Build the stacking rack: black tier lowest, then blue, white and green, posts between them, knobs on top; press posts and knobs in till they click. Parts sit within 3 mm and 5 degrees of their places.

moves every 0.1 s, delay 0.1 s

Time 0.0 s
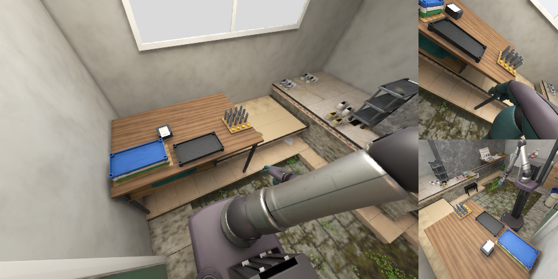C551 R574684326500600500470500595096t515488623i521606624m504606625r487607622l472604602e572549278 E482551

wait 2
Ri501500500r500489501l500498501
Ri502500500m501500500r500458494l502476507
Rm502500500r502436467l506446496
Rm502500500r503448447l507438468
Ri501500500r502476454l504461454
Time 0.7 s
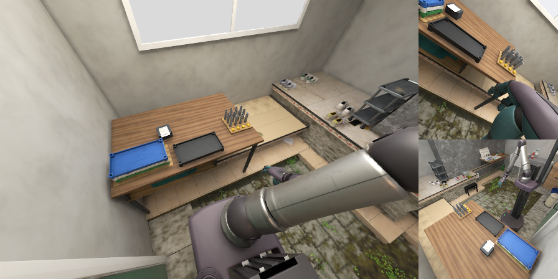C551 R574684326500600500470500595096t515488623i523605624m505606625r488552604l476565606e572549278 E482551

Rr501496475l501488464
R499500500r500500493l500500483
hold
Rr500500498l501500497 B503498500
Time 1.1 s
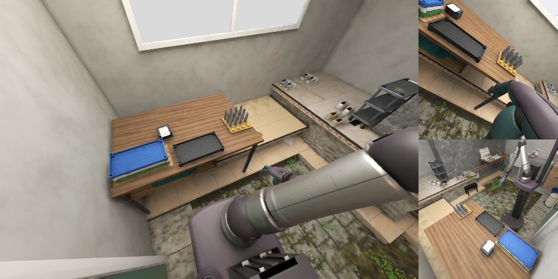C551 R574684326500600500470500595096t515488623i524605624m506606625r490540568l478539562e572549278 E482551

B510493500
B520486500
B531479501
B540472501
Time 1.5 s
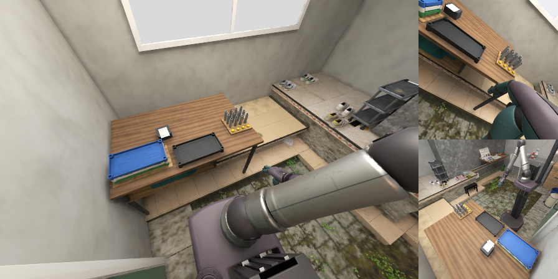C551 R574683327500600500470500595096t515488623i524605624m506606625r490540566l479539560e572549279 E482551

B547467501
R501500501 B552464501
B555462501
B557461501
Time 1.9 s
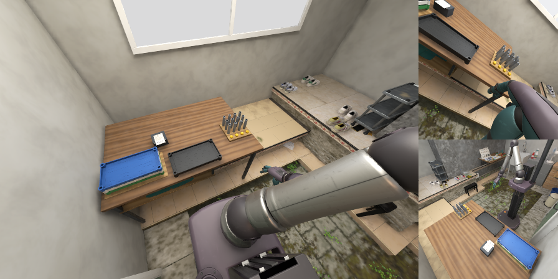C551 R574684326500600500470500595096t515488623i524605624m506606625r490540566l479539560e572549278 E482551

B556461501
B553463501
B548467501
B541472501
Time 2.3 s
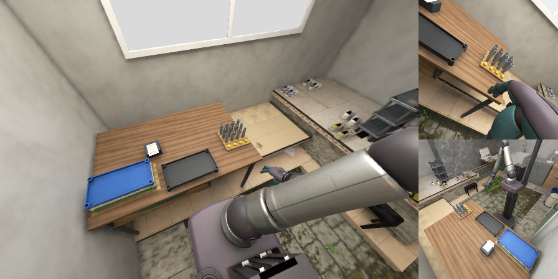C551 R574684326500600500470500595096t515488623i524605624m506606625r490540566l479539560e571549277 E482551

B533477500
B523484500
B512491500
hold
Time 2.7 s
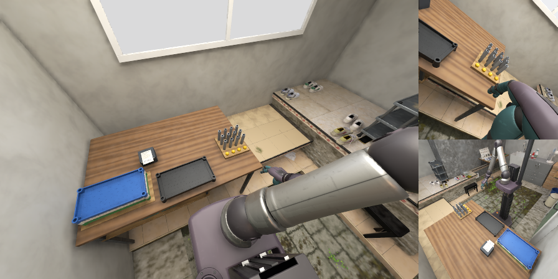C551 R573684325500600500470500595096t515488623i524605624m506606625r490540566l479539560e571549277 E482551

hold
hold
hold
hold
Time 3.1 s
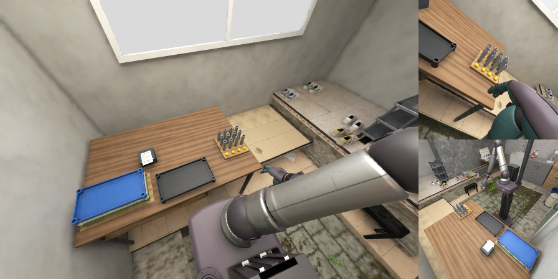C551 R574684326500600500470500595096t515488623i524605624m506606625r490540566l479539560e572549278 E482551

hold
hold
hold
R496500512500503500500t500511501i500485501m500488500e498500511
R493500526500505500500e498501519
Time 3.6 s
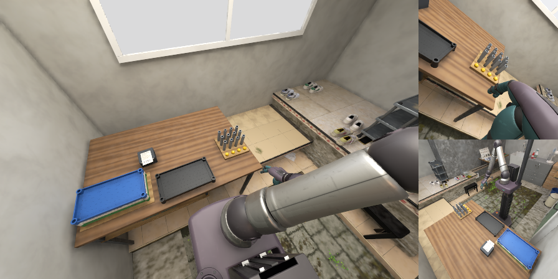C551 R574684326500600500470500595096t515488623i524605624m506606625r490540566l479539560e572549278 E482551

R489501545500506500500t500513501i500487500m500488500e501504525
R486502557500506500500t500512500i500490500m500488500e505508526
R484503564500505500500t500513500i500488500m500488500e507512528
R483503565500504500500t500512500i500488500m500488500e507514531
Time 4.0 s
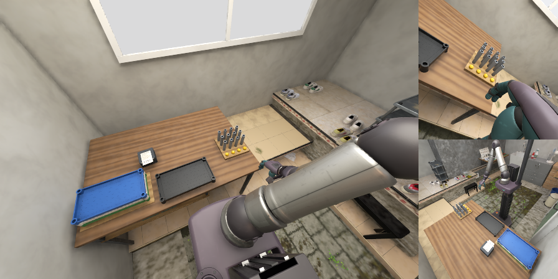C551 R570685344500600500477500597064t515506624i524584626m506587625r490540566l479539560e573551287 E482551

R483504566500504499500t500511500i500489500m500488500
R482504566501504499500t500511500i500495500m500488500
R481506565501505500500t500509500i500495500m500495500
R481508565501506500500t500502500i500496500m500495500
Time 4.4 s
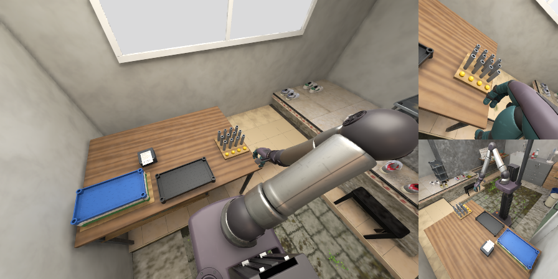C551 R565686363500600500481500598041t515518624i524574626m506574625r490540566l479539560e573556301 E482551

R480510564501507500500t500503500
R478513563500508499500m500497499l500500499
R476516560501509499500t501509498i500496499m500495498r500501498l500500498
R474520558501511499500t500501500i500500499m501500500r500501500l500500499
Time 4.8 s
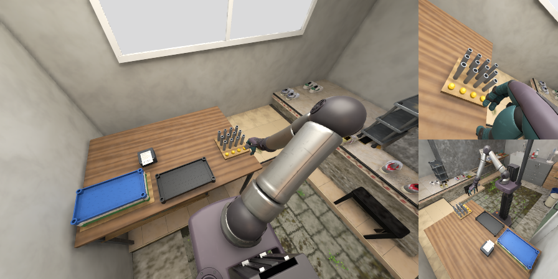C551 R558690385499600499489501599034t515522624i524571626m506571625r490540566l479539560e563561320 E482551

R470524554501513499500i500501500m500501501
R466526551501515499500m500502501r500500501l500500501
R462528547501516499500
R459529544501517499500
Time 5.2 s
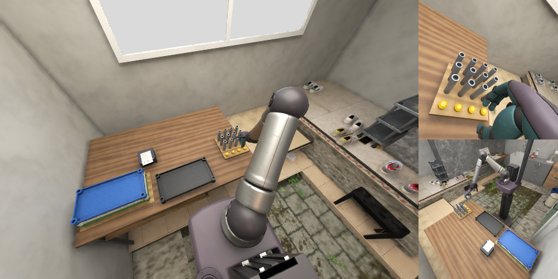C551 R547699403499600499504501600033t515523624i524571625m506571625r490541566l478539559e540569340 E482551

R456529540501518499500
R455528537501519499500
R458524531501517499500
R466519525501514499500
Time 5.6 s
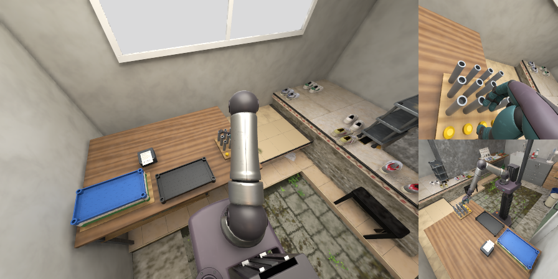C551 R533709417499600499525501597034t515523624i524571625m506571625r490541566l478539560e512582349 E482551

R479511515501509499500
R491505506
hold
hold
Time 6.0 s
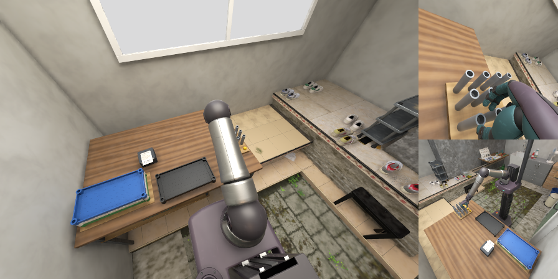C551 R525713422500600500535500594034t515523624i524571625m506571625r490541566l478539560e500588349 E482551

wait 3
R501499499
hold
R501499498
hold
hold
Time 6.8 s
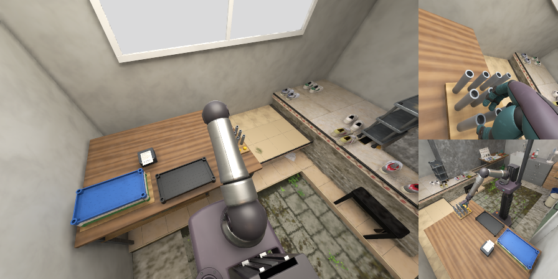C551 R526713422500600500535500594034t515523624i524571625m506571625r490541566l478539560e500588349 E482551

hold
R501510498
R500521498t500506500i500495500m500495500
R500531497
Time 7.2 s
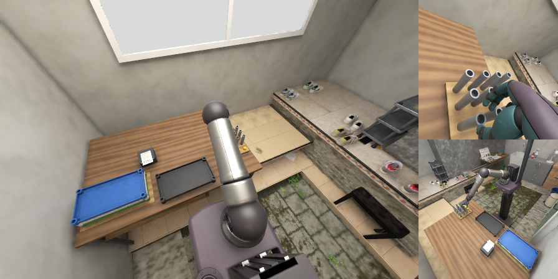C551 R526716422500600500535500594032t515523624i524570625m506570625r490541566l478539560e500591350 E482551

R500530499i500495500m500495500
R501522498t500505500i500495500m500495500
R501511499500501500500t500504500i500495500m500495500
Rt500504500i500495500m500495500
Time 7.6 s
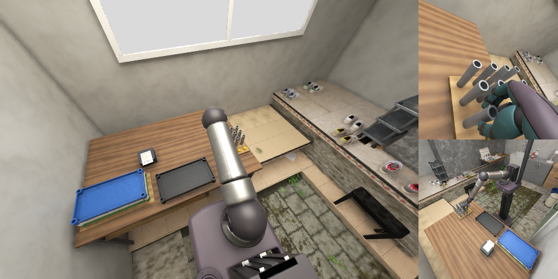C551 R526724422500600500535500594020t515529625i524564626m506564625r490541566l478539560e499598352 E482551

Rt500504499i500498500m500499500
R500500499t501513496i499495498m500496498r500500498l501500498
R500498499t502522493i498492497m500492496r500500497
R500487499t502523491i498490496m500490495l501500497
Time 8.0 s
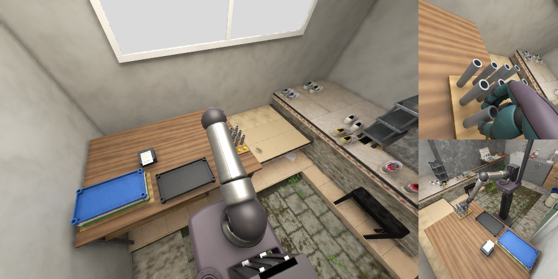C551 R526724422500600500536500593018t515531624i524563625m506563625r490541565l479539558e499598352 E482551

R499475499500499500500t502523492i498488496m499488495r500500497
R492468496500497500500r500500497l501500498
R482471490500494500500l501500498
R465477483500490500500r500500497l500500498
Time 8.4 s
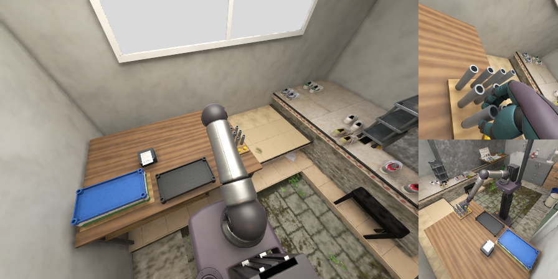C551 R523716421500600500533500594017t515531624i524563625m505563625r490540561l479539556e498590350 E482551

R451483477500487500500
R441488473500486500500r500501497l500500498
R438491471500486500500
R437493471500486500500r500501497l500501498
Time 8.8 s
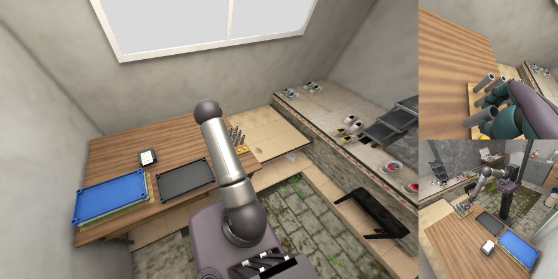C551 R503711411500600500516500599017t515531624i524563625m505563625r490541558l479539553e490583343 E482551

R438495470500485500500e466491478
R438495470500485501500e469492478
R438496470499484501500r499501499l500501499
R438496470499483501500
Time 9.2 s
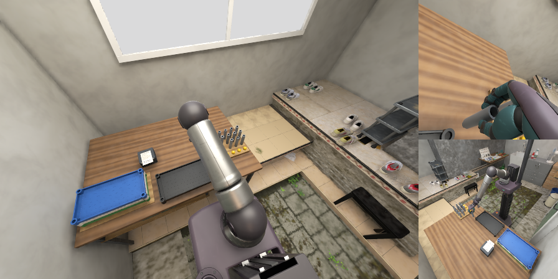C551 R484710403500600500500500600017t515531624i524563625m505563625r490542557l478541552e479579336 E482551

R438497470500481500500
R439498470500479500500
R439499469500478500500
R440500469500478500500
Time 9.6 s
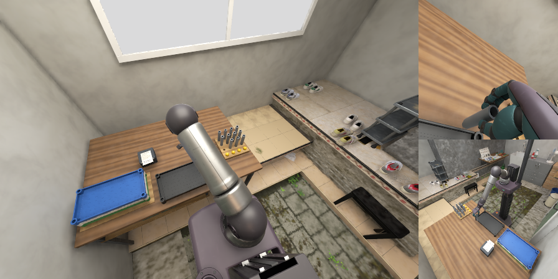C551 R463709393500600500477500597017t515531624i524563625m505563625r490542556l478541551e472577329 E482551

R440500469500478500500
R439500469500478501500
R439500470500478501500
R439501469500479501500
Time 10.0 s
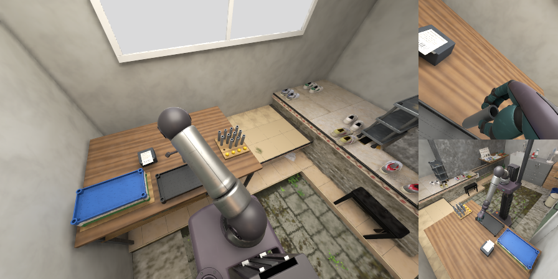C551 R439709381500600500450500587017t515531624i524563625m505563625r490542556l478541551e468577325 E482551

R439501469500479500500
R440502469500480500500
R439501469500480500500t501522492r500501499
R439502469499480501500
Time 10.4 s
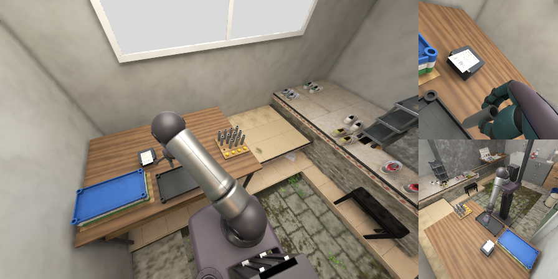C551 R421710372501600500433500574017t515531624i524563625m505563625r490542556l478541551e463579322 E482551

R441502470499480501500
R448502474500482501500
R459502478500485501500
R475501486
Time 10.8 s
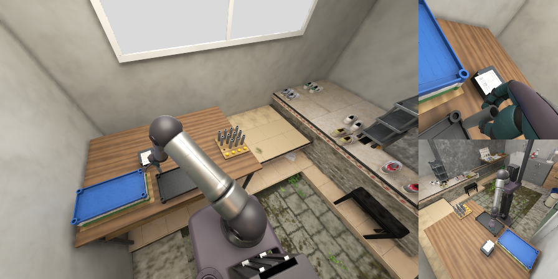C551 R402711363500600500419500558017t515531624i524563625m505563625r490543556l478541551e461583322 E482551

R489500493
R498499498500499500500
hold
hold
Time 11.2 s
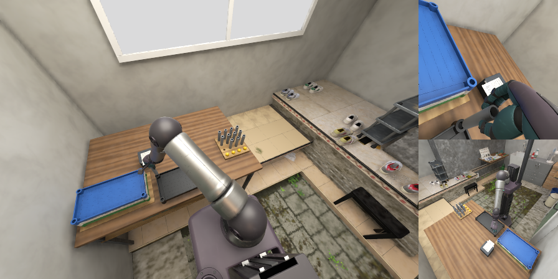C551 R399711362500600500416500555017t515531624i524563625m505563625r490543556l478541551e461584323 E482551

hold
R501500498
R502502496
R502504495
R502505496
R501506498
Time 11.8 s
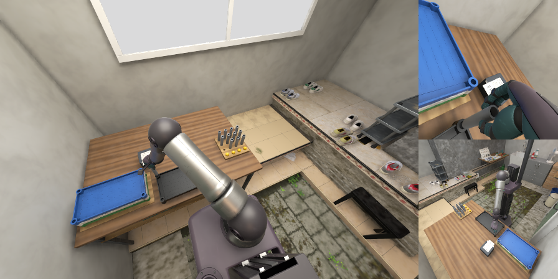C551 R399712361500600500416500555017t515531624i524563625m505563625r490543556l478541551e460585322 E482551

R501506499
R502506499
R503506498501500501500
R504506498502500502500
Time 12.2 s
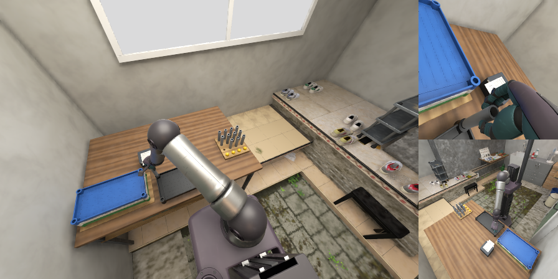C551 R399715360500600500417500555017t515531624i524563625m505563625r490543556l478541551e459586322 E482551

R504506497502500503500
R503506498
R502506499
R501506499e495507498
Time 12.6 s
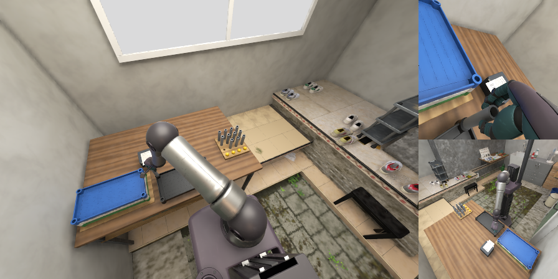C551 R400717360498600502417497555017t515531624i524563625m505563625r490543556l478541551e458588321 E482551

R501506499e495506497
R501506499
R502509499
R502511499
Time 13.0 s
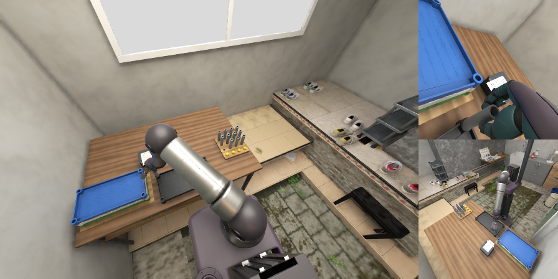C551 R399718360497600502417497555016t515531624i524563625m505563625r490543556l478541551e456590321 E482551

R503513499
R501499500500500500500
R502498499
hold
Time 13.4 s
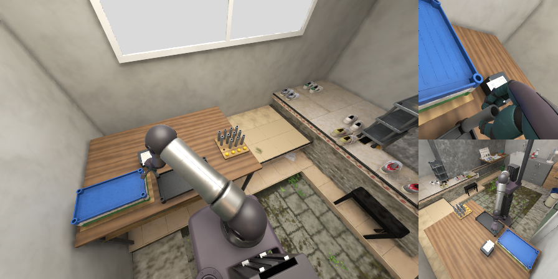C551 R399719360497600502417497555017t515531624i523562625m505562625r490543556l478541551e456590321 E482551

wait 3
Rt502517495i499492498m500492497
R502500499t501506498i500497499m500497499
R502500499500500499500t500499500i500501500m500501500
Rt500497500i500503500m500503500
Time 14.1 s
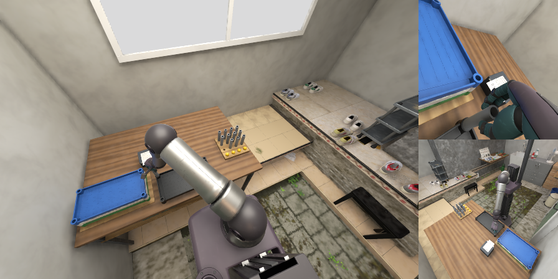C551 R399719360497600502417497555019t515529624i524563625m505563625r490543556l478541551e456589321 E482551

Rt500495500i500505500m500505500
Rt500493500i500508500m500508500r500498504l500500503
Rt500495500i500506500m501507500r500499504l500499503
Ri500503500m501503500r500498507l501498506
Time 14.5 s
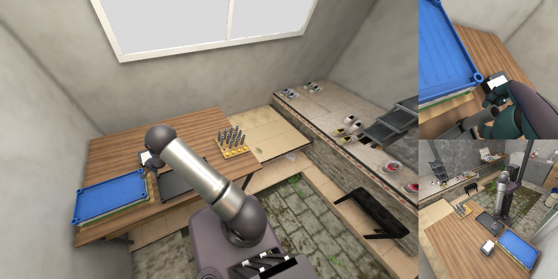C551 R400719360498600502417498555032t515523624i524570625m505571625r490541559l478541553e456589320 E482551

R501497499
R501489499r500500504l500500503
R501479500r500500502l500500502
R502470500r500500502
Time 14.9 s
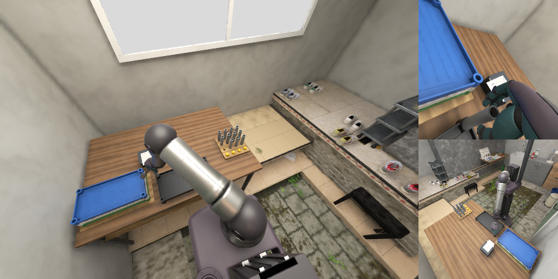C551 R400716360498600502417498555034t514522624i524571625m506571625r490541564l478540558e457587320 E482551

R505466502500501501500
R517471509500505500500r500500502l501500501
R532478518500509500500
R546488526499514500500
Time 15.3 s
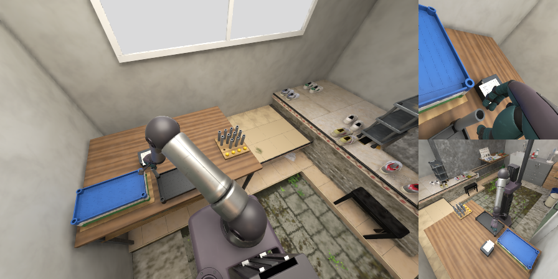C551 R406706364498600502420497560034t514522624i524571625m506571625r490541566l479539559e462578319 E482551

R554493531499516500500
R559498534499518500500
R559500534500518500500
R560502535500519499500
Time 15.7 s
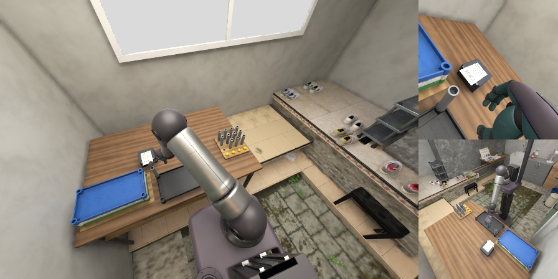C551 R425705375498600502434498575034t514522624i524571625m506571625r490541566l479539559e467575323 E482551

R559502535500519499500
R559502535500520500500
R559503535500520500500
R559503535500520500500
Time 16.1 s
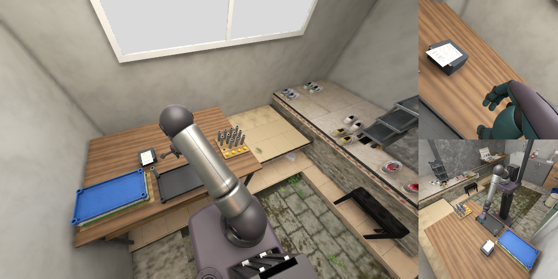C551 R444706387499600502454498589034t514522624i524571625m506571625r490541566l479539559e471575327 E482551

R559504535500521499500
R558504535500521499500
R559504535500522499500
R558503536500522500500
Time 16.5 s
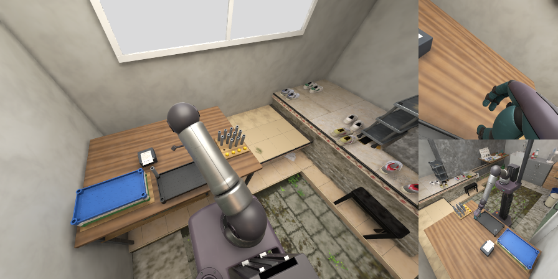C551 R461708398500600501474499597034t514522624i524571625m506571625r490541566l479539559e475578332 E482551

R558504536500522500500
R559505535500522500500
R558505535500521500500
R558504535500521500500
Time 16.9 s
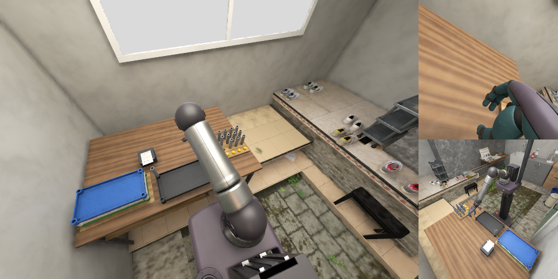C551 R483710412500600501502499600034t514522624i524571625m506571625r490541566l479539559e480582338 E482551

R559505535500520500500
R559505535500518500500
R559505535500517500500
R559505535500515500500
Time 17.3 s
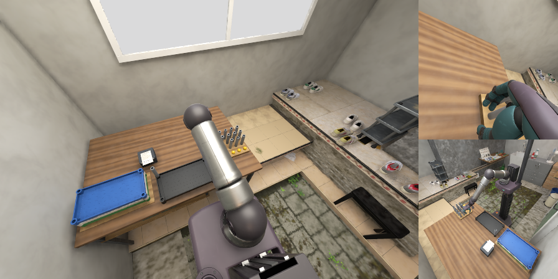C551 R503712424500600500524500597034t514522624i524571625m506571625r490541566l479539559e486588344 E482551

R557505534500514500500
R550505529500510500500
R540504523500507500500
R525501514500504500500
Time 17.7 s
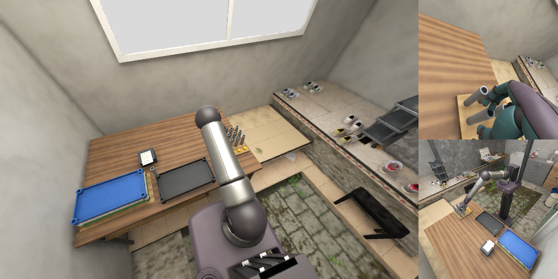C551 R519714434500600500535501594034t514522624i524571625m506571625r490541566l479539559e495595350 E482551

R512500506
R503499501
hold
hold
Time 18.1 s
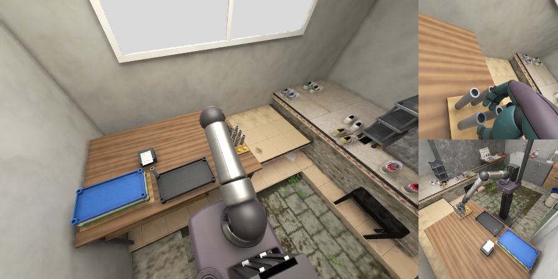C551 R521714435500600500536501593034t514522624i524571625m506571625r490541566l479539559e497596351 E482551

R501510499
R501521499t501504500i500495500m500495500
R501530498
R500529499i500495500
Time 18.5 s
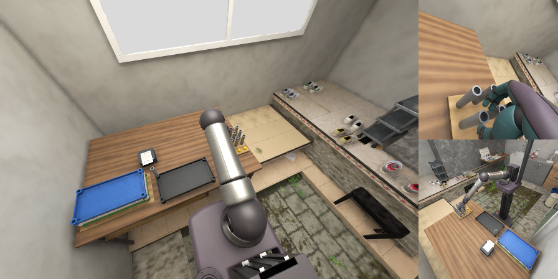C551 R521719435500600499536501593027t515525624i524567625m506567625r490541566l479539559e497601352 E482551

R500520499t500503500i500495500m500495500
R500510499t500503500i500495500m500495500
Rt500503500i500495500
Rt500499500i500495500m501500500
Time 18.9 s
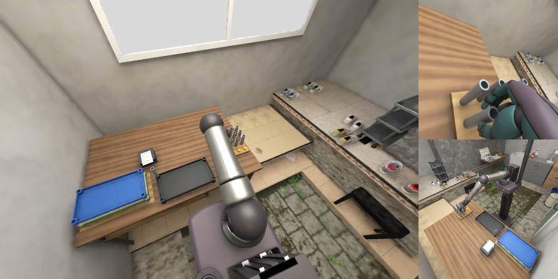C551 R520724435500600500536500593020t515527624i524562626m506563625r490541566l479539559e496605353 E482551

Rt500503499i499498499m500498499
R501498499t501512497i499495498m500495498r500500498l500500499
R501487499t502518495i499494497m499492497r500500497l500500497
R500475498t501516496l501500497
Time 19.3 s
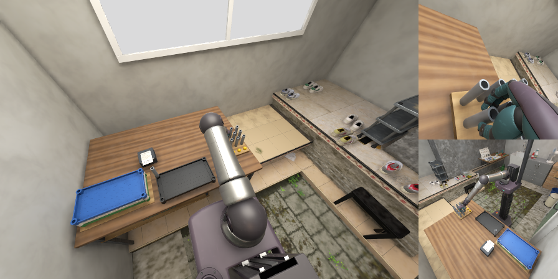C551 R520724434500600500536501593018t515528624i524561625m506562625r490541565l479539558e496604353 E482551

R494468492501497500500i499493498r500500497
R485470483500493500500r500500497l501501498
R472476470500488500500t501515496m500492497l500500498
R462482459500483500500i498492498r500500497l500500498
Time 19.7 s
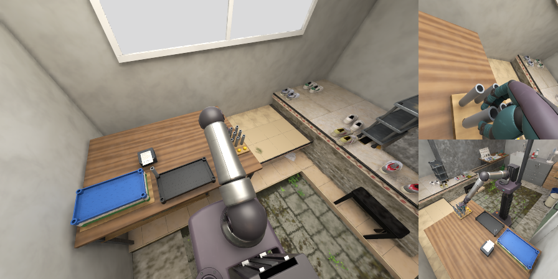C551 R515713428500600500528500596018t515529624i524561625m506562625r490541561l479540555e496593350 E482551

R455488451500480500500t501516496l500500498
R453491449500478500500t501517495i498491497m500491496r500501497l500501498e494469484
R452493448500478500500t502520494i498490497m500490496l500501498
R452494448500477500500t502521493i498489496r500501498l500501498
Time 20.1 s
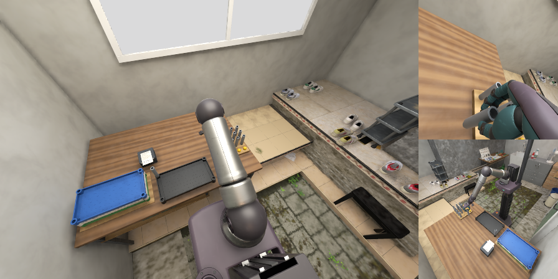C551 R501710414501600501506499600017t515529624i523560625m507562625r490541558l479541553e493581344 E482551

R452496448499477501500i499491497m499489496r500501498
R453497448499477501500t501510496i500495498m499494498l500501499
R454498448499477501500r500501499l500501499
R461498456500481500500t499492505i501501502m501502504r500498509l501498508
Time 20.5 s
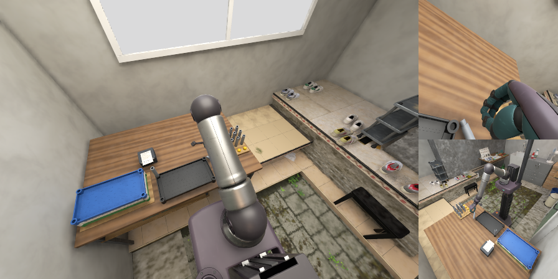C551 R483709394500600500476500597000t516544620i523553623m505551621r490542557l478542551e490575339 E482551

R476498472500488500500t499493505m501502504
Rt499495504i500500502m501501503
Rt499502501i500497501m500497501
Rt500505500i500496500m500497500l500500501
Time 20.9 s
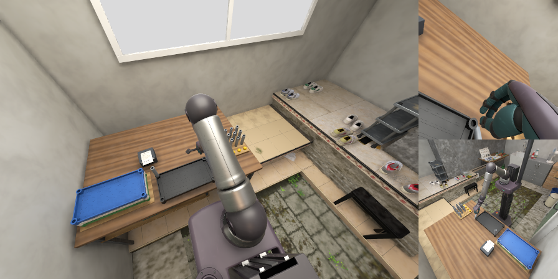C551 R478709390500600500469500595000t515539624i524554626m507553625r490540565l479539559e488573337 E482551

Rt500506499i499498499m500497499
R505503499500503502500t500500499i500503499m500502499
R510508500499506504500t500489500i501511501m500512500
R518515500498511507500t500482500i501516501m501520500
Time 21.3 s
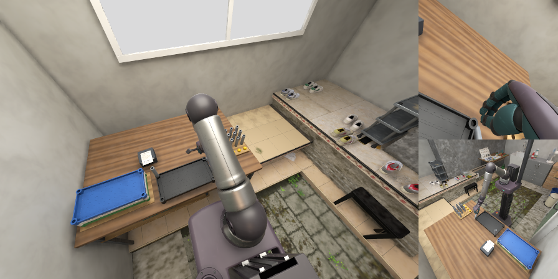C551 R479710390499600500472500596000t515540624i524555625m507554625r490540566l479539560e489574338 E482551

R524519502498514510500t500479500i500518500m500517500
R528523501498517512500i499514499m500514500
R530525500498518513500t500492500m499507500
R530526499499518513500i500504500
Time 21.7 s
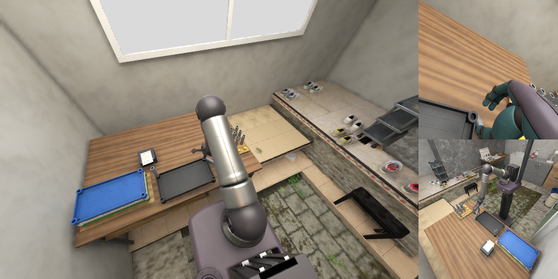C551 R488718390484599499492500600041t515519624i523574625m506575625r490540566l479539560e498581346 E482551

R531526499500518513500
R531526498501518512500
R531527497501518512500
R529526495502518512500
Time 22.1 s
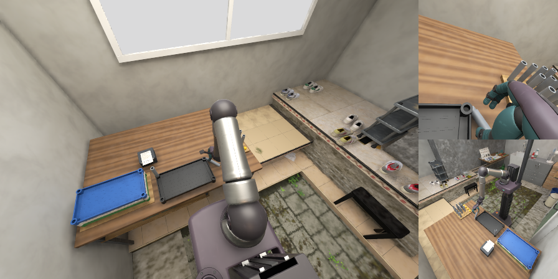C551 R498727390470595504513500599042t515518624i524575625m506575625r490540566l479539560e510590352 E482551

R528525495502518513500
R525523494503518513500
R523521494504518512500
R519519494505518512500
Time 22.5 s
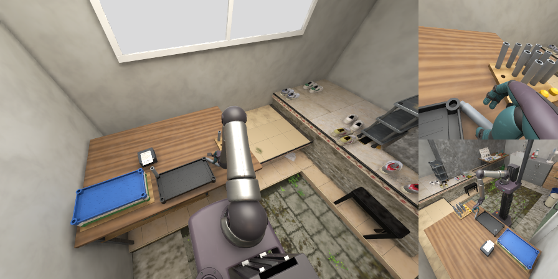C551 R505734389460591513531500595042t515518624i524575625m506575625r490540566l479539560e521602356 E482551

R517517495505518511500
R514513496505516510500
R510510496504513508500
R506506497503509506500
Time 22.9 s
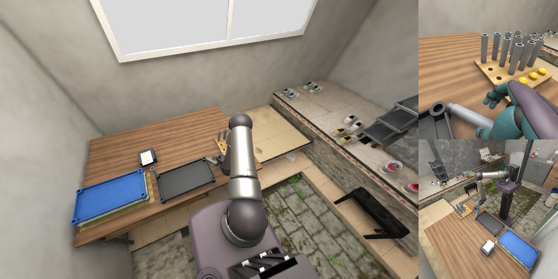C551 R509740388453584528550500586042t515518624i524575625m506575625r490540566l479539560e529611357 E482551

hold
R501500499501502501500
hold
hold
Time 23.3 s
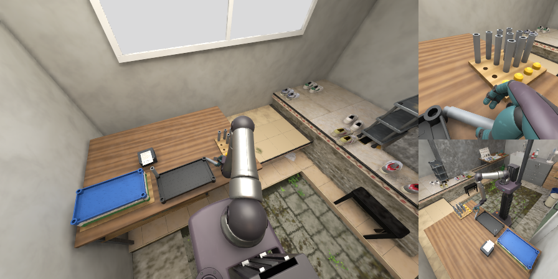C551 R510740388452582530553500585042t515518624i524575625m506575625r490540566l479539560e530613357 E482551

hold
hold
R495508502
R490516504t500506500i500495500m500495500
R485524506
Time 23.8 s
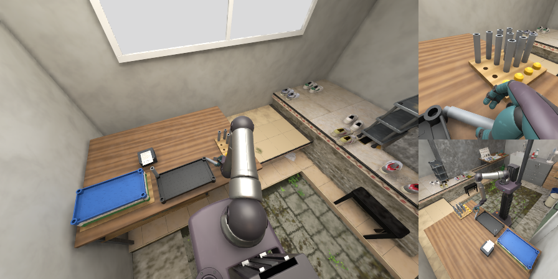C551 R508742389452583530553500585040t515519624i524574625m506575625r490540566l479539560e529615358 E482551

R486523507t500506500i500495500m500495500
R490516505t500505500i500495500m500495500
Rt500504500i500495500m500495500
R499502500t500504500i500495500m500495500
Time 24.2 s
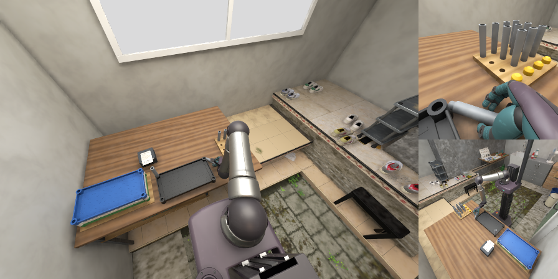C551 R505748391452583530553500585025t515527624i524567625m506567625r490540566l479539560e526621358 E482551

Rt500504500i500495500m500495500
Rt500504500i500495500m500495500
Rt500499500i500497500m500495500
Rt500504499m500499500
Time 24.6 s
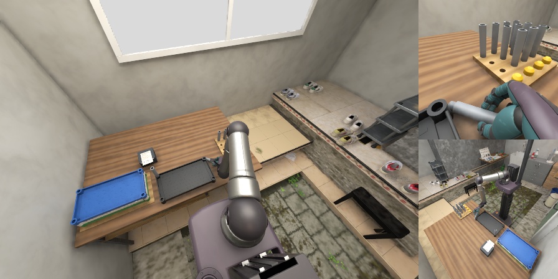C551 R505748391452583530553500585022t515527625i524563626m507564626r490540566l479539560e526621358 E482551

Rt501512496i499496498m499497498r500501498l500500498
Rt501519494i499493497m499494497r500500497
R500499498m499493497l501500497
R501493498i499491497m500492497r500500497l501501497
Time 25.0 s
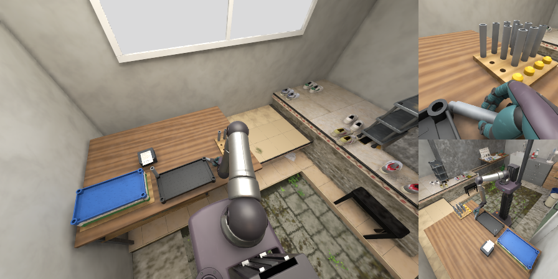C551 R505748391452583530553500585019t515530624i524564625m506565625r490540563l479539558e526621358 E482551

R501485498r500500497
R501477499t501510497i499494498m500495498l500500498
R500473499r500500497l500500498
R500472499t501512497i498493498m499494498l500500498e498474498
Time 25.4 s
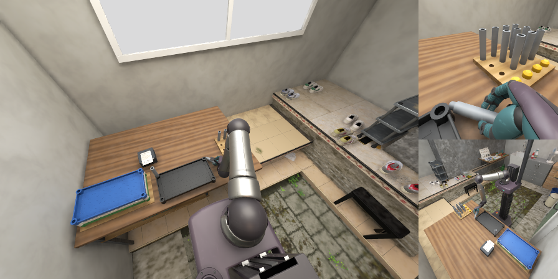C551 R505741391452583530553500585020t515529624i524563625m506564625r490540560l479540554e527615358 E482551

R500474500t501511498i499494499m500495499r500501497l500501498e497475498
R500482500l500501498
Rt501511497l500501498
Rr499501499
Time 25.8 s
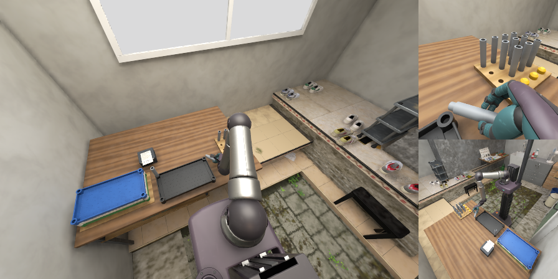C551 R505736391452583530553500585020t515530624i524563625m507565625r490541557l478541552e526608357 E482551

hold
hold
R491496489499497498500m499494498r500501499l500501499
R481492478497493494500
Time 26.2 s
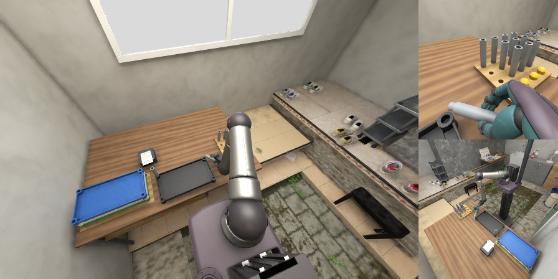C551 R504736390452583529552500585020t515530624i524564625m506565625r490542557l478541551e525608357 E482551

R467488465495488491500
R460486458494485488500
R455485454494483486500
R453484453494483485500
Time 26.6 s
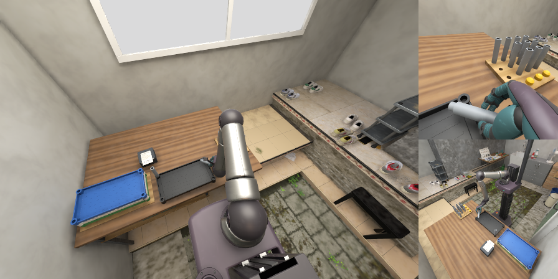C551 R492732377460590517539500592020t515529624i524563625m506564625r490542556l478542551e512601356 E482551

R452485453495482485500
R451485454496483486500t501512497r500501500
R451486454497483485500t501511497
R450486455497483485500
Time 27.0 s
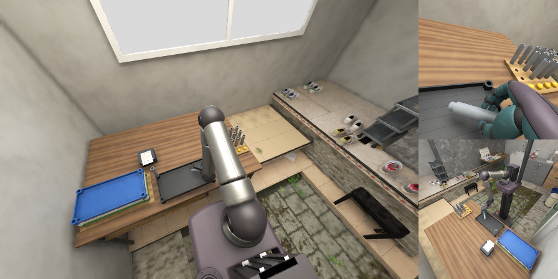C551 R476727361474596506519500598020t515529624i524563625m506564625r490543556l478542551e491593348 E482551

R450487457498483485500
R451488460499483485500
R453489463500483485500
R455491466500482484500
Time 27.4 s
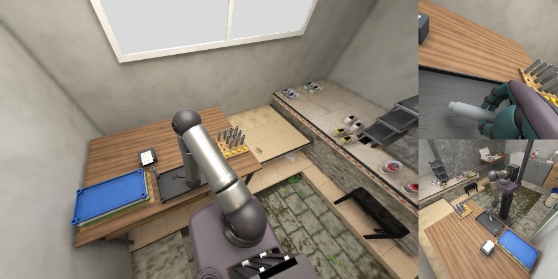C551 R460723347491600500499499600020t515529624i524563625m506564625r490543556l478542551e470586333 E482551

R458491469501482484500
R461492472502483485500
R465493475503483485500
R468495477504483485500
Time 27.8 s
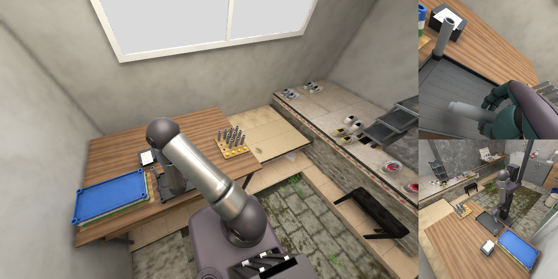C551 R447721338509600502479500598020t515529624i524563625m506564625r490543556l478542551e457582317 E482551

R471495480504483485500
R473496481505483486500
R476496484506483486500
R478497485507483486500
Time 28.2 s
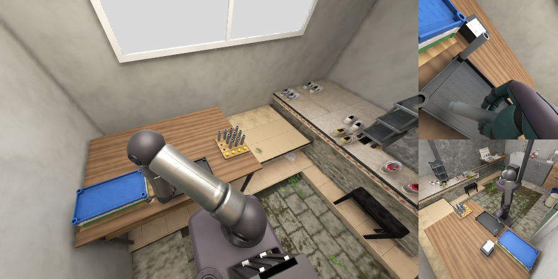C551 R438719332525596511459500591020t515529624i524563625m506564625r490543556l478542551e450582304 E482551

R480497486507483486500
R481498487508483487500
R482498487509483488500
R483499488510482488500
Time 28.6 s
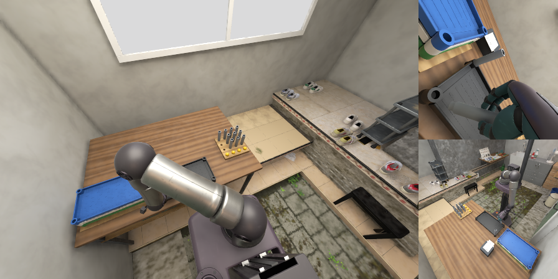C551 R431718328536590526442500581020t515529624i524563625m506564625r490543556l478542551e446584296 E482551

R484499488510483488500
R485499489510483489500
R486499489511483490500
R486499489512482490500
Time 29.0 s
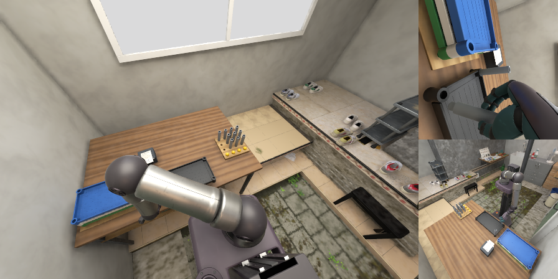C551 R425718325541579546425500566020t515529624i524563625m506564625r490543556l478542551e442588288 E482551

R487499489512482491500
R487499489513483491500
R487499490513483492500
R488500490513484493500
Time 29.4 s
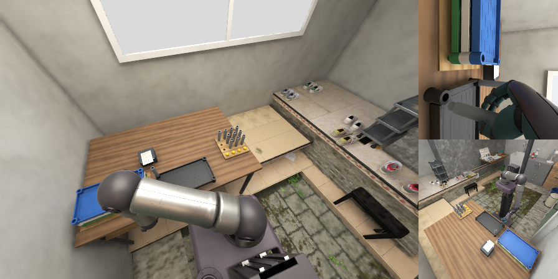C551 R421717322538568563414500551020t515529624i524563625m506564625r490543556l478542551e439593279 E482551

R489500491512485494500
R492500492510488496500
R495499495507492497500
R499499498503496499500
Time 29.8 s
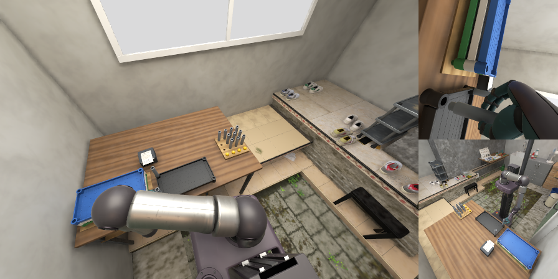C551 R417717320531557576407500538020t515529624i524563625m506564625r490543556l478542551e437597272 E482551

hold
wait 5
R502500500
hold
hold
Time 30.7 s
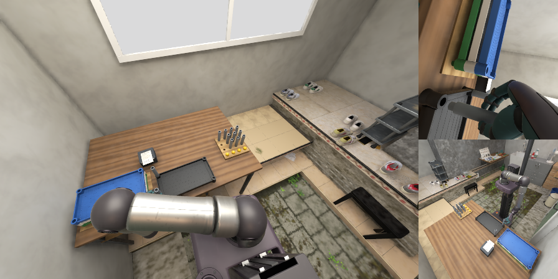C551 R417717320530557577407500537020t515529624i524563625m506564625r490543556l478542551e437598272 E482551

R501499500
hold
Rt500510498i498493498
R500500498
R500501495
R500502493
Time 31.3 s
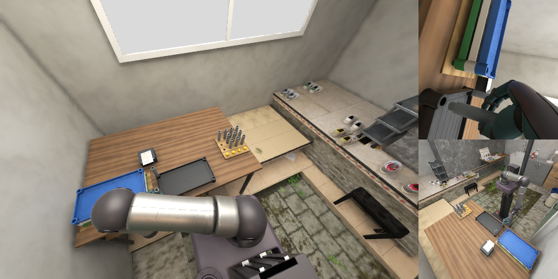C551 R417717320530557577407500537020t515529624i523563625m506564625r490543556l478542551e437598271 E482551

R500502493
R500502493
R500502494
R500504496
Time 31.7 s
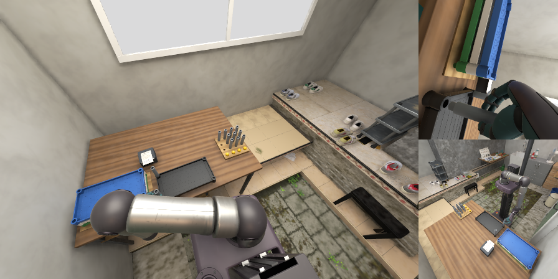C551 R417718318530557577407500537020t515529625i523563625m506564625r490543556l478542551e437599270 E482551

R500504498
R501504499
R501503499
hold
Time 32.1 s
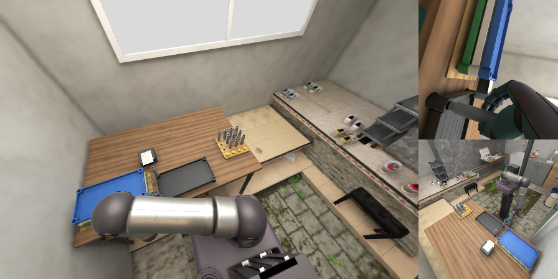C551 R417720317530557577407500537020t515529625i523563625m506564625r490543556l478542551e437600270 E482551

R501501500
R501501500
R501502500
R501502500
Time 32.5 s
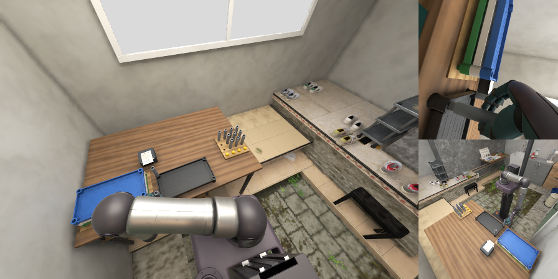C551 R416720317530557577407500537020t515529625i523563625m506564625r490543556l478542551e437601270 E482551

R501502501499500500500
R502502503496500501500e501497502
R503502504495500502500
R503503503
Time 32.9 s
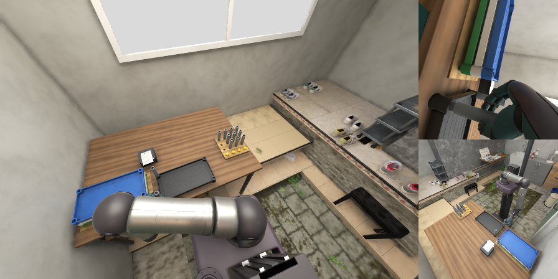C551 R416721318530558575407500537020t515529625i523563625m506564625r490543556l478542551e437600271 E482551

R502502502498500501500
hold
hold
hold
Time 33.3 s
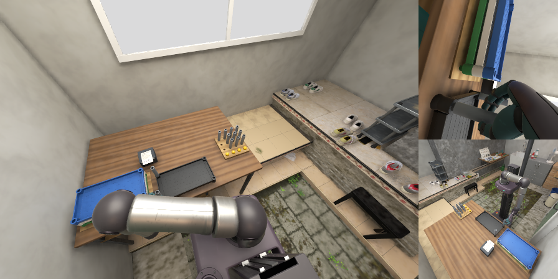C551 R417722318529561574407500537020t515529625i523563625m506564625r490543556l478542551e437600271 E482551

Rt501513496m501495497
R501501499t501515496i499493498m500493497
R501504499t501517495i499491497m500492497
R501506499
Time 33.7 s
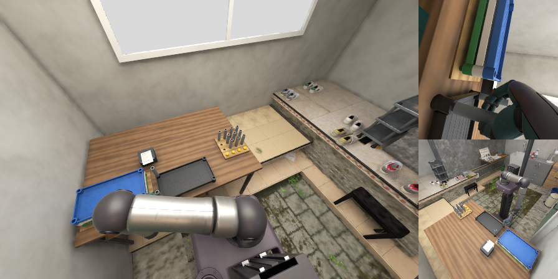C551 R417723318529561574407500537019t515529624i523563625m506564625r490543556l478542551e437601271 E482551

R502507500
R502507500
R502507500t502518495
R502509500t503520494i499490497m500490496
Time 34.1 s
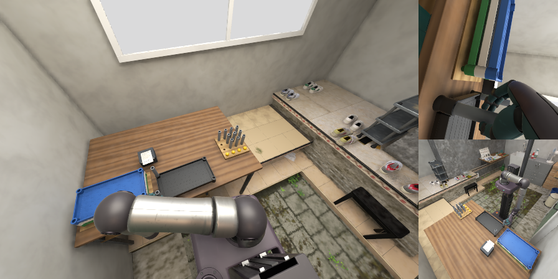C551 R416724319529560574407500537019t513529624i523562625m506564625r490543556l478542551e436603271 E482551

R502511500t505522493i499489497m500489496
R503512500t506523492m500488495
R503511500t508523493m499489495
R502499501t507524492m499490496
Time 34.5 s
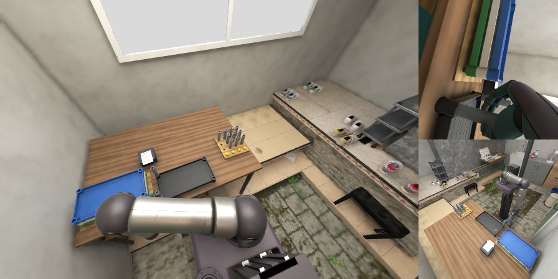C551 R416726318529560575407499537018t509529624i523560625m506563624r490543556l478542551e435604272 E482551

R502498502
hold
R502500503500500500500
hold
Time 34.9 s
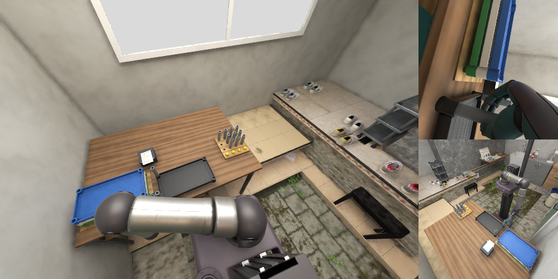C551 R416725318529561574407500537018t511529624i524561625m506563625r490543556l478542551e436603271 E482551

hold
R501499500
hold
Rt505523493
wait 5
Rt503518495i499492498m500492497
Rt501506499i500497499m500497499
Rt500499500i500501500m500501500
Rt500497500i500503500m500503500
Rt500495500i500505500m500505500
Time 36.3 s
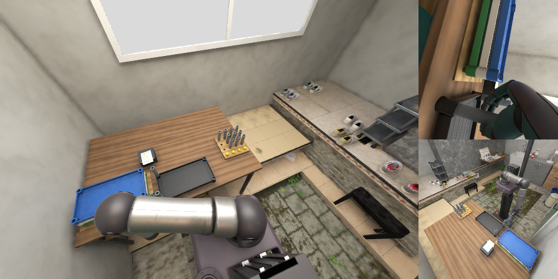C551 R416725318529561574407500537021t511527624i524562625m506564625r490543556l478542551e436603271 E482551

Rt502494500i500510500m500508500r500498503l500498504
Rt503496500i499508500m500505500r500497504l500499503
Rt504499500i499504500r500498506l501498506
R501498498
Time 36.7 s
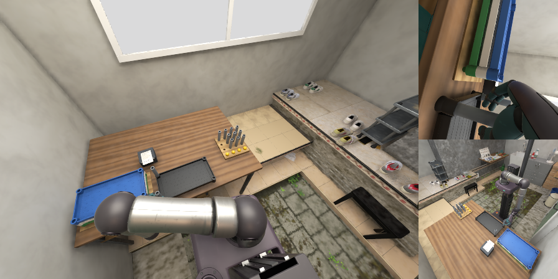C551 R416725318529561574407500537035t513522624i524571625m507571625r490540560l478540554e436603271 E482551

R499492494r500500503l500500503
R497485489r500500502l500500502
R495477484r500500502l500500502
R495472482499501500500r500500502
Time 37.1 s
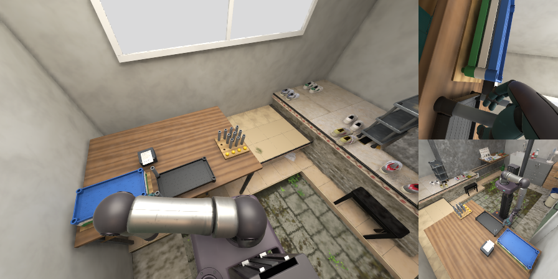C551 R416722316529561574407500537034t515523624i523571625m507571625r490540563l478540558e437599270 E482551

R499464490498502501500r500500502
R505457503496503501500
R516457523494505502500r500500501l501499501
R525461538492507503500
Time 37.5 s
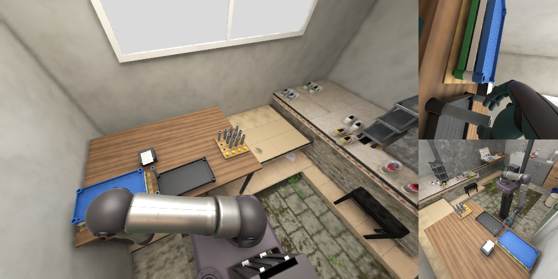C551 R416710314530563572408500539034t515523624i523571625m507571625r490540565l478540559e442585272 E482551

R533472550492508504500
R537481555492509505500
R539490558491509505500
R540494558491509505500
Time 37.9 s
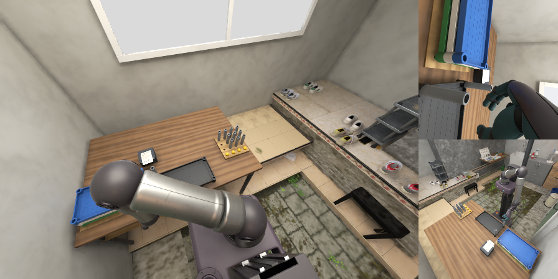C551 R426701329533571562412500547034t515523624i523571625m507571625r490540566l479539560e448574285 E482551

R540498558491509505500
R541500558491509506500
R540502558491509507500
R541503558490510507500
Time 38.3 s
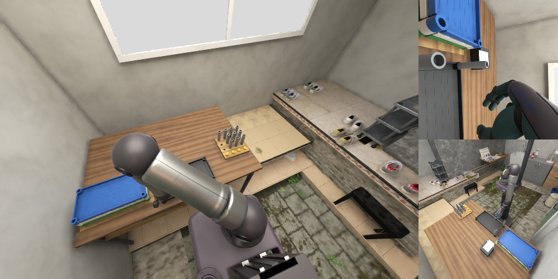C551 R441701351534580549418500557034t515523624i523571625m507571625r490540566l479539560e456570302 E482551

R541504557490510508500
R541504557490510508500
R541505557491510509500
R541505557491511509500
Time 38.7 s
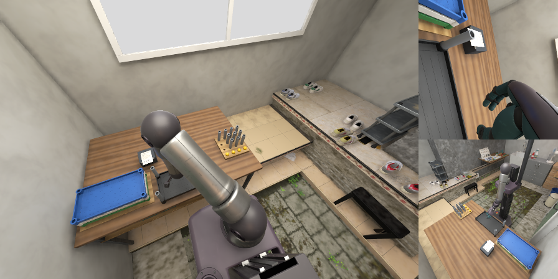C551 R454703370532588535425501566034t515523624i523571625m507571625r490540566l479539560e469570320 E482551

R541506557491511510500
R542506557491511510500
R542506557491511510500
R542506557492511510500
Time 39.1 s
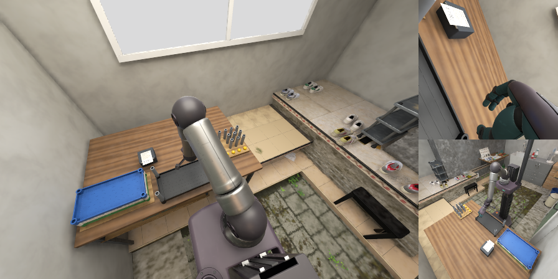C551 R465705387526594523433500575034t515523624i523571625m507571625r490540566l479539560e487572335 E482551

R541505557493510511500
R542505557493510511500
R543505557494510511500
R543505556494510510500
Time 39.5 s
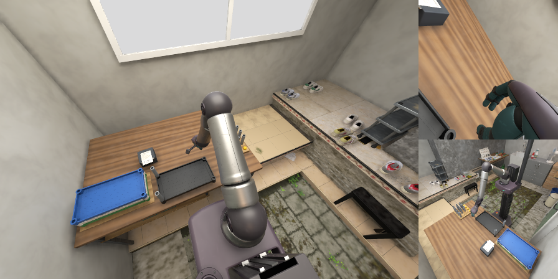C551 R480708408516598510444500583034t515523624i523571625m507571625r490540566l479539560e509578347 E482551

R544505555495509509500
R544505554495508509500
R546505553496507508500
R547505551497506507500
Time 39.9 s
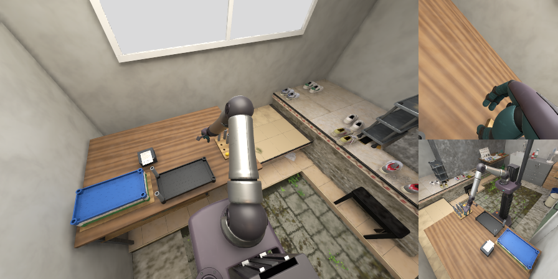C551 R492710424507600503452501588034t515523624i523571625m507571625r490540566l479539560e528589352 E482551

R548505549498505506500
R548505546499504505500
R543505540
R536503531
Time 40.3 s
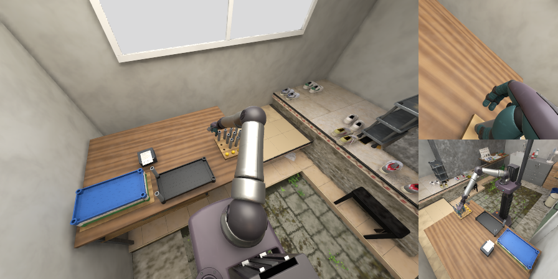C551 R508712441501600500457500590034t515523624i523571625m507571625r490540566l479539560e541603354 E482551

R522502518
hold
hold
hold
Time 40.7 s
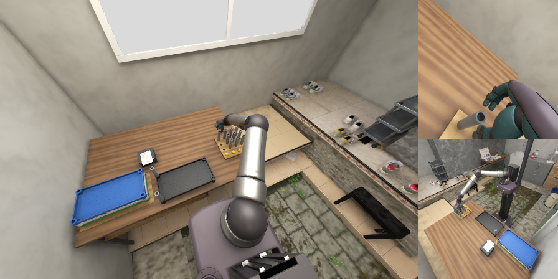C551 R516713447500600500457500590034t515523624i523571625m507571625r490540566l479539560e543608354 E482551

hold
hold
R499499499
R498498499
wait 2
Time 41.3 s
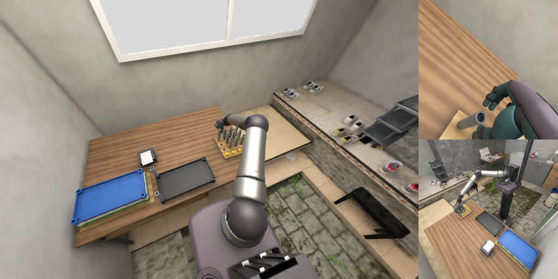C551 R515713448500600500457500590034t515523624i523571625m507571625r490540566l479539560e543608354 E482551

hold
R500510498
R500521498t500505500i500495500m500495500
R499530498
R499530499t500505500i500495500m500495500
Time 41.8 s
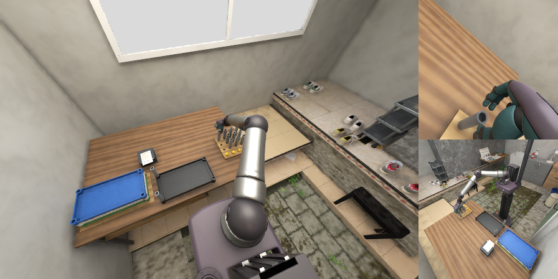C551 R515717447500600500457500590029t515525624i523568625m507569625r490540566l479539560e543613355 E482551

R500521498t500504500i500495500m500495500
Rt500504500i500495500m500495500
Rt500504500i500495500m500495500
R500500499t500503499i500498499m500498499
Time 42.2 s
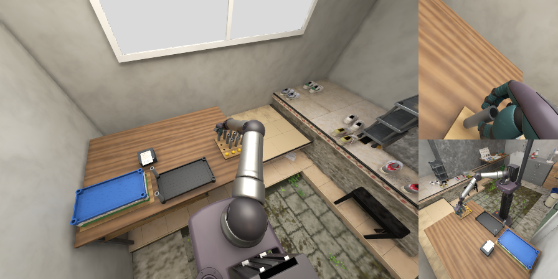C551 R515724447500600500457500590020t515528625i524563626m507564626r490540566l479539560e543617355 E482551

Rt501512496i499495498m499495497r500500498l500501498
R500498499t502521493i499492497m499492496r500500497l500500497
R500487499t502523492i499490497m499490496
R499475497500501500500i498489497r500500497l501500497
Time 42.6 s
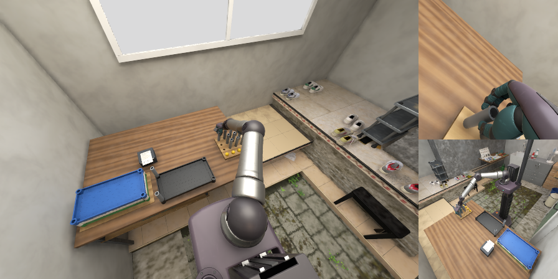C551 R515724447500600500457500590018t515530624i524562625m506563625r490540564l479539558e543617355 E482551

R492465492500503500500i498489496m500490496r500500497
R484465483499505500500l501501498
R471472470500507500500r500500497l500500498
R463482458500508500500
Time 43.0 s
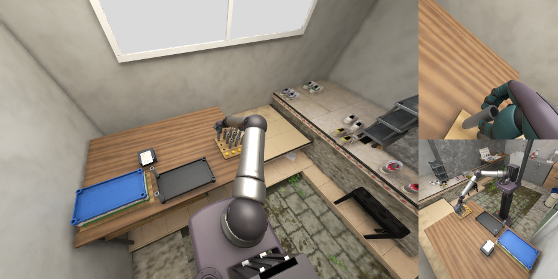C551 R510712443500600500462500592017t515531624i524562625m506563625r490540560l479540555e540602354 E482551

R458490448500511500500r500501497l500500498
R461495443499513500500
R465498440499516500500
R469499438500516500500r499501498l500501499e435467484
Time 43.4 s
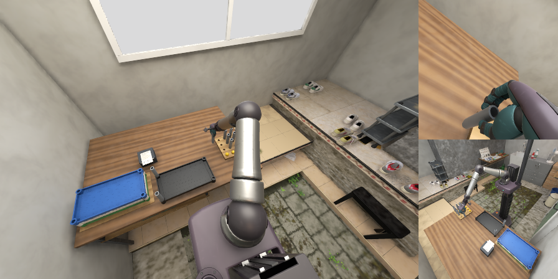C551 R498710428499600500473500596017t515531624i524562625m506563625r490541558l479540553e522586351 E482551

R472500437500515499500e440473482
R474501438500512499500e448479482
R477502445499508499500r500501499l500501499e459486485
R481502455e468491488
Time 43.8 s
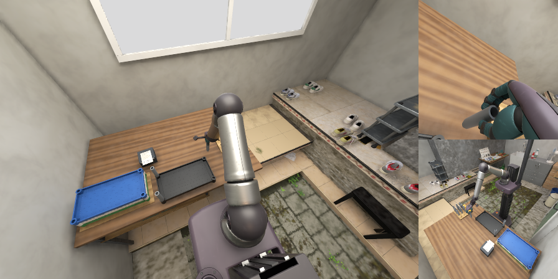C551 R488710405500600500490500600017t515531624i524562625m506563625r490542556l478541552e505577346 E482551

R488501472499502500500e481495492
R495500486500501500500e490498496
hold
hold
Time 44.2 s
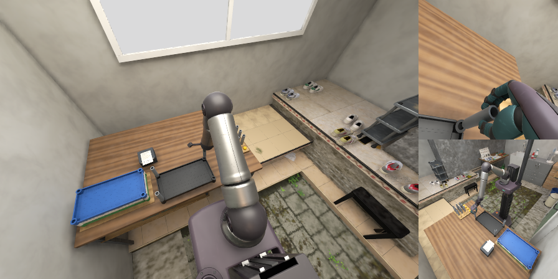C551 R485711398500600500493500600017t515531624i524562625m506563625r490542556l478541551e500576344 E482551

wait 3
R501500499
R502500500
hold
hold
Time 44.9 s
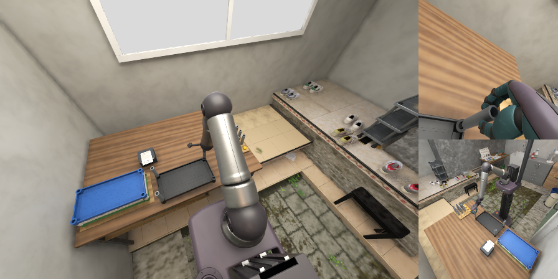C551 R485711398500600500492500600017t515531624i524562625m506563625r490542556l478541551e500576344 E482551

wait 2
R500500498
R499502497
R497503496
R497505496
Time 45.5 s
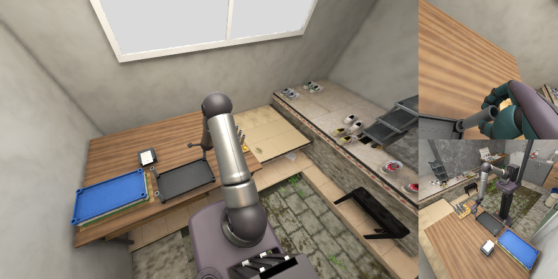C551 R485711397500600500492500600017t515531624i524562625m506563625r490542556l478541551e500577344 E482551

R499505498
R500506499
R501506500
R501507498
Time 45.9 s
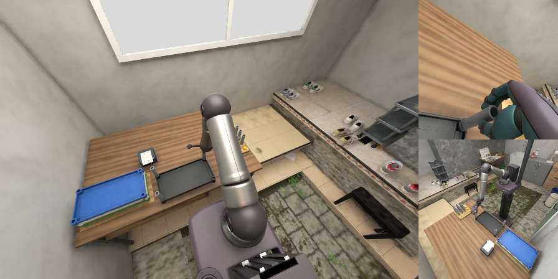C551 R484714397500600500492500600017t515531624i524562625m506563625r490542556l478541551e499578345 E482551

R501507497501500500500
R500506497502500500500
R500506497
R500506498
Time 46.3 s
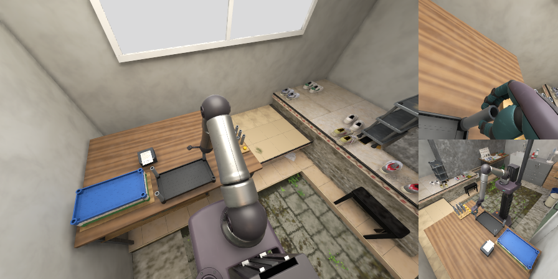C551 R484716397500600501492499600017t515531624i524562625m506563625r490542556l478541551e499580346 E482551

R501507498t501520493i498488496r500501500
R501507499
R501507500
R501508499
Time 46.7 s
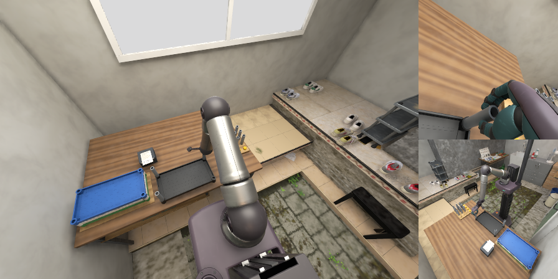C551 R484718397500600502492498600017t515531624i524562625m506563625r490543556l478541551e499582347 E482551

R501510499
R501512498
R501499500500500500500
R501498499t503522493i498490497
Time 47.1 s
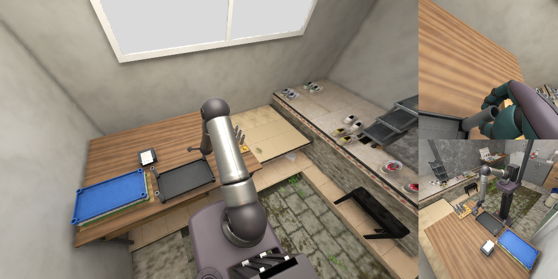C551 R483718398500600503492497600017t515530624i524561625m506562624r490543556l478541551e499583348 E482551

hold
hold
hold
hold
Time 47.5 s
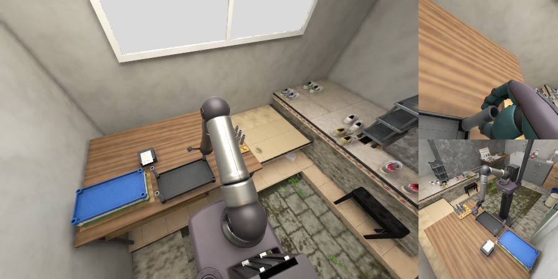C551 R484718397500600502492498600018t515530624i524562625m506563625r490543556l478541551e499582347 E482551

R501500499t501514496i499493498m500493498
R501500498t500503499i500498499m500498499
Rt500498500i500502500m500501500
Rt500496500i500504500m500504500
Rt500494500i500507500m500506500r500500501l500500501
Rt500494500i500508500m500507500r500497503l500500503
Ri500505500r500498506l500499503
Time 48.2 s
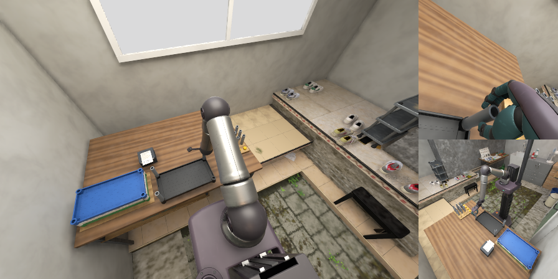C551 R484718396500600502492498600030t515524624i524569625m506569625r490542557l478541552e499582347 E482551

Rt500499500r500499504l501498505
R501496500r500500503l500499503
R501487500r500500502l500500503
R501477500r500500502l500500502
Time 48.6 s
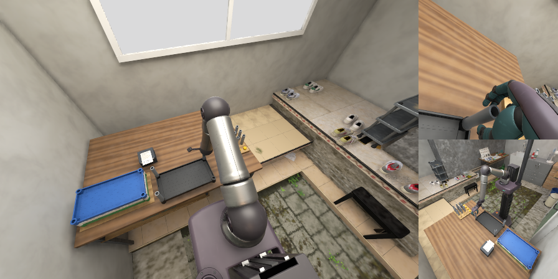C551 R484718396500600502492498600034t515523624i524571625m506571625r490541562l478540556e499581346 E482551

R502467500r500500502
R508465502499502499500r500500502
R523471510499506499500r500500502l501500501
R538481518499510500500
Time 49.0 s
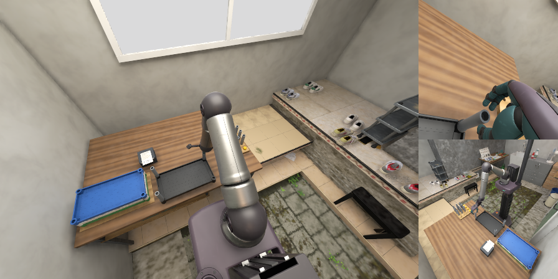C551 R485708397501600502493498600033t515523624i524571625m506571625r490541564l478540558e499572341 E482551

R552493526500513500500r500500502
R559500530500515501500r500499501l500499501
R562506530499517500500
R561508531499519500500
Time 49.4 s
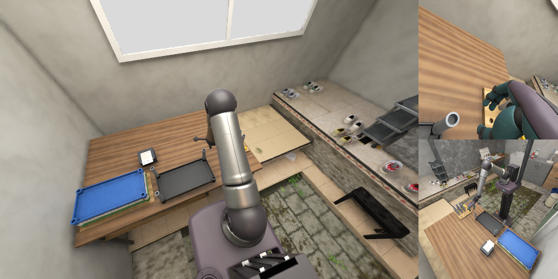C551 R504706407500600501511499599033t515523624i524571625m506571625r490540566l479539559e506573343 E482551

R560510532500521500500
R558511533500521500500
R558513533500519500500
R556512531500516500500
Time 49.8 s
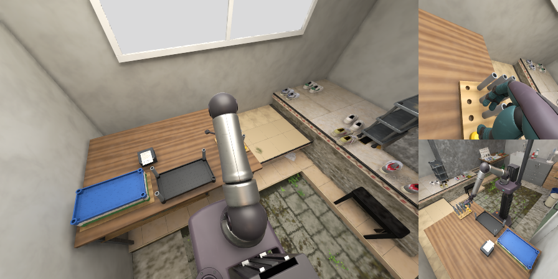C551 R522709417500600500532500595033t515523624i524571625m506571625r490540566l479539560e504582348 E482551

R549511527500513500500
R538508521500509500500
R522504512500505500500
hold
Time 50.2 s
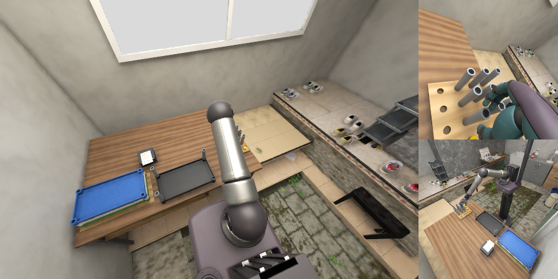C551 R538713426500600499546501589033t515523624i524571625m506571625r490540566l479539560e504591352 E482551

R503500500
hold
hold
R500510499
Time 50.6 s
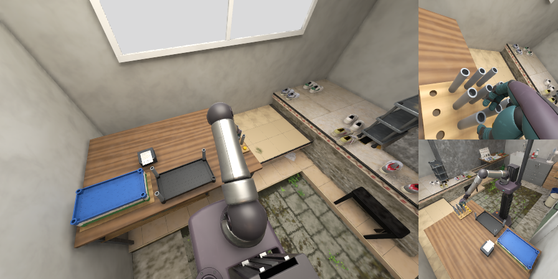C551 R539713427500600499546501589033t515523624i524571625m506571625r490540566l479539560e504592352 E482551

R500520499t500503500i500496500m500496500
R500530499
R501530499i500496500m500496500
R501521499501500500500t500503500i500496500m500496500
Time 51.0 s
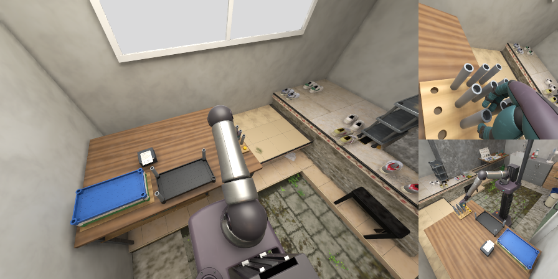C551 R539721427500600499546501589027t515526624i524567625m506568625r490540566l479539560e505598354 E482551

Ri500496500m500496500
Rt500503500i500496500m500496500
Rt500503500i500496500m500496500
Rt500500501i500495500m500496500
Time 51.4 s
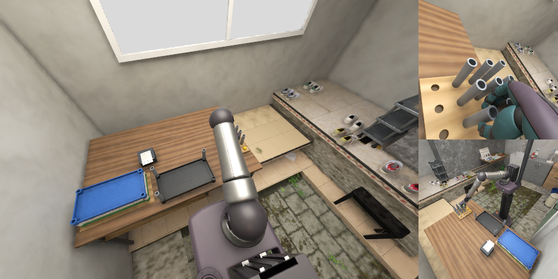C551 R539724427500600500546500589020t515528624i524563626m506563625r490540566l479539560e506600355 E482551

R500498499t500498500i500501500m500496500
R500488499t500501500i499499500m501500500
R499476497t501512497i499496499m500498499r500500499l500500499
R496467491t502520494i499491497m500495497r500500497l501500497
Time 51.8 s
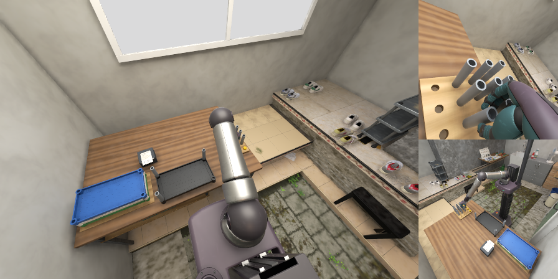C551 R539719426500600500546500589019t515528624i524563626m506562625r490540566l478539559e506598354 E482551

R490466481t502517495
R482472467500499500500t502516496i498490497m500492497r500500497l501501497
R475480454500497500500r500500497l501501497
R470487445500496500500t502517495i498489497r500500497
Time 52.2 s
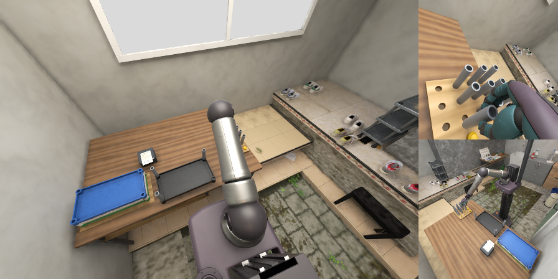C551 R534711418500600501545500589017t515529624i524562626m507561625r490540562l479540556e505584349 E482551

R469492441499496500500t502520494i498488496m499491496r500500497l500500498e506467485
R469495440499496500500t503522493i498487496m499490496r500500497l500500498e505473486
R470498439499495500500l500500498e504479488
R471500439500495500500r500501498l500501498e500484490
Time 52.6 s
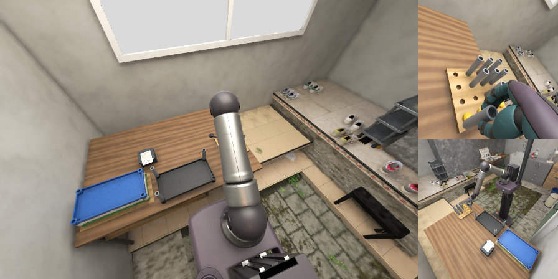C551 R523709398500600500541500591017t515529624i524562626m506561625r491540559l479540553e507574344 E482551

R471501439500495500500
R471502439500496501500
R472503439499496501500t503522492r499501499l500501499
R472503438499497501500
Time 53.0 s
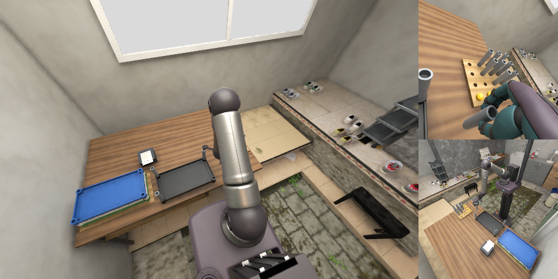C551 R513710377500600500536500593017t515529624i524562626m506560625r490541557l479541552e505571342 E482551

R473503440500497500500
R476503447500497500500r500501499
R481503458
R489502474
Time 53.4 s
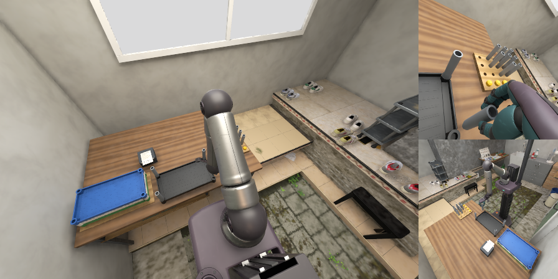C551 R505711359500600500533500594017t515530624i524562626m506561625r490542556l478542551e498572341 E482551

R495500487
hold
hold
hold
R501500500
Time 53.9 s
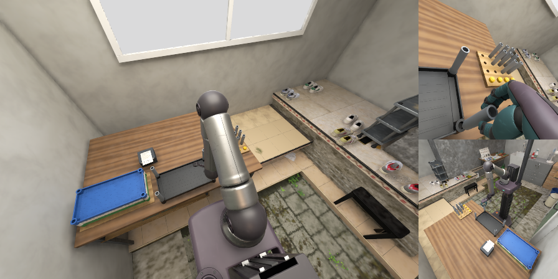C551 R503711356500600500533500595017t515530624i524562626m506561625r490542556l478542551e497573341 E482551

R499501500
R497503501
R496504500
R497505500
R499506499
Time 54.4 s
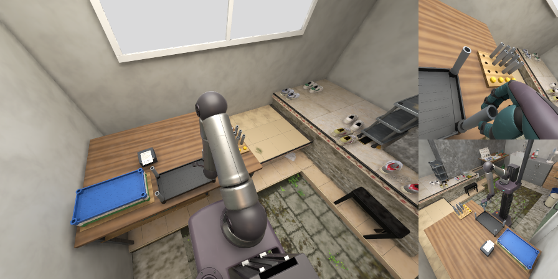C551 R502712356500600500533500595017t515530624i524562626m506561625r490542556l478542551e495574341 E482551

R500506500
R501507500
R502506499501500501500
R504506497502500501500
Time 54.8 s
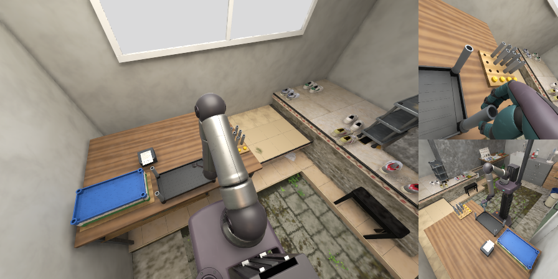C551 R502715357500600500533500594017t515530624i524562626m506561625r490542556l478542551e495577343 E482551

R504506495503499502500
R503506496503500502500
R501506497
R501506499501500501500
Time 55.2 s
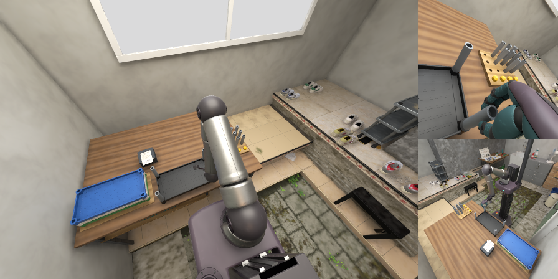C551 R502717356498600503533498595017t515530624i524562626m506561625r490542556l478542551e496581345 E482551

R501507499
R501507499
R501508499
R501510499
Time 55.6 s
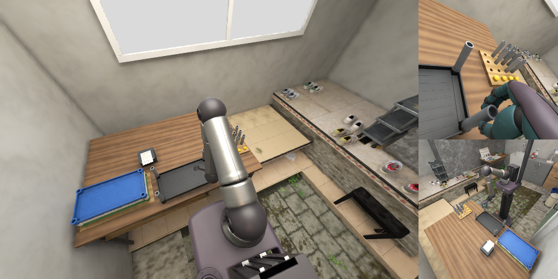C551 R502718356497600504532497595016t515530624i524562626m506560625r490542556l478542551e496582346 E482551

R501500500500500500500
R501498499
hold
hold
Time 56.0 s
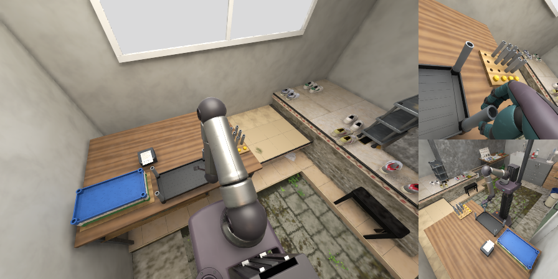C551 R502718356498600504532497595017t515529624i524561626m506560625r490542556l478542551e496582346 E482551

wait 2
R501500500t502518494i498489496m500492496r500501499
Rt501516496i499494498r500501500
Rt501502501i500510502m500504500r500496506l500498502
Rt500479503i500524503m500521503r499498535l503493518
Rt499468501i500536500m500536502r497529562l501505545
Rt500463498i498534497m498538500r495563558l496540555
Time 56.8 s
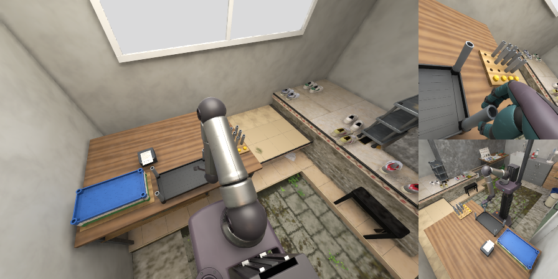C551 R502718356498600504532497595039t515520626i524577629m506572627r490536576l480535561e496582346 E482551

Ri497522496m498526499r498562532l491569533
Rt501487497m498514498l494555510
Rr501514498l496530493
Rr501509499l499509496
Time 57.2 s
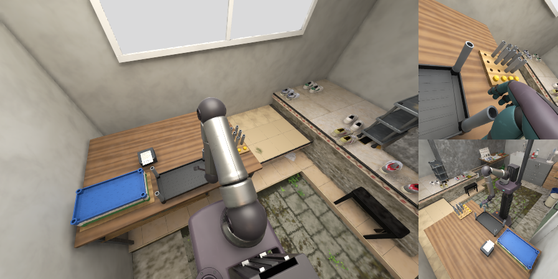C551 R502718356498600504532497595096t515489623i521605624m504605626r487600623l473597606e496582346 E482551

Rr500506499
Rl500503499
hold
hold
hold
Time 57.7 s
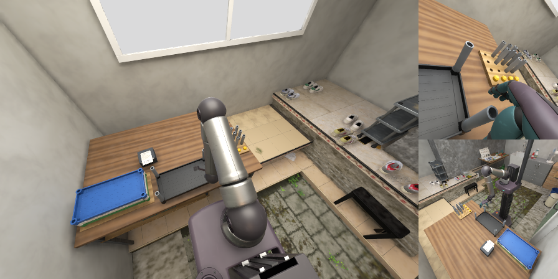C551 R502718356498600504532497595096t515488623i521605624m504607625r487607622l472603603e496582346 E482551

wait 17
R501487499t500504501i500497501m500497500r500498500l500498501
R500476498t500517501i500485501m500488500r500488500l500491505
R498466498r500488500l500490505
R493466496t500513500i500488500m500488500r500488500l500490504
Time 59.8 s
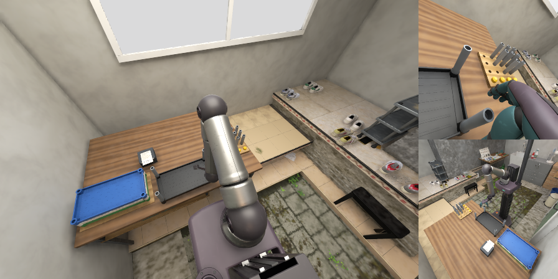C551 R502712355498600504532497595078t515501625i521592626m504597625r487597622l472596607e497575342 E482551

R478471492500499500500t500512500i500490500m500488500r500488500l500490503
R461478486500498499500t500514500i500488500m500488500r500488500l500490501
R446484481t500514500i500489500m500488500r500488500l500487500
R438489478501497499500t500511500i500489500m500488500r500488500l500489500
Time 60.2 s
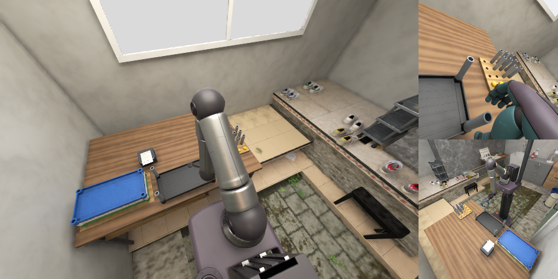C551 R489703351498600504531497595047t515518624i521579626m504581625r487581622l472580609e489566332 E482551

R435492476501497500500t500509500i500488500m500488500r500488500l500488500
R435494477502496500500t500507500i500492500m500488500r500488500l500495500e465499475
R436496476502497500500t500502500i500494500m500495500r500495500l500495500e468502477
R436497476502496499500t500503500i500497500m500495500r500496500l500497500e470505479
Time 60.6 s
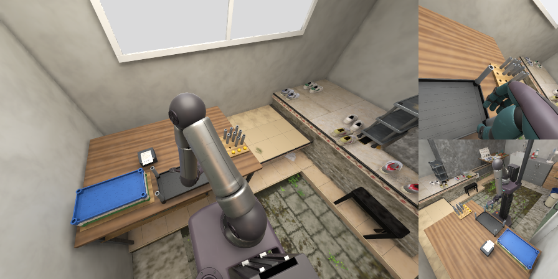C551 R469701345498600506527495596029t515525624i521569626m504569626r487569622l472572609e477565323 E482551

R436498476502496499500t500504499i500495499m500499499r500498500
R436498476502495499500t500502500i500499500m500497500
R436499476502495500500t500505499i500497499m500498499
R436500476502494500500t500499500i500501500m500499500
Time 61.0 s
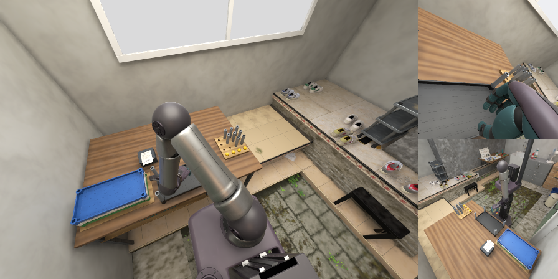C551 R444701336499600509522492597022t515529624i521565625m504567625r487567622l472569609e467568316 E482551

R436501476503493500500i500501500
R436503475504492499500
R436505475505491499500
R436507474506489499500
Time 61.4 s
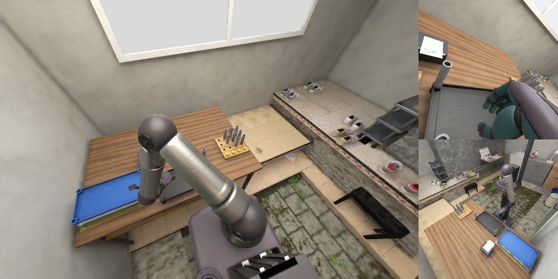C551 R425702329500599512514488598025t515527624i521566625m504567625r487567622l472569609e458574310 E482551

R437509475507487500500
R438511474508485500500
R438513475509484500500
R439514475509482500500
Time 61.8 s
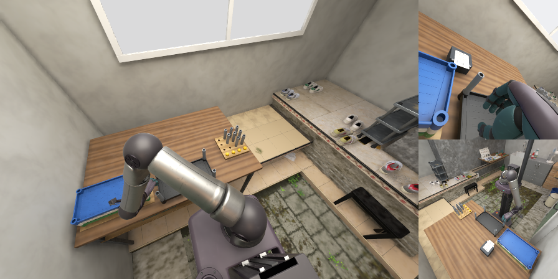C551 R403705321498598521498479598025t515527624i521567625m504567625r487567622l472569609e448585302 E482551

R439516475510481501500
R440516475510480502500
R441517476511480503500
R441517476510480504500
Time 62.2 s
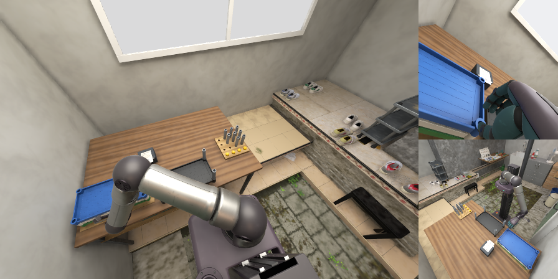C551 R382711313492595531477468592025t515527624i521567625m504567625r487567622l472569609e440597292 E482551

R441518476510480504500
R443518477510480504500
R450516480509482504500
R460513484507486504500
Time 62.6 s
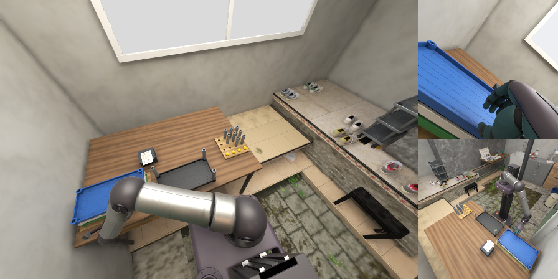C551 R362717306481590538458457580025t515527624i521567625m504567625r487567622l472569609e436611282 E482551

R475507490504491503500
hold
hold
hold
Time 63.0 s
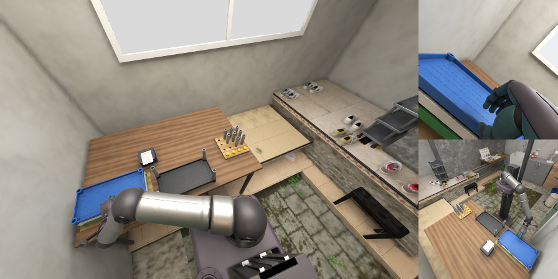C551 R355719303476588540453453575025t515527624i521567625m504567625r487567622l472569609e435617279 E482551

hold
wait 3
R501499501
hold
hold
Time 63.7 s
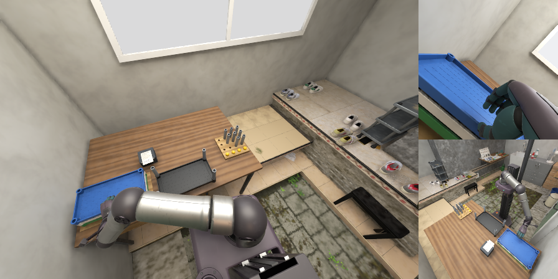C551 R355719304476588540453453575025t515527624i521567625m504567625r487567622l472569609e435617280 E482551

hold
R502499499
R502500499
R502507498
R503515497t500504500i500495500m500496500r500495500l500495500
R503521497
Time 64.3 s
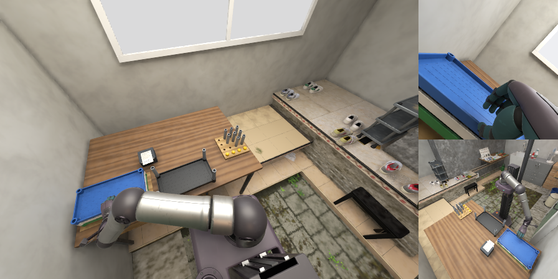C551 R355722303476588540453453575022t515528624i521564625m504565625r487565622l472567609e435618279 E482551

R502522498i500495500m500496500r500495500l500495500
R501515499t500503500i500495500m500496500r500494500l500494500
Rt500503500i500495500m500496500r500495500l500494500
Ri500495500m500496500r500494500l500494500
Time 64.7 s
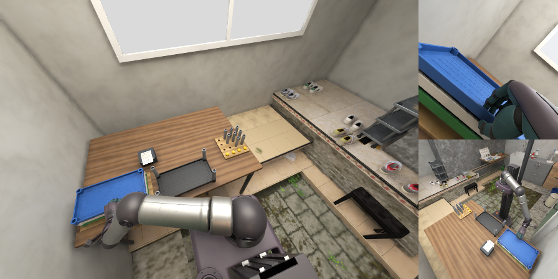C551 R355728303476588540453453575013t515532624i521559625m504561625r487559622l472561609e435624278 E482551

Rt500503500i500495500m500496500r500494500l501494500
Rt500503500i500495500m500496500r500494500l501494500
Rt500504500i500494500m500496500r500495500
Rt500499500i500499499m500495500
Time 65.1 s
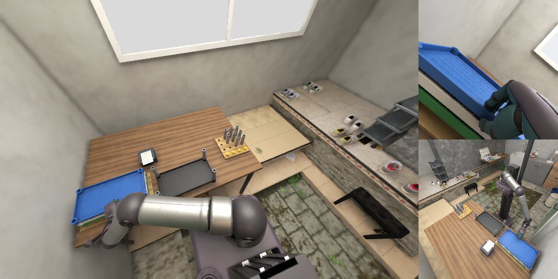C551 R355727303475588540453453575007t515533624i521555626m504556625r487552622l472554610e435624278 E482551

Rm500495500
Rt500502500i500497499m499500500r500497500
Rt501515496i499490498m500498499r500496500
Rt502527490i499484495m500495497l500498499
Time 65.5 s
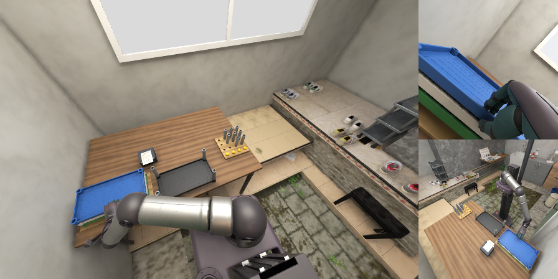C551 R355727303475588540453453575006t515534625i521555626m504555625r487550623l473553610e435624278 E482551

Rt504533485i498479491m501492496r501494497
hold
Rt503532485i497479491r502493496
Ri497480491
R502500499501499501500r501494497
R502498499502498502500
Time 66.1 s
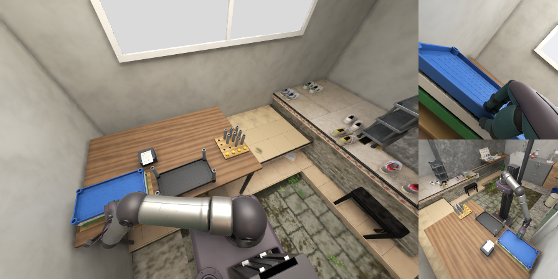C551 R355727303476589539453454575002t516535624i522553626m504552624r488549622l472553609e435624278 E482551

R502494499504497503500
R502489499505496503500
R502482499505496503500
R502477500
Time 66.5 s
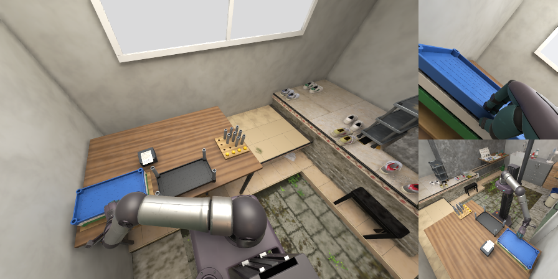C551 R356725303472587541451450572002t516535624i522553626m504551624r487548622l473552609e435621278 E482551

R501474500503499502500
R501473499i497479490m500496498l501499500e501479497
R501474499e501480496
R501480499
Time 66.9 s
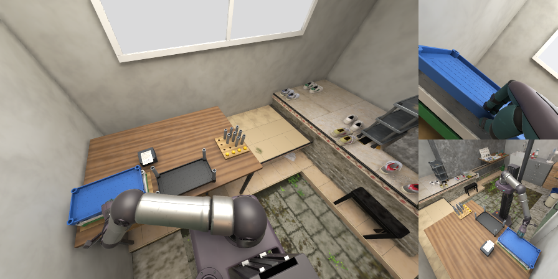C551 R356716303471586542451449570002t516535624i522553626m504551624r487548622l473552609e435614278 E482551

R502489499
hold
hold
hold
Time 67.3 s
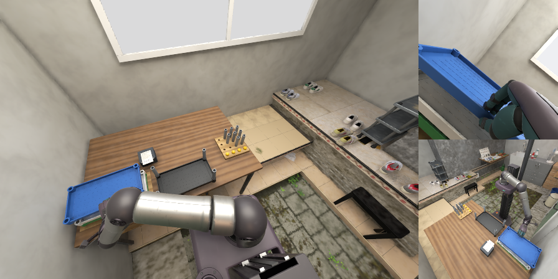C551 R356714303471586542451449570002t516535624i522553626m504551624r487548622l473552609e435611277 E482551

R501487499
R501475499502500502500t502533485m500497499r502494497
R501462500
R502457500
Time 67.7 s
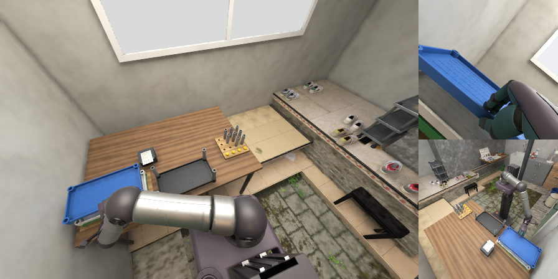C551 R356708303470585543451448570002t516535624i522553626m504551624r487548622l473552609e436606278 E482551

R502458500
R501464499
R501476499501500500500
hold
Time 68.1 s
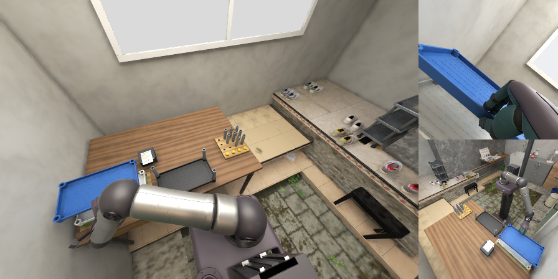C551 R356697303470585543451448570002t516535624i522553626m504551624r487548622l473552609e438596279 E482551

hold
hold
B500499500
B498492500
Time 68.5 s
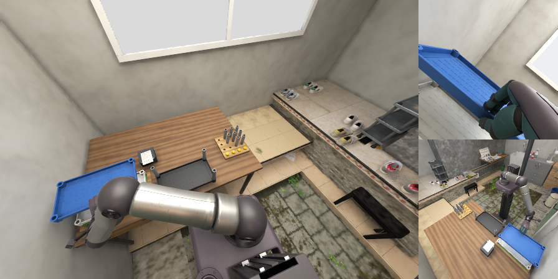C551 R356696303470585543451448570002t516535624i522553626m504551624r487548622l473552609e439596279 E482551

B496479500
B493463500
B491450500
B489443499
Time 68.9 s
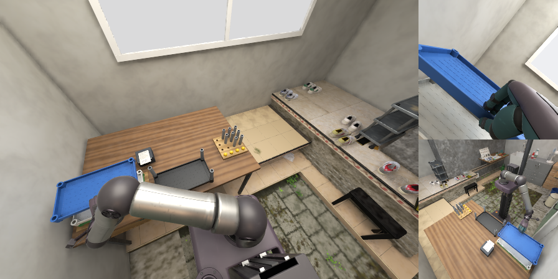C551 R357696303471585543451448570002t516535624i522553626m504551624r487548622l473552609e443595280 E482551

B488440499
B488443499
B490450500
Rt501533485 B492461500
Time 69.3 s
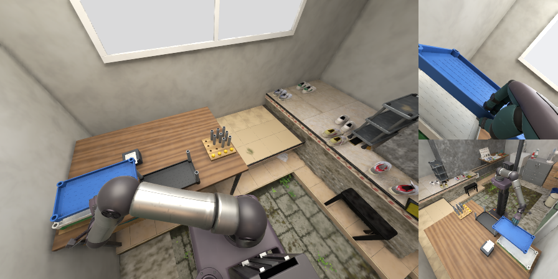C551 R355695303470585543451448570002t516535624i522553626m504551624r487548622l473552609e440596279 E482551

B495476500
B498491500
hold
hold
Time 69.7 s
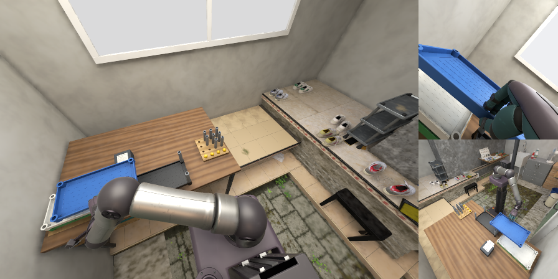C551 R354695303470585543451448570002t516535624i522553626m504551624r487548622l473552609e437596279 E482551

hold
hold
hold
hold
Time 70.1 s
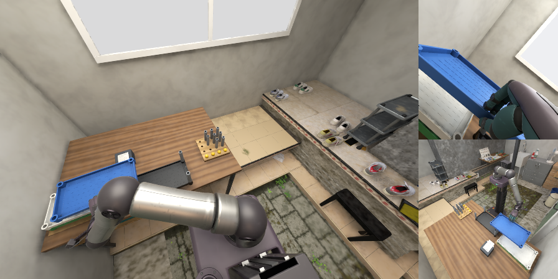C551 R356695303470585543451448570002t516535624i522553626m504551624r487548622l473552609e438596279 E482551

hold
R511498503i497479490m501498499r502493496
R522498508
R537499515
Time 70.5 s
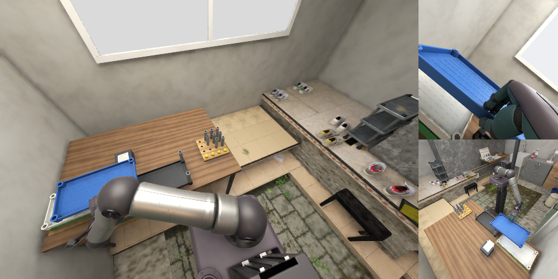C551 R357696303470585543451448570002t516535624i522553626m504552624r488548622l473552609e439594280 E482551

R546499519500500501500
R554500522
R558500525499501500500
R561500526
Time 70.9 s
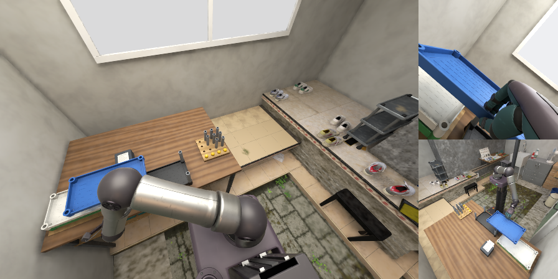C551 R372696310470586542451448570002t516535624i521553626m505552624r488548622l473552609e442587284 E482551

R562500526
R562501525
R561501525500501500500t500532485r501494497
R561501526
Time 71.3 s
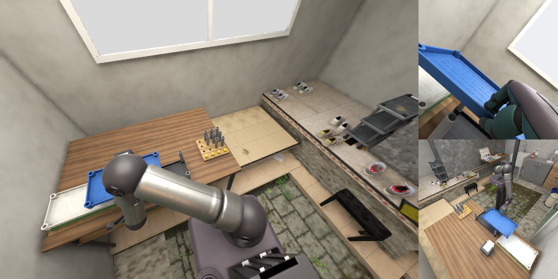C551 R395697320471586541451450571002t516535624i521554626m505552624r488548622l473552609e446581290 E482551

R560500525
R559500524
R554500522
R544500518
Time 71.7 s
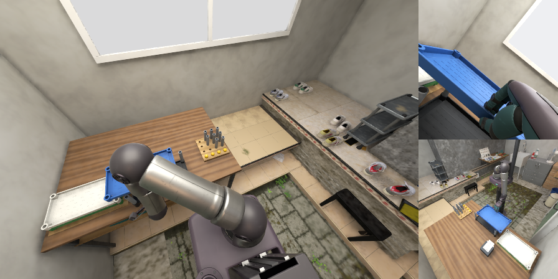C551 R414697328472587541451450572002t516535624i521554626m505552624r488548622l473552609e448579296 E482551

R533500513500500501500
R520499507
hold
R504498500
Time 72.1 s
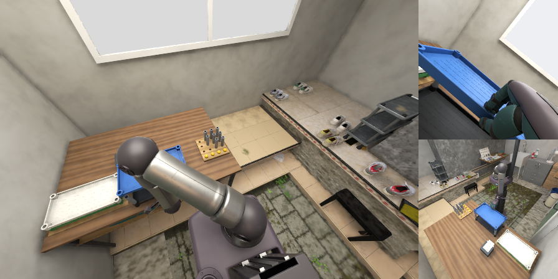C551 R422698332471587540451451572002t516535624i521554626m505552624r488548622l473552609e449580300 E482551

hold
hold
R502506500502499500500
R501513501501499499500
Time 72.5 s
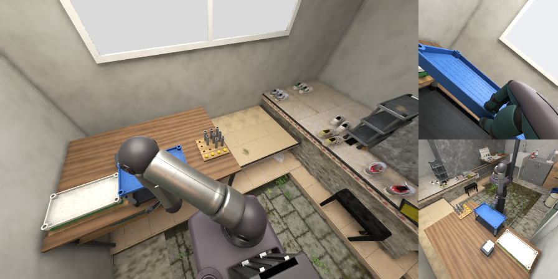C551 R423698332471587540451451572002t516536624i521554626m505552624r488548622l473552609e449580300 E482551

R501513500i498479491m500498500l500499500
R501506500501499500500
R502500499
hold
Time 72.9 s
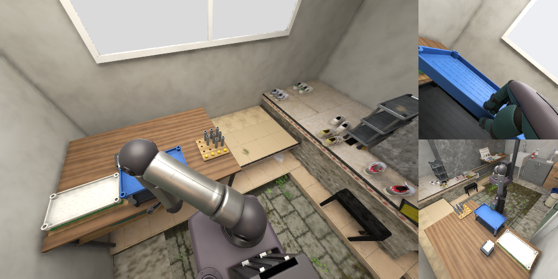C551 R423702332472587540450451571003t516535624i523554627m505552625r488548622l473552609e448583301 E482551

hold
Ri496478490l500497499
hold
R501498500501501501500
R501496500500502502500
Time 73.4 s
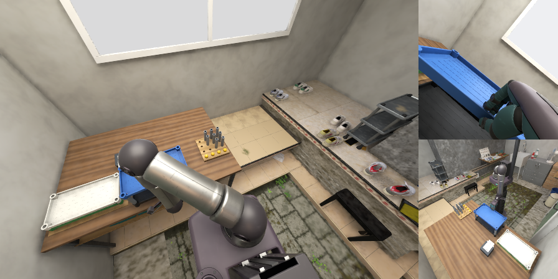C551 R423702332472587540450451571003t516535624i522554627m505552625r488548622l472551609e448583301 E482551

hold
R502497499500502503500l502498499
R502499499500502502500
hold
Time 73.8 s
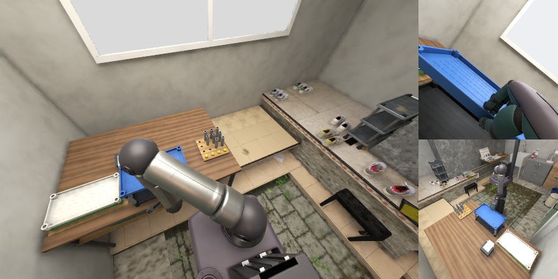C551 R423701332472587539452451573003t516535624i522554627m505552625r488548622l473551609e448583301 E482551

hold
R501498499
hold
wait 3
R501498498
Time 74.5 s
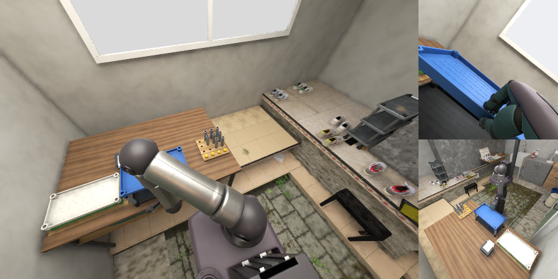C551 R423702332472588539453452574003t516535624i522554627m505552625r488548622l473551609e448583301 E482551

hold
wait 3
R502499500502499501500
R503501500502498501500
R503503500
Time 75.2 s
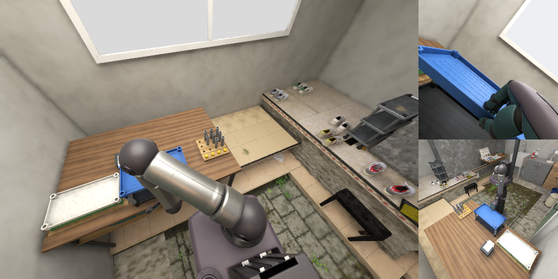C551 R423702332471587540452451573003t516535624i522554627m505552625r488548622l473551609e448584301 E482551

R502504500
R501505500
R501505500
R502505499
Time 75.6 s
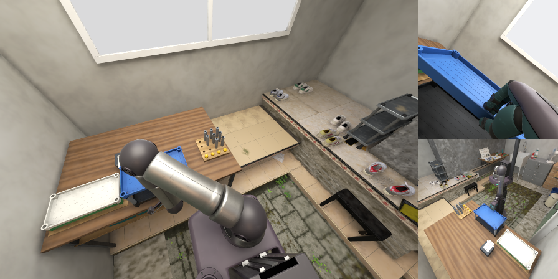C551 R423704332471587539452451573003t516535624i522554627m505552625r488548622l473551609e447586301 E482551

R502505499
R502505499
R501506499t501533484i497477489m500499499l501498499
R501506499
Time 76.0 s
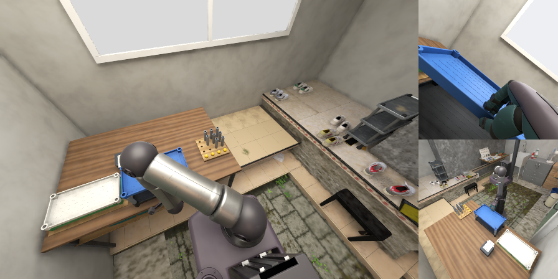C551 R423706332471587539452451573003t516535624i522554626m505552625r488548622l473551609e446589302 E482551

R501504499
Ri499479491m500499500l502499499
R502498499
hold
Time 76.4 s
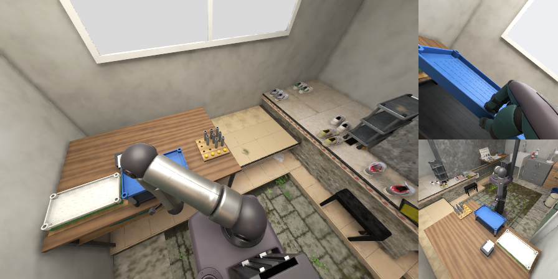C551 R423707332471587540451451572003t515536624i519555627m504552625r488549622l473552609e445590302 E482551

R501498500t501532485i500477490m500498500l501499500
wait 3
R501499500500500500500t500522492i500485494m500499500r500496498l501499499
Rt500505499i500496499m500499500r500499499l500499500
Rt500499500i500502500m500502500r500502500l500502500
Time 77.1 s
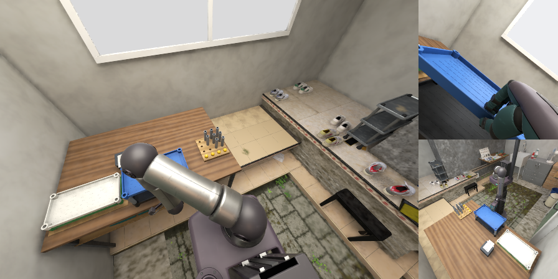C551 R423707332471588539451452573004t515534625i520555627m504552625r488549622l473552609e446589302 E482551

Rt500497499i499505500m500504500r501504500
R502500499500500501500t500495499i499507499m500508500r500508500l500508500
Rt500489499i500515498m500512500r500516500l500514500
R502500499i501514497m500512500r500513500l500513500
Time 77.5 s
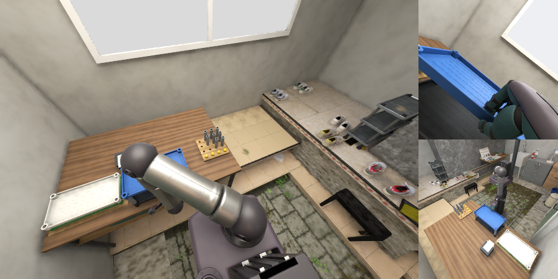C551 R423707332471587539452451573017t515528624i519561627m504559625r488557622l473559609e446589302 E482551

Rt500497500i501507498l500510500
Ri501500500r500505500l500505500
Rt500504501
hold
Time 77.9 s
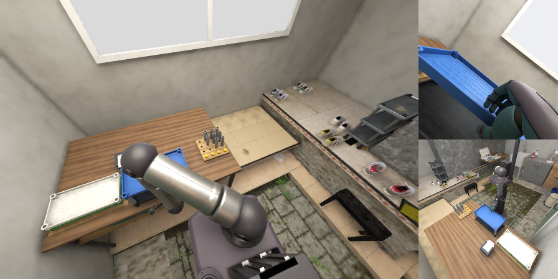C551 R423707332471587539452451573028t515525624i521569625m504567625r488567622l473569609e446590302 E482551

hold
Ri500499500
hold
R501497499
R502491498
R503484498
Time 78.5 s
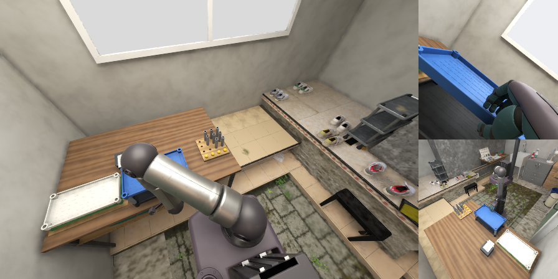C551 R423707332471587539452451573026t515526625i521567625m504568625r488568622l473570609e446589302 E482551

R503477498
R502473499
R500474500
R500478501
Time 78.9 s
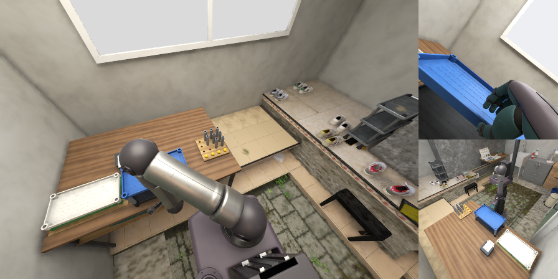C551 R423699332471587539452451573026t515526625i521567625m504568625r488568622l473570609e449580301 E482551

R500486501
hold
hold
hold
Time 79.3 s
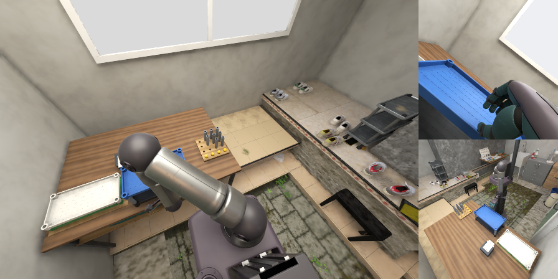C551 R423695332471587539452451573026t515526625i521567625m504568625r488568622l473570609e451577300 E482551

hold
Rt500498500i501503501m500501501
Rt499488501i501514502m500508502r500492496l500498499
Rt499475501i502524502m501522503r501480482l504483493
Rt500468499i502532498m501527501r502472461l507469474
Rt501473498m502530499r502480455l506472457
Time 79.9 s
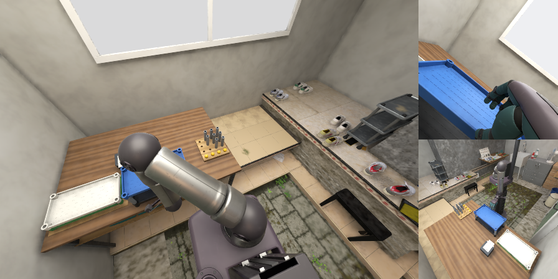C551 R423695332471587539452451573079t515500626i523596627m505591628r489542594l478545593e451577300 E482551

Rt501483497i501514497m501520497r501493467l502487460
Ri501506499m501511498r501499485
Rl500501494
Rt500503501i500498501m500498500r500501495l500501497
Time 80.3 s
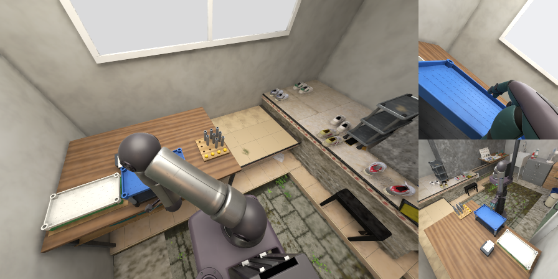C551 R423695332471587539452451573096t515488623i524606624m506606625r490539570l479539562e451577300 E482551

R507499507500501500500t500511501i500488501m500488500
R515498519499503499500i500488501
R525496534498505499500t500512500i500489500m500489500r500500499
R532495545497507498500t500511500i500491500m500488500
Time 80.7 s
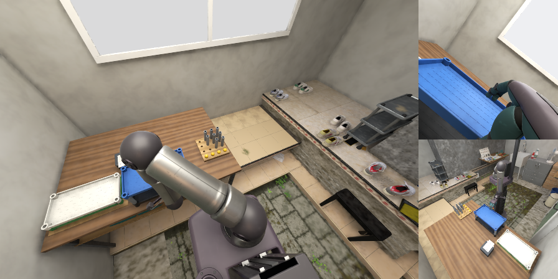C551 R426695338472588539453452574079t515500624i524592626m506594625r490540566l478539560e453576304 E482551

R537495551496508498500t500512500i500490500m500488500
R539496554496509497500t500514500i500490500m500488500
R539496555495510497500t500512500i500491500m500488500
R538497555495511497500t500510500i500489500m500488500
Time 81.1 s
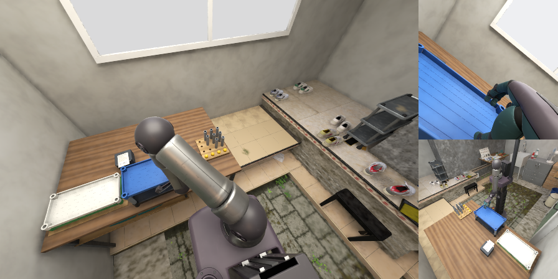C551 R440694358480591537461458582047t515516625i524579626m506577626r490540566l478539560e461572313 E482551

R537498556494513497500t500499500i500499500m500499500
R537499557494514497500t500506499i500495499m500497499r500500499l500500499
R535501557493516497500t500503500i500496500m500497500r499500500l501500500
R535503557492517497500i500494500r499500500
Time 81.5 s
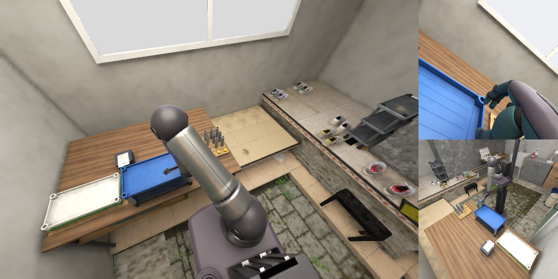C551 R452694377489594532474466590036t515521624i524573626m506572625r490540566l479539559e469569320 E482551

R533506555490519498500t500502500i500498500m500499500r500500501
R533507554490519498500t500511498i499494499m500495499r500500498l500500499
R531510553490519499500t500501500i500500499m501500500r501500500l500499500
R532512554490519499500
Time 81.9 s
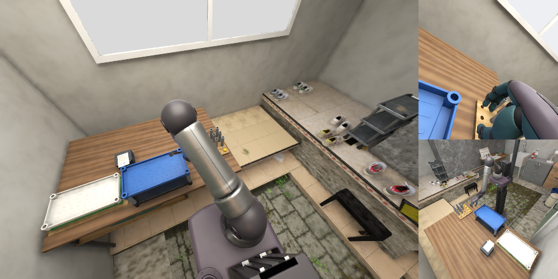C551 R462697393496597523492476597026t515528623i523568625m506569625r490540565l479539559e473571325 E482551

R533515554490519499500i501502500m500502500r500500501l500500501
R535517554491518499500
R536518553492516500500
R537519552493515501500
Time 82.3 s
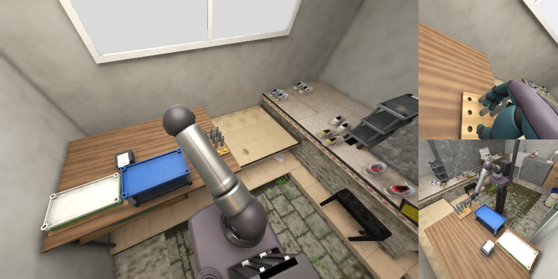C551 R473703411501599512513488598033t515523624i524571625m506571625r490540566l478539560e470581330 E482551

R538519552493514501500
R538519551493514501500
R534517546494512501500
R529514537495510501500
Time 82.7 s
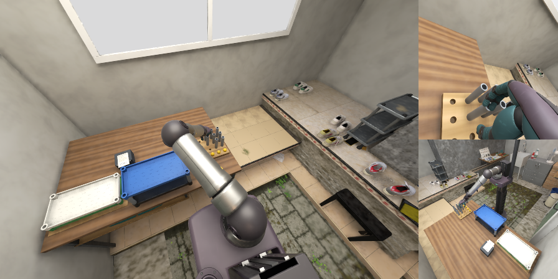C551 R486710429501600503529497596033t515523624i524571625m506571625r490540566l478539560e463603334 E482551

R521509524497507501500
R512504512
hold
hold
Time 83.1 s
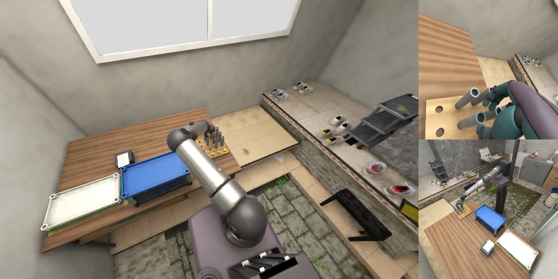C551 R491713435500600500534500594033t515523624i524571625m506571625r490540566l478539560e465611337 E482551

hold
R502510499
R502521500t500506500i500496500m500496500
R502531499
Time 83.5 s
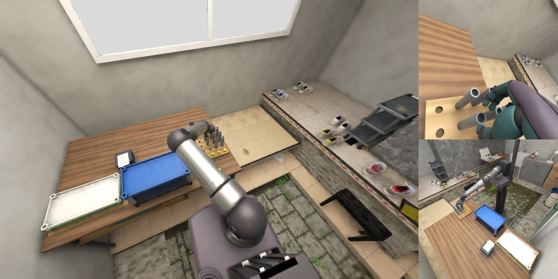C551 R491715435500600500534500594032t515524624i524570625m506570625r490540566l478539560e465613337 E482551

R501531499m500496500
R501522499t500505500i500496500m500496500
Ri500496500m500496500
Rt500504500m500496500
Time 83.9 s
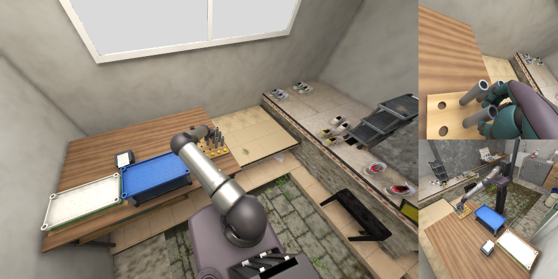C551 R491724435500600500534500594021t515530625i524565625m506565625r490540566l478539560e466620338 E482551

Rt500503499i499500500m500499500
Rt501512496i499496499m500496498r500500498l501500498
R501498499t502520493i498492498m500492497r500500497
R501488499t502522492i498490497m500490496l501500497
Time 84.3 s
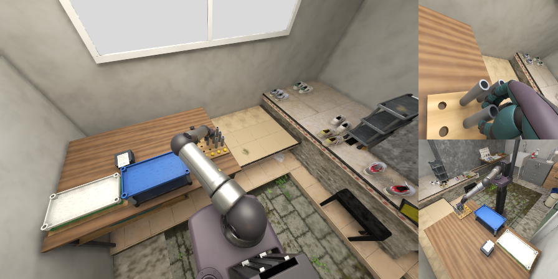C551 R491724435500600500534500594018t516532624i524565625m506565625r490540564l479539558e466620338 E482551

R500475498i498488497m499489496r500500497
R493466495500497500500r500500497l501500497
R484465490500493500500t501520493
R469467484500487500500i499489496m500490496r500500497l500500498
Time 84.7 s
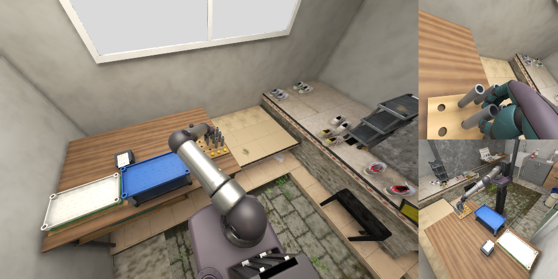C551 R487713433500600501530499595017t515532624i523564626m505564625r490540561l479539555e465611337 E482551

R456469478500483500500l500500498
R447472474499479500500
R444475471499478500500r500501497l500501498
R444476471500477500500
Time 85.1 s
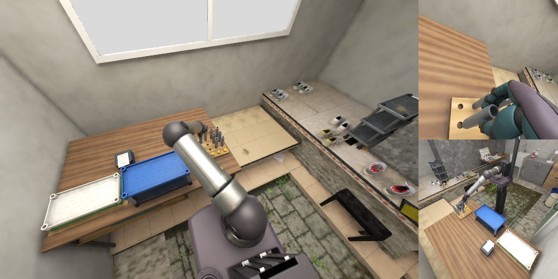C551 R472705426500600500510500599017t515532624i524564625m506564625r490540559l479540553e465594333 E482551

R443477471500478500500
R443478471500478501500r500501499l500501499
R442479470499477501500
R443479469499477501500
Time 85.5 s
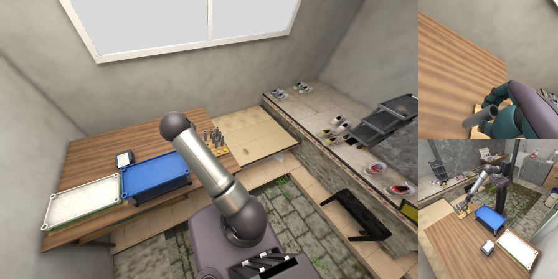C551 R452698416500600500484500599017t515532624i524564625m506564625r490541557l478541552e468582329 E482551

R444479469500477500500r499501499l500501499
R444479468500478500500
R444480468500478500500
R444479468500478501500
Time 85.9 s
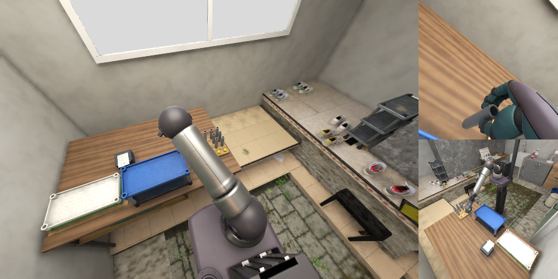C551 R433691406500600500458500591017t515532624i524563625m506564625r490542556l478542551e469575325 E482551

R445480467500477501500e499491491
R445480466500477501500e496493490
R445481466500477500500e494496490
R444481466500477500500e493498491
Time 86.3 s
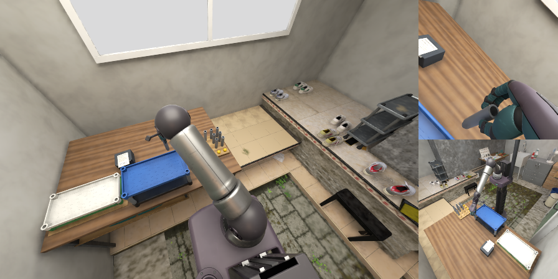C551 R413685395500600500436500577017t515532624i524563625m506564625r490542556l478542551e468572321 E482551

R444481466500478500500
R444482466499478501500
R445482465499478501500
R445483465500478501500
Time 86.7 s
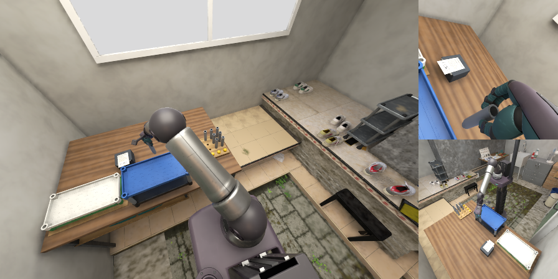C551 R394679383500600500418500557017t515532624i524563625m506564625r490542556l478542551e465572318 E482551

R445485464500479500500
R445488462500479500500
R445491461500480500500
R446493460500481501500
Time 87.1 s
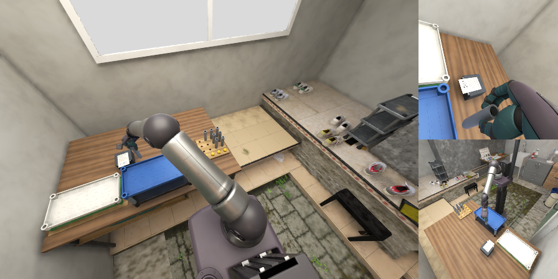C551 R372675369500600500405500532017t515532624i524563625m506564625r490542556l478542551e460577316 E482551

R448496459500482501500
R456498463500485501500
R465500469500488500500
R479500481500493500500
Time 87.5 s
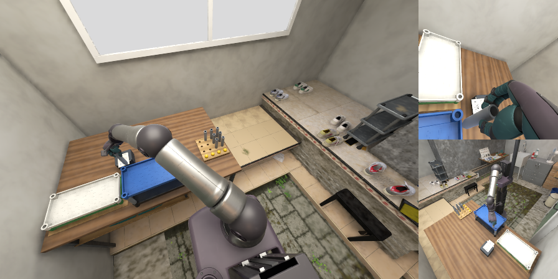C551 R359674359500600500401500517017t515532624i524563625m506564625r490542556l478542551e454585313 E482551

hold
R499499497
R502498499500500501500
hold
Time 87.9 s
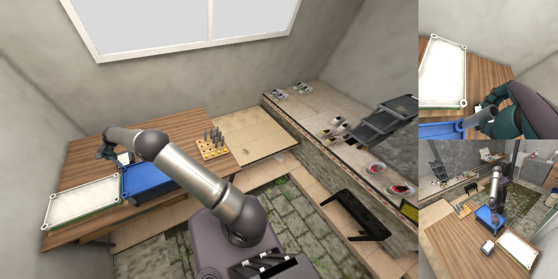C551 R356674356500600500401500514017t515532624i524563625m506564625r490542556l478542551e453587313 E482551

hold
R501499499
R502501498
R502503496
R502504495
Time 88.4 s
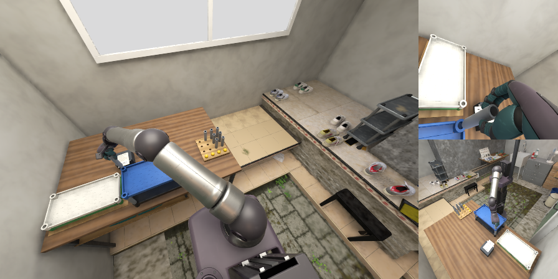C551 R356675356500600500401500514017t515532624i524563625m506564625r490542556l478542551e453586313 E482551

R502505496
R502506497
R502507499
R502506499
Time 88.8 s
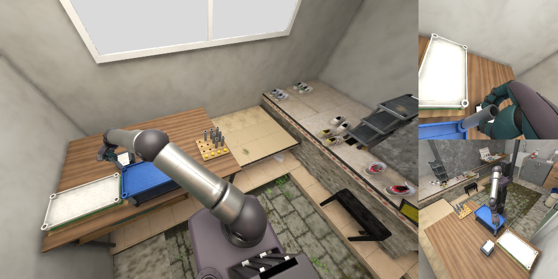C551 R356677355500600500401500514017t515532624i524563625m506564625r490542556l478542551e452587313 E482551

R503505499500500502500
R505505499500500503500
R506505499500500504500e503498504
R505505499
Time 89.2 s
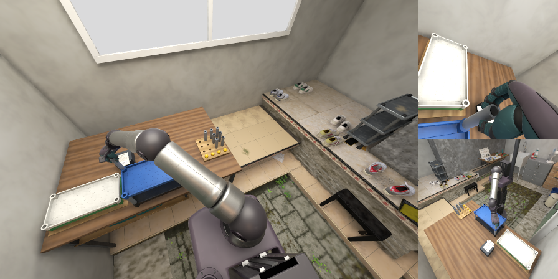C551 R357680355498600500401498514017t515532624i524563625m506564625r490542556l478542551e453587314 E482551

R503505499
R502506499
R501506499
R502506499
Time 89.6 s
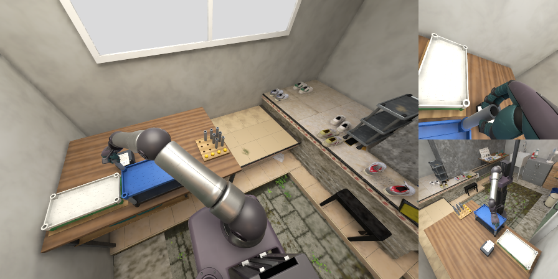C551 R357681355496600500401496514017t515532624i524563625m506564625r490542556l478542551e453587315 E482551

R502508499
R502511499500500500500
R502513499
R503515499t503520493i498489496r500501500
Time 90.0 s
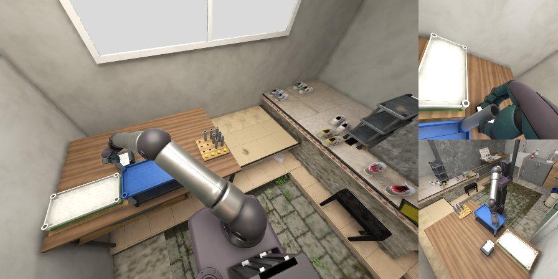C551 R356682356495600501401495514016t515532624i524563625m506563624r490542556l478542551e452588315 E482551

R501499500500500500500t502521492i498491497
R501499499
R501499499
hold
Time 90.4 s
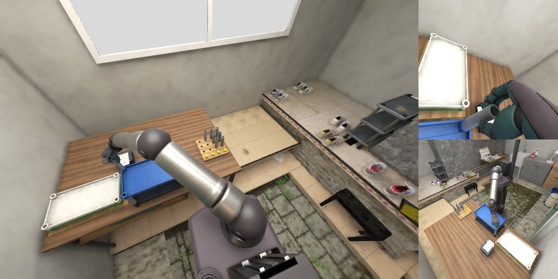C551 R357682355496600501401496514017t515532624i524563625m506563625r490543556l478542551e453588315 E482551

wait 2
Rt502518494i498492498m500492497
R502500499t501508498i499497499m500497499
Rt500499500i500501500m500501500
Rt500497500i500503500m500503500
R502500499t500496500i500504500m500504500
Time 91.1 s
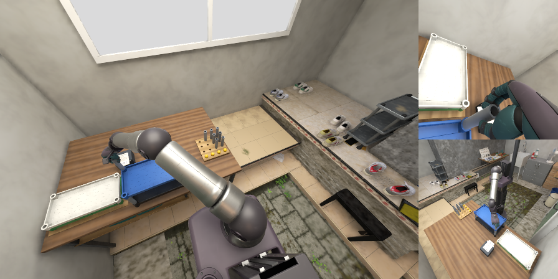C551 R357682355495600501401495514021t515530624i524565625m506565625r490543556l478542551e453588315 E482551

Rt500493500i500506500m500506500r500499502l500499503
Ri500504500r500498506
Rr500499505l501498506
R502497499l501499503
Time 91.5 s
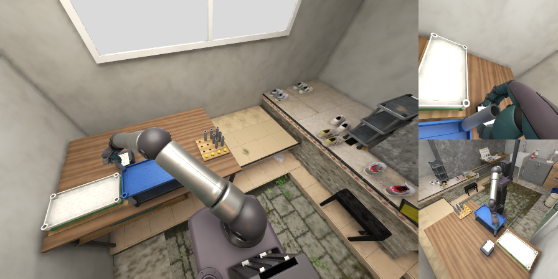C551 R357682355495600501401495514032t515523624i524570625m506571625r490541561l478541554e454587315 E482551

R502490499r500500502
R502479499t500500501r500500502l500500502
R503470500
R505466501500500499500r500500502
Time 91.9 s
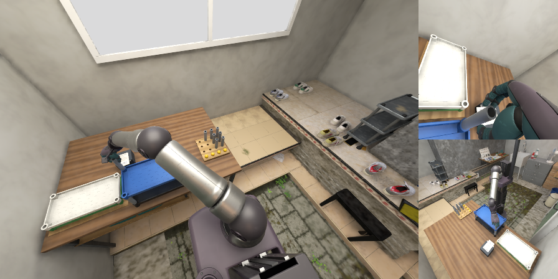C551 R357677355495600501401495514033t515523624i524570625m506571625r490541563l478540557e455584314 E482551

R518473509500502499500r500500502l500500501
R534484519500505499500
R549496529500508500500l501500501
R557504534500510500500r500499501
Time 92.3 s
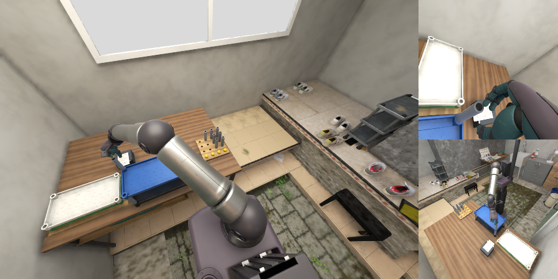C551 R366670361496600501402496519033t515523625i524570625m506571625r490541565l478540558e460576316 E482551

R561510536500511500500
R561513536500512499500l500499501
R561515536500513499500e526490519
R560515536500514499500e524493518
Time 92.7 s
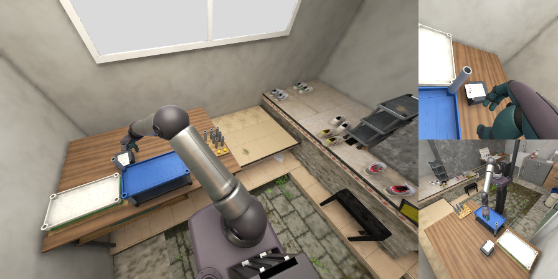C551 R388675374497600501406497534033t515523625i524570625m506571625r490540566l478539560e470571322 E482551

R560517537499516499500e524497518
R559518539499517499500e523500518
R558519540500519499500e520503518
R557520540500520499500e517505517
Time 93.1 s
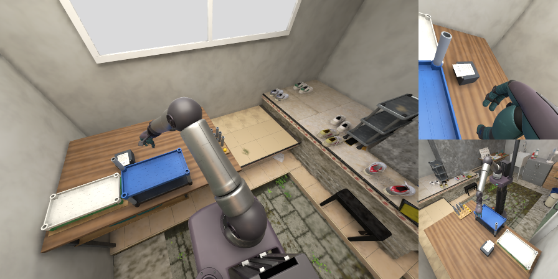C551 R405681386498600501413498550033t515523625i524570625m506571625r490540566l478539560e479570329 E482551

R556521540500520500500e515507516
R555521541500520500500e513511516
R555522541500519499500e513513518
R555522542500517499500e515516520
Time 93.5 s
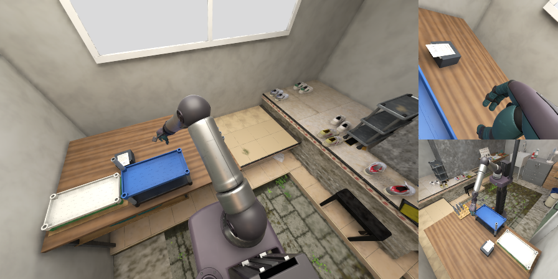C551 R424688400499600501427498569033t515523625i524570625m506571625r490540566l478539560e484573335 E482551

R555521542500515499500
R555522541500513500500
R556521541500512500500
R556521541500510500500
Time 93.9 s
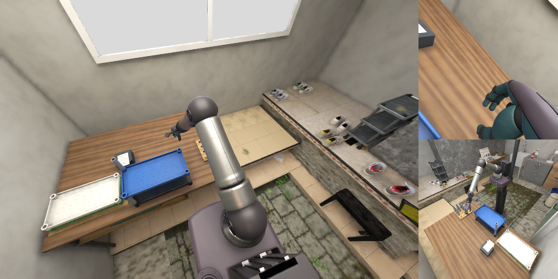C551 R442696414499600501440499580033t515523625i524570625m506571625r490540566l478539560e491579342 E482551

R556521541500509500500
R555521541500508500500
R556521541500508500500
R556520541500507500500
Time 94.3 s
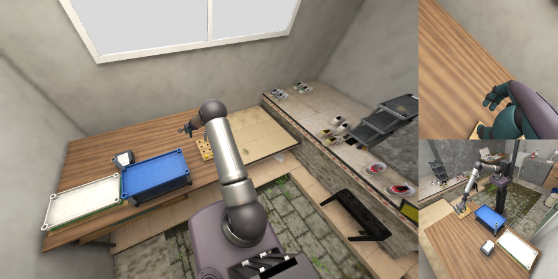C551 R460703429500600500448500585033t515523625i524570625m506571625r490540566l478539560e499588349 E482551

R556520541500507500500
R555520540500506500500
R549518536500505500500e513538512
R541515530500504500500
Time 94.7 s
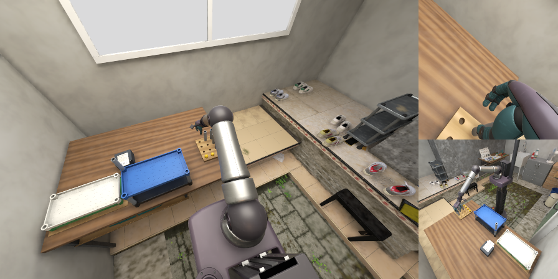C551 R479711442500600500455500589033t515523625i524570625m506571625r490540566l478539560e506600354 E482551

R526509520501503500500
R514504509
hold
hold
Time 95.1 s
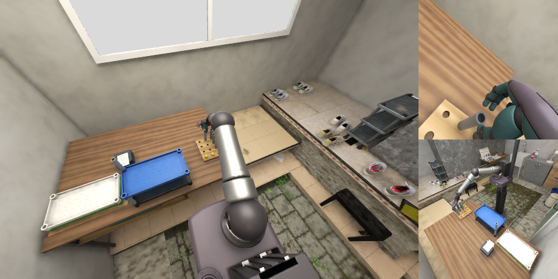C551 R485713448500600500457500590033t515523625i524570625m506571625r490540566l478539560e508606356 E482551

R500499499
R500500499
R500508499
R500518499t500505500i500498501m501497501
R500527499t500506500i500497501m501496501
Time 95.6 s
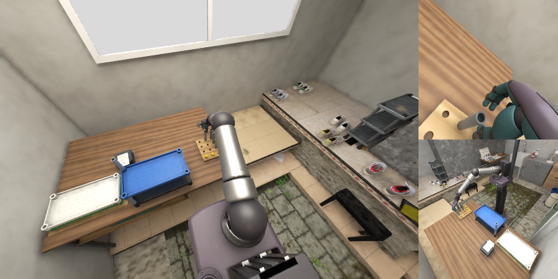C551 R485715448500600500457500590032t515524625i524570625m506571625r490540566l478539560e508608356 E482551

R500530499t500506499i500496500m500495500
R500523499t500506500i500494500m500494500
Ri500494500m500494500
Ri500495500m500495500
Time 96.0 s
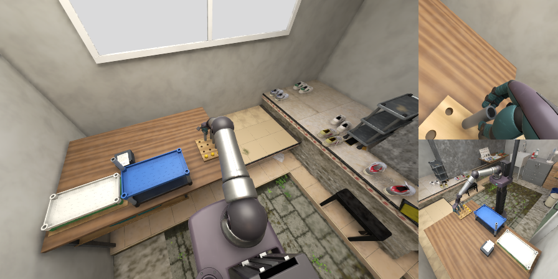C551 R485724448500600500457500590021t515530625i524566626m506565626r490540566l478539560e509615357 E482551

Rt501503499i500498499m500498499
Rt502513495i499496498m500496497r500500498l501500498
R501500499t503522492i498492497m499492496r500500497
R501490499t502523492i498490497m499490496l501500497
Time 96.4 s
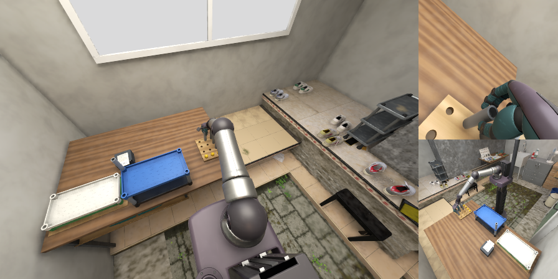C551 R485724448500600500457500590018t515531624i524564625m506563625r490540565l479539559e509615357 E482551

R500476498i498489497r500500497l501500497
R494464494500499500500m500490496r500500497
R486458487500497500500l501500498
R474458477500495500500r500500497l500500498
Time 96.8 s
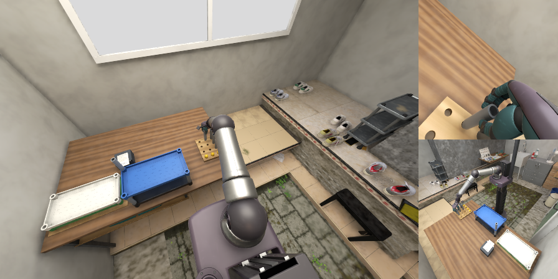C551 R484716447500600500456499590017t515532624i523564625m506563625r490540561l479539555e508606356 E482551

R465458468500494500500
R458459462500493500500r500501497l500500498
R455461459499492500500
R454463458499492500500
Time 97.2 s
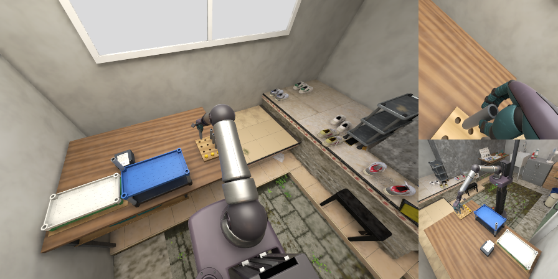C551 R470701435500600501449499586017t515532624i523564625m506563625r490540558l479539553e505589351 E482551

R454464457499492500500r500501498l500501499
R454465457500492500500
R454466456500492500500
R454468455500493500500r499501499l500501499
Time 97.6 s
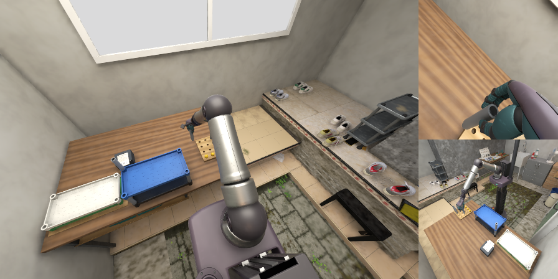C551 R454689421500600501441499581017t515532624i523564625m506563625r490541557l479540552e499575343 E482551

R453469454499494500500e469470467
R454471452499494500500e468473465
R454473451499494500500
R455476449500494500500
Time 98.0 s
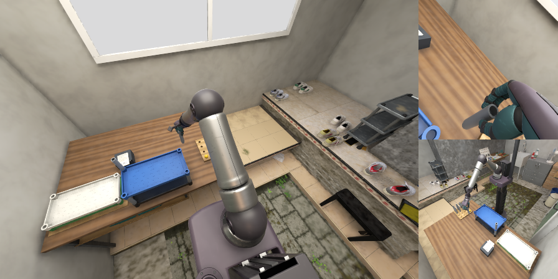C551 R440681407500600500436500577017t515532624i523564625m506563625r490542556l478541551e489565331 E482551

R456479448500494500500
R457482446500494500500
R458486445500494500500
R458490443500493500500
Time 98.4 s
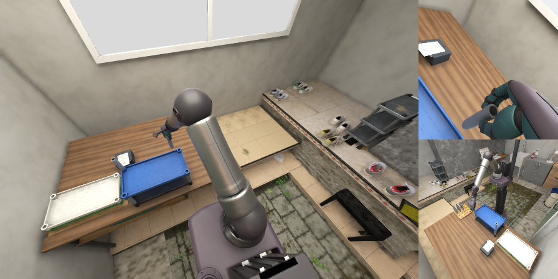C551 R425674390500600500431500572017t515532624i523564625m506563625r490542556l478541551e481559319 E482551

R459493442500492500500
R460496440499491500500
R460497440500490500500t501520493r500501500l500501500
R461499440500488500500
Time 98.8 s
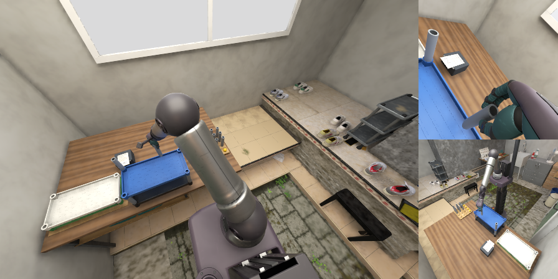C551 R410672370500600500425500566017t515532624i523564625m506563625r490542556l478541551e474556308 E482551

R461500440500487500500
R462501439499486500500
R462502439499486500500
R462503439500485500500
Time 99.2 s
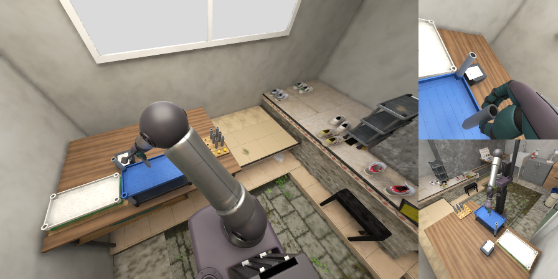C551 R395672348500600500414500552017t515532624i523564625m506563625r490543556l478542551e469556300 E482551

R462503439500484500500
R462504440500484501500
R462504440500484501500
R466504446500485501500e482510481
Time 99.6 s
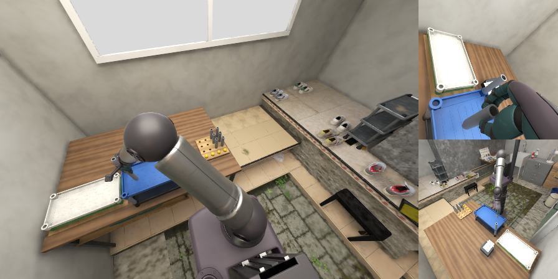C551 R383673330500600500407500537017t515532624i523564625m506563625r490543556l478542551e464558294 E482551

R471503454500487500500e484510482
R482501470500491500500e489507489
Re495504496
R499499495
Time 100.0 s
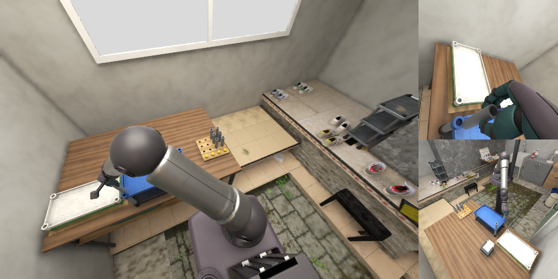C551 R374675316500600500403500523017t515532624i523564625m506563625r490543556l478542551e460560289 E482551

hold
hold
R501500499
R501501498
R501503496
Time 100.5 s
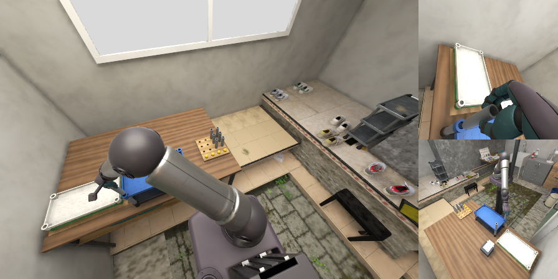C551 R374675315500600500403500523017t515532624i523564625m506563625r490543556l478542551e460561289 E482551

R501504495
R501505496
R501505498
R502506499
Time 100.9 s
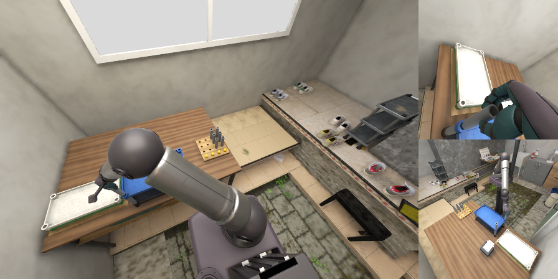C551 R373677314500600500403500523017t515532624i523564625m506563625r490543556l478542551e459562289 E482551

R503506500500500501500
R505507500500500503500
R506506500499500504500
R506505500499500505500
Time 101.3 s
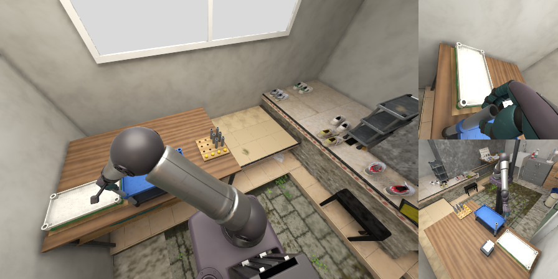C551 R374679314498600500403499523017t515532624i523564625m506563625r490543556l478542551e460562295 E482551

R504504500
R503505499
R502506499
R502506499
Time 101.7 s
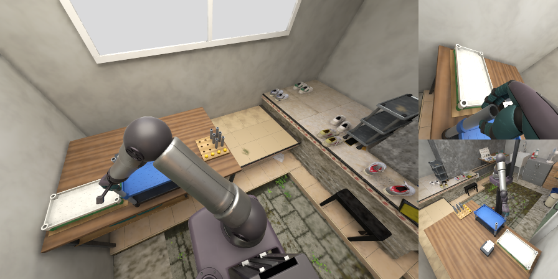C551 R375681314495600499403495523017t515532624i523564625m506563625r490543556l478542551e461564300 E482551

R502506500
R502508499
R502510499
R502512499
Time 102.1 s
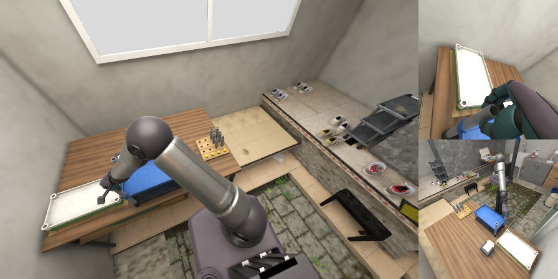C551 R374682315494600499403495523017t514532624i523564625m506563625r490543556l478542551e460564302 E482551

R502514499
R501499500500500500500t503521492
hold
hold
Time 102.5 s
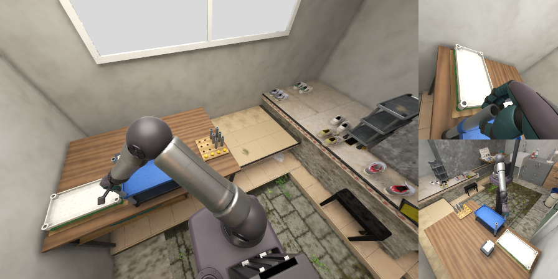C551 R374682314494600499403495523017t515531624i523563625m506563625r490543556l478542551e461564301 E482551

hold
R502500500
hold
R501499500
hold
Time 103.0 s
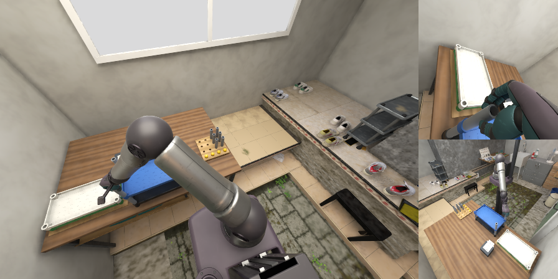C551 R374682314494600499403495523017t515531624i523563625m506562625r490543556l478542551e461564302 E482551

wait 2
Rt502515496i499493498m500493498
Rt500505499i500498499m500498499
Rt500499500i500501500m500501500
Rt500497500i500504500m500504500
Rt500495500i500506500m500506500
R502499499t500494500i500507500m500507500r500499504l500500503
Rt500494500i500504500l501498505
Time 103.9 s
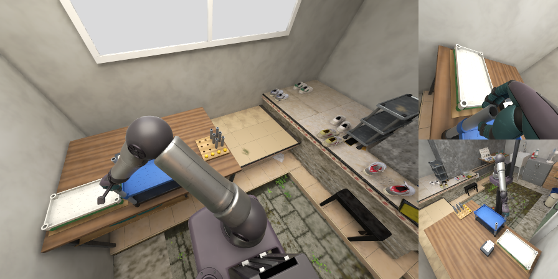C551 R374682314494600499403495523027t515526624i524568625m506567625r490543556l478542551e461564301 E482551

Rt500497500r500498507l501497504
R502497499l501498504
R502489499r500501503l500500503
R502479499500500499500r500500502
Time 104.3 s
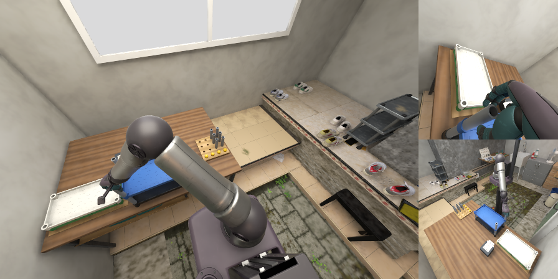C551 R375681314494600499403495523034t515522624i524571625m506571625r490541563l478539557e462563301 E482551

R503470500r500500502l500500502
R507468502500502499500r500499502
R519476512500507500500
R533488523500512500500l501500501
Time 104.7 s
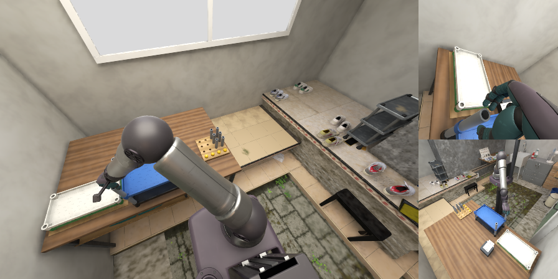C551 R376672315495600499403495524034t515522624i524571625m506571625r490541565l478539559e465557294 E482551

R546500533500516500500
R553506538500518499500
R556510540500518499500
R556512540500518499500
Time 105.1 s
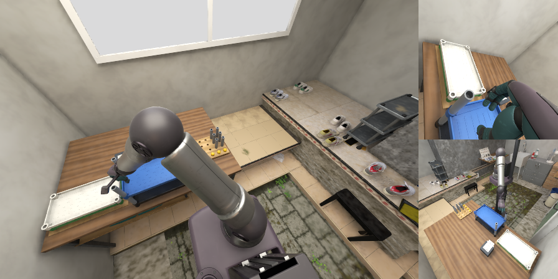C551 R390672326495600500409496541034t515522624i524571625m506571625r490540566l479539560e472553298 E482551

R556514540500518499500
R556515541500519499500
R555515540500519499500
R555515540500520499500
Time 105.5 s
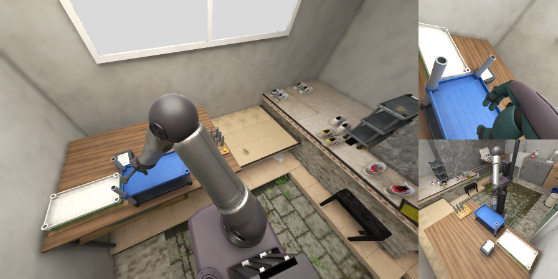C551 R408677340496600501420496560034t515522624i524571625m506571625r490540566l479539560e479552307 E482551

R554515541500520499500e517505525
R554516542500520499500e516506526
R555516542500520499500e515508525
R554516542500520500500
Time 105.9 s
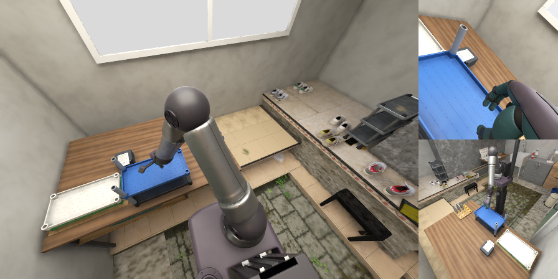C551 R429683356497600501439498579034t515522624i524571625m506571625r490540566l479539560e485554315 E482551

R553515542500521500500
R553515542500521499500
R553516543500521499500
R553515544500520499500
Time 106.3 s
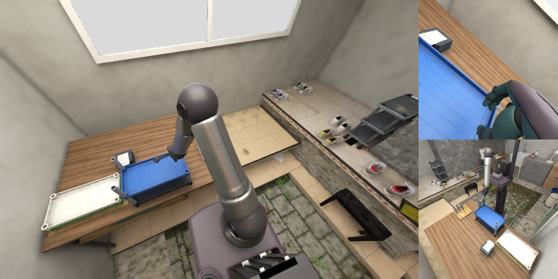C551 R446688370498600501460498592034t515522624i524571625m506571625r490540566l479539560e488557322 E482551

R553516544500520500500
R552515544500519500500
R553516543500518500500
R552516542500517499500
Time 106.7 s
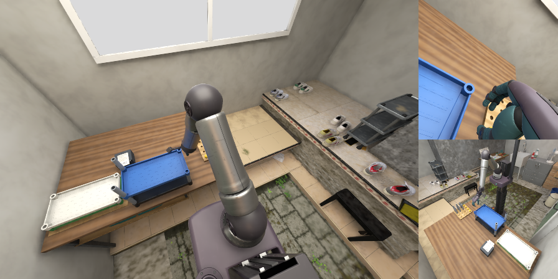C551 R461693384499600501479499598034t515522624i524571625m506571625r490540566l479539560e492562330 E482551

R553516542500516499500
R553516541500514499500
R553516542500513500500
R554516542500513500500
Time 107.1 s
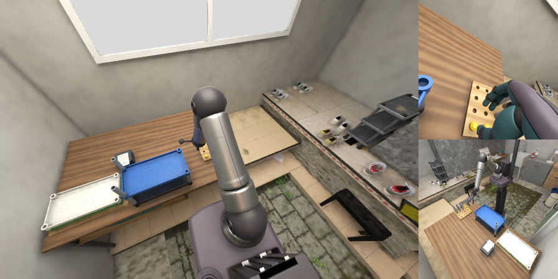C551 R479699398500600501497499600034t515522624i524571625m506571625r490540566l479539560e496568337 E482551

R554517542500512500500
R554516541500512500500
R554516541500511500500
R553516541500510500500
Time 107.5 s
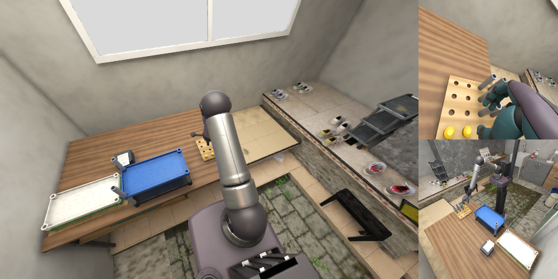C551 R499706414500600500513500599034t515522624i524571625m506571625r490540566l479539560e501577344 E482551

R553517541500509500500
R551516540500508500500
R545514534501506500500
R536510527501505500500
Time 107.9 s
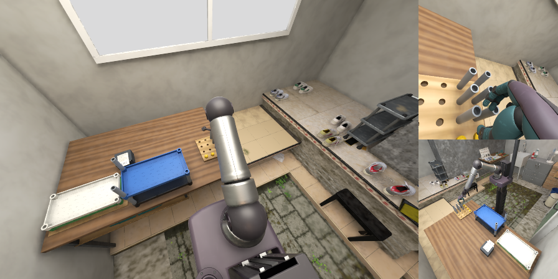C551 R514711427500600499522501598034t515522624i524571625m506571625r490540566l479539560e504588350 E482551

R522506516
R510502507
hold
hold
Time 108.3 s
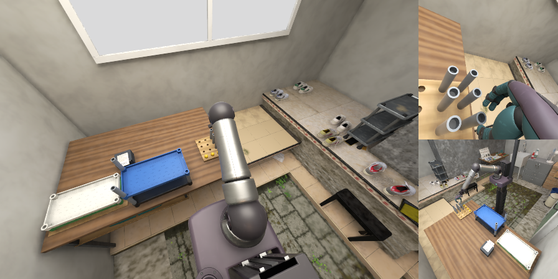C551 R521713432499600500525500597034t515522624i524571625m506571625r490540566l479539560e506592352 E482551

hold
hold
R500510498
R501520498t500504500i500495500m500496500
R501530498
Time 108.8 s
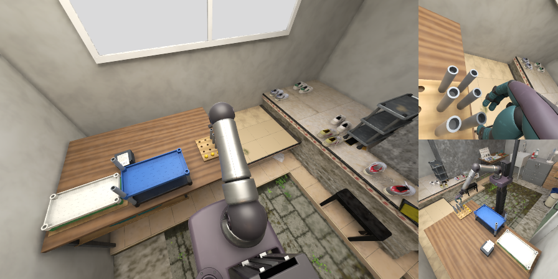C551 R521716432500600500525500597033t515523624i524570625m506570625r490540566l479539560e506594353 E482551

R501529499t500504500i500495500m500496500
R500521499t500504500i500495500m500496500
Ri500495500m500496500
Rt500503500i500495500m500496500
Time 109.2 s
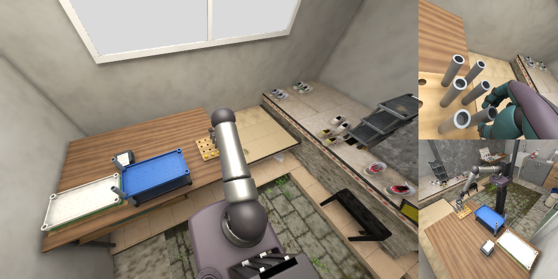C551 R522724432500600500525500597021t515528624i524563626m506564625r490540566l479539560e508600355 E482551

Rt500499500i500499500m500496500
Rm500496500
R500498499t500501500i500498500m500501500
R500488499t501510498i499494499m500498499r500500499l500500499
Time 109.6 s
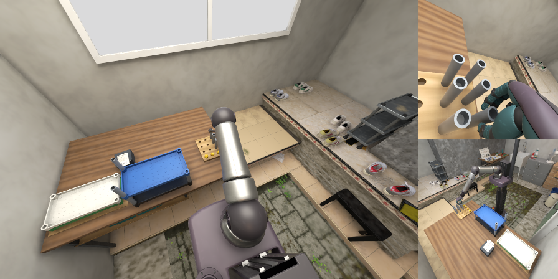C551 R522724432500600500525500597021t515526624i524562626m506562625r490540566l479539560e508600355 E482551

R500475497t502518495i499491497m500495497r500500497l500500497
R499463491500498500500t501514497i499493498l501500497
R497457481500496500500t502514496i499492497m500493497r500500497
R491458468500493500500t502515496r500500497l501501498
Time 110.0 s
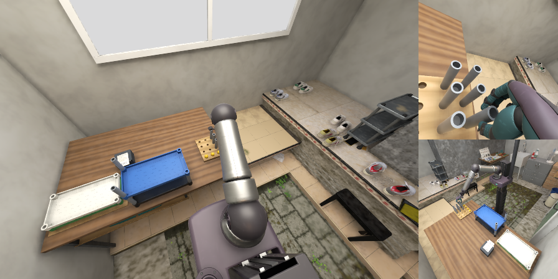C551 R521712429500600500522500597018t515529624i524561626m506562625r490540563l479539557e509590352 E482551

R482461458500491500500i498491497l500500498e524448479
R471465454499488500500t502517495i498491497m499493497r500500497l500500498e520452477
R461468457499486500500t502519494i498489497m499491497r500500497l500500498
R452471463499485500500t503522493i498488496m499491496l500501498
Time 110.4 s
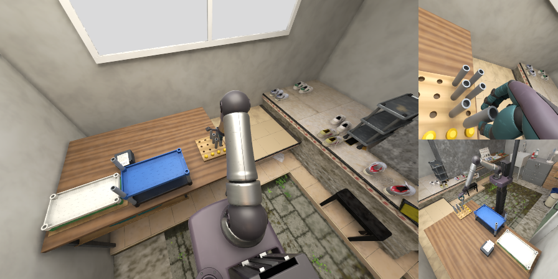C551 R513701416500600500511500599017t515529624i524561626m506562625r490540560l479540554e516573345 E482551

R447473469500484500500r500501497l500501498
R443475475500484500500m500491496l500501498
R441476478500483500500l500501498
R440477480499483500500
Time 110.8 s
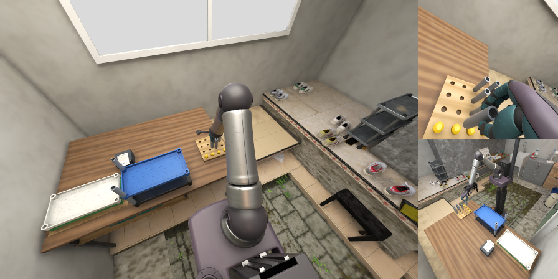C551 R491692406500600501490499599017t515529624i524561626m506561625r490541557l478541552e511564338 E482551

R440477482499483500500r500501499l500501499
R440478483500483501500
R440478483500483501500
R439478483500483501500r499502499
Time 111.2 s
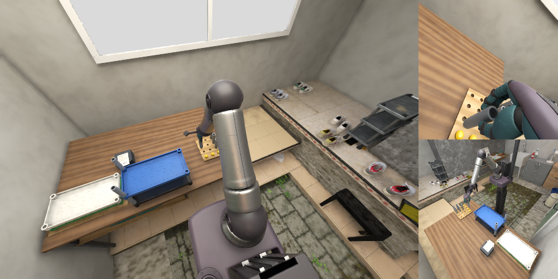C551 R473686401500600500472500596017t515529624i524561626m506561625r490542556l478542551e503559332 E482551

R439478484500484500500
R439479484500485500500
R440479484500486500500
R448481486500488501500
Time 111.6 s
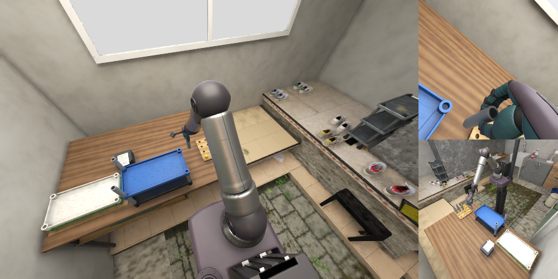C551 R452679396500600500455500589017t515529624i524561626m506561625r489543555l478542551e492557325 E482551

R459485489500490500500
R476491493
R489495497500497500500
hold
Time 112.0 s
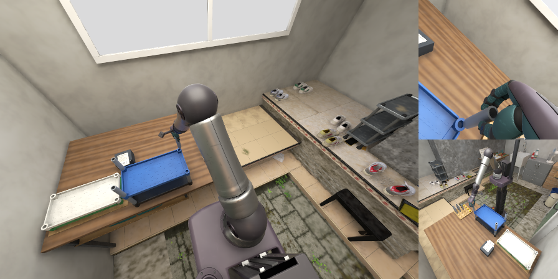C551 R441675393500600500448500585017t515529624i524561626m506561625r489543555l478542551e487556320 E482551

hold
hold
hold
R501499498
R500500497
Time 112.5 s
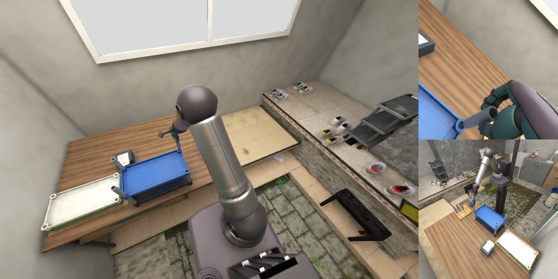C551 R441675393500600500447500585017t515529624i524561626m506561625r489543555l478542551e487556321 E482551

R500501495
R499502494
R499504494
R499505496
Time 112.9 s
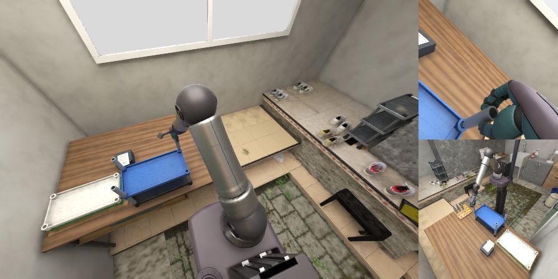C551 R441676392500600500447500585017t515529624i524561626m506561625r489543555l478542551e486556320 E482551

R501506498
R502506500
R502506500
R502506500499500501500
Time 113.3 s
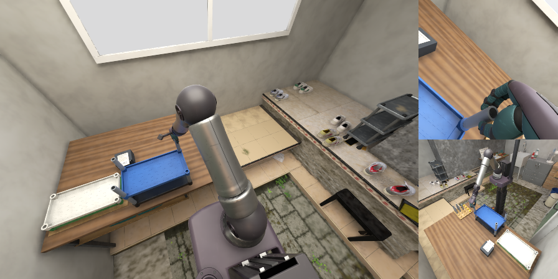C551 R440678391500600500447500585017t515529624i524561626m506561625r489543555l478542551e486558322 E482551

R503506501499500502500
R503506501
R502506500
R501506499
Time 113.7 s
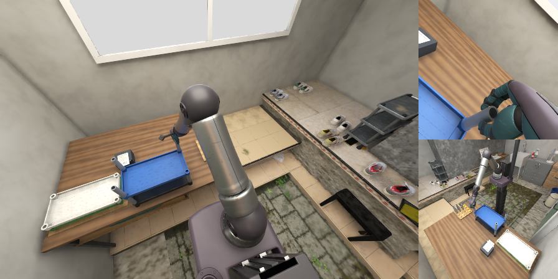C551 R441681392499600499447500585017t515529624i524561626m506561625r489543555l478542551e489559325 E482551

R501506499m500492497
R502506499
R502507499
R502509499
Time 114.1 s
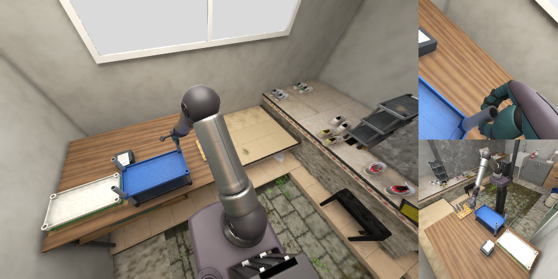C551 R440682392498600500448500585017t515529624i524561626m506562625r489543555l478542551e489560326 E482551

R502511499
R502513498
R501499499500500500500
hold
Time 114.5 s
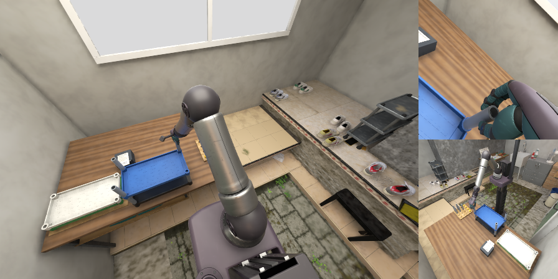C551 R440682393498600500448499585017t515529624i524561625m506561624r489543555l478542551e488561327 E482551

hold
Ri498489496m499491496
hold
hold
R501499499
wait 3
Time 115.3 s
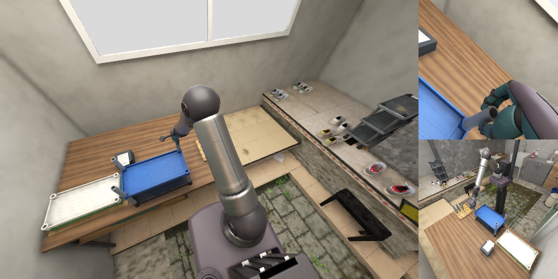C551 R440682392498600500448499585019t514528624i524561626m505562625r489543555l478542551e489560326 E482551

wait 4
Rt502519494i498491497m500493497
Rt501508498i499496499m500497499
Rt500499500i500501500m500501500
Rt500497500i500503500m500503500
Rt500496500i500505500m500505500
Rt501494500i500510500m500508500r500498504l501498502
Ri500508500l500499503
Rt501498500m501504501r500498507l501498506
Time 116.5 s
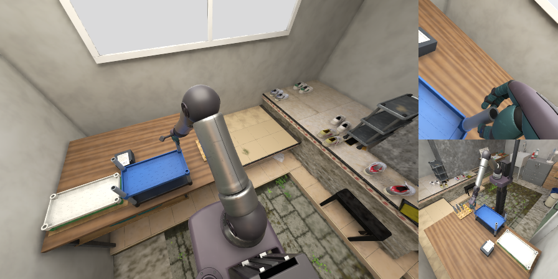C551 R440682392498600500448499585030t515523624i524568626m505568625r490542557l478541552e489560326 E482551

R502499499r500500504l500499503
R502491499499500500500t500501500r500500504l501498503
R502481498l501499503
R503470499r500500502
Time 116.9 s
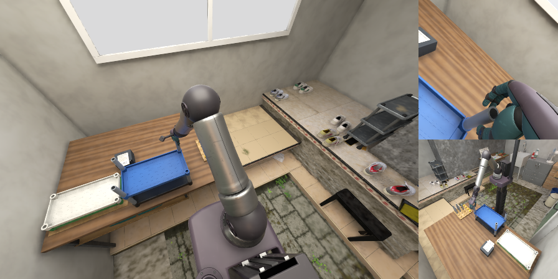C551 R441680392498600499448500585034t515522624i524571625m506571626r490541563l478539557e489559324 E482551

R505466500500501500500r500500502
R517474507500505500500l500500501
R532489515500510500500r500499501
R547506522500515500500
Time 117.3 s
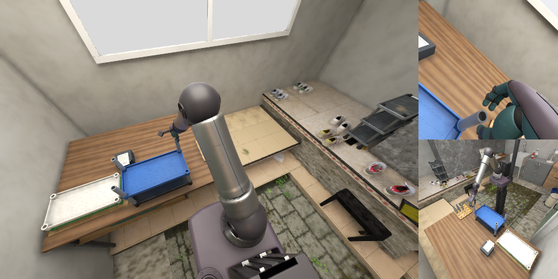C551 R443671393498600499450500587034t515522624i524571625m506571626r490541565l479539559e489554319 E482551

R555518527500518500500r500499501
R558526528500520499500
R558530528500521499500
R556532527501522499500
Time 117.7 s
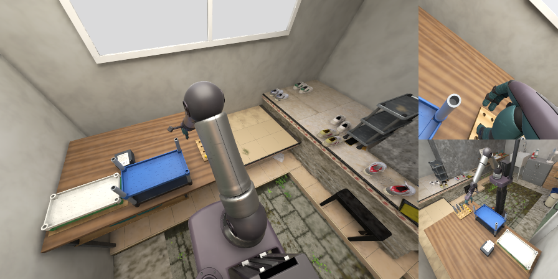C551 R461677402498600499469501595034t515522624i524571625m506571626r490540566l478539559e491558325 E482551

R555534526501523499500
R554537526501523499500
R552539525500523500500
R551539526501522500500
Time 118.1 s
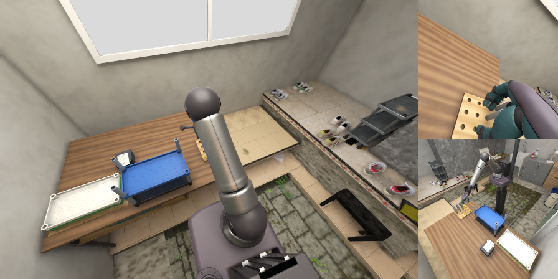C551 R481691413499600499499501600034t515522624i524571625m506571626r490540566l478539559e488568333 E482551

R552540526501521499500
R552540526501519499500
R552540525500517499500
R546536523500513500500
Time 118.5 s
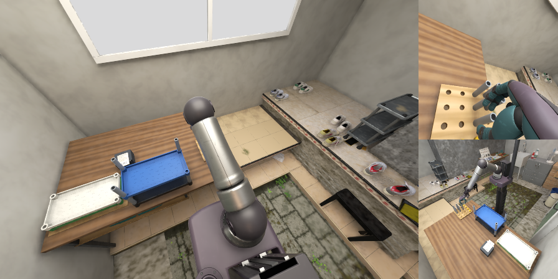C551 R496703421500600500520500598034t515522624i524571625m506571626r490540566l478539559e485583341 E482551

R539530519500509500500
R526519512501505500500
hold
hold
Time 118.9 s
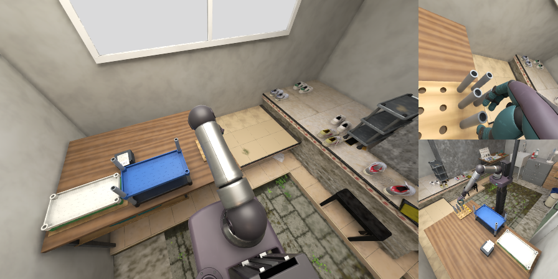C551 R508713427499600500530500595034t515522624i524571625m506571626r490540566l478539559e488592347 E482551

hold
R500510499
R500521499t500505500i500495500m500494500
R501530499
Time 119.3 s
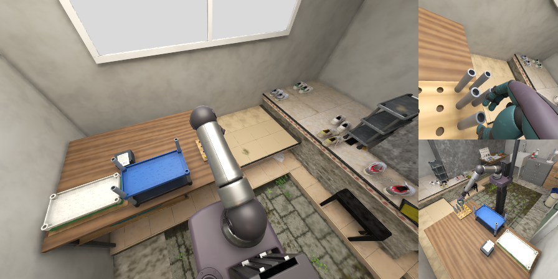C551 R509716427500600500530500595032t515523624i524571626m506570626r490540566l478539559e489594348 E482551

R501530499i500494500m500494500
R501521499500500500500t500504500i500494500m500494500
Rt500504500i500494500m500494500
Ri500494500m500494500
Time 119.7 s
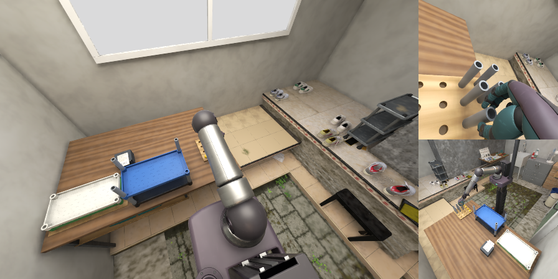C551 R509724427500600500530500595020t515528624i524563626m506562626r490540566l478539559e490600350 E482551

Rt500501500i499499500m500498499
Rt501510497i499496498m500495497r500500499l500501499
R500498499t502519494i498493497m499492496r500500497l501501498
R500487499t502524492i498490496m499489495l501501497
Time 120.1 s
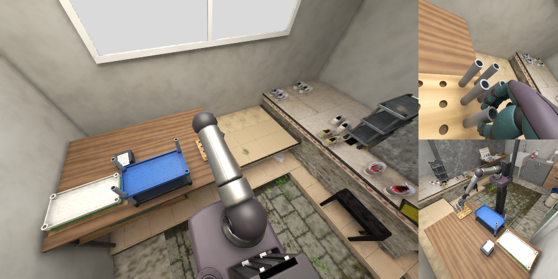C551 R509724427500600500530500595018t516529624i524562625m506561625r490540565l478539558e490600350 E482551

R499474498r500500497
R495462490500498500500i498489497m500488495r500500497l501500498
R488459479500495500500l500500498
R478461466500492500500i499489496r500500497l500500498
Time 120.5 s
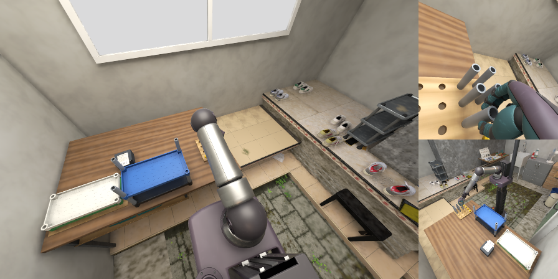C551 R508716425500600500529500596017t516529624i523562625m506561625r490540562l479540556e489590346 E482551

R471464456500489500500e516447481
R466468449500487500500r500501497l500501498
R465470446500486500500
R465472445499485500500
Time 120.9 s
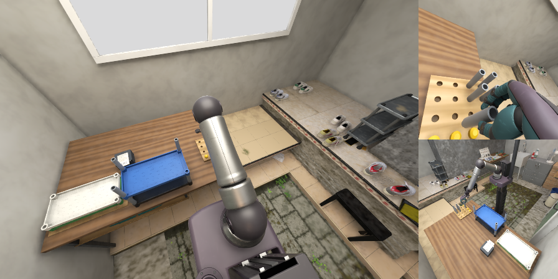C551 R498703411500600501517499599017t515529624i525561625m506561625r490540559l478540553e495573340 E482551

R464473445499485500500t501523492r500501498l500501498
R464473444499485500500
R464473444500486500500
R465472444500486501500r500501499
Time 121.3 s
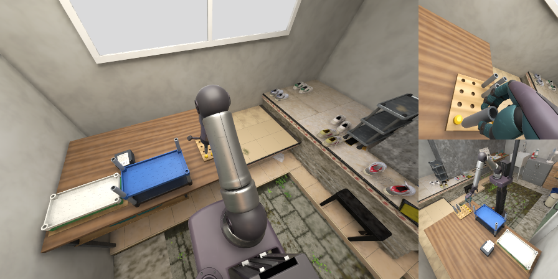C551 R485694393500600500499500600017t515529624i525561625m506561625r490541557l478542551e496560330 E482551

R466472444499486501500
R466473444499487500500
R466473444499488500500
R466474444500489500500
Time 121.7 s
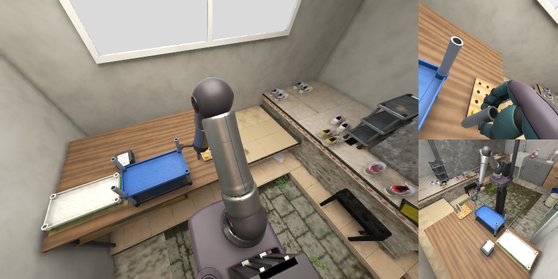C551 R472684372500600500482500598017t515529624i525561625m506561626r490542556l478542551e494550317 E482551

R467474445500489500500
R471477452500491500500
R477481461499493500500
R486489475499496500500
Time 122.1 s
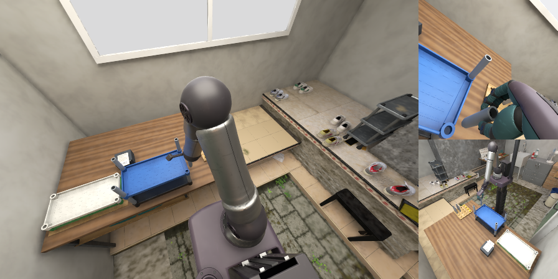C551 R462677357500600501472499596017t515529624i525561625m506561626r490542556l478542551e492543302 E482551

hold
R500498496
hold
Rt503523492r500501499
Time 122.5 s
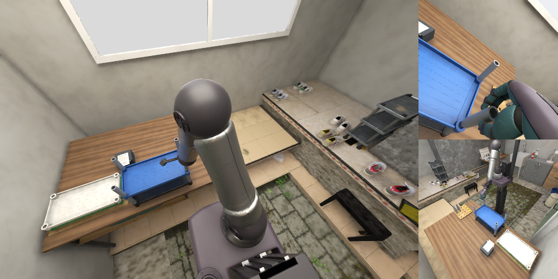C551 R459675352500600500470500595017t515529624i525561625m506561626r490542556l478542551e492542299 E482551

hold
R501501498
R501503497
R501505497e502503509
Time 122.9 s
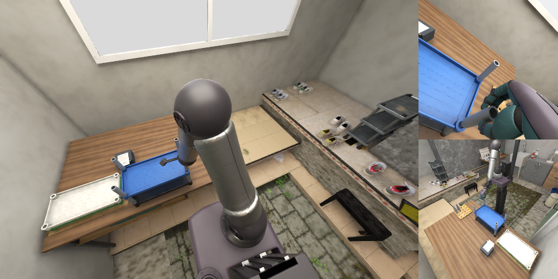C551 R459675352500600500470500595017t515529624i525561625m506561626r490543556l478542551e491542299 E482551

R501506498e502504511
R501507499e501504511
R501506499e498504509
R500506499e495505507
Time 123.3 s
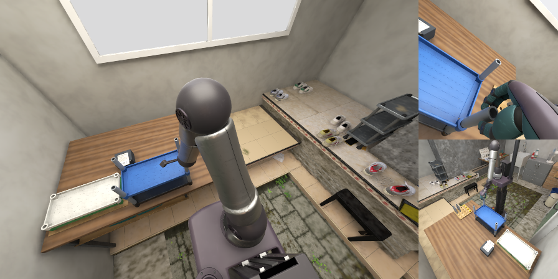C551 R459677351500600500470500595017t515529624i525561625m506561626r490543556l478542551e491543303 E482551

R500506498501500499500e493505505
R500507499e492505503
R501507499
R501507499
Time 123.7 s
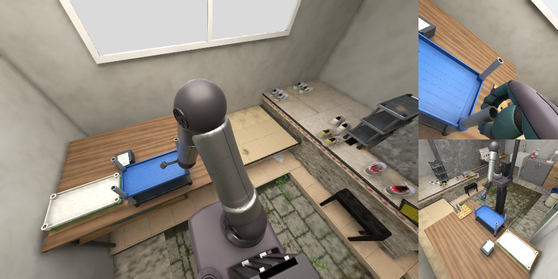C551 R459680351501600501470500595017t515529624i525561625m506561626r490543556l478542551e489545304 E482551

R501506499
R501506499
R501506499
R502508499
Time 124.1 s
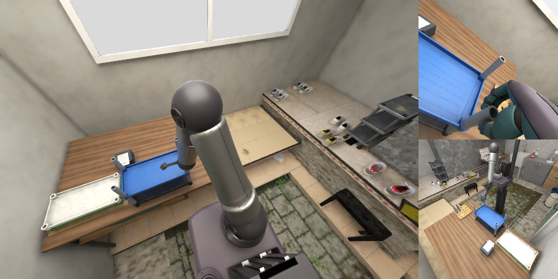C551 R458682351501600501470499595016t515530624i525561625m506561625r490543556l478542551e488546306 E482551

R502510499
R501500500500500500500
R501498500
hold
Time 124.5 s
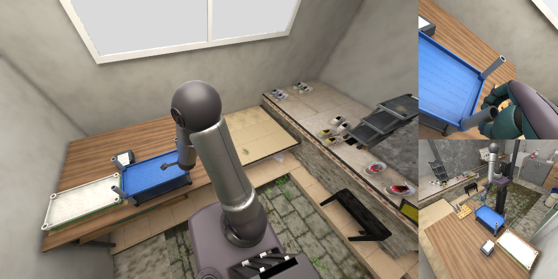C551 R458682352501600501470499595017t515529624i525561625m506561625r490543556l478542551e488546306 E482551

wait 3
Rt501519494i498491497m500492496
Rt501518495i498493498
Rt501507500i499506503m500499499r500498504l501499501
Rt500488503i499525504m500518503r500494527l503493514
Rt499470501i500533502m500532502r497519559l502501541
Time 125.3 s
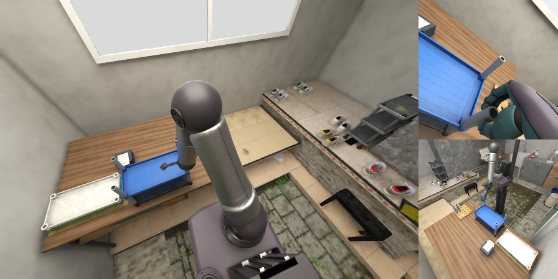C551 R459681351501600501470499595024t515527625i524568628m507564626r491539562l479539554e488546306 E482551

Rt499464499i498530499m498538501r496557561l497533555
Rt501471497i497521496r496563539l492568538
Rt501483496i497514496m498514498r500544510l494557514
Rt501493498m499508498r501517499l494532496
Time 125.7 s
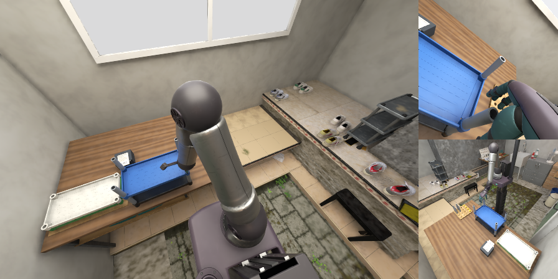C551 R459682351501600501470499595096t515491624i521602626m505601627r487596623l473593608e488546306 E482551

Rt500499500i500501500m499503499r501508499l499504498
R502494498499499500500t500516501i500488501m500490499r500491499l499488503
R502486498t500516501i500489501m500489499r500490499l499488503
R502477498i500488500m500489500r500490499l500487501
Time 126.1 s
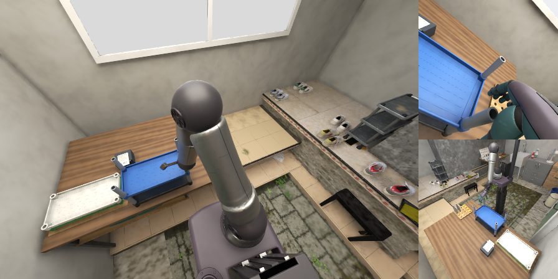C551 R459679351501600500469500595077t515503625i521594626m504595625r488592622l473583611e489545304 E482551

R502471499500500500500t500509499i500490499m500488500r500489500
R502470499t500512500i500489500m500488500r500488500l500497498
R501471499t500513500i500488500m500488500r500488500l499494499
R501478499t500512500i500488500m500488500r500488500l499496500
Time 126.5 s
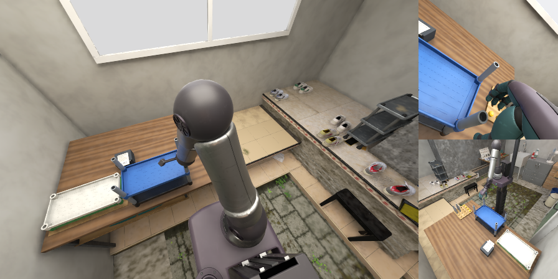C551 R459671351502600501469500595054t515514624i521582625m504583625r488581622l473578609e493540294 E482551

Rt500509500i500489500m500488500r500495500l500495500
Rt500504500i500498500m500498500r500496500l500501500
Rt500502500i500496500m500496500r500497500l500499500
Rt500503500
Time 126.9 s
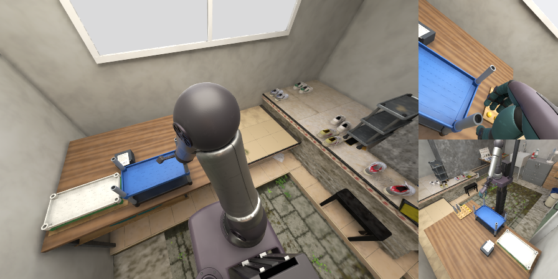C551 R459668351502600500469500595038t515521624i521574625m504575625r488574622l472575609e493539290 E482551

Rt501511498i500492499m500494499
Rt500504499i500498499m500499499
Rt500498500i500501500m500499500
Rt499494501m500501501
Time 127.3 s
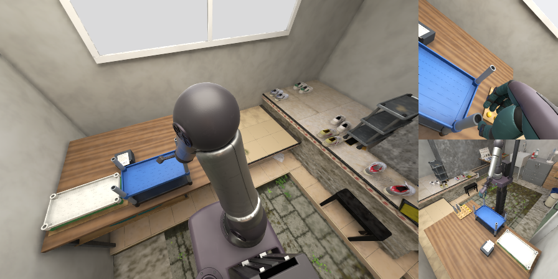C551 R459668351502600500469500595028t516527623i521569625m504571625r488572622l472574609e493539290 E482551

hold
hold
hold
B499503500
B495510500
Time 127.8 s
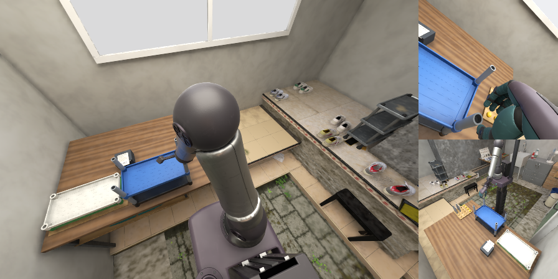C551 R459668351502600500469500595034t515523624i521571625m504571626r488572622l472574609e493539290 E482551

R502499499 B490520499
B484530499
B480540499
R499500498 B475548499
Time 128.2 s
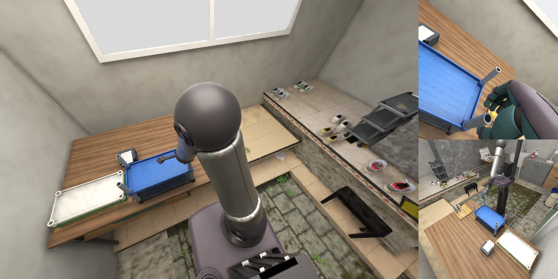C551 R459667351501600500469500595034t515523624i521571625m504571626r488572622l472574609e493539289 E482551

B472555499
B470559499
B469562499
B468563498
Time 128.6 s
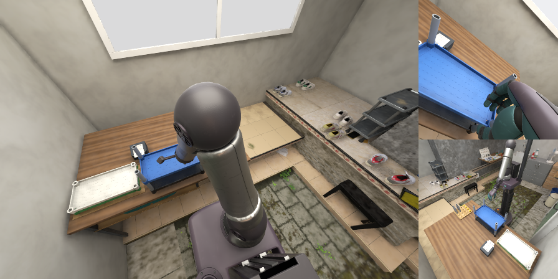C551 R459668351502600500469500595034t515523624i521571625m504571626r488572622l472574609e496539293 E482551

B468562498
B470560498
B472556499
B475551499
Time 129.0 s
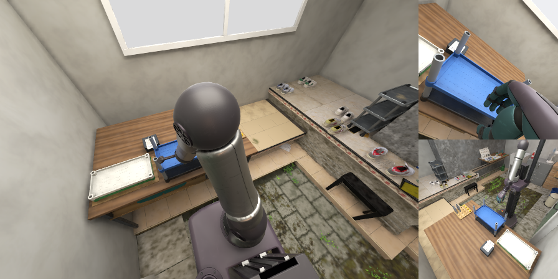C551 R459668351502600501469500595034t515523624i521571625m504571626r488572622l472574609e494539291 E482551

B478543499
B482534499
B487525500
B493515500
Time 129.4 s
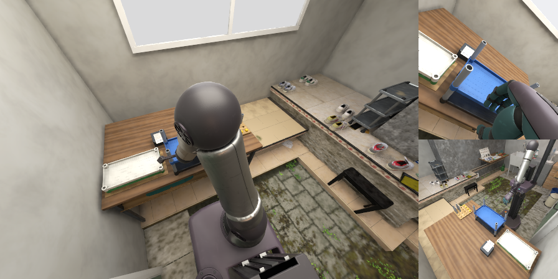C551 R460667352502600501469500595034t515523624i521571625m504571626r488572622l472574609e495539292 E482551

hold
hold
hold
hold
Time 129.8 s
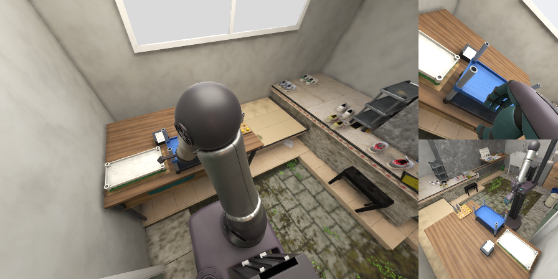C551 R459668351502600500469500595034t515523624i521571625m504571626r488572622l472574609e493539290 E482551

hold
hold
hold
hold
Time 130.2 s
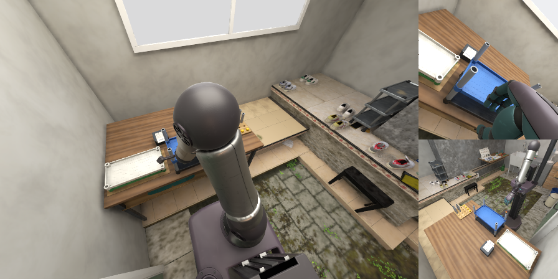C551 R459668351502600501469500595034t515523624i521571625m504571626r488572622l472574609e493539290 E482551

R490507498501499501500t500501500m500499500r500496500l500496500
R477515496502499501500t500508499i500496500m500497499
R461526494504497502500t500504500m500496500
R451531494506497502500t500508498i500496499m500497499
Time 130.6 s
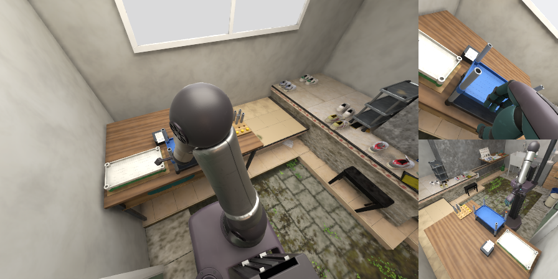C551 R452672351501600503468498595026t515527624i521568625m504569625r488568622l472570609e488542294 E482551

R446534494508495503500t501516496i500492498m500495499
R444535495510495505500t500502500i500498500m500499500
R445535497512493506500t501505499i500496500m500498500
R445535499513493507500t499490503i500504502m500502501
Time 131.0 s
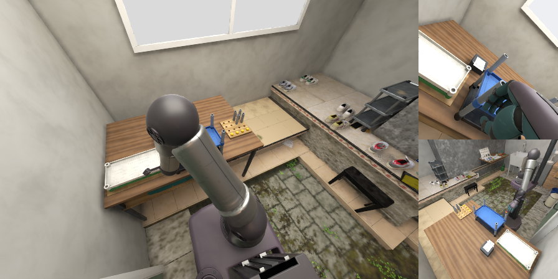C551 R431685350496599515462485591015t516535622i521563625m504566625r488568622l472570609e473553302 E482551

R445535501513492507500i500503501
R445535504513492507500
R446536507513492507500
R447536510512493508500
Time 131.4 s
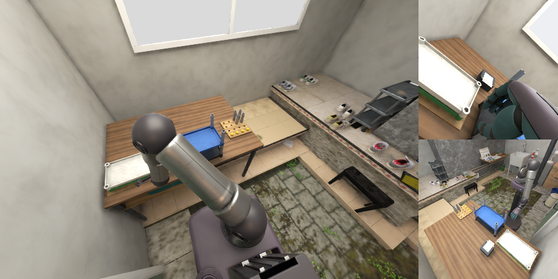C551 R414696351488596527456471585024t515528625i521567626m504567625r488568622l472570609e459570306 E482551

R447537511511494507500
R448537512509494506500
R448538510508495505500
R448538508506496504500
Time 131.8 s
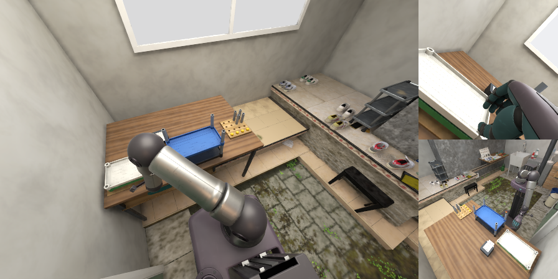C551 R393711356478590537452457577025t515527625i521567626m504567625r488568622l472570609e448590308 E482551

R448539503505497504500
R449537499
R455533496
R464526494
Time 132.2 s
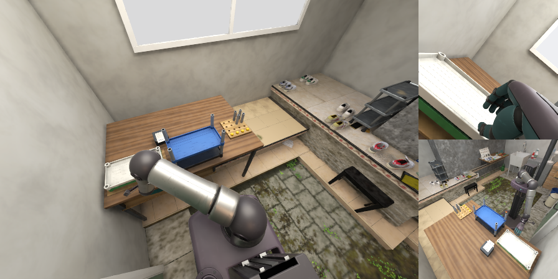C551 R378722356475589539452454575025t515527625i521567626m504567625r488568622l472570609e442609305 E482551

R478515495
hold
R498500499
hold
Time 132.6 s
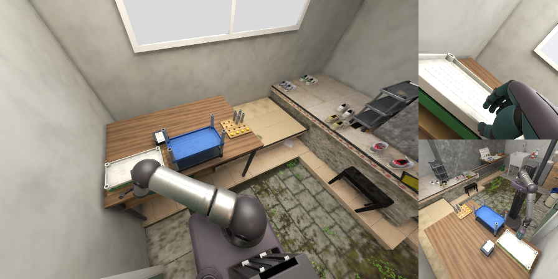C551 R372726355475589539452454575025t515527625i521567626m504567625r488568622l472570609e441615304 E482551

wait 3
R501498500
hold
hold
R501507500
R502516500501500500500t500506500i500494500m500495500r500495500l500495500
R502523500
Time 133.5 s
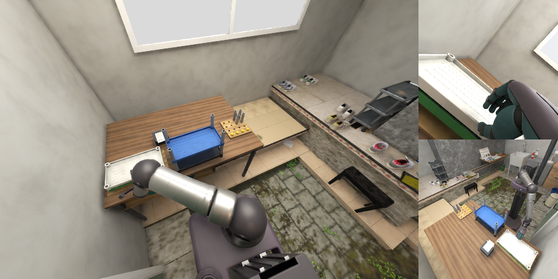C551 R372727355475589539452453574025t515527625i521567626m504567625r488568622l472570609e441618304 E482551

R501522500t500506500i500494500m500494500r500495500l501495500
R501515500t500505500i500494500m500494500r500495500l501494500
Rt501500500i500494500m500495500r500495500l500495500
Rt500499500i500494500m500494500r500495500l500495500
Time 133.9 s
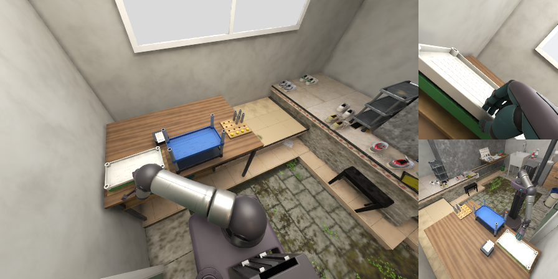C551 R372734355475588540452453574011t515534625i521559626m504560626r488561622l473563609e441624304 E482551

Ri500493500m500494500r500495500l500495500
Rm500494500r500495500l500495500
Rt500503499i500497499m500499499r500492500l500492500
Rt501516495i499490496m500498498r500493500
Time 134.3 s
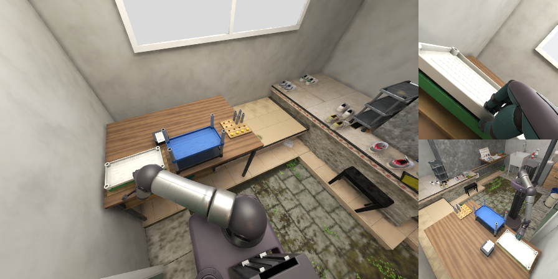C551 R372734356475588540452453574008t515531625i521555627m504553626r488554622l472555609e441624304 E482551

Rt503528490i499485493m500496497
Rt504535484i499481490m500493496
Ri499482491l501498499
Rt504533485i499483492m501493497r501494497l501497499
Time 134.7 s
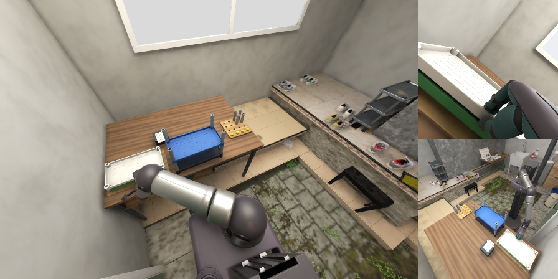C551 R372734355475588540452453574002t515535624i518552625m504552624r487550622l472552610e441624304 E482551

Rt504531486m501492497
hold
hold
Rt499533485m500495498
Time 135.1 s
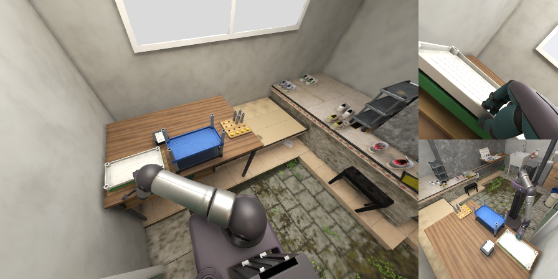C551 R372734356475589539452453574002t519534624i527552625m505550623r487548621l473551609e441624304 E482551

R500499498501499501500
R500496498501498502500
R501491498502496503500
R501485498503496504500i493482492l500498499
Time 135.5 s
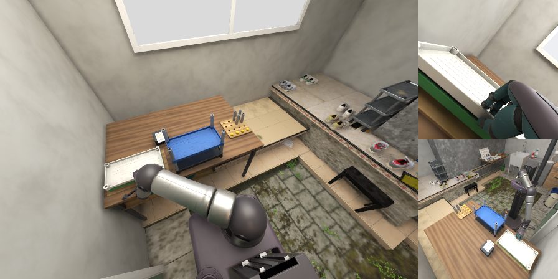C551 R372734355474588539451453574002t519534624i527552626m504550623r487548621l473551609e441623304 E482551

R501479499
R501476499t498533485i494480491
R501474500502499502500
R502475500
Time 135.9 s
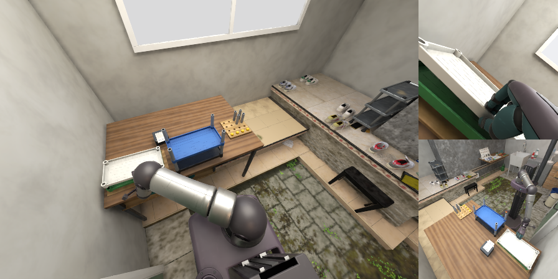C551 R372727355471587540450451571002t517535624i520554626m504551624r487548622l472550609e441617304 E482551

R502477500
R501483499
R501490499t499531485m500494496r501495498l502499500
hold
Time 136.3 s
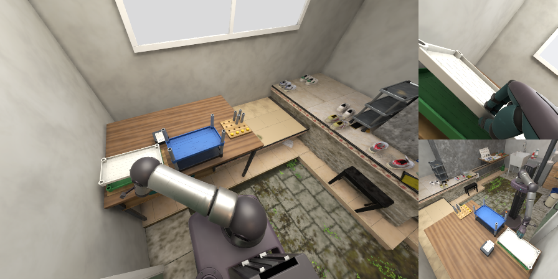C551 R372722355470587540450450571002t517535624i521554626m504551624r487548621l473550609e442612304 E482551

hold
hold
R501486500502500501500
R501473500t498531486m501494497l499499500
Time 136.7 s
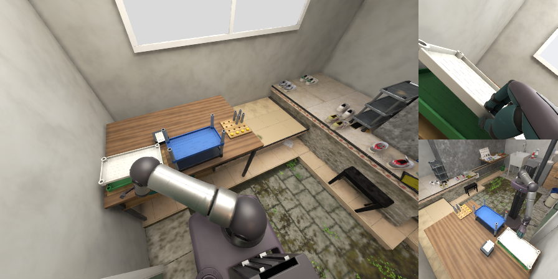C551 R372720355470587540450450571002t517535624i521554626m503550624r487547621l474550609e442611304 E482551

R500455501
R501443501
R501434502
R502430503502499500500
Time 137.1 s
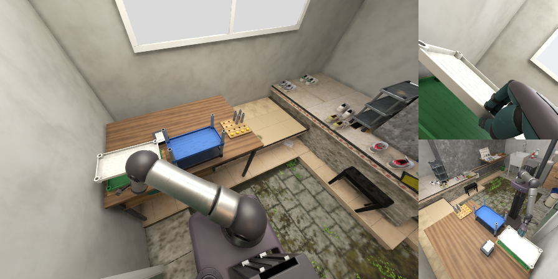C551 R372704356470586541450449570002t517535624i521554626m504550624r487547621l472549609e444596303 E482551

R504428504
R508428505t497532486r501495498l501498499
R514429508
R521432510
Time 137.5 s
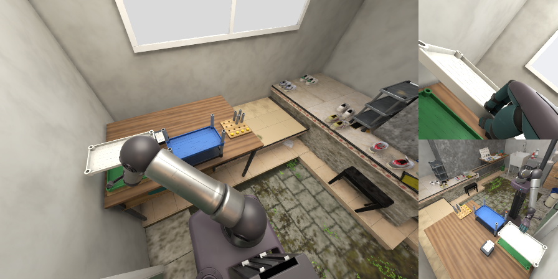C551 R375678358470586541449449569002t516535625i521554626m504550624r487547622l473549609e452577301 E482551

R532439513502499500500
R544449515t497532485
R555464518l500499500
R563476519
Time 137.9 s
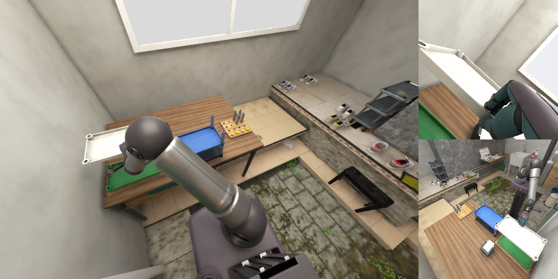C551 R387663363470586542448449568002t516535625i521554626m504550624r487547622l472549609e465561301 E482551

R567487520501500500500
R568493519
R569497519
R569499519t496532485
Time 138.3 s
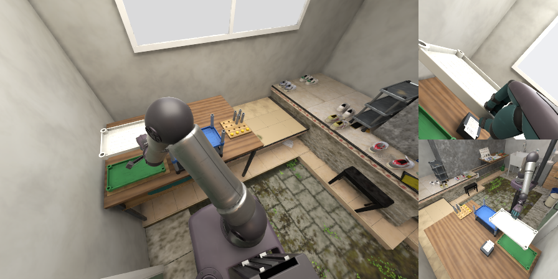C551 R409660369471586542448449568002t516535625i521554626m504550624r487547622l472549609e477553306 E482551

R569499520
R569499519
R570499519
R570499519
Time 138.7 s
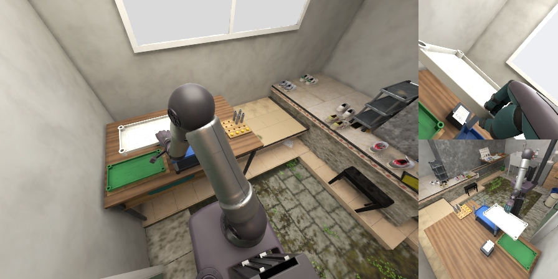C551 R432660376471586542448449568002t516535625i520554626m504550624r487547622l472549609e488549311 E482551

R570500519
R569500519501499501500
R569500519
R569500519t495532485
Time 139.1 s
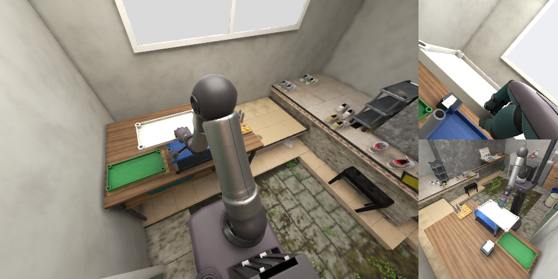C551 R455661383470586542447449568002t516535625i520554626m504550624r487547622l472549609e500548317 E482551

R568501517
R563501516
R553500513
R539500510
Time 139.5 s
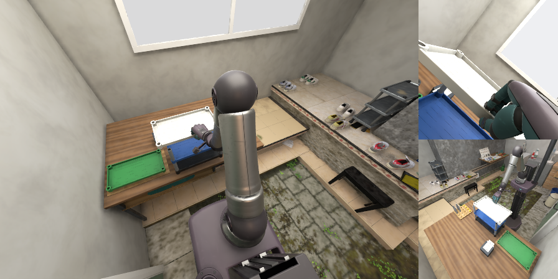C551 R476661389470586542447449568002t516535625i520554626m504550624r487547622l472549609e510549321 E482551

R524499505
hold
hold
hold
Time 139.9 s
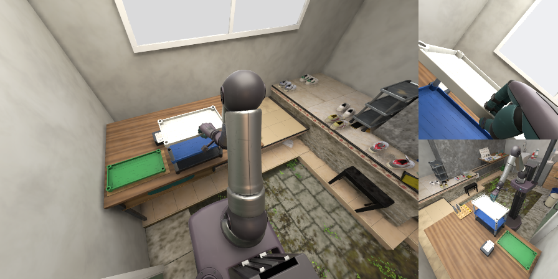C551 R482662390470586542447449568002t516535625i520554626m504550624r487547622l472549609e513549322 E482551

R500506500500500499500
R500513501498499498500
R500513501t494531485r502495497
hold
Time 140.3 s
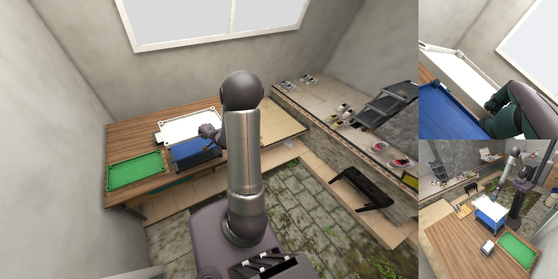C551 R481666391472588539445452569002t515535625i520554626m504550624r488547622l472549609e513551324 E482551

hold
hold
hold
hold
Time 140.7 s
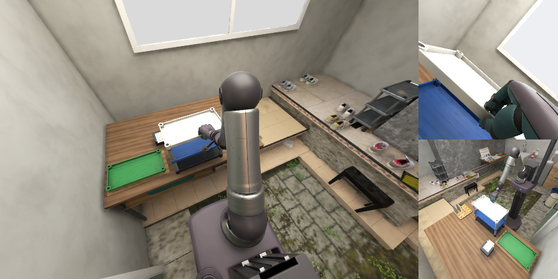C551 R481666391472588539445452569002t515535625i520554626m504550624r488547622l472549609e513551325 E482551

hold
R501499499
hold
Rr501496498
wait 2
R501499499
R501501499500499502500
R501503499
R501504499
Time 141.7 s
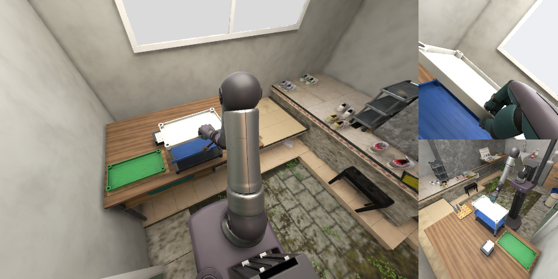C551 R481667391471588538445452569002t515535625i520554626m504550624r488547622l472549609e513552326 E482551

R501505499
R501505499
R501505499
R501505499501500501500
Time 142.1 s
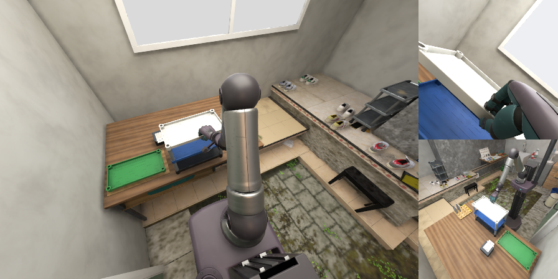C551 R482669391471588538445452569002t515535625i520554626m504550624r488547622l472549609e513553328 E482551

R501505499
R501506499
R500505499
R500503499
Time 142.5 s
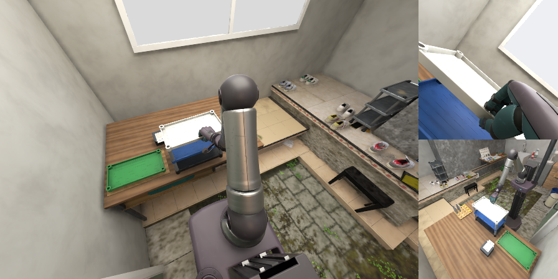C551 R481671391471588538446452569002t515535624i520554626m504550624r488547622l472549609e512555330 E482551

R501498499
hold
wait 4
R500499499500500500500t498527489i499481492r500497498l502499499
Rt496513496i500491497m501497499r500499499l501500500
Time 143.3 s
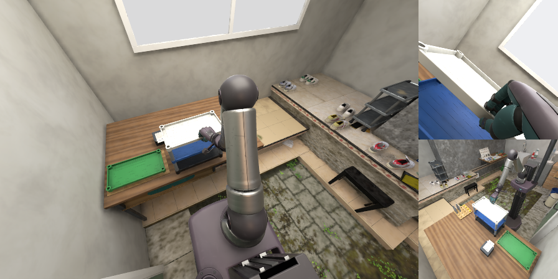C551 R481671391471588537445453569002t515535625i520554626m504550624r488547622l472549609e512555330 E482551

Rt500499500i500501500m500501500r500501500l500501500
Rt500498500i500503500m500503500r501503500l500502500
Rt500496500i499504500m499505500r500504500l500503500
R501500499t499489499i500513499m499514500r500519500l499518501
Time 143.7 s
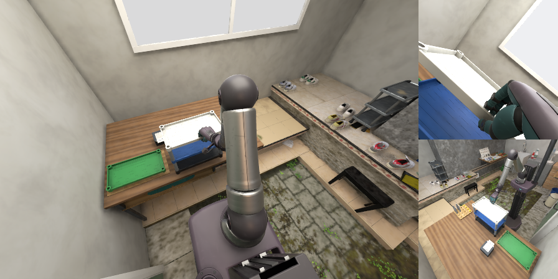C551 R481671391471588538445452569008t516532625i520556626m504553624r488550621l472551609e512555329 E482551

Rt499489499i500515500m500513501r500519501l499516501
Rt499495499i501509499m501510501r500513500l500512500
Rt500501500m501504501r500505500l501506499
Ri500498499l501504499
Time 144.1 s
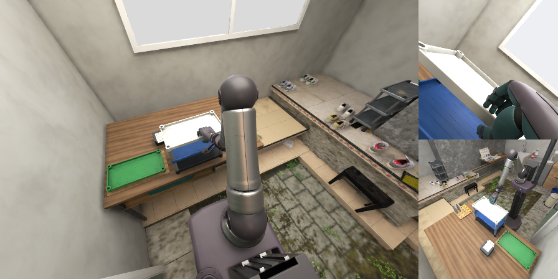C551 R481671391471588538445452569029t515524624i521568625m504566625r488567622l472567610e512555330 E482551

Ri500499500m500501500
Rt500501500m500501500
Rt500501500
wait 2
R501495498
R502488497
R502480497
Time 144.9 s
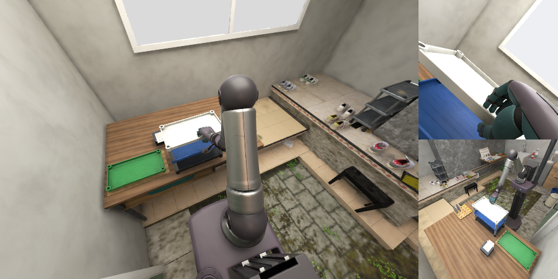C551 R481670391471588538446452569026t515526624i521567625m504567625r488568622l472570609e513554328 E482551

R502474498
R500473500
R500475500
R499482500
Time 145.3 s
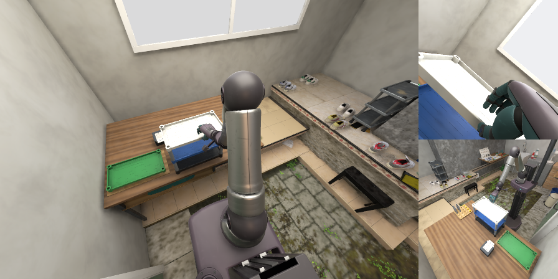C551 R482663391471588538446452569026t515526624i521567625m504567625r488568622l472570609e514548322 E482551

R500490500
hold
hold
hold
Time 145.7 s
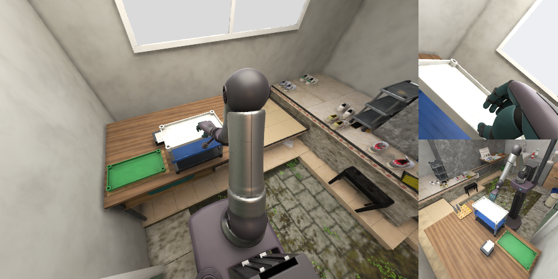C551 R481659391471588538445452569026t515526624i521567625m504567625r488568622l472570609e514547319 E482551

hold
Rt500498501i500503501m500501501
Rt500488502i501514502m500508502r500492496l501498499
Rt500475502i502524502m501522503r501480482l504483493
Rt500470500i502532499m502530501r502472461l507471477
Rt500472496m502530498r502480454l506473460
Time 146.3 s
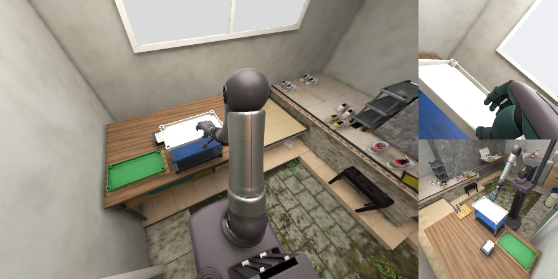C551 R481659391471588538445452569059t515509627i522586628m504581628r489553611l475560605e514547319 E482551

Rt500484496i501515496m502520497r501494467l503485461
Ri501506498m501510498r501500485l501497476
Rr500500496
Rr500500498
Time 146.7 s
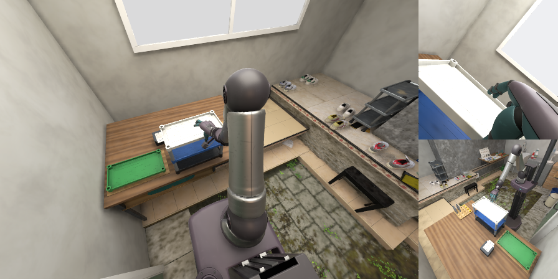C551 R481659391471588538445452569096t515489623i524606624m506606625r490540570l479538563e514547319 E482551

Rr500500498l500500498
Rr500500498
Rr500500498
Rr500500498l500500499
hold
Rl500501499
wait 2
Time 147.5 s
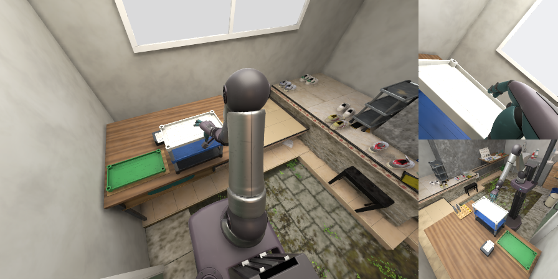C551 R481659391471588538445452569096t515488623i524606624m506606625r490540567l479539560e514547319 E482551

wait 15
R501491499
R501484499
R501478499
R501479498
R501485499
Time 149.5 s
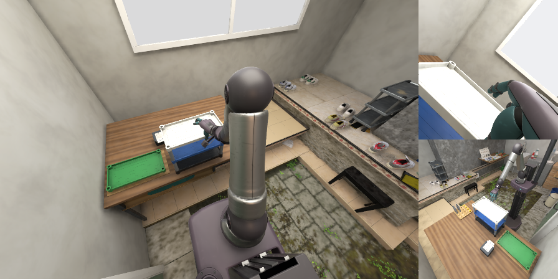C551 R481654391471588538446452569096t515488623i524606624m506606625r490540567l479539560e515544314 E482551

hold
hold
hold
hold
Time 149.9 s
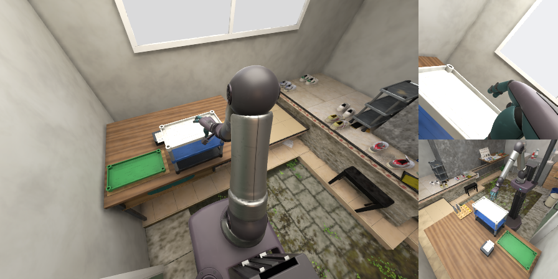C551 R481652391471588538445452569096t515488623i524606624m506606625r490540567l479539560e516543313 E482551

hold
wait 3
B501498500
B505492500
B511482500
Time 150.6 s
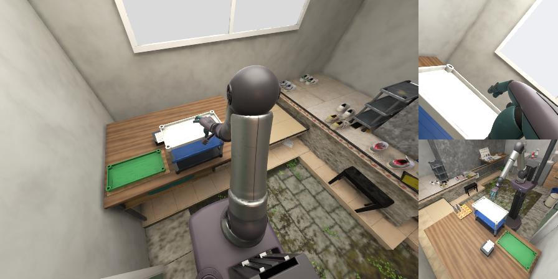C551 R482652391471588538445452569096t515488623i524606624m506606625r490540567l479539560e516543314 E482551

B517472500
B522463500
B526455500
B530448500
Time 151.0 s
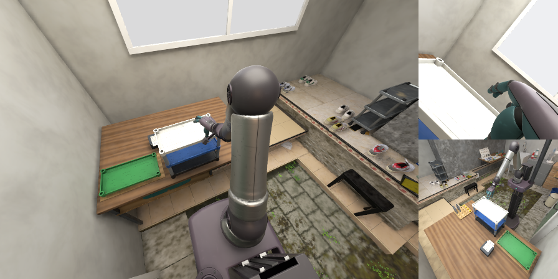C551 R482652392471588538446452569096t515488623i524606624m506606625r490540567l479539560e516543313 E482551

B533444501
B535441501
B536439500
B536439500
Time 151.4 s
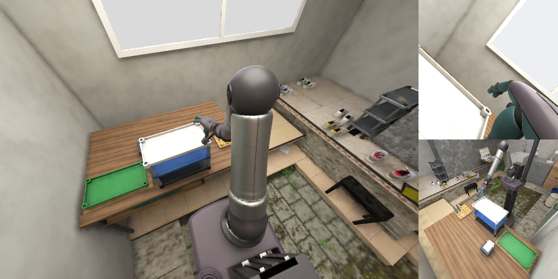C551 R481652391471588538445452569096t515488623i524606624m506606625r490540567l479539560e516543313 E482551

B535441500
B533444500
B530448500
B527455500
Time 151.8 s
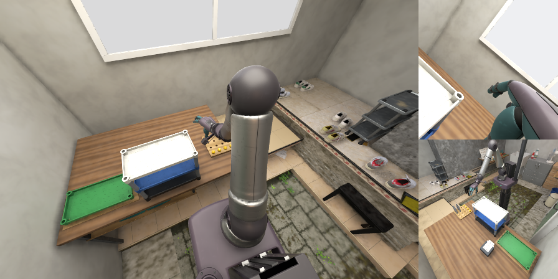C551 R481652391471588538446452569096t515488623i524606624m506606625r490540567l479539560e515543312 E482551

B522462500
B517471500
B512480501
B506490500
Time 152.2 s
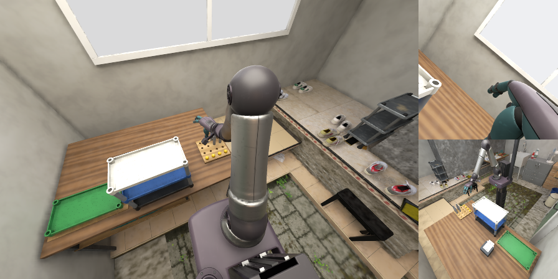C551 R481652391471588538446452569096t515488623i524606624m506606625r490540567l479539560e515543312 E482551

hold
hold
hold
hold
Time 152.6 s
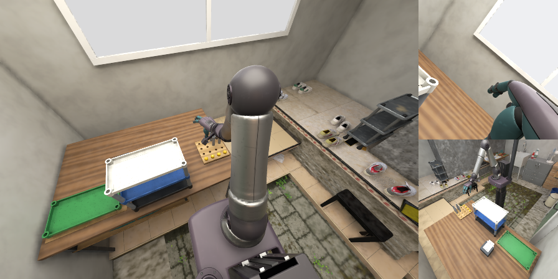C551 R481652391471588538445452569096t515488623i524606624m506606625r490540567l479539560e516543313 E482551

hold
hold
hold
hold
hold
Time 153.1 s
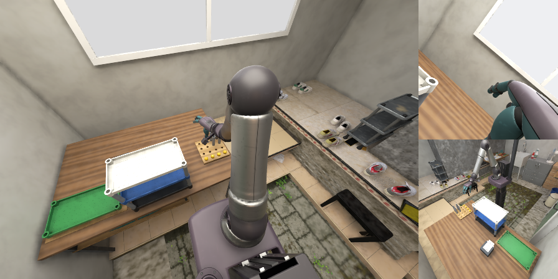C551 R481652391471588538445452569096t515488623i524606624m506606625r490540567l479539560e516543313 E482551

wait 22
E501500
E517500
E545500
E575500
E591500
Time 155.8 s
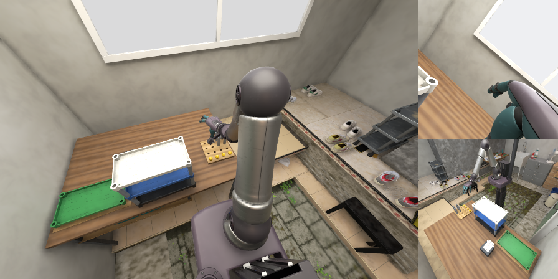C551 R503652391476588541455452576096t515488623i524606624m506606625r490540567l479539560e526543309 E490551

E585500
E558500
hold
hold
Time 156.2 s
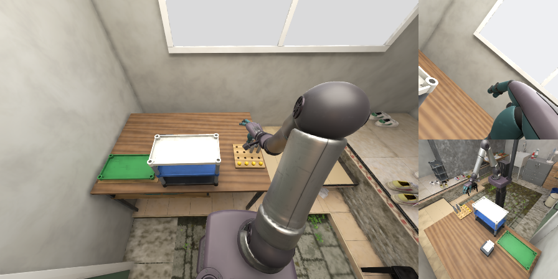C551 R549652382489588546479452585096t515488623i524606624m506606625r490540567l479539560e547543296 E507551

hold
hold
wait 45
R508508504498504500500t500513502i500490502m500493500
R517517508496508499500t500517502i500483502m500488500
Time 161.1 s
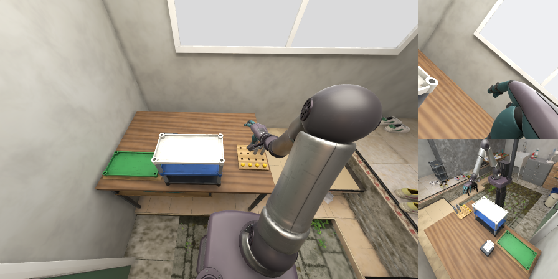C551 R550652381490588547480452586096t515488623i524606624m506606625r490540567l479539560e548543296 E507551

R526527514493512499500t500516501i500485501m500488500
R530531516492514499500t500511500i500489500m500488500
R531534518491515499500t500511500i500490500m500488500
R532534519491515499500t500514500i500489500m500488500
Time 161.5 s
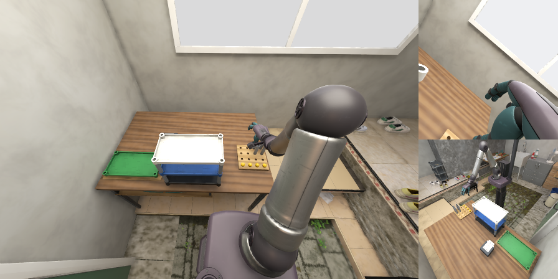C551 R559661386496591540492459591068t515507625i524588626m506591625r490540567l479539560e549548304 E507551

R532535520491515500500t500514500i500489500m500488500
R532536520492516500500i500489500m500488500
R532537520492516501500t500502500i500494500m500489500
R532537521492516501500t500502500i500495500m500495500
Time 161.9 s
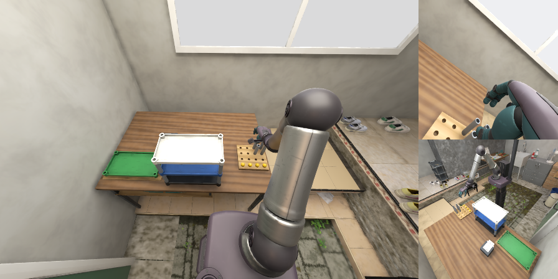C551 R571675394503596529511471595037t515521625i524573626m506574625r490540567l479539560e550557315 E507551

R532536521491515501500t500501499i500497499
R532537521491515501500t500507499i499495499m500498499r500501498l500500498
R532537520492515502500t500501500i500500499m500498500r500501500l500500499
R532537520492516502500i500501500
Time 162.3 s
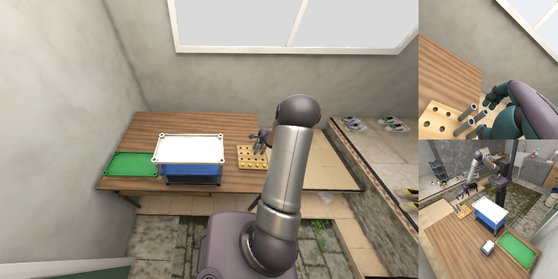C551 R581687400505598519526480595031t515525624i523569625m506572625r490540566l479539559e552568324 E507551

R533536519492516503500r500500501l500500501
R532536518492516503500
R533537516493515503500
R532537514493515503500
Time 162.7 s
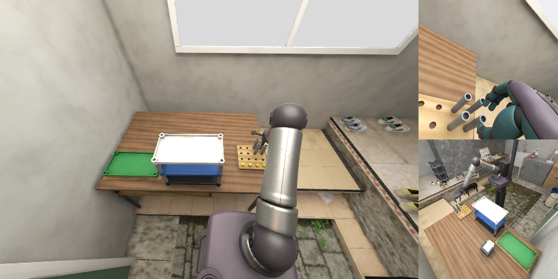C551 R592699406504600509544491590033t515523624i524571625m506571625r490540566l478539560e554581331 E507551

R530535512494514503500
R524530509495512503500
R516520505497508502500
hold
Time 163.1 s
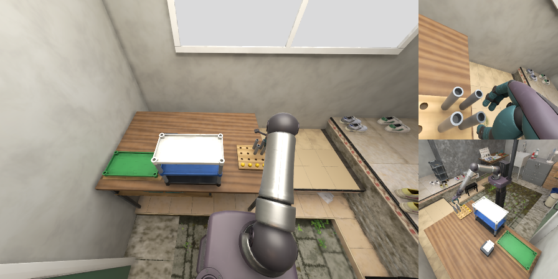C551 R601711410500600501557499582033t515523624i524571625m506571625r490540566l478539560e558594336 E507551

hold
R500499499500500500500
hold
hold
R500510499
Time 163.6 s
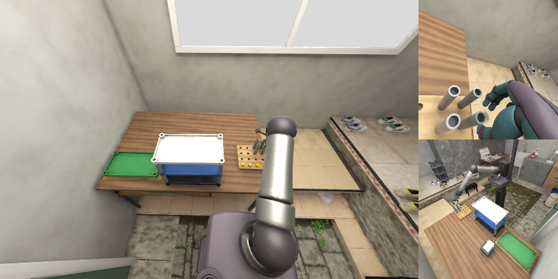C551 R602713410500600500559500581033t515523624i524571625m506571625r490540566l478539560e558595336 E507551

R500520499t500505500i500496500m500495500
R500530499
R500530500t500505500i500496500m500495500
R500521499t500505500i500496500m500495500
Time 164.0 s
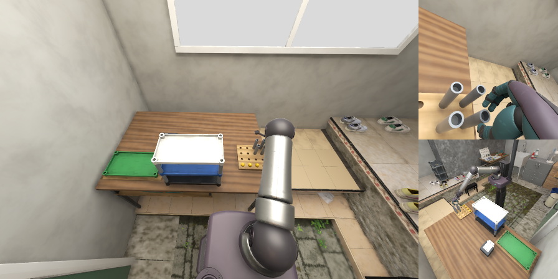C551 R603720410500600500559500581025t515527624i524567625m506566625r490540566l478539560e558602338 E507551

R500510499t500504500i500496500m500495500
Rt500504500i500496500m500494500
Rt500501499i500501500m500499499
Rt501510497i499497499m500496498r500500498l501500499
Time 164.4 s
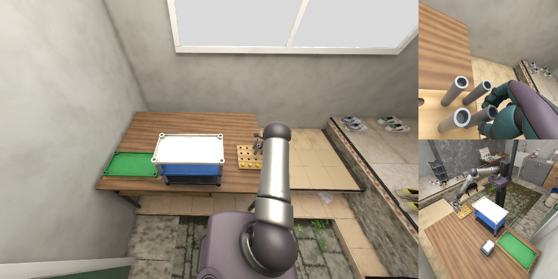C551 R603723411500600500559500581020t515528625i524564625m506562626r490540566l478539560e558604338 E507551

R500498499t502519494i499494498m500493496r500500497l501500497
R500487499t502524492i498489497m499489495
R500474499t502522492r500500497
R499457499500498500500r500500497l501500497
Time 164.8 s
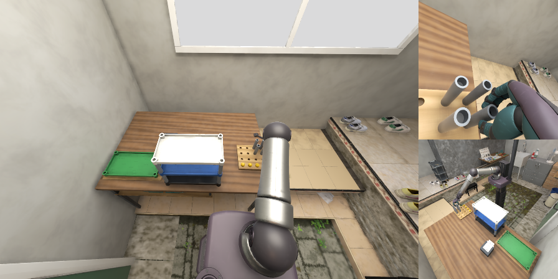C551 R602720410500600500559500581017t515532624i523564625m506563625r490540563l479539557e558601337 E507551

R497447499500495500500t502521493
R493438499500492500500i499488496r500500497
R488435499500491500500t501520493r499500497l500500498
R480435499500490500500
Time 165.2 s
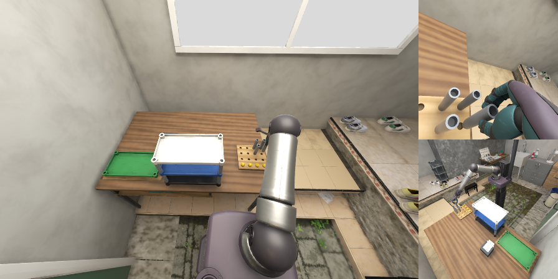C551 R601701410500600500553500585017t515532624i524564625m506562625r491540560l480539554e560585331 E507551

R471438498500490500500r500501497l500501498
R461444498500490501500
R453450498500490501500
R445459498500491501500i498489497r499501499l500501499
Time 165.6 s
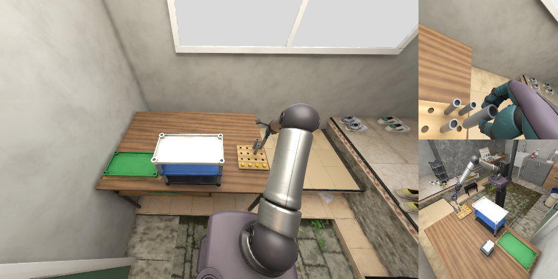C551 R589682410500600501543499590017t515532624i524564625m506562625r491541557l479540552e558569323 E507551

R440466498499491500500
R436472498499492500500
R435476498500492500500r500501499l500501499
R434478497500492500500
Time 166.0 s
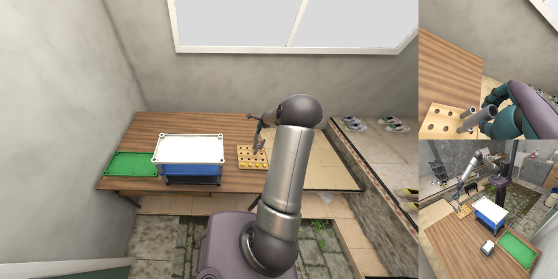C551 R571672410500600500534500594017t515532624i523564625m506562625r490542557l479541551e547560319 E507551

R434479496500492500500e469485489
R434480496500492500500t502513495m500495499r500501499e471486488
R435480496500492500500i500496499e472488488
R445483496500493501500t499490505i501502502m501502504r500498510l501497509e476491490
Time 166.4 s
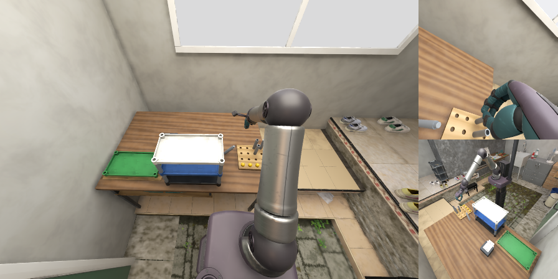C551 R549666409500600500525499597000t516547619i522556623m505553622r490543556l478542551e536555315 E507551

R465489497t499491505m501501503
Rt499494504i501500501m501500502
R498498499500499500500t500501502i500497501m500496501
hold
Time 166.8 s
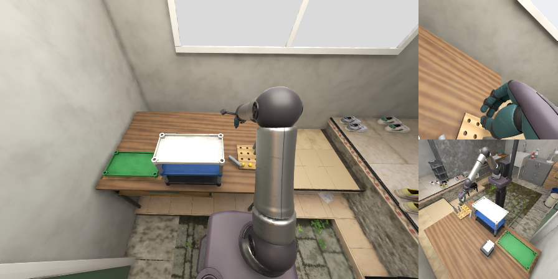C551 R537662409500600500521500598002t515539624i524557625m506554625r490540566l479539559e532554313 E507551

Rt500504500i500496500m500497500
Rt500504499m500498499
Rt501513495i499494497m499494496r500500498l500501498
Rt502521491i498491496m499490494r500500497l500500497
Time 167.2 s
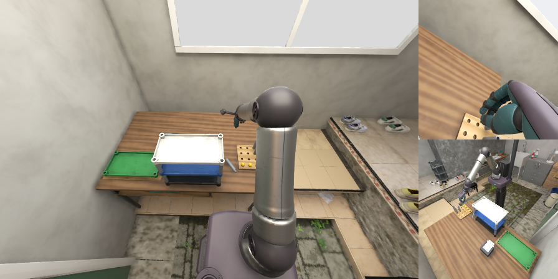C551 R537662409500600500520500598000t515542625i524553625m506551626r490540566l479539560e532554313 E507551

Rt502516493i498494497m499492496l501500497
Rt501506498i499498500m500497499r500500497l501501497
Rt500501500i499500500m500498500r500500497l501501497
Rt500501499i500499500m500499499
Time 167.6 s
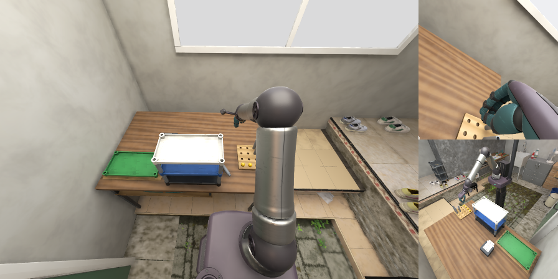C551 R537662409500600500520500598000t515544624i523553625m506551625r490540562l479540555e532554313 E507551

Ri500499500r500501498l500501498
R501499499500499500500t500502499i501500500m500499500l499500499
R501499499501494500500t500495500i501506500m500506501r500500501l500500501
R501500499501489499500t500484501i502514501m500513501r500499505l500499504
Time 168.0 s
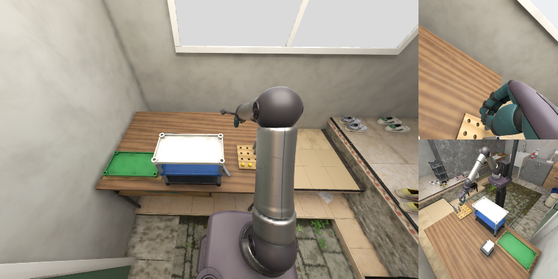C551 R537662409500600500518500598000t516543624i524554625m506552625r490541560l478540554e533554313 E507551

R502500499502483499500t500479501i500515501m500517501l500499503
R503500500502479499500i499514500m500516500r500500504
R504501501503477500500r500500502l500500502
R505501503503476500500
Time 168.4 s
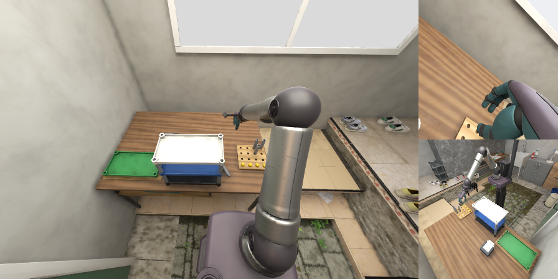C551 R537663409501600503493497600034t515522625i524571625m506571626r490540565l478539558e547554313 E507551

R505501504503477500500
R505501504503477500500l500500501
R506503504503477500500
R506504504503476501500
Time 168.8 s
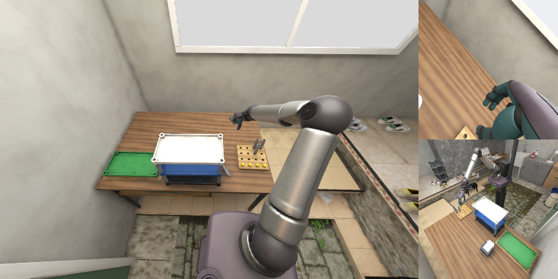C551 R539664411501600506466494594036t515521625i523572625m506572626r490540566l478539559e567562313 E507551

R507505504503476501500
R507505504503477501500
R508507504503477501500
R507509503503477501500
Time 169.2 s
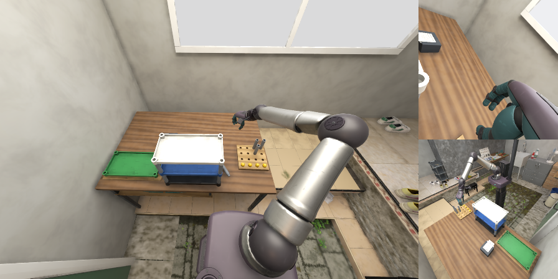C551 R540665413499600509445492583036t515521625i523572625m506572626r490540566l478539559e585576312 E507551

R507512502503477502500
R506515499503477502500
R505518496503477502500
R504522494503476502500
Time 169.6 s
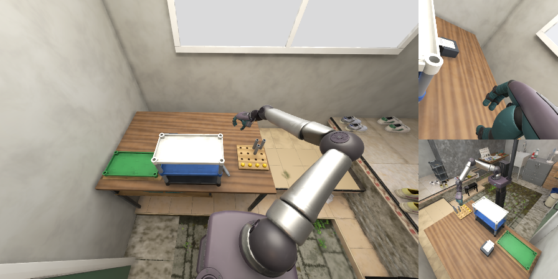C551 R543670413494599511425488565036t515521625i523572625m506572626r490540566l478539559e596594313 E507551

R503526490502476502500
R502531486502477502500
R500536482502477502500
R498541477502477502500
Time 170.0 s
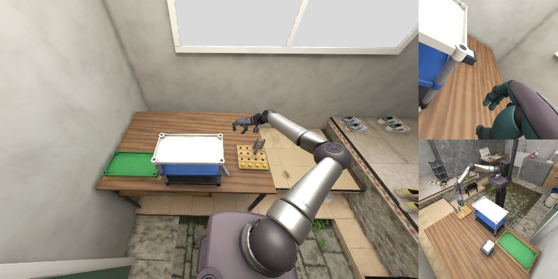C551 R543682409488599512409484538036t515521625i523572625m506572626r490540566l478539559e599609314 E507551

R496546472502477502500e504545501
R495551469502477502500e502546499
R494555465501477502500
R494556464501477502500
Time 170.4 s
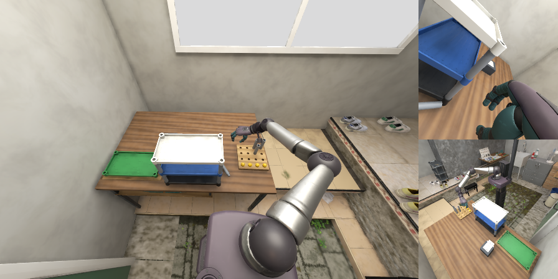C551 R542697400483598510403482515036t515521625i523572625m506572626r490540566l478539559e600623313 E507551

R494557463501477502500
R492556464501477503500
R489555466500476503500
R486553467500476503500
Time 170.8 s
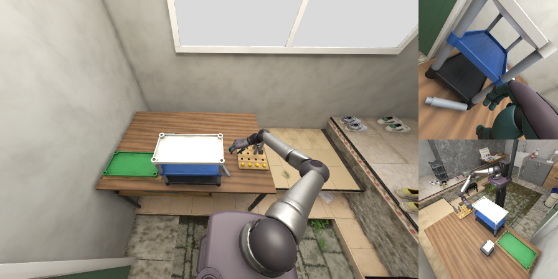C551 R539716388478597506403479488036t515521625i523572625m506572626r490540566l478539559e598636314 E507551

R481551469500477502500
R477548470500478502500e475532510
R476540473500481502500
R478531479500485502500
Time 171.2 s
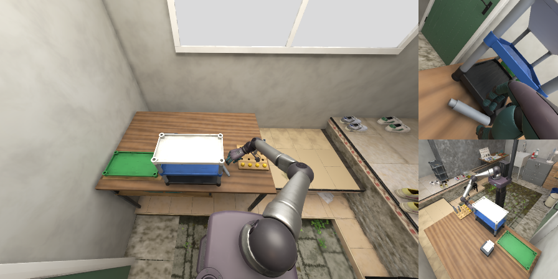C551 R531734377474596499411476461036t515521625i523572625m506572626r490540566l478539559e590647317 E507551

R487517487500491501500
R494508494
R499501498
hold
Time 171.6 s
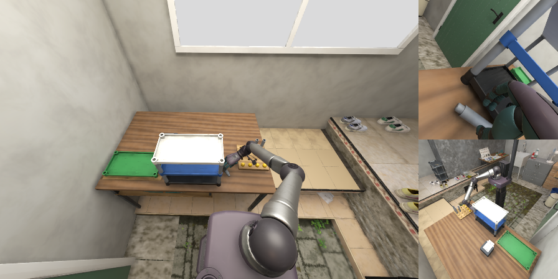C551 R529738375473596498414475456036t515521625i523572625m506572626r490540566l478539559e587650319 E507551

hold
R496508500
R492518501500499500500t500506500i500495500m500494500
R489527501e477511510
R490527500i500495500m500494500e477508512
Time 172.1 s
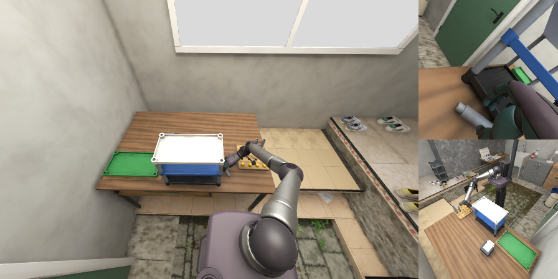C551 R527741375473596497414475456031t516524625i523570625m506569626r490540566l478539559e583653321 E507551

R494519499t499505500i500495500m500494500e484504508
Rt499505500i500495500m500494500
Rt500502500i500495500m500499500
Rt500503499i500498500m500497499
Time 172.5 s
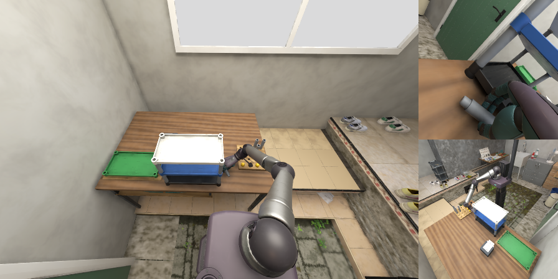C551 R525747375473596497414475455022t515528625i524565626m506564626r490540566l478539559e579654322 E507551

Rt501510497i499496498m500494497r500500499l501500499
Rt501517495i499493497m500491496r500500497l501500497
Rt501518494i499492497m500490496
Ri499492498r500500497
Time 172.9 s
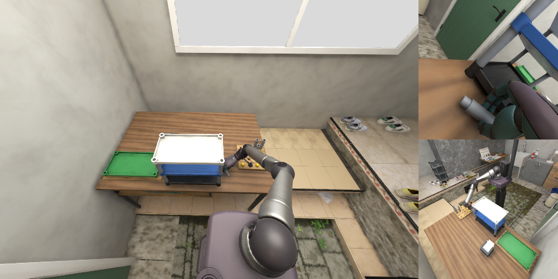C551 R525747375473596497414475455020t515529624i524564625m507564625r490540563l479539557e579654323 E507551

Rr500500497l500500498
R500499499l501501498
R500493499r500500497l501501498
R500485499r500500497l500501498
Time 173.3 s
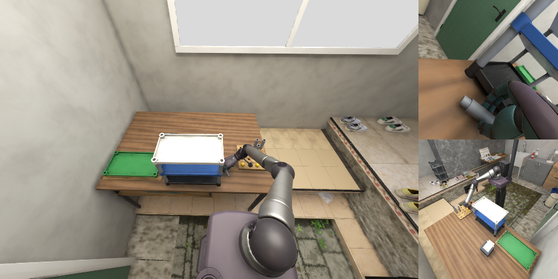C551 R525747375473596497414475455019t515529624i523564625m507564625r491540560l479540554e579654322 E507551

R500476499
R500472499t501517495r499501498l500500498
R500472499
R500475499r500501499l500501498
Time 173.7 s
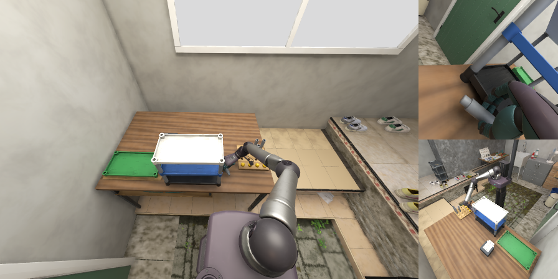C551 R525739375474596497414475455020t516529624i523564625m507563625r490541558l479541552e584648322 E507551

R500482499
Rr500501499
hold
hold
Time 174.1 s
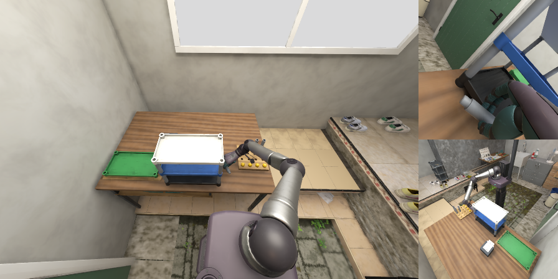C551 R525735375473596497414475455020t516529624i523564625m507563625r490542557l478542551e586645322 E507551

Rr500501499
R501497498
R506486497502501501500
R512472496504503501500
R518455495507505502500
R520443493508505502500
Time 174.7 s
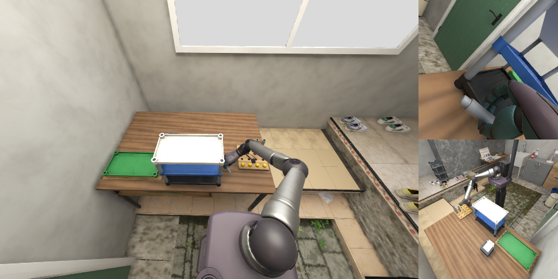C551 R527729374473596500413476456020t516529624i523564625m507563625r490542556l478542551e593640318 E507551

R520436492508506503500e540462468
R517433492508506503500e536463466
R514432493509506503500e532465465
R510432494510506503500
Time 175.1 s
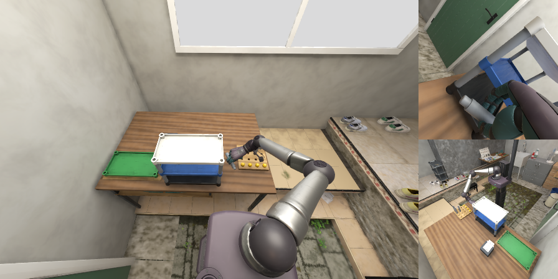C551 R534708373470595512411477460019t516529624i523564625m507563625r490542556l478542551e606626307 E507551

R504432495510506502500
R498431496509506502500
R488432497509506502500
R480435499509506503500
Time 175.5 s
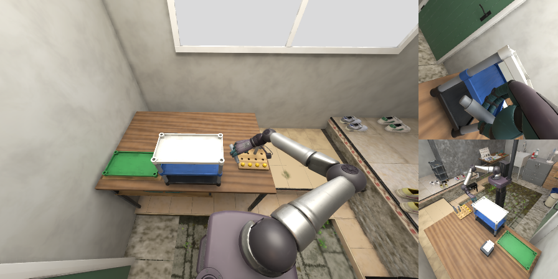C551 R535684372470592525409480464019t516529624i523564625m507563625r490542556l478542551e612612297 E507551

R469441501509506503500
R460447503509505502500
R451454504508504502500
R444460505507504501500
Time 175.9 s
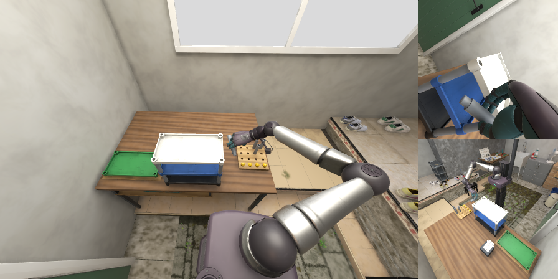C551 R522662374470588537407481469019t516529624i523564625m507563625r490542556l478542551e611601295 E507551

R440466505506504501500
R437471505506504501500
R435476506506503501500
R434480506506503501500
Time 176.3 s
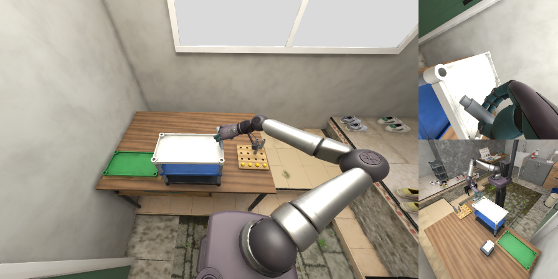C551 R504653376471585544406482471019t516529624i523564625m507563625r490542556l478542551e603592304 E507551

R434483505506503501500
R433485504506503501500
R432487503507503501500
R432489503507504501500
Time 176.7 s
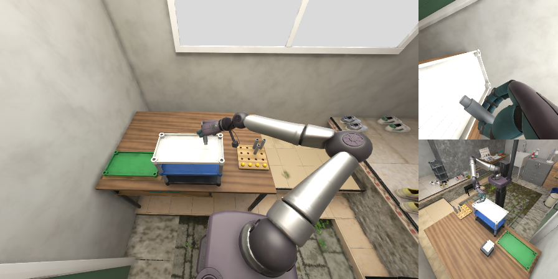C551 R482647379472582550405483474019t516529624i523564625m507563625r490542556l478542551e588582314 E507551

R432490502507504502500
R432491500508505501500
R432492498510505501500
R431493495511506501500
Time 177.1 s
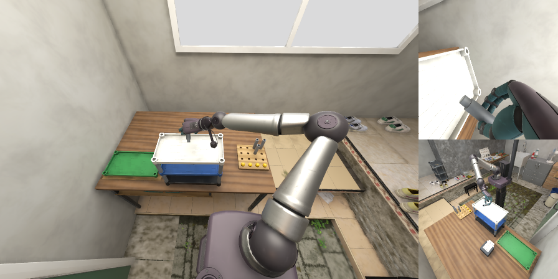C551 R459644380473577558404484477019t516529624i523564625m507563625r490542556l478542551e567570320 E507551

R432493489514507501500
R435493484517509501500e394450474
R444493480520510500500e395457463
R455494477522512500500e405470459
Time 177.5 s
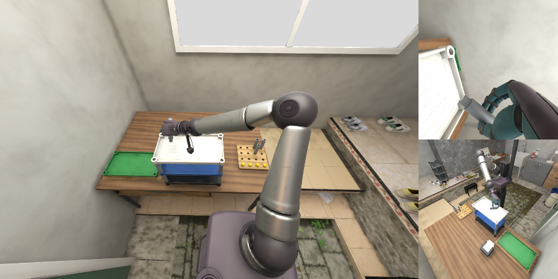C551 R436642377478567571403486482019t516529624i523564625m507563625r490542556l478542551e534555314 E507551

R467497477522512499500e419483461
R476499475522512499500
R482503475522512498500
R487507474522511497500
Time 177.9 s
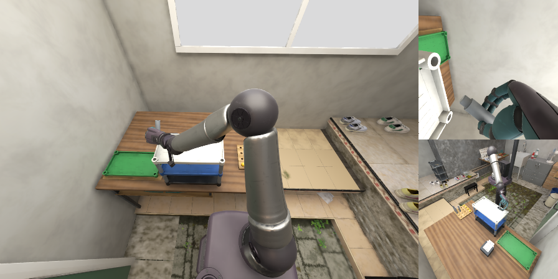C551 R424641370488547587401489492019t516529624i523564625m507563625r490542556l478542551e510551303 E507551

R490510474522511496500
R492512474522511496500
R493514475521511495500
R494515475521510495500
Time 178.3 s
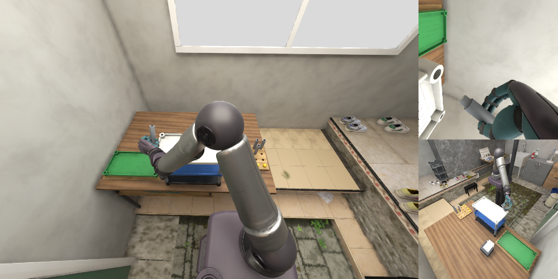C551 R420644361503521598400494504019t516529624i523564625m507563625r490542556l478542551e494557299 E507551

R495516476521510494500
R496517476521509494500
R497516480518508495500
R498514484515506496500
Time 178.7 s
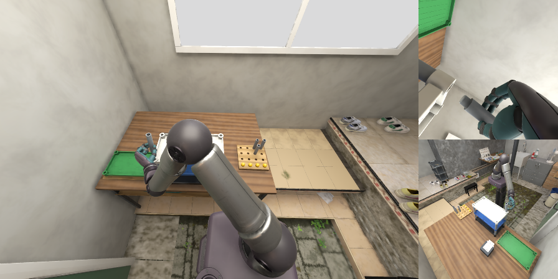C551 R419649353514498599401499514019t516529624i523564625m507563625r490542556l478542551e479568296 E507551

R499508490509504498500
hold
Rt500517495m499491496r499501500
hold
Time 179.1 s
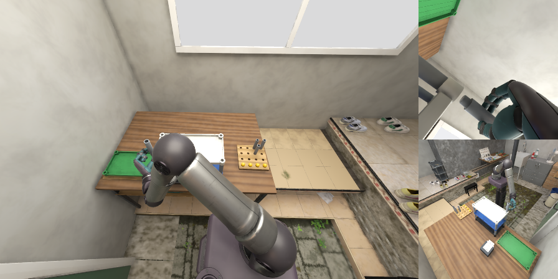C551 R418651351517490598402500517019t516529624i523564625m507563625r490542556l478542551e474572295 E507551

hold
R501500498
R502500497
R502501495
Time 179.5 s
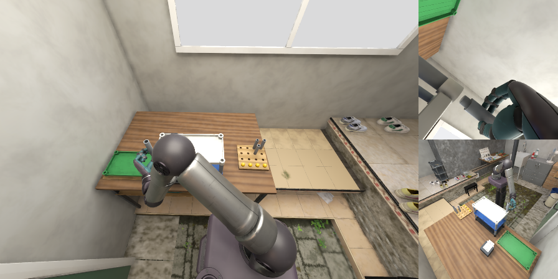C551 R418651351517490598402500517019t515529624i523564625m506563625r490543556l478542551e474573295 E507551

R503502493
R502502492
R503502492
R502502494
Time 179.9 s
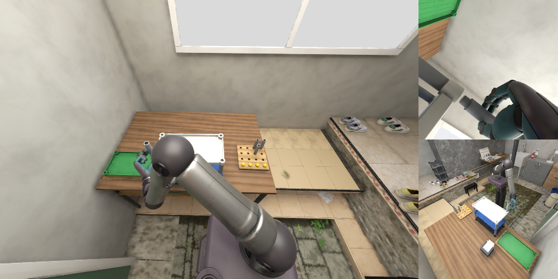C551 R419652349517490598401499517019t515529624i523564625m506563625r490543556l478542551e473573295 E507551

R502504496
R502505497
R501504498
R501503499
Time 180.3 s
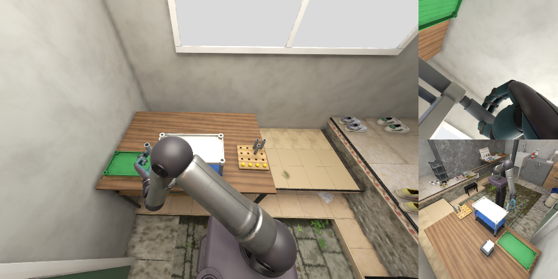C551 R419653348517490598401500517019t515529624i523564625m506563625r490543556l478542551e473574295 E507551

hold
R501501499
R501501499
R501502499
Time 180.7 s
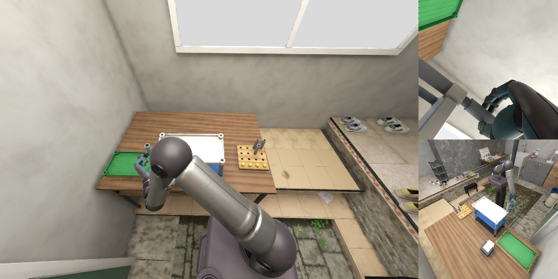C551 R419654348517490598402500517019t515529624i523564625m506563625r490543556l478542551e472575295 E507551

R501502499
R501502499500500499500
R500502500499500497500
R500503500
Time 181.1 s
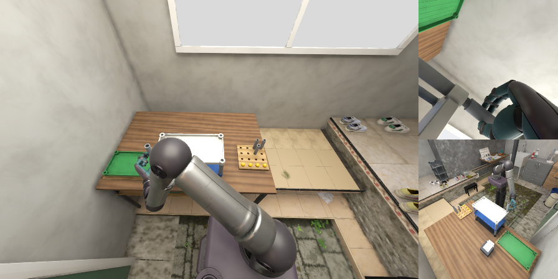C551 R419655348517490598402501517019t515529624i523564625m506563625r490543556l478542551e472575295 E507551

R500503500499500498500
R501503499
R501502499
hold
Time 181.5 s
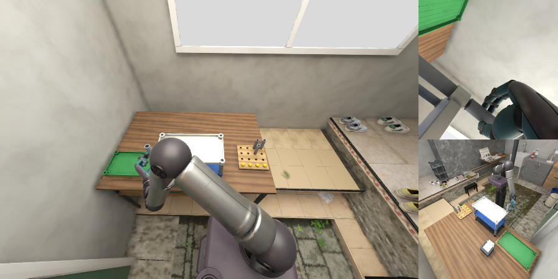C551 R419656348517490598402503517019t515529624i523564625m506563625r490543556l478542551e472576295 E507551

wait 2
R501500499t500521493i499490497m499489496
R501502499t500522493
R501504499
R501506499t501522493
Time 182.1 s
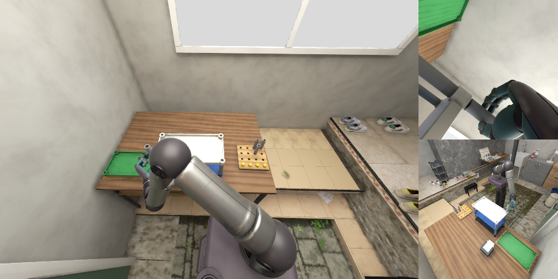C551 R419657348517490598402503517019t515530624i524564625m506563626r490543556l478542551e471576295 E507551

R501507499
R501507499
R502509499
R502510499499500499500
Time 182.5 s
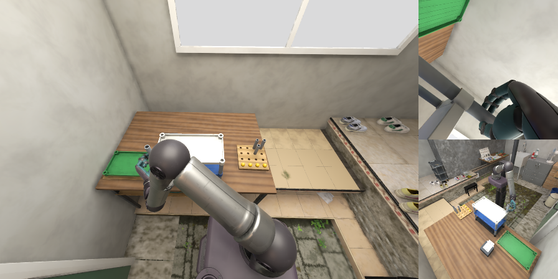C551 R418659348517490598402502517019t512530624i523564625m505564626r490543556l478542551e470578296 E507551

R502512499t505522493m500488495
R502512499
Rt509522493i499490497
R501499500500500500500t508523493
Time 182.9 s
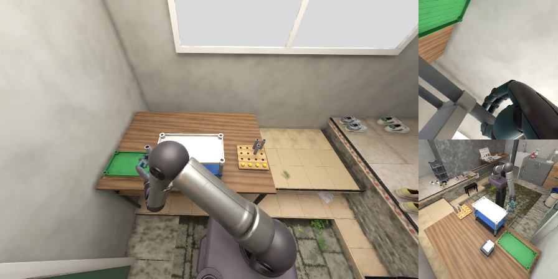C551 R418660349517489598402502517019t509529624i523563625m505563626r490543556l478542551e469580296 E507551

R501498500499500499500
hold
R502500499
hold
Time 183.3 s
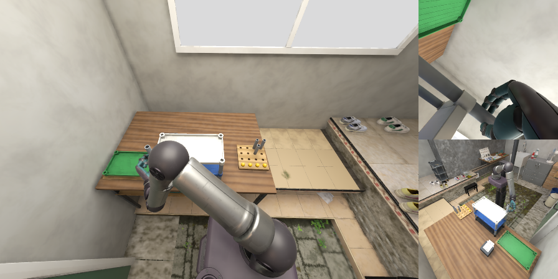C551 R418659348517490598402503517019t510529624i524563625m506563626r490543556l478542551e470579295 E507551

hold
R501499499t505523492
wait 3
Rt505522493
Rt502511498i499495499m500495498
Rt500499500i500501500m500501500
Rt500498500i500502500m500502500
Rt500496500i500504500m500504500
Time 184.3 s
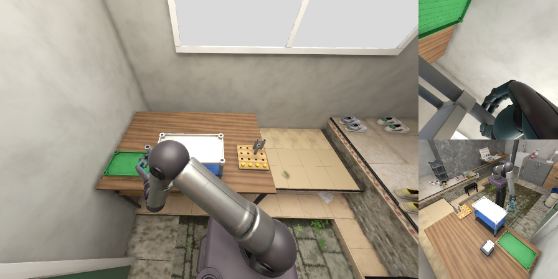C551 R418659348517490598402503517023t510527624i524565625m506564626r490543556l478542551e470578295 E507551

Rt502494500i500507500m500508500r500499502l500499502
Rt504495500i500505500m500506500r500497504l500499503
Rt504498500r501497505l501497504
Rr500499506l501499505
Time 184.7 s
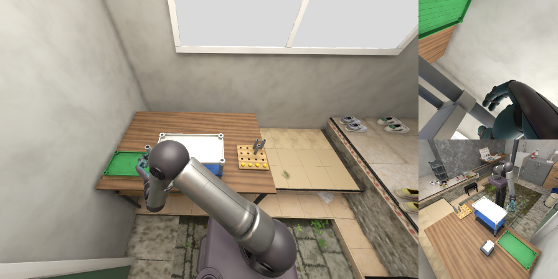C551 R418659348517490598402503517034t514522624i524571625m506571626r490540560l478540554e470578295 E507551

R501498493r500500504
R499497483r500501503l500500503
R499493475499500500500r500500502
R500489473r500500502l500500502
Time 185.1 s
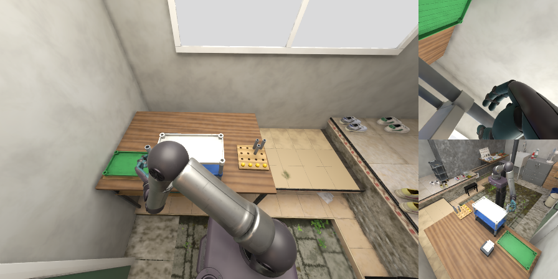C551 R418659344517490598402503517034t514522624i524571625m506571626r490541564l478539558e470578293 E507551

R514485479495503501500
R532482489490505503500
R552482498484508504500
R563484505481509505500
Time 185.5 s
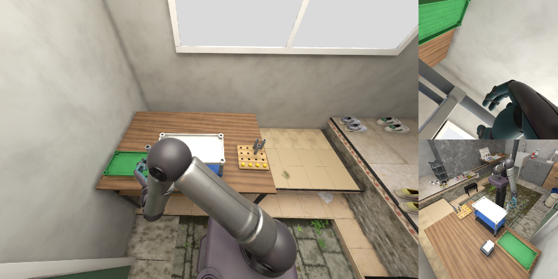C551 R426654339521500598402503521033t514522624i524571625m506571626r490541566l478539559e476568292 E507551

R568488508480510506500
R569491511480510506500
R569494514480510506500
R568495517481509507500
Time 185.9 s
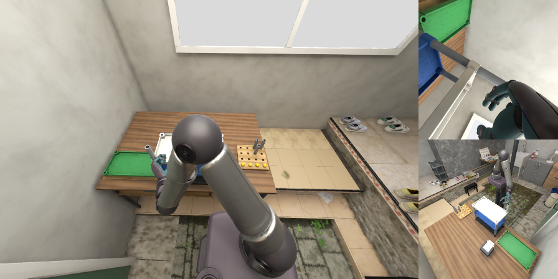C551 R449651343531524592405502531033t514522624i524571625m506571626r490541566l478539559e493553294 E507551

R568496521482509507500
R566497525483509507500
R565498529484508507500
R563500532484508507500
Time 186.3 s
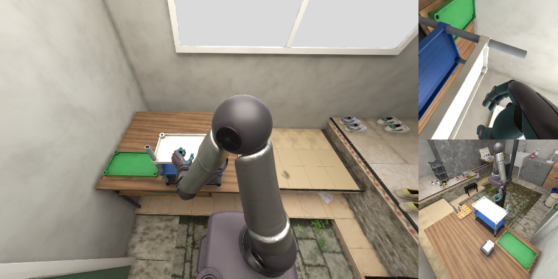C551 R471651351536545581408502540033t514522624i524571625m506571626r490541566l478539559e512543291 E507551

R562501535485507508500e547486493
R561502537486507508500
R560504539487507508500
R559506540487507507500
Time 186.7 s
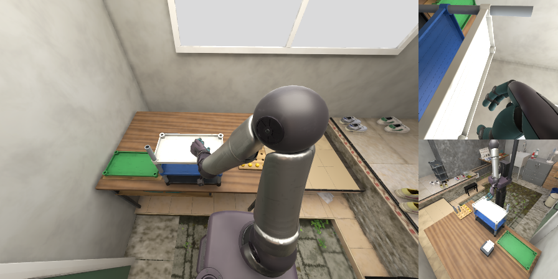C551 R492653363538561569412501547033t514522624i524571625m506571626r490541566l478539559e527539289 E507551

R558507541487506507500
R558509541487506508500
R558511541487507509500
R558514541486507509500
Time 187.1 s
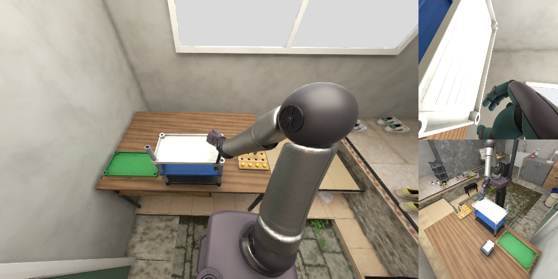C551 R513657378536576554416501554033t514522624i524571625m506571626r490541566l478539559e539541294 E507551

R558516540486507510500
R558518539486508511500
R559520537486508512500
R559523535486508512500
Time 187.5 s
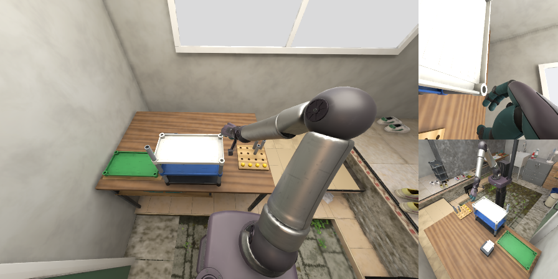C551 R532665391530588537421501561033t514522624i524571625m506571626r490541566l478539559e559549302 E507551

R558526533487508512500
R557530530487508512500e558550517
R556534527488507512500e550553516
R555537524489507511500e544555515
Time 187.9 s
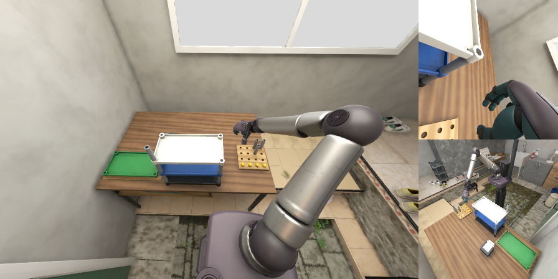C551 R549674400521595522426501568033t514522624i524571625m506571626r490541566l478539559e580566308 E507551

R554540521490506511500e538557514
R554543519491506510500
R552546516492505509500
R550547514493505508500
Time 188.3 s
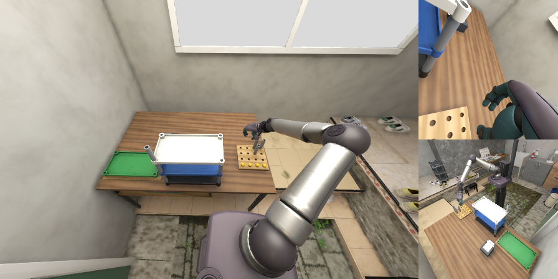C551 R566688407510599509431500572033t514522624i524571625m506571626r490541566l478539559e591585313 E507551

R549549511494504507500
R548550509495504506500
R543547507496503505500
R535540505497502504500
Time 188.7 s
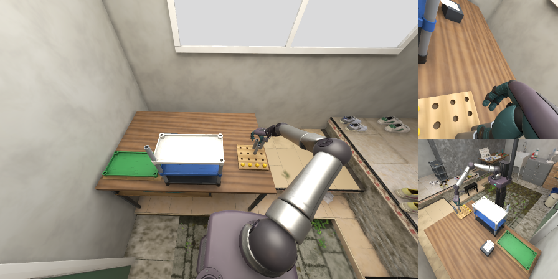C551 R583705410502600502434500576033t514522624i524571625m506571626r490541566l478539559e596606316 E507551

R524528503
R512515500499501501500
R504505499
hold
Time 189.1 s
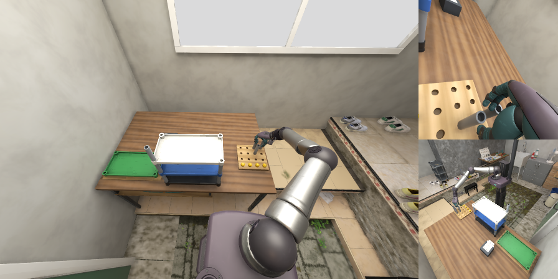C551 R589713411500600500435500576033t514522624i524571625m506571626r490541566l478539559e596616317 E507551

hold
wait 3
R499498499
hold
hold
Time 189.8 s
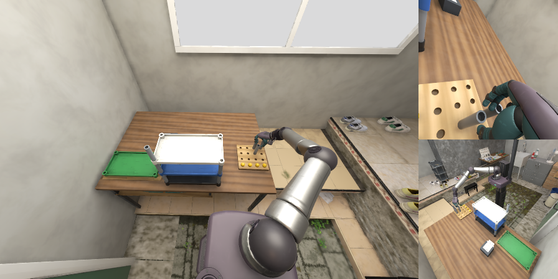C551 R589713411500600500435500576033t514522624i524571625m506571626r490541566l478539559e596615317 E507551

hold
R498510500
R498521501t501505500i500495500m500494500
R497530501
R499529500t500505500i500495500m500494500
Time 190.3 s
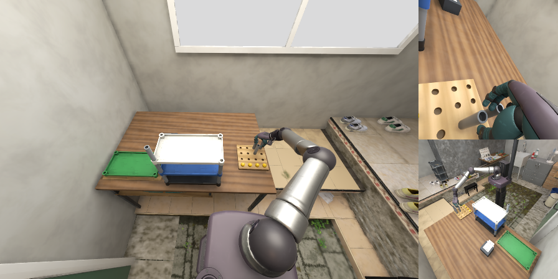C551 R588718411500600500436500576026t515526624i524567625m506567626r490541566l478539559e595620319 E507551

R499520499t500504500i500495500m500494499
Rt500504500i500495500m500494500
R499503499t500504500i500495500m500494500
Rt500504499i499498499m500499499
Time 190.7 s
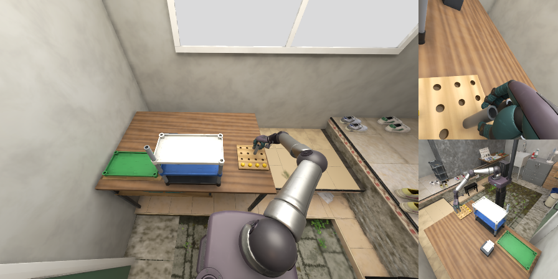C551 R588723411500600500435500576020t515528625i524563626m506562626r490541566l478539559e594624319 E507551

R499501499t501513496i499495498m500496497r500500498l501500499
R500498499t502522493i498492497m500492496r500500497l501500497
R500488499t503523492i498490497m500490496
R498475499i498489497m499489496r500500497
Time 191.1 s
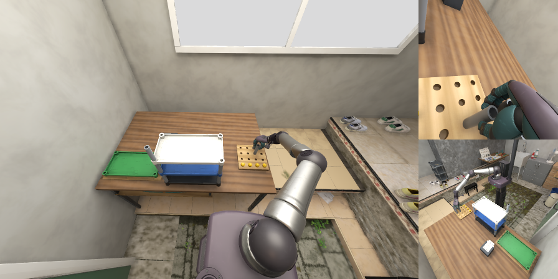C551 R588723411500600500435500576017t515530624i524563625m506562625r490540564l479540557e594624319 E507551

R490464499i498488496m499489495r500500497l500500498
R480460499t502521493l500500498
R464461499r500500497l500501498
R451462499500501500500
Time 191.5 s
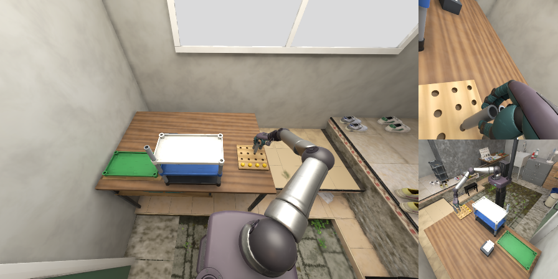C551 R584712411500600500436500576017t515530624i523563625m506561625r490540561l479540555e595612318 E507551

R442464499r500501497l500501498
R439465499500502500500
R438467500
R437468500t501521493r500501498l500501498
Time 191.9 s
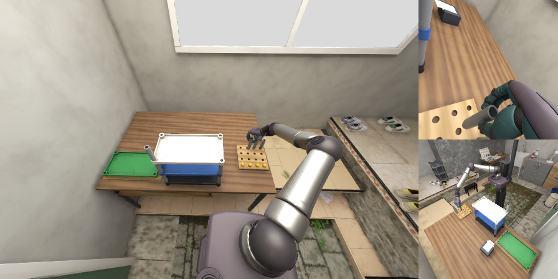C551 R563699412500600500437500578017t515530624i523563625m506561625r490541558l478541553e589597320 E507551

R437468499500501500500
R438468499
R438468499500501500500r499502499
R438468500500501500500
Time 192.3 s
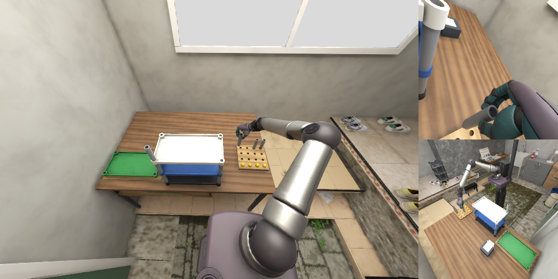C551 R545690412500600500438500578017t515530624i523563625m506561625r490542556l478542551e578584323 E507551

R438468500
R439468499500501500500
R439468499500502500500
R439468499
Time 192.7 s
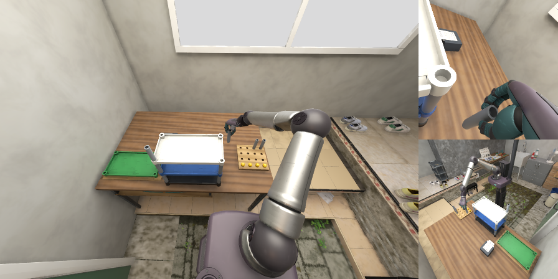C551 R521678412500600500439500579017t515530624i523563625m506561625r490543556l478542551e564574324 E507551

R438468499500502500500
R438468498
R438468498501502500500
R438469498
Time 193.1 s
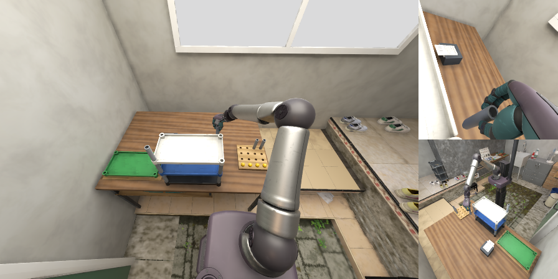C551 R500668412500600500441500580017t515530624i523563625m506561625r490543556l478542551e547566324 E507551

R438469498500502500500
R439469497500502500500
R439469496
R438470495501502500500
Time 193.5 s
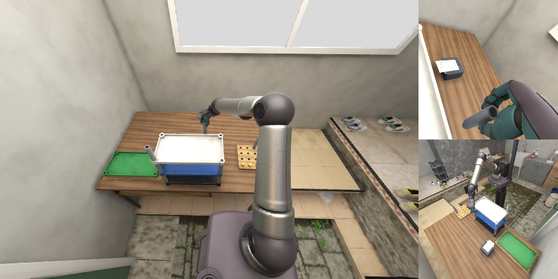C551 R482659412500600500442500582017t515530624i523563625m506561625r490543556l478542551e530562321 E507551

R438471494
R437472493500502500500
R437474490500502500500
R437475487500502500500
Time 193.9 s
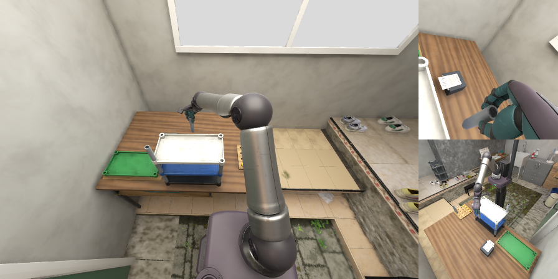C551 R460649410500600500444500583017t515530624i523563625m506561625r490543556l478542551e515561317 E507551

R437477484501502500500
R437479481
R438482477
R440485475500501500500
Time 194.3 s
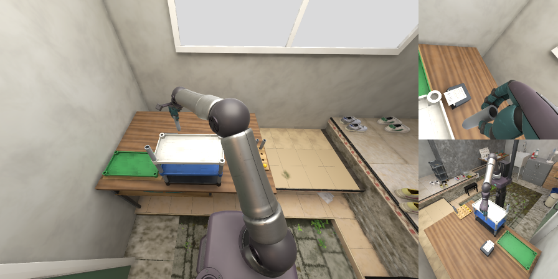C551 R439642405500600500446500584017t515530624i523563625m506561625r490543556l478542551e502563313 E507551

R448488475
R459491478
R476495485
R490497492
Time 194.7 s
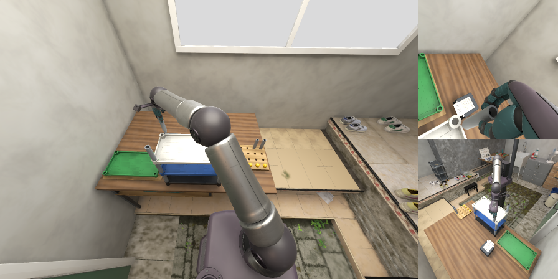C551 R421638398501600500446500584017t515530624i523563625m506561625r490543556l478542551e493565309 E507551

hold
R500498498500500501500
hold
hold
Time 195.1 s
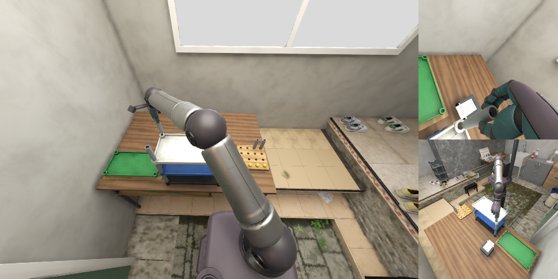C551 R420638397500600500446500584017t515530624i523563625m506561625r490543556l478542551e493565308 E507551

R500500497
R500501495
R499502493
R499503494
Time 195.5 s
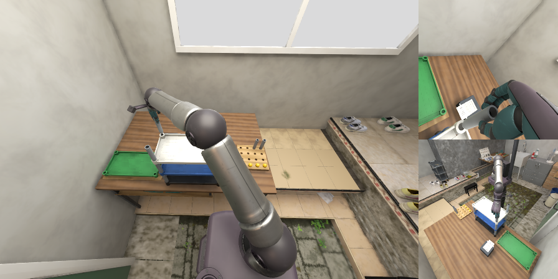C551 R419639396500600500446500584017t515530624i523563625m506561625r490543556l478542551e493565308 E507551

R500504496
R501506498
R501506499
R502506498
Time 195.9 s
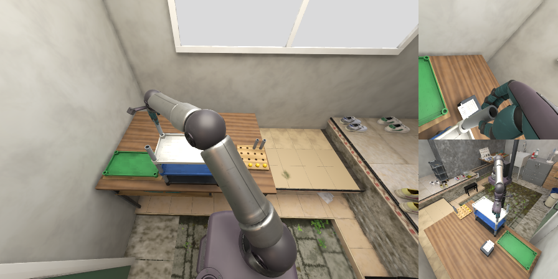C551 R419641395500600500446500584017t515530624i523563625m506561625r490543556l478542551e492565308 E507551

R503505498501500502500
R505505498501500503500
R505505498
R503506498500500502500
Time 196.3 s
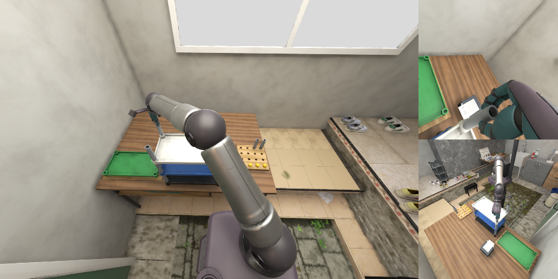C551 R419643395498600501446498584017t515530624i523563625m506561625r490543556l478542551e493565308 E507551

R501507498
R501507498
R501506498
R502507498
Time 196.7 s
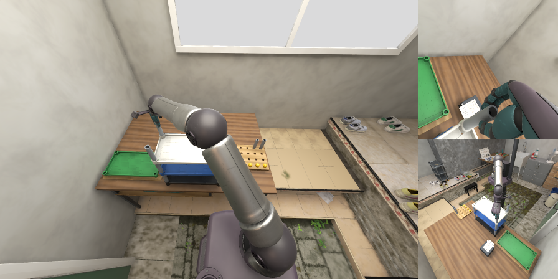C551 R419645395497600501446498584017t515530624i523562625m506561625r490543556l478542551e493565308 E507551

R501509498
R501511498
R501513498
R502515498
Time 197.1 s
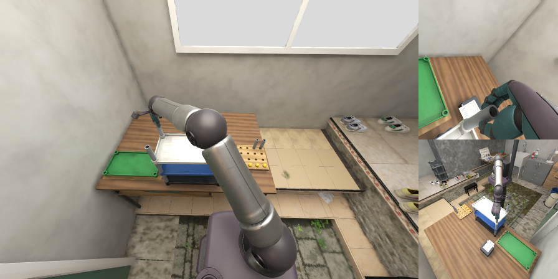C551 R419645396496600501447497584017t515530624i523562625m506561625r490543556l478542551e492566309 E507551

R501499499500500500500
hold
hold
Rt503522492m500490496
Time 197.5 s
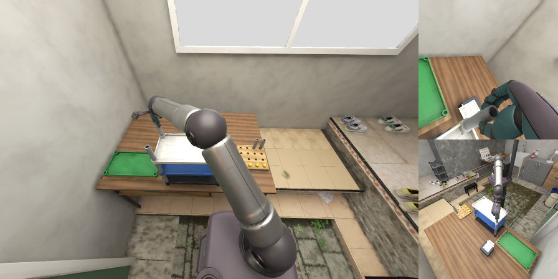C551 R419645395496600501447497584017t514530624i523562625m506561624r490543556l478542551e493565309 E507551

hold
hold
R501499499
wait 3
R501499498t502518495i499492498m500492497
Rt501507498i500497499m500497499
Rt500499500i500501500m500501500
Rt500497500i500503500m500503500
Rt500495500i499505500m500505500
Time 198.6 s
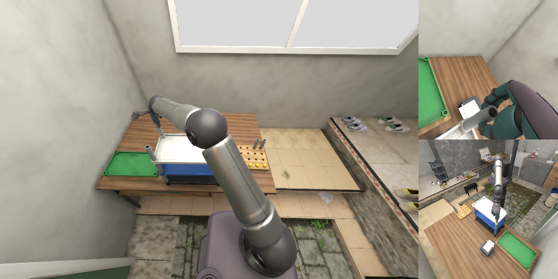C551 R420645395496600501447497584021t515527624i524564625m506562625r490543556l478542551e493565308 E507551

Rt500494500i500508500m500509500r500499502l500500502
Ri500506500r500498506l501498505
Rt500498500r500498504l500498503
R501498499r500498506l501498505
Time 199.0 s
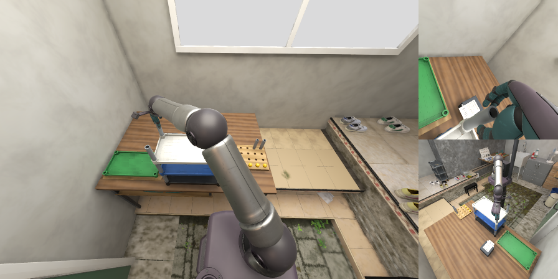C551 R420645395496600501447497584034t515522624i524571625m506571625r490541560l478540555e493565308 E507551

R501490499m501500500r500499505l501499504
R501480498l501499504
R503471498
R506468498500501500500r500500502l500500501
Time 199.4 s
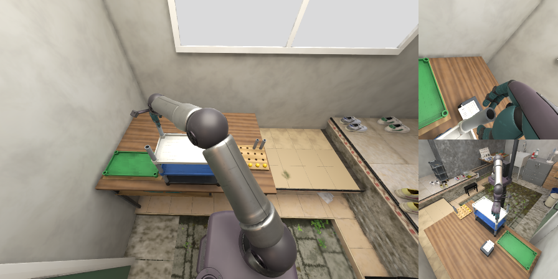C551 R420640395496600501447497584034t515522624i524571625m507571625r490540565l479539559e494563307 E507551

R519477502500503499500
R534490506500504499500
R551505509499505499500
R560513511499505500500
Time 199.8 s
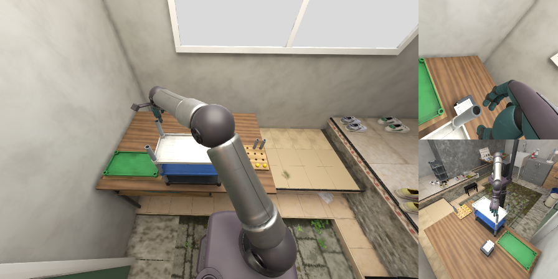C551 R429635397497600501450498586034t515522624i524571625m507571625r490540566l478539559e499559306 E507551

R564518511500506500500
R565520511500506500500
R565522510500505500500
R564522511500505500500
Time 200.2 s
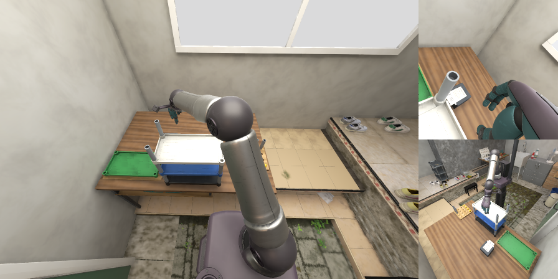C551 R450642401497600501456498590034t515522624i524571625m507571625r490540566l478539559e508555307 E507551

R564523511500505500500
R563524511500505499500
R564524510500505499500
R563525510500504500500
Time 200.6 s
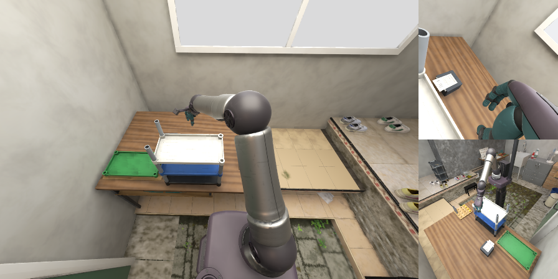C551 R474652406498600501462498592034t515522624i524571625m507571625r490540566l478539559e518554311 E507551

R563525510500504500500
R563526511500504500500
R563526510500505500500
R563527510500505500500
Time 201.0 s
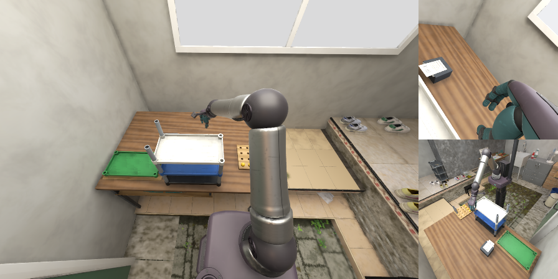C551 R495661410498600501466498594034t515522624i524571625m507571625r490540566l478539559e529557316 E507551

R562528509500504500500
R562529509500504500500
R561530509500504500500
R561530509500505500500
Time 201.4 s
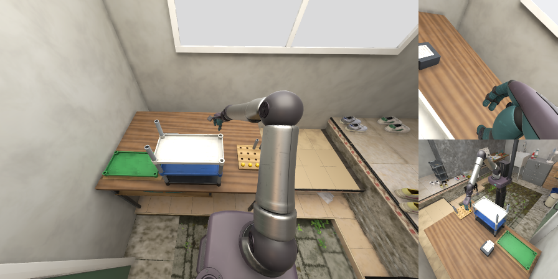C551 R513670413498600501470499595034t515522624i524571625m507571625r490540566l478539559e542562321 E507551

R560532508500505499500
R560533508500506499500
R559533508500508500500
R559534508500509500500
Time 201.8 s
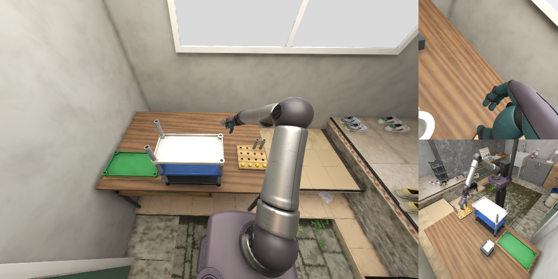C551 R535682416499600500478499598034t515522624i524571625m507571625r490540566l478539559e554570325 E507551

R559533508500510500500
R559533508500511499500
R560532508500511499500
R560532509500511499500
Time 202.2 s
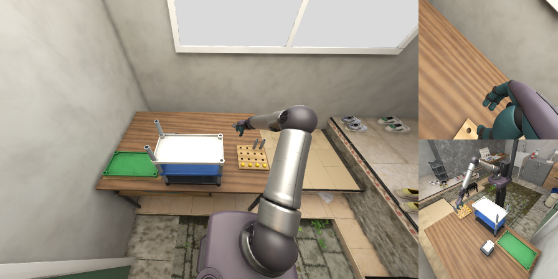C551 R553692419499600500489500599034t515522624i524571625m507571625r490540566l478539559e563579328 E507551

R559532509500509499500
R559532509500508499500
R559532508500507500500
R559532508501505500500
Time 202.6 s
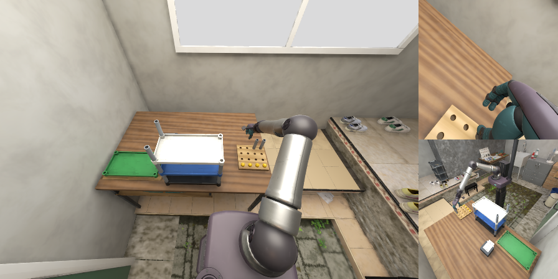C551 R575705423500600500500500600034t515522624i524571625m507571625r490540566l478539559e571592330 E507551

R552528506501504500500
R543523505
R526514503
R513507500
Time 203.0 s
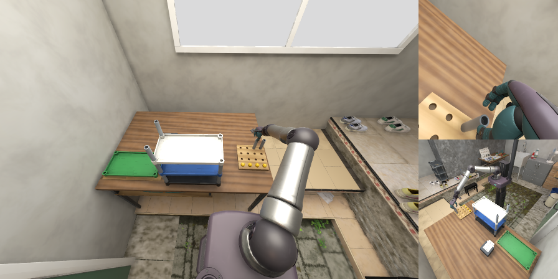C551 R588712425500600500503500600034t515522624i524571625m507571625r490540566l478539559e579605329 E507551

R503501499
hold
hold
R514498499500504500500
R528498499500507500500
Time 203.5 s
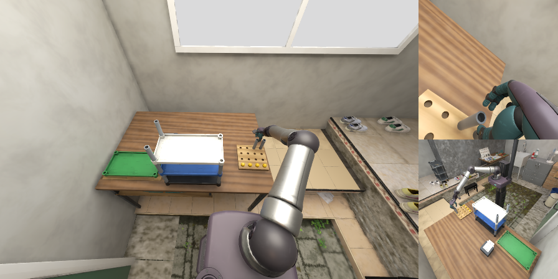C551 R589713425500600500503500600034t515522624i524571625m507571625r490540566l478539559e580606329 E507551

R539498498500509500500
R538499497500508500500
R527499497500506500500
hold
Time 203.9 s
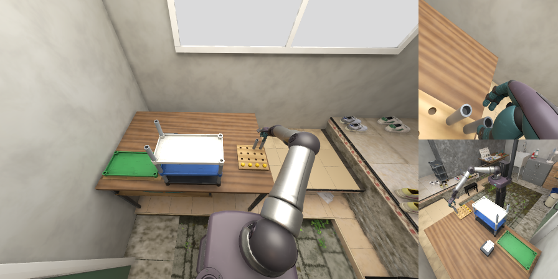C551 R602713425500600500513500599034t515522624i524571625m507571625r490540566l478539559e582608328 E507551

hold
hold
hold
R499510499
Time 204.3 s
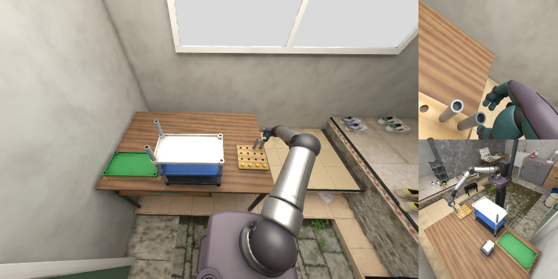C551 R603712425500600500514500599034t515522624i524571625m507571625r490540566l478539559e583609328 E507551

R499521498t500504500i500495500m500496500
R499530498
R499530498i500495500m500496500
R500521499t500503500i500495500m500496500
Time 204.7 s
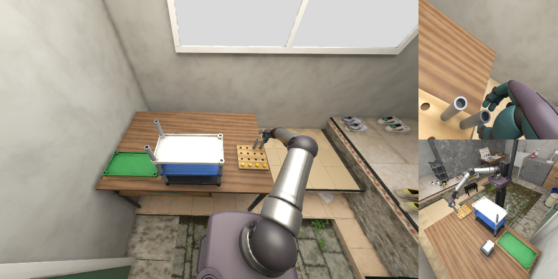C551 R603721424500600500514500599026t515526624i524566625m507567625r490540566l478539559e583616328 E507551

Rt500503500i500495500m500496500
Rt500503500i500495500m500496500
Rt500504500i500495500m500496500
Rt500499500i500500499m500495500
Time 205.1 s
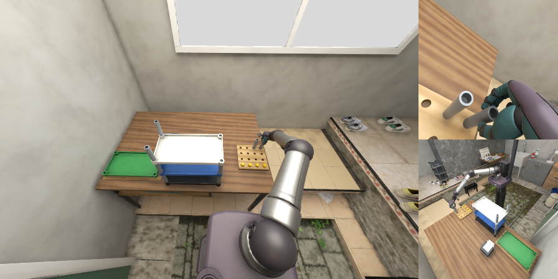C551 R603724424500600500514500599021t515527624i524562626m507563625r490540566l478539559e583618329 E507551

R500498499t501503499i500497499m500499499
R500487499t501513497i499494498m499496498r500500498l501500498
R499473498t502522494i498490498m499494497r500500497
R497456493500499500500t501517496i498492498m499494498l501500497
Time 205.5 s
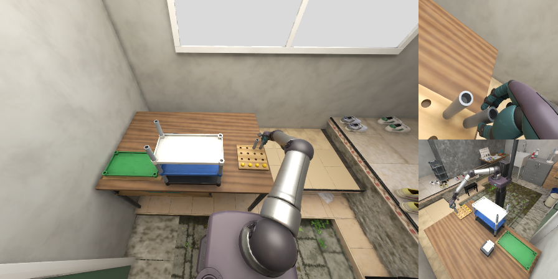C551 R603722424500600500514500599019t515528624i524561625m506562625r490540565l479539559e583615328 E507551

R492446486500498500500i498490497m500493497r500500497
R484441479500496500500m500492497r500500497l501500497
R475441474500495500500t502516495
R464445473499494500500t502519494i498489496m500491496r500500497l500501498
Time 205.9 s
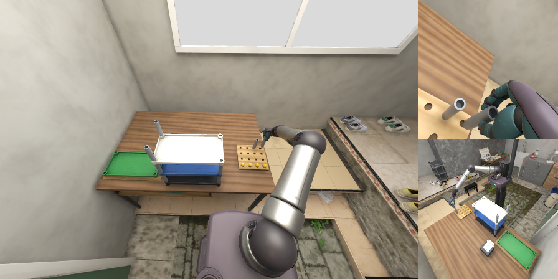C551 R600704420500600501511499599018t515529624i523561626m506562625r490540562l479539555e583595324 E507551

R456449475499494500500t502521493i498488496m500490496l500500498
R449453478499495500500t502522493r500501497l500500498
R445455481500495500500m499490496r500501497l500501498
R442457483500495500500
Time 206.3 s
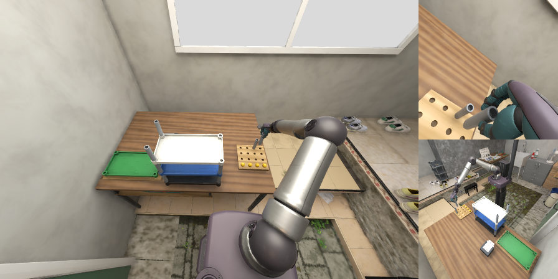C551 R583685411500600501504499600017t514529624i524561626m507562625r490541558l479540553e576575318 E507551

R441458484499495501500
R441459485499495501500r500501499l500501499
R441460485499495500500
R441460485500495500500
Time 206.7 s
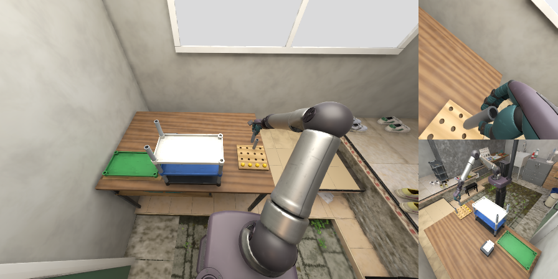C551 R566673407500600500499500600017t514529624i523561626m506562625r490541557l478541551e564560313 E507551

R441460485500495500500i498487496r500501499
R442460485500496500500
R442460485499496500500
R442460485499497500500
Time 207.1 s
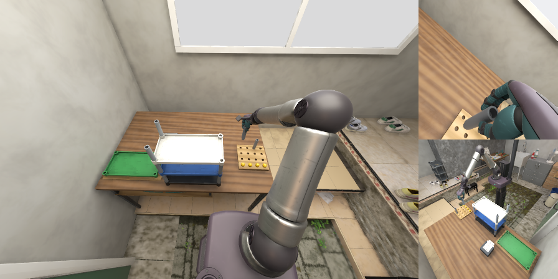C551 R546660402500600501494499600017t514529624i524560626m506562625r490542556l478541551e550550306 E507551

R441461484499497501500
R441461485500497500500
R442462485
R449466487
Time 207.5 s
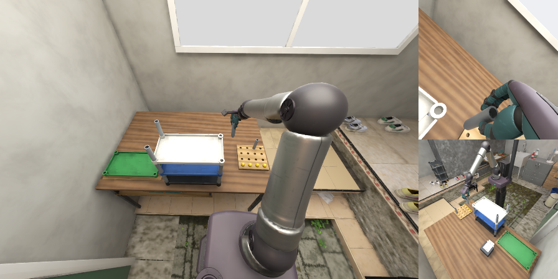C551 R526647398500600500490500600017t514529624i524560626m506562625r490542556l478541551e536543298 E507551

R459472489
R476482493
R489490496
hold
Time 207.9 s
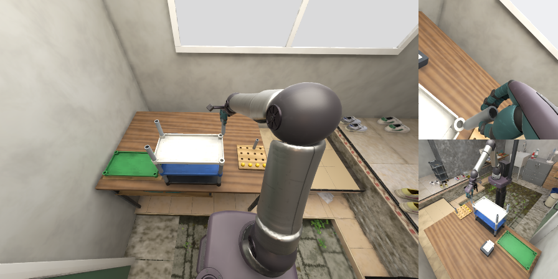C551 R513638395501600500490500599017t514529624i524560626m506562625r490542556l478541551e531540293 E507551

hold
hold
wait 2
R502500498
hold
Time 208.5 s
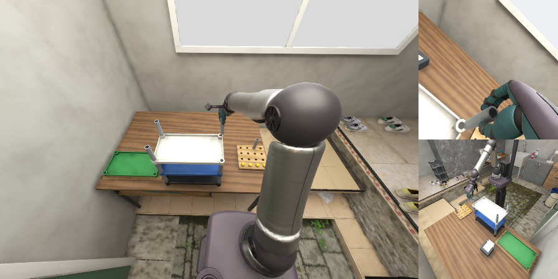C551 R512638395501600500490500599017t514529624i524560626m506562625r490542556l478541551e530540292 E507551

hold
Rt503522492i498487494r499501499l500501500
hold
hold
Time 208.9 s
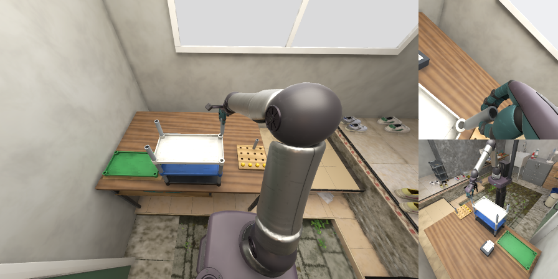C551 R512638394501600500490500599017t514529624i524560625m506562625r490543556l478542551e530540292 E507551

R500499498
R498500498
R496501497
R495502497
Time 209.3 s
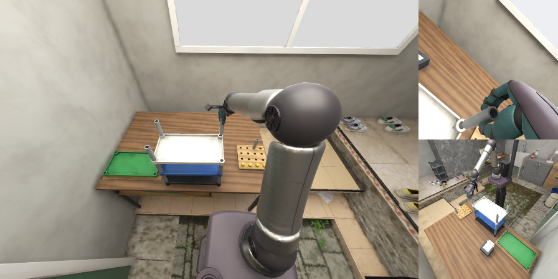C551 R512638394500600500490500599017t514529624i524560625m506562625r489543556l478542551e530540292 E507551

R495502497
R497504498
R499505498
R501506498
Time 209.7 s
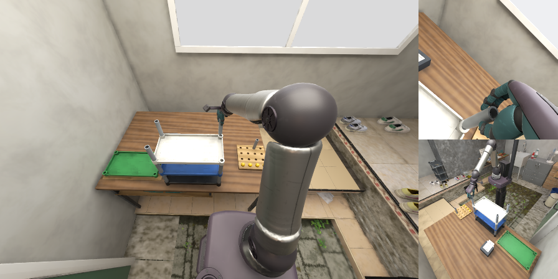C551 R510640394501600500490500599017t514529624i524560625m506562625r489543556l478542551e529541293 E507551

R502506498500500501500
R503506498500499502500
R505506498501499504500
R506507498501500505500
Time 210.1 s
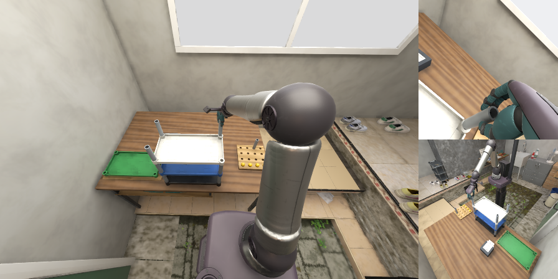C551 R511641394498600501489499599017t514529624i524560625m506561625r489543556l478542551e530541294 E507551

R506509498t504522493m500491497
R503511498
R502513498499500501500
R500500499500500500500t503522493i498489497m499490496
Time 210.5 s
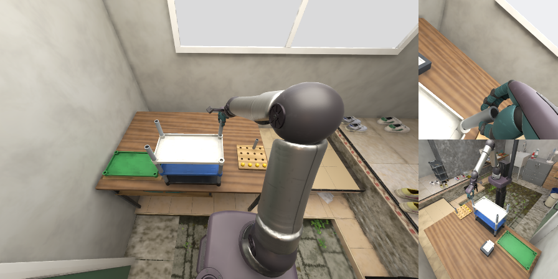C551 R511642395495600502490498599016t514529624i524559625m506561625r489543556l478542551e532541295 E507551

R500499499499500500500
hold
hold
hold
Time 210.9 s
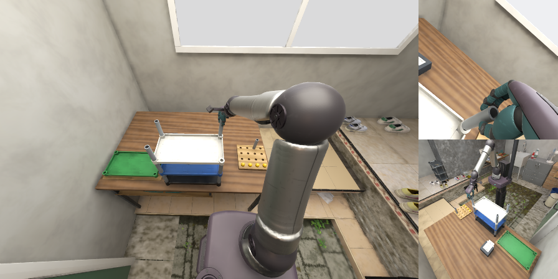C551 R511641394495600501490498599017t514529624i525560626m505561625r489543556l478542551e533541294 E507551

hold
R503497497500500502500
R506493498500500503500
R509491499500500504500
R509491501501500504500t502515496i498491497m500493497
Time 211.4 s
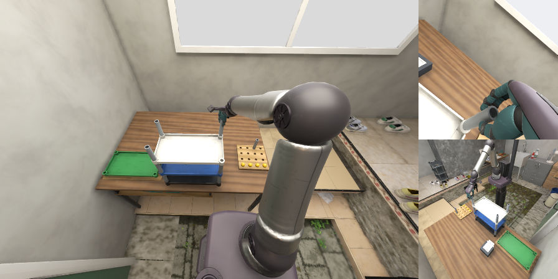C551 R513639394492600501490498599017t514529624i525560626m505562625r489543556l478542551e535540293 E507551

R507494501
R504497500501500502500
hold
hold
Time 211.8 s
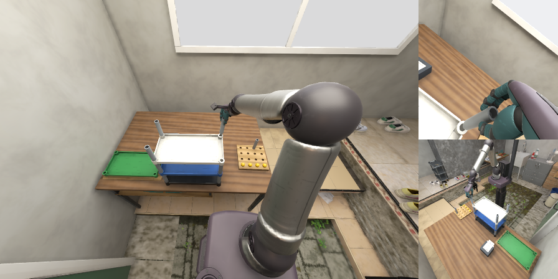C551 R514639395490599502490497599017t514529624i525560626m506562625r489543556l478542551e538540293 E507551

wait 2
R500501497
R500502495
R499504495
R500505497
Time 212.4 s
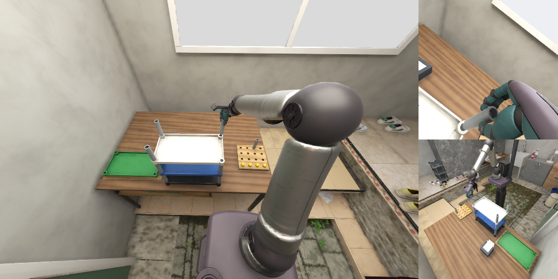C551 R514639394490599502490497599017t514529624i525560626m506562625r489543556l478542551e538540293 E507551

R501506498
R501507499
R499506499500500498500
R496505499499500496500
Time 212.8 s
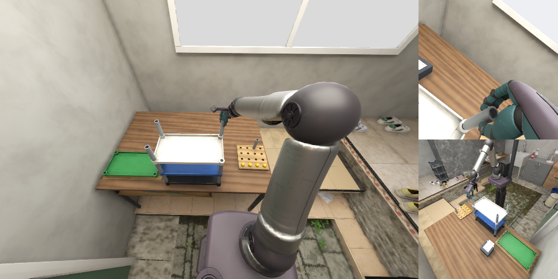C551 R513641394490599502490497599017t514529624i525560626m506562625r489543556l478542551e537541294 E507551

R494504499499500494500
R494503499499500494500
R496504499
R499505499
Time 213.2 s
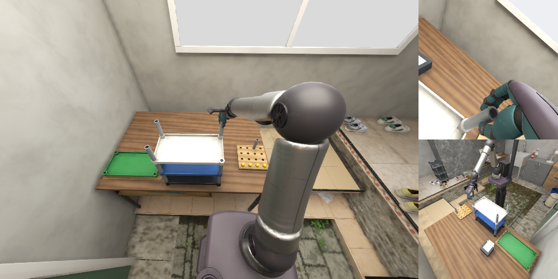C551 R512643394496600500490499599017t514529624i525560626m506562625r489543556l478542551e532541295 E507551

R501506499501500499500
R501506498
R501506498
R501508498t502518495i497490496
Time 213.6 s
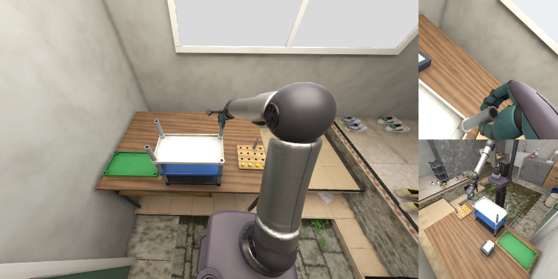C551 R511645394497600501490498599017t514529624i525560626m506561625r489543556l478542551e531542295 E507551

R502510498t503520494i497488496m500492497
R502512498t503522493i497488495m500491497
R501514497
R501499499500500500500
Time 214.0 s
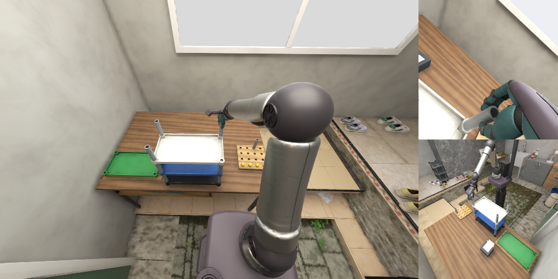C551 R511646395497600502490497599017t514529624i524559625m506561625r489543556l478542551e531542297 E507551

R501498499499500500500i498490496m500491496
hold
hold
hold
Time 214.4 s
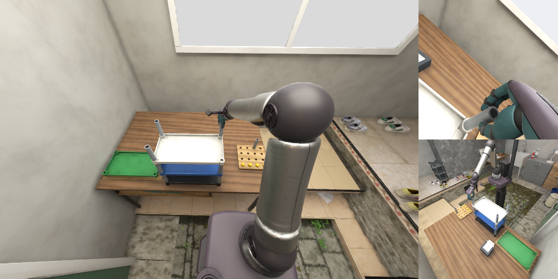C551 R511645394497600501489498599017t514528624i524560625m506561625r489543556l478542551e531542296 E507551

hold
R502500498t502515496i499493498m500494498
Rt500504499i500498499m500498499
Rt500498500i500502500m500502500
Rt500496500i500504500m500503500
Rt500494500i500509500m500507500r500499501l500500501
Rt501493500i500510500m500508500r500498504l501498503
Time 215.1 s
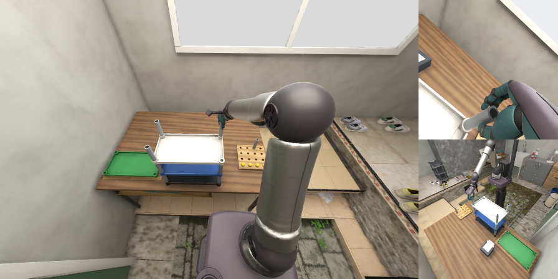C551 R512645394497600501490498599025t514525624i524564625m506565625r489543556l478542551e531542295 E507551

Rt501497500i500507500l501498506
Rt501500500r500498506l500499503
R501496499r500500504l501498503
R501487499r500500504l501498503
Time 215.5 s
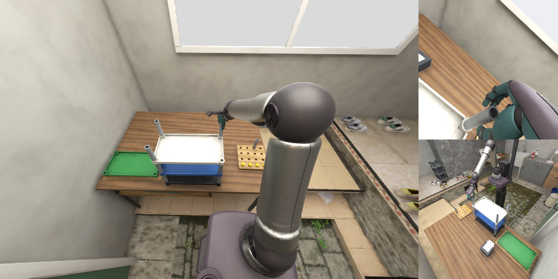C551 R511645394497600501490498599034t515522624i524571625m506571625r490540562l478540556e531542295 E507551

R501477499r500501503
R502469498r500500502
R506469500500501500500r500500502l500500501
R517482504499505500500l500501501
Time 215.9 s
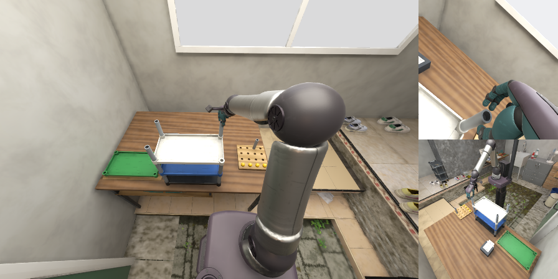C551 R512637394497600502490498599034t515522624i524571625m506571625r490541565l479538559e532540291 E507551

R530499509499509500500r500499501
R543517514499513499500
R550529517500516499500
R552536517500517499500
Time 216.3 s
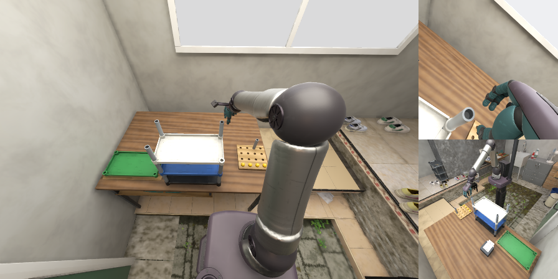C551 R524640398498600501503499600034t515522624i524571625m506571625r490540566l478539559e532542295 E507551

R551539516500518499500
R549542515500518499500
R547544515500518499500
R545547515500517499500
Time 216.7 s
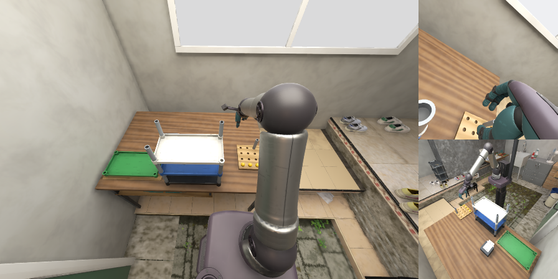C551 R540654404499600500524500597034t515522624i524571625m506571625r490540566l478539559e529549306 E507551

R543548515500516499500
R542550515500514499500
R541551515500511499500
R541550515500508499500
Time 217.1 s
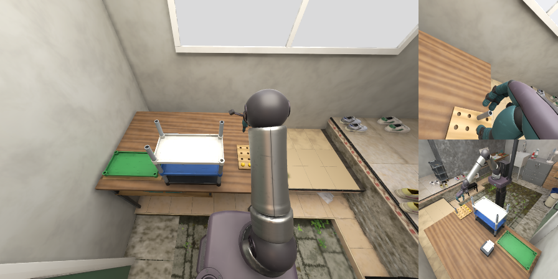C551 R556673410500600500541500591034t515522624i524571625m506571625r490540566l478539559e528560319 E507551

R541550516500505500500
R542549516
R542549517
R543548517501499500500
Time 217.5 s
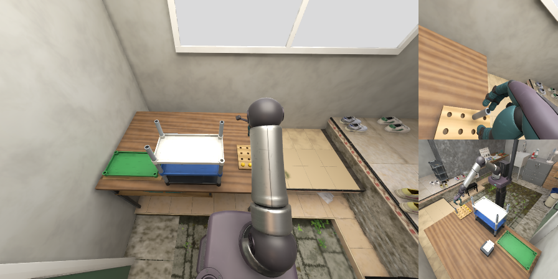C551 R568688416500600499544501590034t515522624i524571625m506571625r490540566l478539559e537574330 E507551

R543548518
R543548518
R540546517501499500500
R534540515
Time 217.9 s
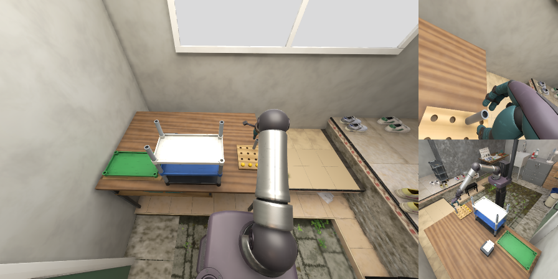C551 R582705422500600499543501590034t515522624i524571625m506571625r490540566l478539559e551591336 E507551

R526530511
R516517506
hold
hold
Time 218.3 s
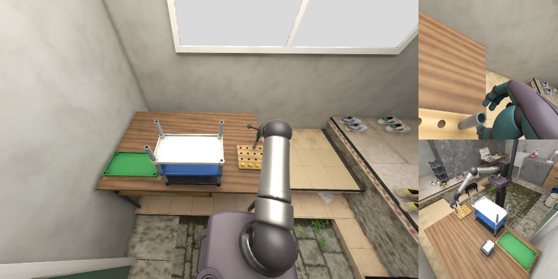C551 R589713425500600500542500591034t515522624i524571625m506571625r490540566l478539559e557601337 E507551

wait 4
R499499499
R499499500
hold
hold
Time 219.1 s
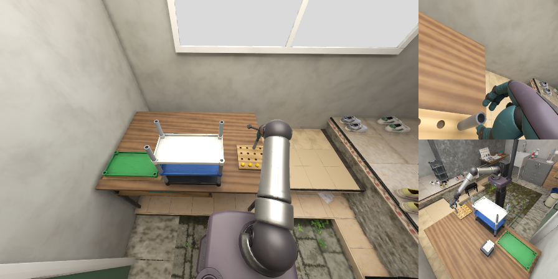C551 R589713426500600500542500591034t515522624i524571625m506571625r490540566l478539559e557601338 E507551

hold
R500510497500501500500
R501520496t500504500i500496500m500496500
R500529496
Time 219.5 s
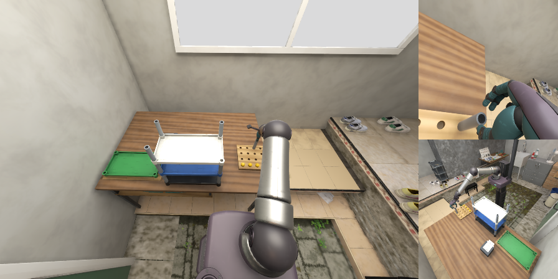C551 R589716425500600500543500590033t515523624i524570625m506570625r490540566l478539559e557603338 E507551

R501529498t500504500i500496500
R500521499t500504500i500496500m500496500
Ri500496500m500496500
Rt500503500i500496500
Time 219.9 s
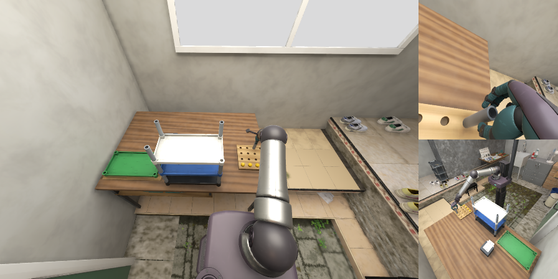C551 R589724425500600500543500590022t515528624i524564625m506564625r490540566l478539559e557610339 E507551

Rt500504500i500496500m500496500
Rt500499500i500498500m500496500
R500497498t500501500i499500500m500501500
R500487499t501509498i499496499m500498499r500500499l500500499
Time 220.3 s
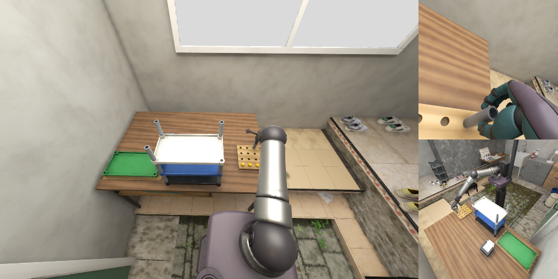C551 R589723425500600500543500590021t515527625i524563625m506563625r490540566l478539559e557610339 E507551

R500473498t502519494i499493497m500494497r500500497l501500497
R495457496t502524492i499489496m500490496
R489446492500501500500t502521493r500500497
R481440487500502500500i498488496m499489495r500500497l501501498
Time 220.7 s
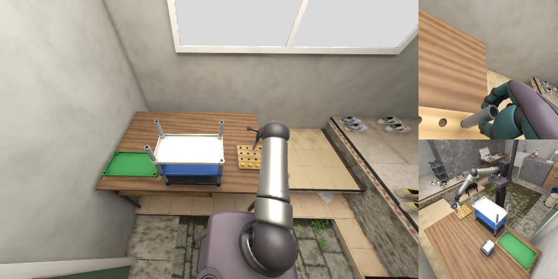C551 R588712424500600500543500590017t515531624i525563625m507563625r490540563l479539557e555599338 E507551

R477437483l501501498
R473437480499503500500r500500497l500500498
R471437479499503500500t503521493m500490496r500501497l500500498
R470438478499504500500
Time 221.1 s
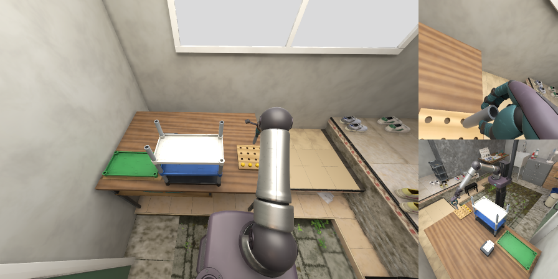C551 R579691418500600500546500589017t515531624i524562625m506562624r490540560l479540554e545579332 E507551

R469438477500504500500r500501497l500501498
R469439475500504500500
R468440473500504500500
R468442470499504500500r500501499l500501499
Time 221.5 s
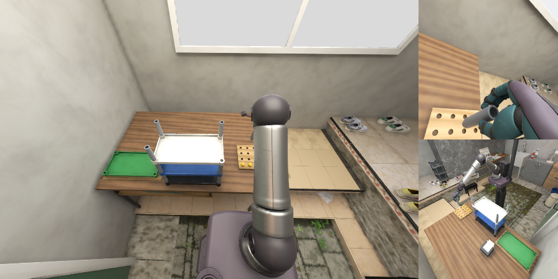C551 R569670410500600501550499587017t515531624i524562625m506563625r490541557l478541552e532562321 E507551

R467444468499505500500
R465447466499506500500
R464449464499506500500r500501499
R462452461499506500500
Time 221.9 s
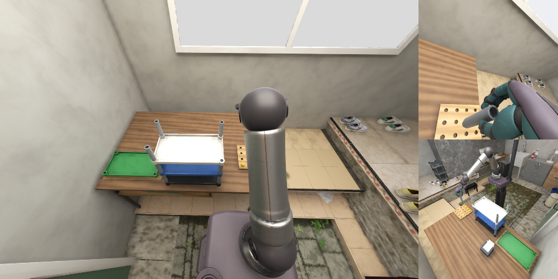C551 R557652400500600500555500583017t515531624i524562625m506563625r490542557l478542551e520550306 E507551

R461455459499506500500
R459460457500506500500
R457465455500506500500
R455473451499505500500e489482444
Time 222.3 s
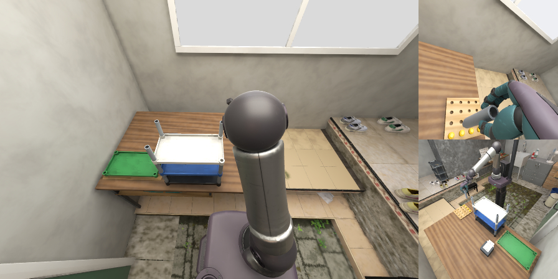C551 R543638386500600501561499579017t515531624i524562625m506563625r490542556l478542551e511542287 E507551

R455482448499504500500
R455491446499503500500
R455498445500503500500
R455504445
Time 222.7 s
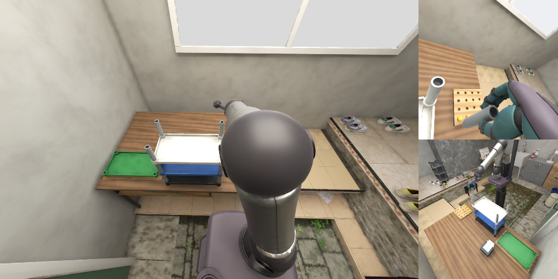C551 R528634369500600500564500577017t515531624i524562625m506563625r490542556l478542551e510537269 E507551

R457508445499502500500
R464510451499502500500
R471509460
R483506475
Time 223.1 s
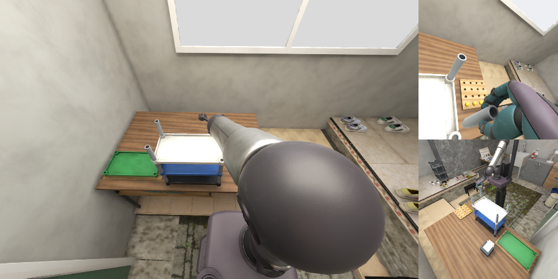C551 R515637352500600500566500575017t515531624i524562625m506563625r490542556l478542551e514535258 E507551

hold
hold
hold
hold
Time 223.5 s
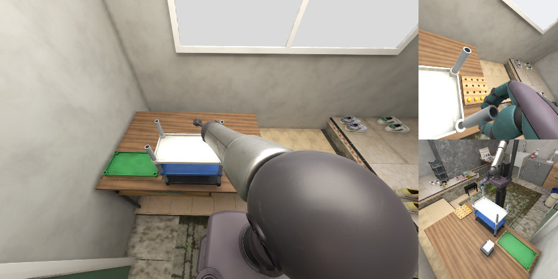C551 R512638349500600500566500575017t515531624i524562625m506563625r490542556l478542551e515534257 E507551

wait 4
R501501499
R499502499
R497504498
R496504498
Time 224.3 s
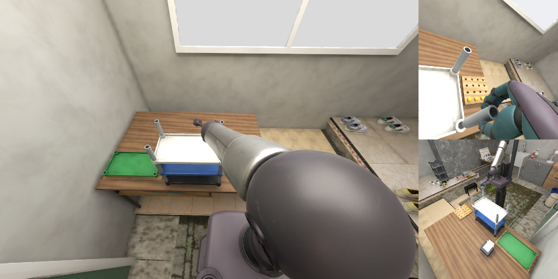C551 R512638349500600500566500575017t515531624i524562625m506563625r490542556l478542551e514535257 E507551

R498505498
R500506499
R501507499
R501507499
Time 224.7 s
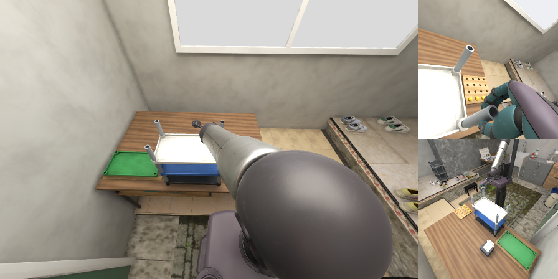C551 R511640349500600500566500575017t515531624i524562625m506563625r490542556l478542551e511535258 E507551

R501507499
R501506498501500500500
R501506498
R501506498
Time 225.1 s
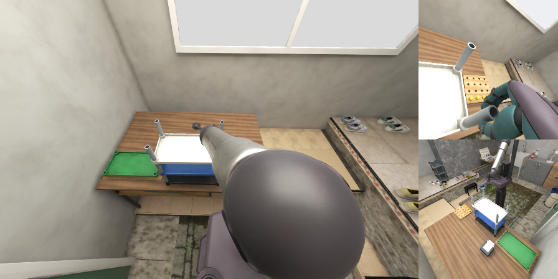C551 R511643349500600500566500575017t515531624i524562625m506563625r490542556l478542551e509536258 E507551

R502507499
R502507499
R501507499
R501507499
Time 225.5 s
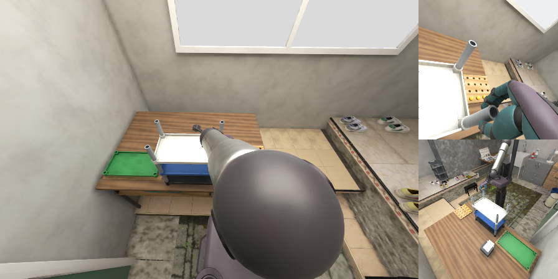C551 R511645349500600501566500575017t515531624i524562625m506562625r490542556l478542551e507537259 E507551

R501509499
R501511499
R501499500500500500500
hold
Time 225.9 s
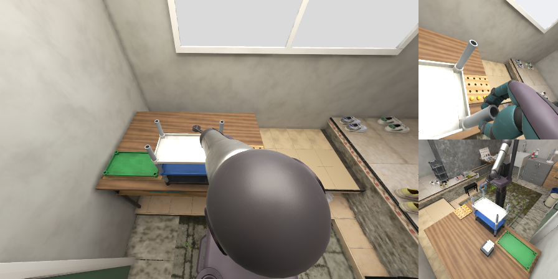C551 R511646349500600501566499575017t515531624i524562625m506562624r490542556l478542551e506537260 E507551

hold
R502500499
hold
hold
Rt502519494i498491498m500493497r499501500
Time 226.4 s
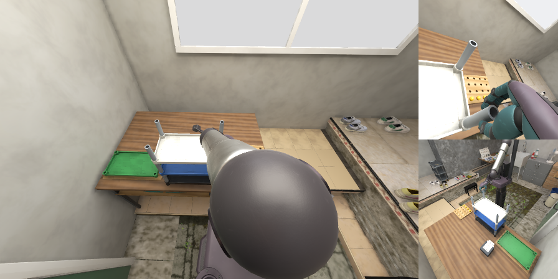C551 R511645349500600501566499575017t515530624i524563625m506563624r490543556l478542551e507537259 E507551

Rt501513497i499500501m500495498r500500501
Rt500493502i501517503m500510502r500494514l503496507
Rt500473502i500530502m500525503r499507549l503495529
Rt499463500i497539498m500537500r495545564l499517552
Rt501468498i497528496m498533499r496563551l491555548
Rt501482498i497515497r499554520l491564524
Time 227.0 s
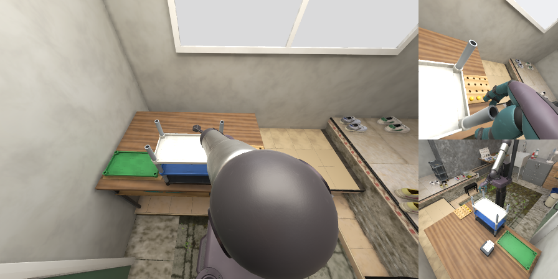C551 R511645349500600501566499575086t514498625i522601626m506597626r487575622l477554604e507537259 E507551

Rt501490498m498510499r501525501l494546501
Rr501514497l499518494
Rl501506497
Rr500506499l501505498
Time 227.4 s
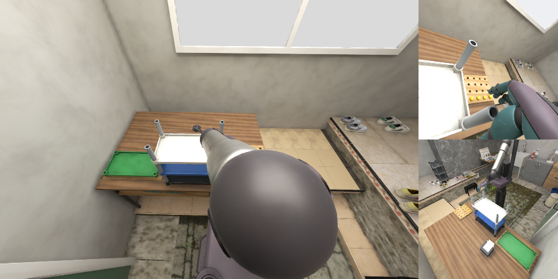C551 R511645349500600501566499575096t515489623i521605624m504606625r487603622l472600605e507537259 E507551

R501497499t499509501i500488501m500491500r500492500l500498501
R501489498t499516501i500485501m500488500r500488500l500494503
R501480499i500486500m500488500r500489500l500490505
R501473499t500512500i500489500m500488500r500489500l500488503
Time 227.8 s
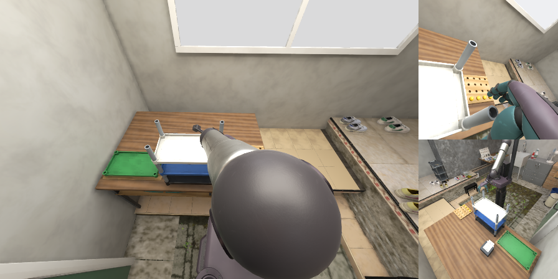C551 R511643349500600501566499575076t515502624i521591625m504596625r487596622l473594607e510536257 E507551

R502471499t500512500i500488500m500488500r500488500l500488502
R501471499t500514500i500487500m500488500r500488500l500488501e534492496
R501476499t500512500i500488500m500488500r500488500l500488500e532493499
R501484499t500510500i500495500m500488500r500488500l500496500e522496501
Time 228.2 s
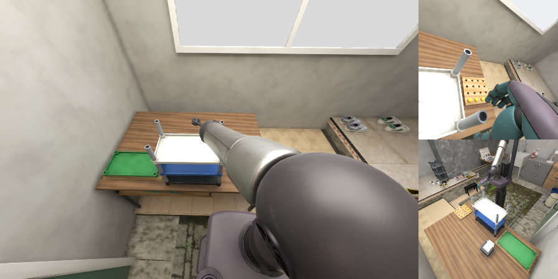C551 R511634349500600501566499575051t515515624i521578625m504583625r488583622l473581609e521533256 E507551

Rt500502500i500495500m500490500r500490500l500496500e510498501
Rt500502500i500497500m500495500r500495500l500497500
Ri500499500m500501500r500497500l500497500
Rt501508499i500496500m500499500r500499500
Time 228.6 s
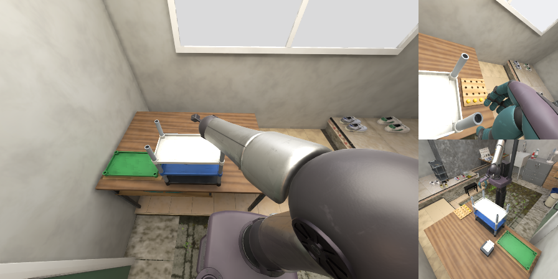C551 R511631349500600501566499575037t515520624i521572625m504572625r488573622l473574609e524533256 E507551

Rt500501500i500499500m500499500 B500501500
Rt501507498i500495499m500496499 B498505500
Rt500498500i500501500m500499500 B494513500
B489522500
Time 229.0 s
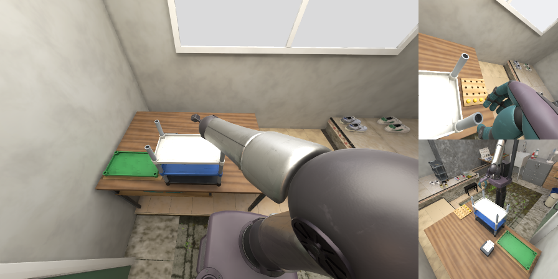C551 R511632349500600501566500575030t515525624i521569625m504571625r488572622l473574609e522533255 E507551

B486531500
B483539500
B479546500
B476552500
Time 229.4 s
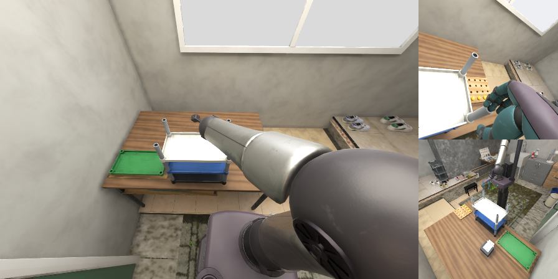C551 R511632349500600501566500575033t515523624i521571625m504571625r488572622l473574609e520533255 E507551

B474557500
B473562500
B471565500
B470567500
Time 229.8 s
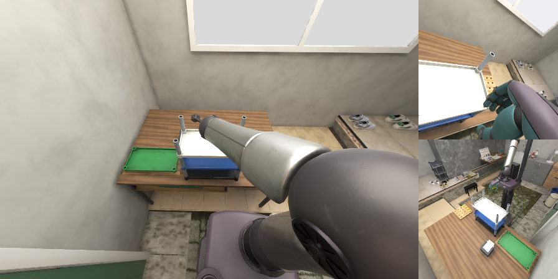C551 R511632349500600501566500575033t515523624i521571625m504571625r488572622l473574609e523533256 E507551

B469567500
B469567500
B470566500
B472564500
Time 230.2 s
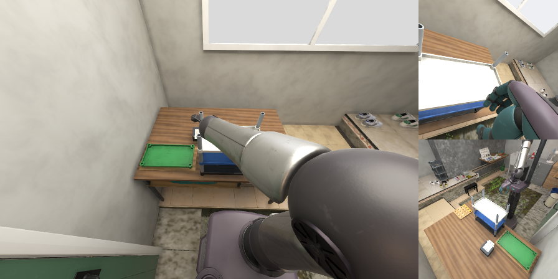C551 R511632349500600501566499575033t515523624i521571625m504571625r488572622l473574609e520533255 E507551

B473560500
B475555500
B478549500
B481542500
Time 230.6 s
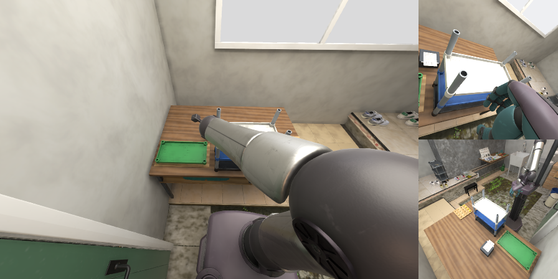C551 R512631349500600501566499575033t515523624i521571625m504571625r488572622l473574609e522533255 E507551

B484534500
B488527500
B492518500
B496510500
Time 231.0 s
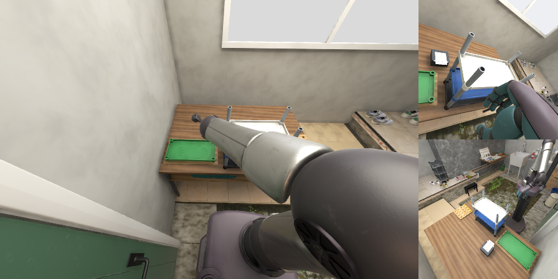C551 R512631349500600501566499575033t515523624i521571625m504571625r488572622l473574609e524533256 E507551

hold
hold
hold
hold
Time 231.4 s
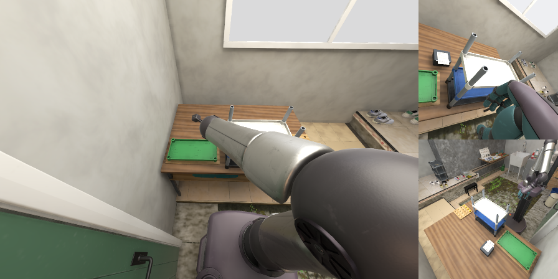C551 R511632349500600501566500575033t515523624i521571625m504571625r488572622l473574609e524533256 E507551

hold
hold
Re496501498
Re492501496
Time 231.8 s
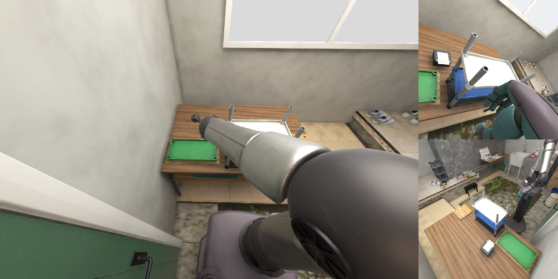C551 R511632349500600501566499575033t515523624i521571625m504571625r488572622l473574609e523533256 E507551

R501500502t500504500i500496500m500496500r500496500l500496500
R501500514501497499500
R500501529503494498500l500496500
R499502546505490496500t500506499i500497499
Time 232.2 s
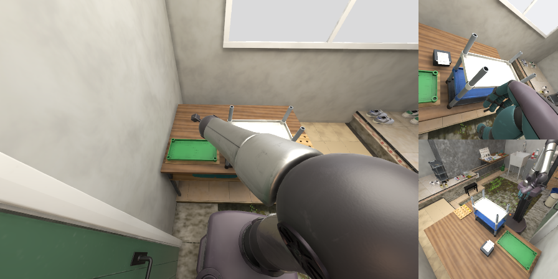C551 R511632351500600501565499576027t515526624i521567625m504568625r488568622l473570609e516534257 E507551

R498504557506487496500t500499500i500499500
R498507563507485495500t500504499i500497499m500498499
R499510565508484496500t500498501i500501501m499500500
R498513564509483496500t500504500i500499500m500499500
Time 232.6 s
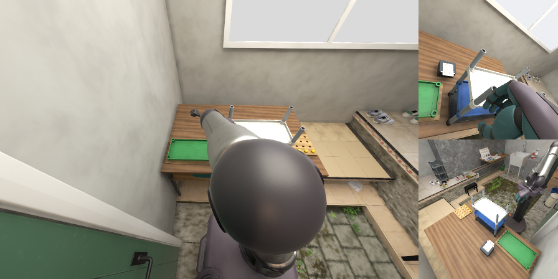C551 R510634370505600508553491584022t515528623i521565625m504566625r488568622l473569609e502540268 E507551

R497516562510482496500t500507499i500497500m500498500
R496521559511482496500t500499500i500501500m500500501
R496527555511481497500m500501500
R495534549511481497500
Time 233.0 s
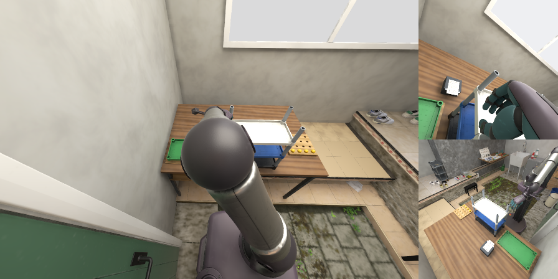C551 R509640392507598520534479592019t515531623i521565625m504566625r488568622l473569609e494548283 E507551

R494540541512480498500m500501500
R491549530512481498500
R489555520512481499500
R487560511511482499500
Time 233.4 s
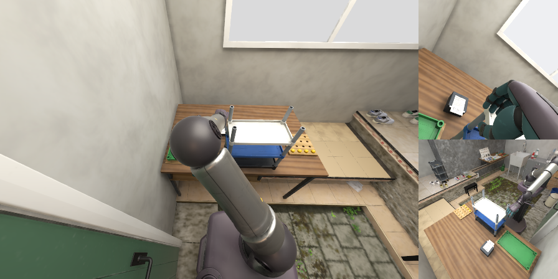C551 R506654406505594533512467594025t515527624i521567625m504567625r488568622l473569609e481565296 E507551

R486562503510484500500
R483563496509486501500
R481563491507488501500
R479562488506491501500
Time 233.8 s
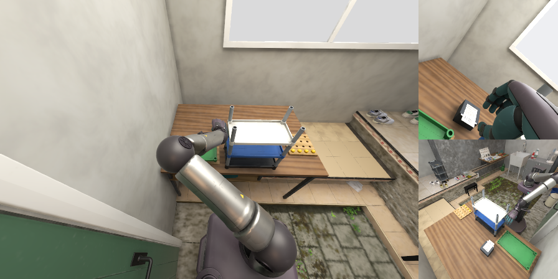C551 R501675408498590543495457590025t515527624i521567625m504567625r488568622l473569609e468590302 E507551

R477561486505493501500e478567496
R474560484503495501500e480564490
R471558484502496500500e481560483
R468556484
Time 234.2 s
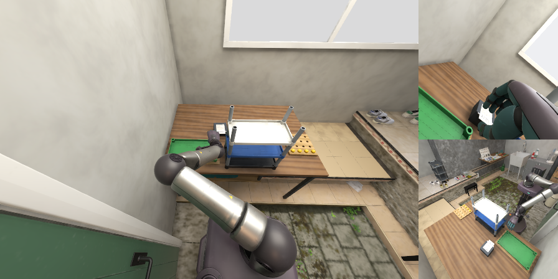C551 R493696404493588547488453587025t515527624i521567625m504567625r488568622l473569609e461612300 E507551

R466555484501499500500
R465554483
R463552484
R461551483499501500500e493546471
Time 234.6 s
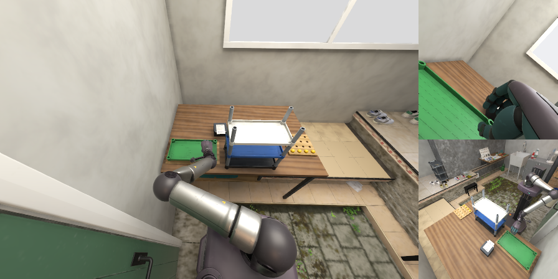C551 R479718398493588548487452587025t515527624i521567625m504567625r488568622l473569609e458629292 E507551

R460548485499502500500
R464540487499502500500
R470530490499502500500e500528481
R482517494e501516491
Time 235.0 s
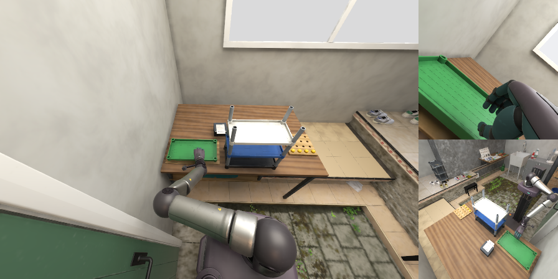C551 R468731395494588547488453587025t515527624i521567625m504567625r488568622l473569609e457641283 E507551

R492508497e501506497
hold
hold
hold
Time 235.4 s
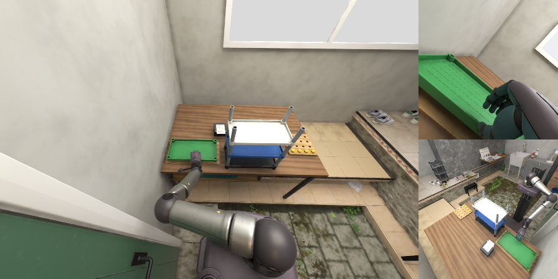C551 R464734394494588546489453588025t515527624i521567625m504567625r488568622l473569609e457643283 E507551

hold
hold
R501498499
hold
R501498499
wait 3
Re500494506
Re501488513
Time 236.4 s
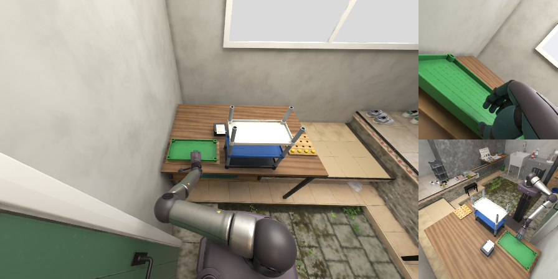C551 R464734394494588546489453588025t515527624i521567625m504567625r488568622l473569609e457643283 E507551

R501500499e502484518
R502508500e505492517
R502514499e506502514
R502513499e506501513
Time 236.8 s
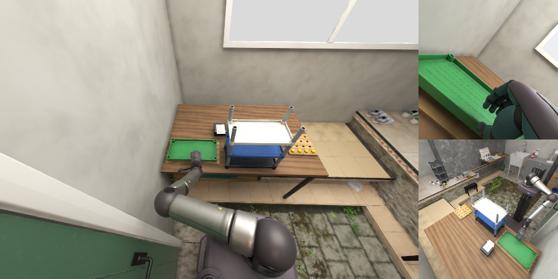C551 R465735394494588546489453588025t515527624i521567625m504567625r488568622l473569609e458639289 E507551

R501507499e506494517
R501502499t500504500i500495500m500495500r500495500l500495500e506488519
R501507499e508493520
R500513499i500495500m500495500r500495500l500495500e508503515
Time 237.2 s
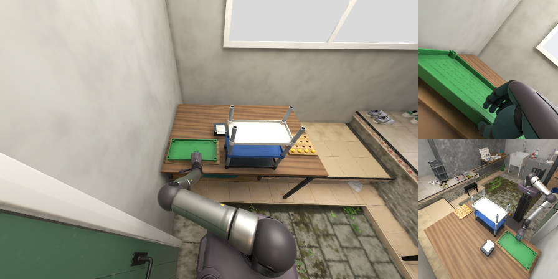C551 R465738394494588546489453588021t515529624i521565626m504565626r488565622l472567610e460637294 E507551

R501513499t500503501i500495500m500495500r500495500l500494500
Ri500495500m500495500r500495500l500494500
Rt500503500i500495500m500495500r500495500l500494500
Rt500506500i500494500m500494500r500494500l500494500
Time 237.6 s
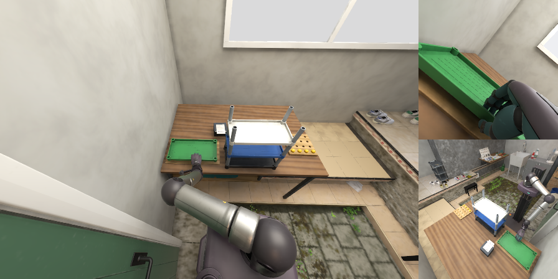C551 R465742394494588546489453588011t515532625i521558626m504558626r488558622l472559610e461638296 E507551

Rt500501500i500494500m500494500r500494500l500494500
Ri500494500m500494500r500494500
Rt500509497i499496498m500498498r500494500l500496500
R501501499t502522492i499490495m500496497
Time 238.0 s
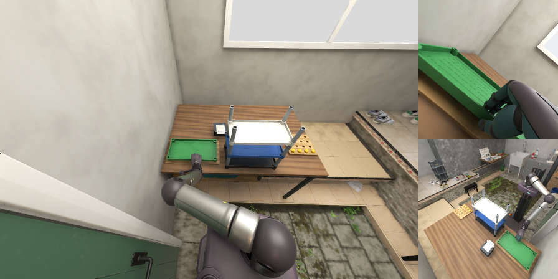C551 R465742394494588547489453588008t515532625i522555627m504554627r487552622l472553610e461638296 E507551

Rt504533485i498485492m501494495
Rt504534484i499484492m501493496r501496498l501498499
Rt503532485l502497499
Rm500494498r501495497
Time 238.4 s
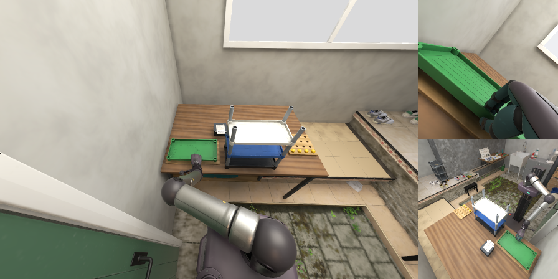C551 R465742394494589546489454588002t516536624i523554625m505553624r488550622l472553610e461638296 E507551

hold
Rm500496499r501495497
hold
R500499499
R500496499502498501500
R500492499502496501500
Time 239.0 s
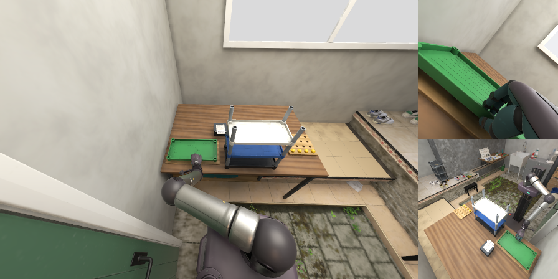C551 R465742394494588546488453588002t517536624i524554625m504552624r488549621l473552610e461638296 E507551

R501486499503495501500
R501480499502495501500i495483492m500497499
R501477499
R500475499
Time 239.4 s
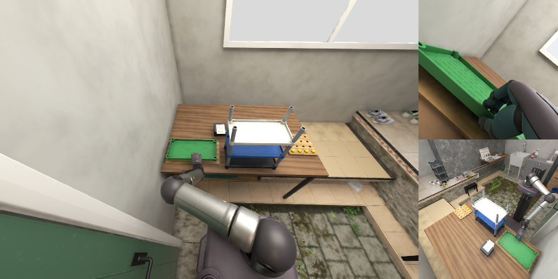C551 R465737393491588547484452586002t517537624i522555626m504552624r488549621l473552610e461634297 E507551

R501474499
R501475499502500500500t500530486i498479491l501498499
R501482499
hold
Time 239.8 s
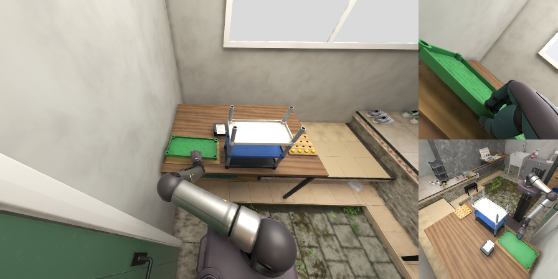C551 R465730394491588547483452586002t517537624i520556626m504553624r488549621l473551609e460627297 E507551

hold
hold
R501486499502500501500
R501473500e497484497
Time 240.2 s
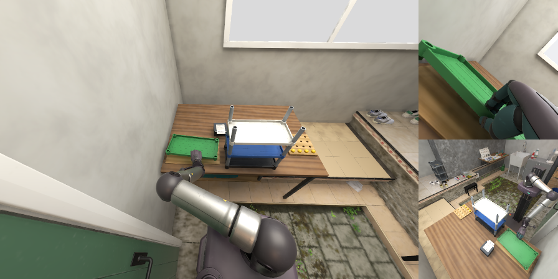C551 R465729393491588547483452586002t517537624i519557626m504553624r488548621l473550609e460626297 E507551

R502455502
R502442504502499500500i500477489m500497499r500498499l500499500
R503433506t500529487e501445495
R503429507e504442494
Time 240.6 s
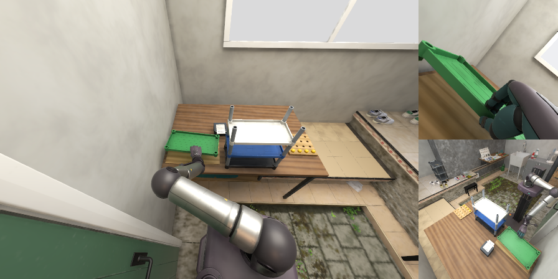C551 R465712395490587548483451586002t517537624i521555626m504553624r488548621l473550609e459611296 E507551

R503428508i498480490r501497499l500500499e508441493
R503427508e512441493
R504427508e516441492
R504427508e519442490
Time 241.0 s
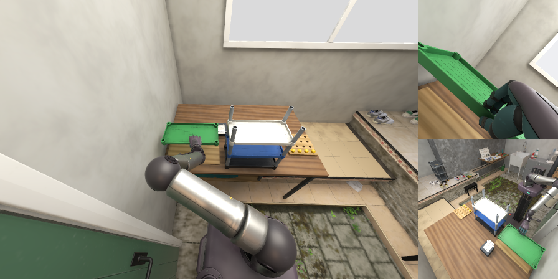C551 R466688398491587548483451586003t517536624i523555625m504552624r488549622l472552609e463591294 E507551

R504427509e522445489
R505427509e525447488
R505427510t499530486i496481491m500498499r500495497l501497499e528449488
R506427509e530452488
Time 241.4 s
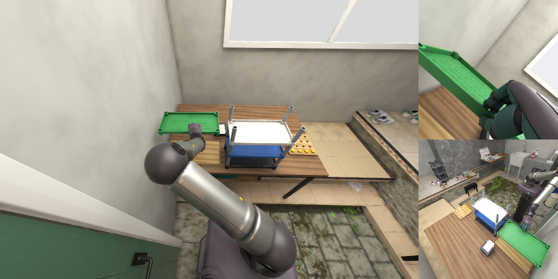C551 R467661402491587548483451586003t517536624i524555625m504552624r488549622l472552609e472572290 E507551

R507428510502500500500e533455488
R509428510e536458489
R515431510503499500500e540460491
R524434509503498500500e545462493
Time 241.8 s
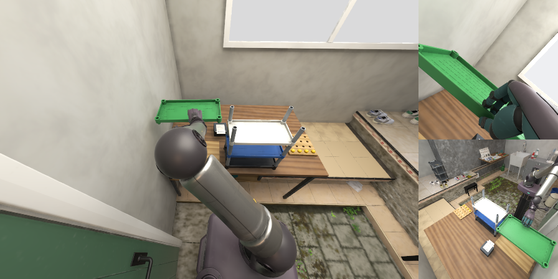C551 R471638406491587549482450585003t517536624i525554625m504553624r487549621l473552609e485556287 E507551

R538444504504497500500e551464496
R552455500504497500500e556467497
R562467494e557471497
R567475491503498500500t498531486i494480491m500498500l501497499e556476495
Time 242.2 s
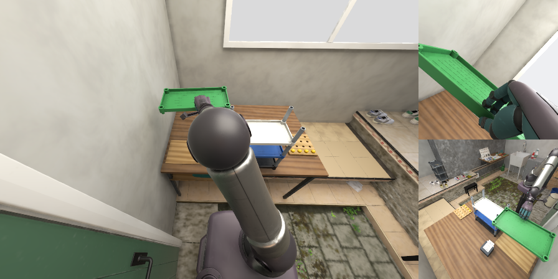C551 R485624407490586551480448583003t517536624i525554625m504553624r487549621l473552609e503544286 E507551

R569481487503498500500e552480493
R570485485503498500500e547484492
R570489483e540487491
R570492482502499500500e534490491
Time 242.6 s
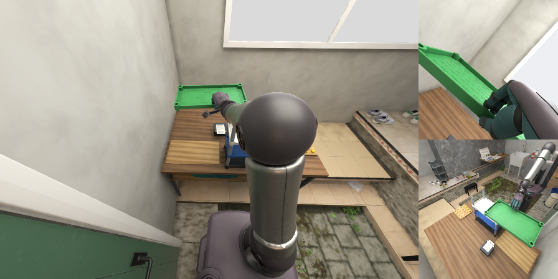C551 R508619403489585552478447582003t516536624i523555626m504553625r487549621l473552609e520538283 E507551

R570495481502499500500e528493492
R570497480e523496495
R570500479502499500500
R570502477
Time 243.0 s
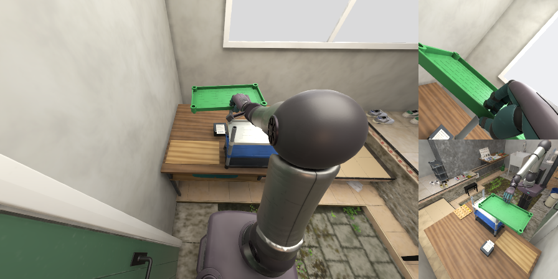C551 R531618397489584553477446581003t516536624i523555626m504553625r487549621l473552609e528536280 E507551

R569504477
R569506476
R568507476
R567508475t498530486i497478489r502494497
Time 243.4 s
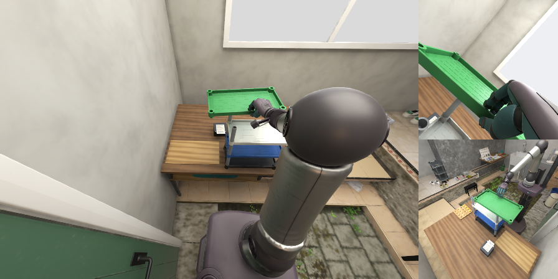C551 R554621389489584553476446581003t516536624i523555626m504553625r487549621l473552609e534536283 E507551

R564509476
R560510477
R550509480t498530486i499479490r501495498l502497499
R538506484
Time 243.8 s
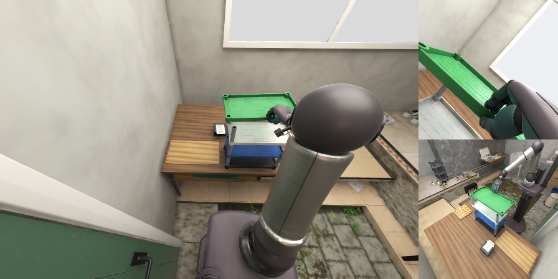C551 R574624382489584553476446581003t516536624i520555626m504553625r488549621l472551609e539539289 E507551

R522503490
hold
R502499497
hold
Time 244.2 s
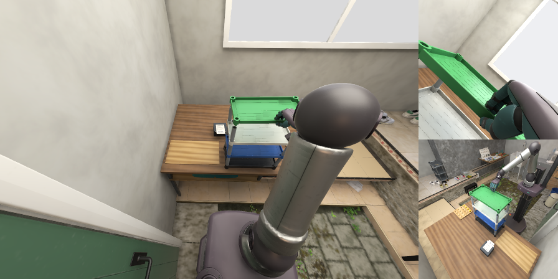C551 R580626380489584553476446581003t515536624i519555626m504553625r488549622l472551609e542540292 E507551

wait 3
R500499499
R499499498
hold
hold
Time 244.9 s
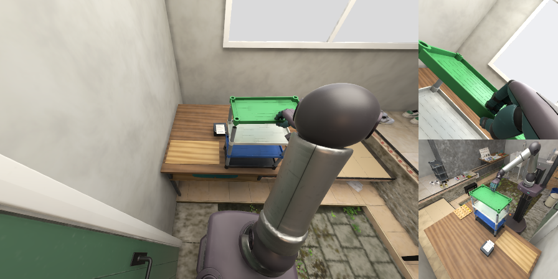C551 R580626379489584553476446581003t515536624i519555626m504553625r488549622l472551609e542540291 E507551

hold
R500506499
R500513500501502501500
R500513499e499506512
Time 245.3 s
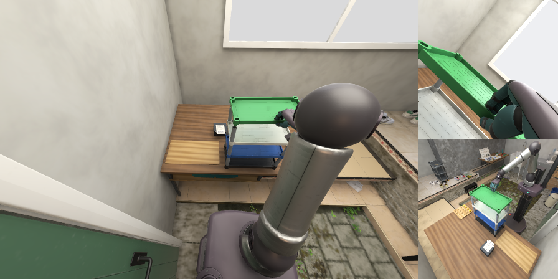C551 R580627380489584553476446581003t515536624i519555626m504553625r488549622l472551609e542541293 E507551

R500507499e498504507
hold
R499498498502500500500l501498499
hold
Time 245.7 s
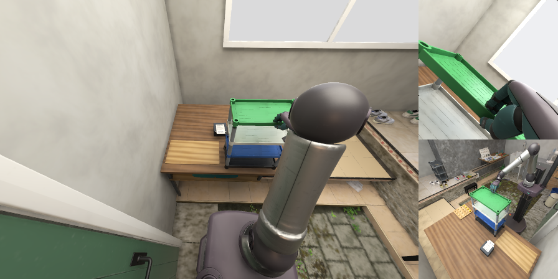C551 R579630380490584553478446581003t515536624i519555626m504553625r488549622l472551609e542541294 E507551

hold
hold
R500499499
R501500499501501500500
R501502499
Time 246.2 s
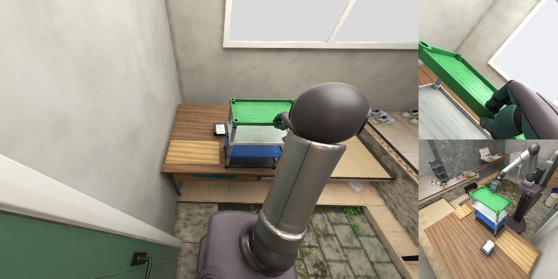C551 R579630380490584553478446581003t515536624i519555626m504553625r488549622l471551609e541541294 E507551

R500504499
R500506498
R500506498
R500506498t498529487
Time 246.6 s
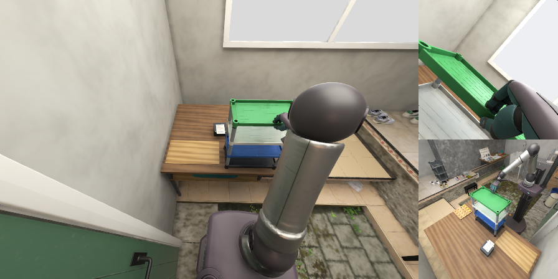C551 R580632380491584553478446581003t515536624i519555626m504553625r488549622l471551609e542542296 E507551

R500506498
R500506499
R500505499
R500505498
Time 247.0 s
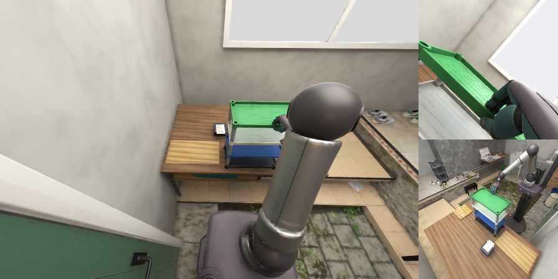C551 R580634380490584553479446581003t515536624i519555626m504553625r488549622l471551609e542543298 E507551

R500504498
hold
R500498498
hold
Ri500478489m501499500
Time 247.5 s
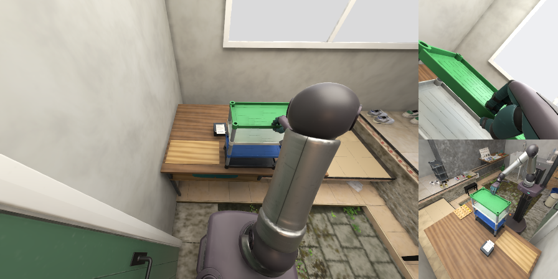C551 R580635380491584553478446581003t515536624i519555626m504553625r488549622l471551609e543543298 E507551

hold
hold
R500499499i498479490r500496498
R500500499500499499500t498522491i498484493r500497498l501499500
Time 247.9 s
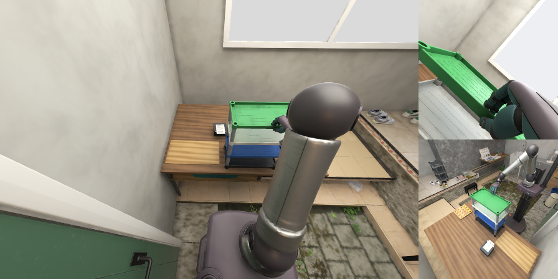C551 R580635380491584553479446581003t516536624i522555626m505553625r488549622l472551609e543543298 E507551

Rt499508498i499495498m500499500r500499499
Rt500499500i501501500m500501500r500501500l500501500
R500500499501500500500t500497500i500503500m500503500r501503500l501501499
Rt499495500i501504500m500506500r500504500l499503500
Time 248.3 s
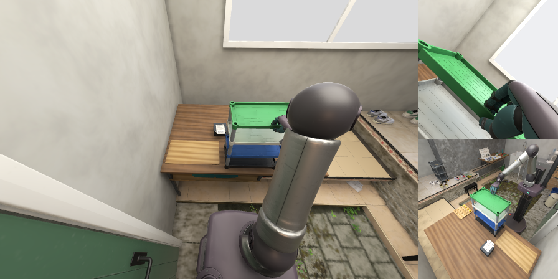C551 R580635380491585553478447582006t516535624i522557626m505553625r488550622l472551609e543543298 E507551

Rt499488500i500513500m500512500r501517500l499516500
Rt499488500i499511499m500512500r500515501l499514501
Rt499495500i499506499r500510500
Rt500501500r499505500l501507500
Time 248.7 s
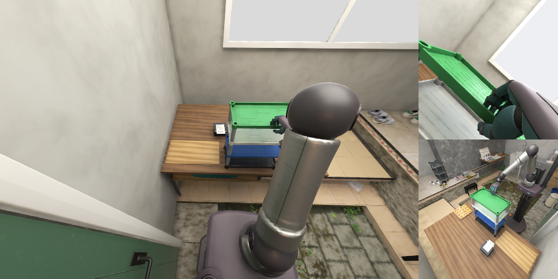C551 R580635380491584553478446581028t515524624i521568625m505565625r488565622l471565609e543543298 E507551

Rt500503500
hold
hold
hold
hold
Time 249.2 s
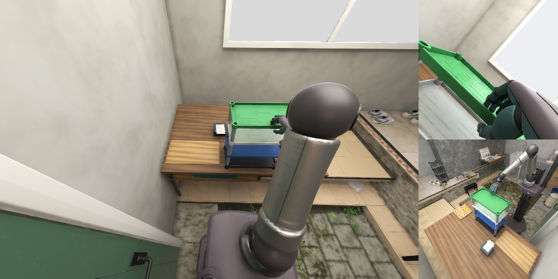C551 R580635380491584553478446581027t515526624i521568625m505568625r487568622l472570609e543543298 E507551

R500498499
R501492497
R501485496
R501478497
R500473498
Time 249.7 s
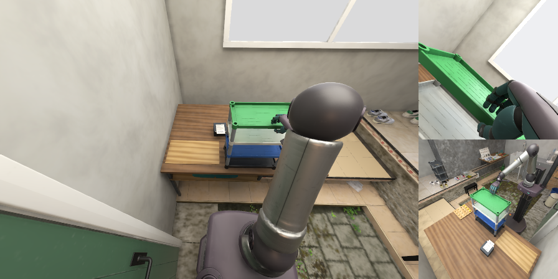C551 R580632379491584553478446581027t515526624i521568625m505568625r487568622l472570609e542542295 E507551

R499473500
R500476501
R500485500
hold
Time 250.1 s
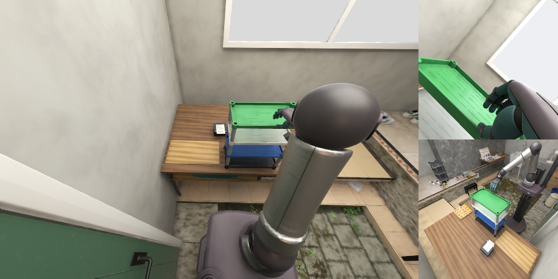C551 R580624380491584553478446581027t515526624i521568625m505568625r487568622l472570609e540539290 E507551

R500498499
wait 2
Rt500499500i500501501
Rt500491502i500511503m500506502r501495497l500499500
Rt499478502i501521502m500519502r501481485l503486495
Rt500468499i502531499m501530501r502471464l507471479
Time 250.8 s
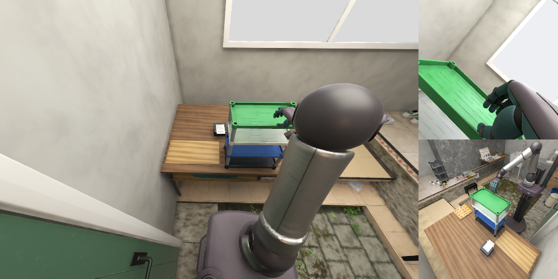C551 R580623380491584553478446581036t515522625i521574627m505571626r488565620l472570609e540539290 E507551

Rt500471497i502528496m502532498r502478454l507470460
Rt501481497i502518497r502492461l504484458
Rt500491498r500501480l501496474
Rr500502494l500501491
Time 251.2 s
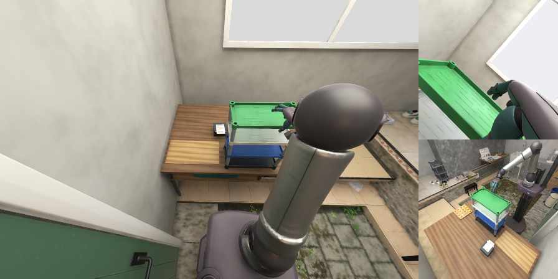C551 R580623380491584553478446581096t515489623i524606624m506605625r490539570l479538567e540539290 E507551

Rm500501500r500500498l500500498
Rr500500498l500500498
hold
Rl500500498
hold
hold
Rl500501499
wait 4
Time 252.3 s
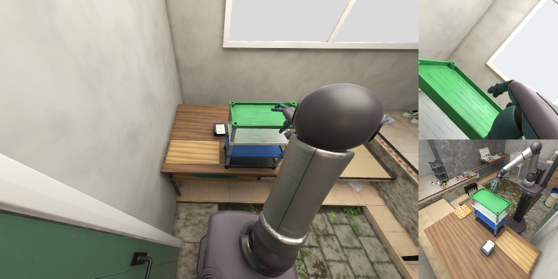C551 R580623380491584553478446581096t515488623i524606624m506606625r490540566l478539560e540539290 E507551

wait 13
R500491499
R500484499
R500478498
R500479498
R501485498
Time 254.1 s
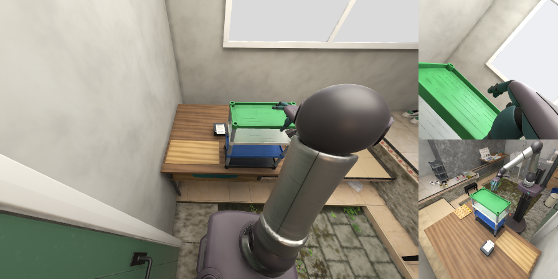C551 R580619380491584553478446581096t515488623i524606624m506606625r490540566l478539560e539537285 E507551

R501492499
hold
R500499499
hold
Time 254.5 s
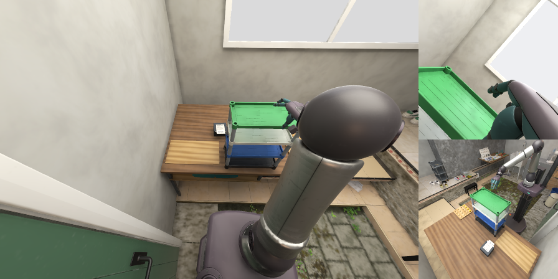C551 R580616380491584553478446581096t515488623i524606624m506606625r490540566l478539560e539537284 E507551

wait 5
B500499500
B502494500
B504484500
B508472500
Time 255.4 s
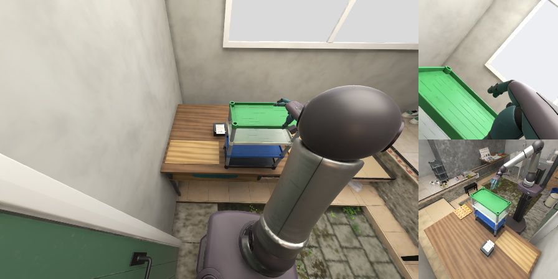C551 R580615380491584553478446581096t515488623i524606624m506606625r490540566l478539560e540537285 E507551

B511461500
B513452500
B515444500
B517438500
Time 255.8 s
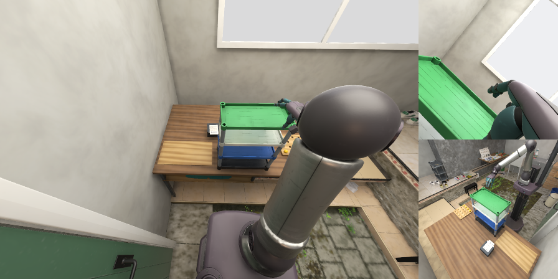C551 R580616380491584553478446581096t515488623i524606624m506606625r490540566l478539560e540537285 E507551

B518434501
B519432501
B519432500
B518434500
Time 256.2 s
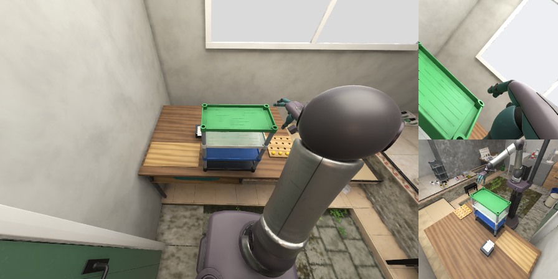C551 R580616380491584553478446581096t515488623i524606624m506606625r490540566l478539560e539537284 E507551

B517438500
B515443500
B513450500
B511459500
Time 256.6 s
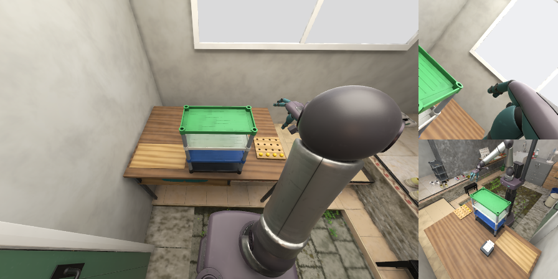C551 R579616380491584553478446581096t515488623i524606624m506606625r490540566l478539560e538537284 E507551

B509470500
B506481500
B502492501
hold
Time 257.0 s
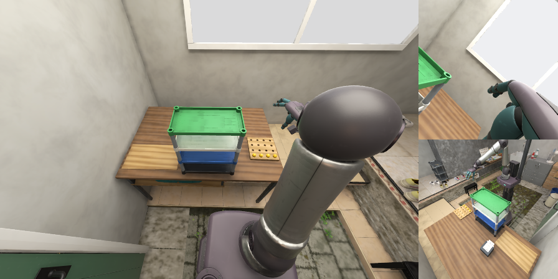C551 R579616380491584553478446581096t515488623i524606624m506606625r490540566l478539560e538537284 E507551

hold
hold
hold
hold
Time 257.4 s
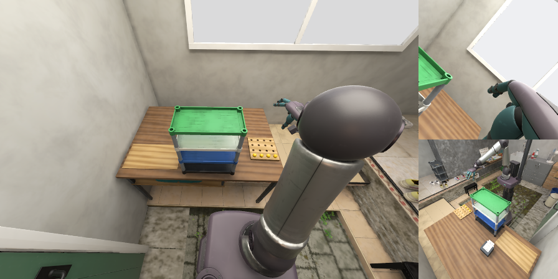C551 R580616380491584553478446581096t515488623i524606624m506606625r490540566l478539560e539537284 E507551

hold
hold
hold
hold
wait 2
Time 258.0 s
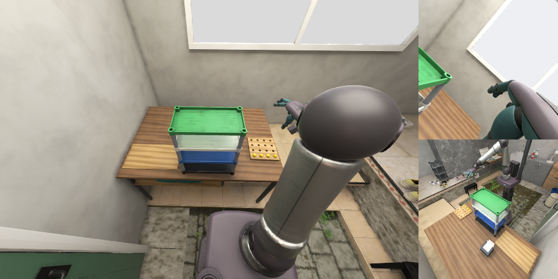C551 R580616380491584553478446581096t515488623i524606624m506606625r490540566l478539560e539537284 E507551

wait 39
R501514500499501500500t500513501i500489501m500491500
R502530503498503500500t500516501i500485501m500488500
R503550506496505499500t500515501i500486501m500488500
R503561508495507499500t500512500i500488500m500488500
R503568509495508499500t500514500i500488500m500488500
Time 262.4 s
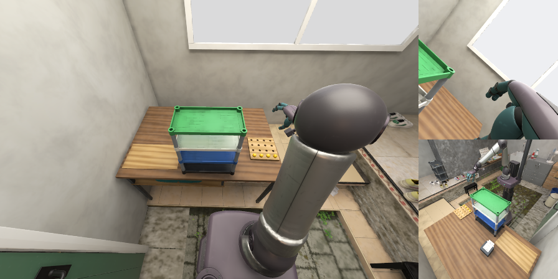C551 R580627382493586551481449584074t515504624i524591626m506594625r490540566l478539560e540541293 E507551

R503569509494509500500t500514500i500489500m500488500
R504569509494509499500t500505500i500490500m500488500
R504568510493510499500t500503500i500495500m500494500e500535547
R504569511492511499500t500502500i500496500m500495500e498538546
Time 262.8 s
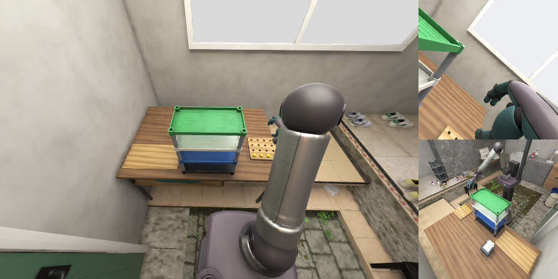C551 R582650385498589545489455589047t515516624i524577626m506579625r490540566l478539560e542551309 E507551

R503569512492512500500m500496500e495541545
R504568513491513501500t500501500i500498500m500498500e495543541
R505568514490514501500t501508499i499495499m500495499r500500498l501500498
R504567516489516501500t500503500i500498500m500499500r501500500l501500500
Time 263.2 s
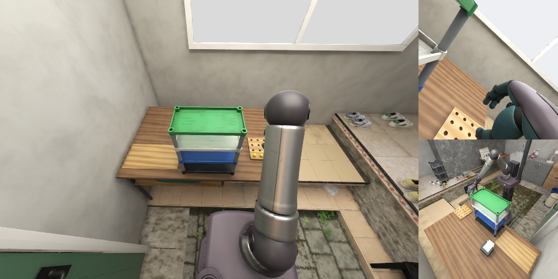C551 R583674389504593536502464593042t515518624i524575626m506575625r490540566l478539560e541565323 E507551

R504567518489517502500t499500500i500501500r500500501
R504566520489517502500t500497500l500500501
R504566521489517503500
R504566521489517504500t500499500e495554525
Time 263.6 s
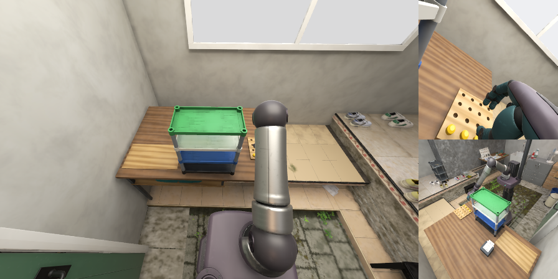C551 R585697395507597522521477595040t515520624i524574625m506574625r490540566l479539560e540581334 E507551

R503566522490517504500e499556522
R503566522490517505500e503558519
R503565521490516505500
R504557517492514505500
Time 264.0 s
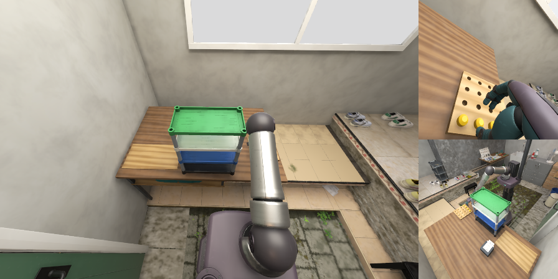C551 R586721402504600508540491591041t515519624i524575625m506574625r490540566l479539560e541600340 E507551

R503546513494512504500
R502528508496508502500
hold
hold
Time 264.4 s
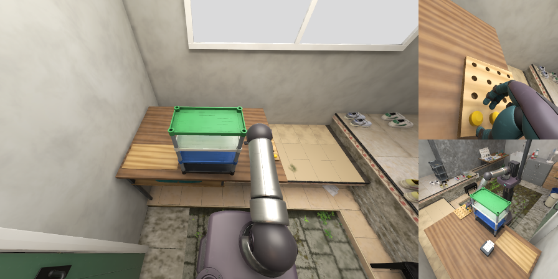C551 R586736406500600500552500585041t515519624i524575625m506574625r490540566l479539560e544611342 E507551

hold
hold
R500506499
R500513499t500505500i500495500m500495500
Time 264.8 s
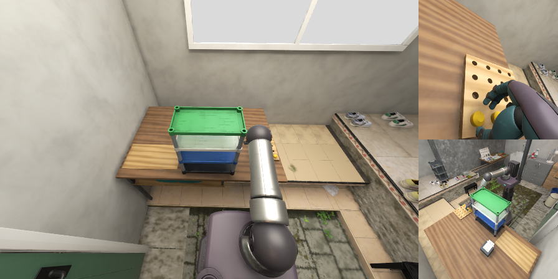C551 R586736406500600500552500585041t515519624i524575625m506574625r490540566l479539560e544612342 E507551

R500519499
R500519499i500495500m500495500
R500513499t500504500i500495500m500495500
Rt500504500i500495500m500495500
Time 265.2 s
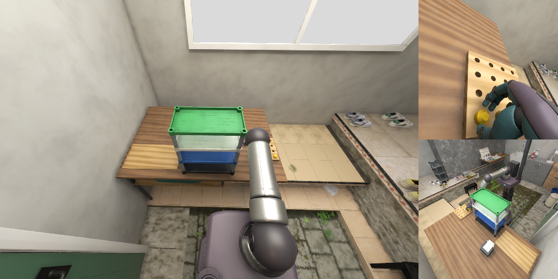C551 R586742406500600500552500585031t515524624i524569625m506569625r490540566l479539560e544618342 E507551

Ri500495500m500495500
Rt500504500i500495500m500498500
Rt500499500i500497500m500501500
R501497499t501509498i499496499m500496498r500500499l500500499
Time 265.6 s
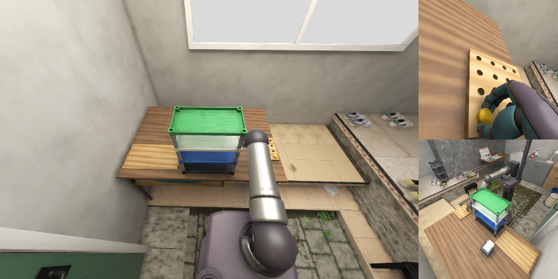C551 R586743406500600500552500585025t515525625i524565626m506566626r490540566l479539560e543618342 E507551

R501487499t501517495i499493497m500492496r500500497l500500497
R501473499m500492497l501500497
R500456500t501517496i499492498r500500497
R500445501501499500500t501516496m499492498r500500497l501501498
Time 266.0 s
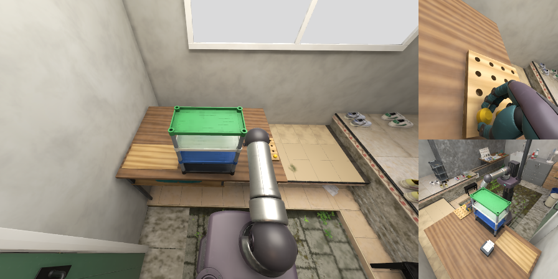C551 R586738406500600500552500585022t515527624i524564625m507565625r490540564l479539557e544612342 E507551

R500436503l501501498
R500432505500499501500t502516495i498491497r500500497l500500498
R499429508t502519494m500490496r500500497l500500498
R498429511499499501500t502521494i498489497m500489496l500500498
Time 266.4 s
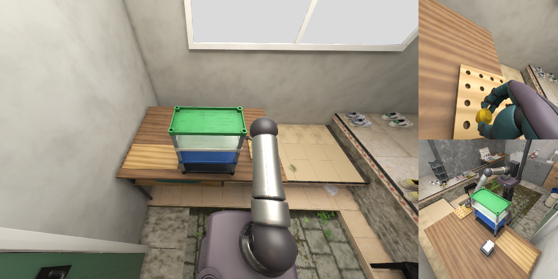C551 R586717408500600501552499586022t515528624i524564625m506565625r490540561l479540555e547592337 E507551

R497430514t502522493i498489497r500501497l500501498
R496431516500498500500t502518494i499490497m500491496l500501498
R494431518500498500500t501515496i499492497m500492497
R492432520500498500500r500501499l500501499
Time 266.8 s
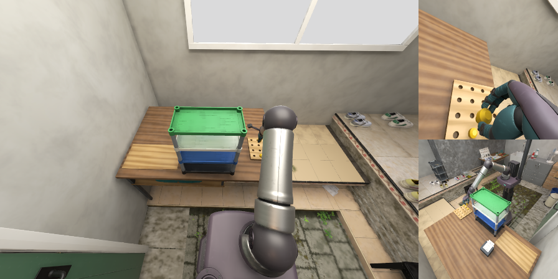C551 R585694413500600500550500586021t515528624i524564625m506564625r490541557l478541552e551576329 E507551

R488433522500498500500l500501499e511474480
R485435523500498500500m500493497e508479483
R479437525500497500500i498493498r499501499e502484487
R474439525500497500500
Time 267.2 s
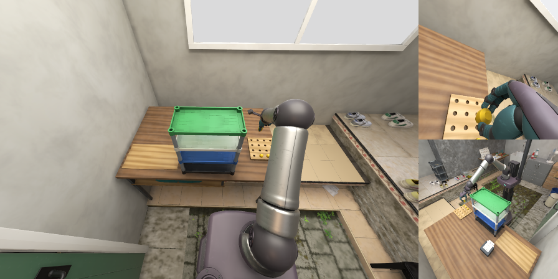C551 R580669421500600500548500588022t515527624i524563625m506564625r490542557l478542551e554568323 E507551

R465444525500497500500
R457449524500496500500
R450456522500496500500
R444462520500496500500
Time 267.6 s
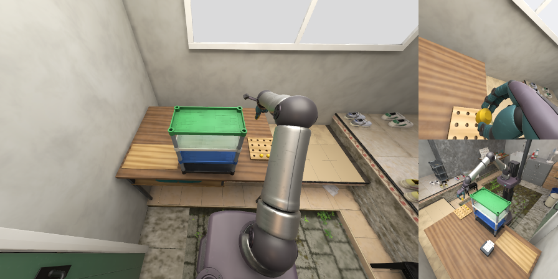C551 R567651430500600500544500590022t515527624i523564625m506564625r490542556l478542551e549565322 E507551

R440468517500496500500
R437473514500496500500
R435477510500496501500
R433480507500496501500
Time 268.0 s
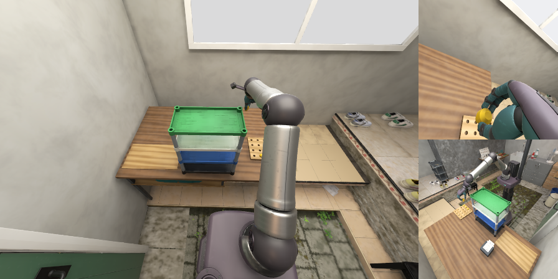C551 R549642435500600500541500591022t515527624i523564625m506564625r490542556l478542551e539565323 E507551

R432482503500496500500
R431483501500497500500
R432484497500497500500
R432484495500497500500e472504500
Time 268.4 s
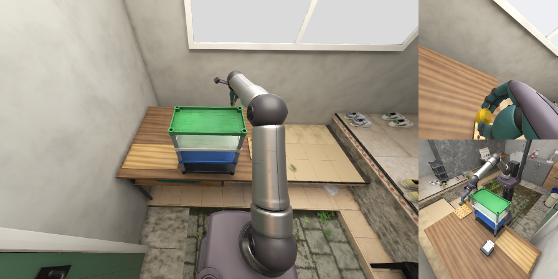C551 R523635437500600500536500593022t515527624i523564625m506564625r490542556l478542551e529565323 E507551

R432484492500497500500e473504499
R432484490500497500500
R432484488500497501500
R433484486500497500500
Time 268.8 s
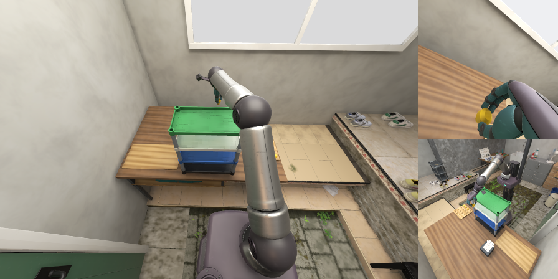C551 R502631435500600500533500594022t515527624i523564625m506564625r490542556l478542551e519566323 E507551

R434484484
R434484481500498500500
R434485479500498501500
R435486477500498501500
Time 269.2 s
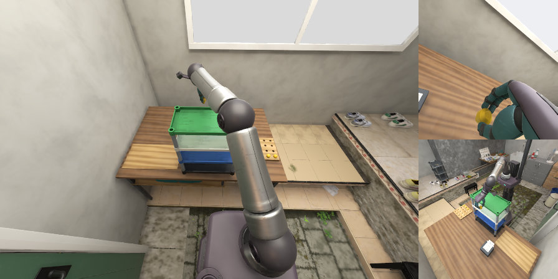C551 R479626430500600500531500595022t515527624i523564625m506564625r490542556l478542551e509569321 E507551

R436488474500498500500
R438490473
R446491474
R457494477
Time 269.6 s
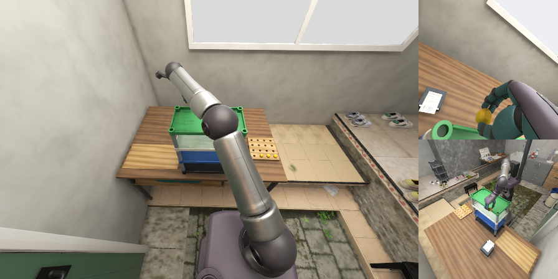C551 R455622421500600500529500596022t515527624i523564625m506564625r490542556l478542551e498572318 E507551

R474496484
hold
hold
hold
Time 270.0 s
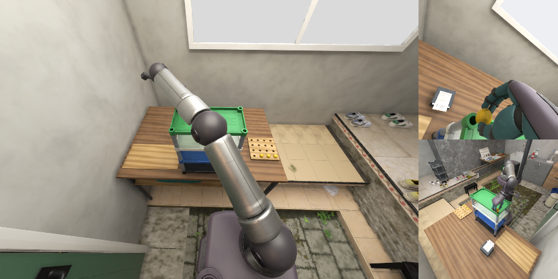C551 R448621417500600500529500596022t515527624i523564625m506564625r490542556l478542551e494574317 E507551

hold
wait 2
R502499497
hold
hold
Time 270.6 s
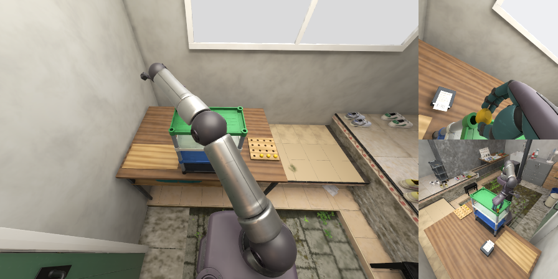C551 R448621417500600500529500596022t515527624i523564625m506564625r490542556l478542551e495573317 E507551

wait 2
R501500499
R499502498
R497503498t500516495i499493498r500501499
R497504498
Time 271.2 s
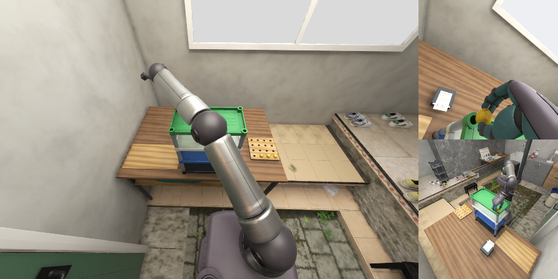C551 R448621417500600500529500596022t515527624i523564625m506564625r490542556l478542551e494574317 E507551

R499505498
R501506498
R501506498
R501506498
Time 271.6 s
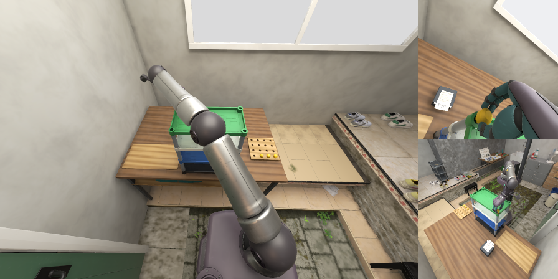C551 R447624417500600500529500596022t514527624i524564625m506565625r490543556l478542551e494574317 E507551

R501506498501500500500
R502507498t501517495
R502506498t501516496
R502506498
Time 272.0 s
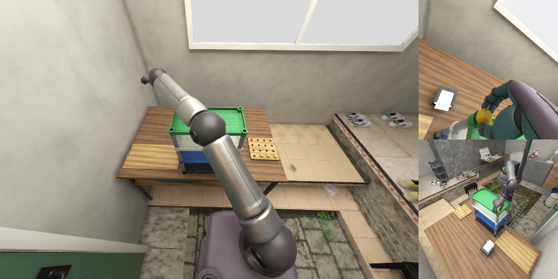C551 R447626417500600501529499596022t515527624i524564625m506565625r490543556l478542551e494574316 E507551

R501506498
R501507499
R501507498
R502508498t502518495i499492498m500492498
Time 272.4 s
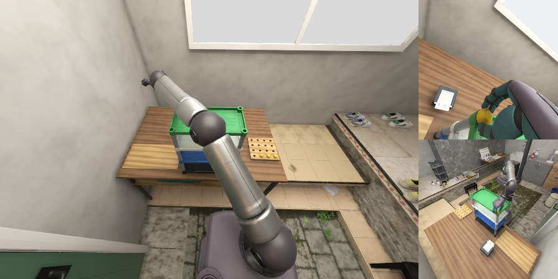C551 R447628417500600501529499596022t514527624i524564625m506564625r490543556l478542551e494574317 E507551

R501510498t502521494i499491498m500491497
R501512499t502523493i499490497m499490497
R501515499i498490497
R501499499500500500500
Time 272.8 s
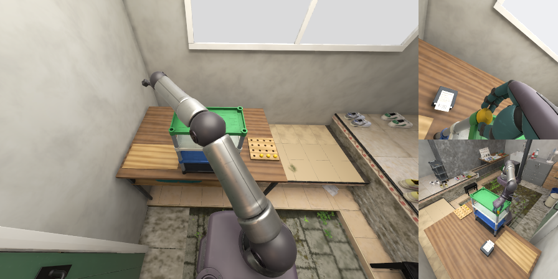C551 R447628418500600502529498596021t515528624i524563625m506564625r490543556l478542551e493574317 E507551

Ri498490497m500490496
hold
hold
hold
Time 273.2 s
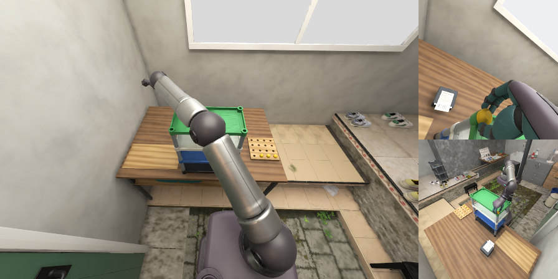C551 R447628417500600502529498596021t514527624i524563625m506564625r490543556l478542551e494573316 E507551

hold
Rt502518495i498492498m500492497
R502500498499500499500t501507498i499497499m500497499
Rt500499500i500501500m500501500
Rt500497500i500503500m500503500
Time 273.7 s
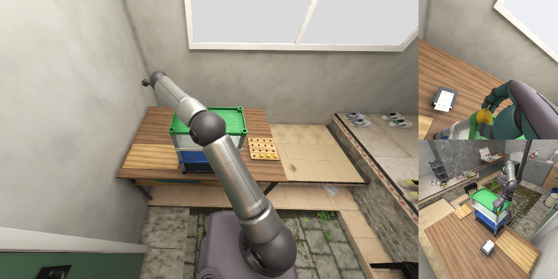C551 R447628417501600501529499596023t515526624i524564625m506565625r490543556l478542551e493574316 E507551

Rt500495500i500505500m500505500
Rt500491500i500511500m500510500r500499502l500499501
Rt500493500i500509500m500508500r500498506l501498505
Rt500497500i500506500r500499504l500498504
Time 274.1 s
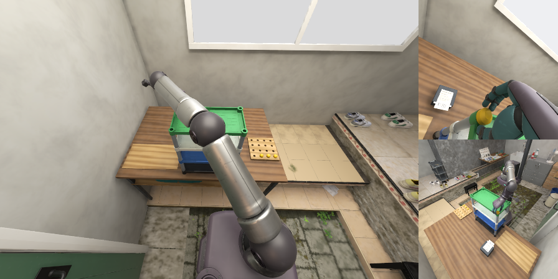C551 R447628417501600501529499596042t515518624i524575625m506574625r490541559l478540554e493574316 E507551

Ri500501500r500499507l501498506
hold
R501497498r500499505l501500504
R501489498r500500502l500500502
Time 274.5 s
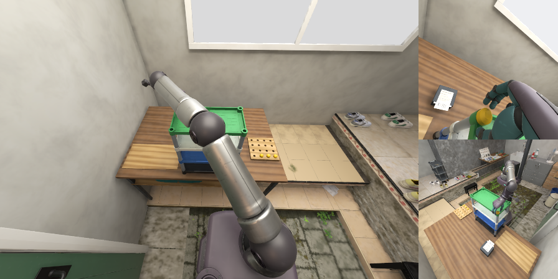C551 R447628417501600501529499596041t515519624i524575625m506575625r490540565l479539559e493574316 E507551

R502480498
R509475500500497500500r500500501
R519477503500495500500
R537485509500492501500
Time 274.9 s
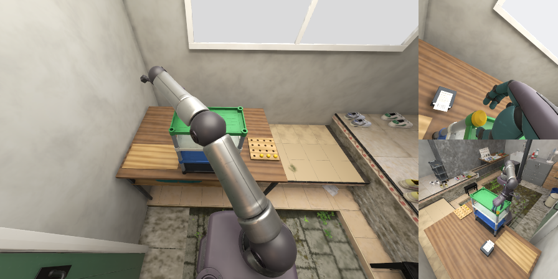C551 R449622418501600501527499596041t515519624i524575625m506575625r490540566l478539559e495572316 E507551

R553494513500490501500
R563501515500490501500
R567505516500490500500
R567507516500491500500
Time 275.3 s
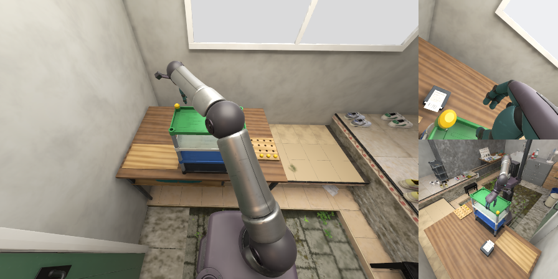C551 R470621424500600500514500599041t515519624i524575625m506575625r490540566l478539559e508563316 E507551

R566508516500491500500
R567509515500492500500
R567508515500492500500
R568509514500493500500
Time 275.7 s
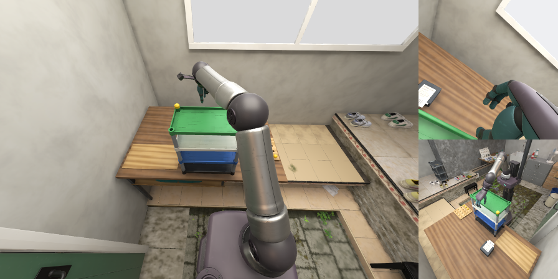C551 R490624429501600500505500600041t515519624i524575625m506575625r490540566l478539559e521560318 E507551

R567509514500493501500
R567510513500494501500
R568511512500494500500
R568513510500494500500
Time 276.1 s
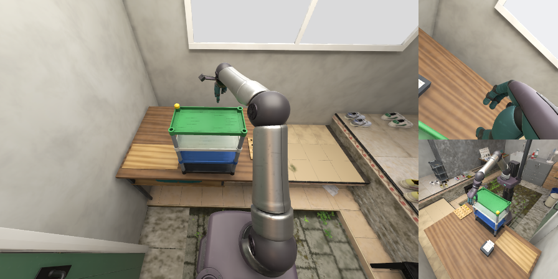C551 R512628434500600500498500600041t515519624i524575625m506575625r490540566l478539559e535561320 E507551

R567514509501494500500e544513508
R566518506501495501500
R565522503500496501500
R563528500500497500500
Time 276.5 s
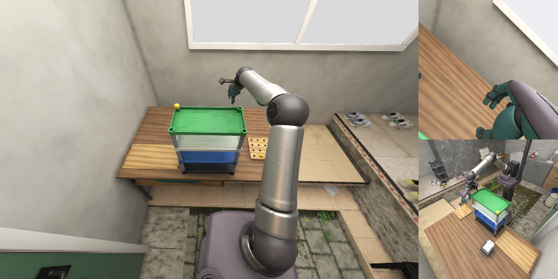C551 R534634437500600500491500600041t515519624i524575625m506575625r490540566l478539559e549565322 E507551

R560533497500498500500
R556539493500498500500
R552543489
R547548486
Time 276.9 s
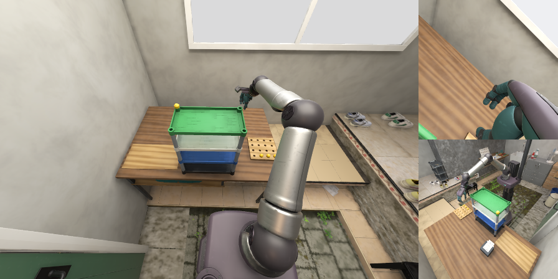C551 R553646435500600500489500599041t515519624i524575625m506575625r490540566l478539559e561570323 E507551

R544550485
R539553483
R537554482
R534556480
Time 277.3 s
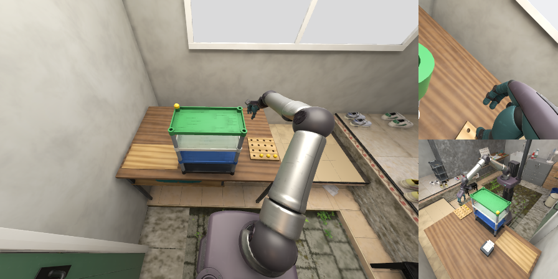C551 R567664430500600500488500599041t515519624i524575625m506575625r490540566l478539559e571576322 E507551

R533557480
R531557479
R530558479501501500500
R529558478
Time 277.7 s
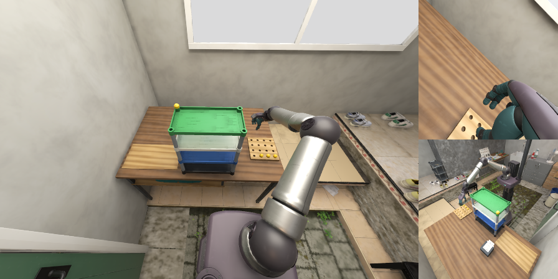C551 R579686423500600500489500599041t515519624i524575625m506575625r490540566l478539559e580585322 E507551

R527559478
R526559478500501500500
R525559478
R526559478
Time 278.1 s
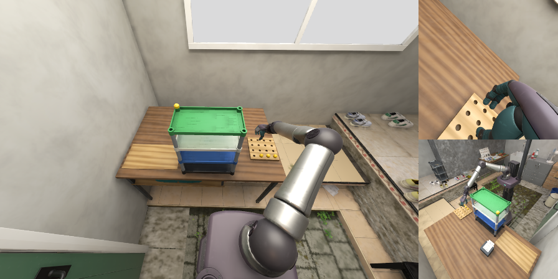C551 R587704417500600500490500599041t515519624i524575625m506575625r490540566l478539559e589598320 E507551

R525559477
R524559478
R523559478
R521552481
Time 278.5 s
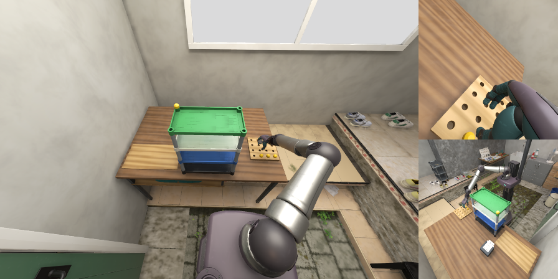C551 R596725410499600500490500599041t515519624i524575625m506575625r490540566l478539559e597614317 E507551

R517543483
R510527489
hold
hold
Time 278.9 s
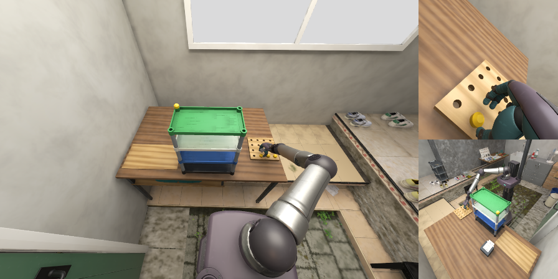C551 R600736406499600500490500599041t515519624i524575625m506575625r490540566l478539559e600625314 E507551

hold
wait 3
R498499500
hold
hold
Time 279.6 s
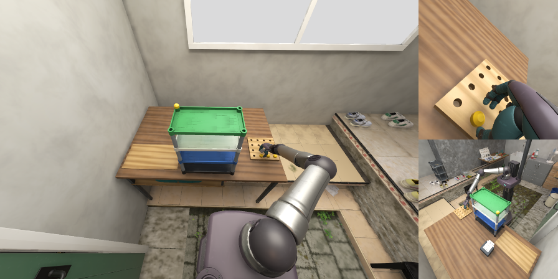C551 R600737406500600500490500600041t515519624i524575625m506575625r490540566l478539559e600625314 E507551

hold
R500505499
R500511499500501500500t500505500i500495500m500496500
R499517498
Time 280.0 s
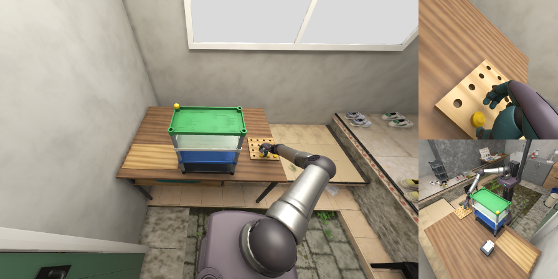C551 R600738406500600500490500600040t515519624i524574625m506574625r490540566l478539559e600626314 E507551

R499518498i500495500m500496500
R499513498t500504500i500495500m500496500
Rt500504500i500495500m501496500
Ri500495500m501496500
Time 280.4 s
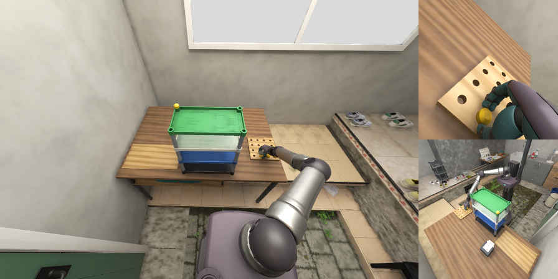C551 R600743405499600500491500600028t515525624i524567625m506569625r490540566l478539559e599631314 E507551

Rt500504500i500495500m500496500
Rt500499500i500499500m500496500
R499497499m500496500
R499486499t501505499i499497499m500499500
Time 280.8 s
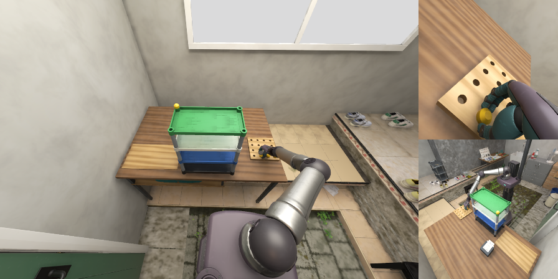C551 R600743406500600500491500600026t514524625i524565626m506565625r490540566l478539559e599631314 E507551

R499473499t502515497i499492498m500497498r500500498l501500498
R499456499t501516496m499496498r500500497
R497446498t501516496i499491498m499494498l501501497
R492437498500501500500t501516495i498490497m500493497r500500497
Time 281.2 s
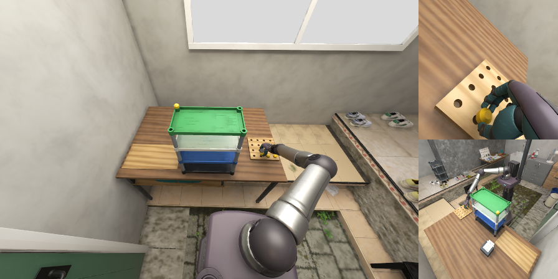C551 R600731405500600500491500600022t514528624i525565626m506565625r490540564l479539557e600619314 E507551

R487434496500502500500t502518495i498489497m500492497r500500497l501501497
R481433495500502500500t503520494i498488496m500491496
R477434494500503500500t503522493i498487496m499490496r500500497l500500498
R473435493499503500500l500500498
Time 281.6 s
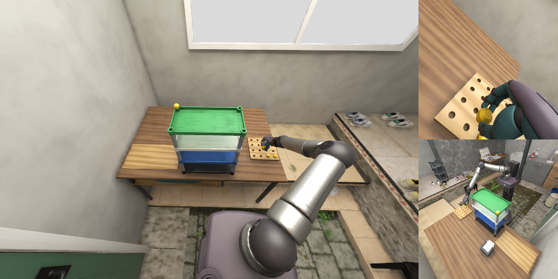C551 R593706404500600501494499600021t514528624i525564626m506564625r490540560l479540554e596596313 E507551

R470435493499503500500r500501497l500500498
R468436493499503500500m500491497r500501497l500501498
R467437493500504500500
R466438493500504500500
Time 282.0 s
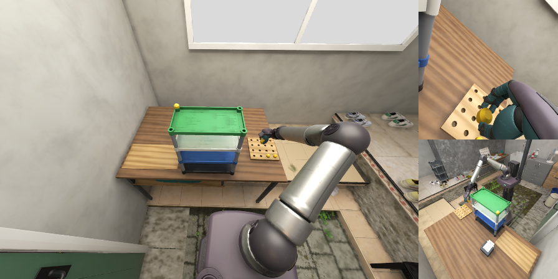C551 R584687402500600501497499600021t514528624i525564626m506564625r490541557l479541552e585574311 E507551

R466438493500503500500r500501499l500501499
R466437493499503500500
R467437494499503500500
R469436495m500491496r499501499
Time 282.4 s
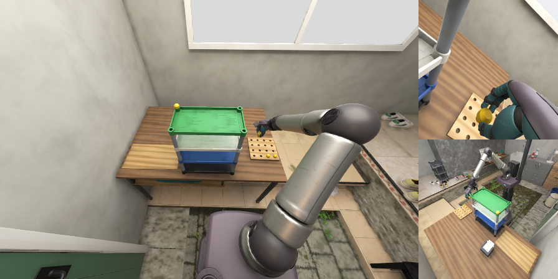C551 R572664400500600500502500600021t514528624i525564626m506565625r490542557l478542551e570557306 E507551

R470436496500502500500
R470436496500502500500e470470474
R469437496e471474474
R466438495500502500500
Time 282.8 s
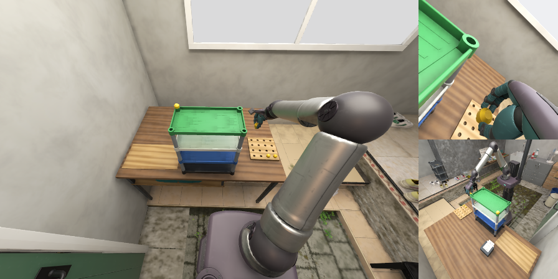C551 R561643399500600500504500600021t514528624i525564626m506564625r489542556l478542551e559546297 E507551

R463440495
R458444493500502500500
R453449492
R447457490499502501500
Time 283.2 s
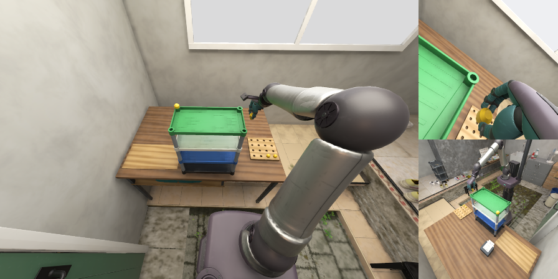C551 R547624397500600501506499600021t514528624i525564626m506564625r489542556l478542551e548539288 E507551

R441465488499502501500
R437475486500503500500
R435482485500503500500
R433490483500503500500
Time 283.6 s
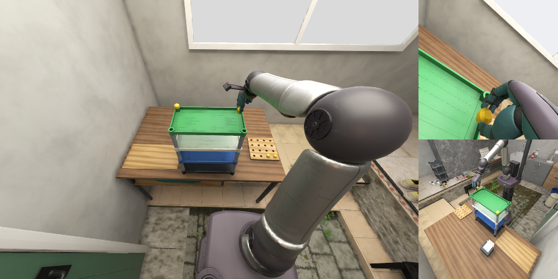C551 R528616394500600500509500600021t514528624i525564626m506564625r489542556l478542551e539536282 E507551

R433494483500503500500
R433499482500503500500
R433501482
R433503482500502500500
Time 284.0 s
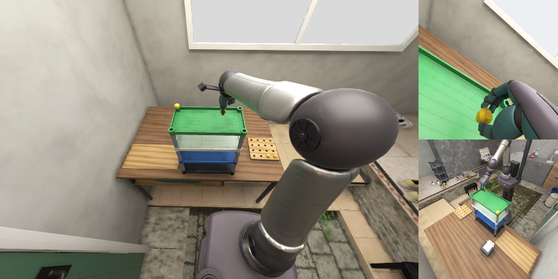C551 R502615388500600500513500599021t514528624i525564626m506564625r489542556l478542551e532536280 E507551

R433504481500502500500
R433505481500502500500t504522493i497487495
R433506481500502501500
R433506481500502501500
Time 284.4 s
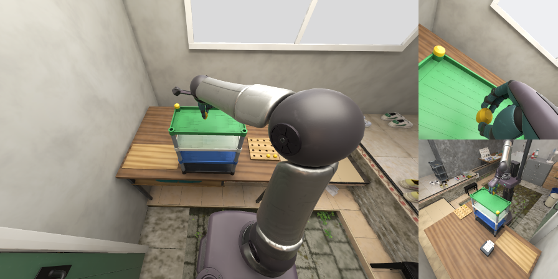C551 R482617383500600500515500599021t515528624i524564625m506564625r489542556l478542551e525537283 E507551

R434507481500502500500
R434507481500502500500
R435507481e471513516
R443506483
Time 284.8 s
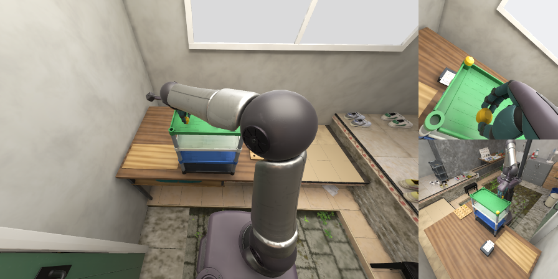C551 R460619377500600500517500599021t515528624i524564625m506564624r489542556l478542551e516540287 E507551

R454505486
R473503491
R487501495
hold
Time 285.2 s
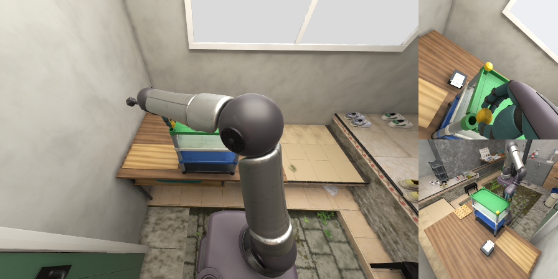C551 R447621373500600500517500598021t515528624i524564625m506564624r489542556l478542551e510543290 E507551

hold
hold
hold
R501499498500501500500
R502499498
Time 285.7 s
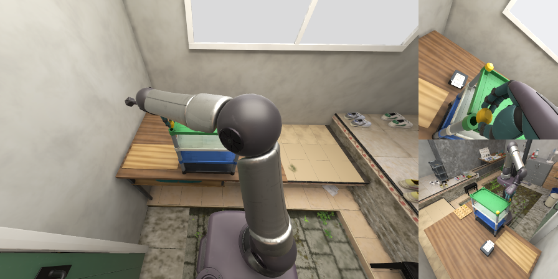C551 R447621373500600500518500598021t515528624i524564625m506564624r489542556l478542551e510543290 E507551

R503499498
hold
hold
hold
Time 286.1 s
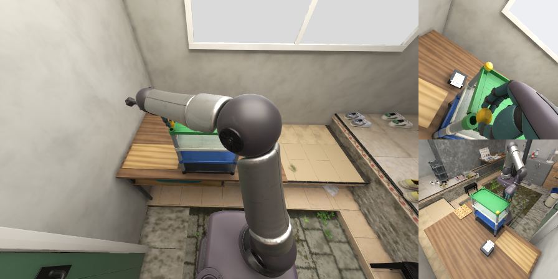C551 R447621373500600500518500598021t515528624i524564625m506564624r489542556l478542551e510543290 E507551

hold
R500500498
R498501497
R497502496t502522493m500492497
R496503495
R497504496
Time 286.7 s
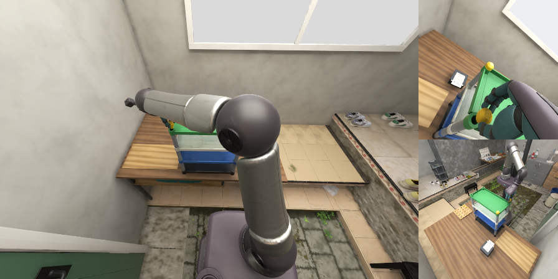C551 R446622372500600500518500598021t514528624i524564625m506564625r489542556l478542551e509544290 E507551

R499505497
R501506499
R501506499
R501506499
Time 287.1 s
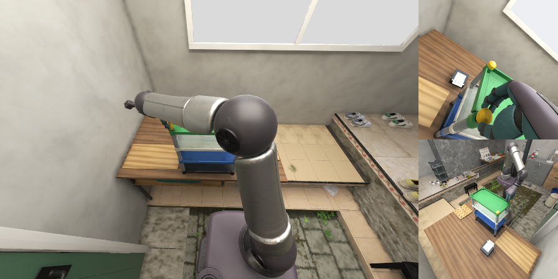C551 R446624372500600500518500598021t514528624i524564625m506564625r489542556l478542551e509544290 E507551

R501506498500500501500
R502506498500500502500
R502506498
R502506499
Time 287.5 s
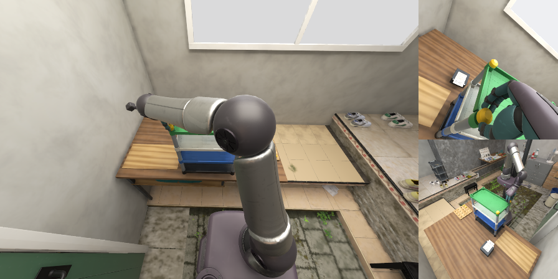C551 R446627372499600500518501598021t514528624i524564625m506564625r489542556l478542551e509544290 E507551

R501506499
R501507499
R501507498
R502508498
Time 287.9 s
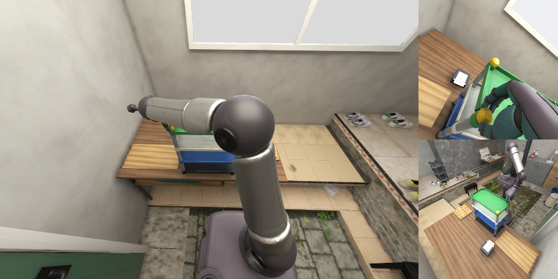C551 R446628372498600500518500598021t514528624i524564625m506564625r489542556l478542551e508544291 E507551

R501510498
R501512498
R501514498
R501499499500500500500
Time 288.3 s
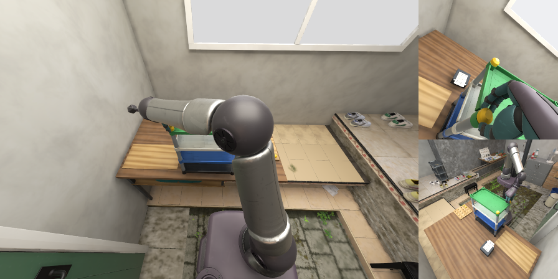C551 R445629373498600501518500598021t514528624i524563625m506564624r489542556l478542551e507545292 E507551

Ri498488497m500491497
hold
hold
hold
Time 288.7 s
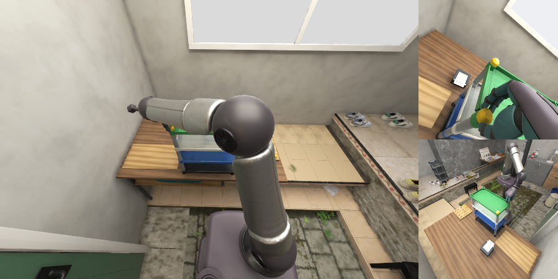C551 R446628372498600501518500598021t514528624i524564626m506564625r489542556l478542551e508544291 E507551

hold
R501500498499500499500t502514496i499493498m500494498
Rt500502500i500499500m500499500
Rt500498500i500502500m500502500
Rt500496500i500504500m500504500
Rt500493500i500509500m500508500r500499501l500499501
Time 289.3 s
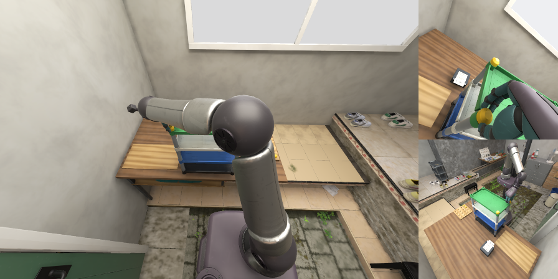C551 R446628372499600500518501598025t514526624i524565626m506566625r489542556l478542551e508545291 E507551

Rt501492500i499511499m500510500r501497503l500500503
Rt501495500i500507500m500506500r500498506l500499504
Ri500502500l501498506
R502495499r500500503
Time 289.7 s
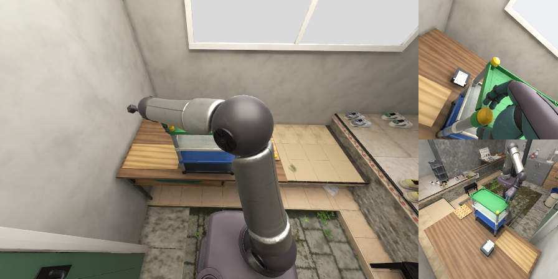C551 R446629372499600500518501598042t514519624i524576625m506575625r490540560l478541554e508545291 E507551

R502486499r500500502l500500502
R505477499r500500502l500500502
R514473501r500500502
R528476504r500500502
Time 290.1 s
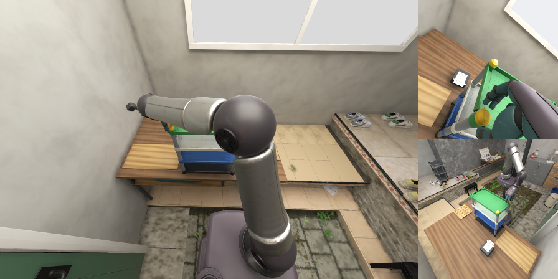C551 R446624372499600500518501598041t515519624i524575626m506575625r490540563l478540558e510543289 E507551

R545482508r500500502
R558487511l501500501
R566491513
R569493513
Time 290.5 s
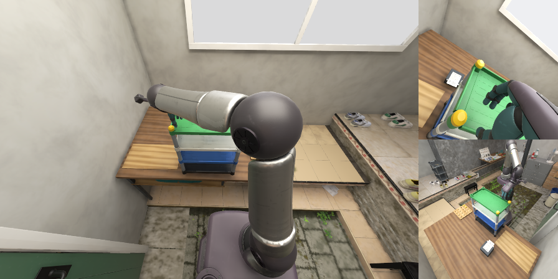C551 R464618376499600500518501598041t515519624i524575626m506575625r490540566l479539560e519539285 E507551

R569495513
R569497512500499500500
R569499512
R569500512
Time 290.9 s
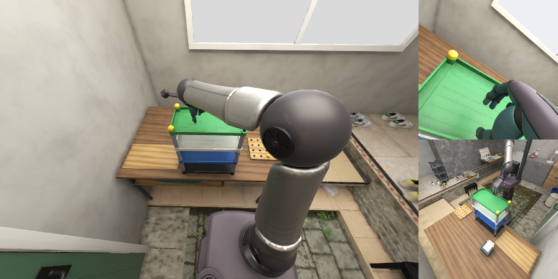C551 R484617380499600500518501598041t515519624i524575626m506575625r490540566l479539560e527536280 E507551

R569500512
R569501512
R570502511
R569504511
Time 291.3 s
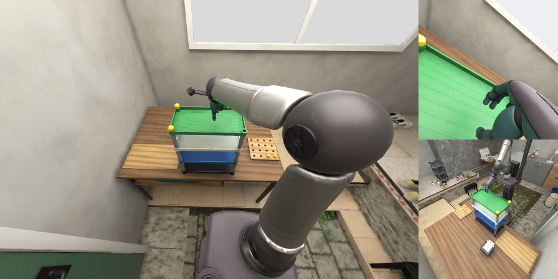C551 R507617385499600499517501599041t515519624i524575626m506575625r490540566l479539560e533535278 E507551

R569507510
R569511509501500499500
R568515508
R566520508
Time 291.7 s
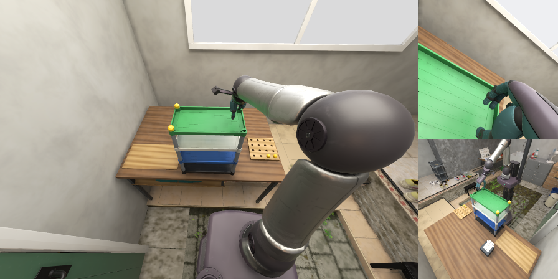C551 R530620389499600500517501599041t515519624i524575626m506575625r490540566l479539560e538535280 E507551

R563525507
R560532507
R556539507500499500500
R551545507
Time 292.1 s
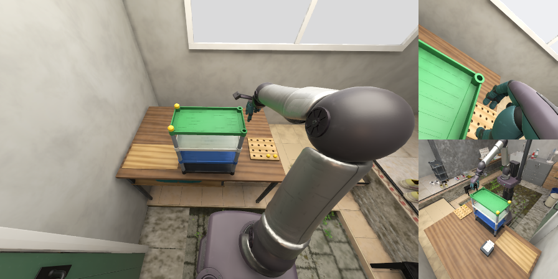C551 R551630392499600500517500599041t515519624i524575626m506575625r490540566l479539560e545538287 E507551

R547551507
R542554507
R538557506
R535558507
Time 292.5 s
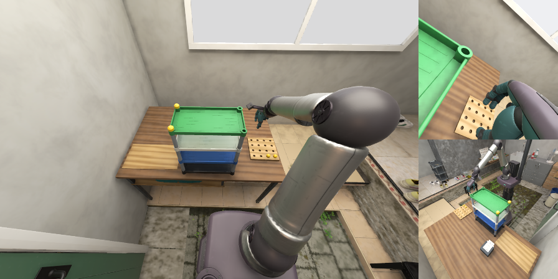C551 R566647395499600499516501599041t515519624i524575626m506575625r490540566l479539560e556545297 E507551

R533559507
R533560507
R532561507
R531561507501500499500
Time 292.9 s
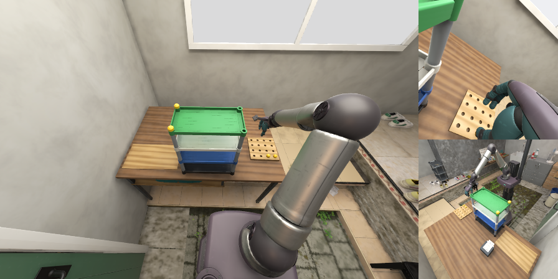C551 R578667398499600499516501599041t515519624i524575626m506575625r490540566l479539560e567557307 E507551

R530561507
R530561507
R530561507
R531561506
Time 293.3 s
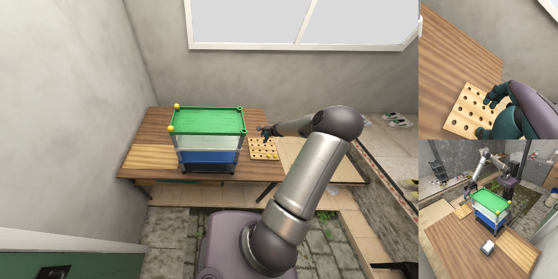C551 R588688401500600500516500599041t515519624i524575626m506575625r490540566l479539560e578573316 E507551

R531560506
R531560505
R532560505
R532560504501499500500
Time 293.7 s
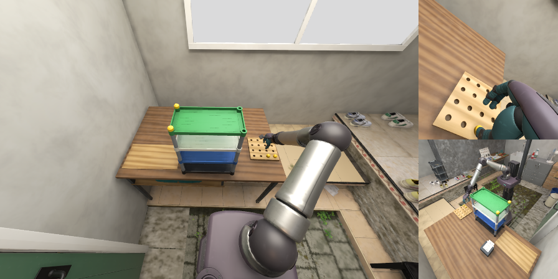C551 R600712403500600499516501599041t515519624i524575626m506575625r490540566l479539560e589593319 E507551

R533559503
R533555502
R529547501
R523535500
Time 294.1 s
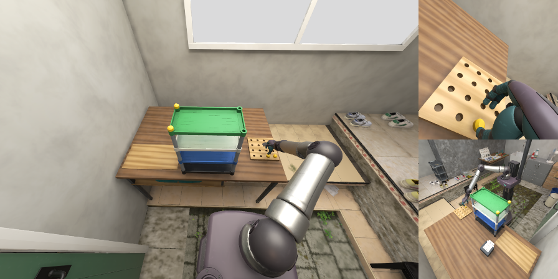C551 R610729405499600500515500599041t515519624i524575626m506575625r490540566l479539560e597616317 E507551

R513520499
hold
hold
hold
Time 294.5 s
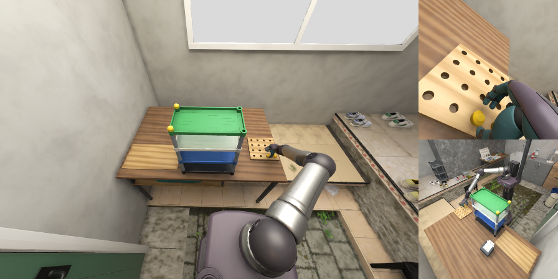C551 R614736405500600500515500599041t515519624i524575626m506575625r490540566l479539560e599623315 E507551

hold
hold
R499499500
R498499500
R497499501
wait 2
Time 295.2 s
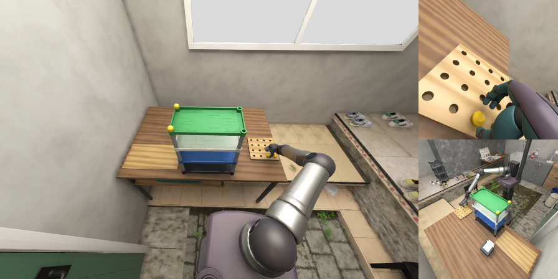C551 R614737405500600500515500599041t515519624i524575626m506575625r490540566l479539560e598623316 E507551

hold
R500505498
R500512498t500505500i500494500m500496500
R500518497
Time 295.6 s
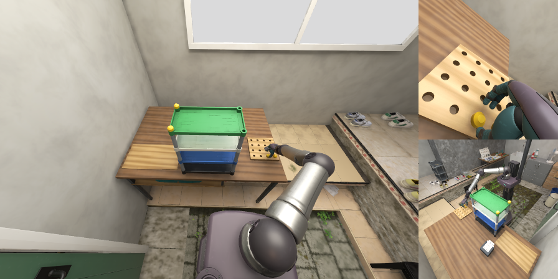C551 R614739405500600500515500599037t515521624i524572626m506573625r490540566l479539560e598625316 E507551

R500518498i500494500m500496500
R500512498t500504500i500494500m500496500
Rt500504500i500494500m500496500
Ri500494500m500496500
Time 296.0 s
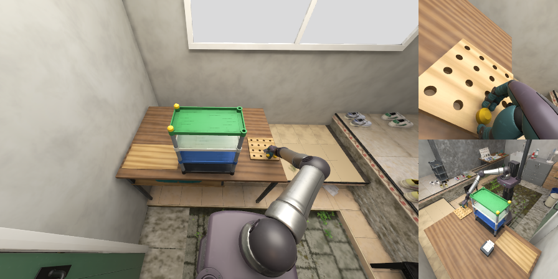C551 R614743405500600500515500599028t515525624i524566626m506569625r490540566l479539560e598630315 E507551

Rt500504500i500499499m500496500
Rt500499500i499499499m500496500
R499498499m500496500
R499487499t500502500m500501500
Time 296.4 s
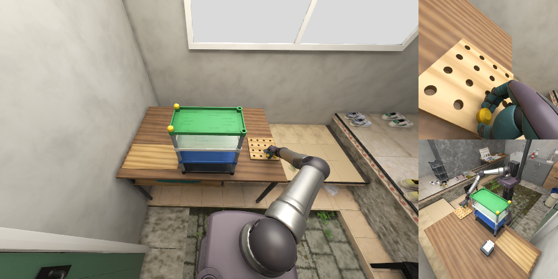C551 R614743405500600500515500599026t515525625i524565625m506565625r490540566l479539560e598630315 E507551

R498473499t501511498i499495499m500497499r500500499l500500499
R493457501t502520495i499491498m500494497r500500497l500500497
R486447502500501500500t502521494i499489497m500491496
R477441504i499488497m500490496r500500497
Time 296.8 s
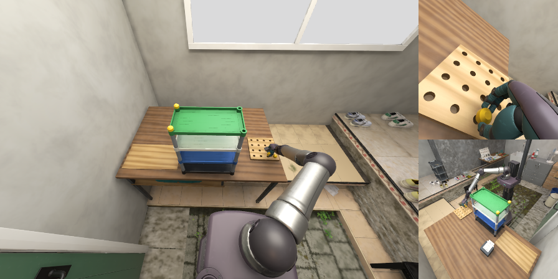C551 R612732405500600501515499599022t515528624i524565625m506565625r490540563l479539557e598617316 E507551

R470438504t502521494i498488496m500489496r500500497l501501498
R466437505499501500500t502522493i498487496l501501498
R464437506i498488496r500500497l501501498
R463438506500501500500r500501497l500500498
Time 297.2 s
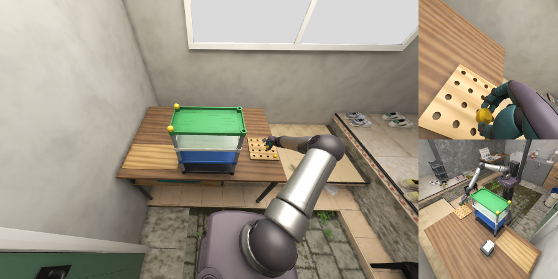C551 R602711407500600500517500599021t515528624i524564625m507564625r490540561l479540555e589594320 E507551

R462438506500501500500
R462438505500502500500r500501497l500500498
R463438506
R463439506
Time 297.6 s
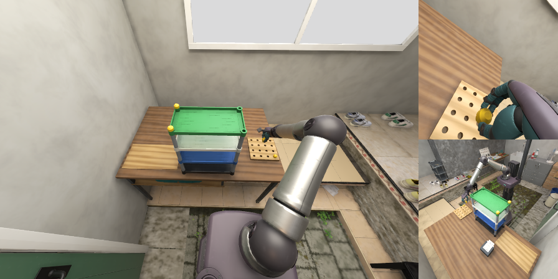C551 R589690409500600501518499598021t515528624i525563625m507564625r490541557l479541553e575576320 E507551

R463439506499501500500t503523493r500501499l500501498
R463439506e463463488
R462438506500502500500e464466486
R463438506r499501499e466469485
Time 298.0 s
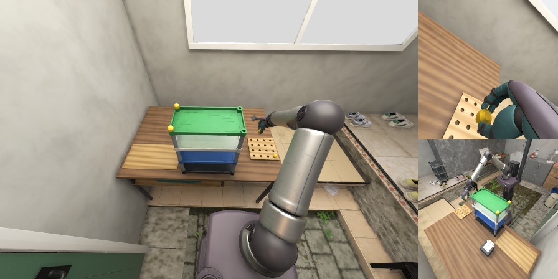C551 R577669412500600500520500598021t515528624i525562625m507564625r490542556l478541551e562562316 E507551

R463438506500502500500
R462439505
R462440505
R461440505500501500500
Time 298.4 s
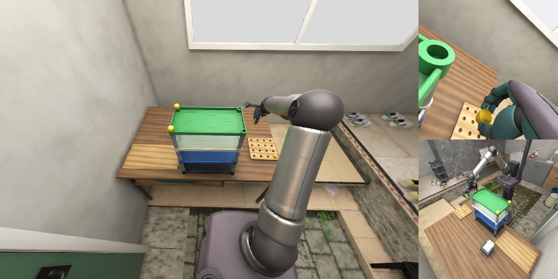C551 R564649414500600500521500598021t515528624i525562625m507564625r490542556l478542551e551553310 E507551

R460441505
R457442504500502500500
R456446503
R458455501
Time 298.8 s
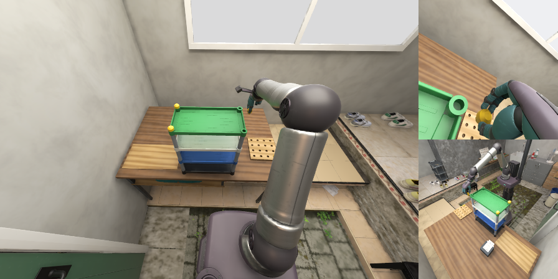C551 R550630416500600501523499597021t515528624i525562625m507564625r490542556l478542551e541547304 E507551

R464467500
R476481499
hold
R498497499
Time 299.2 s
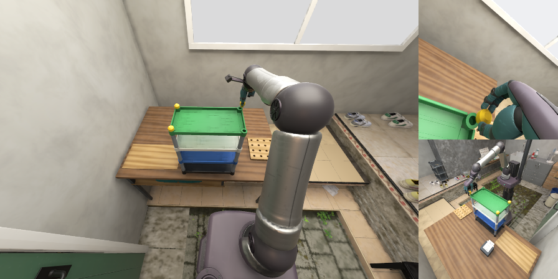C551 R540621416500600500523500597021t515528624i525562625m507564625r490542556l478542551e537546303 E507551

hold
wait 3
R502500498
R503500497
R503500497500501500500
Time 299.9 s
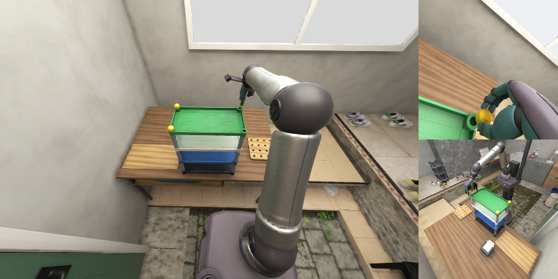C551 R540621416500600500523500597021t515528624i525562625m507564625r490542556l478542551e537546302 E507551

hold
hold
hold
R500499499
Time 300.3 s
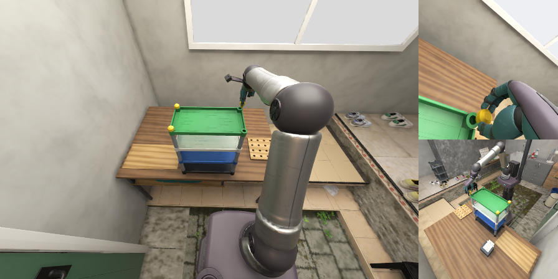C551 R541621416500600500524500597021t515528624i525562625m507564625r490542556l478542551e537546302 E507551

R498500498
R496502498
R495503497
R496504498
R498505498
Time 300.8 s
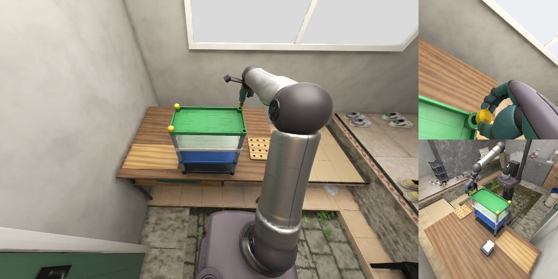C551 R539622416500600500524500597021t515528624i525562625m507564625r490542556l478542551e536546302 E507551

R500506498
R501507498
R501507498
R501507498500500501500
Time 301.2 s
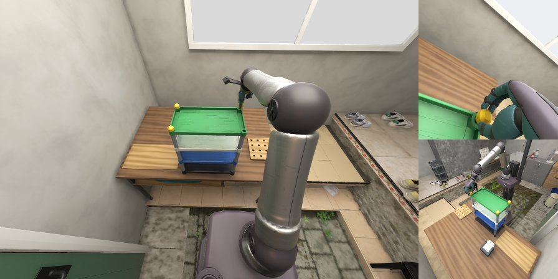C551 R539624415500600500524500597021t515528624i525562625m507564625r490542556l478542551e536546303 E507551

R501507499
R501506499
R501506499
R501507499t504523493r500501500
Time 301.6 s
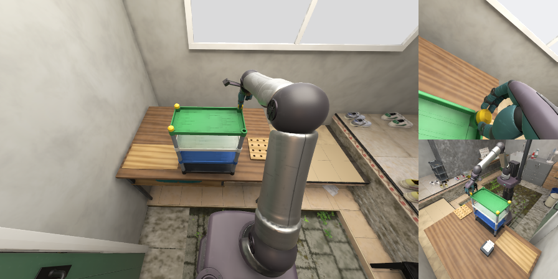C551 R539627415500600500524500597021t515528624i525562625m507564625r490542556l478542551e536546304 E507551

R501507499
R501508498
R501510498
R501512498
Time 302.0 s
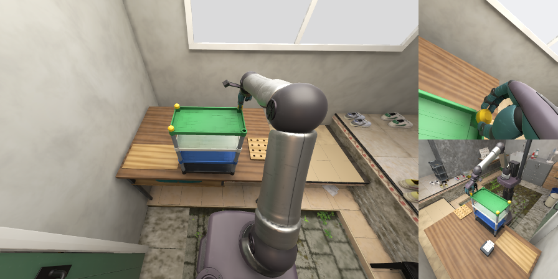C551 R539628416500600501524499597021t516528624i525562625m507564625r490543556l478542551e536547305 E507551

R501514498
R501500499500500500500
Rt502523492m499491497
hold
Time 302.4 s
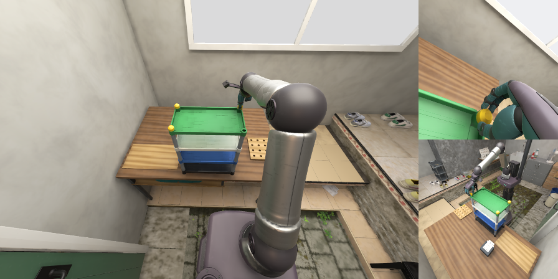C551 R539628416500600501524499597021t516528624i525562625m507564625r490543556l478542551e536547305 E507551

R501500499
R501500498500500500500
hold
Rt502517495i498493498m500493497
R502500498499500500500t500506499i499497499m500497499
Rt500499500i500501500m500501500
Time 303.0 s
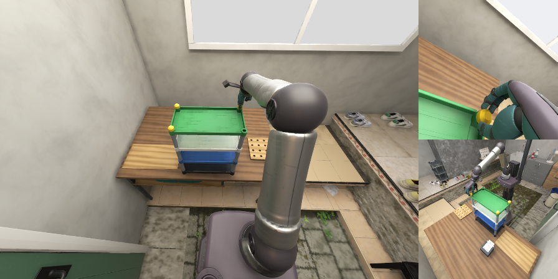C551 R539628416500600500524500597022t515527624i524563625m506565625r490543556l478542551e536547304 E507551

Rt500497500i500503500m500503500
Rt500495500i500505500m500505500
Rt500491500i500512500m500510500r500498503l500499504
Rt500494500m500508500r500497504l500499503
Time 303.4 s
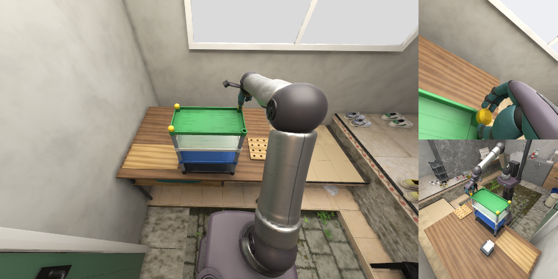C551 R539628415500600500524500597032t515522624i524568625m506570625r490543556l478541551e536547304 E507551

Ri500506500r500499505l501498506
Rr500499503l500500503
Rl500500503
R500497499i499500500r500500502l500500502
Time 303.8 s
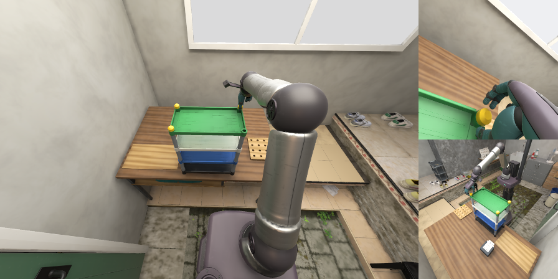C551 R539628415500600500524500597042t515518624i524575625m506575625r490541561l478540556e536547304 E507551

R500489499t500501500r500500502
R502481498r500500502
R509482497r500500502l501500501
R518491496500501500500r500500502
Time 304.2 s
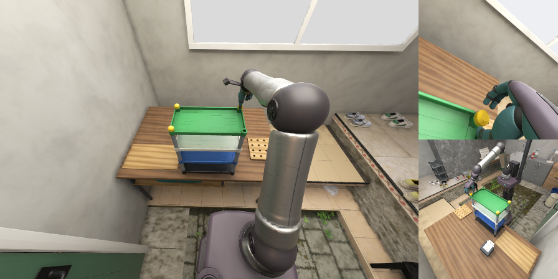C551 R539624415500600500524500597041t515519624i523575625m506575625r490540564l478540558e536546302 E507551

R531510494r500500502l501500501
R542526493500502500500
R548538491500502500500r500500501l500499501
R550543491
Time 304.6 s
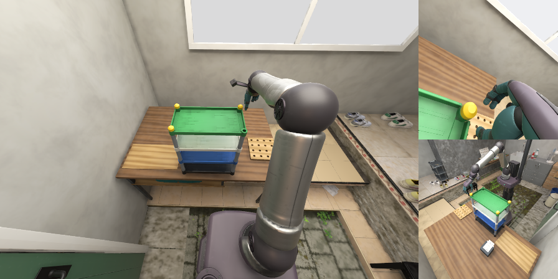C551 R551630414500600500526500597041t515519624i523575625m506575625r490540566l479539559e541547303 E507551

R550546491501502500500
R549547491501502500500
R548548491
R546548492500502500500
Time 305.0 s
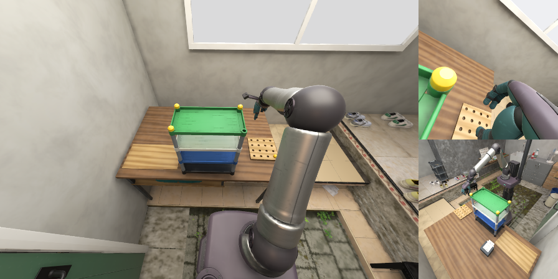C551 R569648411500600500528500596041t515519624i523575625m506575625r490540566l478539560e549551308 E507551

R546549492
R545550492
R544550493500501500500
R543551493
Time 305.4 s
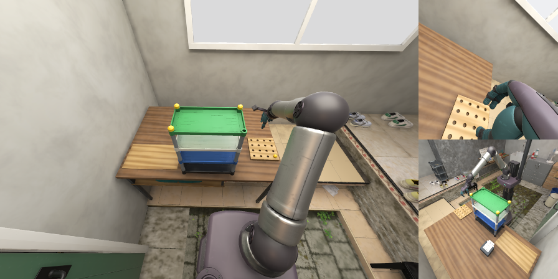C551 R583663409500600500529500596041t515519624i523575625m506575625r490540566l478539560e560558313 E507551

R540553493501502500500
R539555493
R536556494
R535557495500501500500
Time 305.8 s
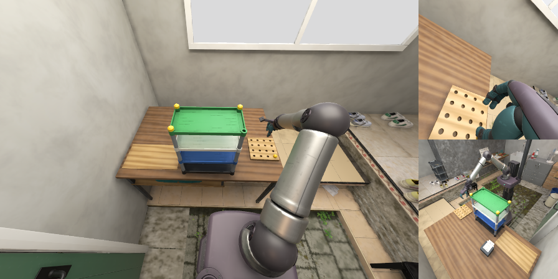C551 R596682407500600500531500595041t515519624i523575625m506575625r490540566l478539560e572570317 E507551

R533558495500502500500
R532558496
R532558495501502499500
R533558496501502499500
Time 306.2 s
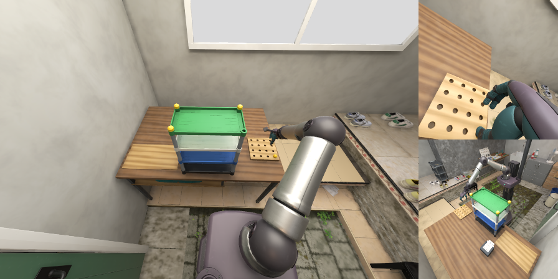C551 R607702406499600500532501595041t515519624i523575625m506575625r490540566l478539560e582586321 E507551

R534557496501503499500
R535557496
R535556495500503500500
R534555495
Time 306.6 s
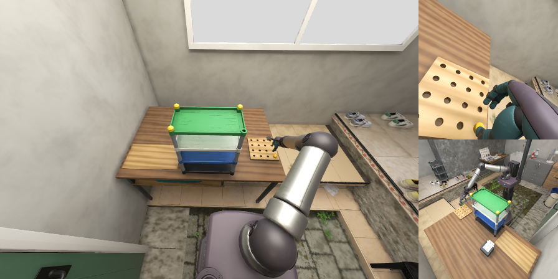C551 R619721405500600500535500594041t515519624i523575625m506575625r490540566l478539560e590605321 E507551

R530548495500502500500
R524539496
R514523497501501499500
hold
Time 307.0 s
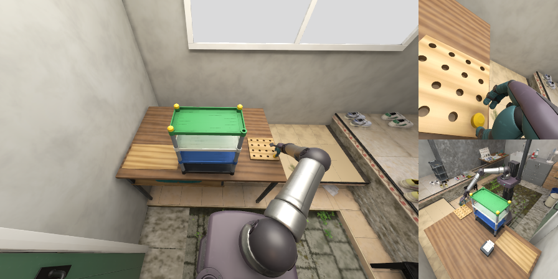C551 R628736404500600500537501593041t515519624i523575625m506575625r490540566l478539560e595623319 E507551

R501502499
hold
hold
R499505500
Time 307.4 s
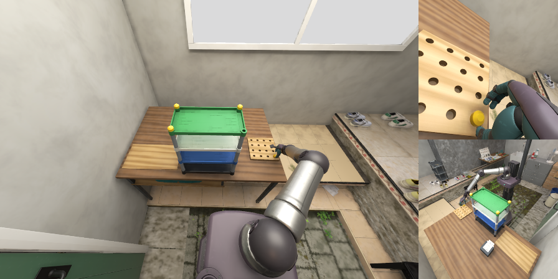C551 R628737404500600500537500593041t515519624i523575625m506575625r490540566l478539560e595624319 E507551

R498511500t500505500i500496500m501496500
R498517499
R498518499i500496500m500496500
R499513499t500504500i500496500m500496500
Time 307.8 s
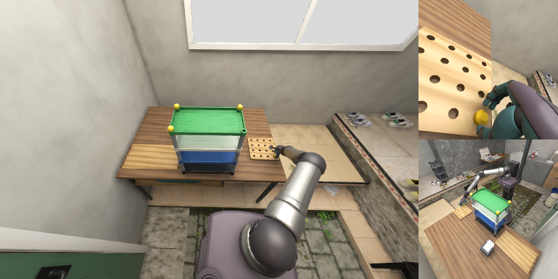C551 R628742404500600500537500593033t515524624i523571625m507571625r490540566l478539560e594629319 E507551

Rt500504500i500496500m500496500
Rt500504500i500496500m500496500
Rt500504500i500496500m500496500
Rt500499500i500496500m500496500
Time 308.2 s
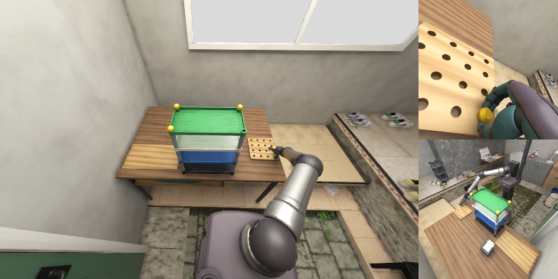C551 R628743404500600500537500593025t515526625i524567625m506567625r490540566l478539560e594631319 E507551

R499497499i500501500m500496500
R499486499t500509498i500498499m500498499r500500499l501500499
R498473499t502520495i499494498m500496498r500500497l501500497
R493457497500497500500m500495498
R484448494500494500500t501515495i499493498m499493497r500500497
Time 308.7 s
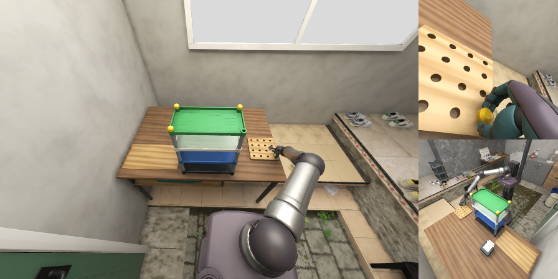C551 R627737404500600500536500593022t515529624i524566625m507566625r490540564l479539558e595623319 E507551

R474442492500492500500t501515496i499492498m499492497r500500497l501501497
R466440491500491500500t501517495i499490498m499491497
R462440489500491501500t502519494i499489497m500490496r500500497
R460441488500491501500t502521493m500490496r500501497l500500498
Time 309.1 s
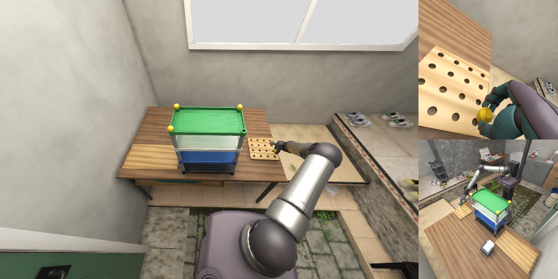C551 R619719402501600501528499596022t515529624i524566625m506566625r490540561l479540555e595601316 E507551

R459442487499491501500m500490496l500500498
R457442487499491500500r500501497l500500498
R457442487499491500500l500501498
R456442487500492501500
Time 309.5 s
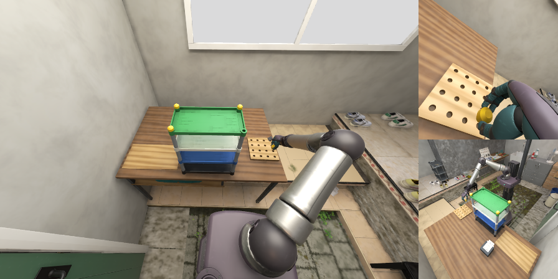C551 R606700398501600500518499598022t515529624i524565625m506566625r490541558l479540553e590580311 E507551

R457442486500492501500
R457443486500492501500r499501499l500501499
R457443485499491500500
R456444484499491500500
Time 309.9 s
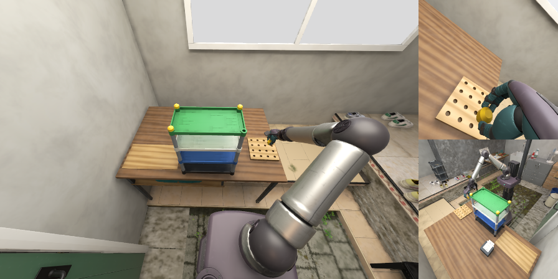C551 R592681393500600501509499600022t515529624i524565625m506566625r490542556l478541551e583564303 E507551

R457444483499491500500
R457444483500491501500
R457444483500490501500
R457445482500490501500
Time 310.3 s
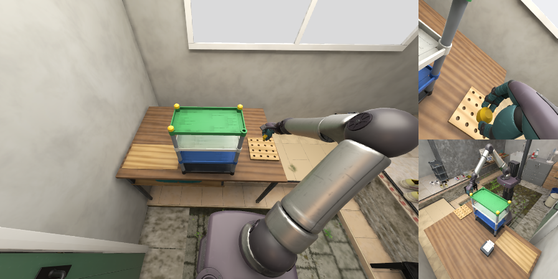C551 R575659388500600501497499600022t515529624i524565625m506566625r490542556l478542551e576551292 E507551

R456445481499489500500e485475464
R456446481499489500500e484477464
R456446481500490500500
R455448480500490501500
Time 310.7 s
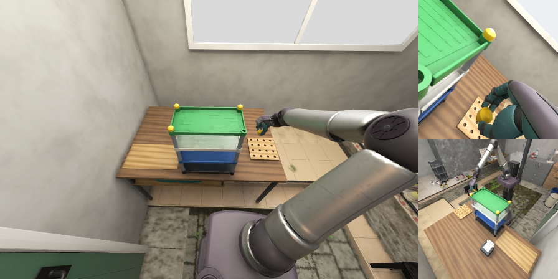C551 R562643382501600500486500599022t515529624i524565625m506566625r490542556l478542551e570543279 E507551

R453449479500490501500
R452453478499491501500
R455462480499493501500
R461472483
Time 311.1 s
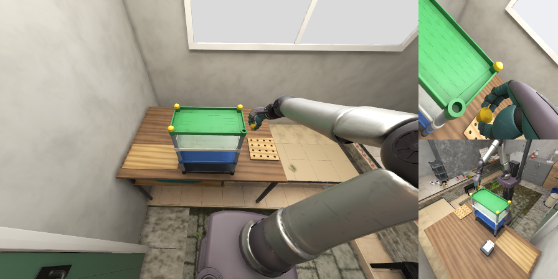C551 R545625375501600500475500597022t515529624i524565625m506566625r490542556l478542551e560536269 E507551

R475484489
R488492494500499500500
Ri498489496r500501500
hold
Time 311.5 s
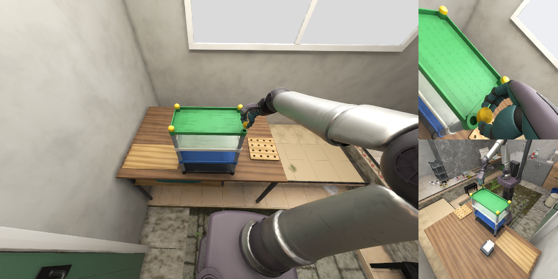C551 R538621372500600500473500596022t515529624i524565625m506566625r490542556l478542551e556535265 E507551

hold
R500500498
R500502496
R499503494
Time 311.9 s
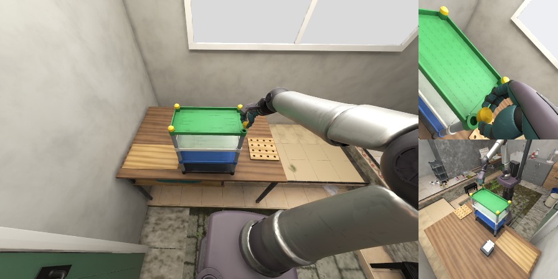C551 R538621372500600500473500596022t515529624i524565625m506566625r490543556l478542551e555535265 E507551

R499504493
R499505494
R500506496
R500506498
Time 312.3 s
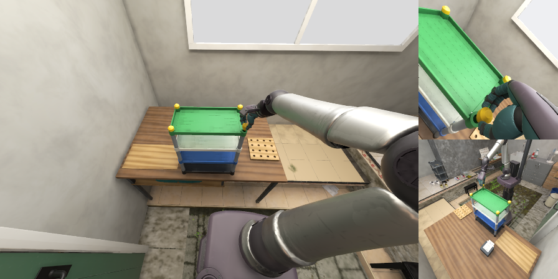C551 R538623370500600500473500596022t515529624i524565625m506566625r490543556l478542551e555535265 E507551

R500506499500500501500
R501507499
R502507499501500503500
R502507498
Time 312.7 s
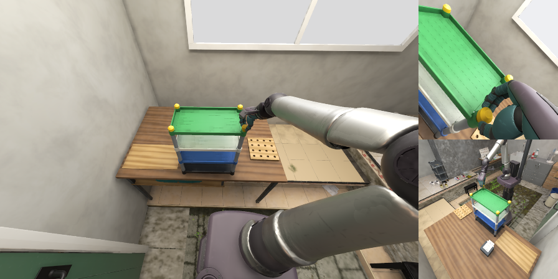C551 R538625370500600500473500596022t515529624i524565625m506566625r490543556l478542551e557535266 E507551

R502506498
R501506498
R500507499
R500507499
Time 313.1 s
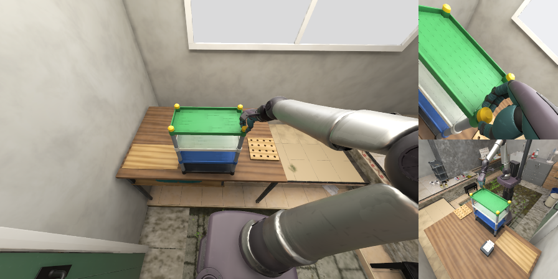C551 R538628370498600501473499596022t515529624i524565625m506566625r490543556l478542551e559536267 E507551

R500507499
R501508498
R501510498
R501512498
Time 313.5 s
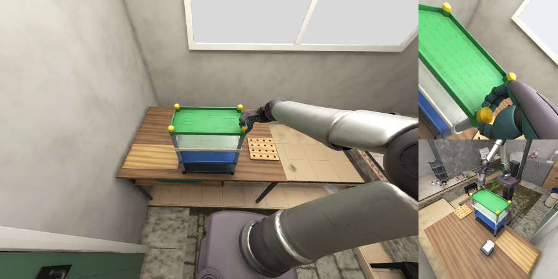C551 R538629371498600502473498596021t515529624i524565624m506565624r490543556l478542551e559536268 E507551

R501500500500500500500
R501499499t502522493i498491498
hold
hold
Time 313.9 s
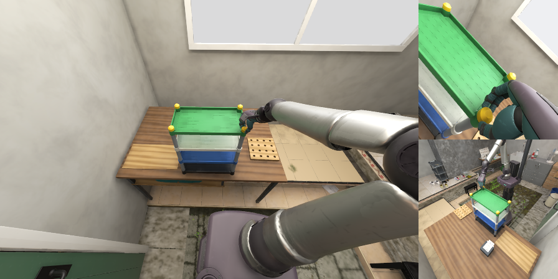C551 R538629371498600502473498596022t515529624i524565625m506565624r490543556l478542551e559536267 E507551

R501500499
hold
Rt501516496i499493499m500493498
R501500498499500500500t500505499i500498499m500498499
Rt500499500i500501500m500501500
Rt500497500i500503500m500503500
Rt500494500i500505500m500505500
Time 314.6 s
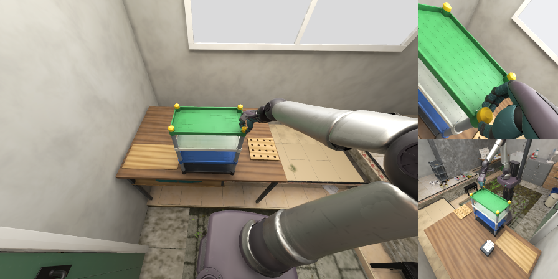C551 R538629370498600501473499596025t515527624i524567625m506567625r490543556l478542551e559536267 E507551

Rt500491500i500509500m500509500r500498504l500499501
Rt500493500i500508500m500506500r500499504l501498505
Rt500496500i500503500r500498507l500498504
R500497499
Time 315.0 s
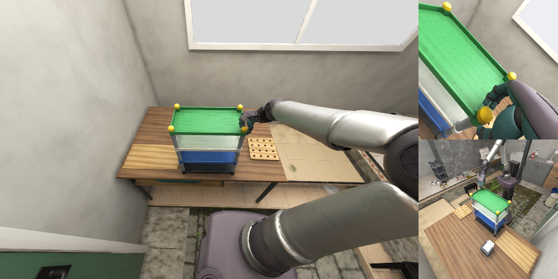C551 R538629370498600501473499596041t515519624i524576625m506575625r490541560l478540554e559536267 E507551

R500489499r500499505l501498503
R502478499t500493500i500507500m500507500r500500502l501499503
R508466501t500481500i500519500m500519500r500500502
R517460505t501475500i500526500m500530500
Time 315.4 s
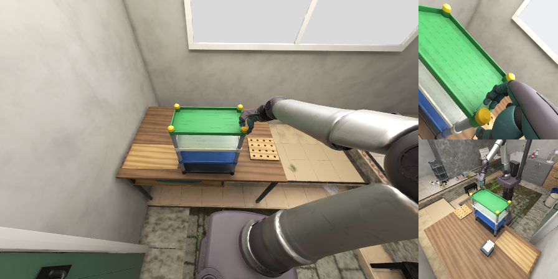C551 R538625370498600501473499596047t515516624i524578625m506578625r490540565l479538557e557535264 E507551

R532462511t501479500i500521500m500525500r500500501l500500501
R544470516t500485499
R546484516i500505499l500501501
R539496513i500503499
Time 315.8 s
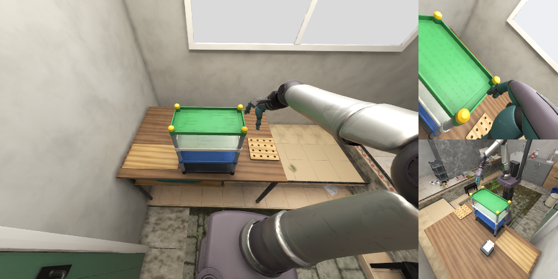C551 R549613375498600501473499596096t515490624i524603625m506606625r490540566l478538558e561536265 E507551

R523501507
Rt500499500l501500501
R502500499
hold
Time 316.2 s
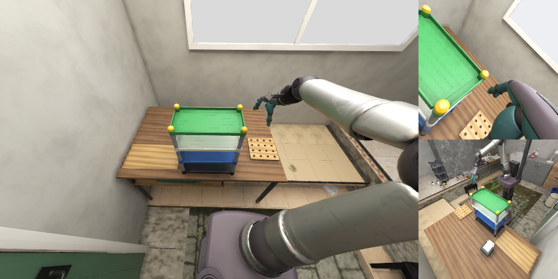C551 R556613377497600500473499596096t515488623i524605624m506606625r490540566l479539559e565538266 E507551

hold
hold
hold
hold
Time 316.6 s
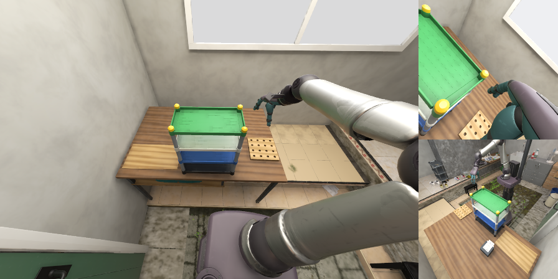C551 R557613377498600501473499596096t515488623i524606624m506606625r490540566l479539560e565538266 E507551

hold
hold
hold
hold
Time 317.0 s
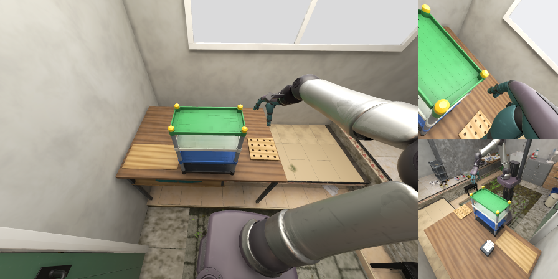C551 R557613377498600501473499596096t515488623i524606624m506606625r490540566l479539560e565538266 E507551

done
